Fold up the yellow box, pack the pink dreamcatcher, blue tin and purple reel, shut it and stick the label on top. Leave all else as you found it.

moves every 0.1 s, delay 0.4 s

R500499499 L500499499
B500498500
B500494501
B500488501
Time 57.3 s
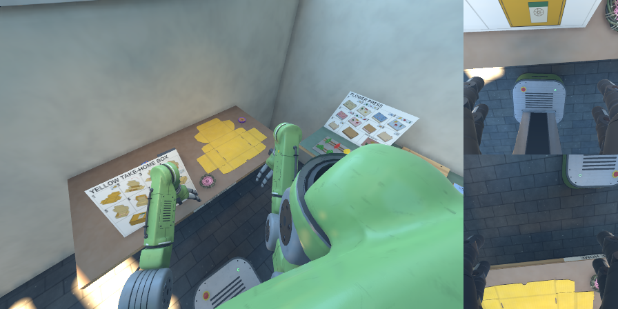C550 R548658348500600500416500447126t518426647i518574647m482574647r482426647e537623277 L444679321500600500584500553126t518574647i518426647m482426647r482574647e449631245

B500482502
B499476502
B499471503
B500465504
B500461504
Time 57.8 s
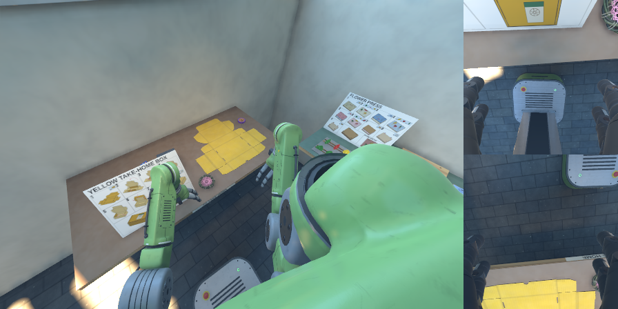C549 R549658349500600500415500447126t518426647i518574647m482574647r482426647e538623278 L444679321500600500585500553126t518574647i518426647m482426647r482574647e451631246

B499456504
B499452505
R501500499 B500449506
B500446506
B499443506
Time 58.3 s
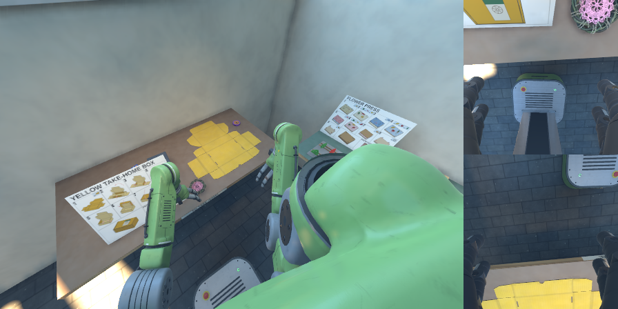C550 R548658349500600500415500447126t518426647i518574647m482574647r482426647e535623276 L444679321500600500585500553126t518574647i518426647m482426647r482574647e448631245

B499440506
B499439506
B499438506
L500500499 B499438506
B500438507
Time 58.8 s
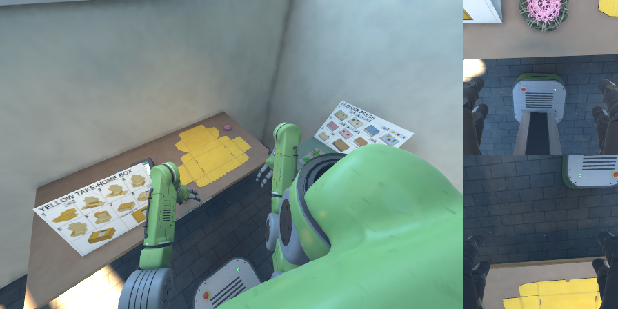C550 R548658348500600500416500447126t518426647i518574647m482574647r482426647e537623277 L444679321500600500584500553126t518574647i518426647m482426647r482574647e450631245

B500438507
B499440506
B499442506
B499444506
B499447506
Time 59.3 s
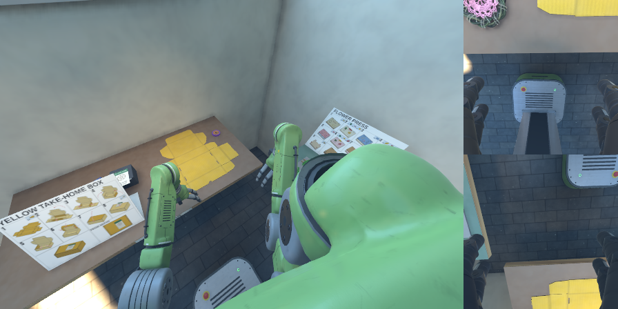C550 R548658348500600500416500447126t518426647i518574647m482574647r482426647e537623277 L444679321500600500584500553126t518574647i518426647m482426647r482574647e449631245

B499451505
B500455504
B500459504
B500464504
B500469504
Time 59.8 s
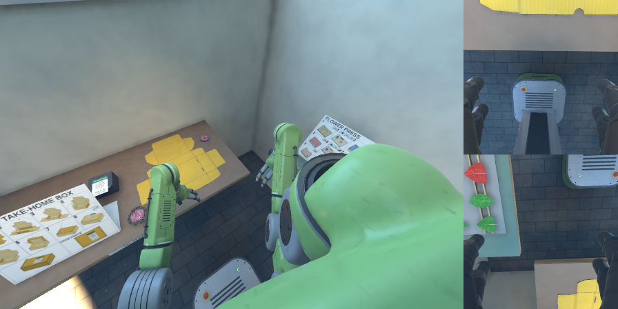C550 R548658348500600500416500447126t518426647i518574647m482574647r482426647e534623275 L443679321500600500584500553126t518574647i518426647m482426647r482574647e447631244

B500475503
B499480502
B499486501
B500492501
hold
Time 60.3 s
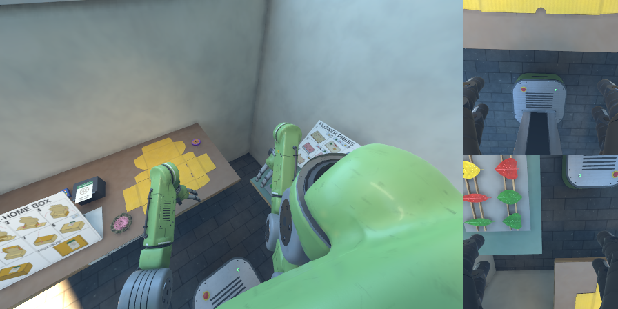C550 R547658348500600500416500446126t518426647i518574647m482574647r482426647e536623276 L443679320500600500584500553126t518574647i518426647m482426647r482574647e448631244

hold
hold
hold
hold
hold
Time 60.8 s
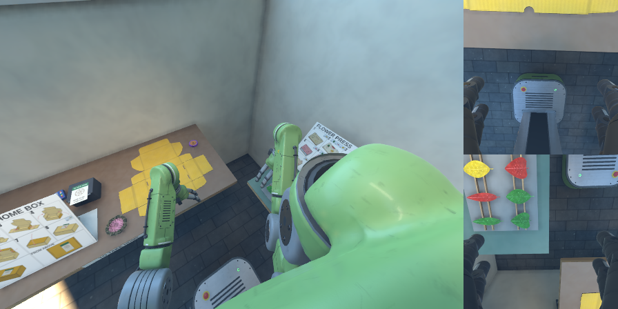C550 R547658348500600500416500447126t518426647i518574647m482574647r482426647e536623277 L443679321500600500584500553126t518574647i518426647m482426647r482574647e449631245

R500502499 L500502499
R499508499e500509500 L499509499e500509500
R499516499e500517500 L499516499e500517500
R499523498e500523500 L499523499e500522500
R500525498e500525500 L500525499e500523500
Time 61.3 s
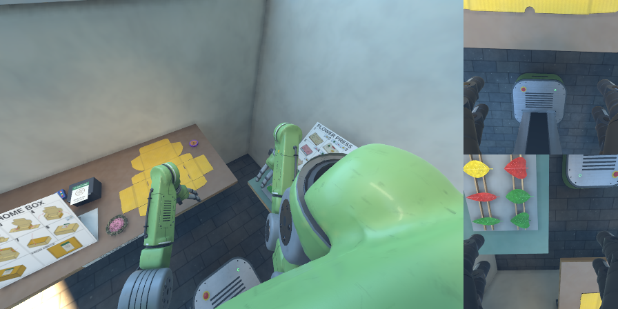C550 R548658348500600500415500447126t518426647i518574647m482574647r482426647e537623277 L444679321500600500585500553126t518574647i518426647m482426647r482574647e449631245

R500523499e500524500 L500523499e500523500
R500521499e500522501 L500521498e500522500
R500520498e500522501 L500520498e500522500
R500521498e500522500 L500521499e500522500
R500519499e500520500 L500519499e500521501
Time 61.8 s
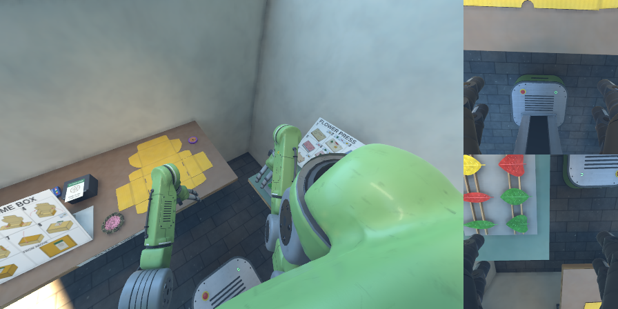C550 R548660348500600500416500447126t518426647i518574647m482574647r482426647e537624277 L444680321500600500585500553126t518574647i518426647m482426647r482574647e450632245

R499514499e500515501 L500514499e500518501
R499507499e500508501 L500507499e499511502
Le500504501
hold
hold
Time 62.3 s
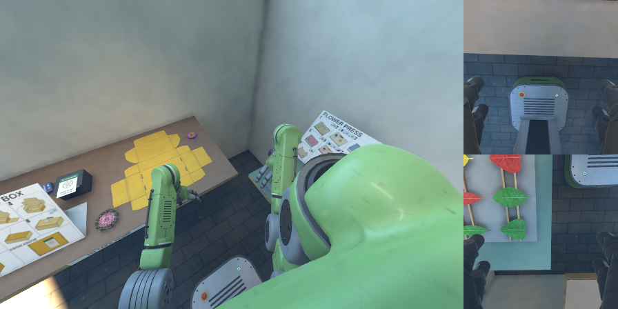C550 R548659348500600500415500447126t518426647i518574647m482574647r482426647e537624277 L444680321500600500584500554126t518574647i518426647m482426647r482574647e449632245

hold
R500499499
Lt500503499i500497499m500497499r500503499
Lt500512493i500488494m500488494r500512494
Lt500521486i500479487m500479487r500521487
Lt500523483i500476484m500476484r500524484
Lt500517486i500481486m500481486r500519486
Li500489492m500489492r500511492
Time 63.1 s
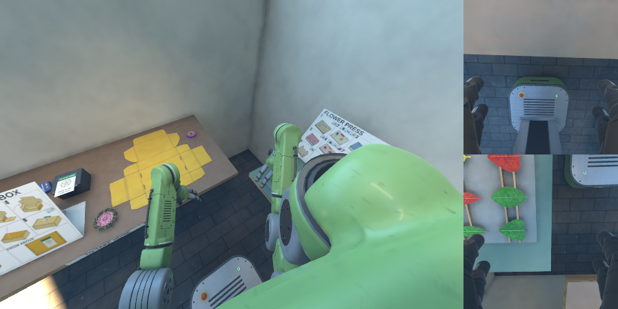C550 R548659348500600500416500447126t518426647i518574647m482574647r482426647e537623277 L444679321500600500585500553126t518575646i518425646m482425646r482575646e449632245

hold
hold
R489502498t500502500i500499500m500499500r500501500 L495499503502492500500
R476504497501500501500t500507500i500493500m500493500r500507500 L489498508503483500500
R463506496502500501500t500512500i500488500m500488500r500512500e495505491 L485498511504477501500
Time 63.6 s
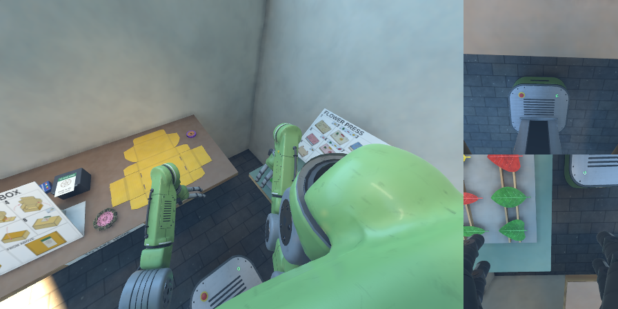C550 R548659348500600500416500447126t518426647i518574647m482574647r482426647e537623277 L444679321500600500584500553126t518601627i518398629m482398629r482602629e449632245

R455508496502501501500t500511500i500489500m500489500r500511500e495503490 L483498513505473501500e498503504
R452508496502501501500t500509499i500490499m500490499r500510499e496502493 L482498514505471501500e495501507
R452508495502501502500t500506500i500489500m500489500r500511500e496504495 L481496515506471501500e497499506
R452509495502500502500t500505500i500489500m500489500r500511500 L482497514506471501500
R452508496502500502500t500505500i500488500m500488500r500512500e496507502 L482498514506471500500e498499504
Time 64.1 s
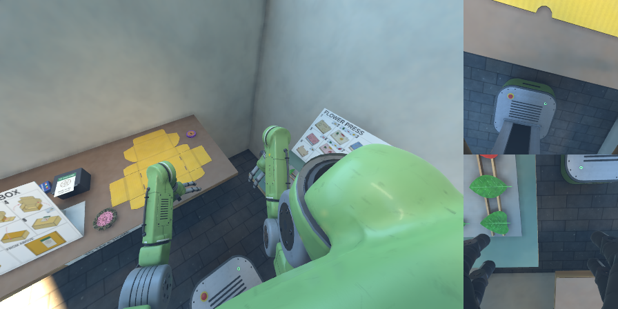C550 R533661347499600502415500447110t518437647i518563647m482563647r482437647e535625274 L438678326498600505563497578126t518601627i518397629m482397629r482603629e448632248

R451508497502501502500t500506500i500489500m500489500r500511500 L482498515507471499500
R451509496502501502500t500508500i500489500m500489500r500511500 L482498514507472499500
R452509496502500502500t500508500i500495500m500495500r500505500 L482498514507472498500
R454508496502500502500t500509500i500495500m500495500r500505500 L482498514507471498500
R462506497502501502500t500509500i500496500m500496500r500504500 L482497514508471498500
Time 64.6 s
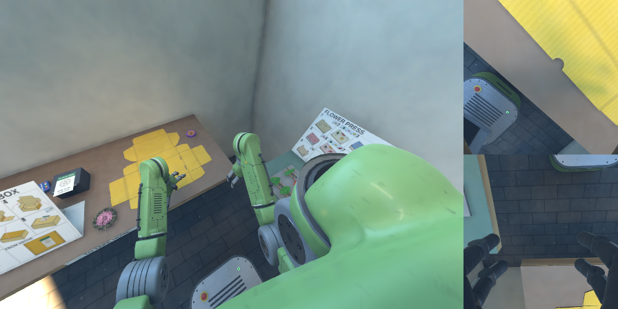C550 R506665346498600505415501448085t518446647i518547647m482547647r482453647e533628274 L428677335493599514512487598126t518601627i518397629m482397629r482603629e445631252

R473504497t500498500i500498500m500498500r500502500 L482497514508472497500
R486502498t500506499i500486498m500486498r500514498 L483497514508472496500
Rt500502500i500499500m500499500r500501500 L483497514509472496500
Rt500505500 L483497514509472496500
Rt500502501 L482498514509472495500
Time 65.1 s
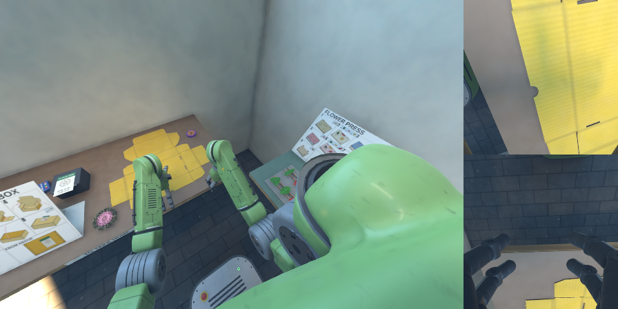C550 R485670344496600508414501449065t518458647i518539647m482539647r482461647e528632278 L418676343488597521459476588126t518601627i518397629m482397629r482603629e442632256

Rt500502500 L482498514510473495500
L482498514510473495500
R500499499 L483497514510473494500
L483497515510473493500
L482497515511473493500
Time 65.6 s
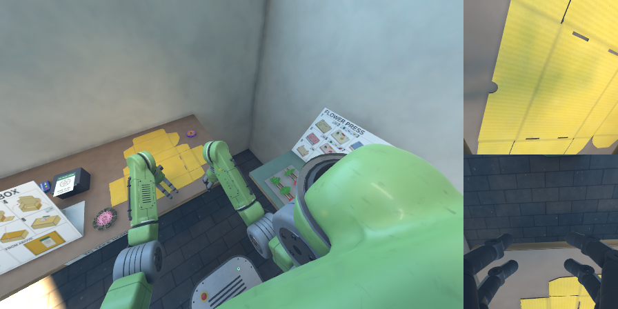C550 R483670344495600508414500449060t518461647i518538647m482538647r482462647e527633279 L407675352483594530418470549126t518601627i518397629m482397629r482603629e439631260

L482498514511473492500
L482497514511474492500
L482497514512474492500
L483499514512474491500
L483501514511475492500
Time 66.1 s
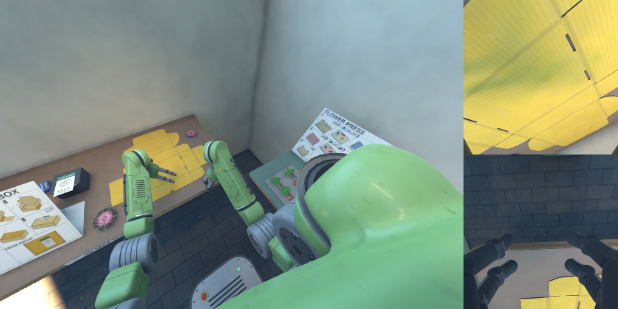C550 R483670344495600508414500449060t518462647i518538647m482538647r482462647e527633278 L398674360478591536403476502126t518601627i518397629m482397629r482603629e436630264

L485510514509481494500
L487520514506488496500
L491524511503494498500
L494522508
L497514504
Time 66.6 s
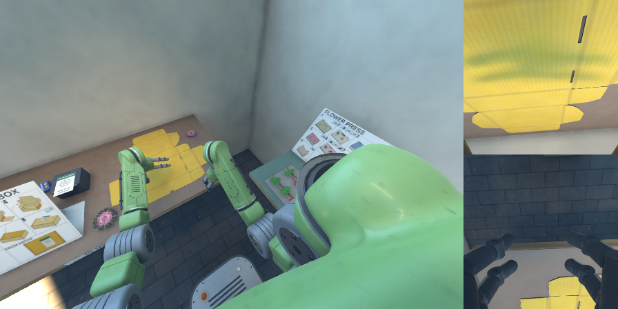C550 R484670344495600508414500449060t518462647i518538647m482538647r482462647e528633278 L388674369473586543412496453126t518601627i518397629m482397629r482603629e432627269

hold
hold
hold
hold
hold
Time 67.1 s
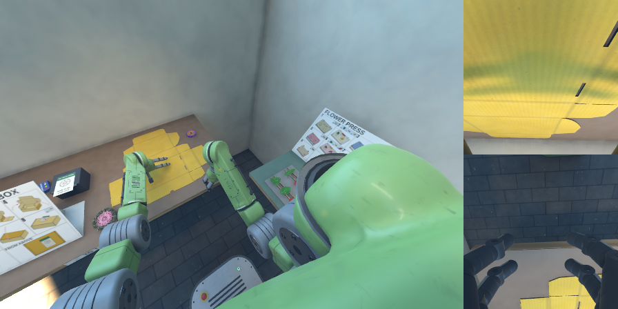C550 R484670344495600508414500449060t518462647i518538647m482538647r482462647e528633278 L384684374472585544416500446126t518601627i518397629m482397629r482603629e429622274

L501499498
L501499497
hold
hold
hold
L500500499
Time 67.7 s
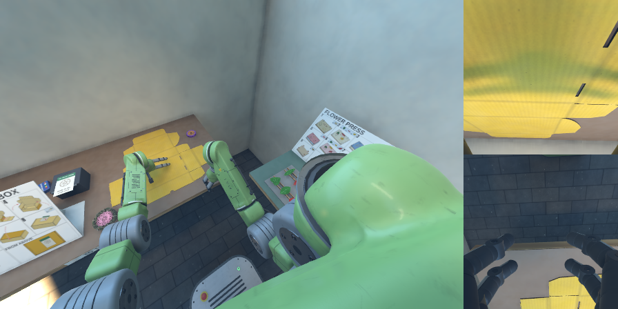C550 R484670344495600508414500449060t518462647i518538647m482538647r482462647e528633278 L385684374472585544416500446126t518601627i518397629m482397629r482603629e429622274

L500502499
L500504499
L500505499
L501505498
L501504498
L500504499
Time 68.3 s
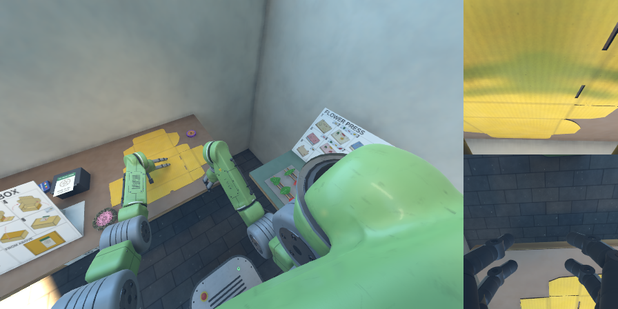C550 R484670344495600508414500449060t518462647i518538647m482538647r482462647e528633278 L385685373472585544416500446126t518601627i518397629m482397629r482603629e429622274

L500504499
L500505499
L501506498
L501507498t500499500
L501510498i500502501
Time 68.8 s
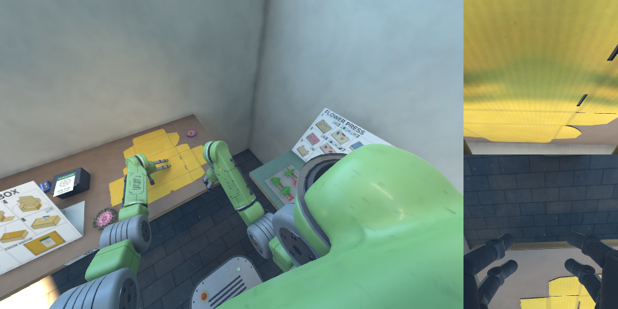C550 R484670344495600508414500449060t518462647i518538647m482538647r482462647e528633278 L384688373472585544416500446126t518601627i518397628m482397629r482603629e429622274

L500500499
Li500503502
L500501499t501500500i500502501
hold
hold
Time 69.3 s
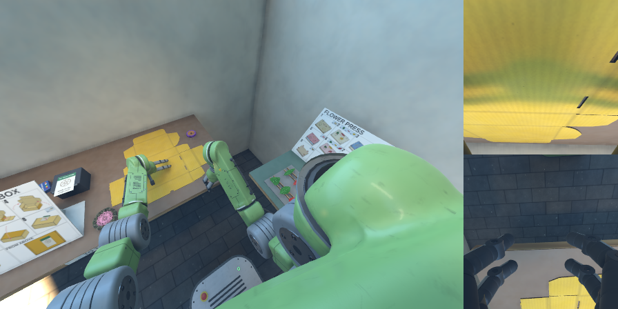C550 R483670345495600508414500449060t518462647i518538647m482538647r482462647e527633279 L384689374472585544416500446126t518601627i518396627m482397629r482603629e428621276

L500501498t500501500
L500503498
L500508497i500499499
L504510497499500500500
L515511498497500499500
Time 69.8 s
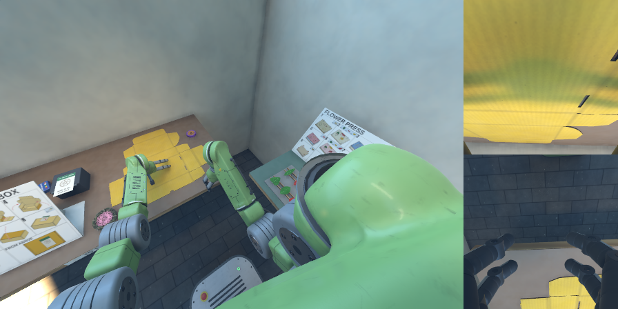C550 R483670344495600508414500449060t518462647i518538647m482538647r482462647e527633279 L384688374473585544415501447126t519601627i518399629m482397629r482603629e429622275

L525511497494500498500i500499499
L530511489491500496500t502498501
L529511481489500495500i500498499
L525512476488501494500i500498499
L522512473488501493500t502498501
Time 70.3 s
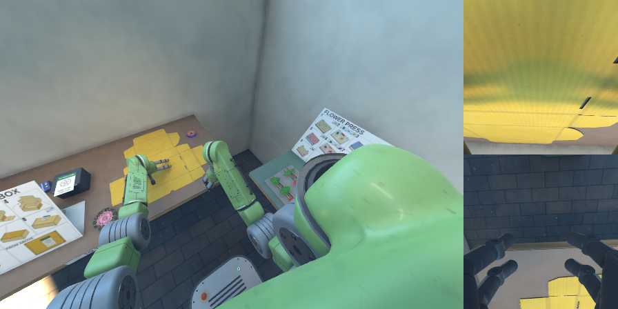C550 R483670345495600508414500449060t518462647i518538647m482538647r482462647e527633279 L386689375474586544415501447126t517603626i518399629m482397629r482603629e429621276

L520511471488500493500i500502502
L519510470488500492500t503498501i500504503
L519510469489500492500i500506505
L520510469489500492500i500507505
L520510468489501492500
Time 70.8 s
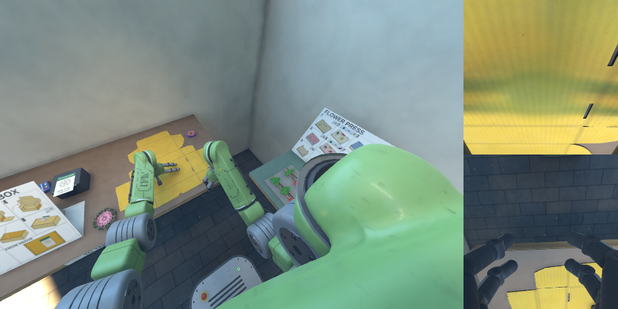C550 R483670344495600508414500449060t518462647i518538647m482538647r482462647e527633279 L400691365483595526415499447126t517602627i518393625m482397629r482603629e433622275

L520510468490501494500i500506504
L520511467491501496500
L520511467494501497500
L519510468496501498500
L515510474r500498502
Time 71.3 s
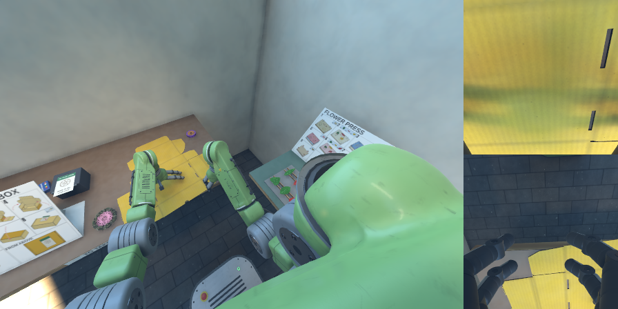C550 R483670344495600508414500449060t518462647i518538647m482538647r482462647e527633279 L410691351496600507415501447126t519601627i518397628m482397629r482603628e435625272

L507510487r500497502
L501510495t500499501r500496503
L499510497i500502501m500501501
Lm500502501r500496503
Lt499499501i500501501
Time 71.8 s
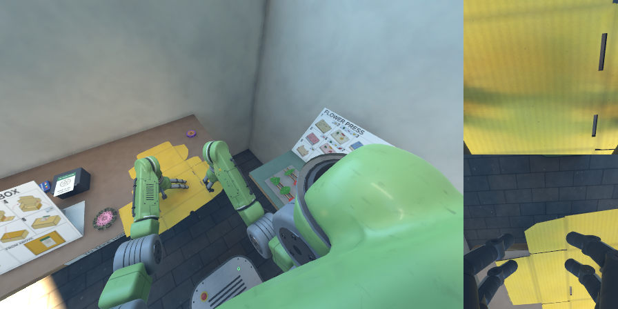C550 R483670344495600508414500449060t518462647i518538647m482538647r482462647e527633279 L418692339500600501415501448126t520601627i518399629m482397628r482605627e438631264

Lr500495503
L500508496i500501501
L500502496t499499501r500495503
L500497498499500500500
L497493501500498500500
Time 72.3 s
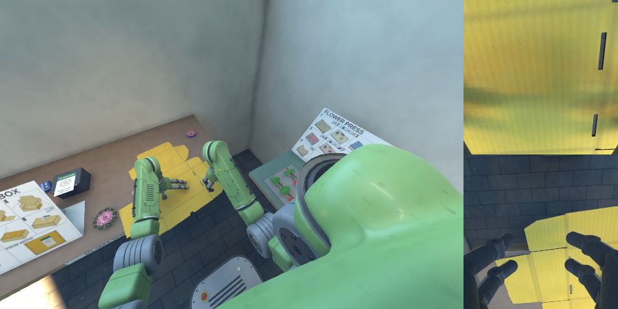C549 R483670345495600508414500449060t518462647i518538647m482538647r482462647e527633280 L417692339500600501415501448126t519601627i518398629m482397628r482604628e438631264

L494491504500496500500t500501499i500501501
L491494507500493500500i500499499m500499499r500503498
L490499507500493500500m500498499r500505497
L493504505500495500500r500505497
L496507502
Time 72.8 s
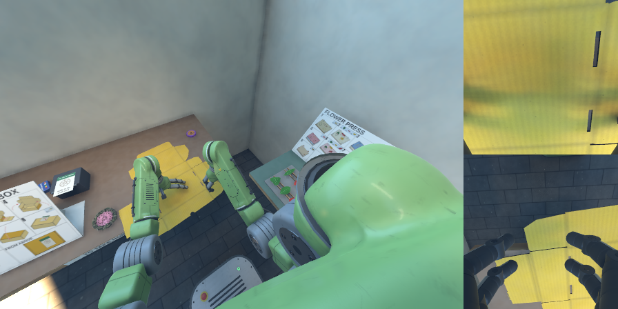C550 R484670344495600508414500449060t518462647i518538647m482538647r482462647e527632278 L416689339500600500416500445126t518600628i518399630m482400630r482597632e438630264

L499510500501499501500
L500509499
L500509498
L501510497
L502510496498501500500
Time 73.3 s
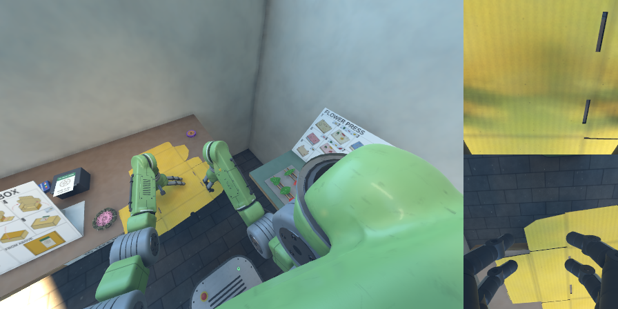C550 R484670344495600508414500449060t518462647i518538647m482538647r482462647e528633278 L413691341500600500421500439126t519601627i518398629m482397628r482602629e436628268

L505510493498503500500m500502501r500498501
L508510489499506500500r500498502
L511509486499508500500r500497502
L513509485498508500500m500502501
L512509486498507500500
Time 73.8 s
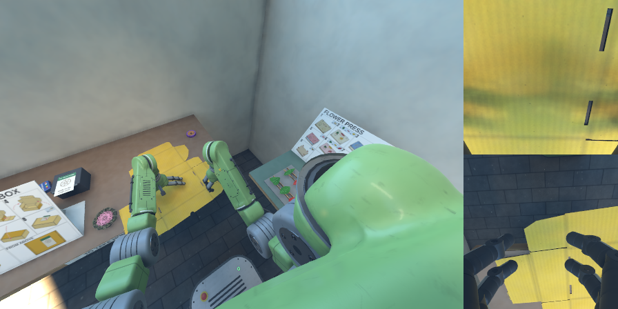C550 R483670345495600508414500449060t518462647i518538647m482538647r482462647e527633279 L413692342500600501420500440126t519601627i518397628m482396628r482604627e436628268

L510510489498506500500r500497502
L506510492r500497502
L502510495498501500500i500502501
L500510497498500500500
hold
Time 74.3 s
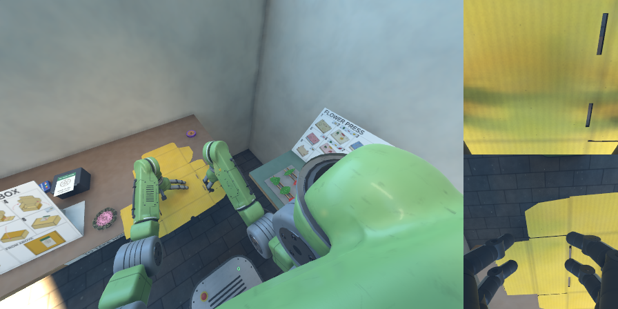C550 R483670345495600508414500449060t518462647i518538647m482538647r482462647e527633279 L417692338500600501414500449126t518601627i518397628m482398629r482603628e438632263

Li500501501
hold
Lm500500499r500496503
R498502495501500501500 L501510496
R496506484504500502500 L502510495498502500500i500502502
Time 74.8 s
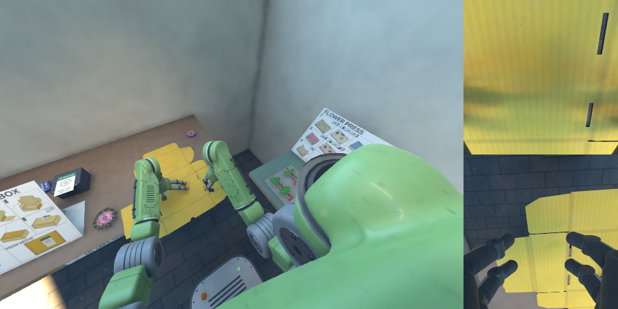C549 R483670345495600508414500449060t518462647i518538647m482538647r482462647e527633280 L417692338500600501414501450126t518601627i518397628m482398629r482603628e438632264

R493512471507500504500 L503510494498504500500i500503502
R490516460510500506500 L504510493498505500500
R489518453511500507500 L505510492498506500500
R489519451512499507500 L505510492498507501500m500499499
R488521453511499507500 L504510493498505501500m500498498r500495503
R486526457509500507500 L503510495498502500500
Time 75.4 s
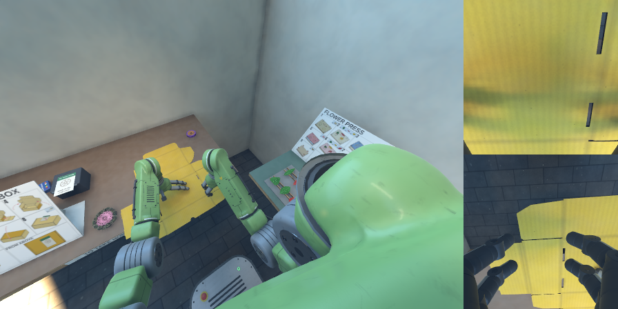C550 R481673336491598516414500449060t518462647i518538647m482538647r482462647e535639267 L418692338500600501413501451126t519601627i518397628m482399629r482603628e438632262

R485532465507500505500 L502510496498500500500m500498498
R484539474504500503500
R483537486 Lm500497498
R484524500499499501500
R488506507 Lt499500500r500497502
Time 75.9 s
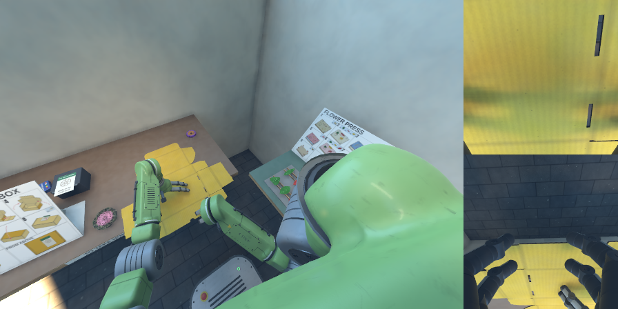C549 R473686312480591536414501449060t518462647i518538647m482538647r482462647e556643259 L418691337500600502411501455126t519601627i518398629m482399629r482602629e439633262

R495487505497499501500 L502510496498501500500
R499475503496499502500 Lm500501500
R498471505496498502500
R494472510497498502500 Lm500502501
R490473516497498502500 L502510495499502500500
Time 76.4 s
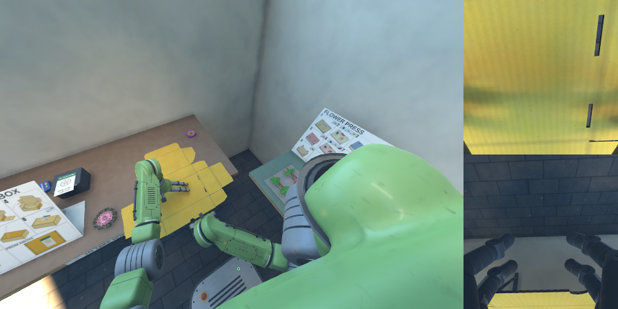C550 R466698308477590537415500448060t518462647i518538647m482538647r482462647e554645261 L418692337499600501411500455126t518601627i518398628m482396627r482602629e439632262

R487475520496498501500 Lt501500500
R485478523496499499500 Lr500497502
R484484525497499498500r500502500 L502510495498502500500
R483491528496499498500 L502510495498503500500
R483496528496500498500 Lm500499499
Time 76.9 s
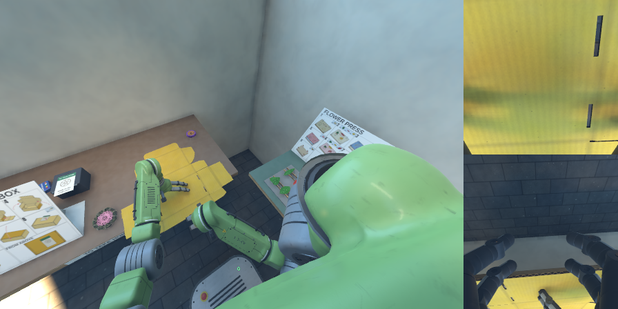C549 R464683312473592529416492446060t518462647i518538647m482537647r482460647e546644262 L418691337500600502411500455126t518601627i518398629m482398629r482602629e438633262

R484500526497500498500m500501500
R487503520498500498500 Li500501501
R493502512 Lm500499499
hold
L502510495r500498502
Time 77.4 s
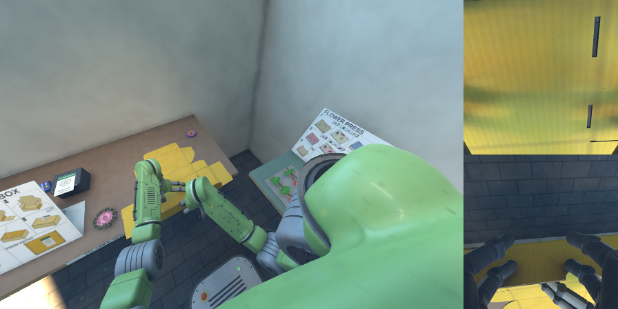C550 R456677325475594521416490446060t518462647i518538647m482538647r482462647e530643271 L419692337500600502410500456126t519601627i518398629m482398629r482602629e439633262

R499500501 Li500503502
R502500497501499500500t500496500i500504500m500504500r500494500
R509498489503497501500t500490500i500510500m500510500r500487500
R518500480504496502500t500485500i500515500m500515500r500479500 L501510496498501500500
R525508473505498502500t500482500i500518500m500518500r500472498 Li500502502r500496503
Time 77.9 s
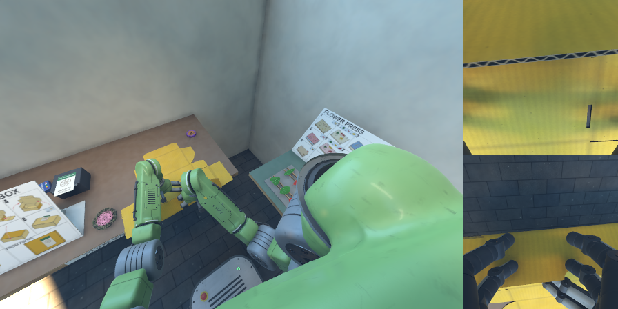C550 R454678329476595520416490447060t518462647i518538647m482538647r482463646e527643273 L419692337499600502410500456126t519601627i518397628m482397628r482603628e439633262

R530513478504500500500t500481500i500519500m500518500r500469496 L501510496498500501500t499499501
R535510499501501495500t500482500i500519500m500518500r500477498
R539505518499501491500t500486500i500517499m500517499r500488500e504492492 L501510497499500500500e501503499
R540502525498502489500r500499502e499494497 Li500504503e501502499
R541501526498503488500t500495500m500505500e491494501 Le501502499
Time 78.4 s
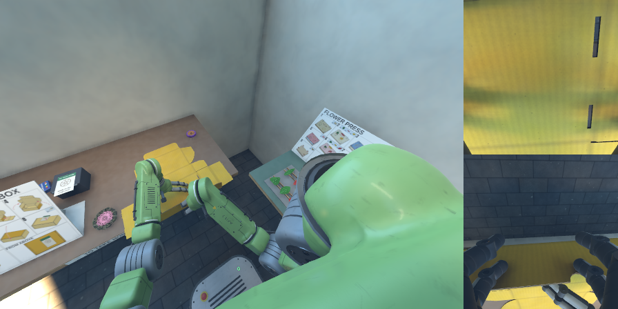C549 R463679320473593525418492443093t518445647i518554647m482555647r482440646e542644263 L418692337500600501410500456126t519601627i518397628m482397628r482603628e439632262

R540501527498502488500i500501500e489494504 Le501504499
R541501527498502488500
R540502527498503488500
R537501525498503488500 Lt500499501
R530501520499502490500 Li500504503
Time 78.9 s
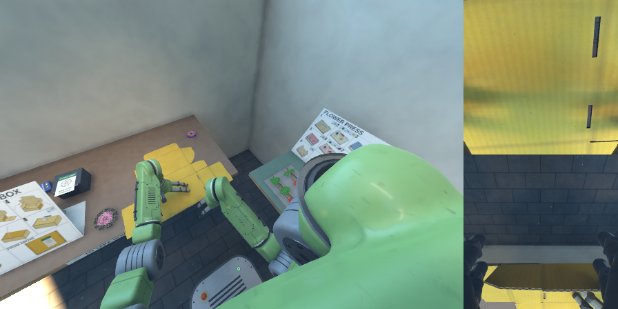C549 R485682330490596524416505446126t518427647i518574646m482574646r482425646e541642261 L418693337499600502410500455126t518601627i518397628m482397628r482602628e439634262

R519499518499501493500
R504494520 Lt501499501m500501500
R492490523
R486488524
R482490524 Lr500496503
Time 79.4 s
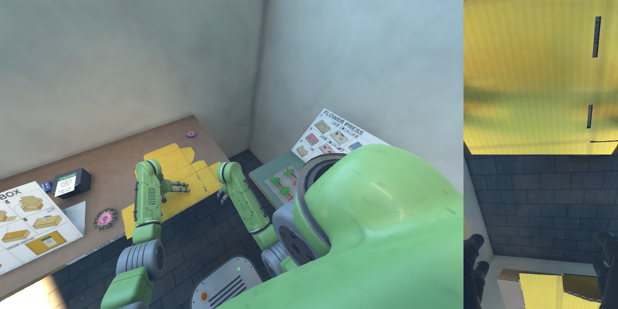C549 R504683342508597521417518448126t518426647i518574646m482574647r482425646e536640266 L418693337500600502411500455126t518601627i518397628m482397628r482603628e439634262

R477493521500500502500 Lt500498501m500499499
R473495516498500504500
R470497510496499506500
R469499506496499507500m500501499 Lm500499499
R469500506496499508500
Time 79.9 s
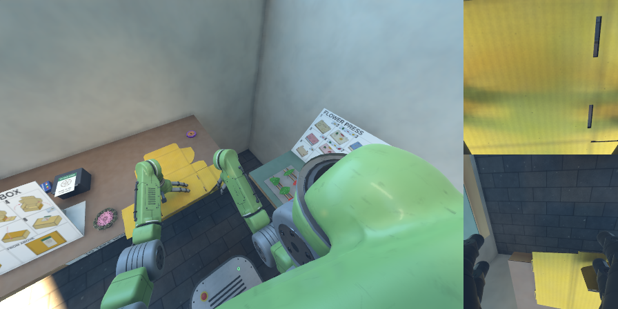C549 R499678354510597520417519448126t518426647i518574646m482574647r482425646e528638279 L418692337500600502410501455126t519602627i518398629m482399629r482603628e439634262

R470501505496499507500
R471503499496500506500m500503499
R475505490497500504500m500501500
R482507480i500503499
R488510474 Lt499499501
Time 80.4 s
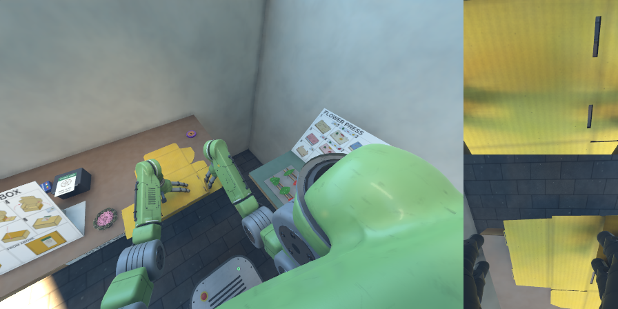C549 R484677359500599514416507446126t518426647i518574646m482572647r482425646e523637287 L418693337500600502410500455126t519601627i518398628m482398628r482603628e439634262

R495512474i500504499m500499500
R499511480
R500506490 Lr500495504
hold
hold
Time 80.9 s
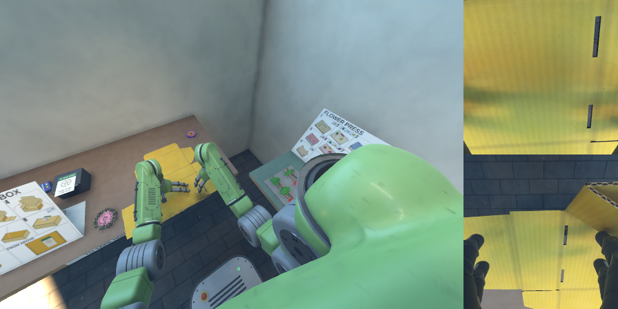C549 R472681350494599510416501446126t518426647i518573647m482575646r482425646e522639284 L419693337500600502410500455126t518601627i518398628m482398628r482603628e439634262

R501496510500499500500t500502499i500499499m500498500r500503500 L502510495498502500500t500497502i500504503m500501501
R504490522t500508500i500492500m500492500r500508500 L503510494498504500500t500492506i500509506m500508505r500490506
R512486530501500499500t500512500i500487500m500487500r500513500 L504510493498506500500t500488510i500514509m500513509r500486509
R523486531502500498500t500511500i500488500m500488500r500512500 L506510492498508500500t500488511m500513509
R533490524502500497500t500509500i500488500m500488500r500512500 L506512491498508500500t500489509i500513508m500513508r500487508
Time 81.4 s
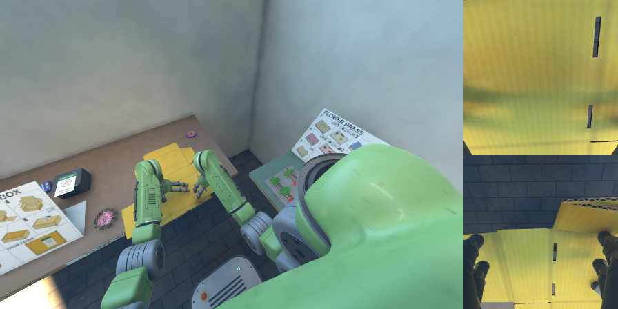C550 R472683346494599510416500446126t518426647i518575647m482574646r482425646e523640283 L419693337500600502411500455126t518601627i518398628m482398628r482603628e439634262

R534493515501501497500t500506500i500488500m500488500r500512500 L505513492t500485511i500513508m500513508r500487508
R513494513496501502500t500504500i500488500m500488500r500512500 L504514493498502500500t500481513i500513509m500512508r500487509
R488492516492501508500t500505500i500488500m500488500r500512500 L503513494498500500500m500512508
R474492517489501511500t500507500i500488500m500489500r500511500 L502509494t500479512m500512508
R470492517489500512500t500508500i500495500m500495500r500505500 L502504495t500485508i500511507r500491505
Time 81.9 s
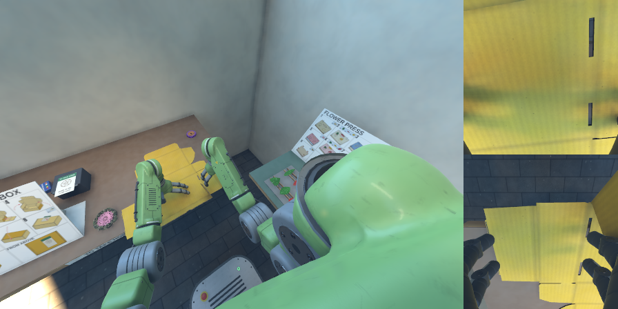C550 R481677360496599512416503445105t518440647i518561647m482559647r482441647e522636289 L420692336499600501408500462126t519597632i518403632m482403632r482597632e440634261

R469492519490500512500t500509500i500495500m500496500r500504500 L503497495t500486507
R468493522491500511500t500509500i500497500r500502500 L503491495t500489506r500490506
R469497527494500508500t500501500i500494500m500494500r500506500 L504491495501505499500t500489506i500508505m500509505r500488508
R471500531497500505500t500509499i500480497m500480497r500520497 L505493495501509499500i500511507m500511507
R477502528t500502500i500499500m500499500r500501500 L505496494500512500500t501500500i500512507m500510506r500494503
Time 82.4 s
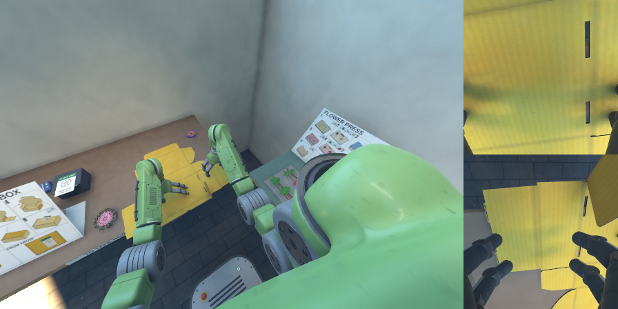C550 R476673368482598497417483447079t518449647i518544647m482543647r482457647e519631303 L420690335498600500408499462126t518589639i518406635m482407635r482589638e440634261

R483502521t500507500i500496500m500496500r500504500 L505497494500513500500t500501500i500506504m500504503r500496502
R491502511t500499500i500510501m500511501r500490501 L506497494500513500500t500501500i500505503m500504502
L506497494500513500500t500499501
Rm500506500 L506497494500513500500t500501499i500504501m500504501r500498501
L507497494500513500500t500490503i500518505m500518506r500483505
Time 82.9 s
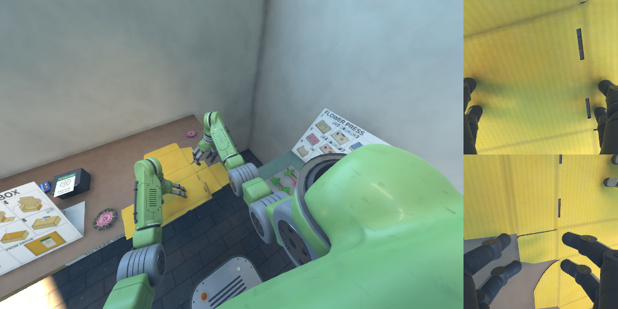C550 R461672382471595485420468450056t518460646i518531645m482530645r482469645e511621321 L422687333499600500404499473126t518575646i518421644m482422644r482576646e441634258

L506499494500512500500t500498501i500501500m500501501r500500499
L504503495500510500500i500497499m500497499r500503499
L502506497500506500500m500492497
L501509498
L500509499
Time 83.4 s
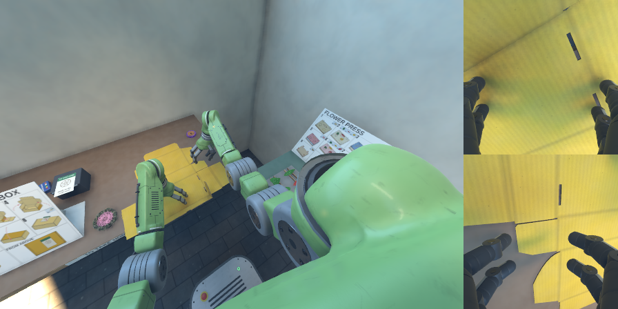C550 R458673386470595486420468450066t518459646i518540646m482541646r482460646e509619324 L426685330499600501400499500123t519572647i518433649m482432649r482567649e443635254

R500499499 L500510498i500499500
L501510497i500499500
L501510497499500500500
hold
Lt499500500
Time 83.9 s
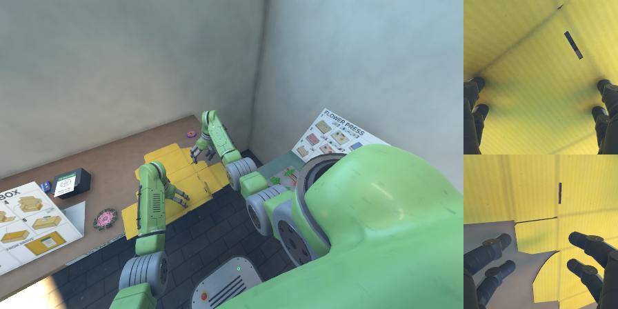C550 R458673386470595487420468450066t518459646i518541646m482541646r482460646e509619324 L426688330500600501400500508126t519574647i518426647m482426646r482574647e443636254

R499500500 L501510497500500501500i500499500r500499500
R499504500 L501510497502500502500
R498509501 L502509496504500503500i500499500m500501501r500499500
R497514502500499500500 L502509496506500505500r500500499
R497517502 L502508496508500507500
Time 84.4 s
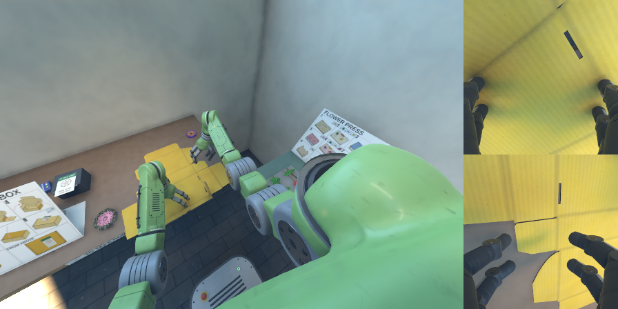C550 R458673386470595487420468450066t518459646i518541646m482541646r482460646e509618325 L426688330500600501400500508126t519574647i518426647m482426646r482574647e443636255

R496518502500499500500e499501502 L503508495510500508500e510511474
R495517502 L503508495510500508500
R494512500500499500500 L502508496508500506500
R494507497 L501509497506500505500t500499500r500499501
R493504496 L501509498i500499499m500502500r500500501
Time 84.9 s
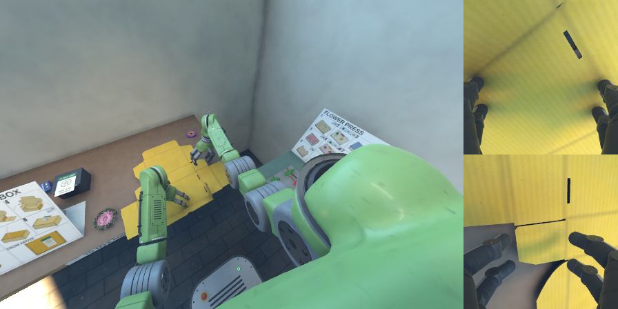C550 R456681387471595486420468449066t518459646i518541646m482541646r482460646e507619326 L426687330492599513401491508126t518574647i518426647m482425647r482574646e446640247

R493503495
R493502495
R492502494i500504501m500504501 L501510498500499503500
R493501494t500501500i500506501m500506501 L500510499497498501500
R495499495i500508501m500507501 L499510500493498499500i500500501
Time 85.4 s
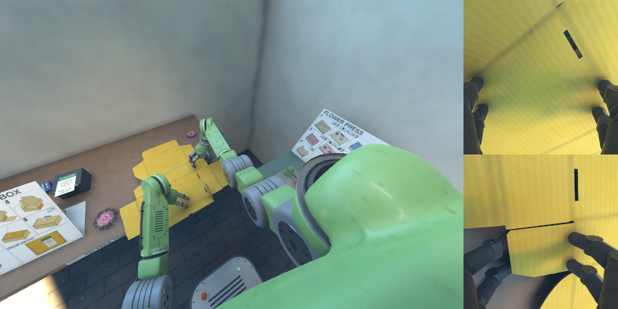C550 R453684386471594486421467448063t518459646i518538646m482538646r482460646e506618327 L427687330489597522401487507126t518574646i518426646m482426647r482575646e447642242

R496499496500500500500m500509501 L498511501491499497500
R497498498i500501500 L499511501490499496500i500501501m500501501
R497497498t500503500i500499500m500501500 L499511500491499496500i500502501r500499500
R496495497t500504500m500498500 L499511499492499497500i500502501
R492488493503500499500 L500510498495499499500t499499501
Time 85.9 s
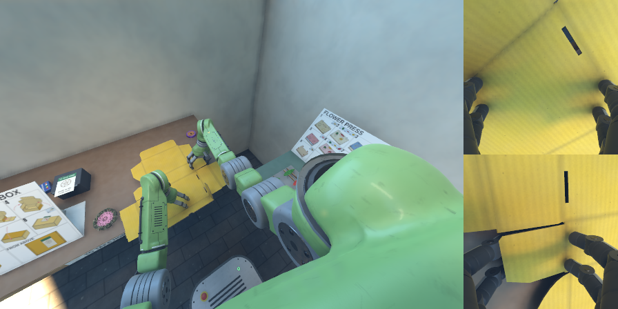C550 R451684385471595486421468448070t518457646i518542647m482541647r482460646e504619325 L426687330494599513401493509126t519574646i518424646m482426646r482574647e445639247

R487481489506500499500t500504500i500499500 L500510498498499500500i500503502
R480481484507501499500 Li500503502
R475485482507501499500 L500510497t499498501i500503502
R472491482507501498500 Li500504502r500499501
R471497482506501497500
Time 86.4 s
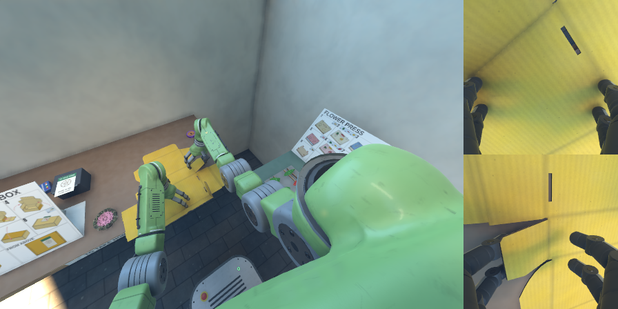C550 R448680383471595489421470447068t518458646i518542647m482542647r482460646e504620323 L426688330500600501400500509126t519575646i518424646m482425646r482575646e443635254

R472505482 Lm500503501
R474511484501500499500 Li500505501
R478517486t500501500
R484519489 Lr500498501
R492512494 Li500505502
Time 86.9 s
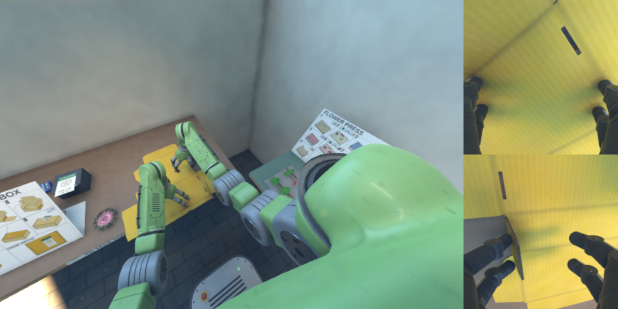C550 R433676373475597501419480445065t518460647i518541647m482541647r482459646e497624313 L426688330500600501400500508126t518574647i518424647m482425646r482575647e443635255

R497505498t500500501
Li500506503m500503502
Lt499497501
Rt500499500
Li500507502r500498500
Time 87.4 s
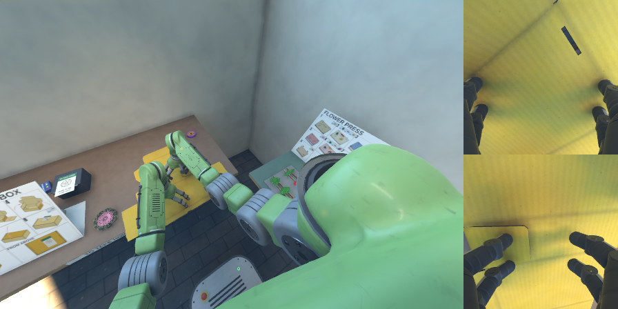C550 R426682368475597501419480445065t518460647i518541647m482541647r482459646e494624311 L426688330500600501400500508126t518575647i518425646m482425646r482574647e443635255

Rt500499499
Lm500504501r500498500
R504495503t500506500i500494500m500495500r500506501 Li500507503
R510487507t500511500i500489500m500489500r500511500 Lt500497501i500507503
R518483511t500512500i500488500m500488500r500512500 Li500508503
R526483516499500501500t500503499i500495499m500495499r500505499 Lr500498501
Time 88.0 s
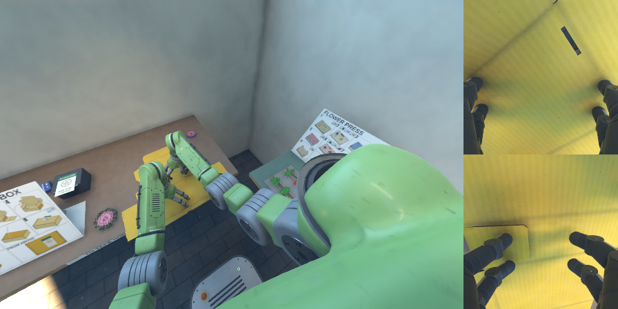C550 R426682368475597501419480445066t518460647i518541647m482541647r482459646e494624311 L426688330500600501400500508126t518574646i518425646m482425647r482574646e443635255

R529485518498499502500t500512497i500482496m500482496r500517496
R526490514t500521493i500471490m500471490r500529490
R522495508500500498500t500522493i500470489m500470489r500530489
R519502501502501495500t500493503i500509503m500509503r500491503 Li500509504m500504502r500497502
R516505496505502493500i500521507r500479507 Lt499496502
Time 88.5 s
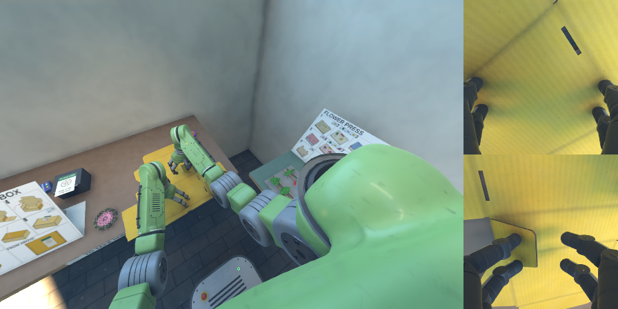C550 R435675374474597501419479445045t518470646i518531646m482531647r482470646e499624314 L426688330500600501400500508126t518575646i518425646m482426646r482574646e443635255

R516508493505501493500t500483506i500524508m500525508r500475508
R512504496504501495500t500494501i500510502m500510502r500490502 Li500509503
Rm500502500r500498500 Lr500497501
R500501500500500499500i500499499 Li500509503m500504501
Ri500499500 Lt500496501
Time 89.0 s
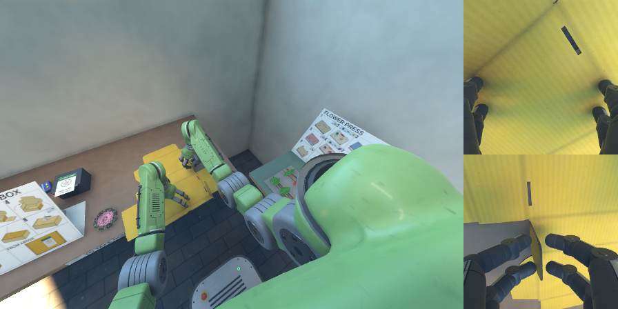C550 R446674376480598505418486445032t518475646i518523646m482523646r482477646e504628311 L426688330500600501400500509126t518575646i518425647m482426647r482575647e443635255

R500500500r500501500
Rm500494502r500506502 Li500510503r500496501
Rm500485496r500514496
Rr500515496
Rm500486496r500514496 Lt499495502
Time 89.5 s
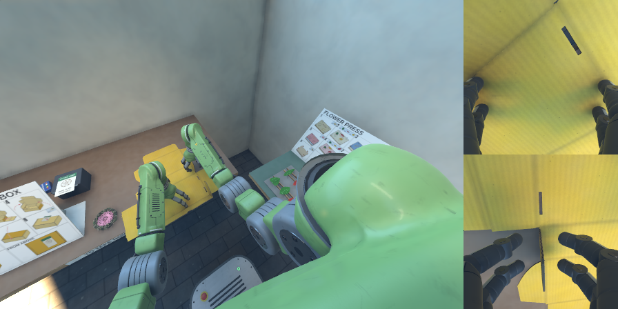C550 R449675375483598507417490445041t518472647i518528647m482528647r482471646e504628310 L426688330500600501400500509126t518574646i518425646m482426646r482574647e443635255

Rm500486494r500514494
Rm500487494r500513494
Rm500487493r500513493 Li500511504
Rm500487493r500513493 Lt500495502r500496502
Rm500487493
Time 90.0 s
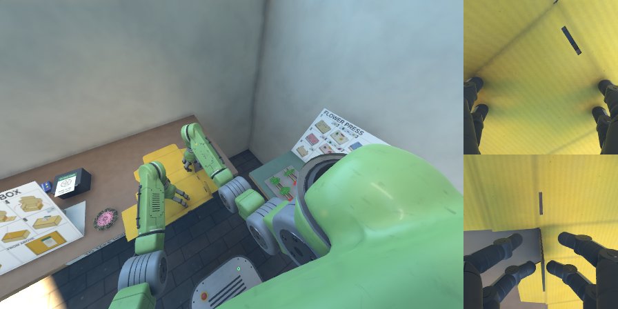C550 R449675375483598507417490445040t518472647i518528647m482511643r482489643e504628310 L426688330500600501400500508126t518575646i518425646m482426646r482574646e443635255

Lm500505502
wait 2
R503498492502499499500 L500512498499499500500t500494502i500512504
R506497484503498499500 L499513498499498500500
R509498480503498499500 L499514498499497500500t499494502
R510501480504498499500 L499514499500496500500i500512505m500505503
R511505481504499499500
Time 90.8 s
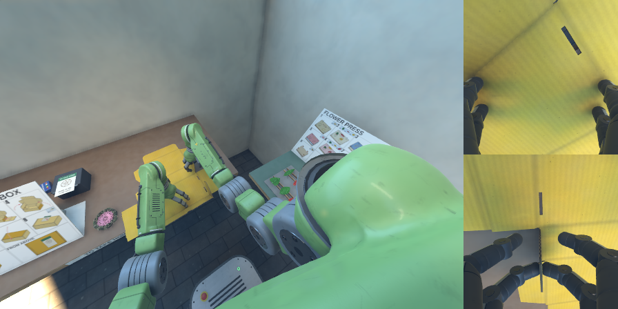C550 R449675375483598508417490445040t518472647i518528647m482507640r482493640e504628310 L426688330500600501400500509126t519574646i518425646m482426646r482574647e443635255

R511508482503500499500 L499514498i500513505
R511511483503500499500 L499514498499498500500m500506502
R510514483503500499500
R508517486502501499500 L500514497499499500500
R507520489501501499500 Lm500507502r500498501
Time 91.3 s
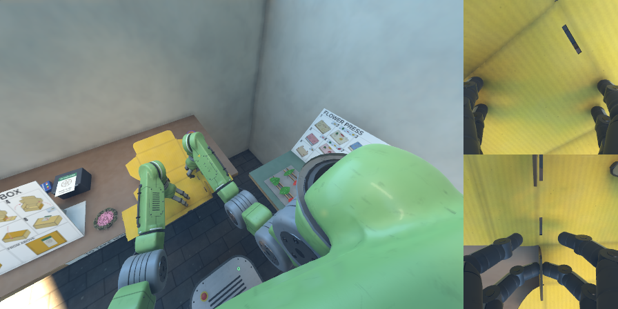C549 R454676365485598516419496442040t518472647i518528647m482507640r482493640e510636298 L426688331500600501400500506126t518574647i518425647m482425647r482573647e442635256

R505521491500501499500 L500513496499500500500i500514504
R503522494
R501520497499501499500 L500511496499501501500
R499517499 L500510496r500497501
R499512501 Lm500505502
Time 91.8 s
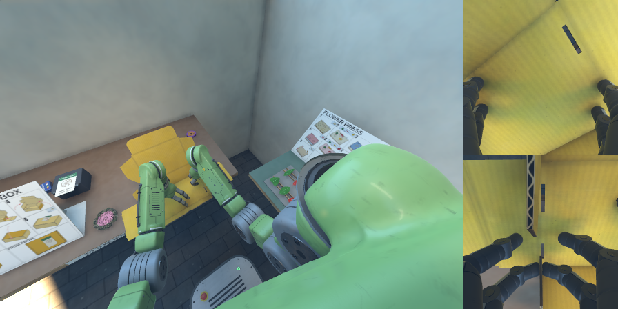C549 R458682359486597520418500443040t518472647i518528647m482506640r482493640e515641291 L426688331500600501400500506126t518574646i518425647m482426647r482574647e442635257

L499510496500501501500t500496502
Li500511504m500504502
hold
L499509497m500503501
L497497497t501497501r500498500
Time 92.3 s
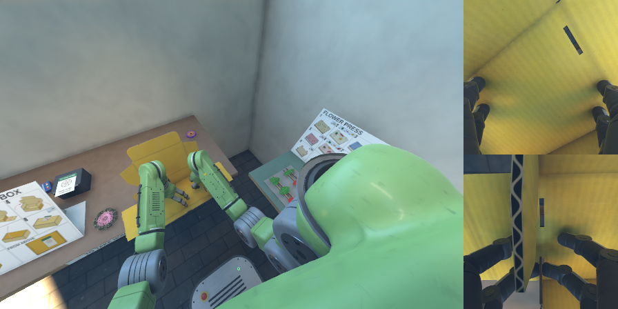C549 R459686357486597521417500444040t518471646i518528646m482506639r482493639e517643288 L426688331500600501400500507126t518573647i518427647m482427647r482574647e442635257

L492485496499500501500i500510503m500502501
L478480490501494501500t501500500i500505501m500499500r500501500
L467483482502487501500t500503499i500493498m500497499
L461491476502483501500i500490497m500497499r500502500
L460497474502482501500t500503499i500490497m500497499
L460500474503482501500
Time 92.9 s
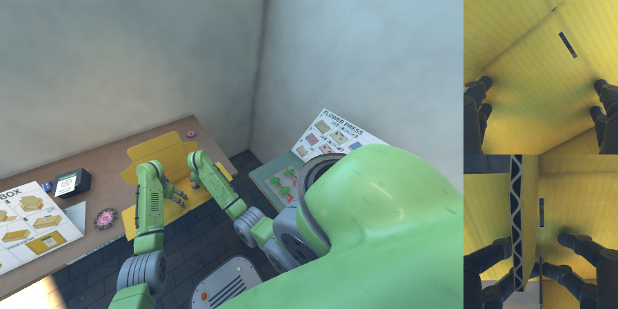C549 R459686357486597520417500444040t518471646i518527646m482506639r482493639e517642288 L425685330500600501400500507118t518570648i518436650m482430648r482571647e442634256

L460500474503482501500
L459500475502482502500i500499499
L457500477502483502500
L454501485503485501500
L450501494503488501500
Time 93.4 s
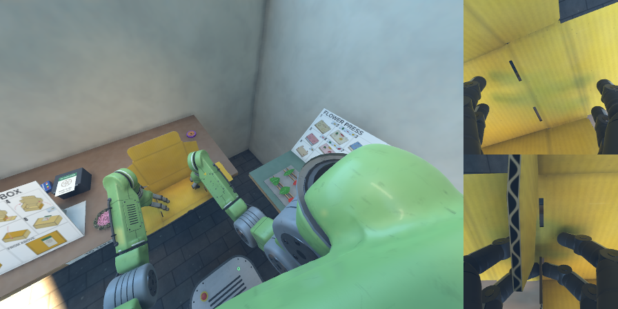C549 R459686357486597520417500444040t518471646i518527646m482506639r482493639e517642288 L402680315497600507403499474126t519574647i518427647m482426647r482574647e436637244

L449501503503491502500
L451502512502493502500
L458502527
L468502539501499501500
L481502544
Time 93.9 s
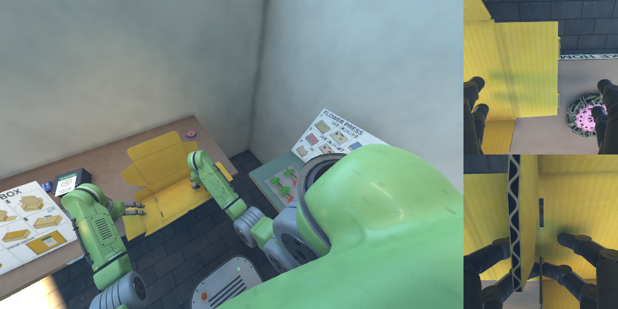C549 R459686357486597521417500444040t518471646i518527646m482506639r482493639e517643288 L377680307493599511415500448126t519574647i518426647m482426647r482574647e427637244

L495501543
L514500532
L529499517
L529498498
L523495484
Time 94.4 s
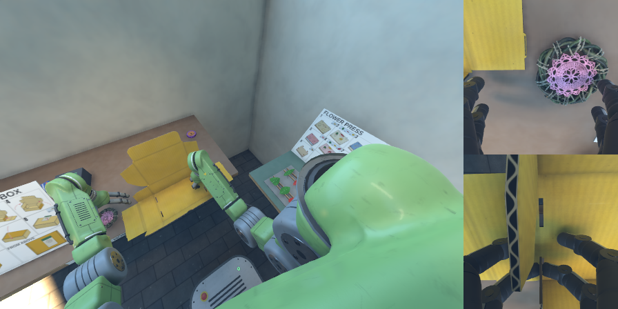C549 R459686357486597521417500444040t518471646i518527646m482506639r482493639e518642288 L359681323492599512417500444126t519574647i518426646m482426647r482574647e414625260

L522496480
L525497483
L528500488
L530502492i500499500
L530504493
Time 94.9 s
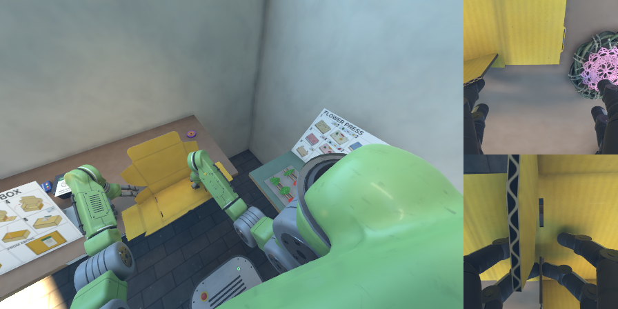C549 R459686357486597520417500444040t518471646i518527646m482506639r482493639e517642288 L370679326491599513417499444126t519574647i518426647m482426647r482574647e421630257

L529506493
L529507497
L527507503
L521508514
L514509524m500498499
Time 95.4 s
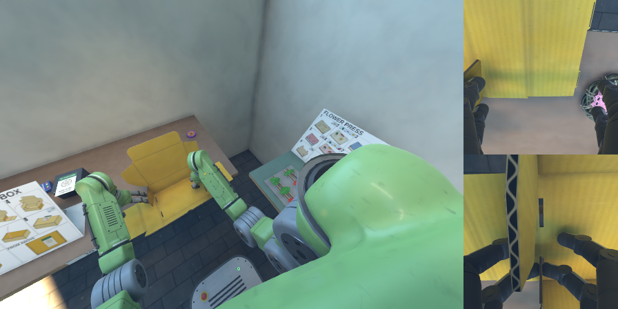C549 R459686357486597520417500444040t518471646i518527646m482506639r482493639e517642288 L386679318491599513417499444126t519574647i518427647m482426647r482574647e432638247

L507507528m500498499
L501505526m500497498
L499503516
hold
hold
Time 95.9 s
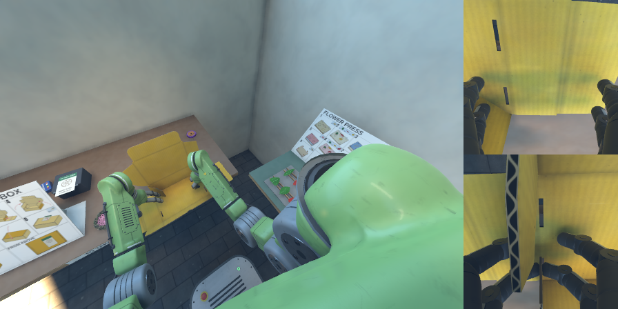C549 R459686357486597521417500444040t518471646i518527646m482506639r482493639e517642288 L398683324491599512417499444126t519574647i518426647m482427648r482574647e435638251

L500500500
hold
hold
L500501502
L499501503
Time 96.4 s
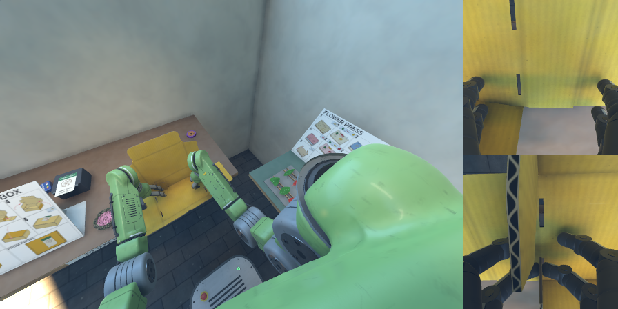C549 R459686357486597521417500444040t518471646i518527646m482506639r482493639e517642288 L398684330491599512417500444126t519574647i518426647m482425646r482574647e434637253

hold
hold
hold
L499498488
L495495475m500500501
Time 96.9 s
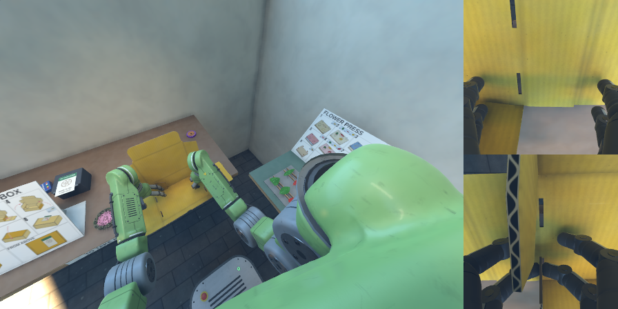C549 R459686357486597521417500444040t518471646i518527646m482506639r482493639e517642288 L398684330491599513417500444126t519574647i518426647m482425646r482574647e434637254

L482492470
L470490470m500501501
L465488475498500501500
L469485478497499503500m500501500
L488480473495499505500
L509478464493499506500
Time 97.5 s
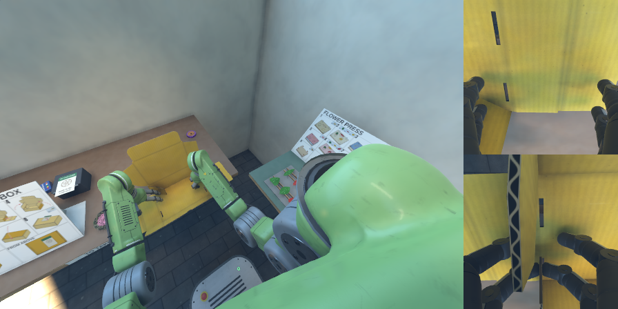C549 R459686357486597521417500444040t518471646i518527646m482506639r482493639e517642288 L392681320491599513417500444126t519574647i518426647m482424646r482574647e433639246

L520476461493498507500
L522477460493498507500
L524484459494499505500
L526491459495500503500
Re501503499 L528498459e526494459
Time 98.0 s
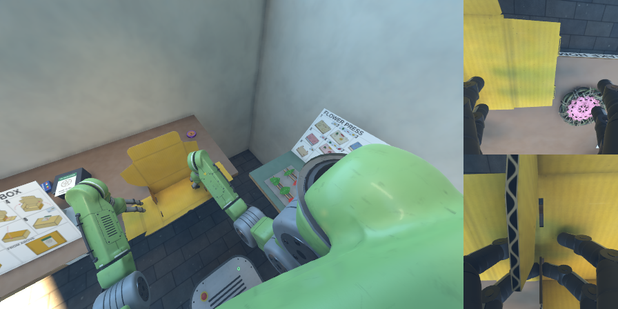C549 R459686357486597520417500444040t518471646i518527646m482506639r482493639e517642288 L386671303483598506418490443126t519574647i518426647m482426647r482574647e437637238

L528503459e526495457
L524512465e523501461
L519522474
L510532487
L502537499
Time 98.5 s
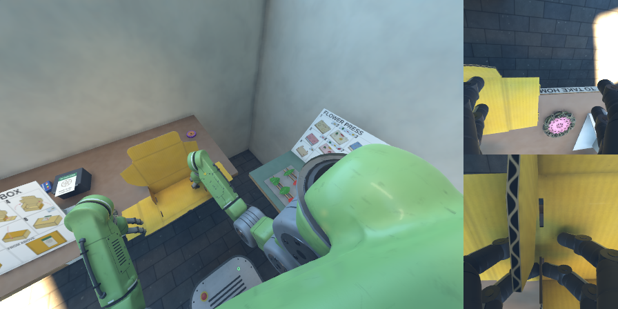C549 R459686357486597521417500444040t518471646i518527646m482506639r482493639e517643289 L398665282476597499420480443126t519574647i518426647m482426647r482574647e448636222

L494530511
L488517519
L485503523
L484495524
L485491526
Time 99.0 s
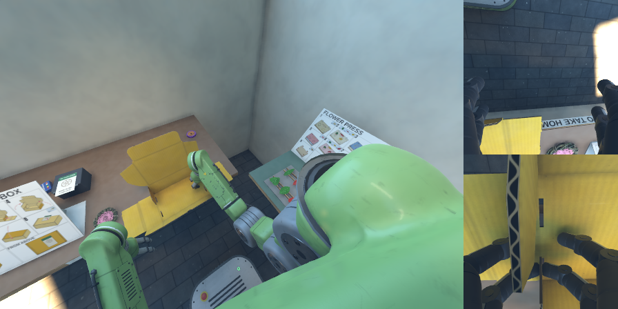C549 R459686358486597521417500444040t518471646i518527646m482506639r482493639e517643289 L405677270476597499420480443126t519574647i518426647m482426647r482574647e456641208

L488492527501500500500
L494494529502500498500
L498497530503500496500
L502498530504500495500
L505499530505501493500
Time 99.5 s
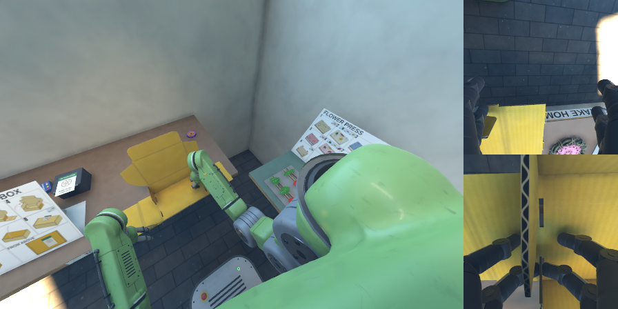C549 R459686358486597521417500444040t518471646i518527646m482506639r482493639e517643289 L397679283477597498420480443126t519574647i518426647m482426647r482574647e448641222

L506500530505501493500
L507501529505501494500
L512503525504501495500
L518505520503500496500
L524508511
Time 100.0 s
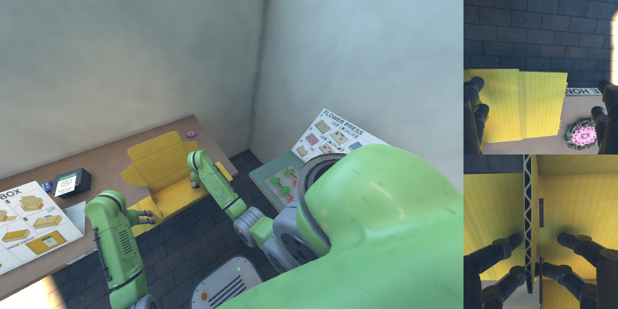C549 R459686357486597521417500444040t518471646i518527646m482506639r482493639e517643289 L398678299486599505418491443126t519574647i518426647m482427647r482574647e441640234

L526510502
L525511496
L521511494i500497499
L511507496
Li500497499
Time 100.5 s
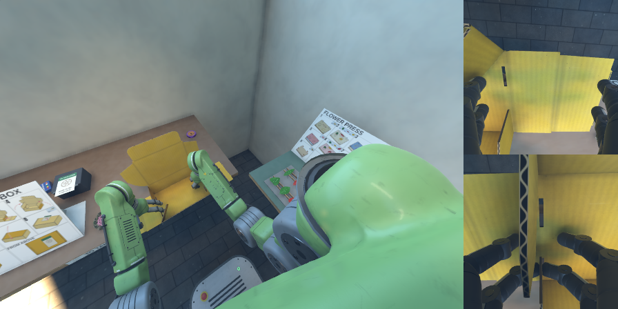C549 R459686357486597521417500444040t518471646i518527646m482506639r482493639e517643288 L407680309492599510418499443126t519574647i518428647m482426647r482574647e443641236

hold
hold
L490494501i500498499
L478487500i500498499
L470483490498499501500i500500499
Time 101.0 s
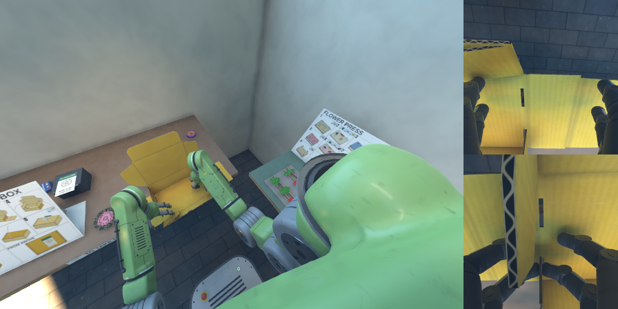C549 R459686357486597521417500444040t518471646i518527646m482506639r482493639e517643289 L414683307493599510418500443126t519574647i518426647m482426647r482574647e445643232

L470484477496497502500
L483488464494495503500i500501501
L498491455492493502500i500501501
L512494453492494500500
Re501503499 L522496456492496499500e518483468
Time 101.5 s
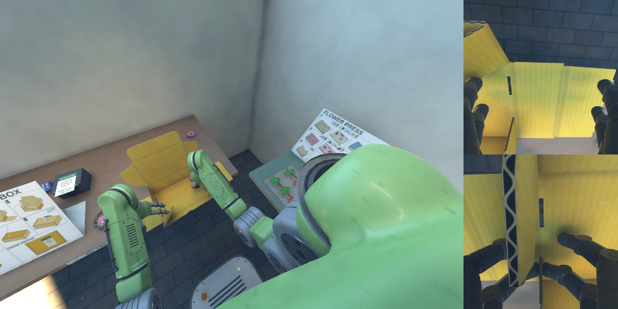C549 R459686357486597520417500444040t518471646i518527646m482506639r482493639e517643288 L405678304492599509418498442126t519574647i518425646m482426647r482574647e442640233

L529497462492498497500
L535499470493500496500
L540502492496500498500
L543503515499500500500
L544504527501500501500
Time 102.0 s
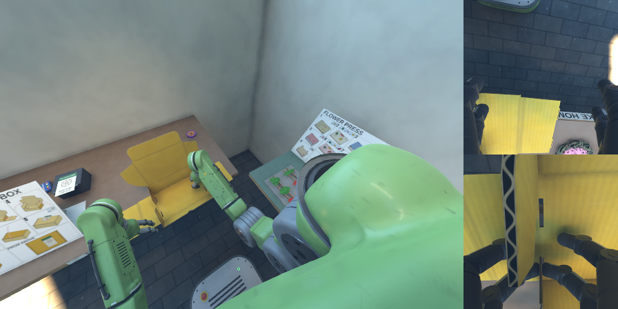C549 R459687358486597521417500444040t518471646i518527646m482506639r482493639e517644289 L408674280491599495424490436126t519574647i518425647m482426647r482574647e450635218

L544505531502500501500
L544504531503500501500
L544504530503500501500
L544504530503500501500
L542504530503500500500
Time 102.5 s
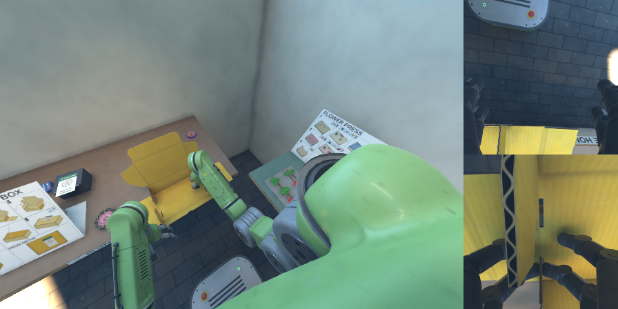C549 R459687358486597521417500444040t518471646i518527646m482506639r482493639e517644289 L431675282491599493424489436126t519574647i518425647m482426647r482574647e452636216

R501511500497500498500 L534505528503500500500
R501510499494500496500 L524506525504499500500
R501509499493500495500 L512507523506497499500
R501508499493500495500 L503507522506497498500
R501506498493499495500 L496501520504498498500
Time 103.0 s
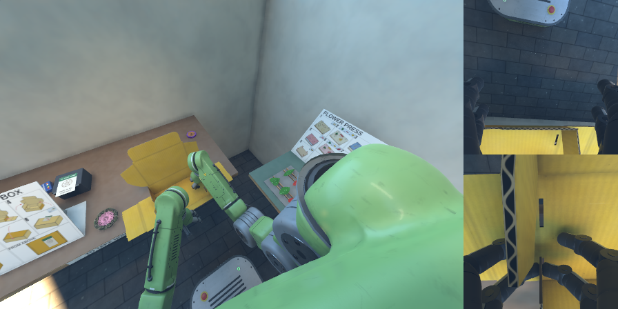C549 R459687357486597520417500444040t518471646i518527646m482506639r482493639e516644289 L453677298489599497424490435126t519574647i518425647m482426647r482574647e453640228

R501505498493499495500 L491494518503499499500
R501504498493500495500 L489492517
R501503498494500496500 L489493516
R501502498496500497500 L493496509
L498498502
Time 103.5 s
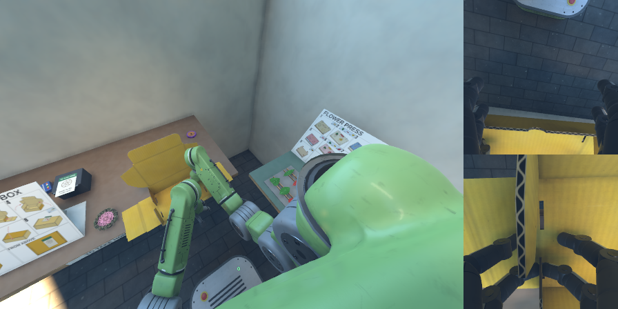C550 R460687356494599509418500443039t518472646i518527646m482506639r482493640e512640294 L457679309490599505427496432126t519574647i518425647m482426647r482574647e454643235

hold
hold
hold
hold
L501499499m500499499
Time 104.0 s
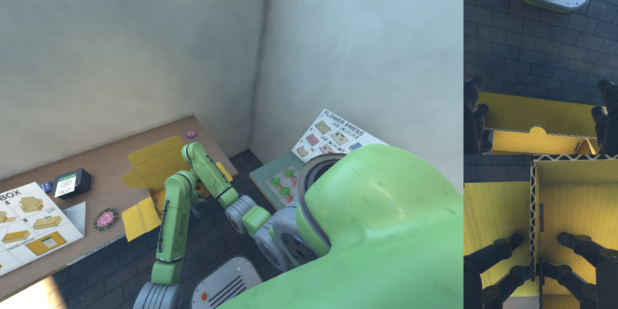C550 R460688355499600502418500443040t518472647i518528647m482506640r482493640e510638296 L453677314490599505427496432126t519574647i518425647m482427647r482574647e454642239

L501499498
hold
Lm500498499
hold
hold
Rt500512502i500493502
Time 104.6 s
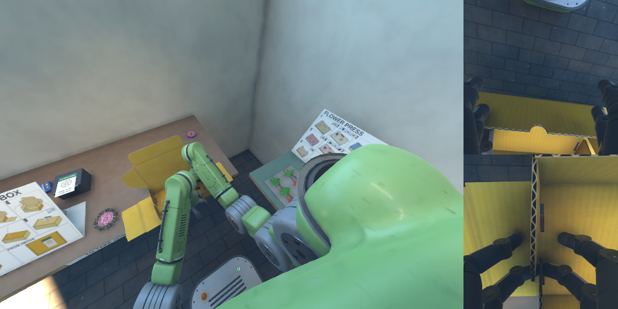C550 R460688355499600503418500443040t518472647i518528647m482506640r482493640e510638296 L453677314490599505427496432126t519574647i518425647m482426646r482574647e454642238

Rt500515500i500485496
Rt500516499
Rt500517496i500489496 Lm500498500
Rt500514496
Rt500509497
Rt500503499
Rt500503499i500495498
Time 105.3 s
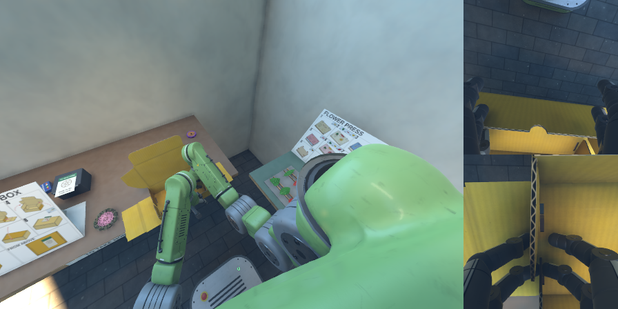C550 R460688355499600502418500443012t518487647i518515644m482506640r482493640e510638296 L453677314490599505427496432126t519574647i518425647m482426646r482574647e454642239

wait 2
R501505498 L493490491
R501507498 L484482483499500500500m500499499
R501508498t500501499i500495498 L469481481496503498500
R500509498i500493497 L456484482494506497500m500501500
R500509498i500492497 L449488484494507496500
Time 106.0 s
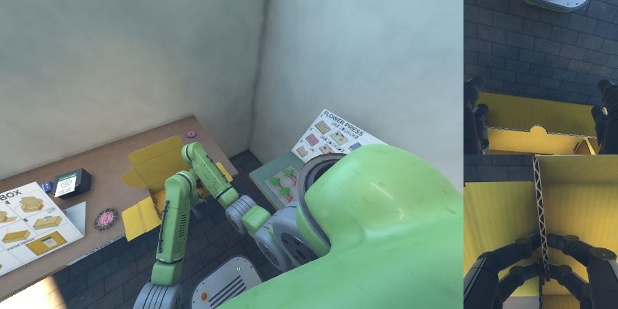C550 R460688355499600503418500443000t518497644i518513643m482506640r482493640e510638296 L453676313490599505427496432126t519574647i518425647m482425647r482574647e454642238

Rt501502500 L448492485494506496500
Rt501503500 L448497485496505497500
R501509498i500494498 L448502485498504498500
L448508485499503498500
L449511485500502498500
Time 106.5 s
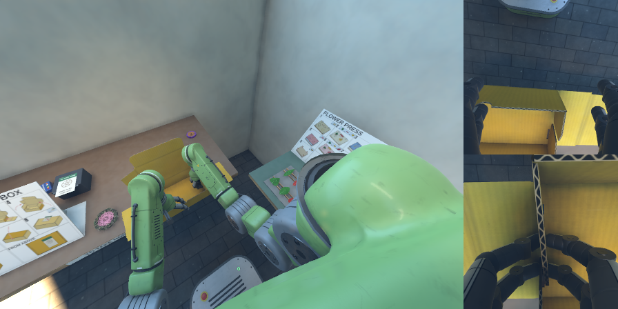C549 R460689356499600503418500443000t518496643i518511642m482506640r482493640e510639297 L429667304497600498421496439126t519574647i518426647m482425646r482574647e447632235

L449512485501502498500
L449512485501502498500
L450513483502501498500
L452513479502501498500
L455512474503501498500
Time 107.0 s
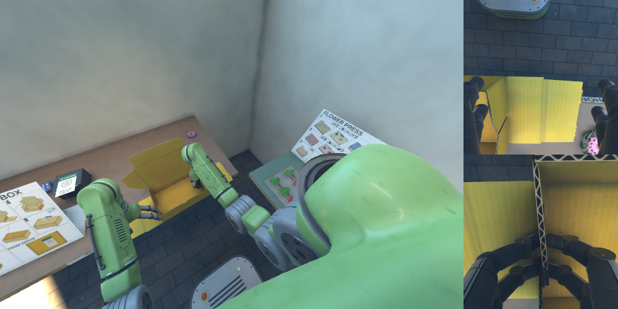C549 R460689356499600503418501443000t519497644i518512643m482506640r482493640e510639297 L404671296502600497417499444126t519574647i518425647m482426646r482574647e441631235

L458513470504501497500
L462519468504501497500
L468526472504500496500
L480538482504500496500
L493546493504500496500
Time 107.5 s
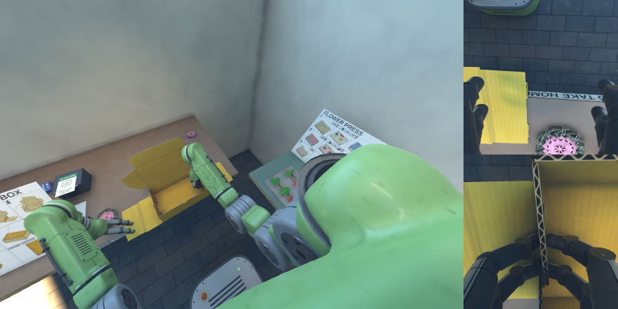C549 R460689356499600503418501443000t519497644i518512643m482506640r482493640e510639297 L375679282509600502416508447126t519574647i518425647m482426646r482574647e428634234

L506541503503500497500
L515528509
L516506510
L512485508501499501500
L507470507501499501500
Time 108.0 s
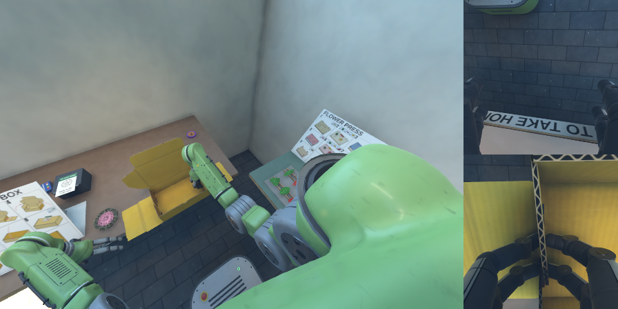C549 R460689356499600503418501443000t519497644i518512643m482506640r482493640e510639297 L367699275517598509417519448126t519574647i518426647m482426646r482574647e423639231

L506463508501500502500
R501509498 L507461513501500503500
Rt499502500 L508463517500499504500m500495498
Rt499503499 L510465521500499505500m500494498
L512466523500500505500m500494498
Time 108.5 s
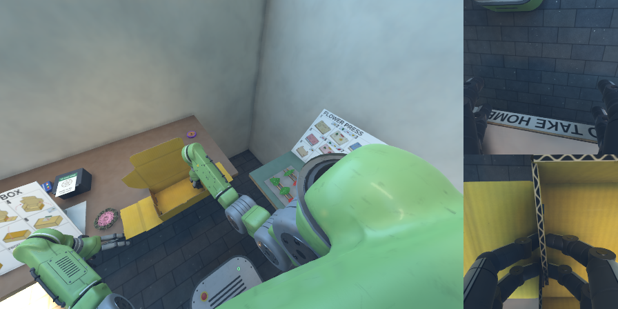C549 R460689356499600503418501443000t519496644i518512643m482506640r482493640e510639297 L372690279515598511417518448126t519574647i518426647m482430648r482574647e427639231

Rt499505499 L514469525500500504500m500495498
L516472526501499504500m500496498
Rt499506499 L520475527501499504500
L523479527500500504500
L526483526
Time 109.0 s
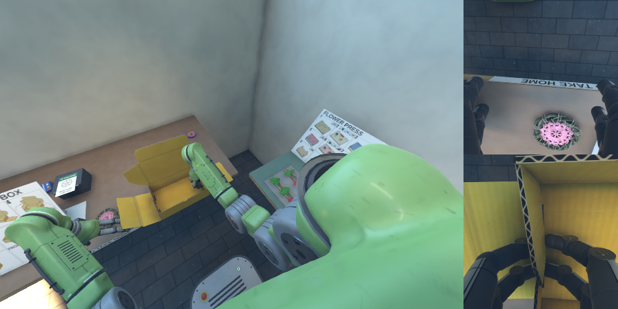C549 R460689356499600502417501444000t518496644i518511642m482506639r482493640e510638297 L377672290506599512416511447126t519574647i518426647m482425647r482574647e429634235

L529487525500500501500m500499499
L528495522
L524500517501500499500
L514502510
hold
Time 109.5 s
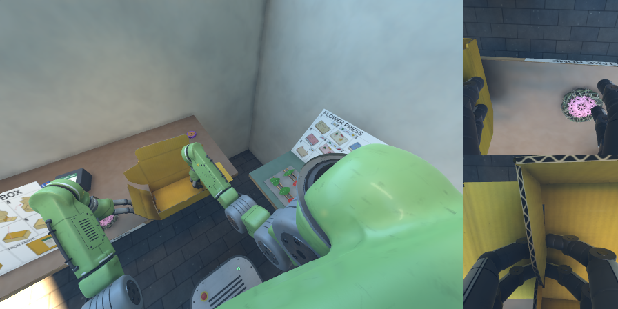C549 R460689356499600502417501444000t518497645i518512643m482506639r482493640e510638297 L390661304499599512416506446126t519574647i518426647m482425646r482574647e432631241

Lm500498500
Le504476493
Le504476493
Le504476493
Le504476493
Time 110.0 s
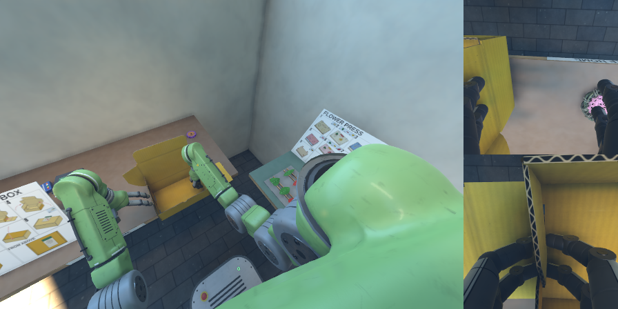C549 R460689356499600502417501444000t518498645i518512643m482506639r482493640e510638297 L397661309500599513416507446126t519574647i518426647m482425646r482574647e434632242

L500500501m500498499
hold
hold
Le504476493
Le504476493
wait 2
L502502505501500498500t500494500i500505500m500505500r500495500
L505504509502500496500t500489500i500511500m500511500r500489500
L508505510503500495500t500489499i500510499m500511499r500489499e498501503
L510504509503500494500t500491499i500508499m500509499r500490499e499501501
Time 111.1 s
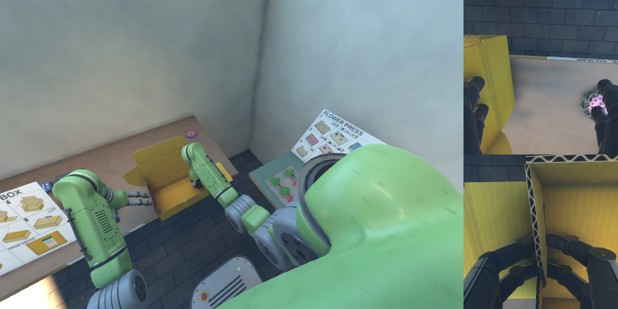C549 R460689356499600502417501444000t518498644i518512643m482506639r482493640e510638297 L396661309500599513416507446126t519574647i518426647m482426647r482574647e434632242

L511504508503500494500t500493500i500509499m500510499r500490499e499501500
L511503508503500494500t500494500i500510499m500511500r500489500
L512503508503500494500t500494500i500510499m500511500r500488500
L512504508503500494500t500494500i500511500m500512500r500488500
L512505508503501494500t500492500i500511500m500512500r500488500
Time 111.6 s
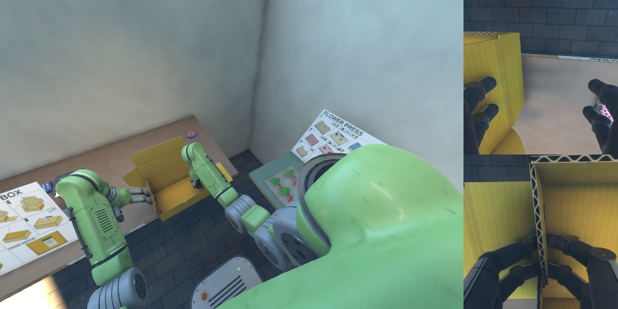C549 R460689356499600502417501444000t518498644i518512643m482506639r482493640e510638297 L400663313509598517417516447102t519561646i518443647m482441647r482560647e433632244

L512505508502501495500t500491500i500505500m500505500r500488500
L511505508502500495500t500490500i500502500m500504500r500495500
L511506507502500495500t500490500r500495500
L508508505502500496500t500490500r500497500
L506510504502500496500t500498500i500501501m500504500r500493500
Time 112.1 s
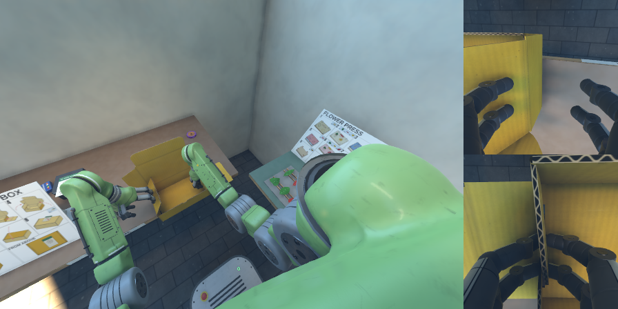C549 R460689356499600502417501444000t518498644i518512643m482506640r482493640e510638297 L407665317520596522419529449069t519551647i518465646m482463646r482543647e433634244

L507511504t500492499i500511498m500514497r500482497
L509511504499500499500t500497500i500495501m500498500r500499500
L507512503499500501500i500492502
L504515502499500502500t500501500i500487502
L504517502498500503500i500489502
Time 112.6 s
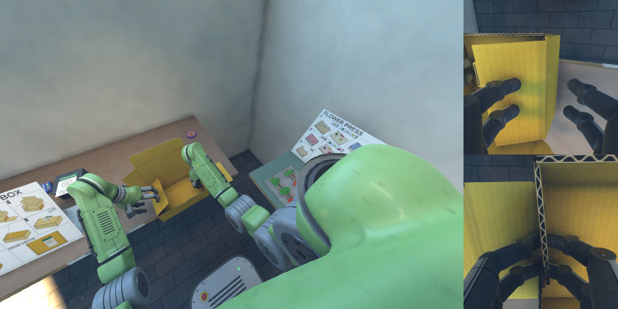C549 R460689356499600502418501443000t518498644i518512643m482506640r482493640e510638297 L411669321528593525421537451052t519539647i518470645m482467646r482535647e433637244

L505517503497500504500i500492501r500502500
L504517503497499505500i500496501
L503515502497499506500i500499500
L502510501i500501500
Li500502500m500501501
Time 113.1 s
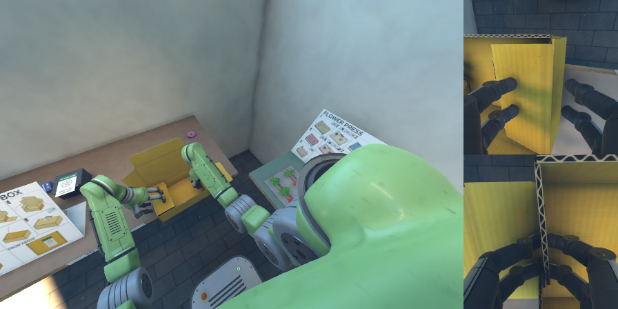C549 R460689356499600502418501443000t518498644i518512643m482506640r482493640e510638297 L414676322526594522420534450058t519536646i518461647m482465646r482535647e435639244

Li500503500
Li500504500m500502501
Li500505499
Lt500497500i500500499m500501500r500497500
L500502498499500501500t500495500m500500499r500495500
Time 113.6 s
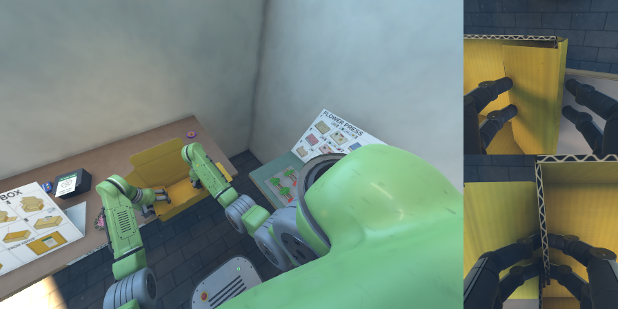C549 R460689356499600502418501443000t518498644i518513643m482506640r482493640e509638297 L415681323520596520419528448060t519536646i518460647m482463646r482535647e436640244

L501503497499500502500
L501505495500500503500t500495500r500495500
L501506494500500505500t500495500r500499500
L501507494500500505500i500508500m500508500r500493499
L500507494500500505500t500496499i500510499m500510499r500492498
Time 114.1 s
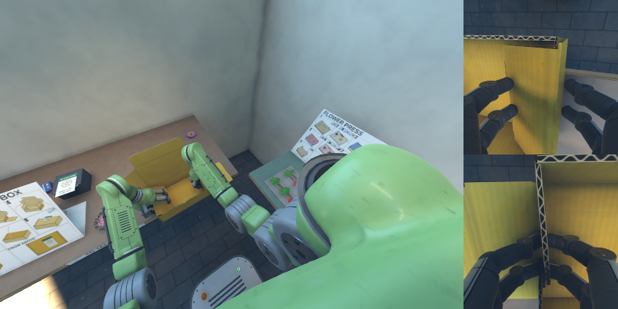C550 R460689356499600502418501443000t518498644i518513643m482506640r482493640e510638297 L415681322519596519419527448056t519533646i518460646m482463646r482533647e437640244

L501507494500500505500t500495499i500512499m500511499r500491498
L500506494500500505500t500495499i500510499m500510499r500492499
L500506494501499505500t500496499i500508499
L500505494501499504500t500495499i500510499m500509499r500492499
L499503495501500501500t500494499i500510499m500510498r500491498
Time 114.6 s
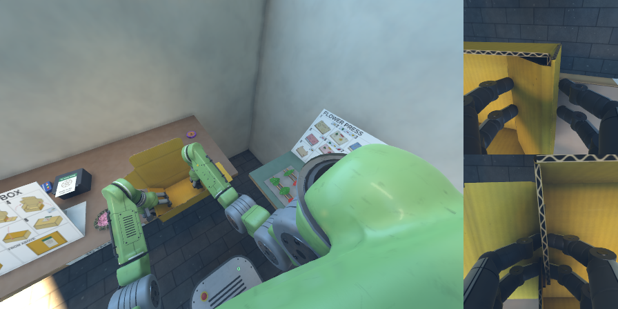C550 R460689356499600502418501443000t518498644i518513643m482506640r482493640e509638297 L416684320512597520417521448048t519527646i518463646m482466646r482527646e440642240

L497501497502501498500t500493499i500511499m500510498r500490498
Lt500493499i500511498m500511497r500489497
Lt500493499i500512497m500512497r500488497
R500500500 L500500500t500494498i500513496m500513496r500488496
Lt500493498i500513496m500513496r500486495
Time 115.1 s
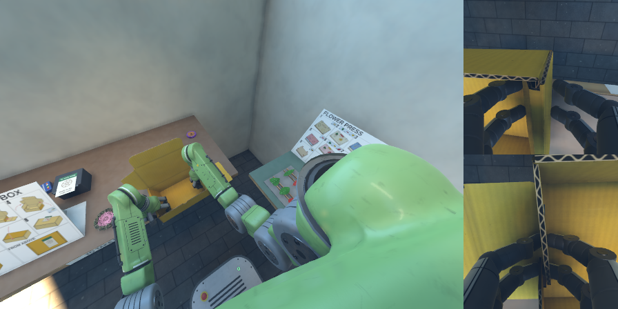C550 R460689356499600502418501443000t518498644i518513643m482506640r482493640e509638297 L415686317506597522416516448028t519519645i518474645m482477645r482518645e442644236

Rt501499498 Lt500493497i500514495m500514495r500485494
Rt501499497 Lt500492497i500515495m500515495r500484494
Rt501499496 Lt500491496i500517494m500517494r500483493
Rt501501497 Lt500490496i500518494m500518494r500482492
Rt501504498i500494498 Li500519493m500519493r500481491
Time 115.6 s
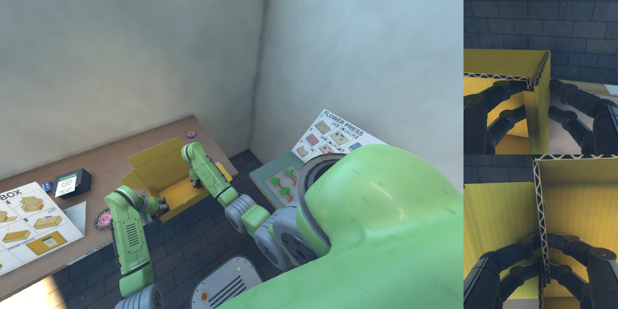C550 R460688356499600502418500443000t518498645i518513643m482507640r482493640e510638297 L415686317507597522416518448022t519515645i518477645m482479645r482516645e443644235

Rt500507499i500493497 Lt500489495i500520493m500519493r500479491
Lt500488495m500520492r500478490
R501504499i500492497 L500499499501500499500t500487494i500521492m500521491r500477489
R502509498i500492496 L499497499502500497500t500487494r500476489
R502511497i500491496 L499497498503501496500t500487493i500519492m500519491r500476488
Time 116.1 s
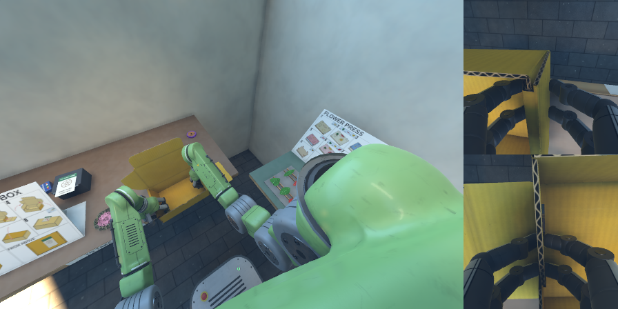C550 R460689356499600502418500443000t519494643i518509642m482507640r482493640e510638296 L415686317507597522416518448020t519515644i518478645m482481645r482515645e443644235

Ri500492496 L498499498503501495500t500487494m500519492r500477488
Ri500491496 Li500513495m500515494
Rm500490496r500510496 L499500500t500491496
L500500500501501498500m500516493
L500499500502501496500i500514494r500481490
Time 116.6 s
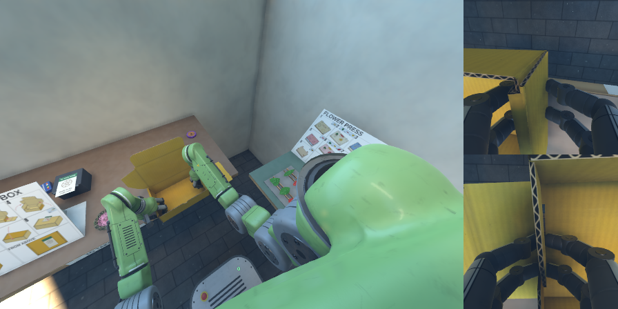C549 R460689356499600503418500443000t519496643i518510642m482506639r482493640e510639297 L414686316511596525417523449005t519509642i518487642m482488642r482509642e442644234

L499499500503501496500
L499499500503501497500m500517492
L500500500502501497500
Li500515493
hold
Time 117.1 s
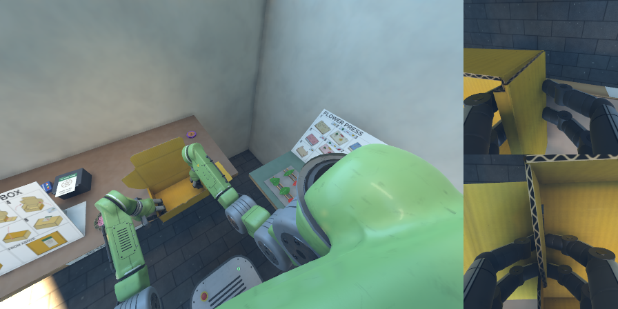C549 R460689356499600503418500443000t519496643i518511642m482506639r482493640e510639297 L414686316516595528418529450005t519508642i518487643m482487643r482509642e441645234

L500499500500500500500
hold
R502508498t500502499i500496498m500495498r500505498 L501500500499500500500t500496498i500510496m500512495r500487494
R502505498500500500500t500499500i500500501m500499500r500501500 L501501500499500501500t500499500i500505498m500508497r500491496
R501501499i500501500m500501500r500499500 L501502500498500502500t500501501i500502499m500505498r500494498
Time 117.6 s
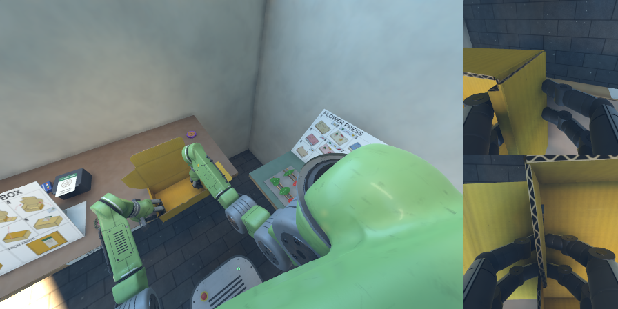C549 R460689356499600503418500443000t519496643i518511642m482506639r482493640e510639297 L414686316519593530419532452005t519507642i518486643m482487643r482508642e441645233

R501497499t500498500i500501500m500502500r500499500 L501502500498500502500t500501501i500500499m500503499r500495499
R501488499t500497500i500502500m500502500r500498500 L501501500499500502500t500502500i500499500m500502499r500496498
R501476499t500496500i500503500m500503500r500497500 L501501499499500503500i500498501m500501500r500497499
R500463499t500484502i500512502m500514504r500486504 L501501499t500502500i500499500r500498499
R499453499t500478503i500519503m500522505r500478505 L501500499t500497500i500505499m500506499r500494499
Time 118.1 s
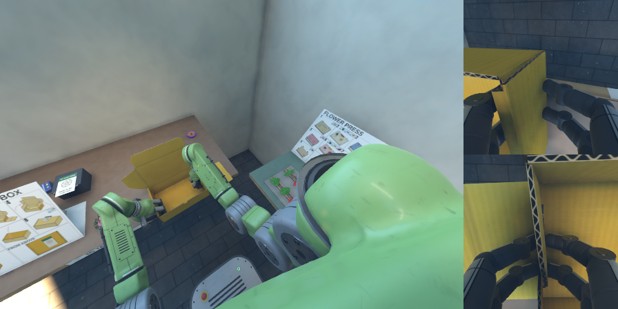C550 R460689356499600503418500443000t519496643i518512643m482507640r482491640e511639296 L414686316517594528418530451007t519509643i518486643m482487643r482509643e441645233

R489458495t500475502i500524503m500527505r500473505
R481475492t500477501i500524502m500526503r500474503 Lm500505499
Rt500479501i500523501m500524502r500476502 Lt500499500i500503499
R497498499t500480501i500521501m500522501r500478501 L501500499499500500500r500495498
Rt500481500i500520500m500521500r500480500 L501500499
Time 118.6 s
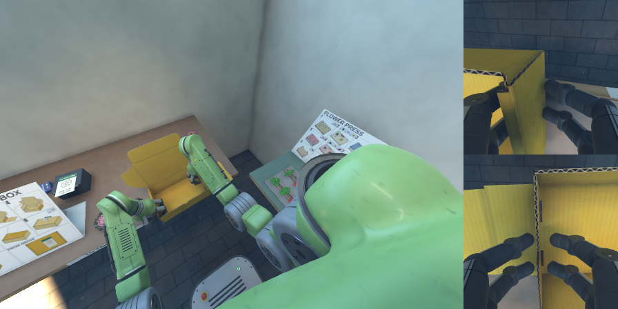C550 R459671355498600503418500443033t519477646i518525645m482523644r482476644e508632298 L414687316514595527417526450008t519510643i518485644m482486644r482509643e442645233

Rt499483500i500520500m500520500r500480500 L501500500500500500500
Rt499487500i500513500m500513500r500487500 Lt500499500i500503499
Rt500491500i500506500m500506500r500494500
Ri500499500m500499500r500501500
Rt500499500r500503500
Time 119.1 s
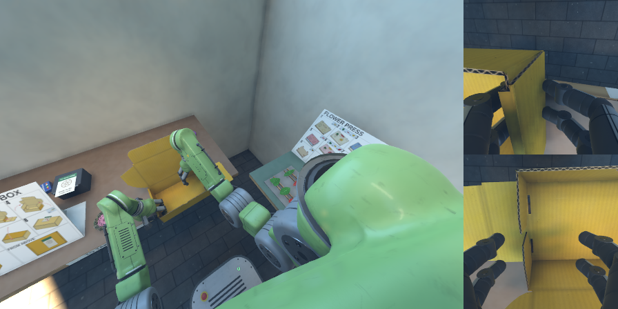C550 R455667354499600503418501443092t519448647i518555647m482555647r482444647e506630299 L414687316514596526417525450007t519509643i518485644m482486644r482509644e442645233

R498498498t500501500
R490494495
R479492491499500501500 L500500499
R465494486499501501500
R455497482499501501500
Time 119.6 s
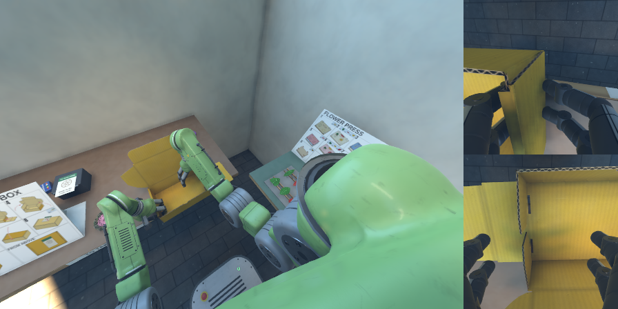C550 R455667354499600503418500443117t519433647i518566647m482566647r482433647e506630299 L414687316514595526417526450007t519509644i518485644m482486644r482509644e442645233

R452499481
R453499481499500501500 Lr500496499
R456498482
R465500486
R480506492500501502500
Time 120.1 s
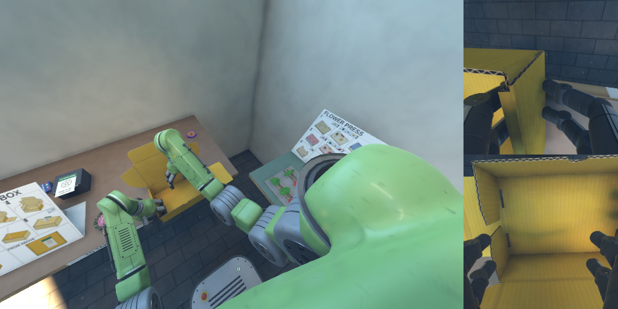C550 R437665347498600501417499444116t518434647i518566647m482566647r482434647e494626300 L414687316514595526417526450007t519509644i518485644m482486644r482509644e442645233

R492509496
R498505498500500501500
hold
R502500500
hold
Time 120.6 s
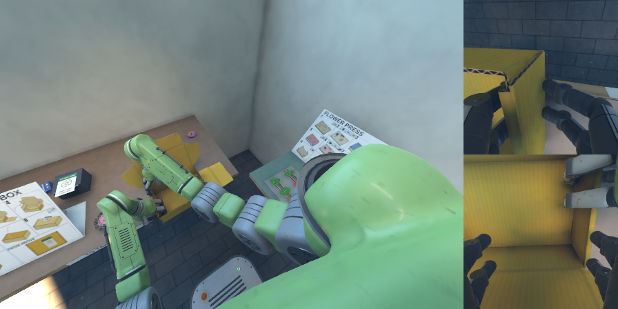C550 R419667340497600500417498445116t518434647i518566647m482566647r482434647e485623300 L414687316514595527417526450007t519509644i518485644m482486644r482508644e442645233

hold
hold
R502498499
hold
hold
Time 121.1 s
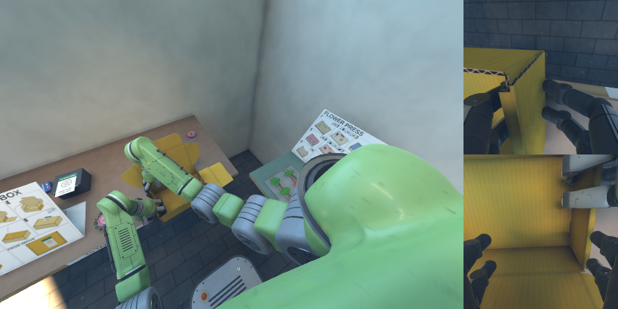C550 R419668340497600500417497445116t518434647i518566647m482566647r482434647e484623299 L414687316514595526417526450007t519509644i518485644m482486644r482509644e442645233

R502502500
R502505500
R502506500
R502506500
R503507500 L501500500499500501500
R503508501 L501500500498500502500
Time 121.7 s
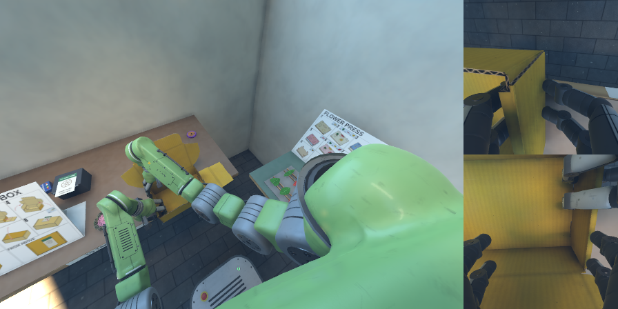C550 R419669340497600500417497445116t518434647i518566647m482566647r482434647e485623299 L414687316514595526417526450007t519509644i518485644m482486644r482509644e442645233

R503511501r500500499 L501500500498499503500
R504514501i500497500 L501501500499499503500
R504517501i500496501m500497501 L501501500499500502500
R504519500i500494502 L501501501498500502500
R504517500i500492503m500493502
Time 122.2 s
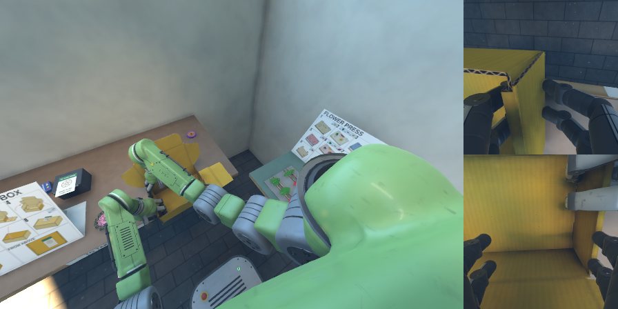C550 R419671341495600499417495444118t518434647i518568646m482568646r482435647e486625300 L414687316511596525417522449007t519509644i518485644m482486644r482509644e442644234

Ri500491503 Lr500495498
R503516499i500489504m500490503
Ri500488504m500489503 Li500502499
R503515499i500487505
Ri500486505m500488504
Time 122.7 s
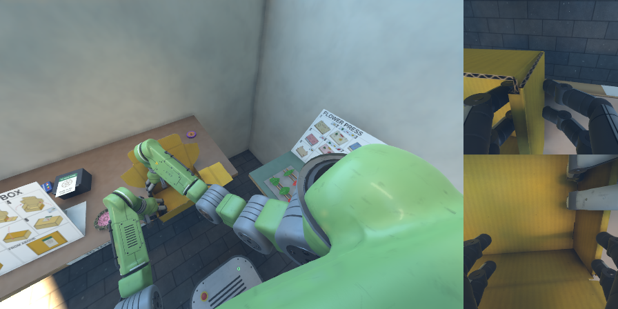C549 R419673342491600497418491444121t518434647i518571644m482571645r482435646e487626301 L413687317507597523417518448007t519509644i518486644m482487644r482509644e441644235

R503514498t500497499i500489505m500491504r500496500 Li500501500m500503499r500497499
R503507496t500492500i500494506m500496505r500492500 L501499500m500501500r500499500
R503500493t500492500i500496506m500498505r500492500 L501498500t500501500i500499500m500499500r500501500
R502495491 L501496500t500502500i500499500m500499500r500501500
R501491490i500498503m500500502 L501495500t500502500i500498500m500498500r500502500
R501487493i500500501m500501500 Lt500502500i500497500m500497500r500502500
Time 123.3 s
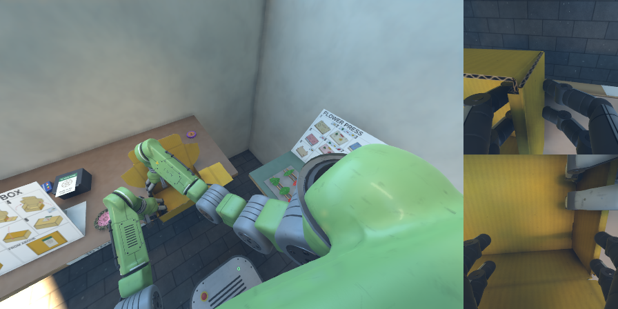C549 R420672341491600497417491444122t518431646i518570646m482569646r482431646e487626301 L414687317507597523417519448007t519509644i518485644m482486645r482509644e442644235

R503484498i500502499m500504498 L501497499t500507500i500493500m500494500r500508500
R514489505i500505497m500504497 L501498499499500501500t500515502i500486502m500487501r500515501
R527495513i500505496m500504497 L501499500t500520502i500481502m500482502r500521502
R538498519500499500500m500503498 L502499502498500502500t500522502i500478502m500479502r500522502
R546497523i500503498 L503499503496499503500t500521501i500478501m500478501r500522501
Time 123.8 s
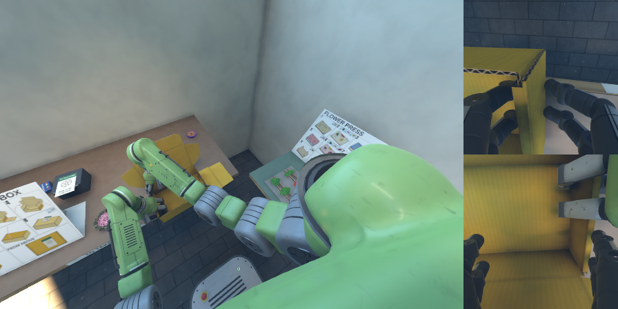C550 R421666338496600500417497445126t518426647i518569650m482570650r482426646e486624298 L415686316508597523417519448014t519513644i518482644m482483645r482513644e443644234

R549497524499500500500 L503498503494499503500t500520500i500479500m500479500r500521500
R549497524499500500500 L503498504493499504500t500519500i500480500m500480500r500520500
R548498524500499500500e526496504 L503498504492499505500t500519500i500480500m500480500r500520500e499497509
R548498524500499500500 L503498505491499505500t500516500i500484500m500484500r500517500
R549499522 L503498505491499505500i500492500m500491500
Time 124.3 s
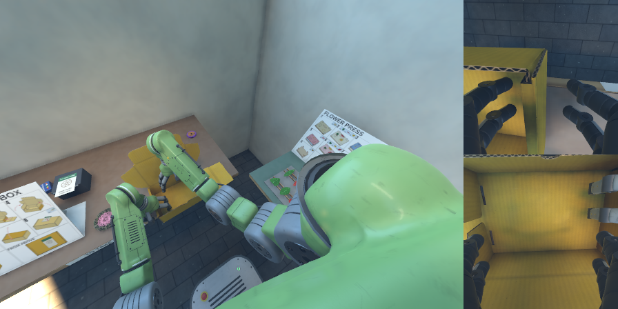C550 R438665347496600500417496444126t518426647i518573647m482573647r482426646e495627300 L415685317504598518417513447068t519541647i518456647m482458647r482539647e442643236

R550502520499500500500 L504499504491499505500i500499500
R550505518498500500500e522497503 L503498504492499505500i500502500e500496511
R550508516498500499500 L503499504493499504500
R550510514498500499500 L502502502495499503500
R550511514498499500500 L500505499m500500499
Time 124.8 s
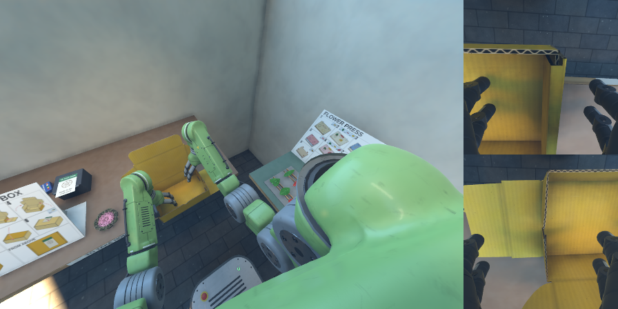C550 R467665361494600498418494443126t518426647i518574647m482574647r482426646e512628302 L416686319494600500417495444116t519565647i518433647m482434647r482565647e442640247

R550512514498496500500 L500505499
R549515513499493500500 L500505499
R548518513499490500500 L500507499
R546521514499488501500 L500509498
R541527513498488502500 Li500499500
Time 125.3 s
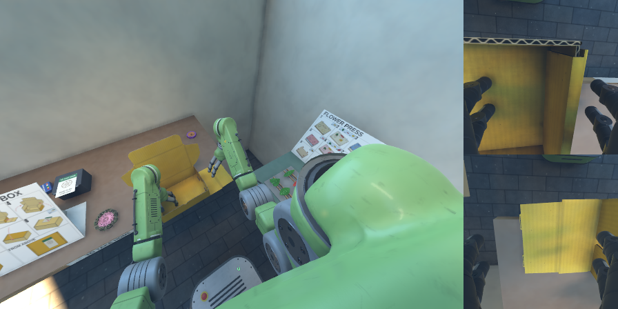C550 R495671370494600494420491441126t518426647i518574647m482574647r482426646e523628303 L416687320490599493418488444114t519566646i518435647m482435647r482565647e442639251

R534535511498490502500
R520543506497494503500
R506546501497498504500 Li500498500
R492539494498500503500
R484526490 Lm500500501
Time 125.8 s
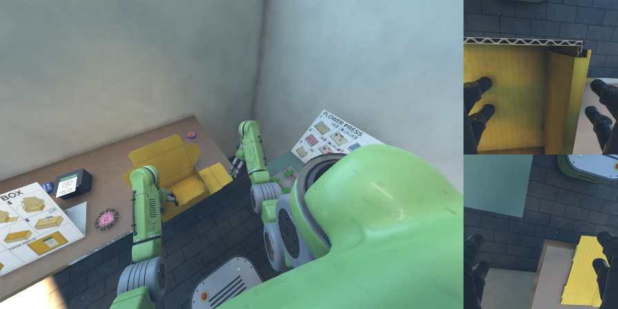C550 R517683377492599489432487428126t518426647i518574647m482574647r482426646e530630307 L416688321492600495418490444114t519566646i518435646m482434646r482565647e441639252

R484502490
R489481493501501500500 Li500497500
R492468496501503501500
R492462497502507500500 Li500497500
R488460498503509500500m500503498
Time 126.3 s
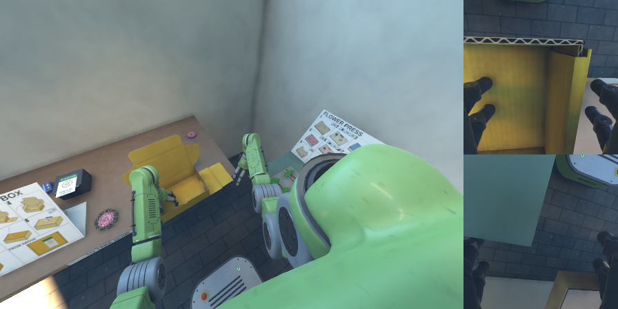C550 R516702375488598484436480426126t518426647i518574647m482574647r482426646e531635309 L416688321492600495418491444114t519566646i518436646m482435646r482565647e441639251

R484462498504510500500m500503498 Li500496500
R479464497505509499500m500504498
R476466497505508498500
R473469496504507499500
R470473494504506500500m500503499
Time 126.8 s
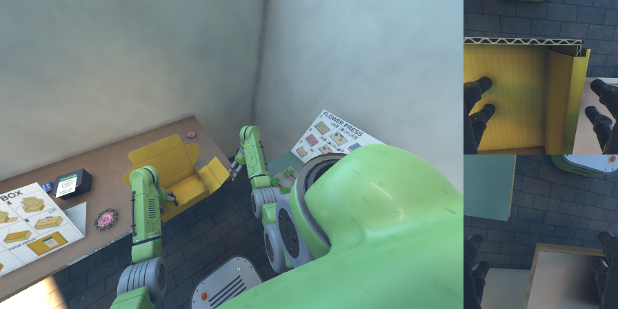C550 R511684374486599490429483432126t518426647i518574647m482572647r482426646e530633305 L416688321492600495418491444114t519566646i518435647m482434647r482565647e441639251

R468476492503505499500
R467479490503503499500 Lm500501500
R466484487502501499500
R466488484m500501500
R470494483
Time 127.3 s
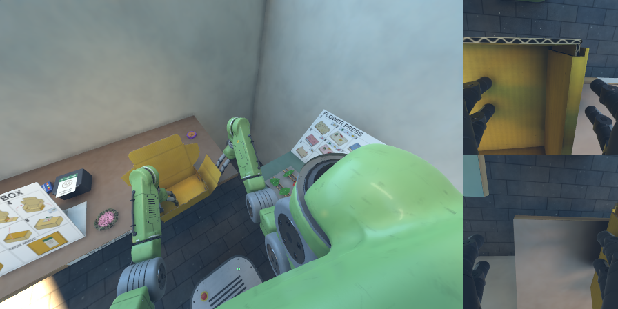C550 R497667372488599502420491441126t518426647i518574647m482575646r482426646e526631301 L416688321492600495418491444114t519566646i518435647m482434647r482565647e441639251

R476501485499500501500 Lm500501500
R486502491
R496501497 Li500496499
R500500499500500501500
hold
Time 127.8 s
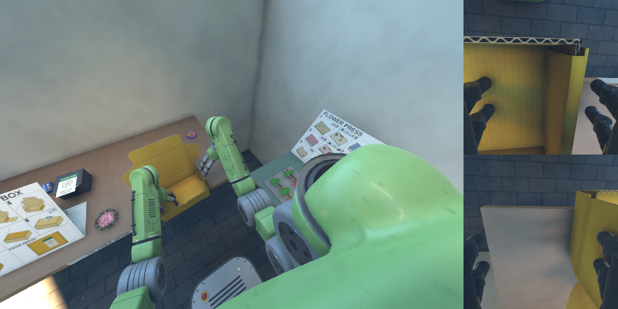C550 R479661363489599504418493443126t518426647i518574647m482575646r482426646e519629298 L416688321492600495418491444115t519566646i518435647m482434647r482565647e442639251

Lm500501500
Rt500503500i500498500m500498500r500504501
R497502498499500502500t500508500i500493500m500492500r500509501 Li500496500
R494504496497500504500t500512500i500489500m500488500r500513500
R492505495496499504500t500511499i500490499m500490499r500511499e501500501 L501507498
R490504494496499505500t500508500i500491499m500490499r500510499e500499501
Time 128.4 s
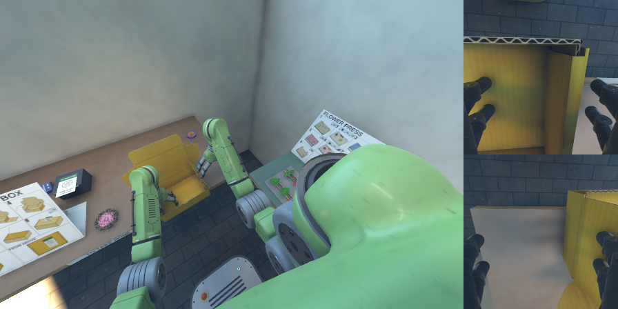C550 R478661362488599504418492443126t518426647i518573647m482574647r482426646e519630298 L416688321492600495418491444115t519566646i518435646m482434646r482565647e442639251

R489504492496499505500t500506500i500490499m500490500r500511500e500502501
R489503492496500505500t500505500i500489500m500489500r500512500e499503500 Lm500499500
R488504492496500505500t500506500i500489500m500488500r500512500
R488504492496499504500t500507500i500488500m500489500r500512500
R489504492496499504500t500508500i500489500m500488500r500512500
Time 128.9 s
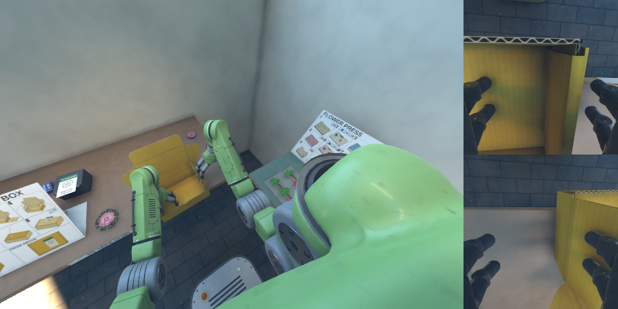C550 R473663360480598498420483443100t518441647i518556647m482558647r482442646e519631298 L416688321492600495418491444114t519566646i518435647m482435646r482565647e441639252

R489505492496500504500t500509500i500495500m500495500r500510500 Li500495499
R490506493496500504500t500509500i500497500m500495500r500505500 Lm500501500
R491507493496499504500t500510500r500503500
R493508495497500503500t500509500r500502500
R494509496498500502500t500502499i500498500m500495499r500507499
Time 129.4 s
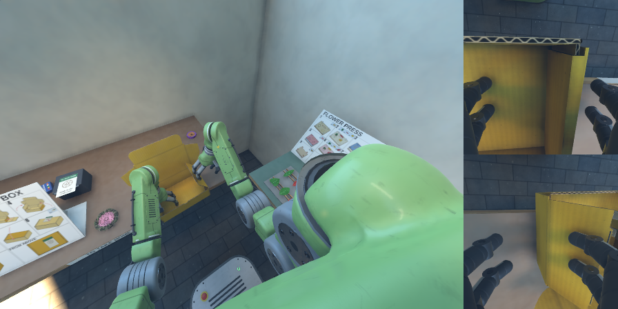C550 R467665355472595490423471444070t518451647i518537646m482539647r482460647e518632299 L416688321492600495418491444115t519566646i518435647m482434646r482565647e441639252

R494510494498500501500t500504499i500493499m500489498r500512498
R493510493t500502500i500504501m500501500r500499500
R494512495i500507502m500504501r500496501
R496514497501500499500i500511502 Lm500500501
R497515497502500497500i500509501
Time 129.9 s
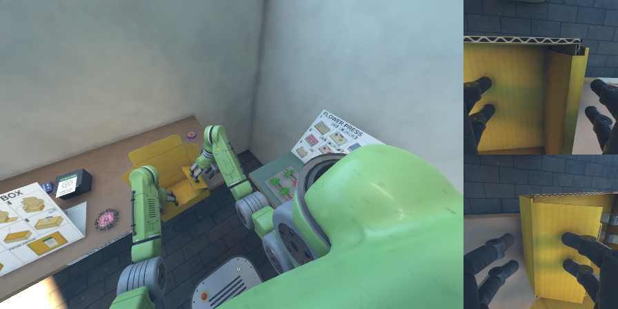C550 R463669352467593484425463445053t518462646i518531646m482533646r482466646e518635298 L416688321492600495418491444115t519566646i518435647m482434646r482565647e441639252

R496516497503500496500i500506501
R496517497504500495500
R497516498504501495500
R498509499i500497500
R500503500501500499500i500496499 Lm500501500
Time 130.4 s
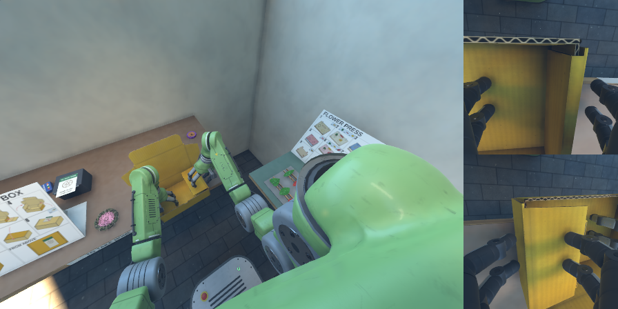C550 R460676350470594484424466445057t518465647i518538647m482535647r482465647e517637296 L416688321492600495418491444115t519566646i518434647m482434647r482565647e442639251

R500501500i500495499
Ri500495499
Ri500495499
Ri500499500r500503500
R502502499501500499500r500501500
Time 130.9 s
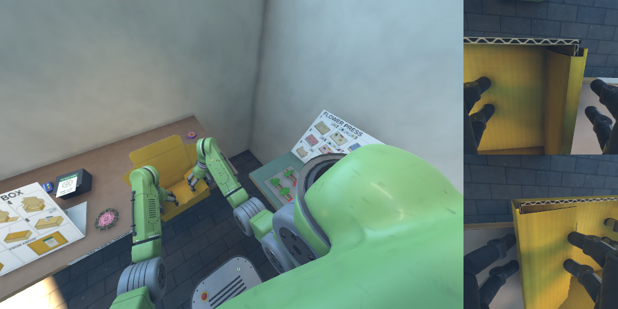C549 R459681350474596488422472444059t518465647i518539647m482536647r482464647e517638295 L416688321492600495418491444115t519566646i518434646m482434647r482565647e442639252

R503503497t500507499i500490499m500490499r500510499 Li500496500
R504505496503500499500
R505506497504500498500
R505506496504500498500i500494499m500495499 Li500496499
R505507496505500499500r500506499
R505507496505500499500i500498500r500504499
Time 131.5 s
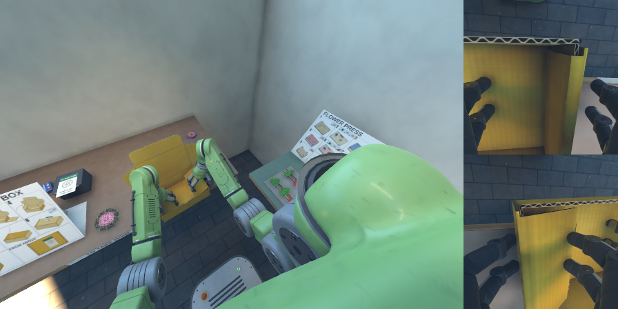C550 R460681349475596490421474444054t518466646i518536646m482534646r482467647e518639293 L416688321492600495418491444115t519566646i518434647m482434646r482565647e442639252

R505506497505501498500i500497500m500498500
R506506497504501499500 Lm500501501
R506505498503500500500t500505499i500492499m500493499r500506499
R506504500501500501500r500506499 Li500497500m500502501
Rt500505500i500492499m500493499
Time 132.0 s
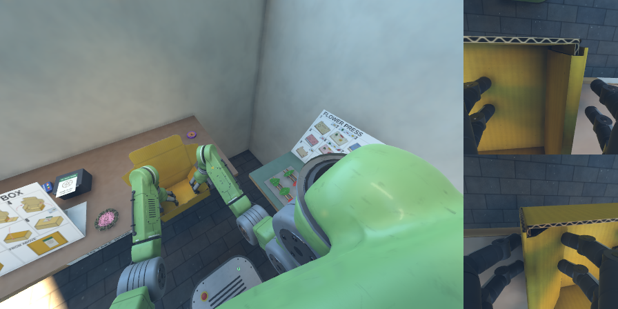C550 R462684348478598499420482442044t518471646i518531646m482528646r482472646e520642288 L416688321492600495418491444115t519566646i518434646m482434646r482565647e442639252

Rt500505500i500492499m500493499r500506499
R500500500t500505500i500491499m500491499r500507499 L500500500500500500500
Rt500506499i500489498m500490498r500509498
Rt500507498i500489497m500489497r500511497 Li500501500m500501500
Rt500508498i500489497m500489497r500512497 Li500502500m500499500
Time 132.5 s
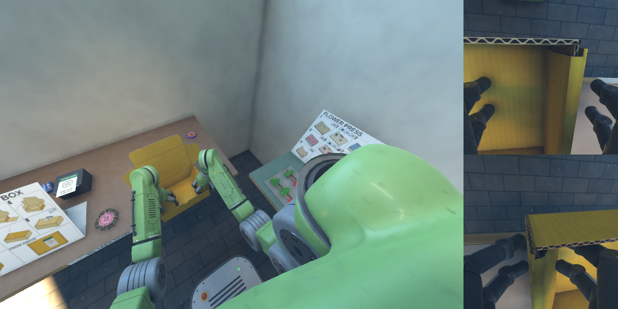C550 R464686347477597502420483442035t518476645i518527646m482524645r482478645e522643285 L416688321492600495418491444115t519566646i518434647m482434647r482565647e442639252

Rt500509498i500489497m500488497r500513497 Li500503500m500499499
Ri500488497m500487496r500514496 Lm500498499
Rt500509497i500487496m500487495r500515495
Rt500510496i500486495m500485494r500516494e499506502 Le500506502
R501500500500500501500i500485494m500484494r500517493 L501503498499500501500
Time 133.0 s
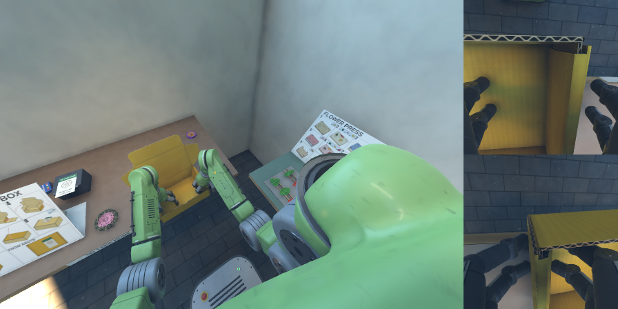C550 R464686347478597502420483442023t518481645i518520645m482518645r482481645e522643284 L416688321493600496418491444116t519566646i518433647m482436647r482565647e442639250

R501500500499499502500t500511496i500483494m500483493r500518493 L501506496498499503500
R501500501498499503500t500512495i500482493m500481492r500519492 L501507496497499503500
R503500502498499503500i500481492m500480491r500520491 L501508496m500501501
R504500502498499503500t500513495i500480492m500479491r500521491 L501508497498500502500m500502501
R504499503498499503500t500513495i500478491m500477490r500521491
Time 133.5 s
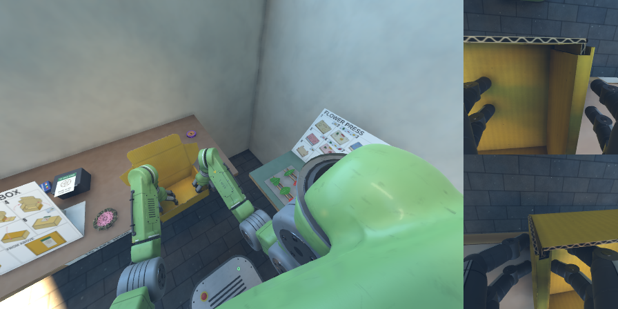C550 R464684347477597502420483442021t518482645i518519645m482518645r482483645e522643285 L416686321492600495418491444115t519566646i518434646m482434646r482565647e442639251

R503499503498500503500t500513494i500476490m500476489r500522490 Li500503502
R503499502t500513494i500476489m500475488r500522490 Li500504502m500504502
R502499501499499502500r500522489
R501498501498499503500t500512494r500522489 Li500504502
R501497501497499504500i500486493m500483491 Li500504502m500504501
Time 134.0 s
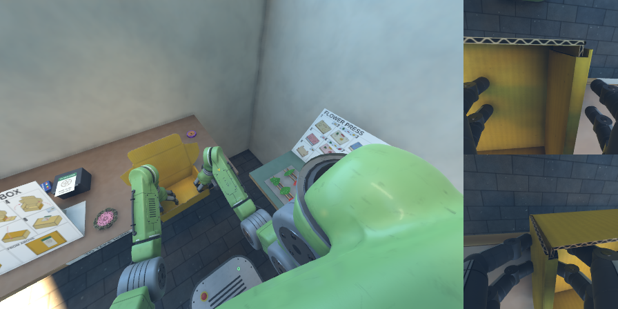C550 R465685348471596498422476442016t518486644i518518645m482516645r482486644e523643287 L416686321492600495418490443117t519566646i518432646m482432646r482565647e442639252

R501497500498499504500
R501497500499500503500 Lm500504501
hold
L500508496
Rt500510496 Li500504502m500504501
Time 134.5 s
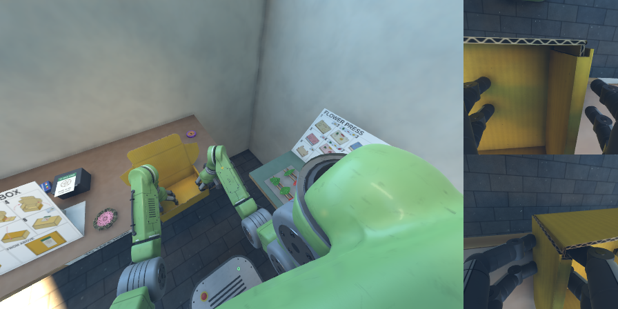C550 R465685348467594494424469442005t518489643i518510643m482510643r482489643e524643287 L416686321492600495418491443116t519566646i518434646m482434647r482565647e442639251

Rt500509496i500486493r500519490
R500498500500500499500t500505498i500492496m500488494r500513493 L500506497498500503500
R500499500501500498500t500502499i500496498m500492496r500510495 L500503497499500502500
R500500499502500498500t500501500i500499500m500495498r500507497 L501500498i500505501
R500501498502500498500t500499500i500501500m500496498r500505498 L501496498499500502500
R500501498501500498500t500498501m500497499r500503499 L501487499m500501500
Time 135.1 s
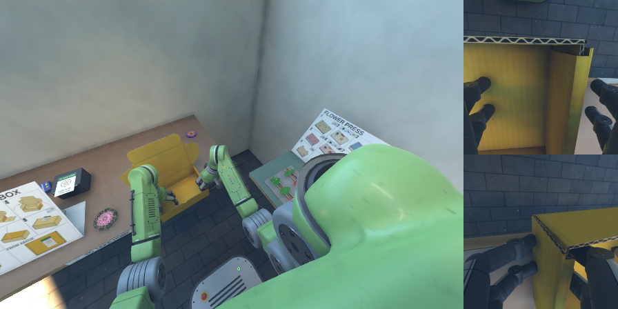C550 R465685348466594494424469442006t518489643i518511643m482511643r482490643e524643287 L416686321493600495418491444116t519566646i518434647m482435647r482565647e441639251

R500502498501501498500i500501500m500497499 L500476499500500501500i500499499m500498499
R500502498501501498500t500498501i500501500m500498499r500502499 L500466500i500497499m500497499
Ri500499500r500501500 L501458501
Rt500504500i500495499m500494499r500505499 L509463511500500499500
R501501499r500505500 L519475524501500498500
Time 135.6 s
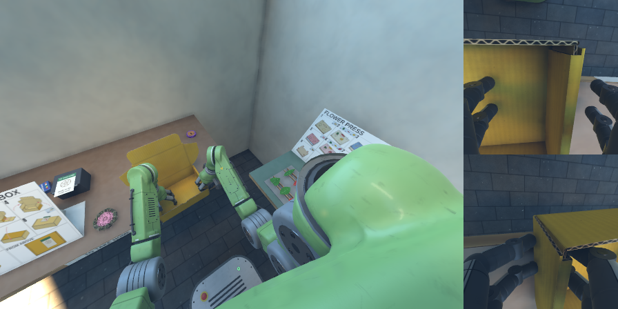C550 R465685348470595497423473442010t518487644i518513643m482512643r482489643e524643286 L417680320492600495418490443111t519565646i518438648m482437647r482565647e442637251

L526487533502500497500
Rt500502499 L529495536503500497500i500499500
L529498537503500497500
L529498537503500496500
L528498535504500496500
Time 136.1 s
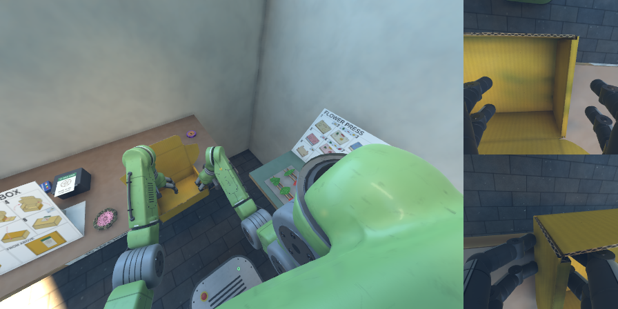C550 R465686348470596497422475442008t518488644i518512644m482512644r482490643e524643286 L422665328493600496418492443114t519565646i518435647m482435647r482565647e442629258

Rt500501500r500504499 L525499531504500497500
L517503521503500498500
L509509510
L503509502
hold
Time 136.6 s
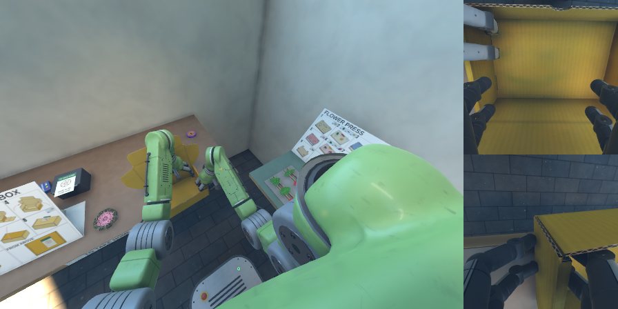C550 R465686348470595497422474442008t518489644i518512644m482512644r482490644e524643286 L439664350500600501418500443115t519566646i518434647m482435647r482565647e446623275

L499500499
hold
hold
hold
hold
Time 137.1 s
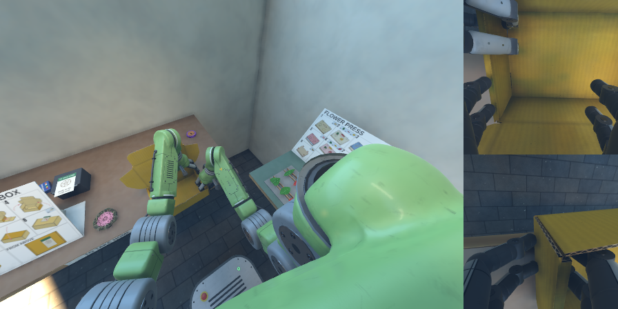C550 R465686348470595497422474442008t518488644i518512644m482512644r482490644e524643286 L441667353501600502418502443115t519566646i518434647m482435647r482565647e447623276

L500499498
hold
L500499498
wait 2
L499502499
Rm500493497 L499505499
L499506498
L500506498
R500501499501500499500 L499506498
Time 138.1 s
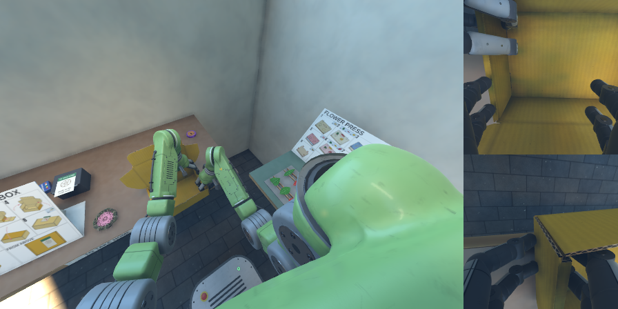C550 R465686348470595497422474442008t518488644i518512644m482512644r482490644e524643286 L441667352501600503418502443115t519566646i518434647m482435647r482565647e447623276

R500501499501500498500 L499506498
R499502499501500497500i500497499 L499508498
R499502499502500497500 L499510498i500502500
R500502499502500498500m500494498r500505498 Li500503501
R499502499501500498500m500495498 Lm500502501
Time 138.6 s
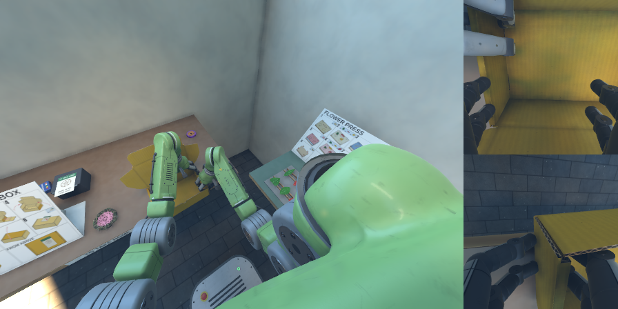C550 R465686348471596498422476442008t518488645i518512644m482512644r482490644e523643286 L441670352501600503418503443116t519566646i518433646m482434646r482565647e447624276

Li500505502
R500502499500500499500 Li500506502
Li500507502m500503502
Lm500504502
Rt500503498i500495498m500493497r500508497 Li500508503
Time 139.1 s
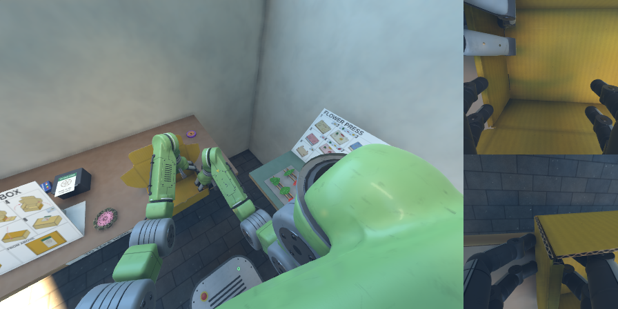C550 R465686349475597501421481442007t518488645i518512644m482511644r482489644e523643286 L440670353503600505418505444118t519566646i518431645m482433646r482565647e446625275

R500501499t500508496i500488495m500486494r500514493 L500504498
R500500499500500499500t500509496i500487494m500484493r500516493 L501500499i500508503m500504501
L502497499m500504501
R500499499 L502494499i500507502
R500498499501500499500t500507497 L501489499m500501500
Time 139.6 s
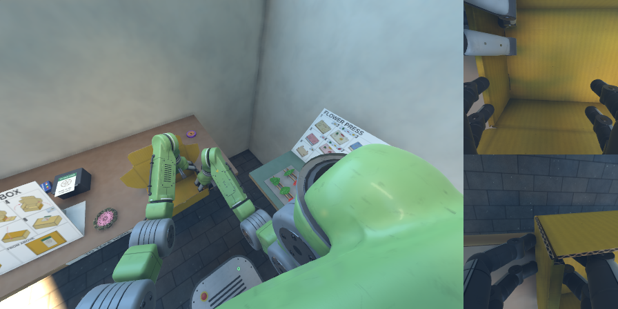C550 R465686349476597502421481442006t518489644i518511643m482511644r482490643e523643286 L440670353503600505418505444117t519566646i518433646m482434647r482565647e446625275

L499485498i500501500m500499499
R500498498 L495482495i500496499m500498499
L491481493i500495498
L491484492m500498500
L493490493
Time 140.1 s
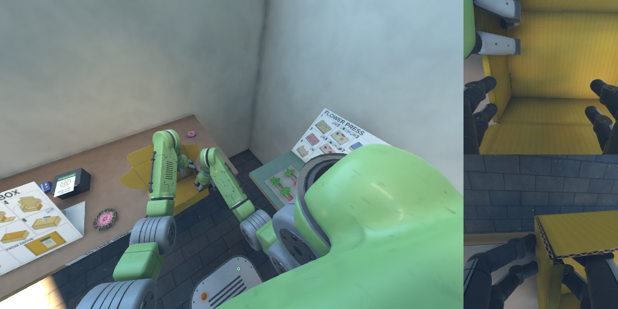C550 R465685348477597503421483442005t518490644i518511643m482511644r482490643e523643285 L441666352501600503418502443109t519565646i518440648m482437647r482565647e447623276

L496495496
hold
hold
hold
hold
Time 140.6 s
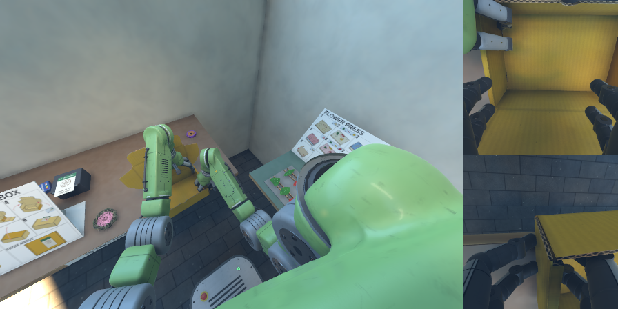C550 R465685348477597503421483442005t518490644i518511643m482511644r482490643e523643285 L437659350501600503418502443114t519565646i518435647m482434647r482565647e445622275

hold
R499499499i500488495
hold
R499500498
Rr500516492
hold
R500499499
L496499492500498500500t500504500i500496500m500497500r500504500
L490499481500495500500
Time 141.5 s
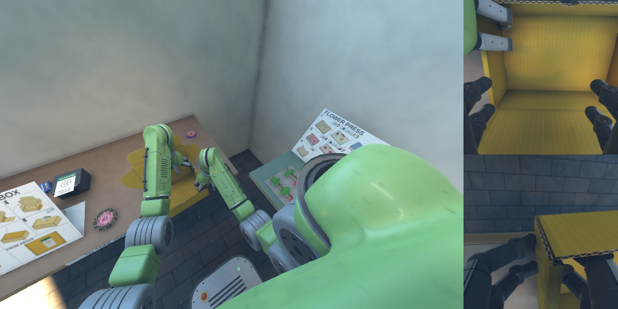C550 R465685348477597503421483442005t518490644i518511643m482511644r482490643e523643285 L437659349501600503418502443114t519565646i518435646m482434647r482565647e445621275

L483500469500492500500t500503500
L478501458500490499500
L475501452499488499500
L474500451499487500500
L473500451499487500500
L473501452498487500500
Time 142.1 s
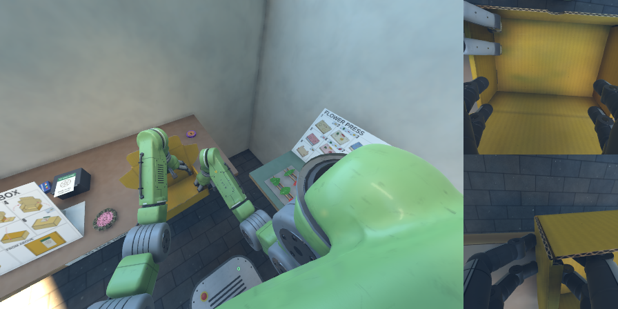C550 R465685347477597502421483442005t518490644i518511643m482511644r482490643e522643284 L432659340500600503423502436122t519569646i518431646m482431647r482569647e443626265

L470502455498487500500
L464502461498486500500
L457501472498485500500
L451501485498486501500
L447501495499487501500
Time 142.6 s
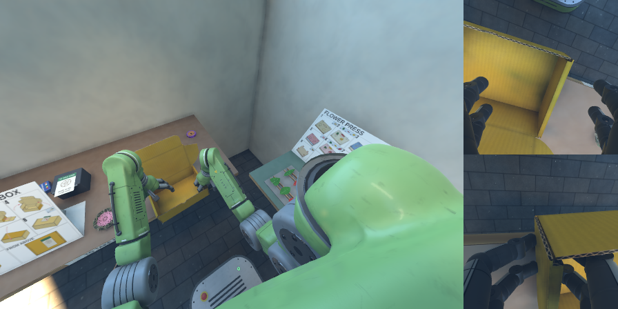C550 R465685348477597502421483442005t518490644i518511643m482511644r482490643e522643285 L417660314501600503441503419122t519569646i518431646m482431647r482569647e441627244

L446501501499487501500
L447501503499487501500
L447500503500487501500
L447499503500487501500
L447499503500487501500
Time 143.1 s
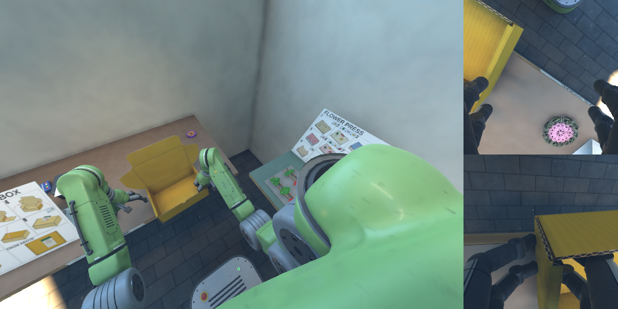C550 R465685348477597503421483442005t518490644i518511643m482511644r482490643e522643285 L395661304501600501461501408122t519569646i518431646m482431647r482569647e433626243

L452499503500489501500
L462500502500491502500
L476499501500494502500
hold
L500498500
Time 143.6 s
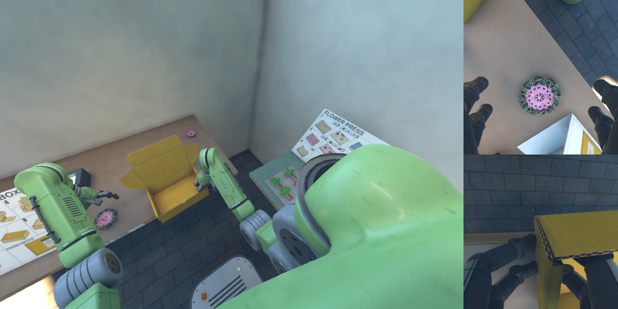C550 R465685348477597503421483442005t518490644i518511643m482511644r482490643e523643285 L365662306501600499485499401122t519569646i518431646m482431647r482569647e415623253

hold
hold
hold
hold
Rt500507497 L502499500
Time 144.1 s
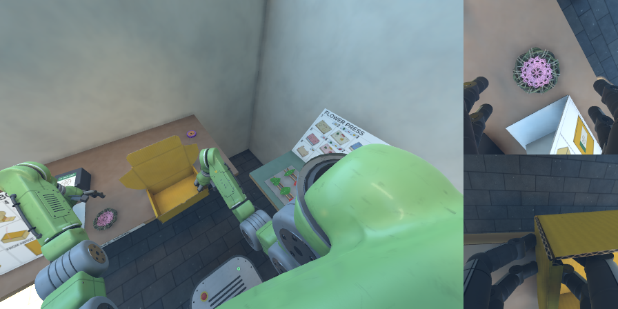C550 R465685348477597503421483442005t518490644i518511643m482511644r482490643e523643285 L354662307500600499494499400122t519569646i518431646m482431647r482569647e408619256

hold
hold
Rm500484492
hold
L501501500
L501510500
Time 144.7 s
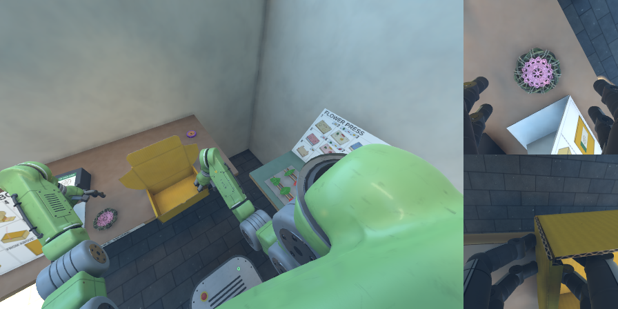C550 R465685348477597503421483442005t518489644i518510643m482511644r482490643e523643285 L354662307500600499494499400122t519569646i518431646m482431647r482569647e408620256

L502520499
L502531498
L502537499
L502532499501500500500
L502523499
L502519499
L502518499
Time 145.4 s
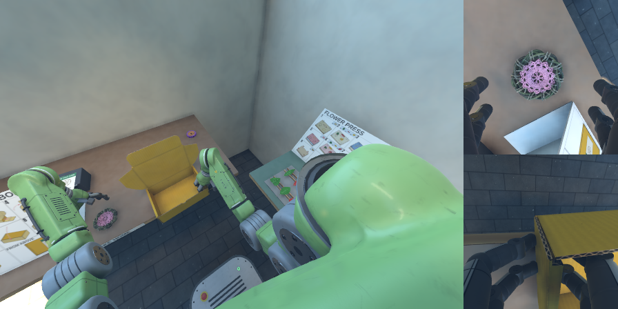C550 R465685348478597503421483442005t518489644i518510643m482511644r482490643e523643285 L354673307500600498494498400122t519569646i518431646m482431647r482569647e409625255

L501517499
L500515499
L501509499
hold
hold
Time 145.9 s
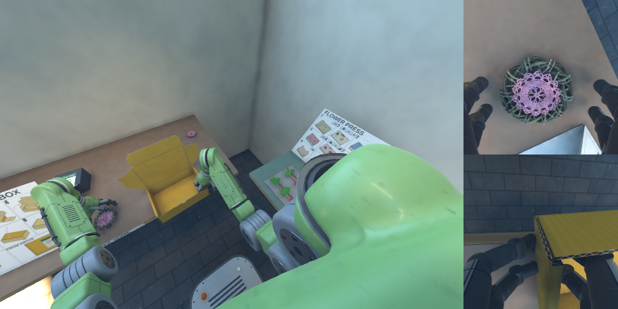C550 R465685348478597503421483442005t518489644i518510643m482511644r482490643e523643285 L355685307500600499494499400122t519569646i518431646m482431647r482569647e411628254

hold
Lt500494500i500506500m500506500r500495500
Lt500488500i500512500m500511500r500489500
Lt500488500i500513500m500513500r500488500
Lt500490500i500514500m500513500r500488500
Lt500493500i500514500m500513500r500488500
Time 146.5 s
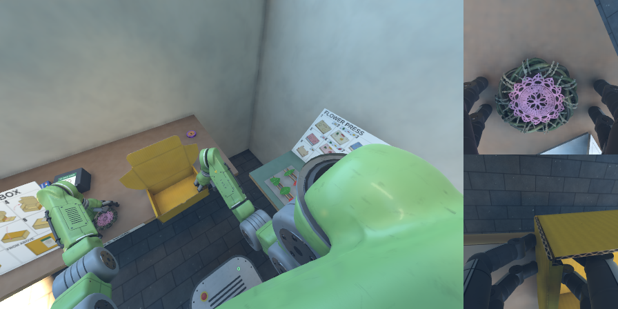C550 R465685348477597503421483442005t518489644i518510643m482511644r482490643e523643285 L354688307500600500494500400121t519569646i518431646m482431646r482569647e410629254

Li500514501m500514501r500487501
Lt500495500i500515501m500514501r500487500
Lt500494501i500514501m500514501r500487501
Lt500493500i500512500m500501500r500499500
Lt500492500i500501500r500500501
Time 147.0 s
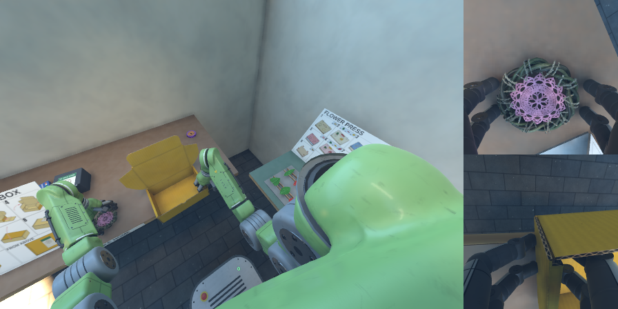C550 R465685348477597503421483442005t518489644i518510643m482511644r482490643e522643285 L354688308499600500494500400091t519555646i518447646m482446646r482555646e410628254

Lt500501500i500505500m500506500r500494500
Lt500499500i500511500m500513500r500488500
Lt500495501i500518500m500520500r500483500
Li500517500m500518500
Lm500516500
Lt500493500i500514500
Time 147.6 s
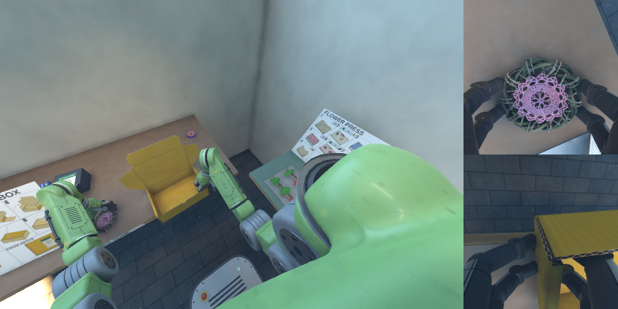C550 R465685348477597503421483442005t518489644i518510643m482511644r482490643e522643285 L354688308500600500494500400083t519551647i518452646m482449646r482552646e410628254

L502498497
L502488497
L501474499
Rr500517491 L500462500
L505455500499501500500
L512451499499503500500
L525457500500507500500
L542472501500513500500
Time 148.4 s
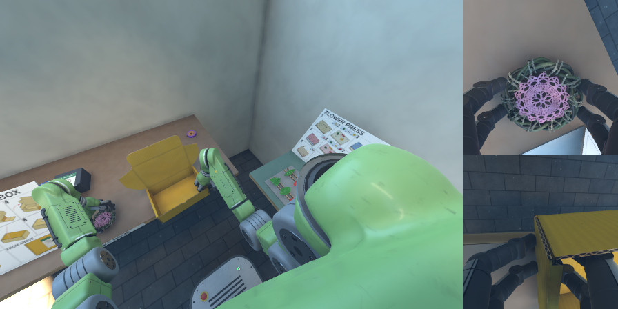C550 R465685348478597503421483442005t518489644i518510643m482511644r482490643e523643285 L355681307500600500494500400081t519551647i518454647m482451646r482552646e411627254

L553486501499516499500
L557492501499517499500
L557495503499518499500
L557496506499518499500
L555497513499518499500
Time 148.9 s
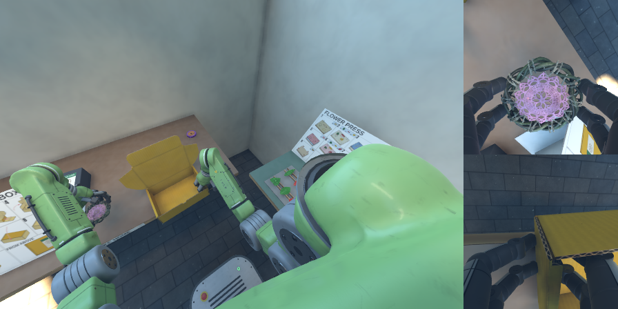C550 R465685348478597503421483442005t518489644i518510643m482511644r482490643e523643285 L368661307499600500480500402081t519551647i518454647m482451646r482552646e419625253

L552498521500518499500
L549500528500518499500
L546500532500518499500
Rt500506497 L544499534500517499500
L544499534500517500500
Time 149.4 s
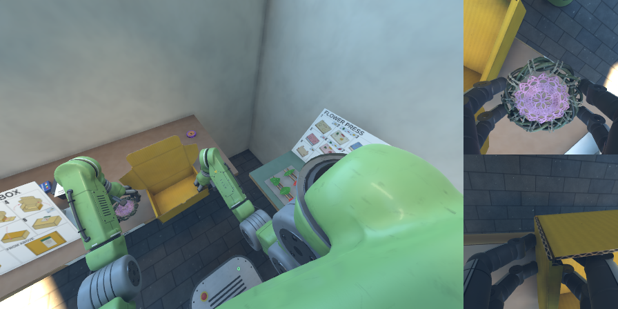C550 R465685348478597503421483442005t518489644i518510643m482511644r482490643e523643285 L395659311499600499452499412081t519551647i518454647m482451646r482552646e432624249

L540499530501515500500
L532499523501512499500
L520499514501508499500
L509499505
hold
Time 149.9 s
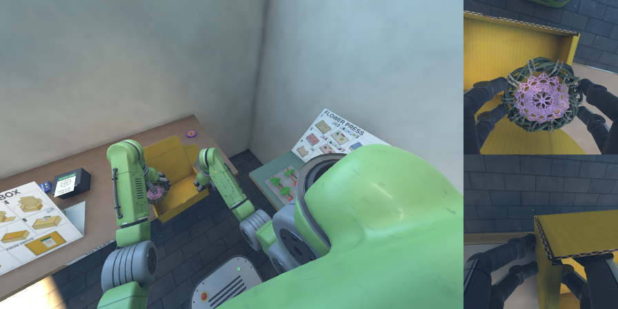C550 R465685348478597503421483442005t518489644i518510643m482511644r482490643e523643285 L422659330499600499424498435081t519551647i518454647m482451646r482552646e441622261

hold
hold
hold
Ri500489496 L499499498
hold
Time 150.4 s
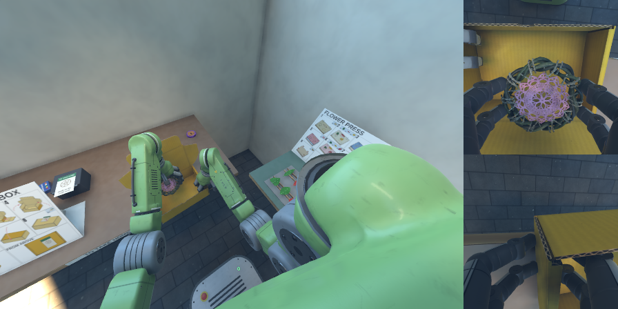C550 R465685348477597503421483442005t518489644i518510643m482511644r482490643e523643285 L430659336499600500418499442081t519551647i518454647m482451646r482552646e443622264

hold
hold
B502501500
B507503500
L499500499 B514506499
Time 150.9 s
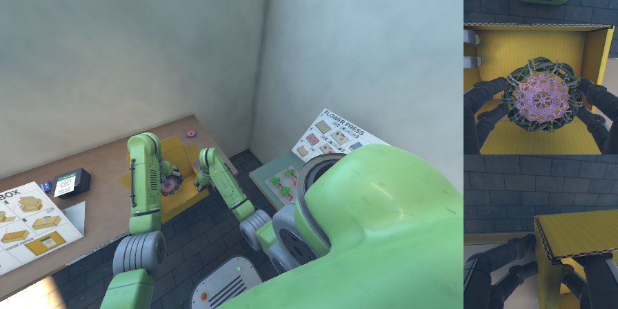C550 R465685348477597502421483442005t518489644i518510644m482511644r482490643e522643285 L429659336500600500418500442081t519551647i518454647m482451646r482552646e443622264

B521509498
B528512498
B535515498
B541517497
B545519497
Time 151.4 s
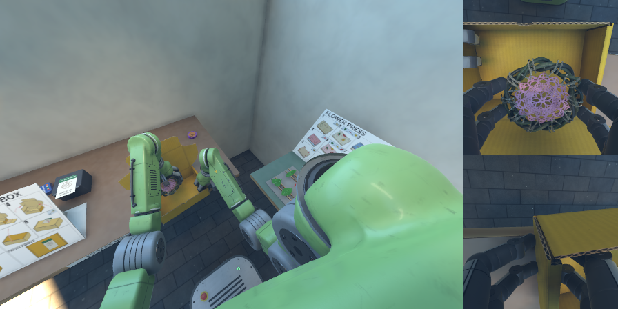C549 R464685348477597503421483442005t518489644i518510644m482511644r482491643e521643286 L428658336499600500418499442081t519551647i518454647m482451646r482552646e441622265

B548521497
B551522497
B554523496
B555524496
B556524496
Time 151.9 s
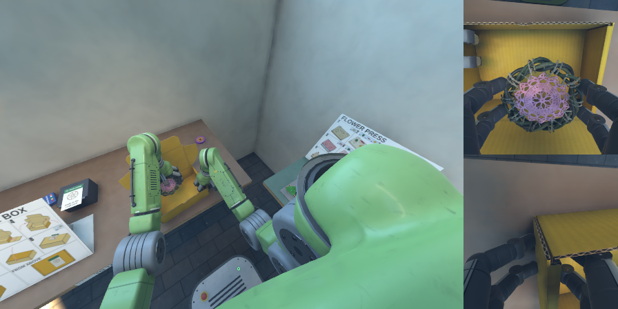C550 R465685348477597502421483442005t518489644i518510644m482511644r482491643e522643285 L429659336499600500418499442081t519551647i518454647m482451646r482552646e442622264

B555523496
B552522496
B549521497
B546519497
B541518497
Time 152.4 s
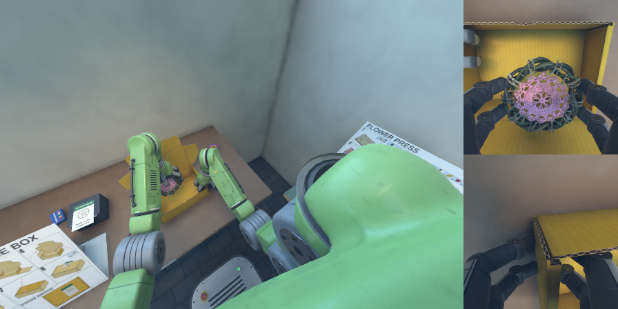C550 R465685348478597502421483442005t518489644i518510644m482511644r482491643e523643285 L429659336500600500418500442081t519551647i518454647m482451646r482552646e443622264

B535515498
B530513498
B524510498
B516507499
B508504500
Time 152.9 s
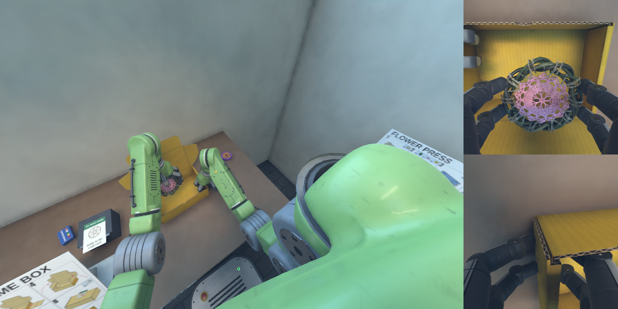C550 R465685347478597502421483442005t518489644i518510644m482511644r482491643e523643284 L430659335500600500418500442081t519551647i518454647m482451646r482552646e444622263

hold
hold
Rt500507498
hold
Ri500489495
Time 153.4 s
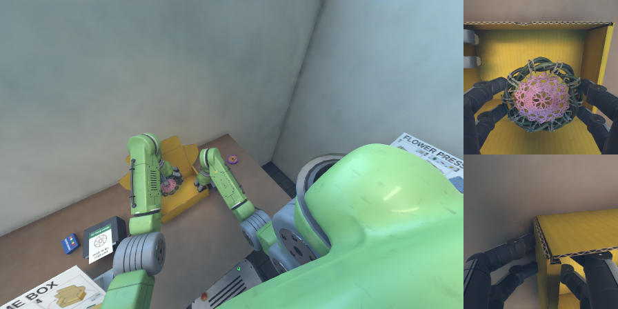C550 R466685347478597502421483442005t518489644i518510644m482511644r482490643e523643284 L430659335500600500418500442081t519551647i518454647m482451646r482552646e444622263

Rt500507497
hold
hold
Rt500506498i500491496m500487494r500514493
Rt500502499i500497499m500495498r500505498
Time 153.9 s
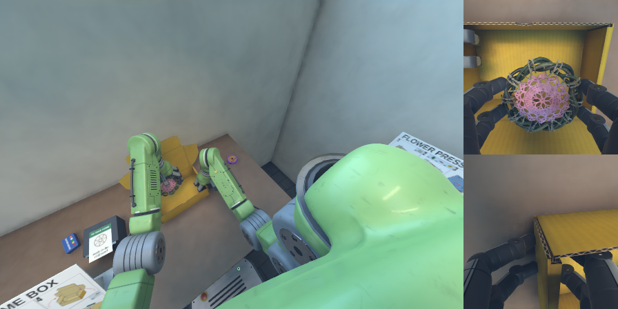C550 R465685348478597502421483442005t518489645i518510644m482511644r482491643e523643285 L429659336500600500418499442081t519551647i518454647m482451646r482552646e443622264

Rt500499500i500501500m500501500r500499500
Rt500499500i500501500m500501500r500499500
Rt500498500i500502500m500502500r500499500
Rt500498500i500502500m500502500r500498500
Rt500494500i500505500m500505500r500495500
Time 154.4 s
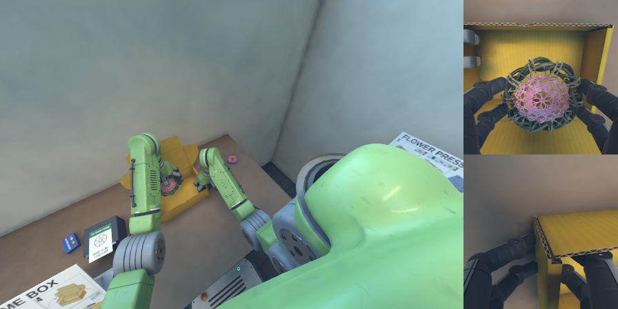C550 R465685348477597503421483442006t518488645i518511644m482511644r482490643e522643285 L429659336499600500418500442081t519551647i518454647m482451646r482552646e443622264

Rt500488501i500512501m500514501r500486501
Rt500482501i500519502m500519502r500480502
Rt500480501i500522502m500522502r500477502
Rt500480501i500522501m500521501r500478502
Rt500480501i500521501m500520501r500479501 L500499499
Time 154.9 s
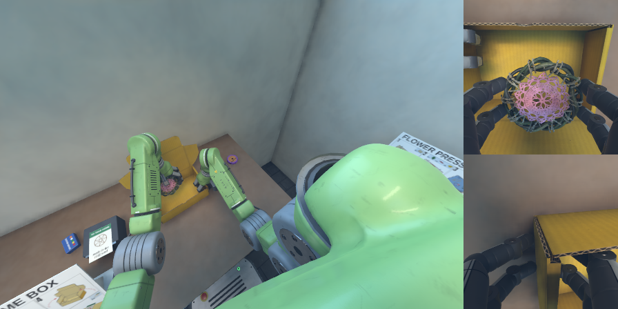C550 R465685348477597503421483442019t518481645i518516644m482518644r482484644e522643285 L429659336500600500418500442081t519551647i518454647m482451646r482552646e443622264

Ri500516500m500515500r500485500
Rt500491500r500491500
Rt500495500
Rt500496499
hold
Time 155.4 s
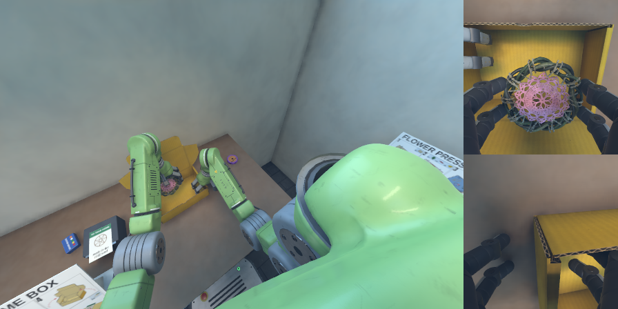C550 R465685348477597503421483442079t518453647i518547647m482548647r482453647e522643285 L429659336500600500418500442081t519551647i518454647m482451646r482552646e443622264

Rt500497499
R500499499t500498500
R500488499
R500473499
R500459500t500502500
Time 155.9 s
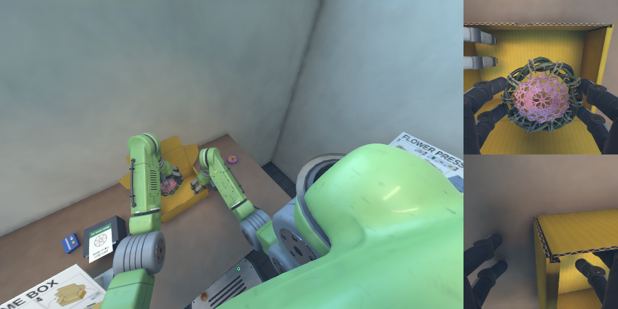C550 R465685348478597503421483442087t518448646i518551646m482551646r482449647e522643285 L429659336500600500418500442081t519551647i518454647m482451646r482552646e443622264

R501451501
R507451509499502498500 L504499501
R515458520499505497500 L508500504
R524474532499507496500e496486513 L512500508e504496507
R530491540498508495500 L516500511e506493508
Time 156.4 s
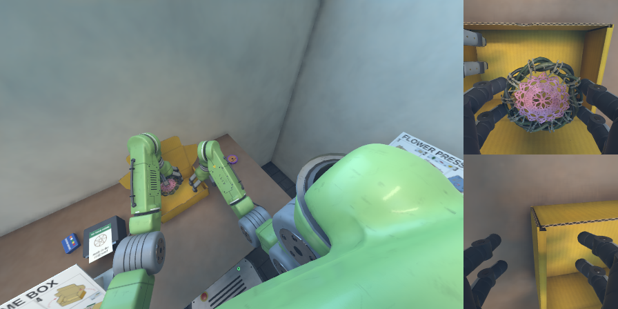C550 R465672348477597503421483442088t518447646i518551646m482551646r482449647e521640287 L429659336500600500418500442081t519551647i518454647m482451646r482552646e443622264

R532500543497509494500e499491518 L517501512e506493508
R532502543498509494500 L516501511e506495508
R532503542499509493500 L514501508
R532502542499509494500 L510499505
R531502542499509494500 L505499502501500499500
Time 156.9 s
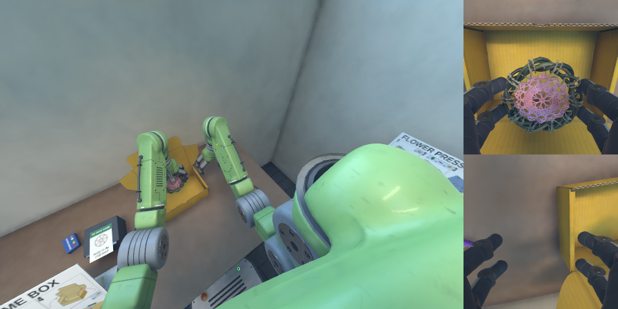C550 R478659366485599502413488453087t518448646i518551646m482551646r482449647e519629301 L436660341499600500418499442081t519551647i518454647m482451646r482552646e445621268

R530501541500509494500 L501499500
R526501534500508495500
R519501525500506496500
R510500513
R503499503502501499500
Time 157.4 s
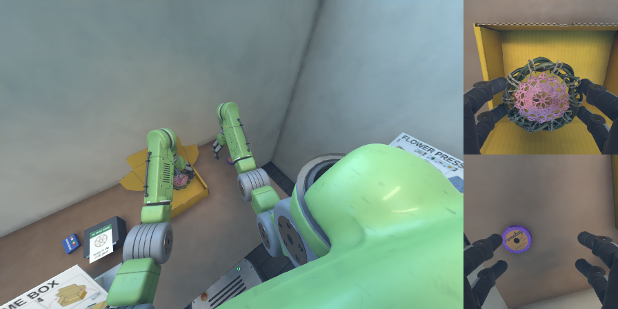C550 R496661389496600500405496469087t518448646i518551646m482551646r482449647e520621318 L440660344500600500418500442081t519551647i518454647m482451646r482552646e447620270

hold
hold
hold
R500499499
R500504499 L500504498
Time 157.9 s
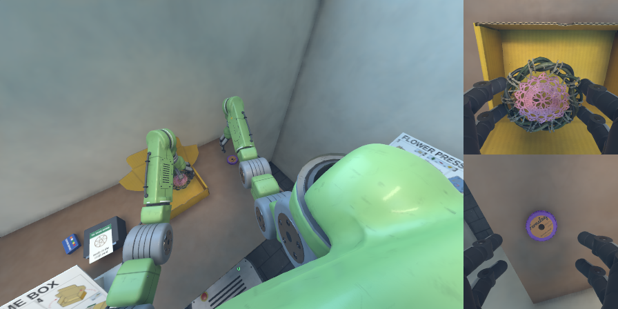C550 R501662396500600500403500474087t518448646i518551646m482551646r482449647e520619324 L440661344500600500418500442081t519551647i518454647m482451646r482552646e447620269

R500514499 L500513498
R500525498 L500523498500499500500
R499534498 L500531498
R499535498 L500534498t499494500i501513499m501516500r501482500
R500528498 L500534498
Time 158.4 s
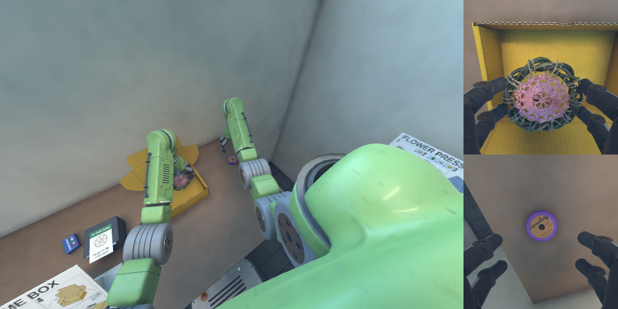C550 R501665397500600500403500474087t518448646i518551646m482551646r482449647e520620324 L440663344500600500418500442081t519551647i518454647m482451646r482552646e447621269

R500521498 L500529499
R500518498 L500522498i501513499m501515500r501482500
R500517498 L499516498
R500517498 L499514498
R500513498 L500510499
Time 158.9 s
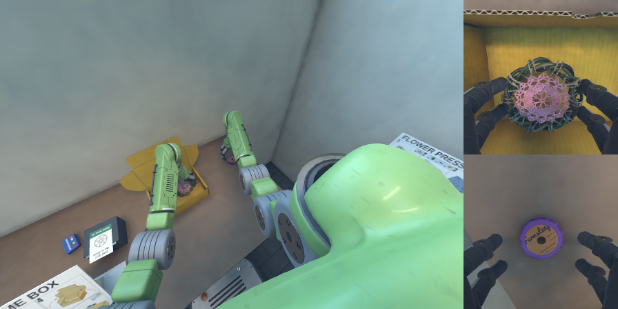C550 R501681396500600500403500474087t518448646i518551646m482551646r482449647e521626321 L441681343500600500419500442081t518551647i518454646m482451647r482552646e447629267

R500505499 L500504499
L500500499
hold
hold
Rt500505500i500494500m500495500r500505500 Lt500496500i501507500m501509500r501490501
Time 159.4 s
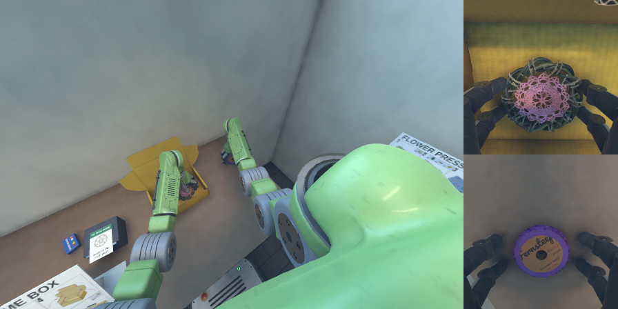C550 R501689397500600500403500474088t518448646i518551646m482552646r482449647e521628321 L441688344500600500419500442081t518551647i518454646m482451647r482552646e447630266

Rt500511500i500489500m500489500r500510500 Lt500499500i500501500m500501500r500499500
Rt500512500i500487500m500488500r500512500 Lt500501500i500499500m500499500r500501500
Ri500487500m500488500r500512500 Lt500502500i500498500m500498500r500501500
Rt500505500i500488500m500488500r500512500 Lt500502500i500498500m500498500r500502500
Rt500504500i500488500m500488500r500512500 Lt500503500i500497500m500497500r500502500
Rt500509500i500488500m500488500r500512500 Lt500507500i500487500m500492500r500508500
Rt500511500i500501500m500501500r500499500 Li500484500m500492500r500507500
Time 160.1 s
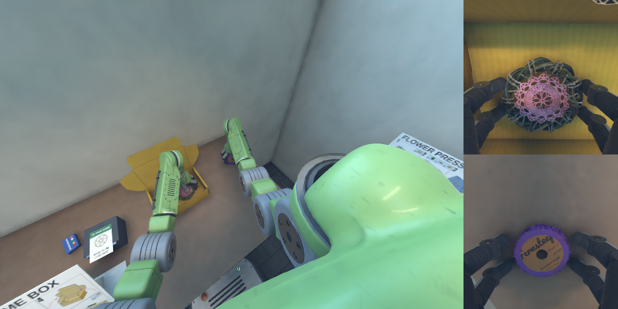C550 R501689397500600500403500474065t518460646i518540646m482541646r482459647e521628321 L441688344500600500419500442084t518553647i518453646m482449647r482554646e447631266

Rt500501500i500497499m500497499r500504499 Li500484499r500504500
Rt500503499i500491498m500491498r500509498 Li500494500r500499500
Rt500505499i500483497m500483497r500514498 Li500501500r500499500
Rt500508499i500483497m500483497r500515498 Li500504500r500499500
Ri500485497m500485497r500515497 L500497499
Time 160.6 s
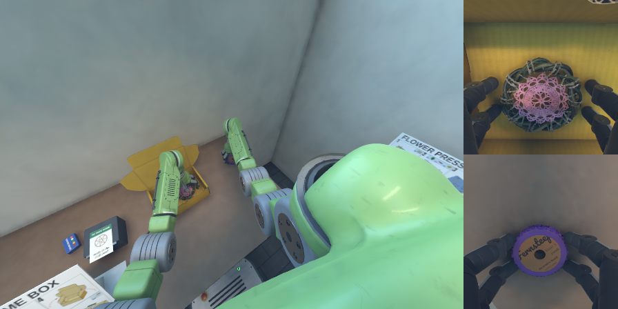C550 R501689397500600500403500474054t519465647i518535647m482535647r482464647e521628321 L441688344500600500419500442106t518560647i518438647m482441647r482561646e447631266

Rt500509498i500487497m500487497 L500494499i500502500
R500497499 L500489499
R500490499 L500483498
R500486499 L499484498
L499491498
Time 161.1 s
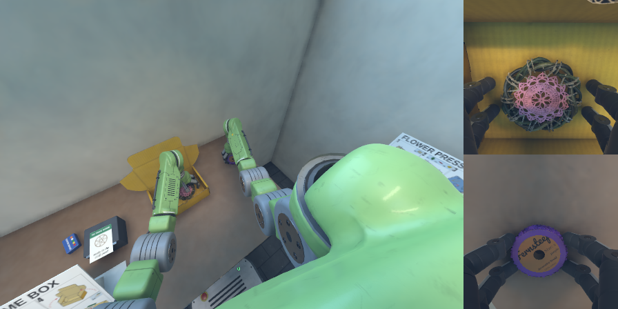C550 R501689397500600500403500474053t519464647i518532646m482532646r482465647e521628321 L441687344500600500419500442104t518560647i518440646m482440647r482560646e447630266

R499497498
hold
hold
R500497498 L500498499
R500492498e500491502 L500492499e500491502
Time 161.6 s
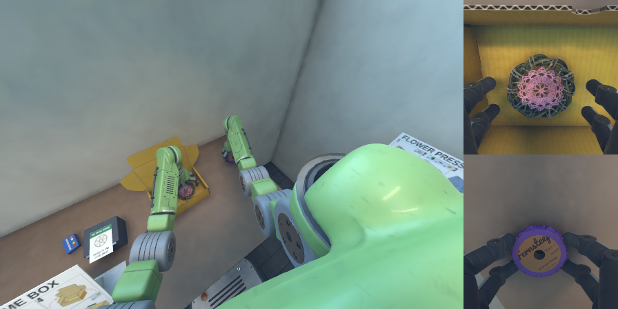C550 R501685397500600500403500474053t519464646i518533646m482532646r482465647e521627321 L440681343500600500419500442104t518560647i518440646m482440647r482560646e447629267

R500484498e500482502 L500484498e500483501
R500476499e500477502 L500477498e500477501
R500473498e500476503 L500474498e500476502
R500472498e499475503 L500472499e500475503
R500475498e500476502 L500474499e500476502
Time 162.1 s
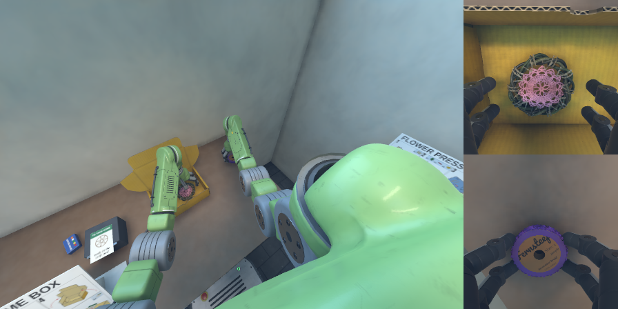C550 R501685396500600500403500474053t519464646i518533646m482532646r482465647e521628321 L440681343500600500419500442104t518560647i518440646m482440647r482560646e447630267

R500477499e500477502 L500477498e500477501
R500479499e500477502 L499480498e500478501
R500484499e500479502 L499485498e500480501
R500492498e499488502 Le500488501
hold
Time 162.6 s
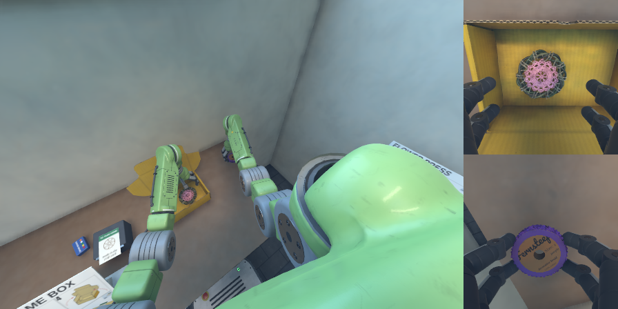C550 R501684396500600500403500474053t519464646i518533646m482532646r482465647e521628321 L441680344500600500419500442104t518560647i518440646m482440647r482560646e447630267

hold
hold
L500498499
L499498498t500498500i500503500m500502500r500497500
L490498490500499500500t500492500i500508500m500508500r500492500
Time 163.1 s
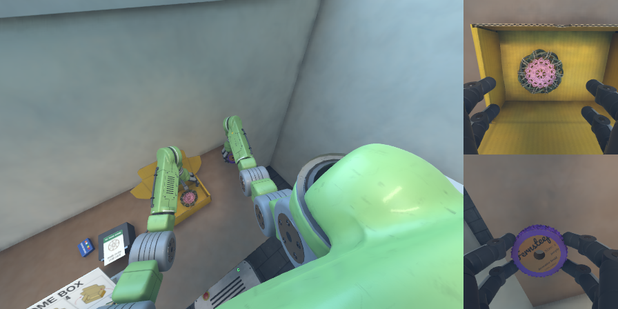C550 R501685396500600500403500474053t519464646i518533646m482532646r482465647e521627321 L440682343500600500419500442104t518560647i518440646m482440647r482560646e447629267

L478499481t500488500i500513500m500512500r500487500
L467500472500498500500i500513500m500512500r500487500
L459500466500497500500t500493500i500506500m500505500r500494500
L456499464500497500500t500496500i500505500m500505500r500495500
L455499463500497500500t500496500
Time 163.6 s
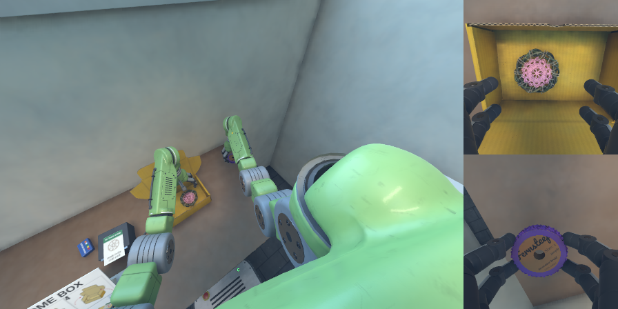C550 R501685396500600500403500474053t519464646i518533646m482532646r482465647e521627321 L436681340500600500419500441091t518554647i518446646m482447647r482554646e445630263

L455500463499497500500t500504500i500507500m500507500r500493500
L455500464499497501500t500503500i500502500m500501500r500499500
L455499466499497501500t500498500m500501500
L453499467499497501500t500495500i500504500m500505500r500496500
L452500470500497500500t500498500i500499500m500499500r500501500
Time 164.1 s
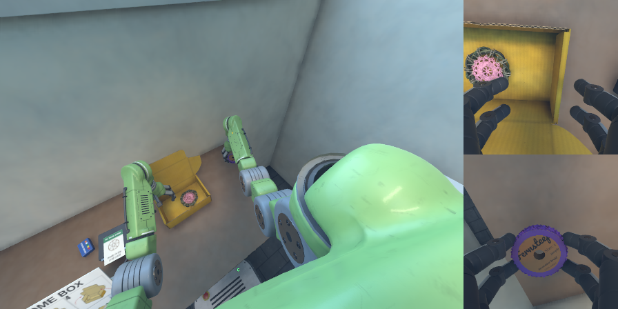C550 R502685397500600500403500474053t519464646i518533646m482532646r482465647e521627321 L412681321501600501423501436074t518546647i518456646m482455647r482544646e439636250

L450501472500497500500t500498500m500499500
L448500475499497501500
L448499478499497501500i500498500
L448499480500497501500
L448499479500497501500
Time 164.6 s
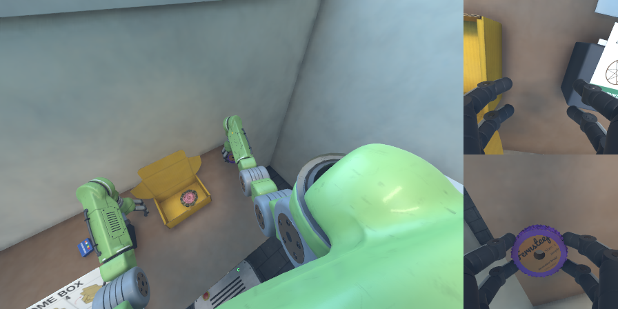C550 R501685397500600500403500474053t519464646i518533646m482532646r482465647e521627321 L386682304501600501427501432071t518545647i518458646m482457647r482543646e431636243

L448499479500497501500
L448499479500497501500
L448499479500497501500
L449499479500497501500
L457499482500497501500
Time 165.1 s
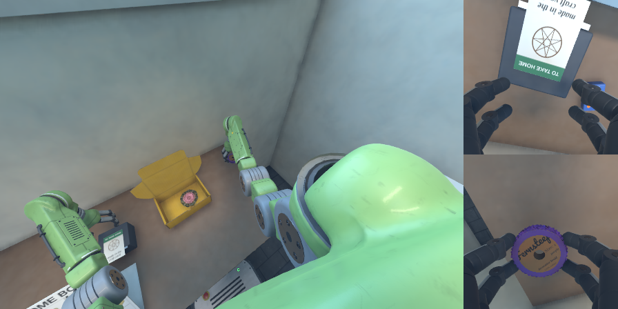C550 R502685397500600500403500474053t519464646i518533646m482532646r482465647e521627321 L360682294501600500430501429071t518544647i518456646m482456647r482544646e419633243

L468499487
L483499493500499501500
L496498498
hold
hold
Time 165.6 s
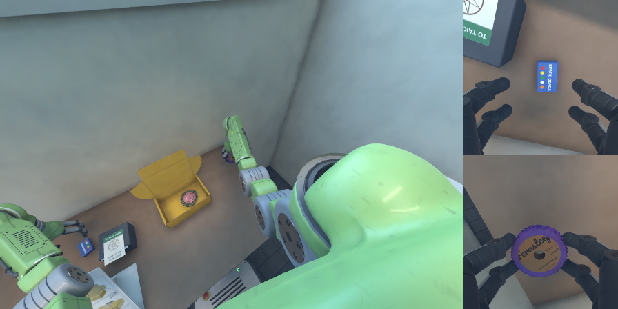C550 R502685397500600500403500474053t519464646i518533646m482532646r482465647e522627321 L334682284501600500434500425071t518544647i518456646m482456647r482544646e402624244

hold
hold
hold
L502499500
Ri501486497m501487497r501515497
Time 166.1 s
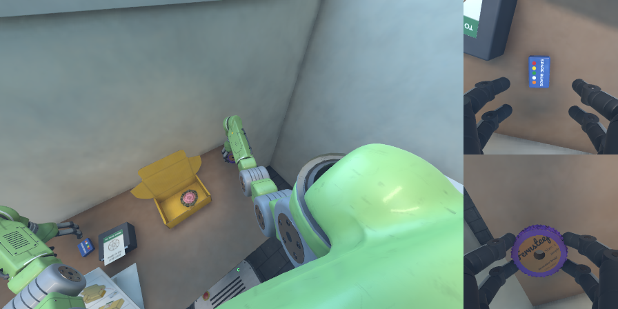C550 R502685397500600500403500474053t519464646i518533646m482532646r482465647e522627321 L331682283500600500434500425071t518544647i518456646m482456647r482544646e398621244

Ri501486497m501487497r501515497
Ri501486497m501487497r501515497
Ri501486497m501487497r501515497
Ri501486497m501487497r501515497 L501504499
Ri501486497m501487497r501515497 L502514498500499500500
Ri501486497m501487497r501515497 L502525498
Ri501486497m501487497r501515497 L503534498501499500500
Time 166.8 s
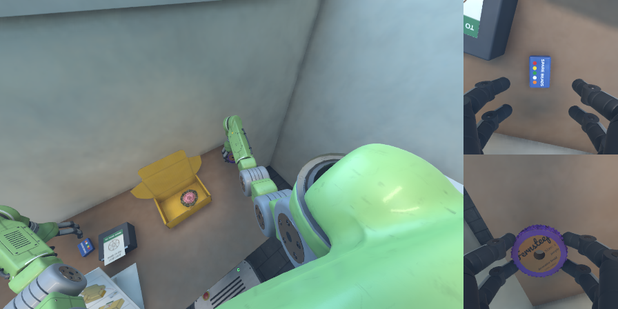C550 R502685397500600500403500474052t519464646i518532646m482532646r482465647e522627321 L331682283500600500434500425071t518544647i518456646m482456647r482544646e399621244

Ri501486497m501487497r501515497 L503535498501498500500
Ri501486497m501487497r501515497 L503529498
Ri501486497m501487497r501515497 L502522498
Ri501486497m501487497r501515497 L502519499500500501500
Ri501486497m501487497r501515497 L501517499
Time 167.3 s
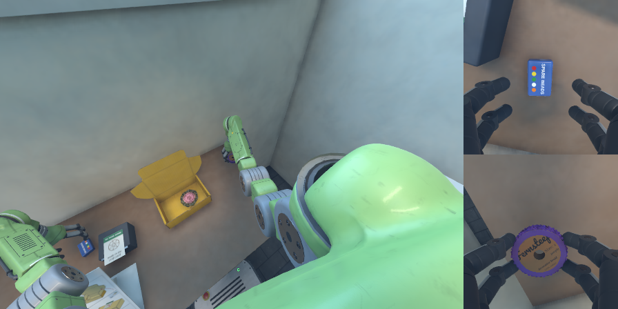C550 R502685397500600500403500474052t519464646i518532646m482532646r482465647e522627321 L332695282501600500436500424071t518544647i518456646m482456647r482544646e399624244

Ri501486497m501487497r501515497 L501516499
Ri501486497m501487497r501515497 L501512499
Ri501486497m501487497r501515497 L501505499
Ri501486497m501487497r501515497
Ri502486497m502487497r502515497
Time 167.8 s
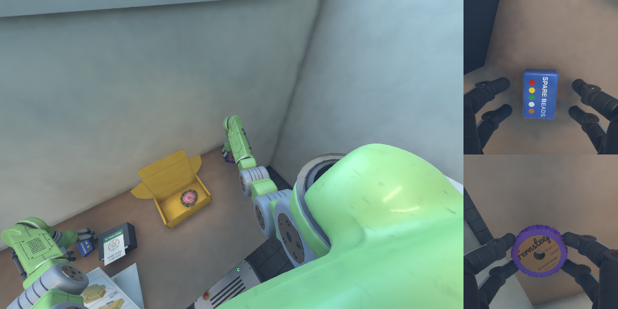C550 R502685397500600500403500474052t519464646i518532646m482532646r482465647e522627321 L332706282500600500436500423071t518544647i518456646m482456647r482544646e398624245

Ri502486497m502487497r502515497
Ri502486497m502487497r502515497
Ri502486497m502487497r502515497
Ri502486497m502487497r502515497
Ri502486497m502487497r502515497
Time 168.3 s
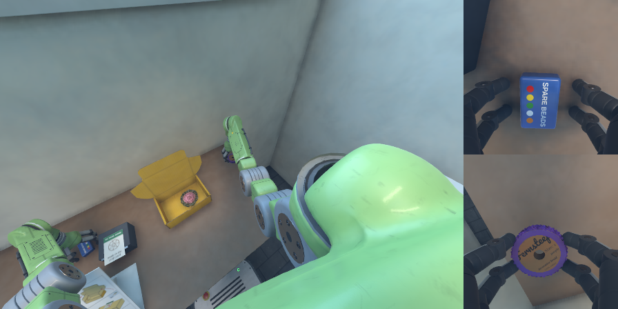C550 R502685397500600500403500474052t519464646i518532646m482532646r482465647e522627321 L332709282500600500436500423071t518544647i518456646m482456647r482544646e397623245

Ri502486497m502487497r502515497
Ri502486497m502487497r502515497
Ri502486497m502487497r502515497
Ri502487497m502487497r502515497 Lt500498500i500502500m500502500r500498500
Ri502487497m502487497r502515497 Lt500492500i500508500m500508500r500492500
Ri502486497m502487497r502515497 Lt500488500i500512500m500512500r500488500
Ri502486497m502487497r502515497 Lt500488500i500512500m500512500r500488500
Ri502486497m502487497r502515497 Lt500488500i500512500m500512500r500488500
Ri502486497m502487497r502515497 Lt500487500i500512500m500512500r500488500
Ri502486497m502487497r502515497 Lt500498500i500504500m500504500r500495500
Rt499509498i502486497m502487497r502515497 Lt500496498i500506498m500506498r500495498
Ri502486497m502487497r502515497 Lt500492496i500513496m500513496r500489496
Ri502486497m502487497r502515497 Lt500487496i500517495m500517495r500484495
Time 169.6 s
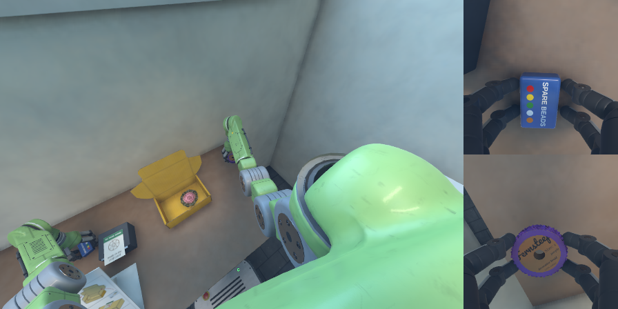C550 R502685397500600500403500474052t519464646i518533646m482532646r482465647e522627321 L332709282500600500436500423042t518529647i518470647m482470647r482530646e397623245

Ri502486497m502486497r502515497 L501498499
Ri502486497m502486497r502515497 Lt500489497r500485496
Ri502486497m502486497r502515497 L501497499
Ri502487497m502486497r502515497 L501489499
Ri502487497m502486497r502515497 L502479499
Ri502486497m502486497r502515497 L502468498
Ri502486497m502486497r502515497 L502459499
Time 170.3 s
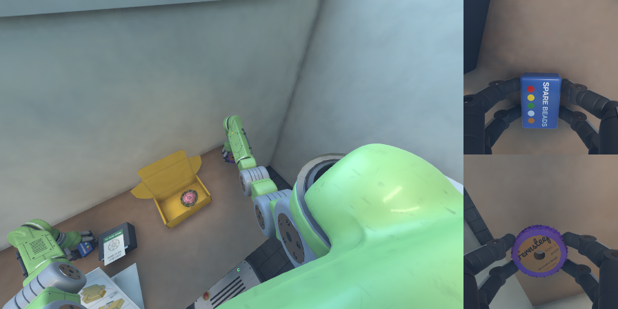C550 R502685397500600500403500474053t518464646i518533646m482532646r482465647e522627321 L332709282500600500436500423040t518527646i518472646m482472646r482528646e397623245

Ri502486497m502486497r502515497 L506452499500498500500
Ri502486497m502486497r502515497 L513450500500496499500
Ri502486497m502486497r502515497 L527455501500492499500
Ri502486497m502486497r502515497 L541464501499487499500
Ri502486497m502486497r502515497 L549472501499484499500
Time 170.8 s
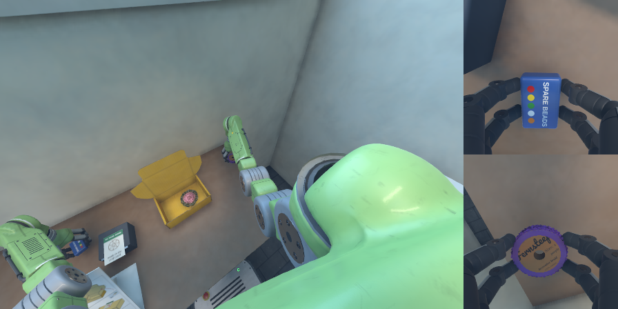C550 R502685397500600500403500474053t518464646i518533646m482532646r482465647e522627321 L333694282499600500437500423040t518527646i518472646m482472646r482528646e401626243

Ri502486497m502486497r502515497 L552475502500483499500
Ri502486497m502486497r502515497e499500502 L553477502500482499500e532499493
Ri502486497m502486497r502515497e499501502 L553478502499482499500e532491491
Ri502486497m502486497r502515497 L552478501499482499500
Ri502486497m502486497r502515497 L552478502500482498500
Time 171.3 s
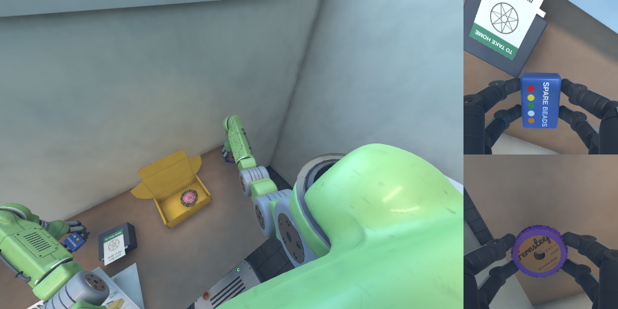C550 R502685397500600500403500474053t518464646i518533646m482532646r482465647e522627321 L351673283499600501455500411040t518527646i518472646m482472646r482528646e416630239

Ri502486497m502486497r502515497 L552483507500482498500
Ri502486497m502486497r502515497 L552489514499481499500
Ri502486497m502486497r502515497 L547501524499480499500
Ri502486497m502486497r502515497 L540512533500481499500
Ri502486497m502486497r502515497 L534520539500482499500
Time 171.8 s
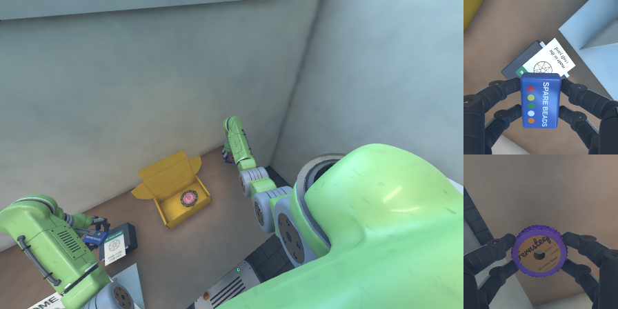C550 R502686397500600500403500474053t518464646i518533646m482532646r482465647e521629322 L379662284499600501487501401040t518527646i518472646m482472646r482528646e433628233

Ri502486497m502486497r502515497 L530522541500482499500
Ri502486497m502486497r502515497 L529523541500482499500
Ri502486497m502486497r502515497 L530523541501483499500
Ri502486497m502486497r502515497 L531522541501483500500
Ri502486497m502486497r502515497 L530521540501483500500
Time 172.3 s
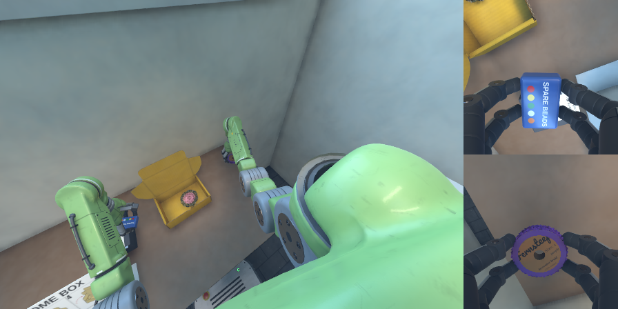C550 R501686397500600500403500474053t518464646i518533646m482532646r482465647e521629322 L402666301499600499522500403040t518527646i518472646m482472646r482528646e438633240

Ri502486497m502486497r502515497 L525518533501485500500
Ri502486497m502486497r502515497 L519513525502489500500
Ri502486497m502486497r502515497 L511507514502494500500
Ri502486497m502486497r502515497
Ri501486497m501486497r502515497
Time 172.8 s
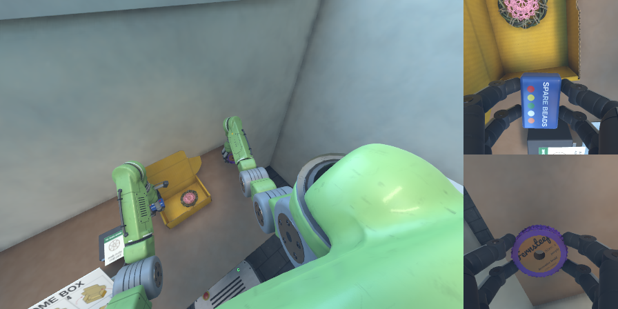C550 R501686396500600501403500474053t518464646i518533646m482532646r482465647e521629321 L418679323500600499552499415040t518527646i518472646m482472646r482528646e440639254

Ri501486497m501486497r501515497
Ri501486497m501486497r501515497
Ri501486497m501486497r501515497
Ri501486497m501486497r501515497 L499500499
Ri501486497m501486497r501515497
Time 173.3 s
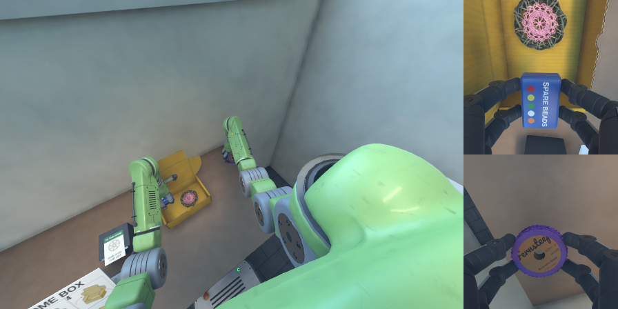C550 R501686396500600500403500474053t518464646i518533646m482532646r482465647e521629321 L421682329499600500559500419040t518527646i518472646m482472646r482528646e441639256

Ri501486497m501486497r501515497 L499500498
Ri501486497m501486497r501515497
Ri501486497m501486497r501515497
Ri501486497m501486497r501515497 L500499499
Ri501486497m501486497r501515497 L500504499
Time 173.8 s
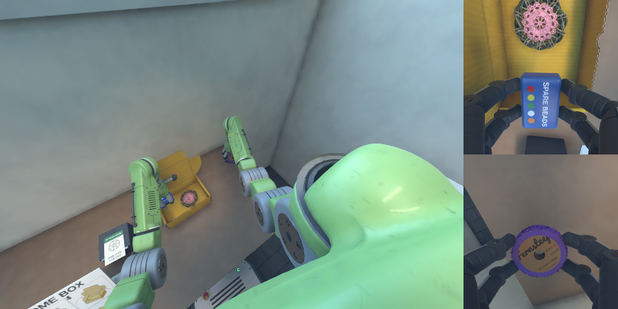C550 R501686396500600500403500474053t518464646i518533646m482532646r482465647e521629321 L421682329500600500559500419040t518527646i518472646m482472646r482528646e441639256

Ri501486497m501486497r501515497 L501513498500499500500
Ri501486497m501486497r501515497 L501523497
Ri501486497m501486497r501515497 L501531497500499500500
Ri501486497m501486497r501515497 L500534498
Ri501486497m501486497r501515497 L500533498
Ri501486497m501486497r501515497 L500529498
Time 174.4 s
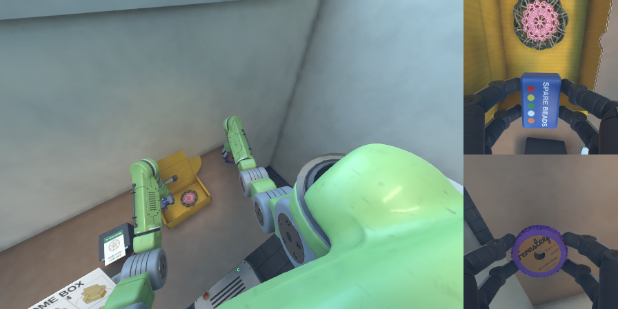C550 R501686396500600500403500474053t518464646i518533646m482532646r482465647e521629321 L421686329500600500559500420040t518527646i518472646m482472646r482528646e441640255

Ri501486497m501486497r501515497 L500522499
Ri501486497m501486497r501515497 L500516499
Ri501486497m501486497r501515497 L500514498
Ri501486497m501486497r501515497 L500511498
Ri501486497m501486497r501515497
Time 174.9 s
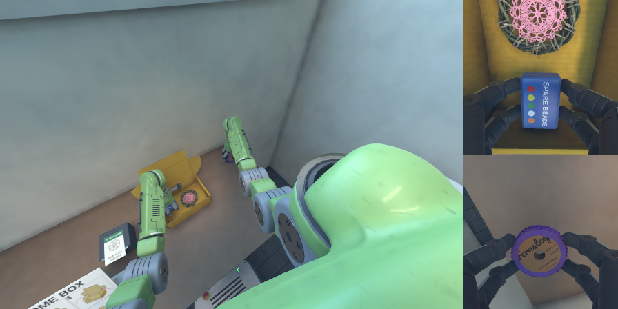C550 R501686396500600500403500474053t518464646i518533646m482532646r482465647e521629321 L422704328500600499560499420040t518527646i518472646m482472646r482528646e442642254

Ri501486497m501486497r501515497
Ri501486497m501486497r501515497 L500499499501500500500
Ri501486497m501486497r501515497
Ri501486497m501486497r501515497
Ri501486497m501486497r501515497 Lt500494499i500509498m500509498r500492499
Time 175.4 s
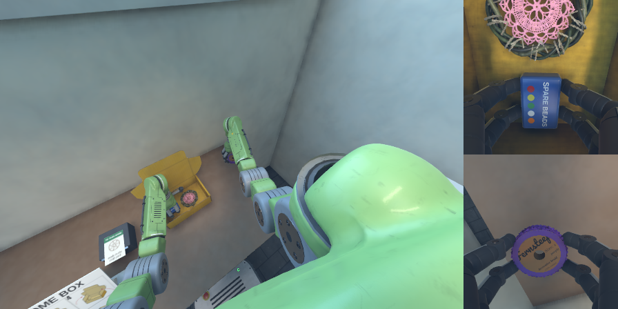C550 R501686396500600500403500474053t518464646i518533646m482532646r482465647e521629321 L422710328500600499560500420040t518527646i518472646m482472646r482528646e442642254

Ri501486497m501486497r501515497 Lt500499500i500501500m500501500r500499500
Ri501486497m501486497r501515497 Lt500501500i500499500m500499500r500501500
Ri501486497m501486497r501515497 Lt500501500i500498500m500498500r500501500
Ri501486497m501486497r501515497 Lt500502500i500498500m500498500r500502500
Ri501486497m501486497r501515497 Lt500503500i500498500m500498500r500502500
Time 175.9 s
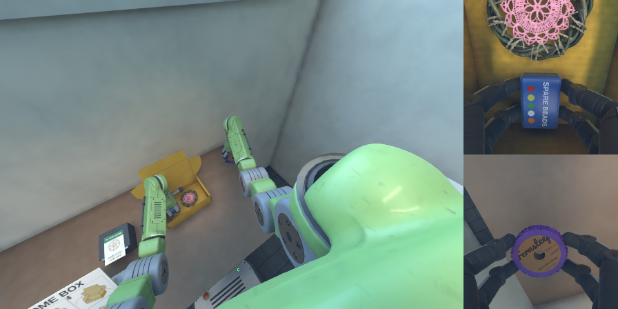C550 R501686396500600500403500474053t518464646i518533646m482532646r482465647e521629321 L422710328500600500560500420041t518528647i518471646m482471646r482529646e442642253

Ri501486497m501486497r501515497 Lt500508500i500493500m500493500r500508500
Lt500508500i500493500m500492500r500508500
Li500494500r500507500
Lt500503500
Li500498500
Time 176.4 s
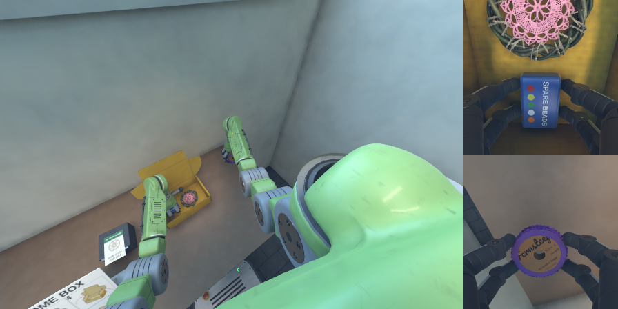C550 R501686396500600500403500474053t518464646i518533646m482532646r482465647e521629321 L422710328500600500560500420049t518532647i518468646m482468647r482532646e442642253

hold
L499495499
L499485499
R495498495 L500474498
R487497487500498500500 L500463498
R477496478500496500500 L500454498500501500500
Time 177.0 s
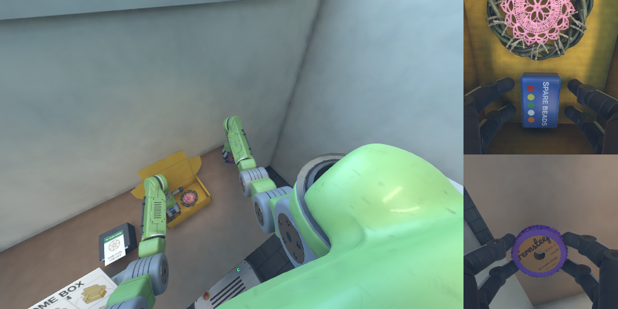C550 R501686396500600500403500474053t518464646i518533646m482532646r482465647e521629321 L422709328500600500560500420061t518539647i518461646m482461647r482538646e442642253

R467495470500494500500 L500449495500505500500
R462495465500493500500 L500449492500511500500
R461495464500493500500 L500453487501519500500
R461495465499493500500 L501457483502525500500
R461495465499493500500 L501463481502528501500
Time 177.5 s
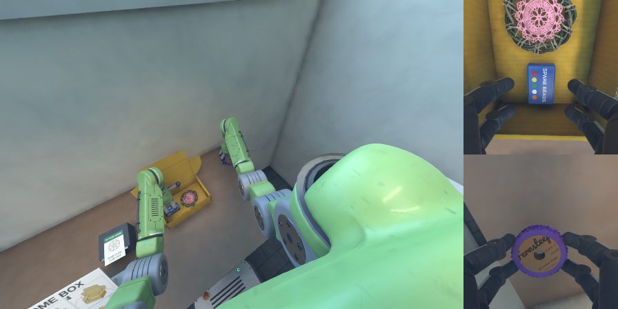C550 R494685390500600500405500470053t518464646i518533646m482532646r482465647e518632315 L421691328499600501559501419061t518539647i518461646m482461647r482538646e441641253

R461495465500493500500 L501466481502529501500
R462495465500493501500 L501467481502529501500
R462495465499493501500 L501467481502529502500
R462495465499493500500 L502467481502528503500
R462495465500493500500 L501467482503528503500
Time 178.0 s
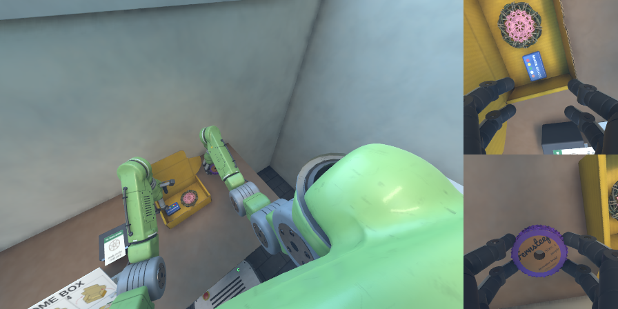C550 R473683371501600500409501458053t518464646i518533646m482532646r482465647e511636305 L422668321499600506521506402061t518539647i518461646m482461647r482538646e442635248

R462496466500493501500 L500468483503528502500
R466496469499493501500e491500495 L497473488502528502500e502467484
R473496475499495500500e486498494 L491482496502528503500e499476493
R482497484500497500500e490497496 L485492506503528504500e494491504
R492499493e495498499 L479501515504528504500
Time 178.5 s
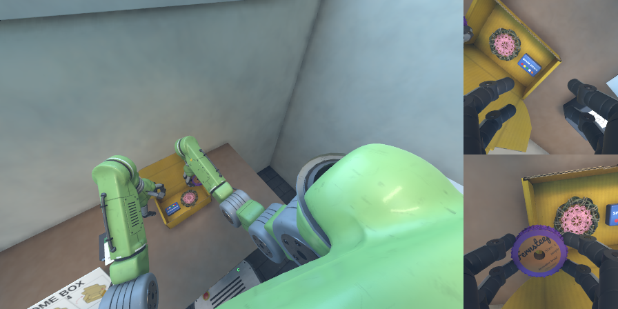C550 R451681353500600501416501446053t518464646i518533646m482532646r482465647e503636298 L423650311500599512467511406061t518539647i518461646m482461647r482538646e444622238

Re499499500 L475507520504527505500
L474509521504527505500
L474509521504528506500
L473509521504528506500
L476508519504525506500
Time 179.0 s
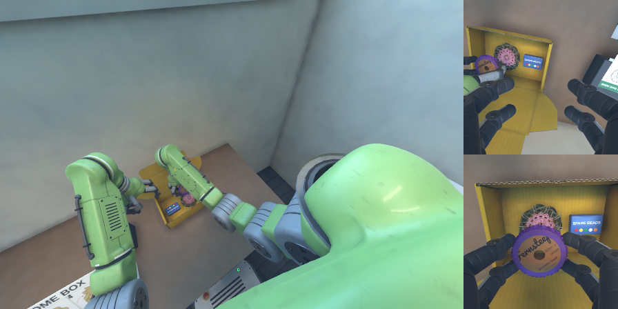C550 R441680344500600500420500440053t518464646i518533646m482532646r482465647e499635297 L416645313501599516426512434061t518539647i518461646m482461647r482538646e442616238

L480506515503520505500
L487504511503514503500
L494501505502506502500
hold
hold
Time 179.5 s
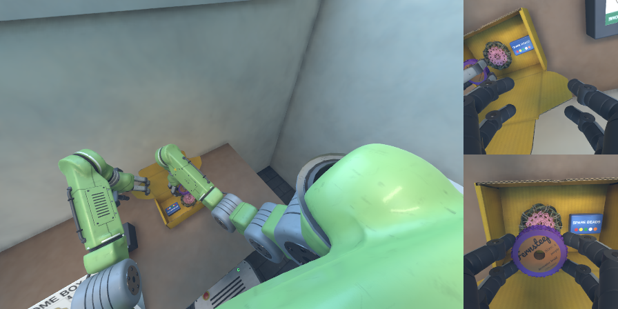C550 R441680343500600500420500440053t518464646i518533646m482532646r482465647e499635296 L401651325502598522402505483061t518539647i518461646m482461647r482538646e434616248

hold
hold
hold
R501499500 L502500500
R502499500
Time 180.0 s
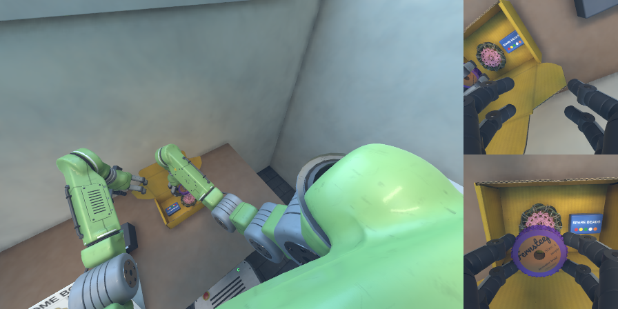C550 R441680343500600500420500440053t518464646i518533646m482532646r482465647e499635296 L398651327501597523400503492061t518539647i518461646m482461647r482538646e433616249

hold
hold
hold
R500510499 L501499499
R500521499500499500500
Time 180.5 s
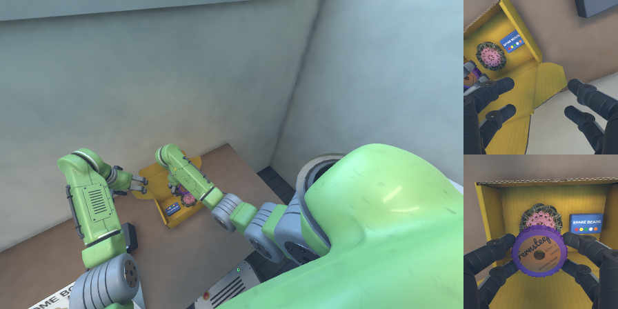C550 R441680344500600500420500440053t518464646i518533646m482532646r482465647e499635296 L398652327501597523400503492061t518539647i518461646m482461647r482538646e433616249

R500529499
R501533500
R501534499
R501532499
R501525499
R501518499
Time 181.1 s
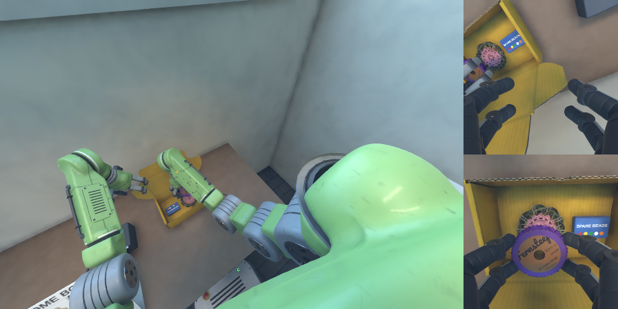C550 R441690344501600500420500440053t518464646i518533646m482532646r482465647e500638295 L398652327501597523400503492061t518539647i518461646m482461647r482538646e433616249

R501515499
R501513499
hold
R501501499
hold
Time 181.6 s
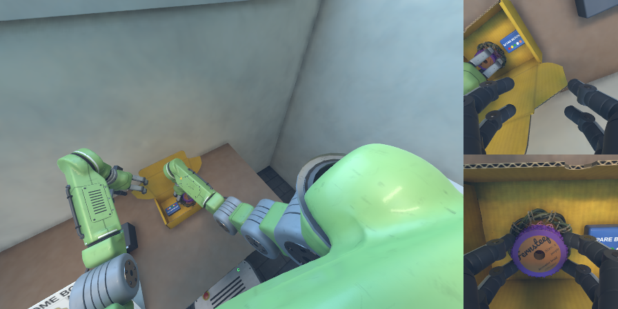C550 R441704344500600500420500440053t518464646i518533646m482532646r482465647e501639295 L398652327501597523400503492061t518539647i518461646m482461647r482538646e433616249

hold
Rt500504500i500493499m500493499r500507499 Lt500495500i500505500m500505500r500495500
Rt500499500i500499500m500499500r500501500
Ri500501500m500501500r500499500 Lt500495500i500505500m500505500
Rt500499500i500502500m500502500r500499500 Li500504500m500504500r500496500
Rt500498500i500502500m500502500r500498500 Lt500493499i500510499m500510499r500491499
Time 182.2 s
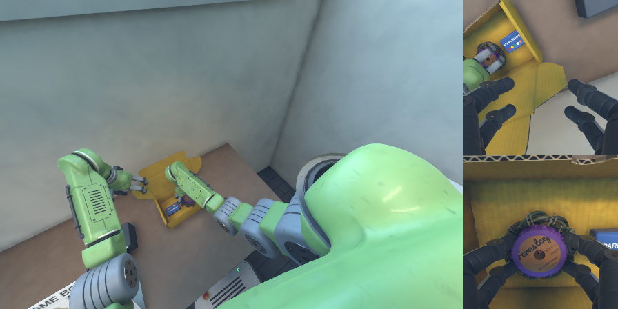C550 R441707344500600500420500440053t518464646i518533646m482532646r482465646e501639295 L398652327501597523400503492061t518539647i518461646m482461647r482538646e433616249

Rt500497500i500503500m500503500r500497500 Lt500499500i500501500m500501500r500499500
Rt500491500i500511500m500512500r500491500 Lt500501500
Rt500491500i500515500m500517500r500487500
Rt500494501i500515500m500517500r500487500
Rt500498500i500506500m500510499r500495500
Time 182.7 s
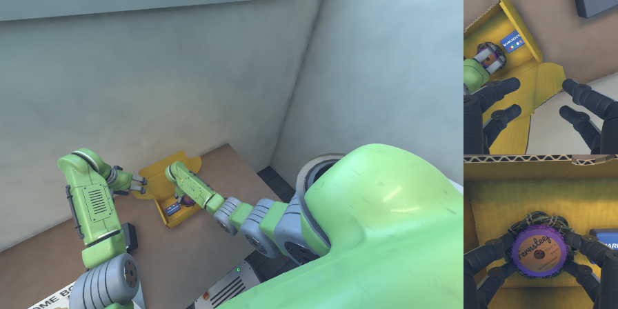C550 R441707344500600500420500440058t518461646i518535646m482534646r482462646e501640295 L398652327501597523400503492043t518530646i518471646m482471646r482529646e433616249

Ri500499500m500501500r500501500
Ri500497500m500496500
R501494500
R501485500 L501499498
R501473499
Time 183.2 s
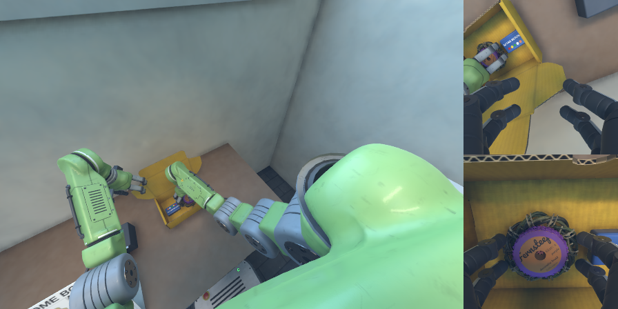C550 R441708343500600500420500440080t518453647i518549647m482551646r482451646e501640295 L398652327501597523400503492049t518533647i518467646m482467647r482532646e433616249

R501463499
R502456499
R504451498500499500500
R508449497500497501500
R513449495500494502500
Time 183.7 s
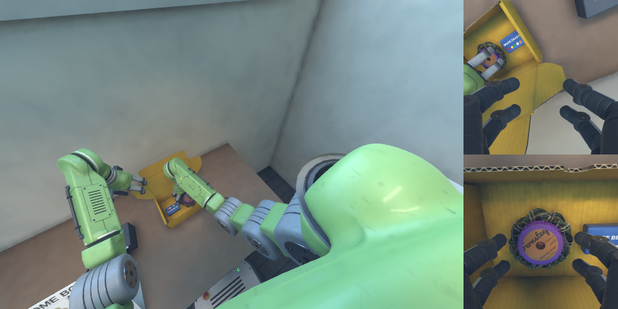C550 R441697343500600500420500440078t518453646i518547646m482547646r482453647e501639295 L398651327501597523400503492049t518533647i518467646m482467647r482532646e433616248

R519451493501492503500
R523452491501491503500 L501499499
R525454490501490503500
R526454491501489503500
R525456498501488503500
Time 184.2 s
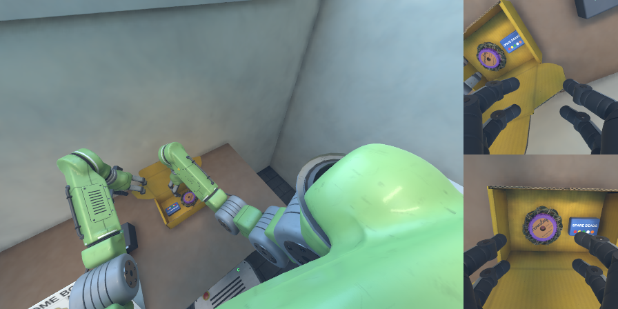C550 R446670342496600502425498434078t518453646i518547646m482547646r482453647e504635294 L398652327501597523400503492049t518533647i518467646m482467647r482532646e433616248

R521461511502486504500
R513477526503485505500
R503497540503487504500
R496510548503489504500
R493514549503490504500
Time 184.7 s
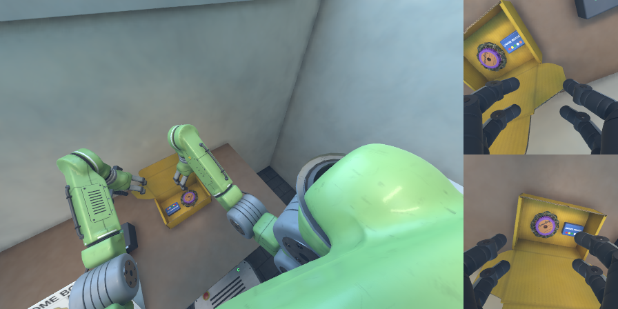C550 R457648340488599503439495421078t518453646i518547646m482547646r482453647e512623290 L398651327501597523400503492049t518533647i518467646m482467647r482532646e433616249

R493513543503491503500
R495509533503493503500
R498505520503496503500
R500501507
Re503481496
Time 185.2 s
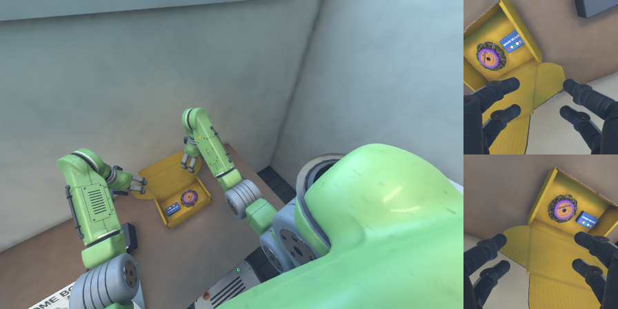C550 R457650365480598503461495408078t518453646i518547646m482547646r482453647e509622305 L398652327501597523400503492049t518533647i518467646m482467647r482532646e433616248

Re503481495
R500500499e502480495
Re502480495
hold
hold
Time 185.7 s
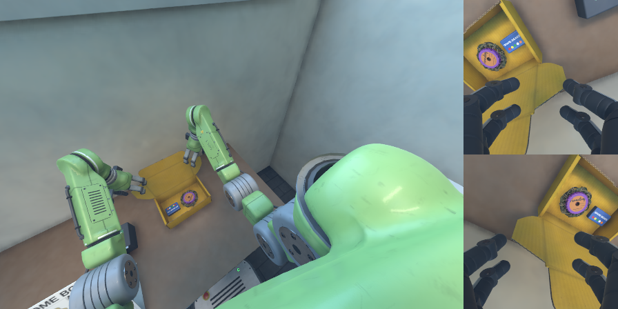C550 R456651371477597505465496406078t518453646i518547646m482547646r482453647e508622308 L398651327501597523400503492049t518533647i518467646m482467647r482532646e433616248

R499506502t500501500i500497500m500497500r500503500 L499506502
R497513505t500506500i500491500m500491500r500508500 L497512505
R497518505t500510500i500488500m500488500r500512500 L496517506
R497519505t500511500i500488500m500488500r500512500 L496520506
R499520502500501500500t500505500i500495500m500495500r500505500 L498520503
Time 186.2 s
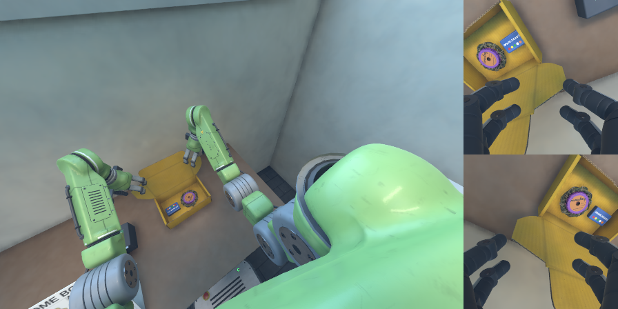C550 R455653371477597505465497406078t518453646i518547646m482547646r482453647e508623309 L398653328501597523400503492049t518533647i518467646m482467647r482532646e433617249

R501519500t500504500i500496500m500496500r500504500 L500519500
R501517498i500496500m500496500r500504500 L501517498
R501514498500501500500t500506500i500491499m500491499r500509499 L502514498500499500500
R499507498499507500500t500501500i500499500m500499500r500501500 L502507500500493498500
R497501497497514501500t500501500 L503501501500486497500
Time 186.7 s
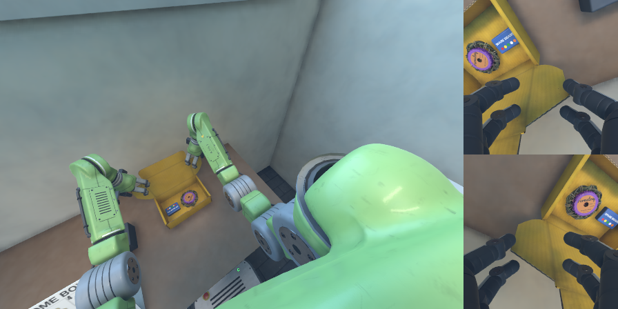C550 R454663373477597505464496407055t518464646i518535647m482535647r482465647e509626308 L396663330501597523400503492049t518533647i518467646m482467647r482532646e432621249

R497497495496519502500 L505498501500481496500
R498497493495523502500 L507498500501477494500
R499497492494524503500 L507497498502476494500
R501497491494523504500i500501500 L508497496502477494500
R501497490494523504500m500501500 L509497496502477493500
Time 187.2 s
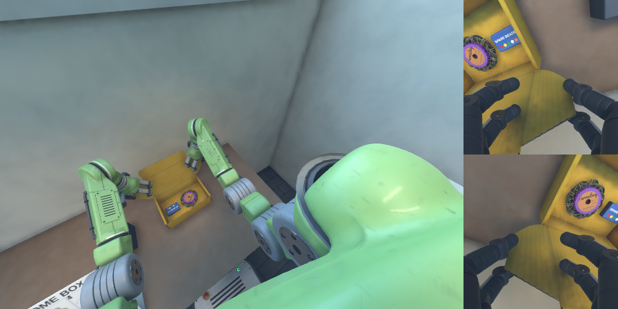C550 R453667372477597505447492415049t518467646i518532646m482532646r482468647e509629307 L398667331501597523404508474049t518533647i518467646m482467647r482532646e433623249

R500497489494524504500 L510497497502476492500
R499497489494524504500 L511497498502476492500
R498497488493524505500r500501500 L512497499503476493500m500499500
R495497486493523506500 L514497500503477492500
R493497484493523506500 L516496502504477491500m500498500
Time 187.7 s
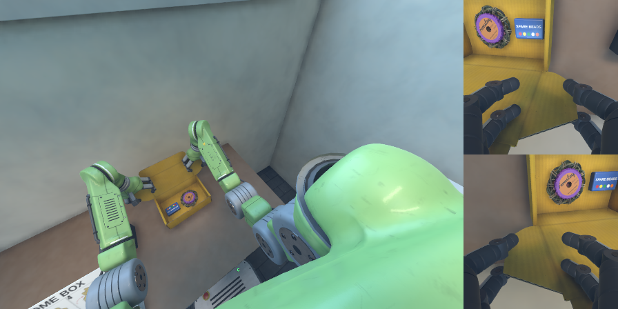C550 R453666368473596506417480448050t518467646i518533647m482532646r482466647e510632304 L402666330502596527427520435049t518533647i518467646m482468647r482533646e435627247

R489497483493521506500m500502500 L520497505504478492500
R485497481493518506500m500503500r500502500 L522497509504482492500m500497500
R482498482496510505500 L522498512504490495500
R482499486499503504500 L519499513504497498500m500497500r500498500
R489499492 L511499508
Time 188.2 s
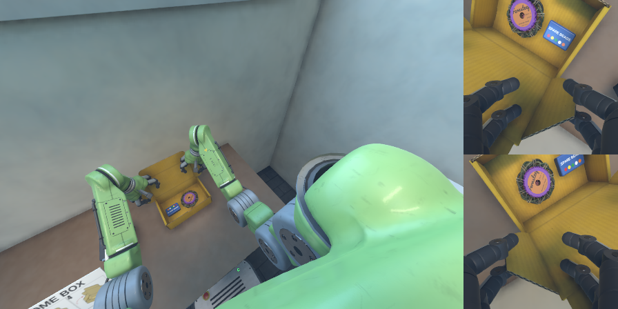C550 R450665362467594507406468486050t518467646i518533647m482532646r482466647e512635300 L408665331503594533461532414049t518533647i518467646m482469647r482534646e438630244

R496499496500499501500r500503499 L504499502m500499500
Rm500501501 L501499500500501500500m500501500r500496500
R501499499r500504499
Rm500499500
Rr500504500 Lr500495500
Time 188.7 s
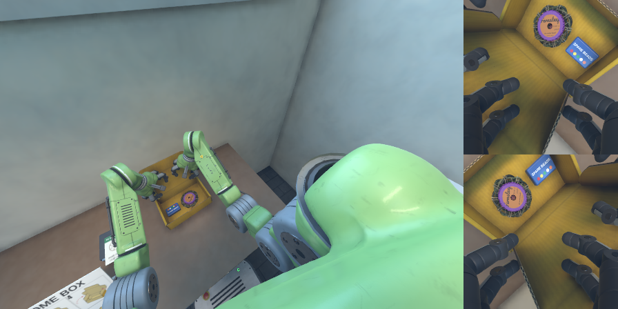C550 R442664355462592507408462500050t518467646i518533647m482534646r482465647e511638296 L417664336504592539474538411049t518533647i518467646m482466647r482535647e441632244

R502499500t500502500i500497500m500497499r500501500 L498499498t500497500i500502500m500503500r500498500
R511498507501498498500t500508500i500492500m500492500r500500501 L489498491498502501500i500504499m500504499r500495499
R521494514502494496500t500501500i500498500m500498500r500502500e501498505 L480494484497506503500t500493499i500510498m500510498r500490498e494491498
R522483517505486494500t500503499i500495499m500494499r500508499 L478483483496514506500t500491498i500515497m500514497r500484497
R518473516508477493500t500504499i500492498m500491498r500514497 L481475485497523509500t500501500i500498501m500499501r500499500
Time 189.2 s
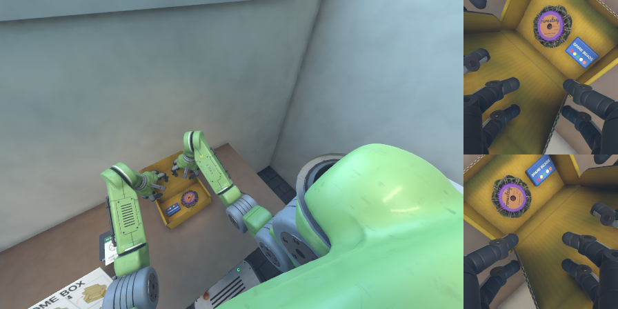C550 R442664355461592507408461499050t518467646i518533647m482534647r482466646e511638296 L417664336504592539473538412049t518533647i518467646m482467647r482534647e441632244

R514472512508472493500t500510498i500487497m500486497r500517497 L488479483500528508500r500504501
R510475507507471494500t500509498i500488497r500513497 L496490479502529506500i500491502
R508479504506471494500t500508499i500490498m500490498r500510498 L501498476504529504500
R507481503506471494500t500496502i500505503m500505503r500496503 L504503474505530502500
R507482502506471494500t500496502m500507503 L505505474505530502500
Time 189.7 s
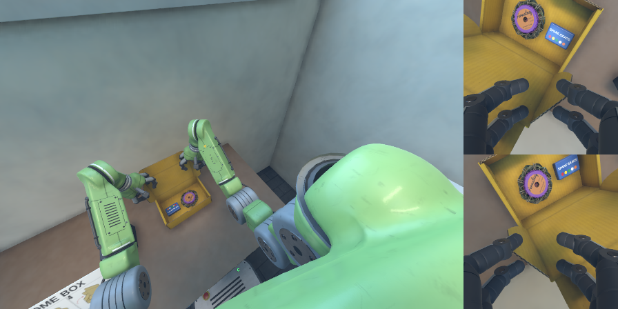C550 R452655363469595505410472466031t518475645i518522645m482522645r482477645e510631303 L407656328505594534443530424039t518528646i518473646m482473646r482527646e437627243

R507483502506471494500t500496502i500508503r500493503 L505506474505530502500
R507484503506470494500 L504505475505530502500
R507484502506470494500 L504505475505530502500
R506484500506471494500 L505505475505530502500
R504484497506471494500 L504505477505530502500
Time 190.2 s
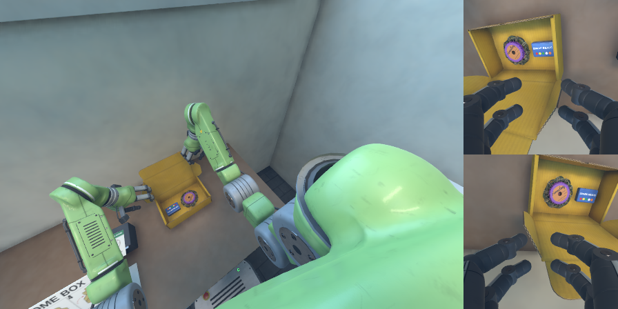C550 R456646365477597502435486425028t518477646i518521646m482521646r482479647e509622307 L409657316518592536412531464044t518531646i518470647m482470647r482530647e438628235

R498487492505470495500 L498502483505530502500
R492490486503470496500 L491498492505529503500
R485493481502470496500 L481492507505529505500
R478495479502470497500 L471487520506529506500
R467496483502471497500 L464483529507528506500
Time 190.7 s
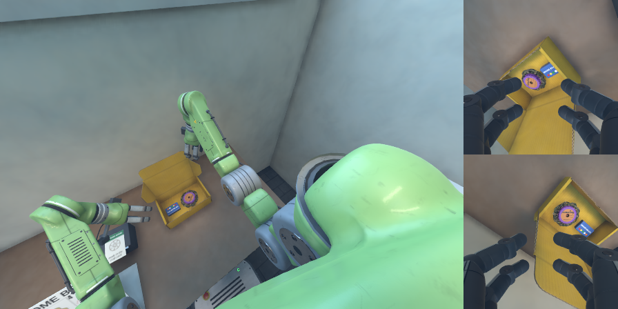C550 R459637366487599502485500401030t518477647i518523647m482523647r482477647e507609307 L411660303534589530406528520045t518531646i518470647m482470647r482530647e439626228

R457497489503473497500 L461482533507527507500
R450494494504478498500e469475503 L459481535507527508500e479483523
R449492496505484499500 L460481535507526509500
R456490496506490500500 L462486537505523509500e467463543
R468491496505496501500 L466495539504516509500
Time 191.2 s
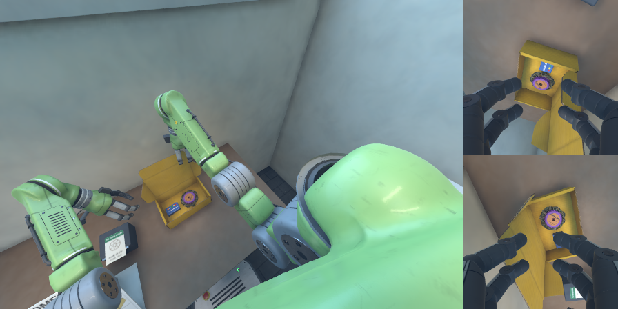C550 R446634357493600501540503408030t518477647i518523647m482523647r482477647e501601304 L397654312540590520429516569045t518531646i518470647m482470647r482530647e426614242

R484494498 L477513539501501510500
R497497499501500501500 L489527538498487510500
L497531531497483508500
L499525523498485506500
L500515512500491504500
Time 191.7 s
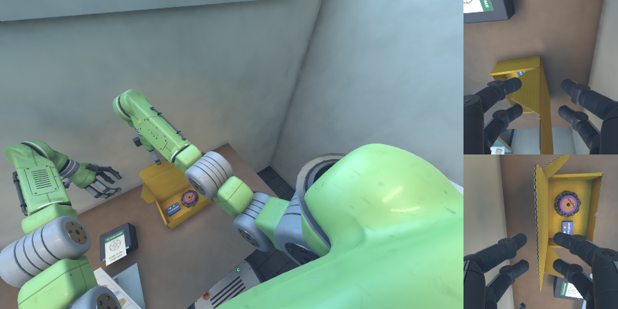C550 R423631355495600508559509420030t518477647i518523647m482523647r482477647e486591305 L376651333531594513458501591045t518531646i518470647m482470647r482530647e408596266

L501505503501496502500
hold
hold
hold
hold
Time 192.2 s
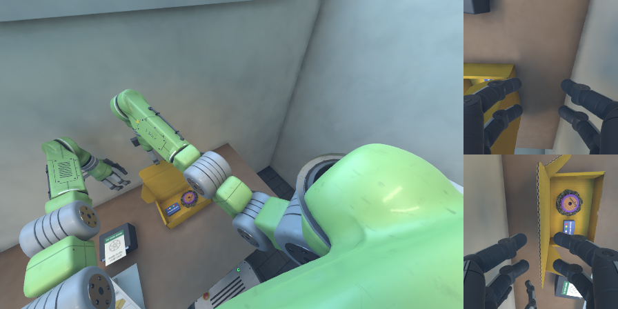C550 R423631355495600508559510420030t518477647i518523647m482523647r482477647e485591304 L373662344521597514441501580045t518531646i518470647m482470647r482531647e407599272

hold
R503500500 L503499499
hold
hold
hold
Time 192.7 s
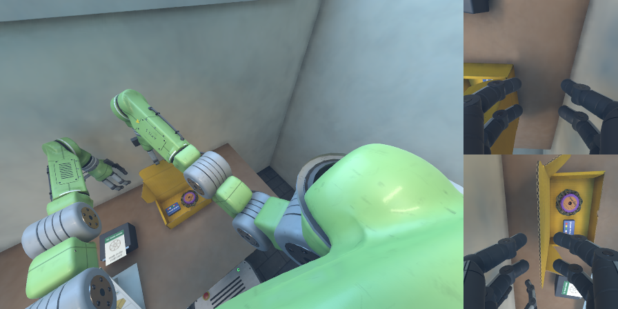C550 R423631355495600508559510420030t518477647i518523647m482523647r482477647e486591305 L373662344521597515440500580045t518531646i518470647m482470647r482531647e408599273

R503507499t500505500i500495500m500495500r500505500 Le499504503
R504515499t500504499i500494499m500495499r500506499
R504518499500499500500t500502500i500498500m500498500r500502500
R503516500t500502499i500497499m500498499r500503499
R503517499t500505499i500494498m500493498r500507498
R502514499t500501500i500499500m500499500r500502500
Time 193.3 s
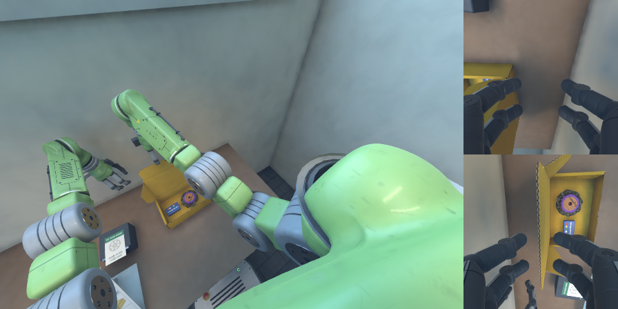C550 R423631355494600508559510420029t518478647i518522647m482522647r482478647e486591305 L373661344520597515440500580045t518531646i518470647m482470647r482531647e408599273

R502508499t500503500i500495499m500495499r500506499
Rt500498501i500503501m500503501r500497501
Rm500502501
Ri500503501
hold
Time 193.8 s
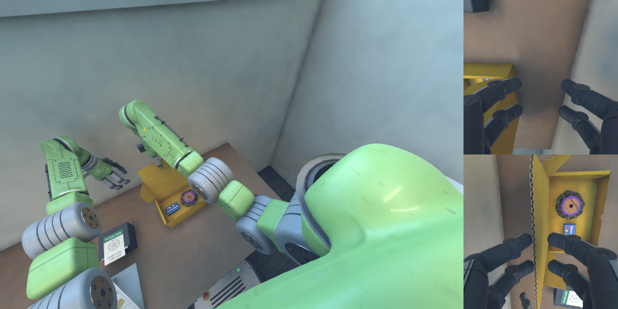C550 R424640355495600508560510421017t518483646i518516645m482516645r482485646e487598304 L373660344520597515440500580045t518531646i518470647m482470647r482531647e408599272

hold
R501499499
R501499498
hold
hold
hold
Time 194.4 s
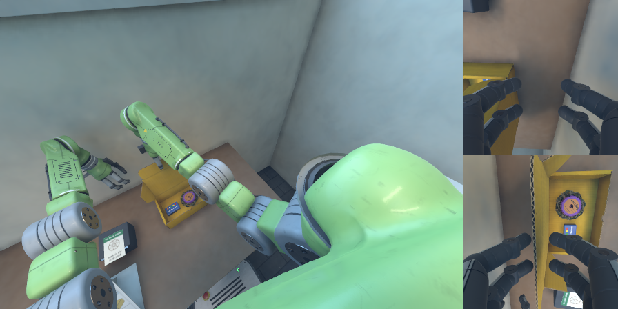C550 R424641355495600508560510421020t518482647i518518646m482518646r482482646e487598304 L373660344520597515440500580045t518531646i518470647m482470647r482531647e408599272

Rt500505500i500495500m500496500r500504500
hold
Rt500505500m500495500r500504500
Rt500505500i500495500m500495500r500504500
Rt500505500i500495500m500495500r500504500
Rt500505500i500495500m500495500r500504500
Rt500505500i500495500m500495500r500505500
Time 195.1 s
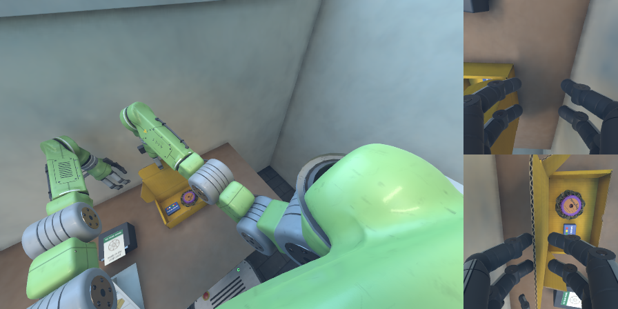C550 R424641355495600508560510421012t518486647i518514646m482515646r482485646e487598304 L373660344520597515440500580045t518531646i518470647m482470647r482531647e408599272

Rt500505500i500495500m500495500r500504500
Rt500500499i500499500m500495500r500505500
Rt500502499i500498499m500498499r500501499
R503500497503500503500t500506497i500493496m500494496r500506497
R506501493509500507500t500510496i500488494m500489494r500510494
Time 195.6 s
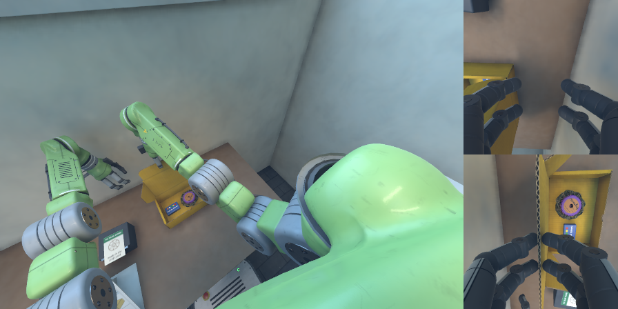C550 R424641355495600508560510421002t518492647i518509647m482509647r482490646e487598304 L373660344520597515440500580045t518531646i518470647m482470647r482531647e408599272

R510501488513500510500t500511496i500486494m500486494r500513494 L507502501
R512501486515500512500t500510495m500487494 L516506506
R511502486517500513500 L526512513
R510504488517500513500 L534516519
R509507490516500512500 L538517522
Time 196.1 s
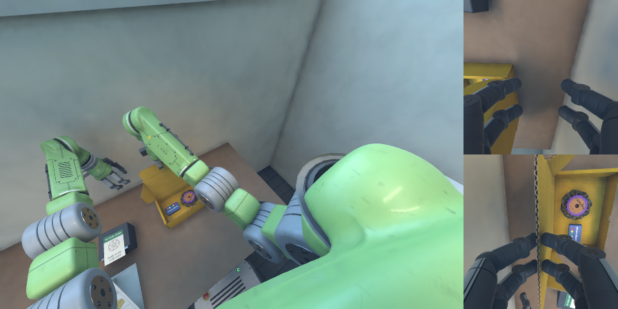C550 R425641353488598517559521422000t518493647i518507646m482507646r482492646e491603300 L374660344521597515440500580045t518531646i518470647m482470647r482531647e408599272

R509509491516501512500 L539516523
R508513490517501513500i500488495m500489495 L540513524
R508516491517500513500 L540509524
R507521492516500512500t500512495i500491496m500491497r500515494 L535506521
R506527495516500512500 L527504516
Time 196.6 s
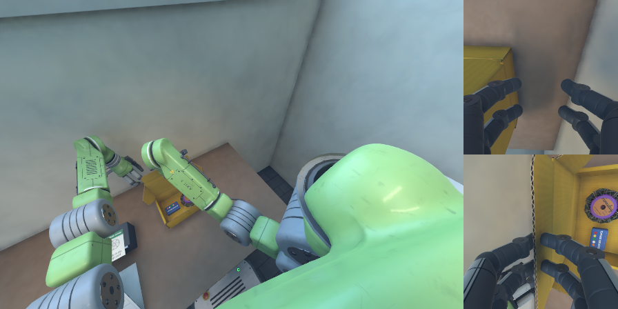C550 R429642347464580548548560436000t518492647i518506646m482506645r482491646e511626281 L391669355521597515440501580045t518531646i518470647m482470647r482531647e416603279

R504532498515500511500i500490496m500490496 L520502510500499500500
R502537499513500510500 L516501505
R501530499509500507500 L512501502
R501517499504500503500i500489494m500489494r500515493
hold
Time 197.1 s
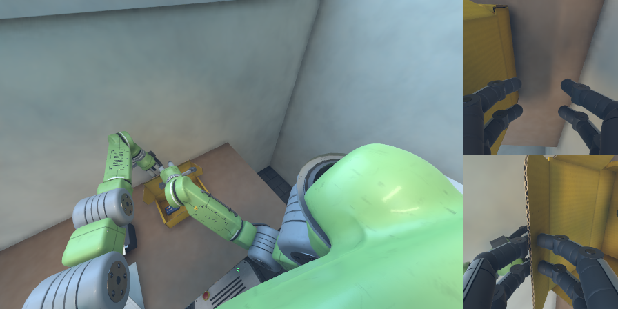C549 R431647345449553568532585457000t518489648i518503644m482503644r482489647e527637272 L407672365520597515440500580045t518531646i518470647m482470647r482531647e422601285

Rt500512495i500486493m500486493r500513494
hold
hold
hold
L499499499
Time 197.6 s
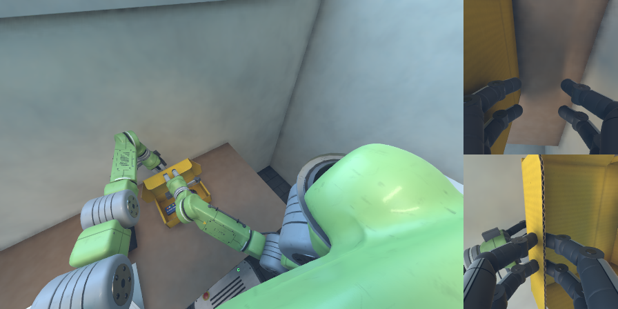C550 R432655344445540573524592468000t518490647i518506646m482506646r482491647e536643266 L411672366520597515440501580045t518531646i518470647m482470647r482531647e425603285

L498499499
L499499499
Rm500486492r500512495
hold
Rt500509497i500489495m500489495r500509497
R501508498t500503499i500496498m500496498r500503499
R503511497t500499500i500501500m500501500r500499500
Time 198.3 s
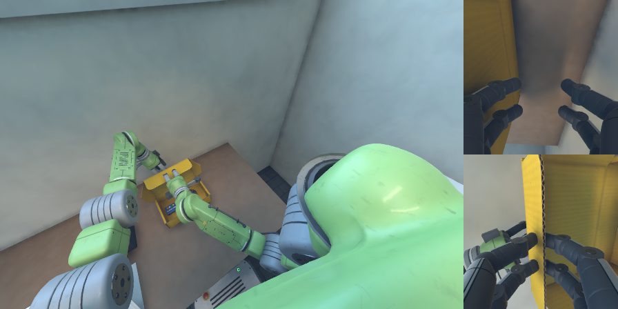C550 R432655344445540573524592468000t518490647i518506646m482506646r482490647e536643266 L410672366520597515440501580045t518531646i518470647m482470647r482531647e425603285

R503512496t500499500i500501500m500501500
R503512496t500499500i500502500m500502500r500499500
R501516499497500497500t500499499i500502499m500502499r500499499
R499520502494500495500t500496499i500507500m500507500r500496499
R496522505491500493500t500492498i500513500m500513500r500491499
R495522507488500491500t500490497i500516499m500516499r500490498
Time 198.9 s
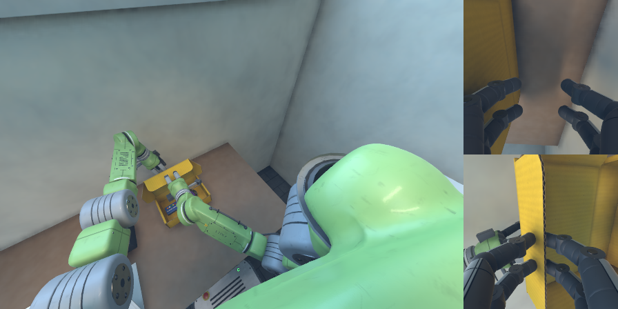C550 R433658342445540573524592468005t518487648i518508646m482508646r482487647e538643266 L410672366520597515440501580045t518531646i518470647m482470647r482531647e425603285

R493517509488500491500t500492498i500512500m500512500r500493498
R493513509490500492500t500496499i500505500m500505500
R496507505494500495500t500501501i500500501m500500501r500501500
R499503501t500500501r500499500
Rt500503501r500503501 Li500499500
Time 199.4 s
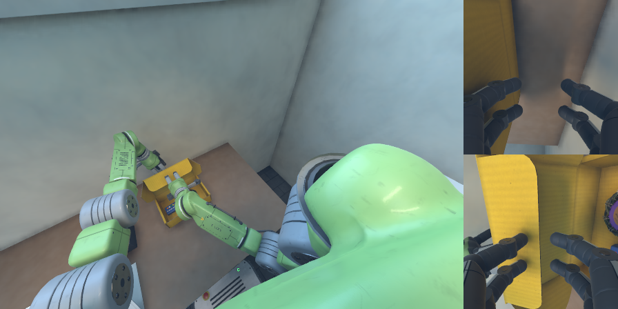C550 R431667345450557565534582454033t518475646i518523646m482524646r482471646e531642269 L410672366520597515440500580044t518531646i518470647m482470647r482531647e425603285

Rm500499500r500503501
Li500498500
Rr500504500
R500500500i500499500m500499500r500499500 Lt500503500i500495500m500497500r500503500
R503498496499500499500t500494500i500505500m500505500r500494500 L500499500t500508500i500488500m500491500r500508500
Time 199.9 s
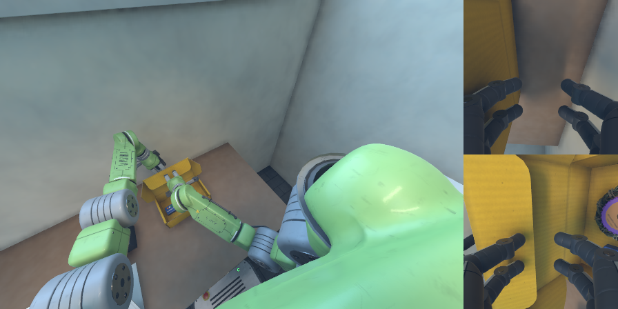C550 R430669346452562562537578450032t518476646i518524647m482524647r482472646e528641271 L410672365520597514440501580044t518531646i518470647m482470647r482531647e425603284

R506496492497500498500t500483501i500516501m500516501r500484501 L499499500t500513500i500481500m500486500r500514500
R509490488493500494500t500477500i500523500m500523500r500479500 L499499500t500515500i500477499m500485500r500515500
R511484486489500491500t500478499i500520499m500520499r500480500 L499497500i500479498m500488500
R510478486485500488500t500487499r500483499 L495489498i500485498
R509476488482500486500t500496500i500506499m500506499r500487499 L490481494i500490498m500497500
R506474491480500485500r500493500 L485471490500497500500i500495499
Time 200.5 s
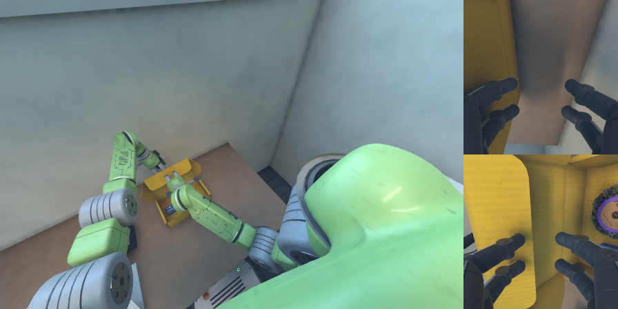C550 R433668343454565560539576448048t518468647i518531648m482531648r482468647e529640270 L410673366520597514440501580065t518540647i518459647m482461647r482539647e425602285

R504472494480501485500r500501500 L483464488498494499500i500503500
R507470500484501488500r500504501e471463523 L484461487496490497500i500509501e494492500
R511470506487502492500r500505500 L486461487495485496500i500510502
R513476514488511496500 L489467483493480495500i500507501
R512483519487522500500r500502500 L493476480492476495500
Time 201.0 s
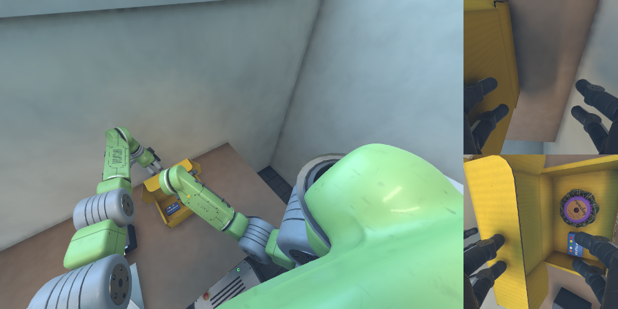C550 R438657337472589536554545429080t518451647i518548646m482548646r482447646e515628279 L405663364520597515437501578091t518548646i518441645m482452647r482547647e422600283

R509491521488528503500 L496486479491475495500
R506498521489530504500 L497494477491474494500i500501500
R505501520489531504500 L498498477491474493500
R505500520489531503500 L499499477491474493500
R505500520488530502500 L499499477491474494500
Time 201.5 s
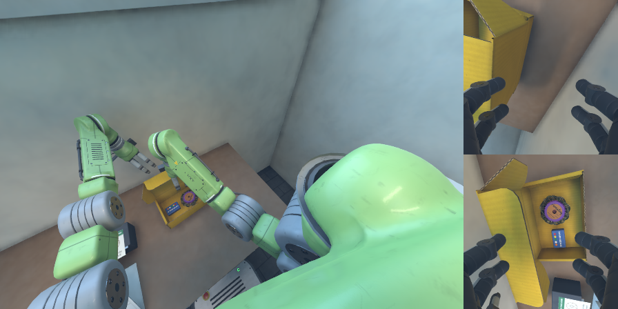C550 R443646343485598516538520410080t518452647i518548646m482548646r482452646e508616290 L398647355523597512415514551081t518548646i518451646m482452647r482547647e419600279

R505501521487529502500 L500499478491474494500
R506501521486529501500 L501499480491475494500
R506500521485529500500 L502500484491475494500
R506500520484528499500 L503502488491475494500
R506501520483527498500 L504502491491475494500
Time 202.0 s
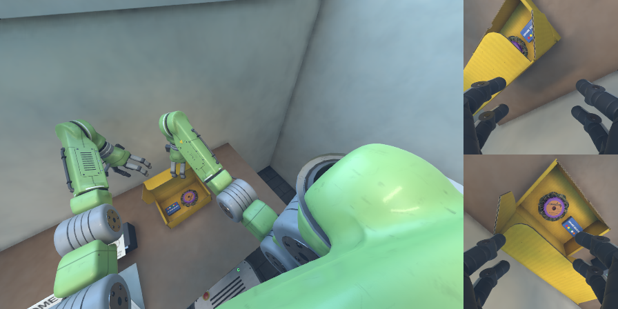C550 R446646354485599502480499402080t518452647i518548646m482548646r482452646e504613302 L397646343529595510404529501080t518548646i518452646m482452647r482547647e418606272

R505501521483527497500 L505502492491475494500
R505500520483525497500e498480531 L505503493492476494500
R505500515486521497500 L504502494494481495500
R505499510490515498500 L503501495495487497500
R503499505495508499500 L502499496
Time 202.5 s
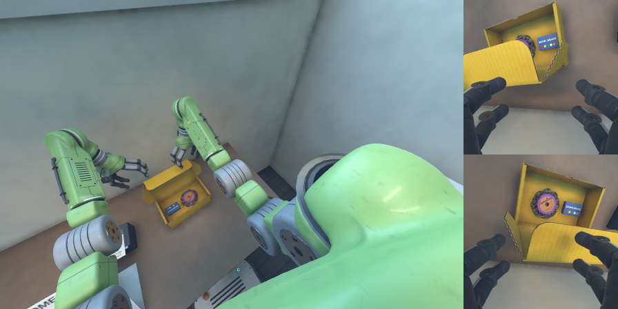C550 R448647365483596480433473431080t518452647i518548646m482548646r482452646e501607318 L399647337535593510420535452080t518548646i518452646m482452647r482547647e417610267

L502498497500498500500
R501499498 L501499498
Le500485500
hold
Le500484500
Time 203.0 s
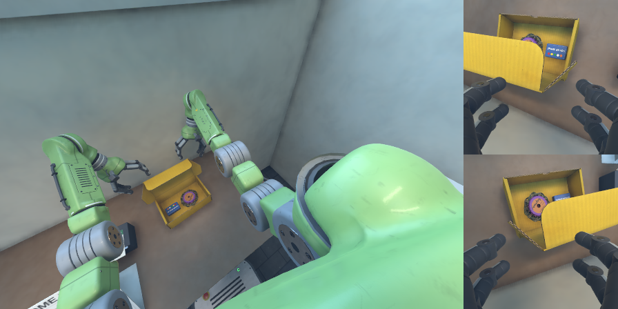C550 R450648372479592466415466460080t518452647i518548646m482548646r482452646e501601326 L400648335538592511437534430080t518548646i518452646m482452647r482547647e418612265

hold
hold
R500500498 L502498497
Le500484498
L501499498
Le499484500
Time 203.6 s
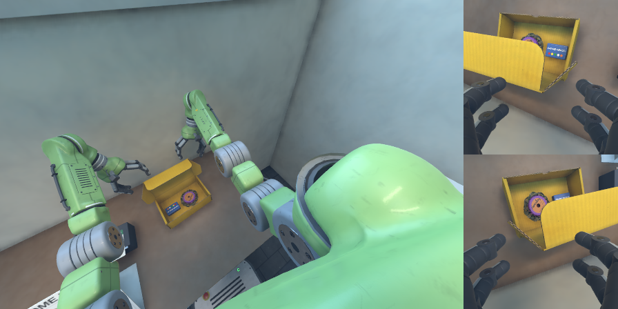C550 R450648372479592466415466459080t518452647i518548646m482548646r482452646e501601326 L400648335537592512438534430080t518548646i518452646m482452647r482547647e418613265

Le500484500
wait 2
R498506498 L502507499
R495513496500499500500 L504515500500499500500e502508501
R492516495500498500500 L506517501500498500500e504507498
R491515494e496503501 L509514502500498500500e504510500
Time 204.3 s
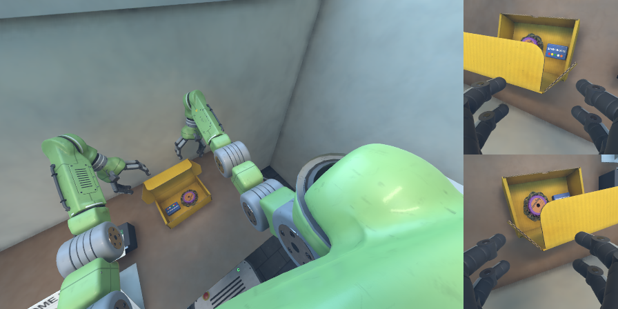C550 R449648372479592466415466459080t518452647i518548646m482548646r482452646e501602326 L400648335537592512438534430080t518548646i518452646m482452647r482547647e418613265

R490510489501499501500e497498500 L513509504e505510502
R490504485 L517503506
R490501483 L518501506501500501500
R491503482501500501500 L519503504502500501500t500499500
R498507483503500503500e504529486 L516508497504500502500t500498500e505505500
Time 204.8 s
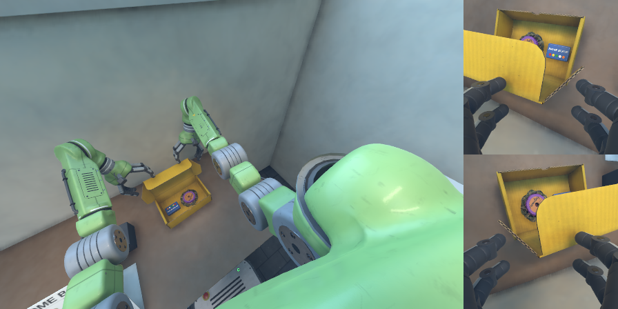C550 R445655369480592466416465457080t518452647i518548646m482548646r482452646e499603325 L404655336537592512439534428080t518548646i518452646m482452647r482547647e421617265

R507511483505500505500t500502500e505523492 L514511489506500504500e515523481
R514512480508500507500e521538472 L516512481509499507500t500497501e509519487
R518511476511501509500e514529481 L519511477511500508500e523535465
R519512475511500509500 L520512475512500509500
R518513476512500510500t501502500 L519513477511500509500t500497500
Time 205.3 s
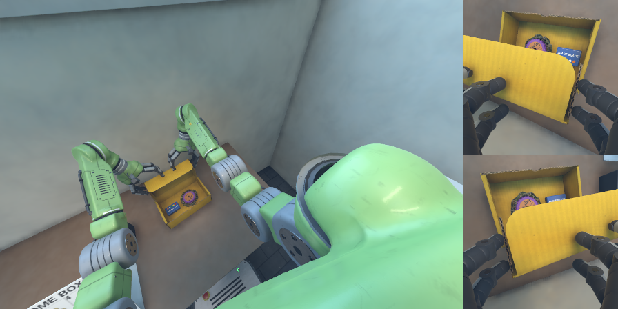C550 R442658361476592470418465455082t518451647i518549646m482548646r482452646e501613317 L413658337534593517438536430082t518549646i518451646m482452647r482548647e427624261

R518515477511500509500t501503500i500498501 L517515479511500509500
R516517479511500509500 L516517480511500509500i500501501m500501500
R514518482510500509500t500503500i500499500 L514518482510500509500
R513517485509500507500 L512516484509500507500i500502501
R508510491506501504500 L507510490506499504500
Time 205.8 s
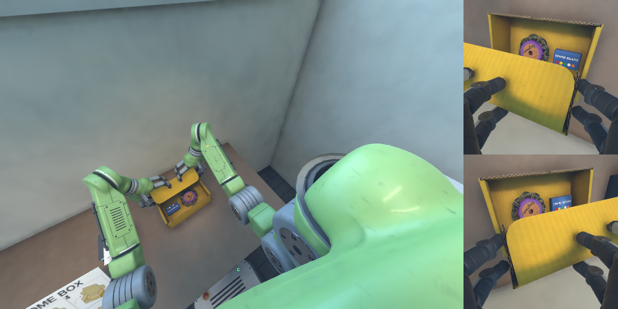C550 R451664350461591490424461447081t519451647i518549646m482548646r482452646e516631296 L421664326519591537432539438081t518548647i518451646m482451647r482548647e440640240

hold
R500501499500500500500m500499501
Rm500498501 Lt501498499i500502499m500502499
hold
R500500499t499502500
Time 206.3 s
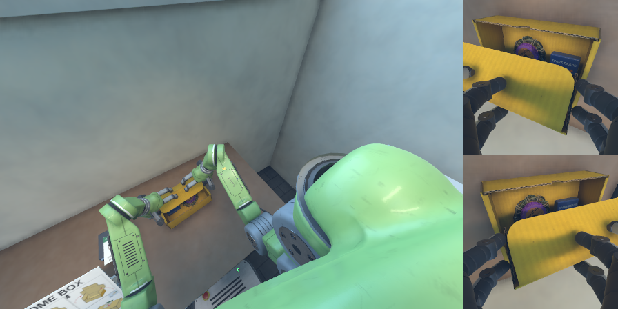C550 R455670345451587502428461442080t519452647i518548646m482549646r482452646e526640282 L426670321509587549428539443080t518548647i518452647m482451647r482548647e447647225

L500498499t500499500i500503500m500504500r500497500
Rm500497500 L499487495t499501500i500508500m500509500r500492500
L499476491500501501500i500513501m500513501r500488500
Rt500501500 L500473492498508504500i500512500m500513500r500499500
L501477495497516507500t500498500i500501500m500501500r500499500
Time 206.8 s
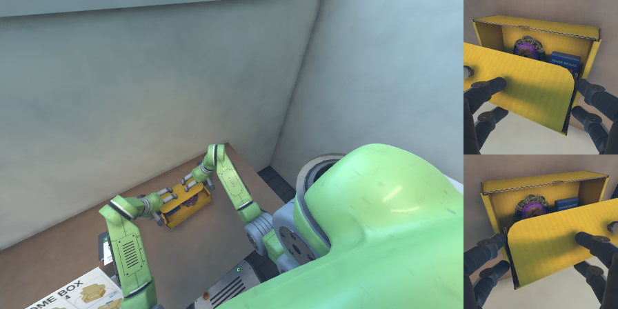C550 R455670344451587502428461442080t518452646i518548646m482549647r482452646e526639281 L426670320509587548428539443079t519547646i518452646m482453646r482548647e447647225

Ri500500501m500497500 L503486500496522509500t500491500i500505499m500505499r500493499
L504495505495525510500t500487499i500509498m500509498r500485498
L504498507495526511500t500498500i500502500m500502500r500499500
L504499506495526512500t500498501i500502501m500501501r500498501
Rt501501500m500496499 L504499506495526511500t500496501i500499501r500500501
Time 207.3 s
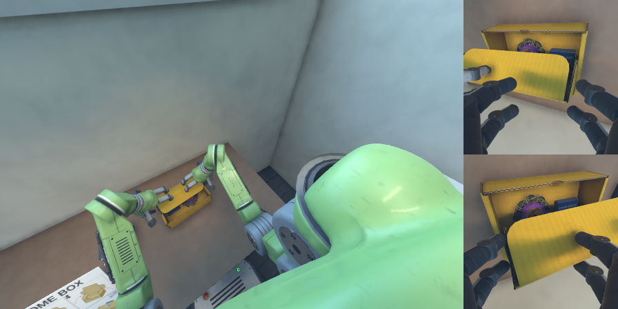C550 R455670344451587501428461442080t518452646i518548646m482549647r482452646e526639282 L426659318510589545417532454068t518547646i518463647m482464646r482542647e446644228

L504499506495526511500t500495501
L505499506495526511500t500498500i500503500m500503500
Ri500501500m500497500 L505499506496526511500t500495499i500509498m500509498r500491498
L505499506496526511500t500493499i500512498m500512498r500488498
L505499506495526512500t500499500i500499500m500498500r500500501
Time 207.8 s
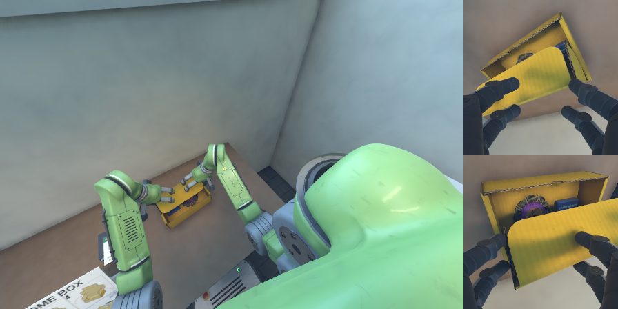C550 R455670344451587501428461442080t519452646i518548647m482548646r482452646e526639282 L428659321509595529400508503054t518537647i518468647m482467646r482533647e444636239

L505499506495526511500t500499500i500494501r500505501
Rm500497501 L505499505496525511500
Rt499501501 L504499505496525511500t500499500m500496501
Ri500501499 L504501505496523510500
L502508504498515507500
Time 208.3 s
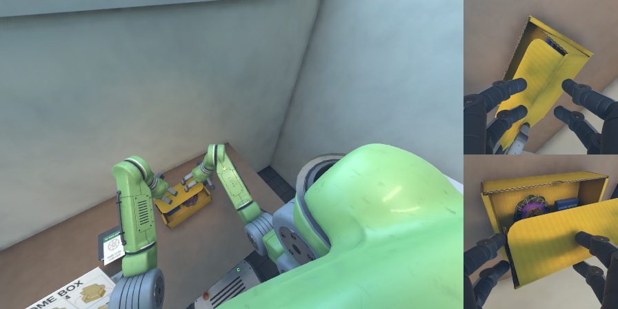C550 R455670344451587501429461442080t519452646i518548647m482548646r482452646e526639281 L430659325499598517414491551045t518533646i518472646m482472646r482528646e445629245

Rt500502500 L500516503499508503500
L498520503
Ri500499500 L498520502
L498520501
R501499500i500499501 L498519500501500501500
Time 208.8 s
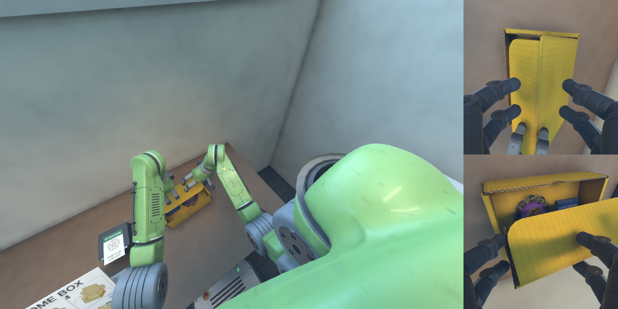C550 R455670344451587501428461442081t518452647i518549646m482548647r482452646e526639281 L431661327490599513438483576047t518532646i518469646m482468647r482532646e447627247

R508489502m500498500 L501518497505500505500
R516478506501500500500t500502499m500499500 L505516492510500508500
R522471513505500498500t500501499m500501500 L508516489513500510500
R523470520510500496500t500499500m500502500 L508518488514500511500
R517477524514500494500 L508520489514500510500i500501501m500501500
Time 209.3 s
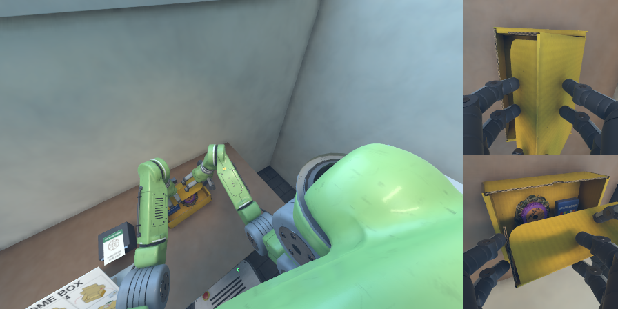C550 R457669345451587502428461442080t518452647i518548647m482546647r482452646e526639281 L431673328487598516440480577048t518532646i518468646m482467647r482532646e448634245

R510486526516501493500 L507520490512500508500t500498500
R506490525516501494500 L505515492503500502500
R505492521514500495500 L504509494494500495500m500502499r500497500
R504496512509500496500 L502505496489500491500t500497500
L501501498486500489500r500496500
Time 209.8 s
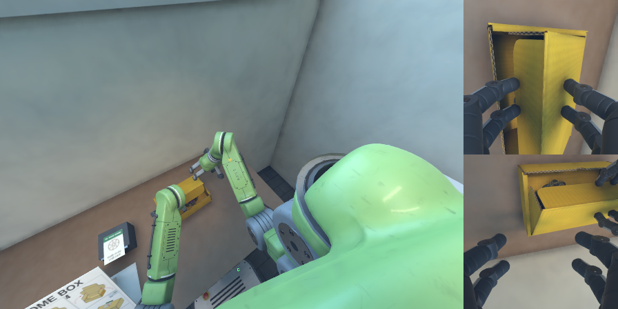C550 R467656357458589519426478437080t518452647i518548647m482547647r482452646e526636285 L434682324470587538446451569050t518534647i518467647m482467647r482534646e452644225

R500499499 L501501498485500489500t500497500i500502499m500502500
L502503497486500489500t500497500r500496500
L502507497487500489500i500502499
L502511497487500489500m500501500r500495500
L501513497488500491500i500499500m500499500
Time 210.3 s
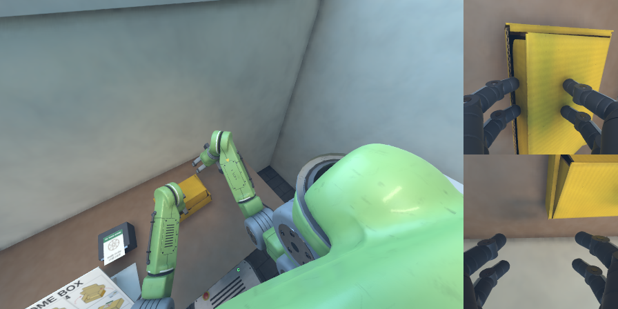C550 R469654363463587531425491435080t518452647i518548647m482547647r482452646e525636284 L435685322482596523441471575049t518533647i518467647m482468646r482533647e451642231

L500512498490500492500t500501500i500499500r500495500
L500507499494500495500t500502500
hold
L501501498
Lr500498499
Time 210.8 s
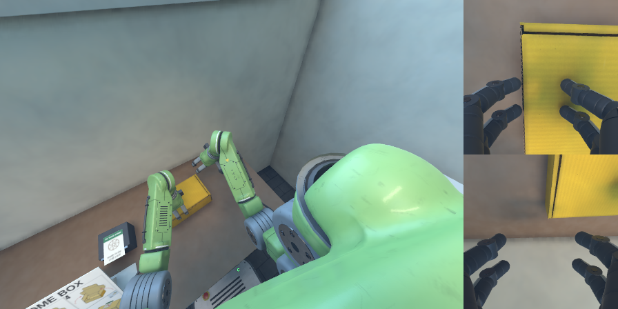C550 R468654363463587531425491435080t518452647i518548647m482547647r482452646e526636284 L437691320502600498438503579045t518530647i518469646m482469646r482532647e447636246

hold
hold
Lr500502500
Lr500503501
hold
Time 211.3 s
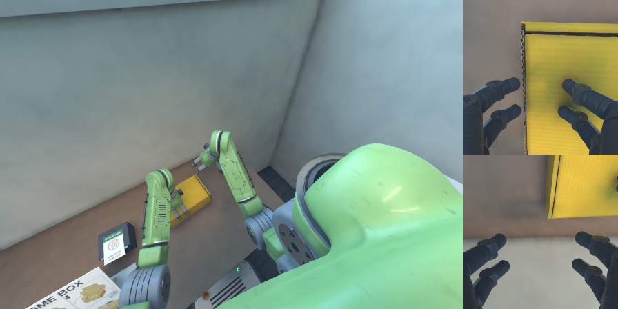C550 R468654363463587531425491435080t518452647i518548647m482547647r482452646e525636284 L437691320504600496438505579048t518532647i518468646m482468646r482529646e447636247

R500500499
hold
Lr500502500
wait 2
R497498501508499498500t500505500i500495500m500495500r500506500 L500492499t500495500i500505500m500505500r500496500
R494496502516497496500t500511500i500489500m500489500r500511500 L500482499
R491496502523496494500t500511500i500489500m500489500r500512500 L498471500t500495500
R489496501527496492500t500510500i500488500m500488500r500512500 L496464501501498501500t500495500i500505500m500505500r500495500
R487496499529495492500t500511500i500488500m500488500r500512500 L489464504502496502500t500495500i500505500m500504500r500495500
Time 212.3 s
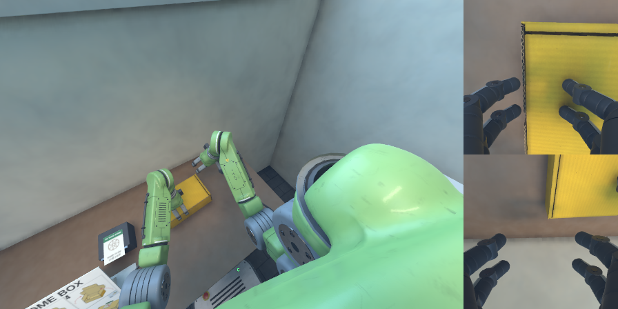C550 R468654363463587531425491435080t518452647i518548647m482547647r482452646e525636284 L437691320504600496438505579048t518532647i518468646m482468646r482531646e447635247

R486497497530493493500t500512500i500488500m500488500r500512500 L481468507503495502500t500495500m500504500
R485499495530491494500t500513500i500488500m500487500r500512500 L475472510504493503500t500495500i500505500m500504500r500495500
R485500494529490494500t500503499i500496499m500496499r500503499 L471474511505492504500t500495500i500505500m500504500r500495500
R486501491527489494500t500506498i500491498m500491498r500508498 L471476511505492504500t500495500m500504500
R487502489526487495500t500503500i500496500m500497500r500503500 L472475511505492503500t500495500i500505500m500504500r500495500
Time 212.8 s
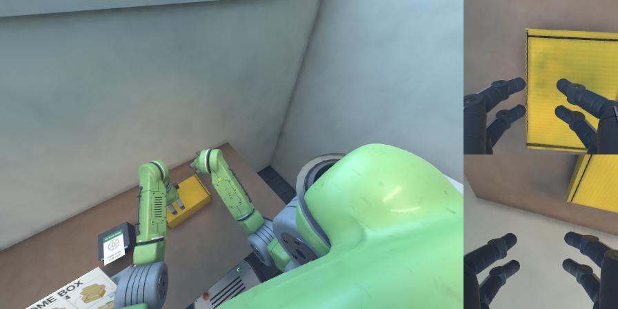C550 R463652365469568566432533434048t518469647i518532647m482531647r482469647e531642272 L433674322502600499435502576032t518524647i518476646m482475646r482525646e445629250

R487504487524485496500t500503500i500496500m500496500r500503500 L472475511505492503500t500495500i500505500m500504500r500495500
R487505486523483497500t500505499i500494498m500493498r500506499 L472476510506492504500t500495500m500504500
R487506484521481497500t500499500i500501500m500500501r500499500 L472476511506492504500t500495500i500505500m500504500r500495500
R488507483517481497500t500503499i500496499m500496499r500504499 L473476510505492504500t500495500i500505500m500504500r500495500
R491505486511486498500t500498501i500502501m500503501r500499501 L480483507503494503500t500495500m500504500
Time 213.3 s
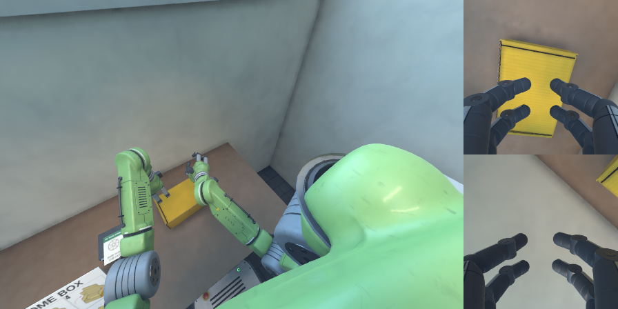C550 R455651362460536585449568447027t518479646i518521646m482520646r482479645e540646263 L419662328497600507426493567020t518517647i518481646m482480646r482519646e441624253

R495502491507491499500t500502500i500497500m500497499r500503500 L489490504502497502500t500495500i500505500m500504500r500495500
R497502494504493499500t500499501i500502501m500503501r500498501 L493494502502498501500t500495500i500505500m500504500r500495500
R497502494503494499500 L494494501502498501500t500496500i500505500m500504500r500495500
R497502494503495499500r500498501 L494493501502498501500i500505500m500504500r500495500
R497504494504495499500t500499500 L493493502501498501500m500504500r500496500
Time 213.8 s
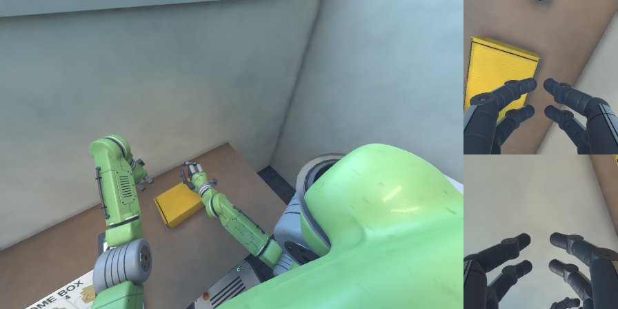C550 R447653354435510575469587461021t518481646i518518646m482517646r482481646e547647257 L404650334489598514418483554004t518509647i518488646m482486646r482512646e435619259

R497503494504494499500 L493493502501498501500m500505500
R497501493504493499500 L493493502502498501500i500504499m500505500
R495501488505488498500 L493493502502498501500t500496499i500505498m500503499r500496499
R492504482505484496500e491468505 L492494502502497501500t500495498i500507497m500504498r500494498e496502506
R489506478505482494500 L493494502
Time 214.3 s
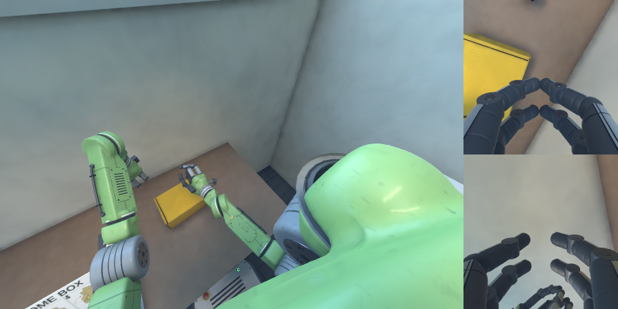C550 R445656351428507569474590464023t518480646i518520646m482520647r482480647e547641256 L400647336487598517416480550000t518506647i518492648m482491647r482506647e434618260

R487507476506478492500 L496495502501499501500t500496498m500503498r500495498
R486508472506475490500 L499497500m500504498
R487509470506474488500e489492509 Lr500495498
R489508472505476488500e492501509 Lt500496498
R492507478504481488500e493503508
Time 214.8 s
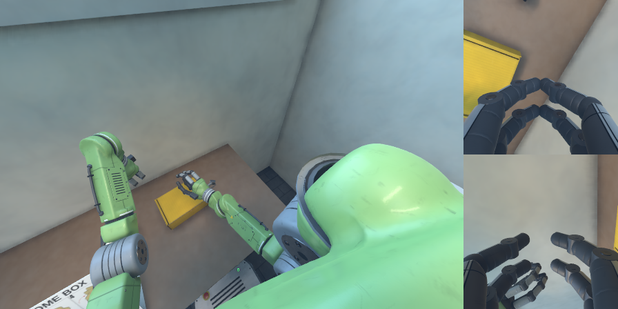C550 R440661342413507548490594468024t518480646i518520646m482520647r482480647e542626259 L396647338485597519414477547000t518505647i518493647m482492647r482505647e432619262

R494504485503486491500e494501507
R497501492502493496500 Lm500505498r500495497
R499499498501498499500
hold
Lt500497498
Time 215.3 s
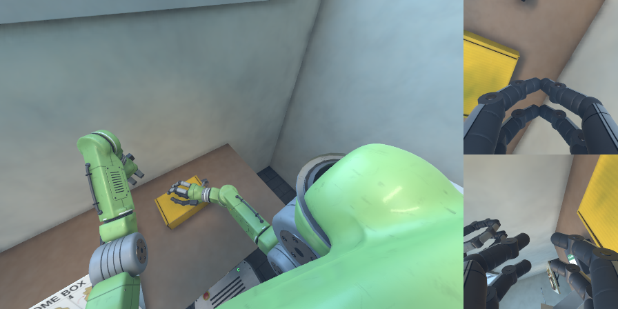C550 R435665328404523513519596478024t518480646i518520646m482520647r482480647e539624262 L396646338484597519414477546000t518505647i518493647m482492647r482505647e432619262

Li500506497r500495498
hold
R500498499
hold
Li500505498m500504498
Lt500497498
hold
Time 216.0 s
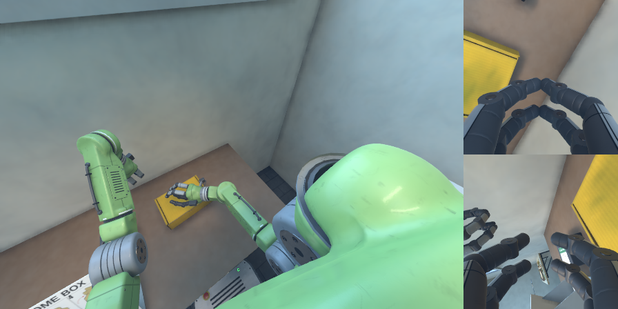C550 R434666326404526508524595481024t518480646i518520646m482520647r482480647e538624263 L396645338484597519414477546000t518506647i518494647m482492647r482505646e432619262

hold
Li500504498r500496498 B498504493
B494512479
B490523463
B486532450
B483538440
Lt500497498 B482541435
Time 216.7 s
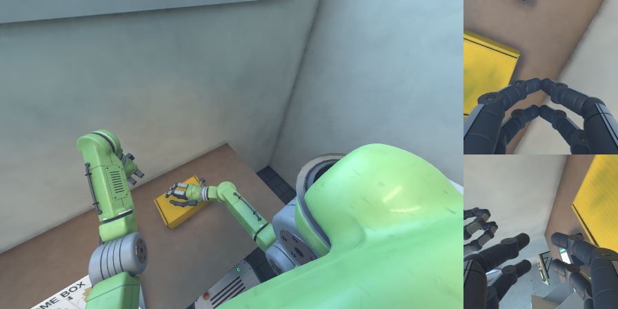C550 R434666326404526508524595481024t518480646i518520646m482520647r482480647e538624261 L396646337484597519414477546000t518506646i518494647m482492646r482505646e432619260

B483541434
B484538438
Lt500498499 B486532447
B490525460
Lm500503498 B494515475
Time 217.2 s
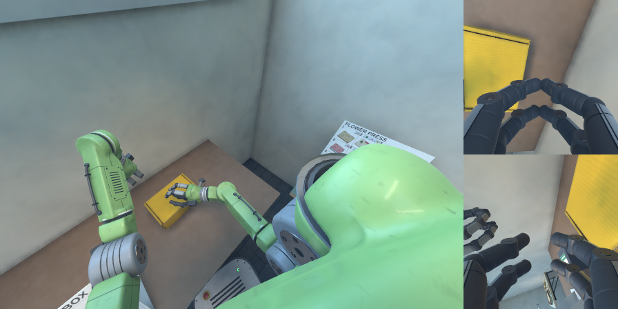C549 R434665327404526508524595481024t518480646i518520646m482520647r482480647e538624264 L396645338484597519414477546000t518506646i518494646m482492646r482505646e432619263

hold
hold
R499505491500497500500e503511497 B500500500
R493510478500494500500e504514496
R488514464500492500500 Li500503498
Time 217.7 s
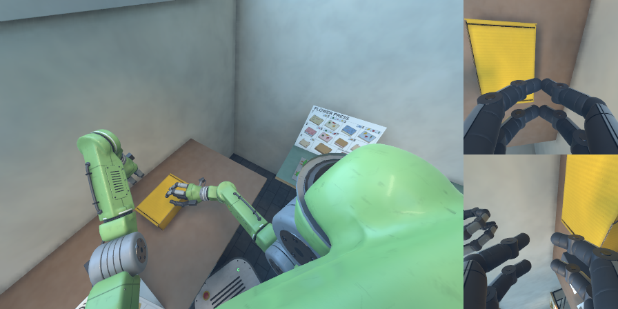C549 R434666327404526508525595481024t518480646i518520646m482520647r482480647e539624265 L396646338484597519414477546000t518507646i518494646m482492646r482505646e434619263

R484516457500490500500
R483520455500489500500
R484521456500489501500
R484521457500489501500
R484520457500489500500
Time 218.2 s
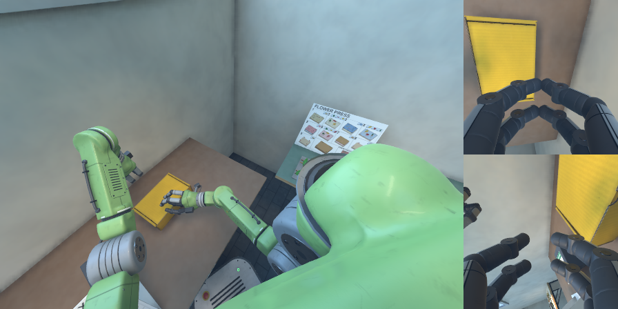C550 R429669313404526497527595484024t518480646i518520646m482520647r482480647e540626262 L396642338484597519414477546000t518507646i518494646m482492646r482504646e432617262

R483519457500489500500 Lr500497498
R482519457500491500500
R481517460500493500500
R480514464500495500500
R479512467500497500500
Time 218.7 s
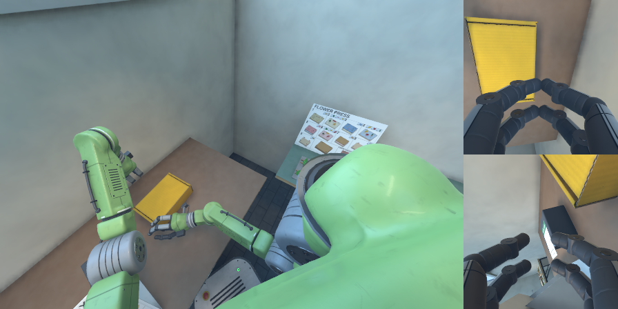C550 R419680288406526478529595489024t518480646i518520646m482520647r482480647e538631265 L396643338484597519414477546000t518507646i518494646m482492646r482504646e432617262

R478511468500498500500
R477510468
R477510469
R479509473
R484506479
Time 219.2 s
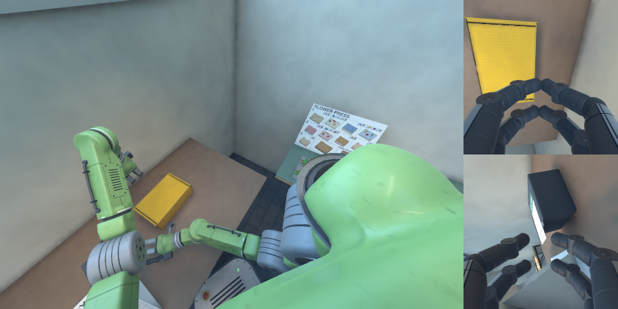C550 R409688270408525470529595491024t518480646i518520646m482520647r482480647e533635268 L396643338484597519414477546000t518507646i518494646m482492646r482505646e432617262

R492503488
R498501496
hold
hold
hold
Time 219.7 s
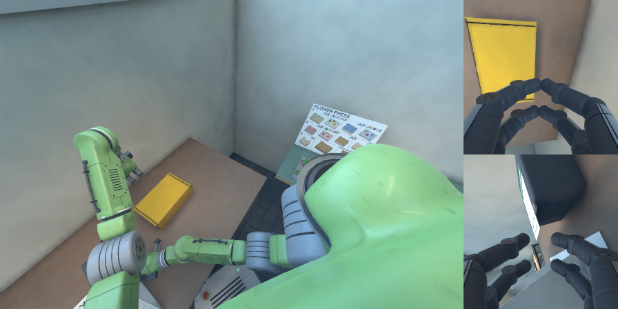C550 R398693256408526470529595491024t518480646i518520646m482520647r482480647e523639268 L396643338484597519414477546000t518507646i518494646m482492646r482505646e433617262

hold
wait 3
R492501496501500500500
R483502493
R481502493 Li500504499
R484501494
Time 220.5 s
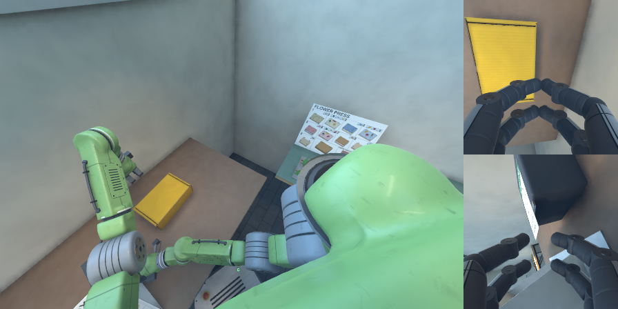C550 R398693256408526470529595491024t518480646i518520646m482520647r482480647e523639268 L396643338484597519414477546000t518507646i518494646m482492646r482505646e432617262

R486501495
R487500495
R492499497
hold
hold
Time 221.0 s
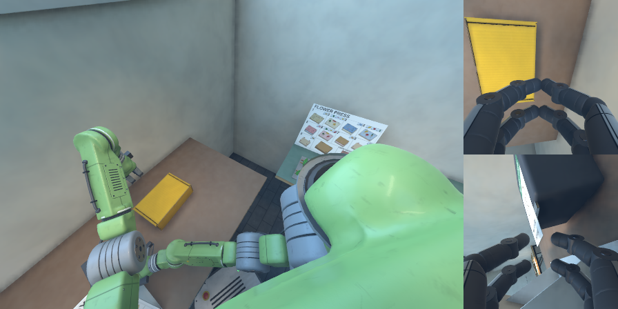C550 R390693254408526470529595492024t518480646i518520646m482520647r482480647e516640268 L396643338484597519414477546000t518507646i518494646m482492646r482505646e433617262

hold
hold
Rt500502500i500498500m500497500r500503500
Rt500505500i500496500m500495500r500505500
Rm500495500r500505500
Rt500504500i500496500m500494500r500505500
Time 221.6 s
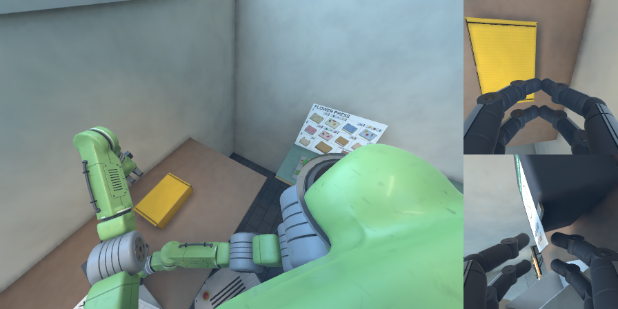C550 R386694252408526470529595492024t518480646i518520646m482520647r482480647e511640268 L396643338484597519414477546000t518507646i518494646m482492646r482505646e432617262

Rt500504500i500496500m500494500r500505500
Rt500504500i500496500m500494500r500505500
Rt500504500i500496500m500494500r500505500
Rt500504500i500496500m500494500r500505500
Rt500504500i500496500m500494500r500505500
Rt500504500i500495500r500505500
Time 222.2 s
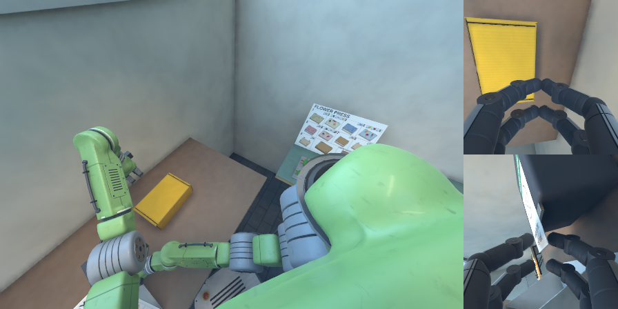C550 R386694252408526470529595492012t518487646i518514646m482512647r482487647e511640268 L396643338484597519414477546000t518507646i518494646m482492646r482505646e433617262

Rt500504500i500495500r500505499
Rt500499500i500495500m500498499r500504499
R501498499t500502499i500498499m500495498r500504498
R500492500t500506497i500492496m500488495r500510495
R499486501t500511495i500487493m500482491r500516492
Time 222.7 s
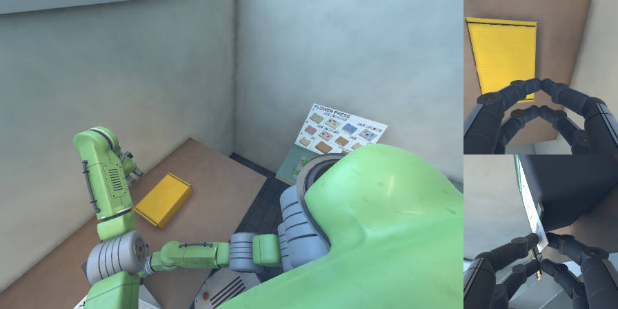C550 R386694253408526470529595492002t518492647i518509646m482506647r482492647e511640268 L396643338484597519414477546000t518507646i518494646m482492646r482505646e433617262

R499483501t500512494i500484491m500480489r500519490
R499481501t500510496i500486493m500483491r500517492
R497475503t500505498i500492496m500489495r500511495
R495468505i500494497m500490495r500510495
R494466506r500510496e496474502 Le500501501
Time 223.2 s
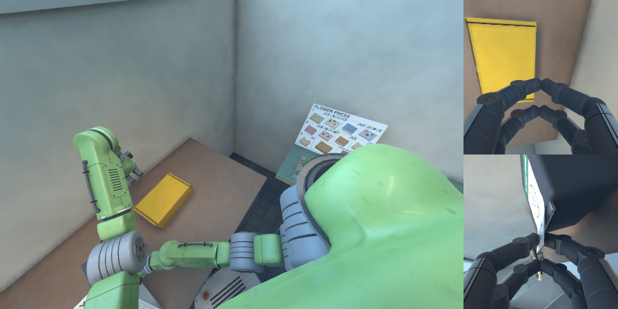C550 R386690253408526470529595492000t518493646i518506646m482505647r482494647e512638268 L396643338484597519414477546000t518507646i518494646m482492646r482505646e433617262

R496466508
R506472518 Li500503499
R518482530
R524487537499499499500i500492497m500489495r500512495
R525491541498499499500t500506497i500490496m500487494r500514494
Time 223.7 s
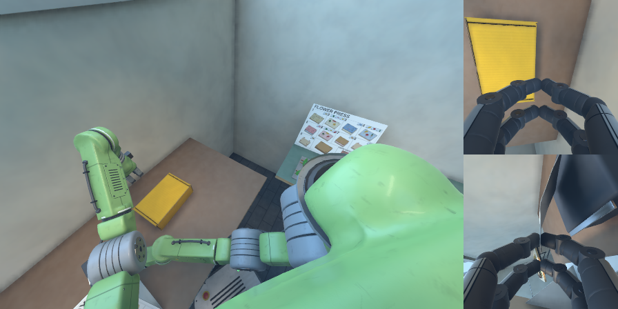C550 R383676255408526470529595492000t518494646i518506646m482505647r482493647e512627269 L396644338484597519414477546000t518507646i518494646m482492646r482505646e432619262

R523493545497499498500t500508496i500488494m500485492r500515492
R521495548496498497500t500509495i500487493m500483491r500517491e503501511
R520496550494497496500t500511495i500485492m500481490r500519490e498504515 Le500498501
R519496551494497496500t500512494i500483491m500479488r500520489e493500519
R518496551494498496500e489496522
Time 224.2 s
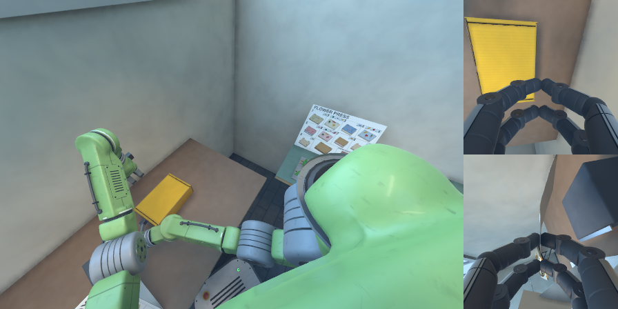C550 R392668272409527469531595491000t518494646i518506646m482505647r482493647e518623271 L396644338484597519414477546000t518507646i518494646m482492646r482505646e432619262

R519497551494498496500
R519496551495498496500e489499528
R519496551495497496500
R519496550494497496500
R518495549495498496500
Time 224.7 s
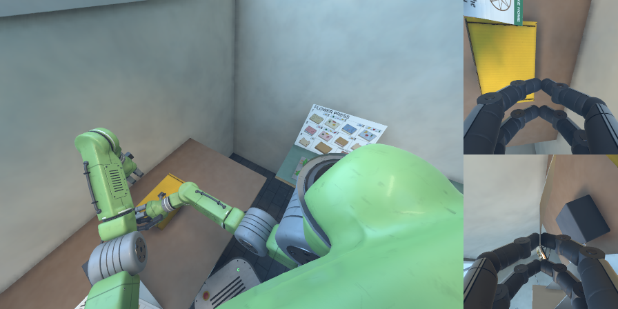C550 R403666299412530462538591483000t518494646i518506645m482504647r482494646e517622280 L396644338484597519414477546000t518507646i518494646m482492646r482505646e433619262

R515497540496498496500
R511497529497499497500
R507498514t500509495i500486493m500482490r500517491
R503499503t500505498i500492497m500488495r500512495
Rt500504499i500494498m500490496r500510496
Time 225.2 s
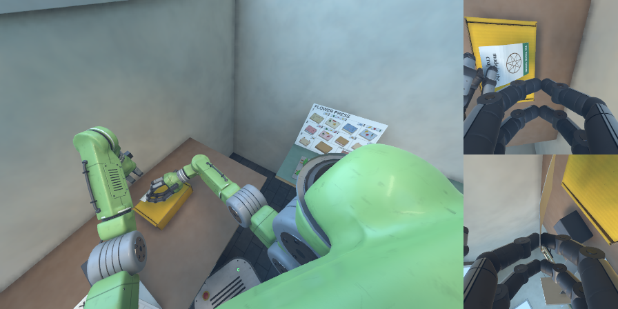C550 R414663329417531454546585475000t518494646i518506645m482504647r482494646e510617301 L396643337484597519414477546000t518507646i518494646m482492646r482505646e432618262

R500499498500500500500
R499501499t500505498m500489495
R499510500e497507504 Le499499501
R499519500 L500501500
R500521500 L501511501498500499500
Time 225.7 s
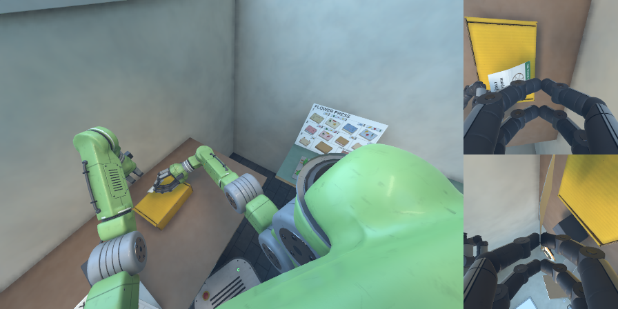C550 R416662335418532453548584473000t518494646i518506646m482505647r482494647e510616304 L396643337484597519414477546000t518507646i518494646m482492646r482505646e432618262

R501519500 L502522503496500497500
R502519499 L502535506495500495500
R502518498 L502543509494500495500i500504498
R505516496 L503547509493500494500
R508515494 L503548509494500494500
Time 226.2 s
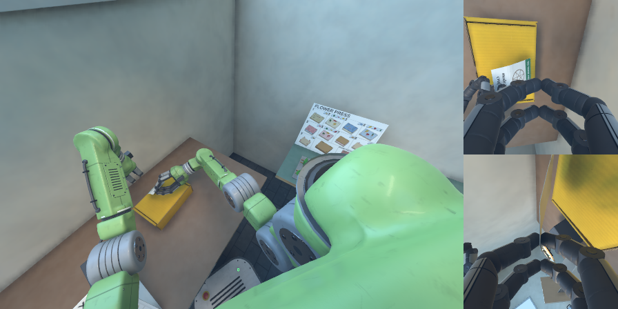C550 R416670335418532453548584473000t518494646i518506646m482505647r482494647e508619307 L396646338485597517414479547000t518507646i518494646m482492646r482505646e432618263

R510514494 L504548508494501494500
R510512494 L505546506494501494500
R506507495 L507537503496500495500
L508528501499500497500i500503499
L506521499500500498500
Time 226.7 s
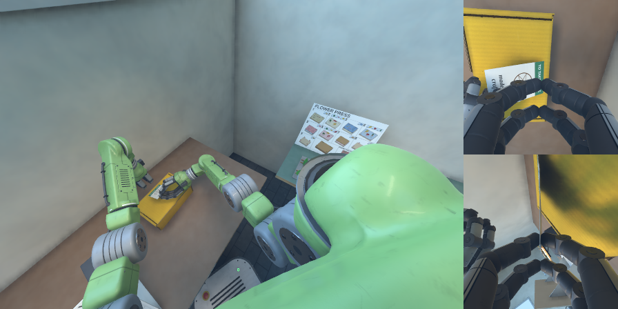C550 R418679333418532453548584473000t518494646i518506646m482505647r482494647e509622306 L398671343496600504413495549000t518507646i518494646m482492646r482505646e429620270

L503516498
L501515498
L501513499
Rt500505497i500492496m500488494r500511495 L501510499t500496498i500508497m500507497r500493497
Rt500507497i500490495m500486493r500513494 Lt500491496i500515493m500514494r500486494
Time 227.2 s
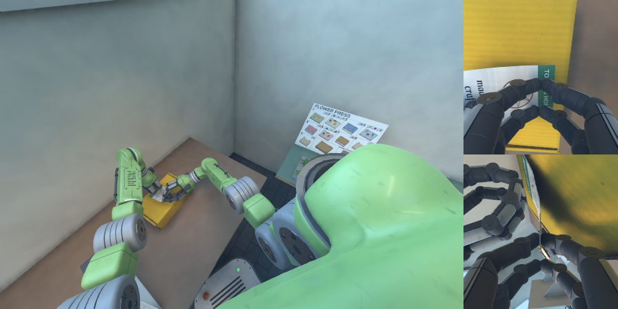C550 R420682332418532453548584473000t518494646i518506646m482505647r482494647e509623306 L401688344504600498413504549000t518507646i518494646m482492646r482505646e428619274

Rt500508496i500488494m500484492r500515493 Lt500487494i500520490m500519491r500482491
Rt500509495i500486493m500482491r500517491 L501509497i500520491m500519491r500482491
Rt500507496i500489494m500486493r500514493 Li500521491
Rt500502499i500496498m500495498r500505498
Rt500499500i500501500m500501500r500499500 Lt500487495m500519491
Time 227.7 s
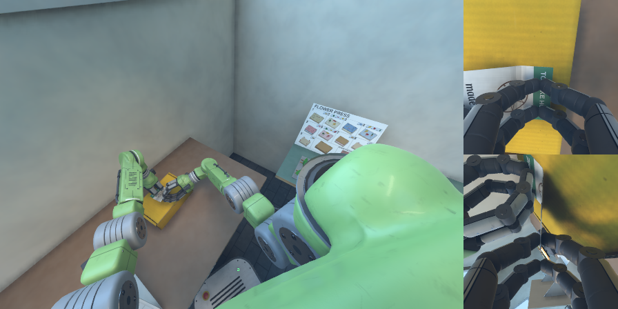C550 R420682333418532453548584473000t519494646i518506646m482505647r482494647e509623307 L400691346503600498413503549000t519504644i518493645m482492645r482503645e427619276

Rt500498500i500502500m500502500r500498500 Lr500482491
Rt500498500i500502500m500502500r500498500 Li500521490
Rt500497500i500503500m500502500r500498500 Li500522490m500519491
Rt500494501i500506500m500507500r500494500
Rt500491501i500511500m500511500r500491500
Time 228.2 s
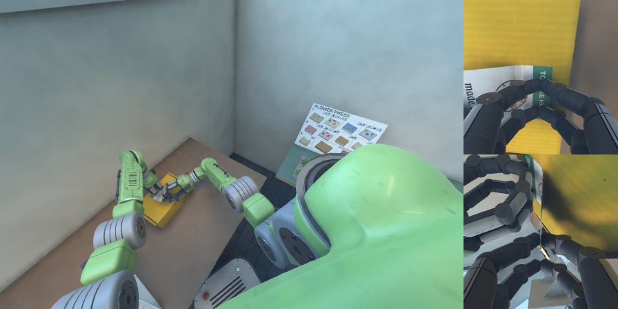C550 R420682333418532453548584473000t519493646i518507646m482506647r482492647e508623307 L400690346503600498413503549000t519504645i518493646m482493645r482503645e427619276

Ri500512500
Rt500495500i500511500
hold
hold
Rm500500499
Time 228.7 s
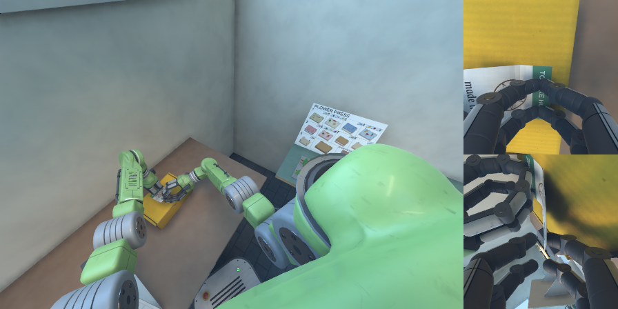C550 R420682333418532453548584473014t519485647i518516646m482514647r482486647e508623307 L400690346503600498413503549000t519503645i518493646m482492646r482503645e427618276

Ri500499500
hold
R501499499i500498500
R502499499i500497500e503503497
R503500498e504506496
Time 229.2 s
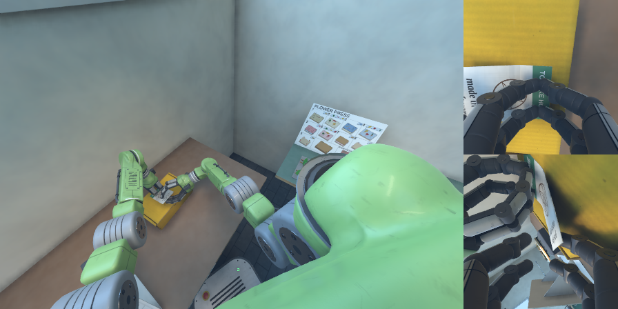C550 R420682333418532453548584473026t519482647i518524646m482518647r482482647e509623307 L400690346503600498413503549000t519503645i518493646m482492646r482503645e427618276

R503500498i500497500e504506495
R503499498e504506496 Le500503498
R504499498i500498499e504505496
R504500498i500498499e504506496 Le500501499
R504500498e504505496
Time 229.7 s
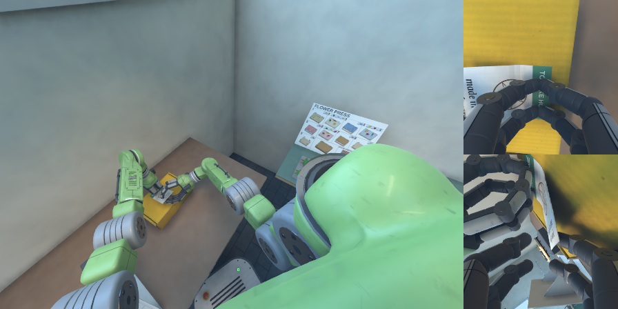C550 R421681332418532453548584473023t519482647i518521647m482518646r482482647e510624306 L400690346503600498413503549000t519503645i518493646m482492646r482503645e427618276

R505500498e503502497
R504500499i500499500e502501498 Lt500487494
R502500499
R501500499
R501500499
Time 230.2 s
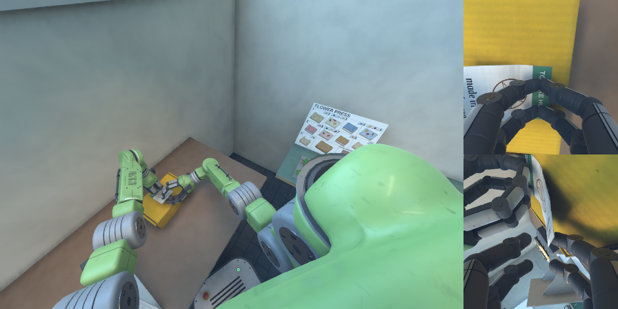C550 R422681332418532453548584474021t519482647i518519646m482518646r482482647e511627303 L400690346503600498413503549000t519503645i518493646m482492646r482503645e427618276

R502500499
R503500498
R502500498
R502500499
R502500499
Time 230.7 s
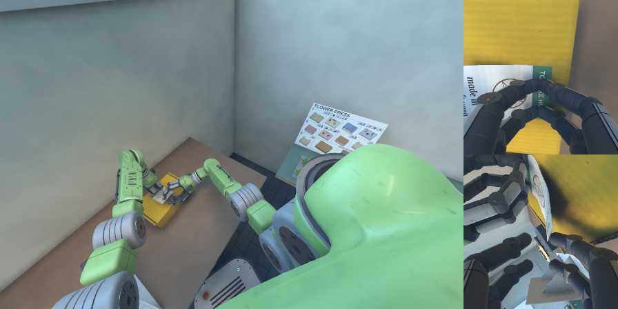C550 R423681331418532453548584473020t519482647i518518646m482518646r482482647e512627302 L400690346503600498413503549000t519503645i518493646m482492646r482503645e427618276

R502500499
R502500498
hold
hold
hold
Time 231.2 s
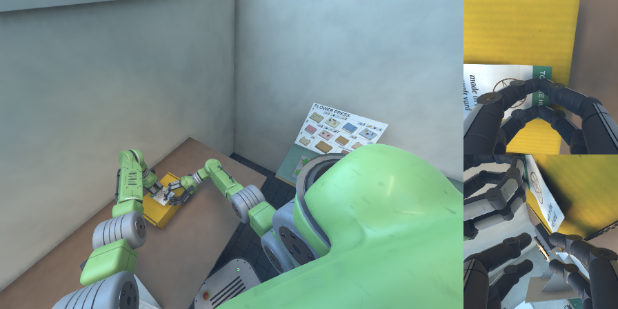C550 R425681330418532453548584473020t519482647i518518646m482518646r482482647e514628301 L400690346503600498413503549000t519503646i518493646m482492646r482503645e427618276

hold
hold
R499501500
hold
hold
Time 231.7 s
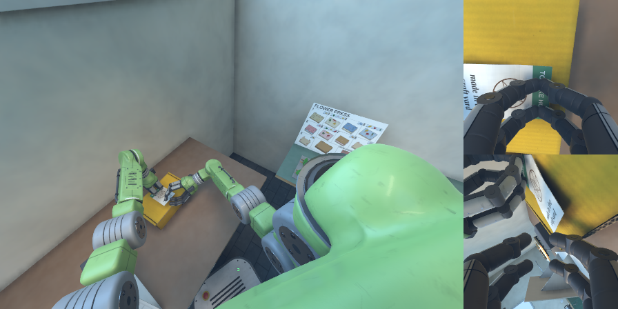C550 R425681330418532453548584473020t519482647i518518646m482518646r482482647e514628301 L400690346503600498413503549000t519503646i518493646m482492646r482503645e427618276

hold
R509497495
R520492492 L502508496
R529482495 L502500496
R533472502 L504492495
R533466508 L512491491501500501500
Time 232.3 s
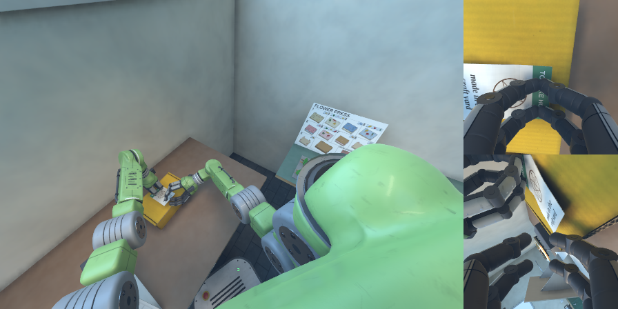C550 R427681329418532453548584473020t519482647i518518646m482518646r482482647e515628299 L400690346503600498413503549000t519503645i518493646m482492646r482503645e427618276

R531464511 L520496487502500503500
R526469510 L516506489
R520476508 L506511496
R510488506 L500510499
R502497503 L499508500
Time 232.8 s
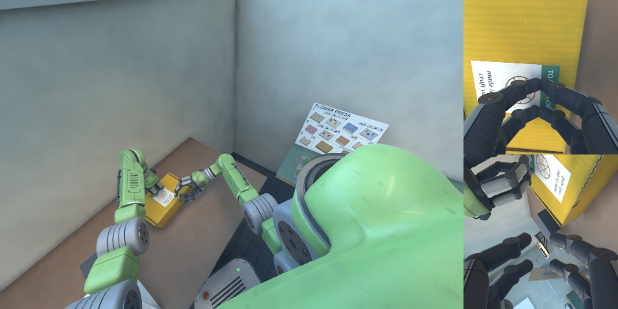C550 R442668330417532454548584473020t519482647i518518646m482518646r482482647e524625291 L404687342502600499413502549000t519504646i518494647m482492646r482503646e430621272

L499508499
L499506498
L500498498
L502490497
L512490492
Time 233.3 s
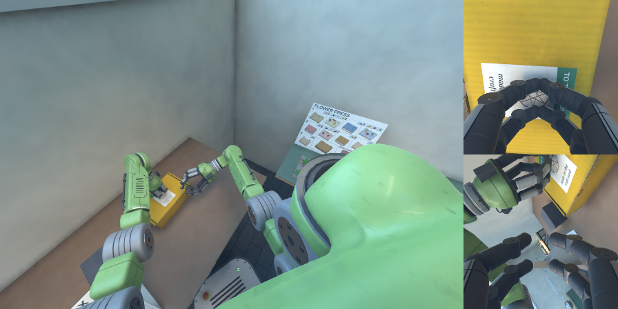C550 R448660334418532453548584473020t519482647i518518646m482518646r482482647e525621293 L406690342500600499413501549000t519504646i518493647m482492646r482503646e432625270

R501498497 L522497485
L518506488
L507511495
L500510499
L499507500
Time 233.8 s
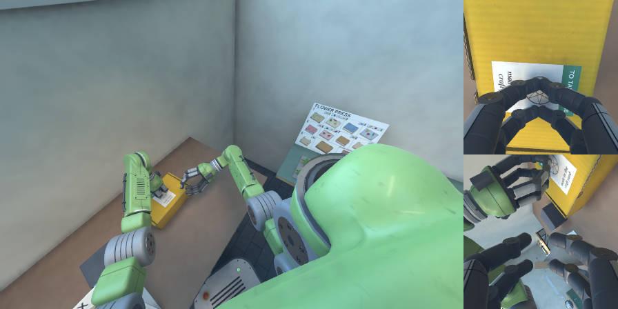C550 R449660333418532453548584473020t519482647i518518646m482518646r482482647e527621292 L412687338501600499413501549000t519504646i518493647m482493646r482503646e436628264

hold
L499505499
L499497499
L501490498
L512490492
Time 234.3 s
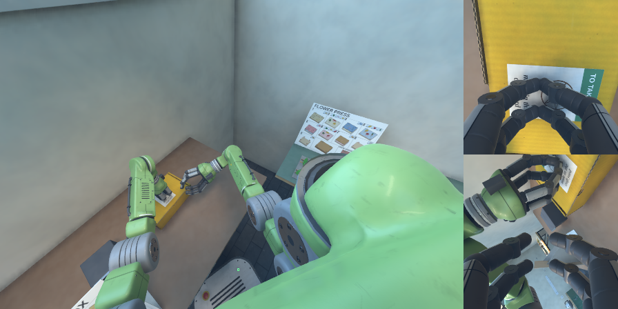C550 R448660334418532453548584473020t519482647i518518646m482518646r482482647e525621294 L413690338501600499413501549000t519504646i518494647m482493646r482503646e436629265

L523497485
L518506488
L507511495
L500510500
L499506500
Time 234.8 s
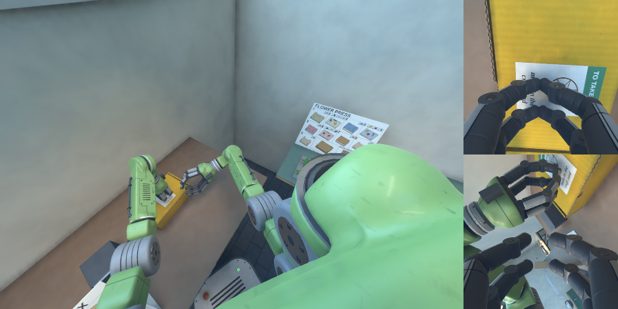C550 R449660333418532453548584473020t519482647i518518646m482518646r482482647e527621292 L419687334501600499413501549000t519504646i518493647m482493646r482503646e439631260

L499506499
L499505499
L499500499
L499494499
L499484499
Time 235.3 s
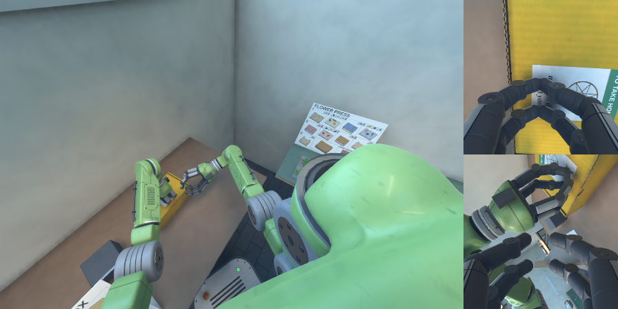C550 R448660334418532453548584473020t519482647i518518646m482518646r482482647e526621293 L420690334501600499413501549000t519504646i518493647m482493646r482503646e439632261

L500477499
L500483498
hold
hold
hold
Lt500490495i500518491m500515493r500486493
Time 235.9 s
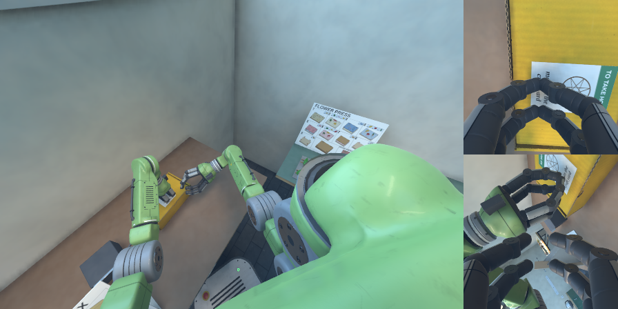C550 R449660333418532453548584473020t519482647i518518646m482518646r482482647e526621292 L420683334501600500413501549000t519504646i518493647m482493646r482503646e440630260

L500499499t500497498i500507497m500505498r500496498
R500499498 Lt500498499i500506498m500503499r500497499
Lt500498498r500498498
R501499498 Li500505497r500497498
hold
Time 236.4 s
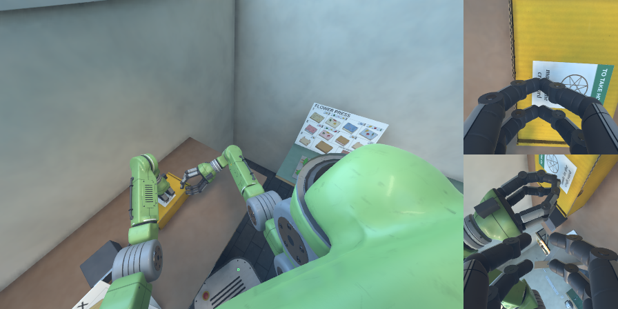C550 R449660334418532453548584473020t519482647i518518646m482518646r482482647e526621292 L420683334501600499413501549000t519504646i518493647m482492646r482503646e439630260

R500499499
Lt500497499i500505498
Rt500494500i500505500m500506500r500494500e499495502 L500493497t500501500i500501499m500500499r500501500e500494499
Rt500489500i500511500m500511500r500489500 L498483494t500517502i500485502m500485501r500517502
Rt500484500i500516500m500516500r500484500 L494473489501499501500t500532501i500467501m500469501r500534502
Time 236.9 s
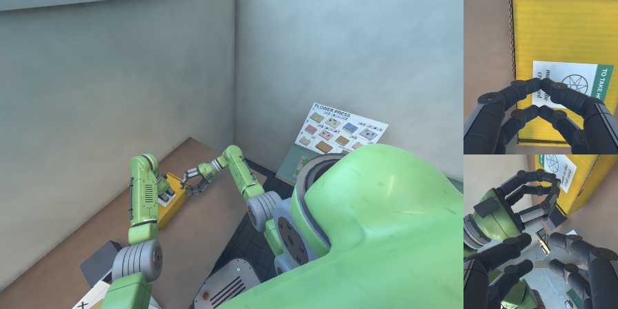C550 R449660333418532453548584473020t519482647i518518646m482518646r482482647e526621292 L420683334501600499413501549000t519506646i518493646m482492646r482505646e439630260

Rt500483500i500519500m500518500r500482500 L489466482502498502500t500535500i500463501m500466501r500537501
Rt500485500i500516500m500516500r500484499 L484465476505496503500t500525499i500473499r500527499
Ri500511500m500511500 L479471469507493505500t500511499i500487498
L475476465507491506500r500505499
L474477464508491506500i500499499m500499499
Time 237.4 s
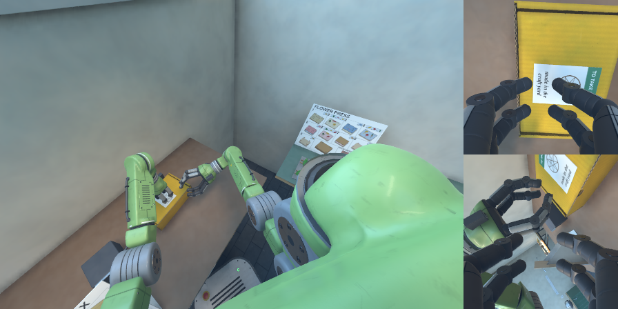C550 R449661333418532453548584473044t519469647i518529647m482529647r482471647e526621292 L418676330500600501412500548036t519527648i518475648m482474648r482524648e439629258

Rr500499500 L475478464508491506500
L475479465508491506500t500499500i500501500r500499500
L478481469507492506500
L483485475505494505500
L489490483503496503500
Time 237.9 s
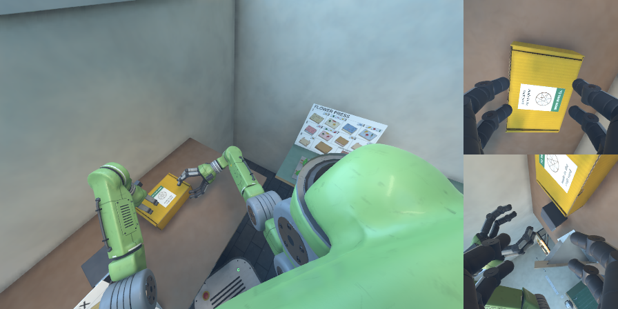C550 R449661333418532453548584473069t519457647i518542647m482542647r482458646e526621293 L405661314489598514407485535072t519544647i518456647m482456647r482544647e440632243

hold
L499499498500499501500
hold
hold
hold
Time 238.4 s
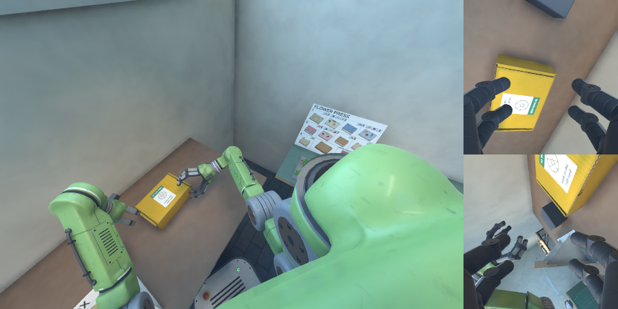C550 R449661334418532453548584473069t519457647i518543647m482542647r482457646e526621293 L396653302480595523406474522071t519543647i518457647m482457646r482543647e442634231

hold
hold
hold
hold
hold
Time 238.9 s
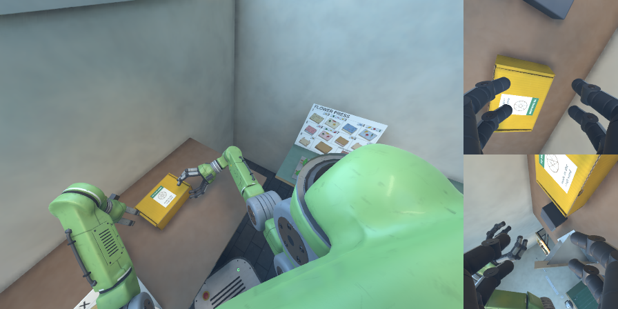C550 R449661334418532453548584473069t519457647i518543647m482542647r482457646e526621293 L396653302479595523406474521071t519543647i518457647m482457646r482543647e442634231

hold
hold
hold
hold
hold
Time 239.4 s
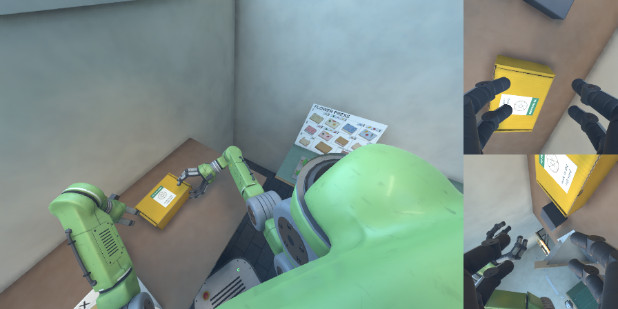C550 R449661334418532453548584473069t519457647i518543647m482542647r482457646e526621293 L396653302479595523406474521071t519543647i518457647m482457646r482543647e442634231

done
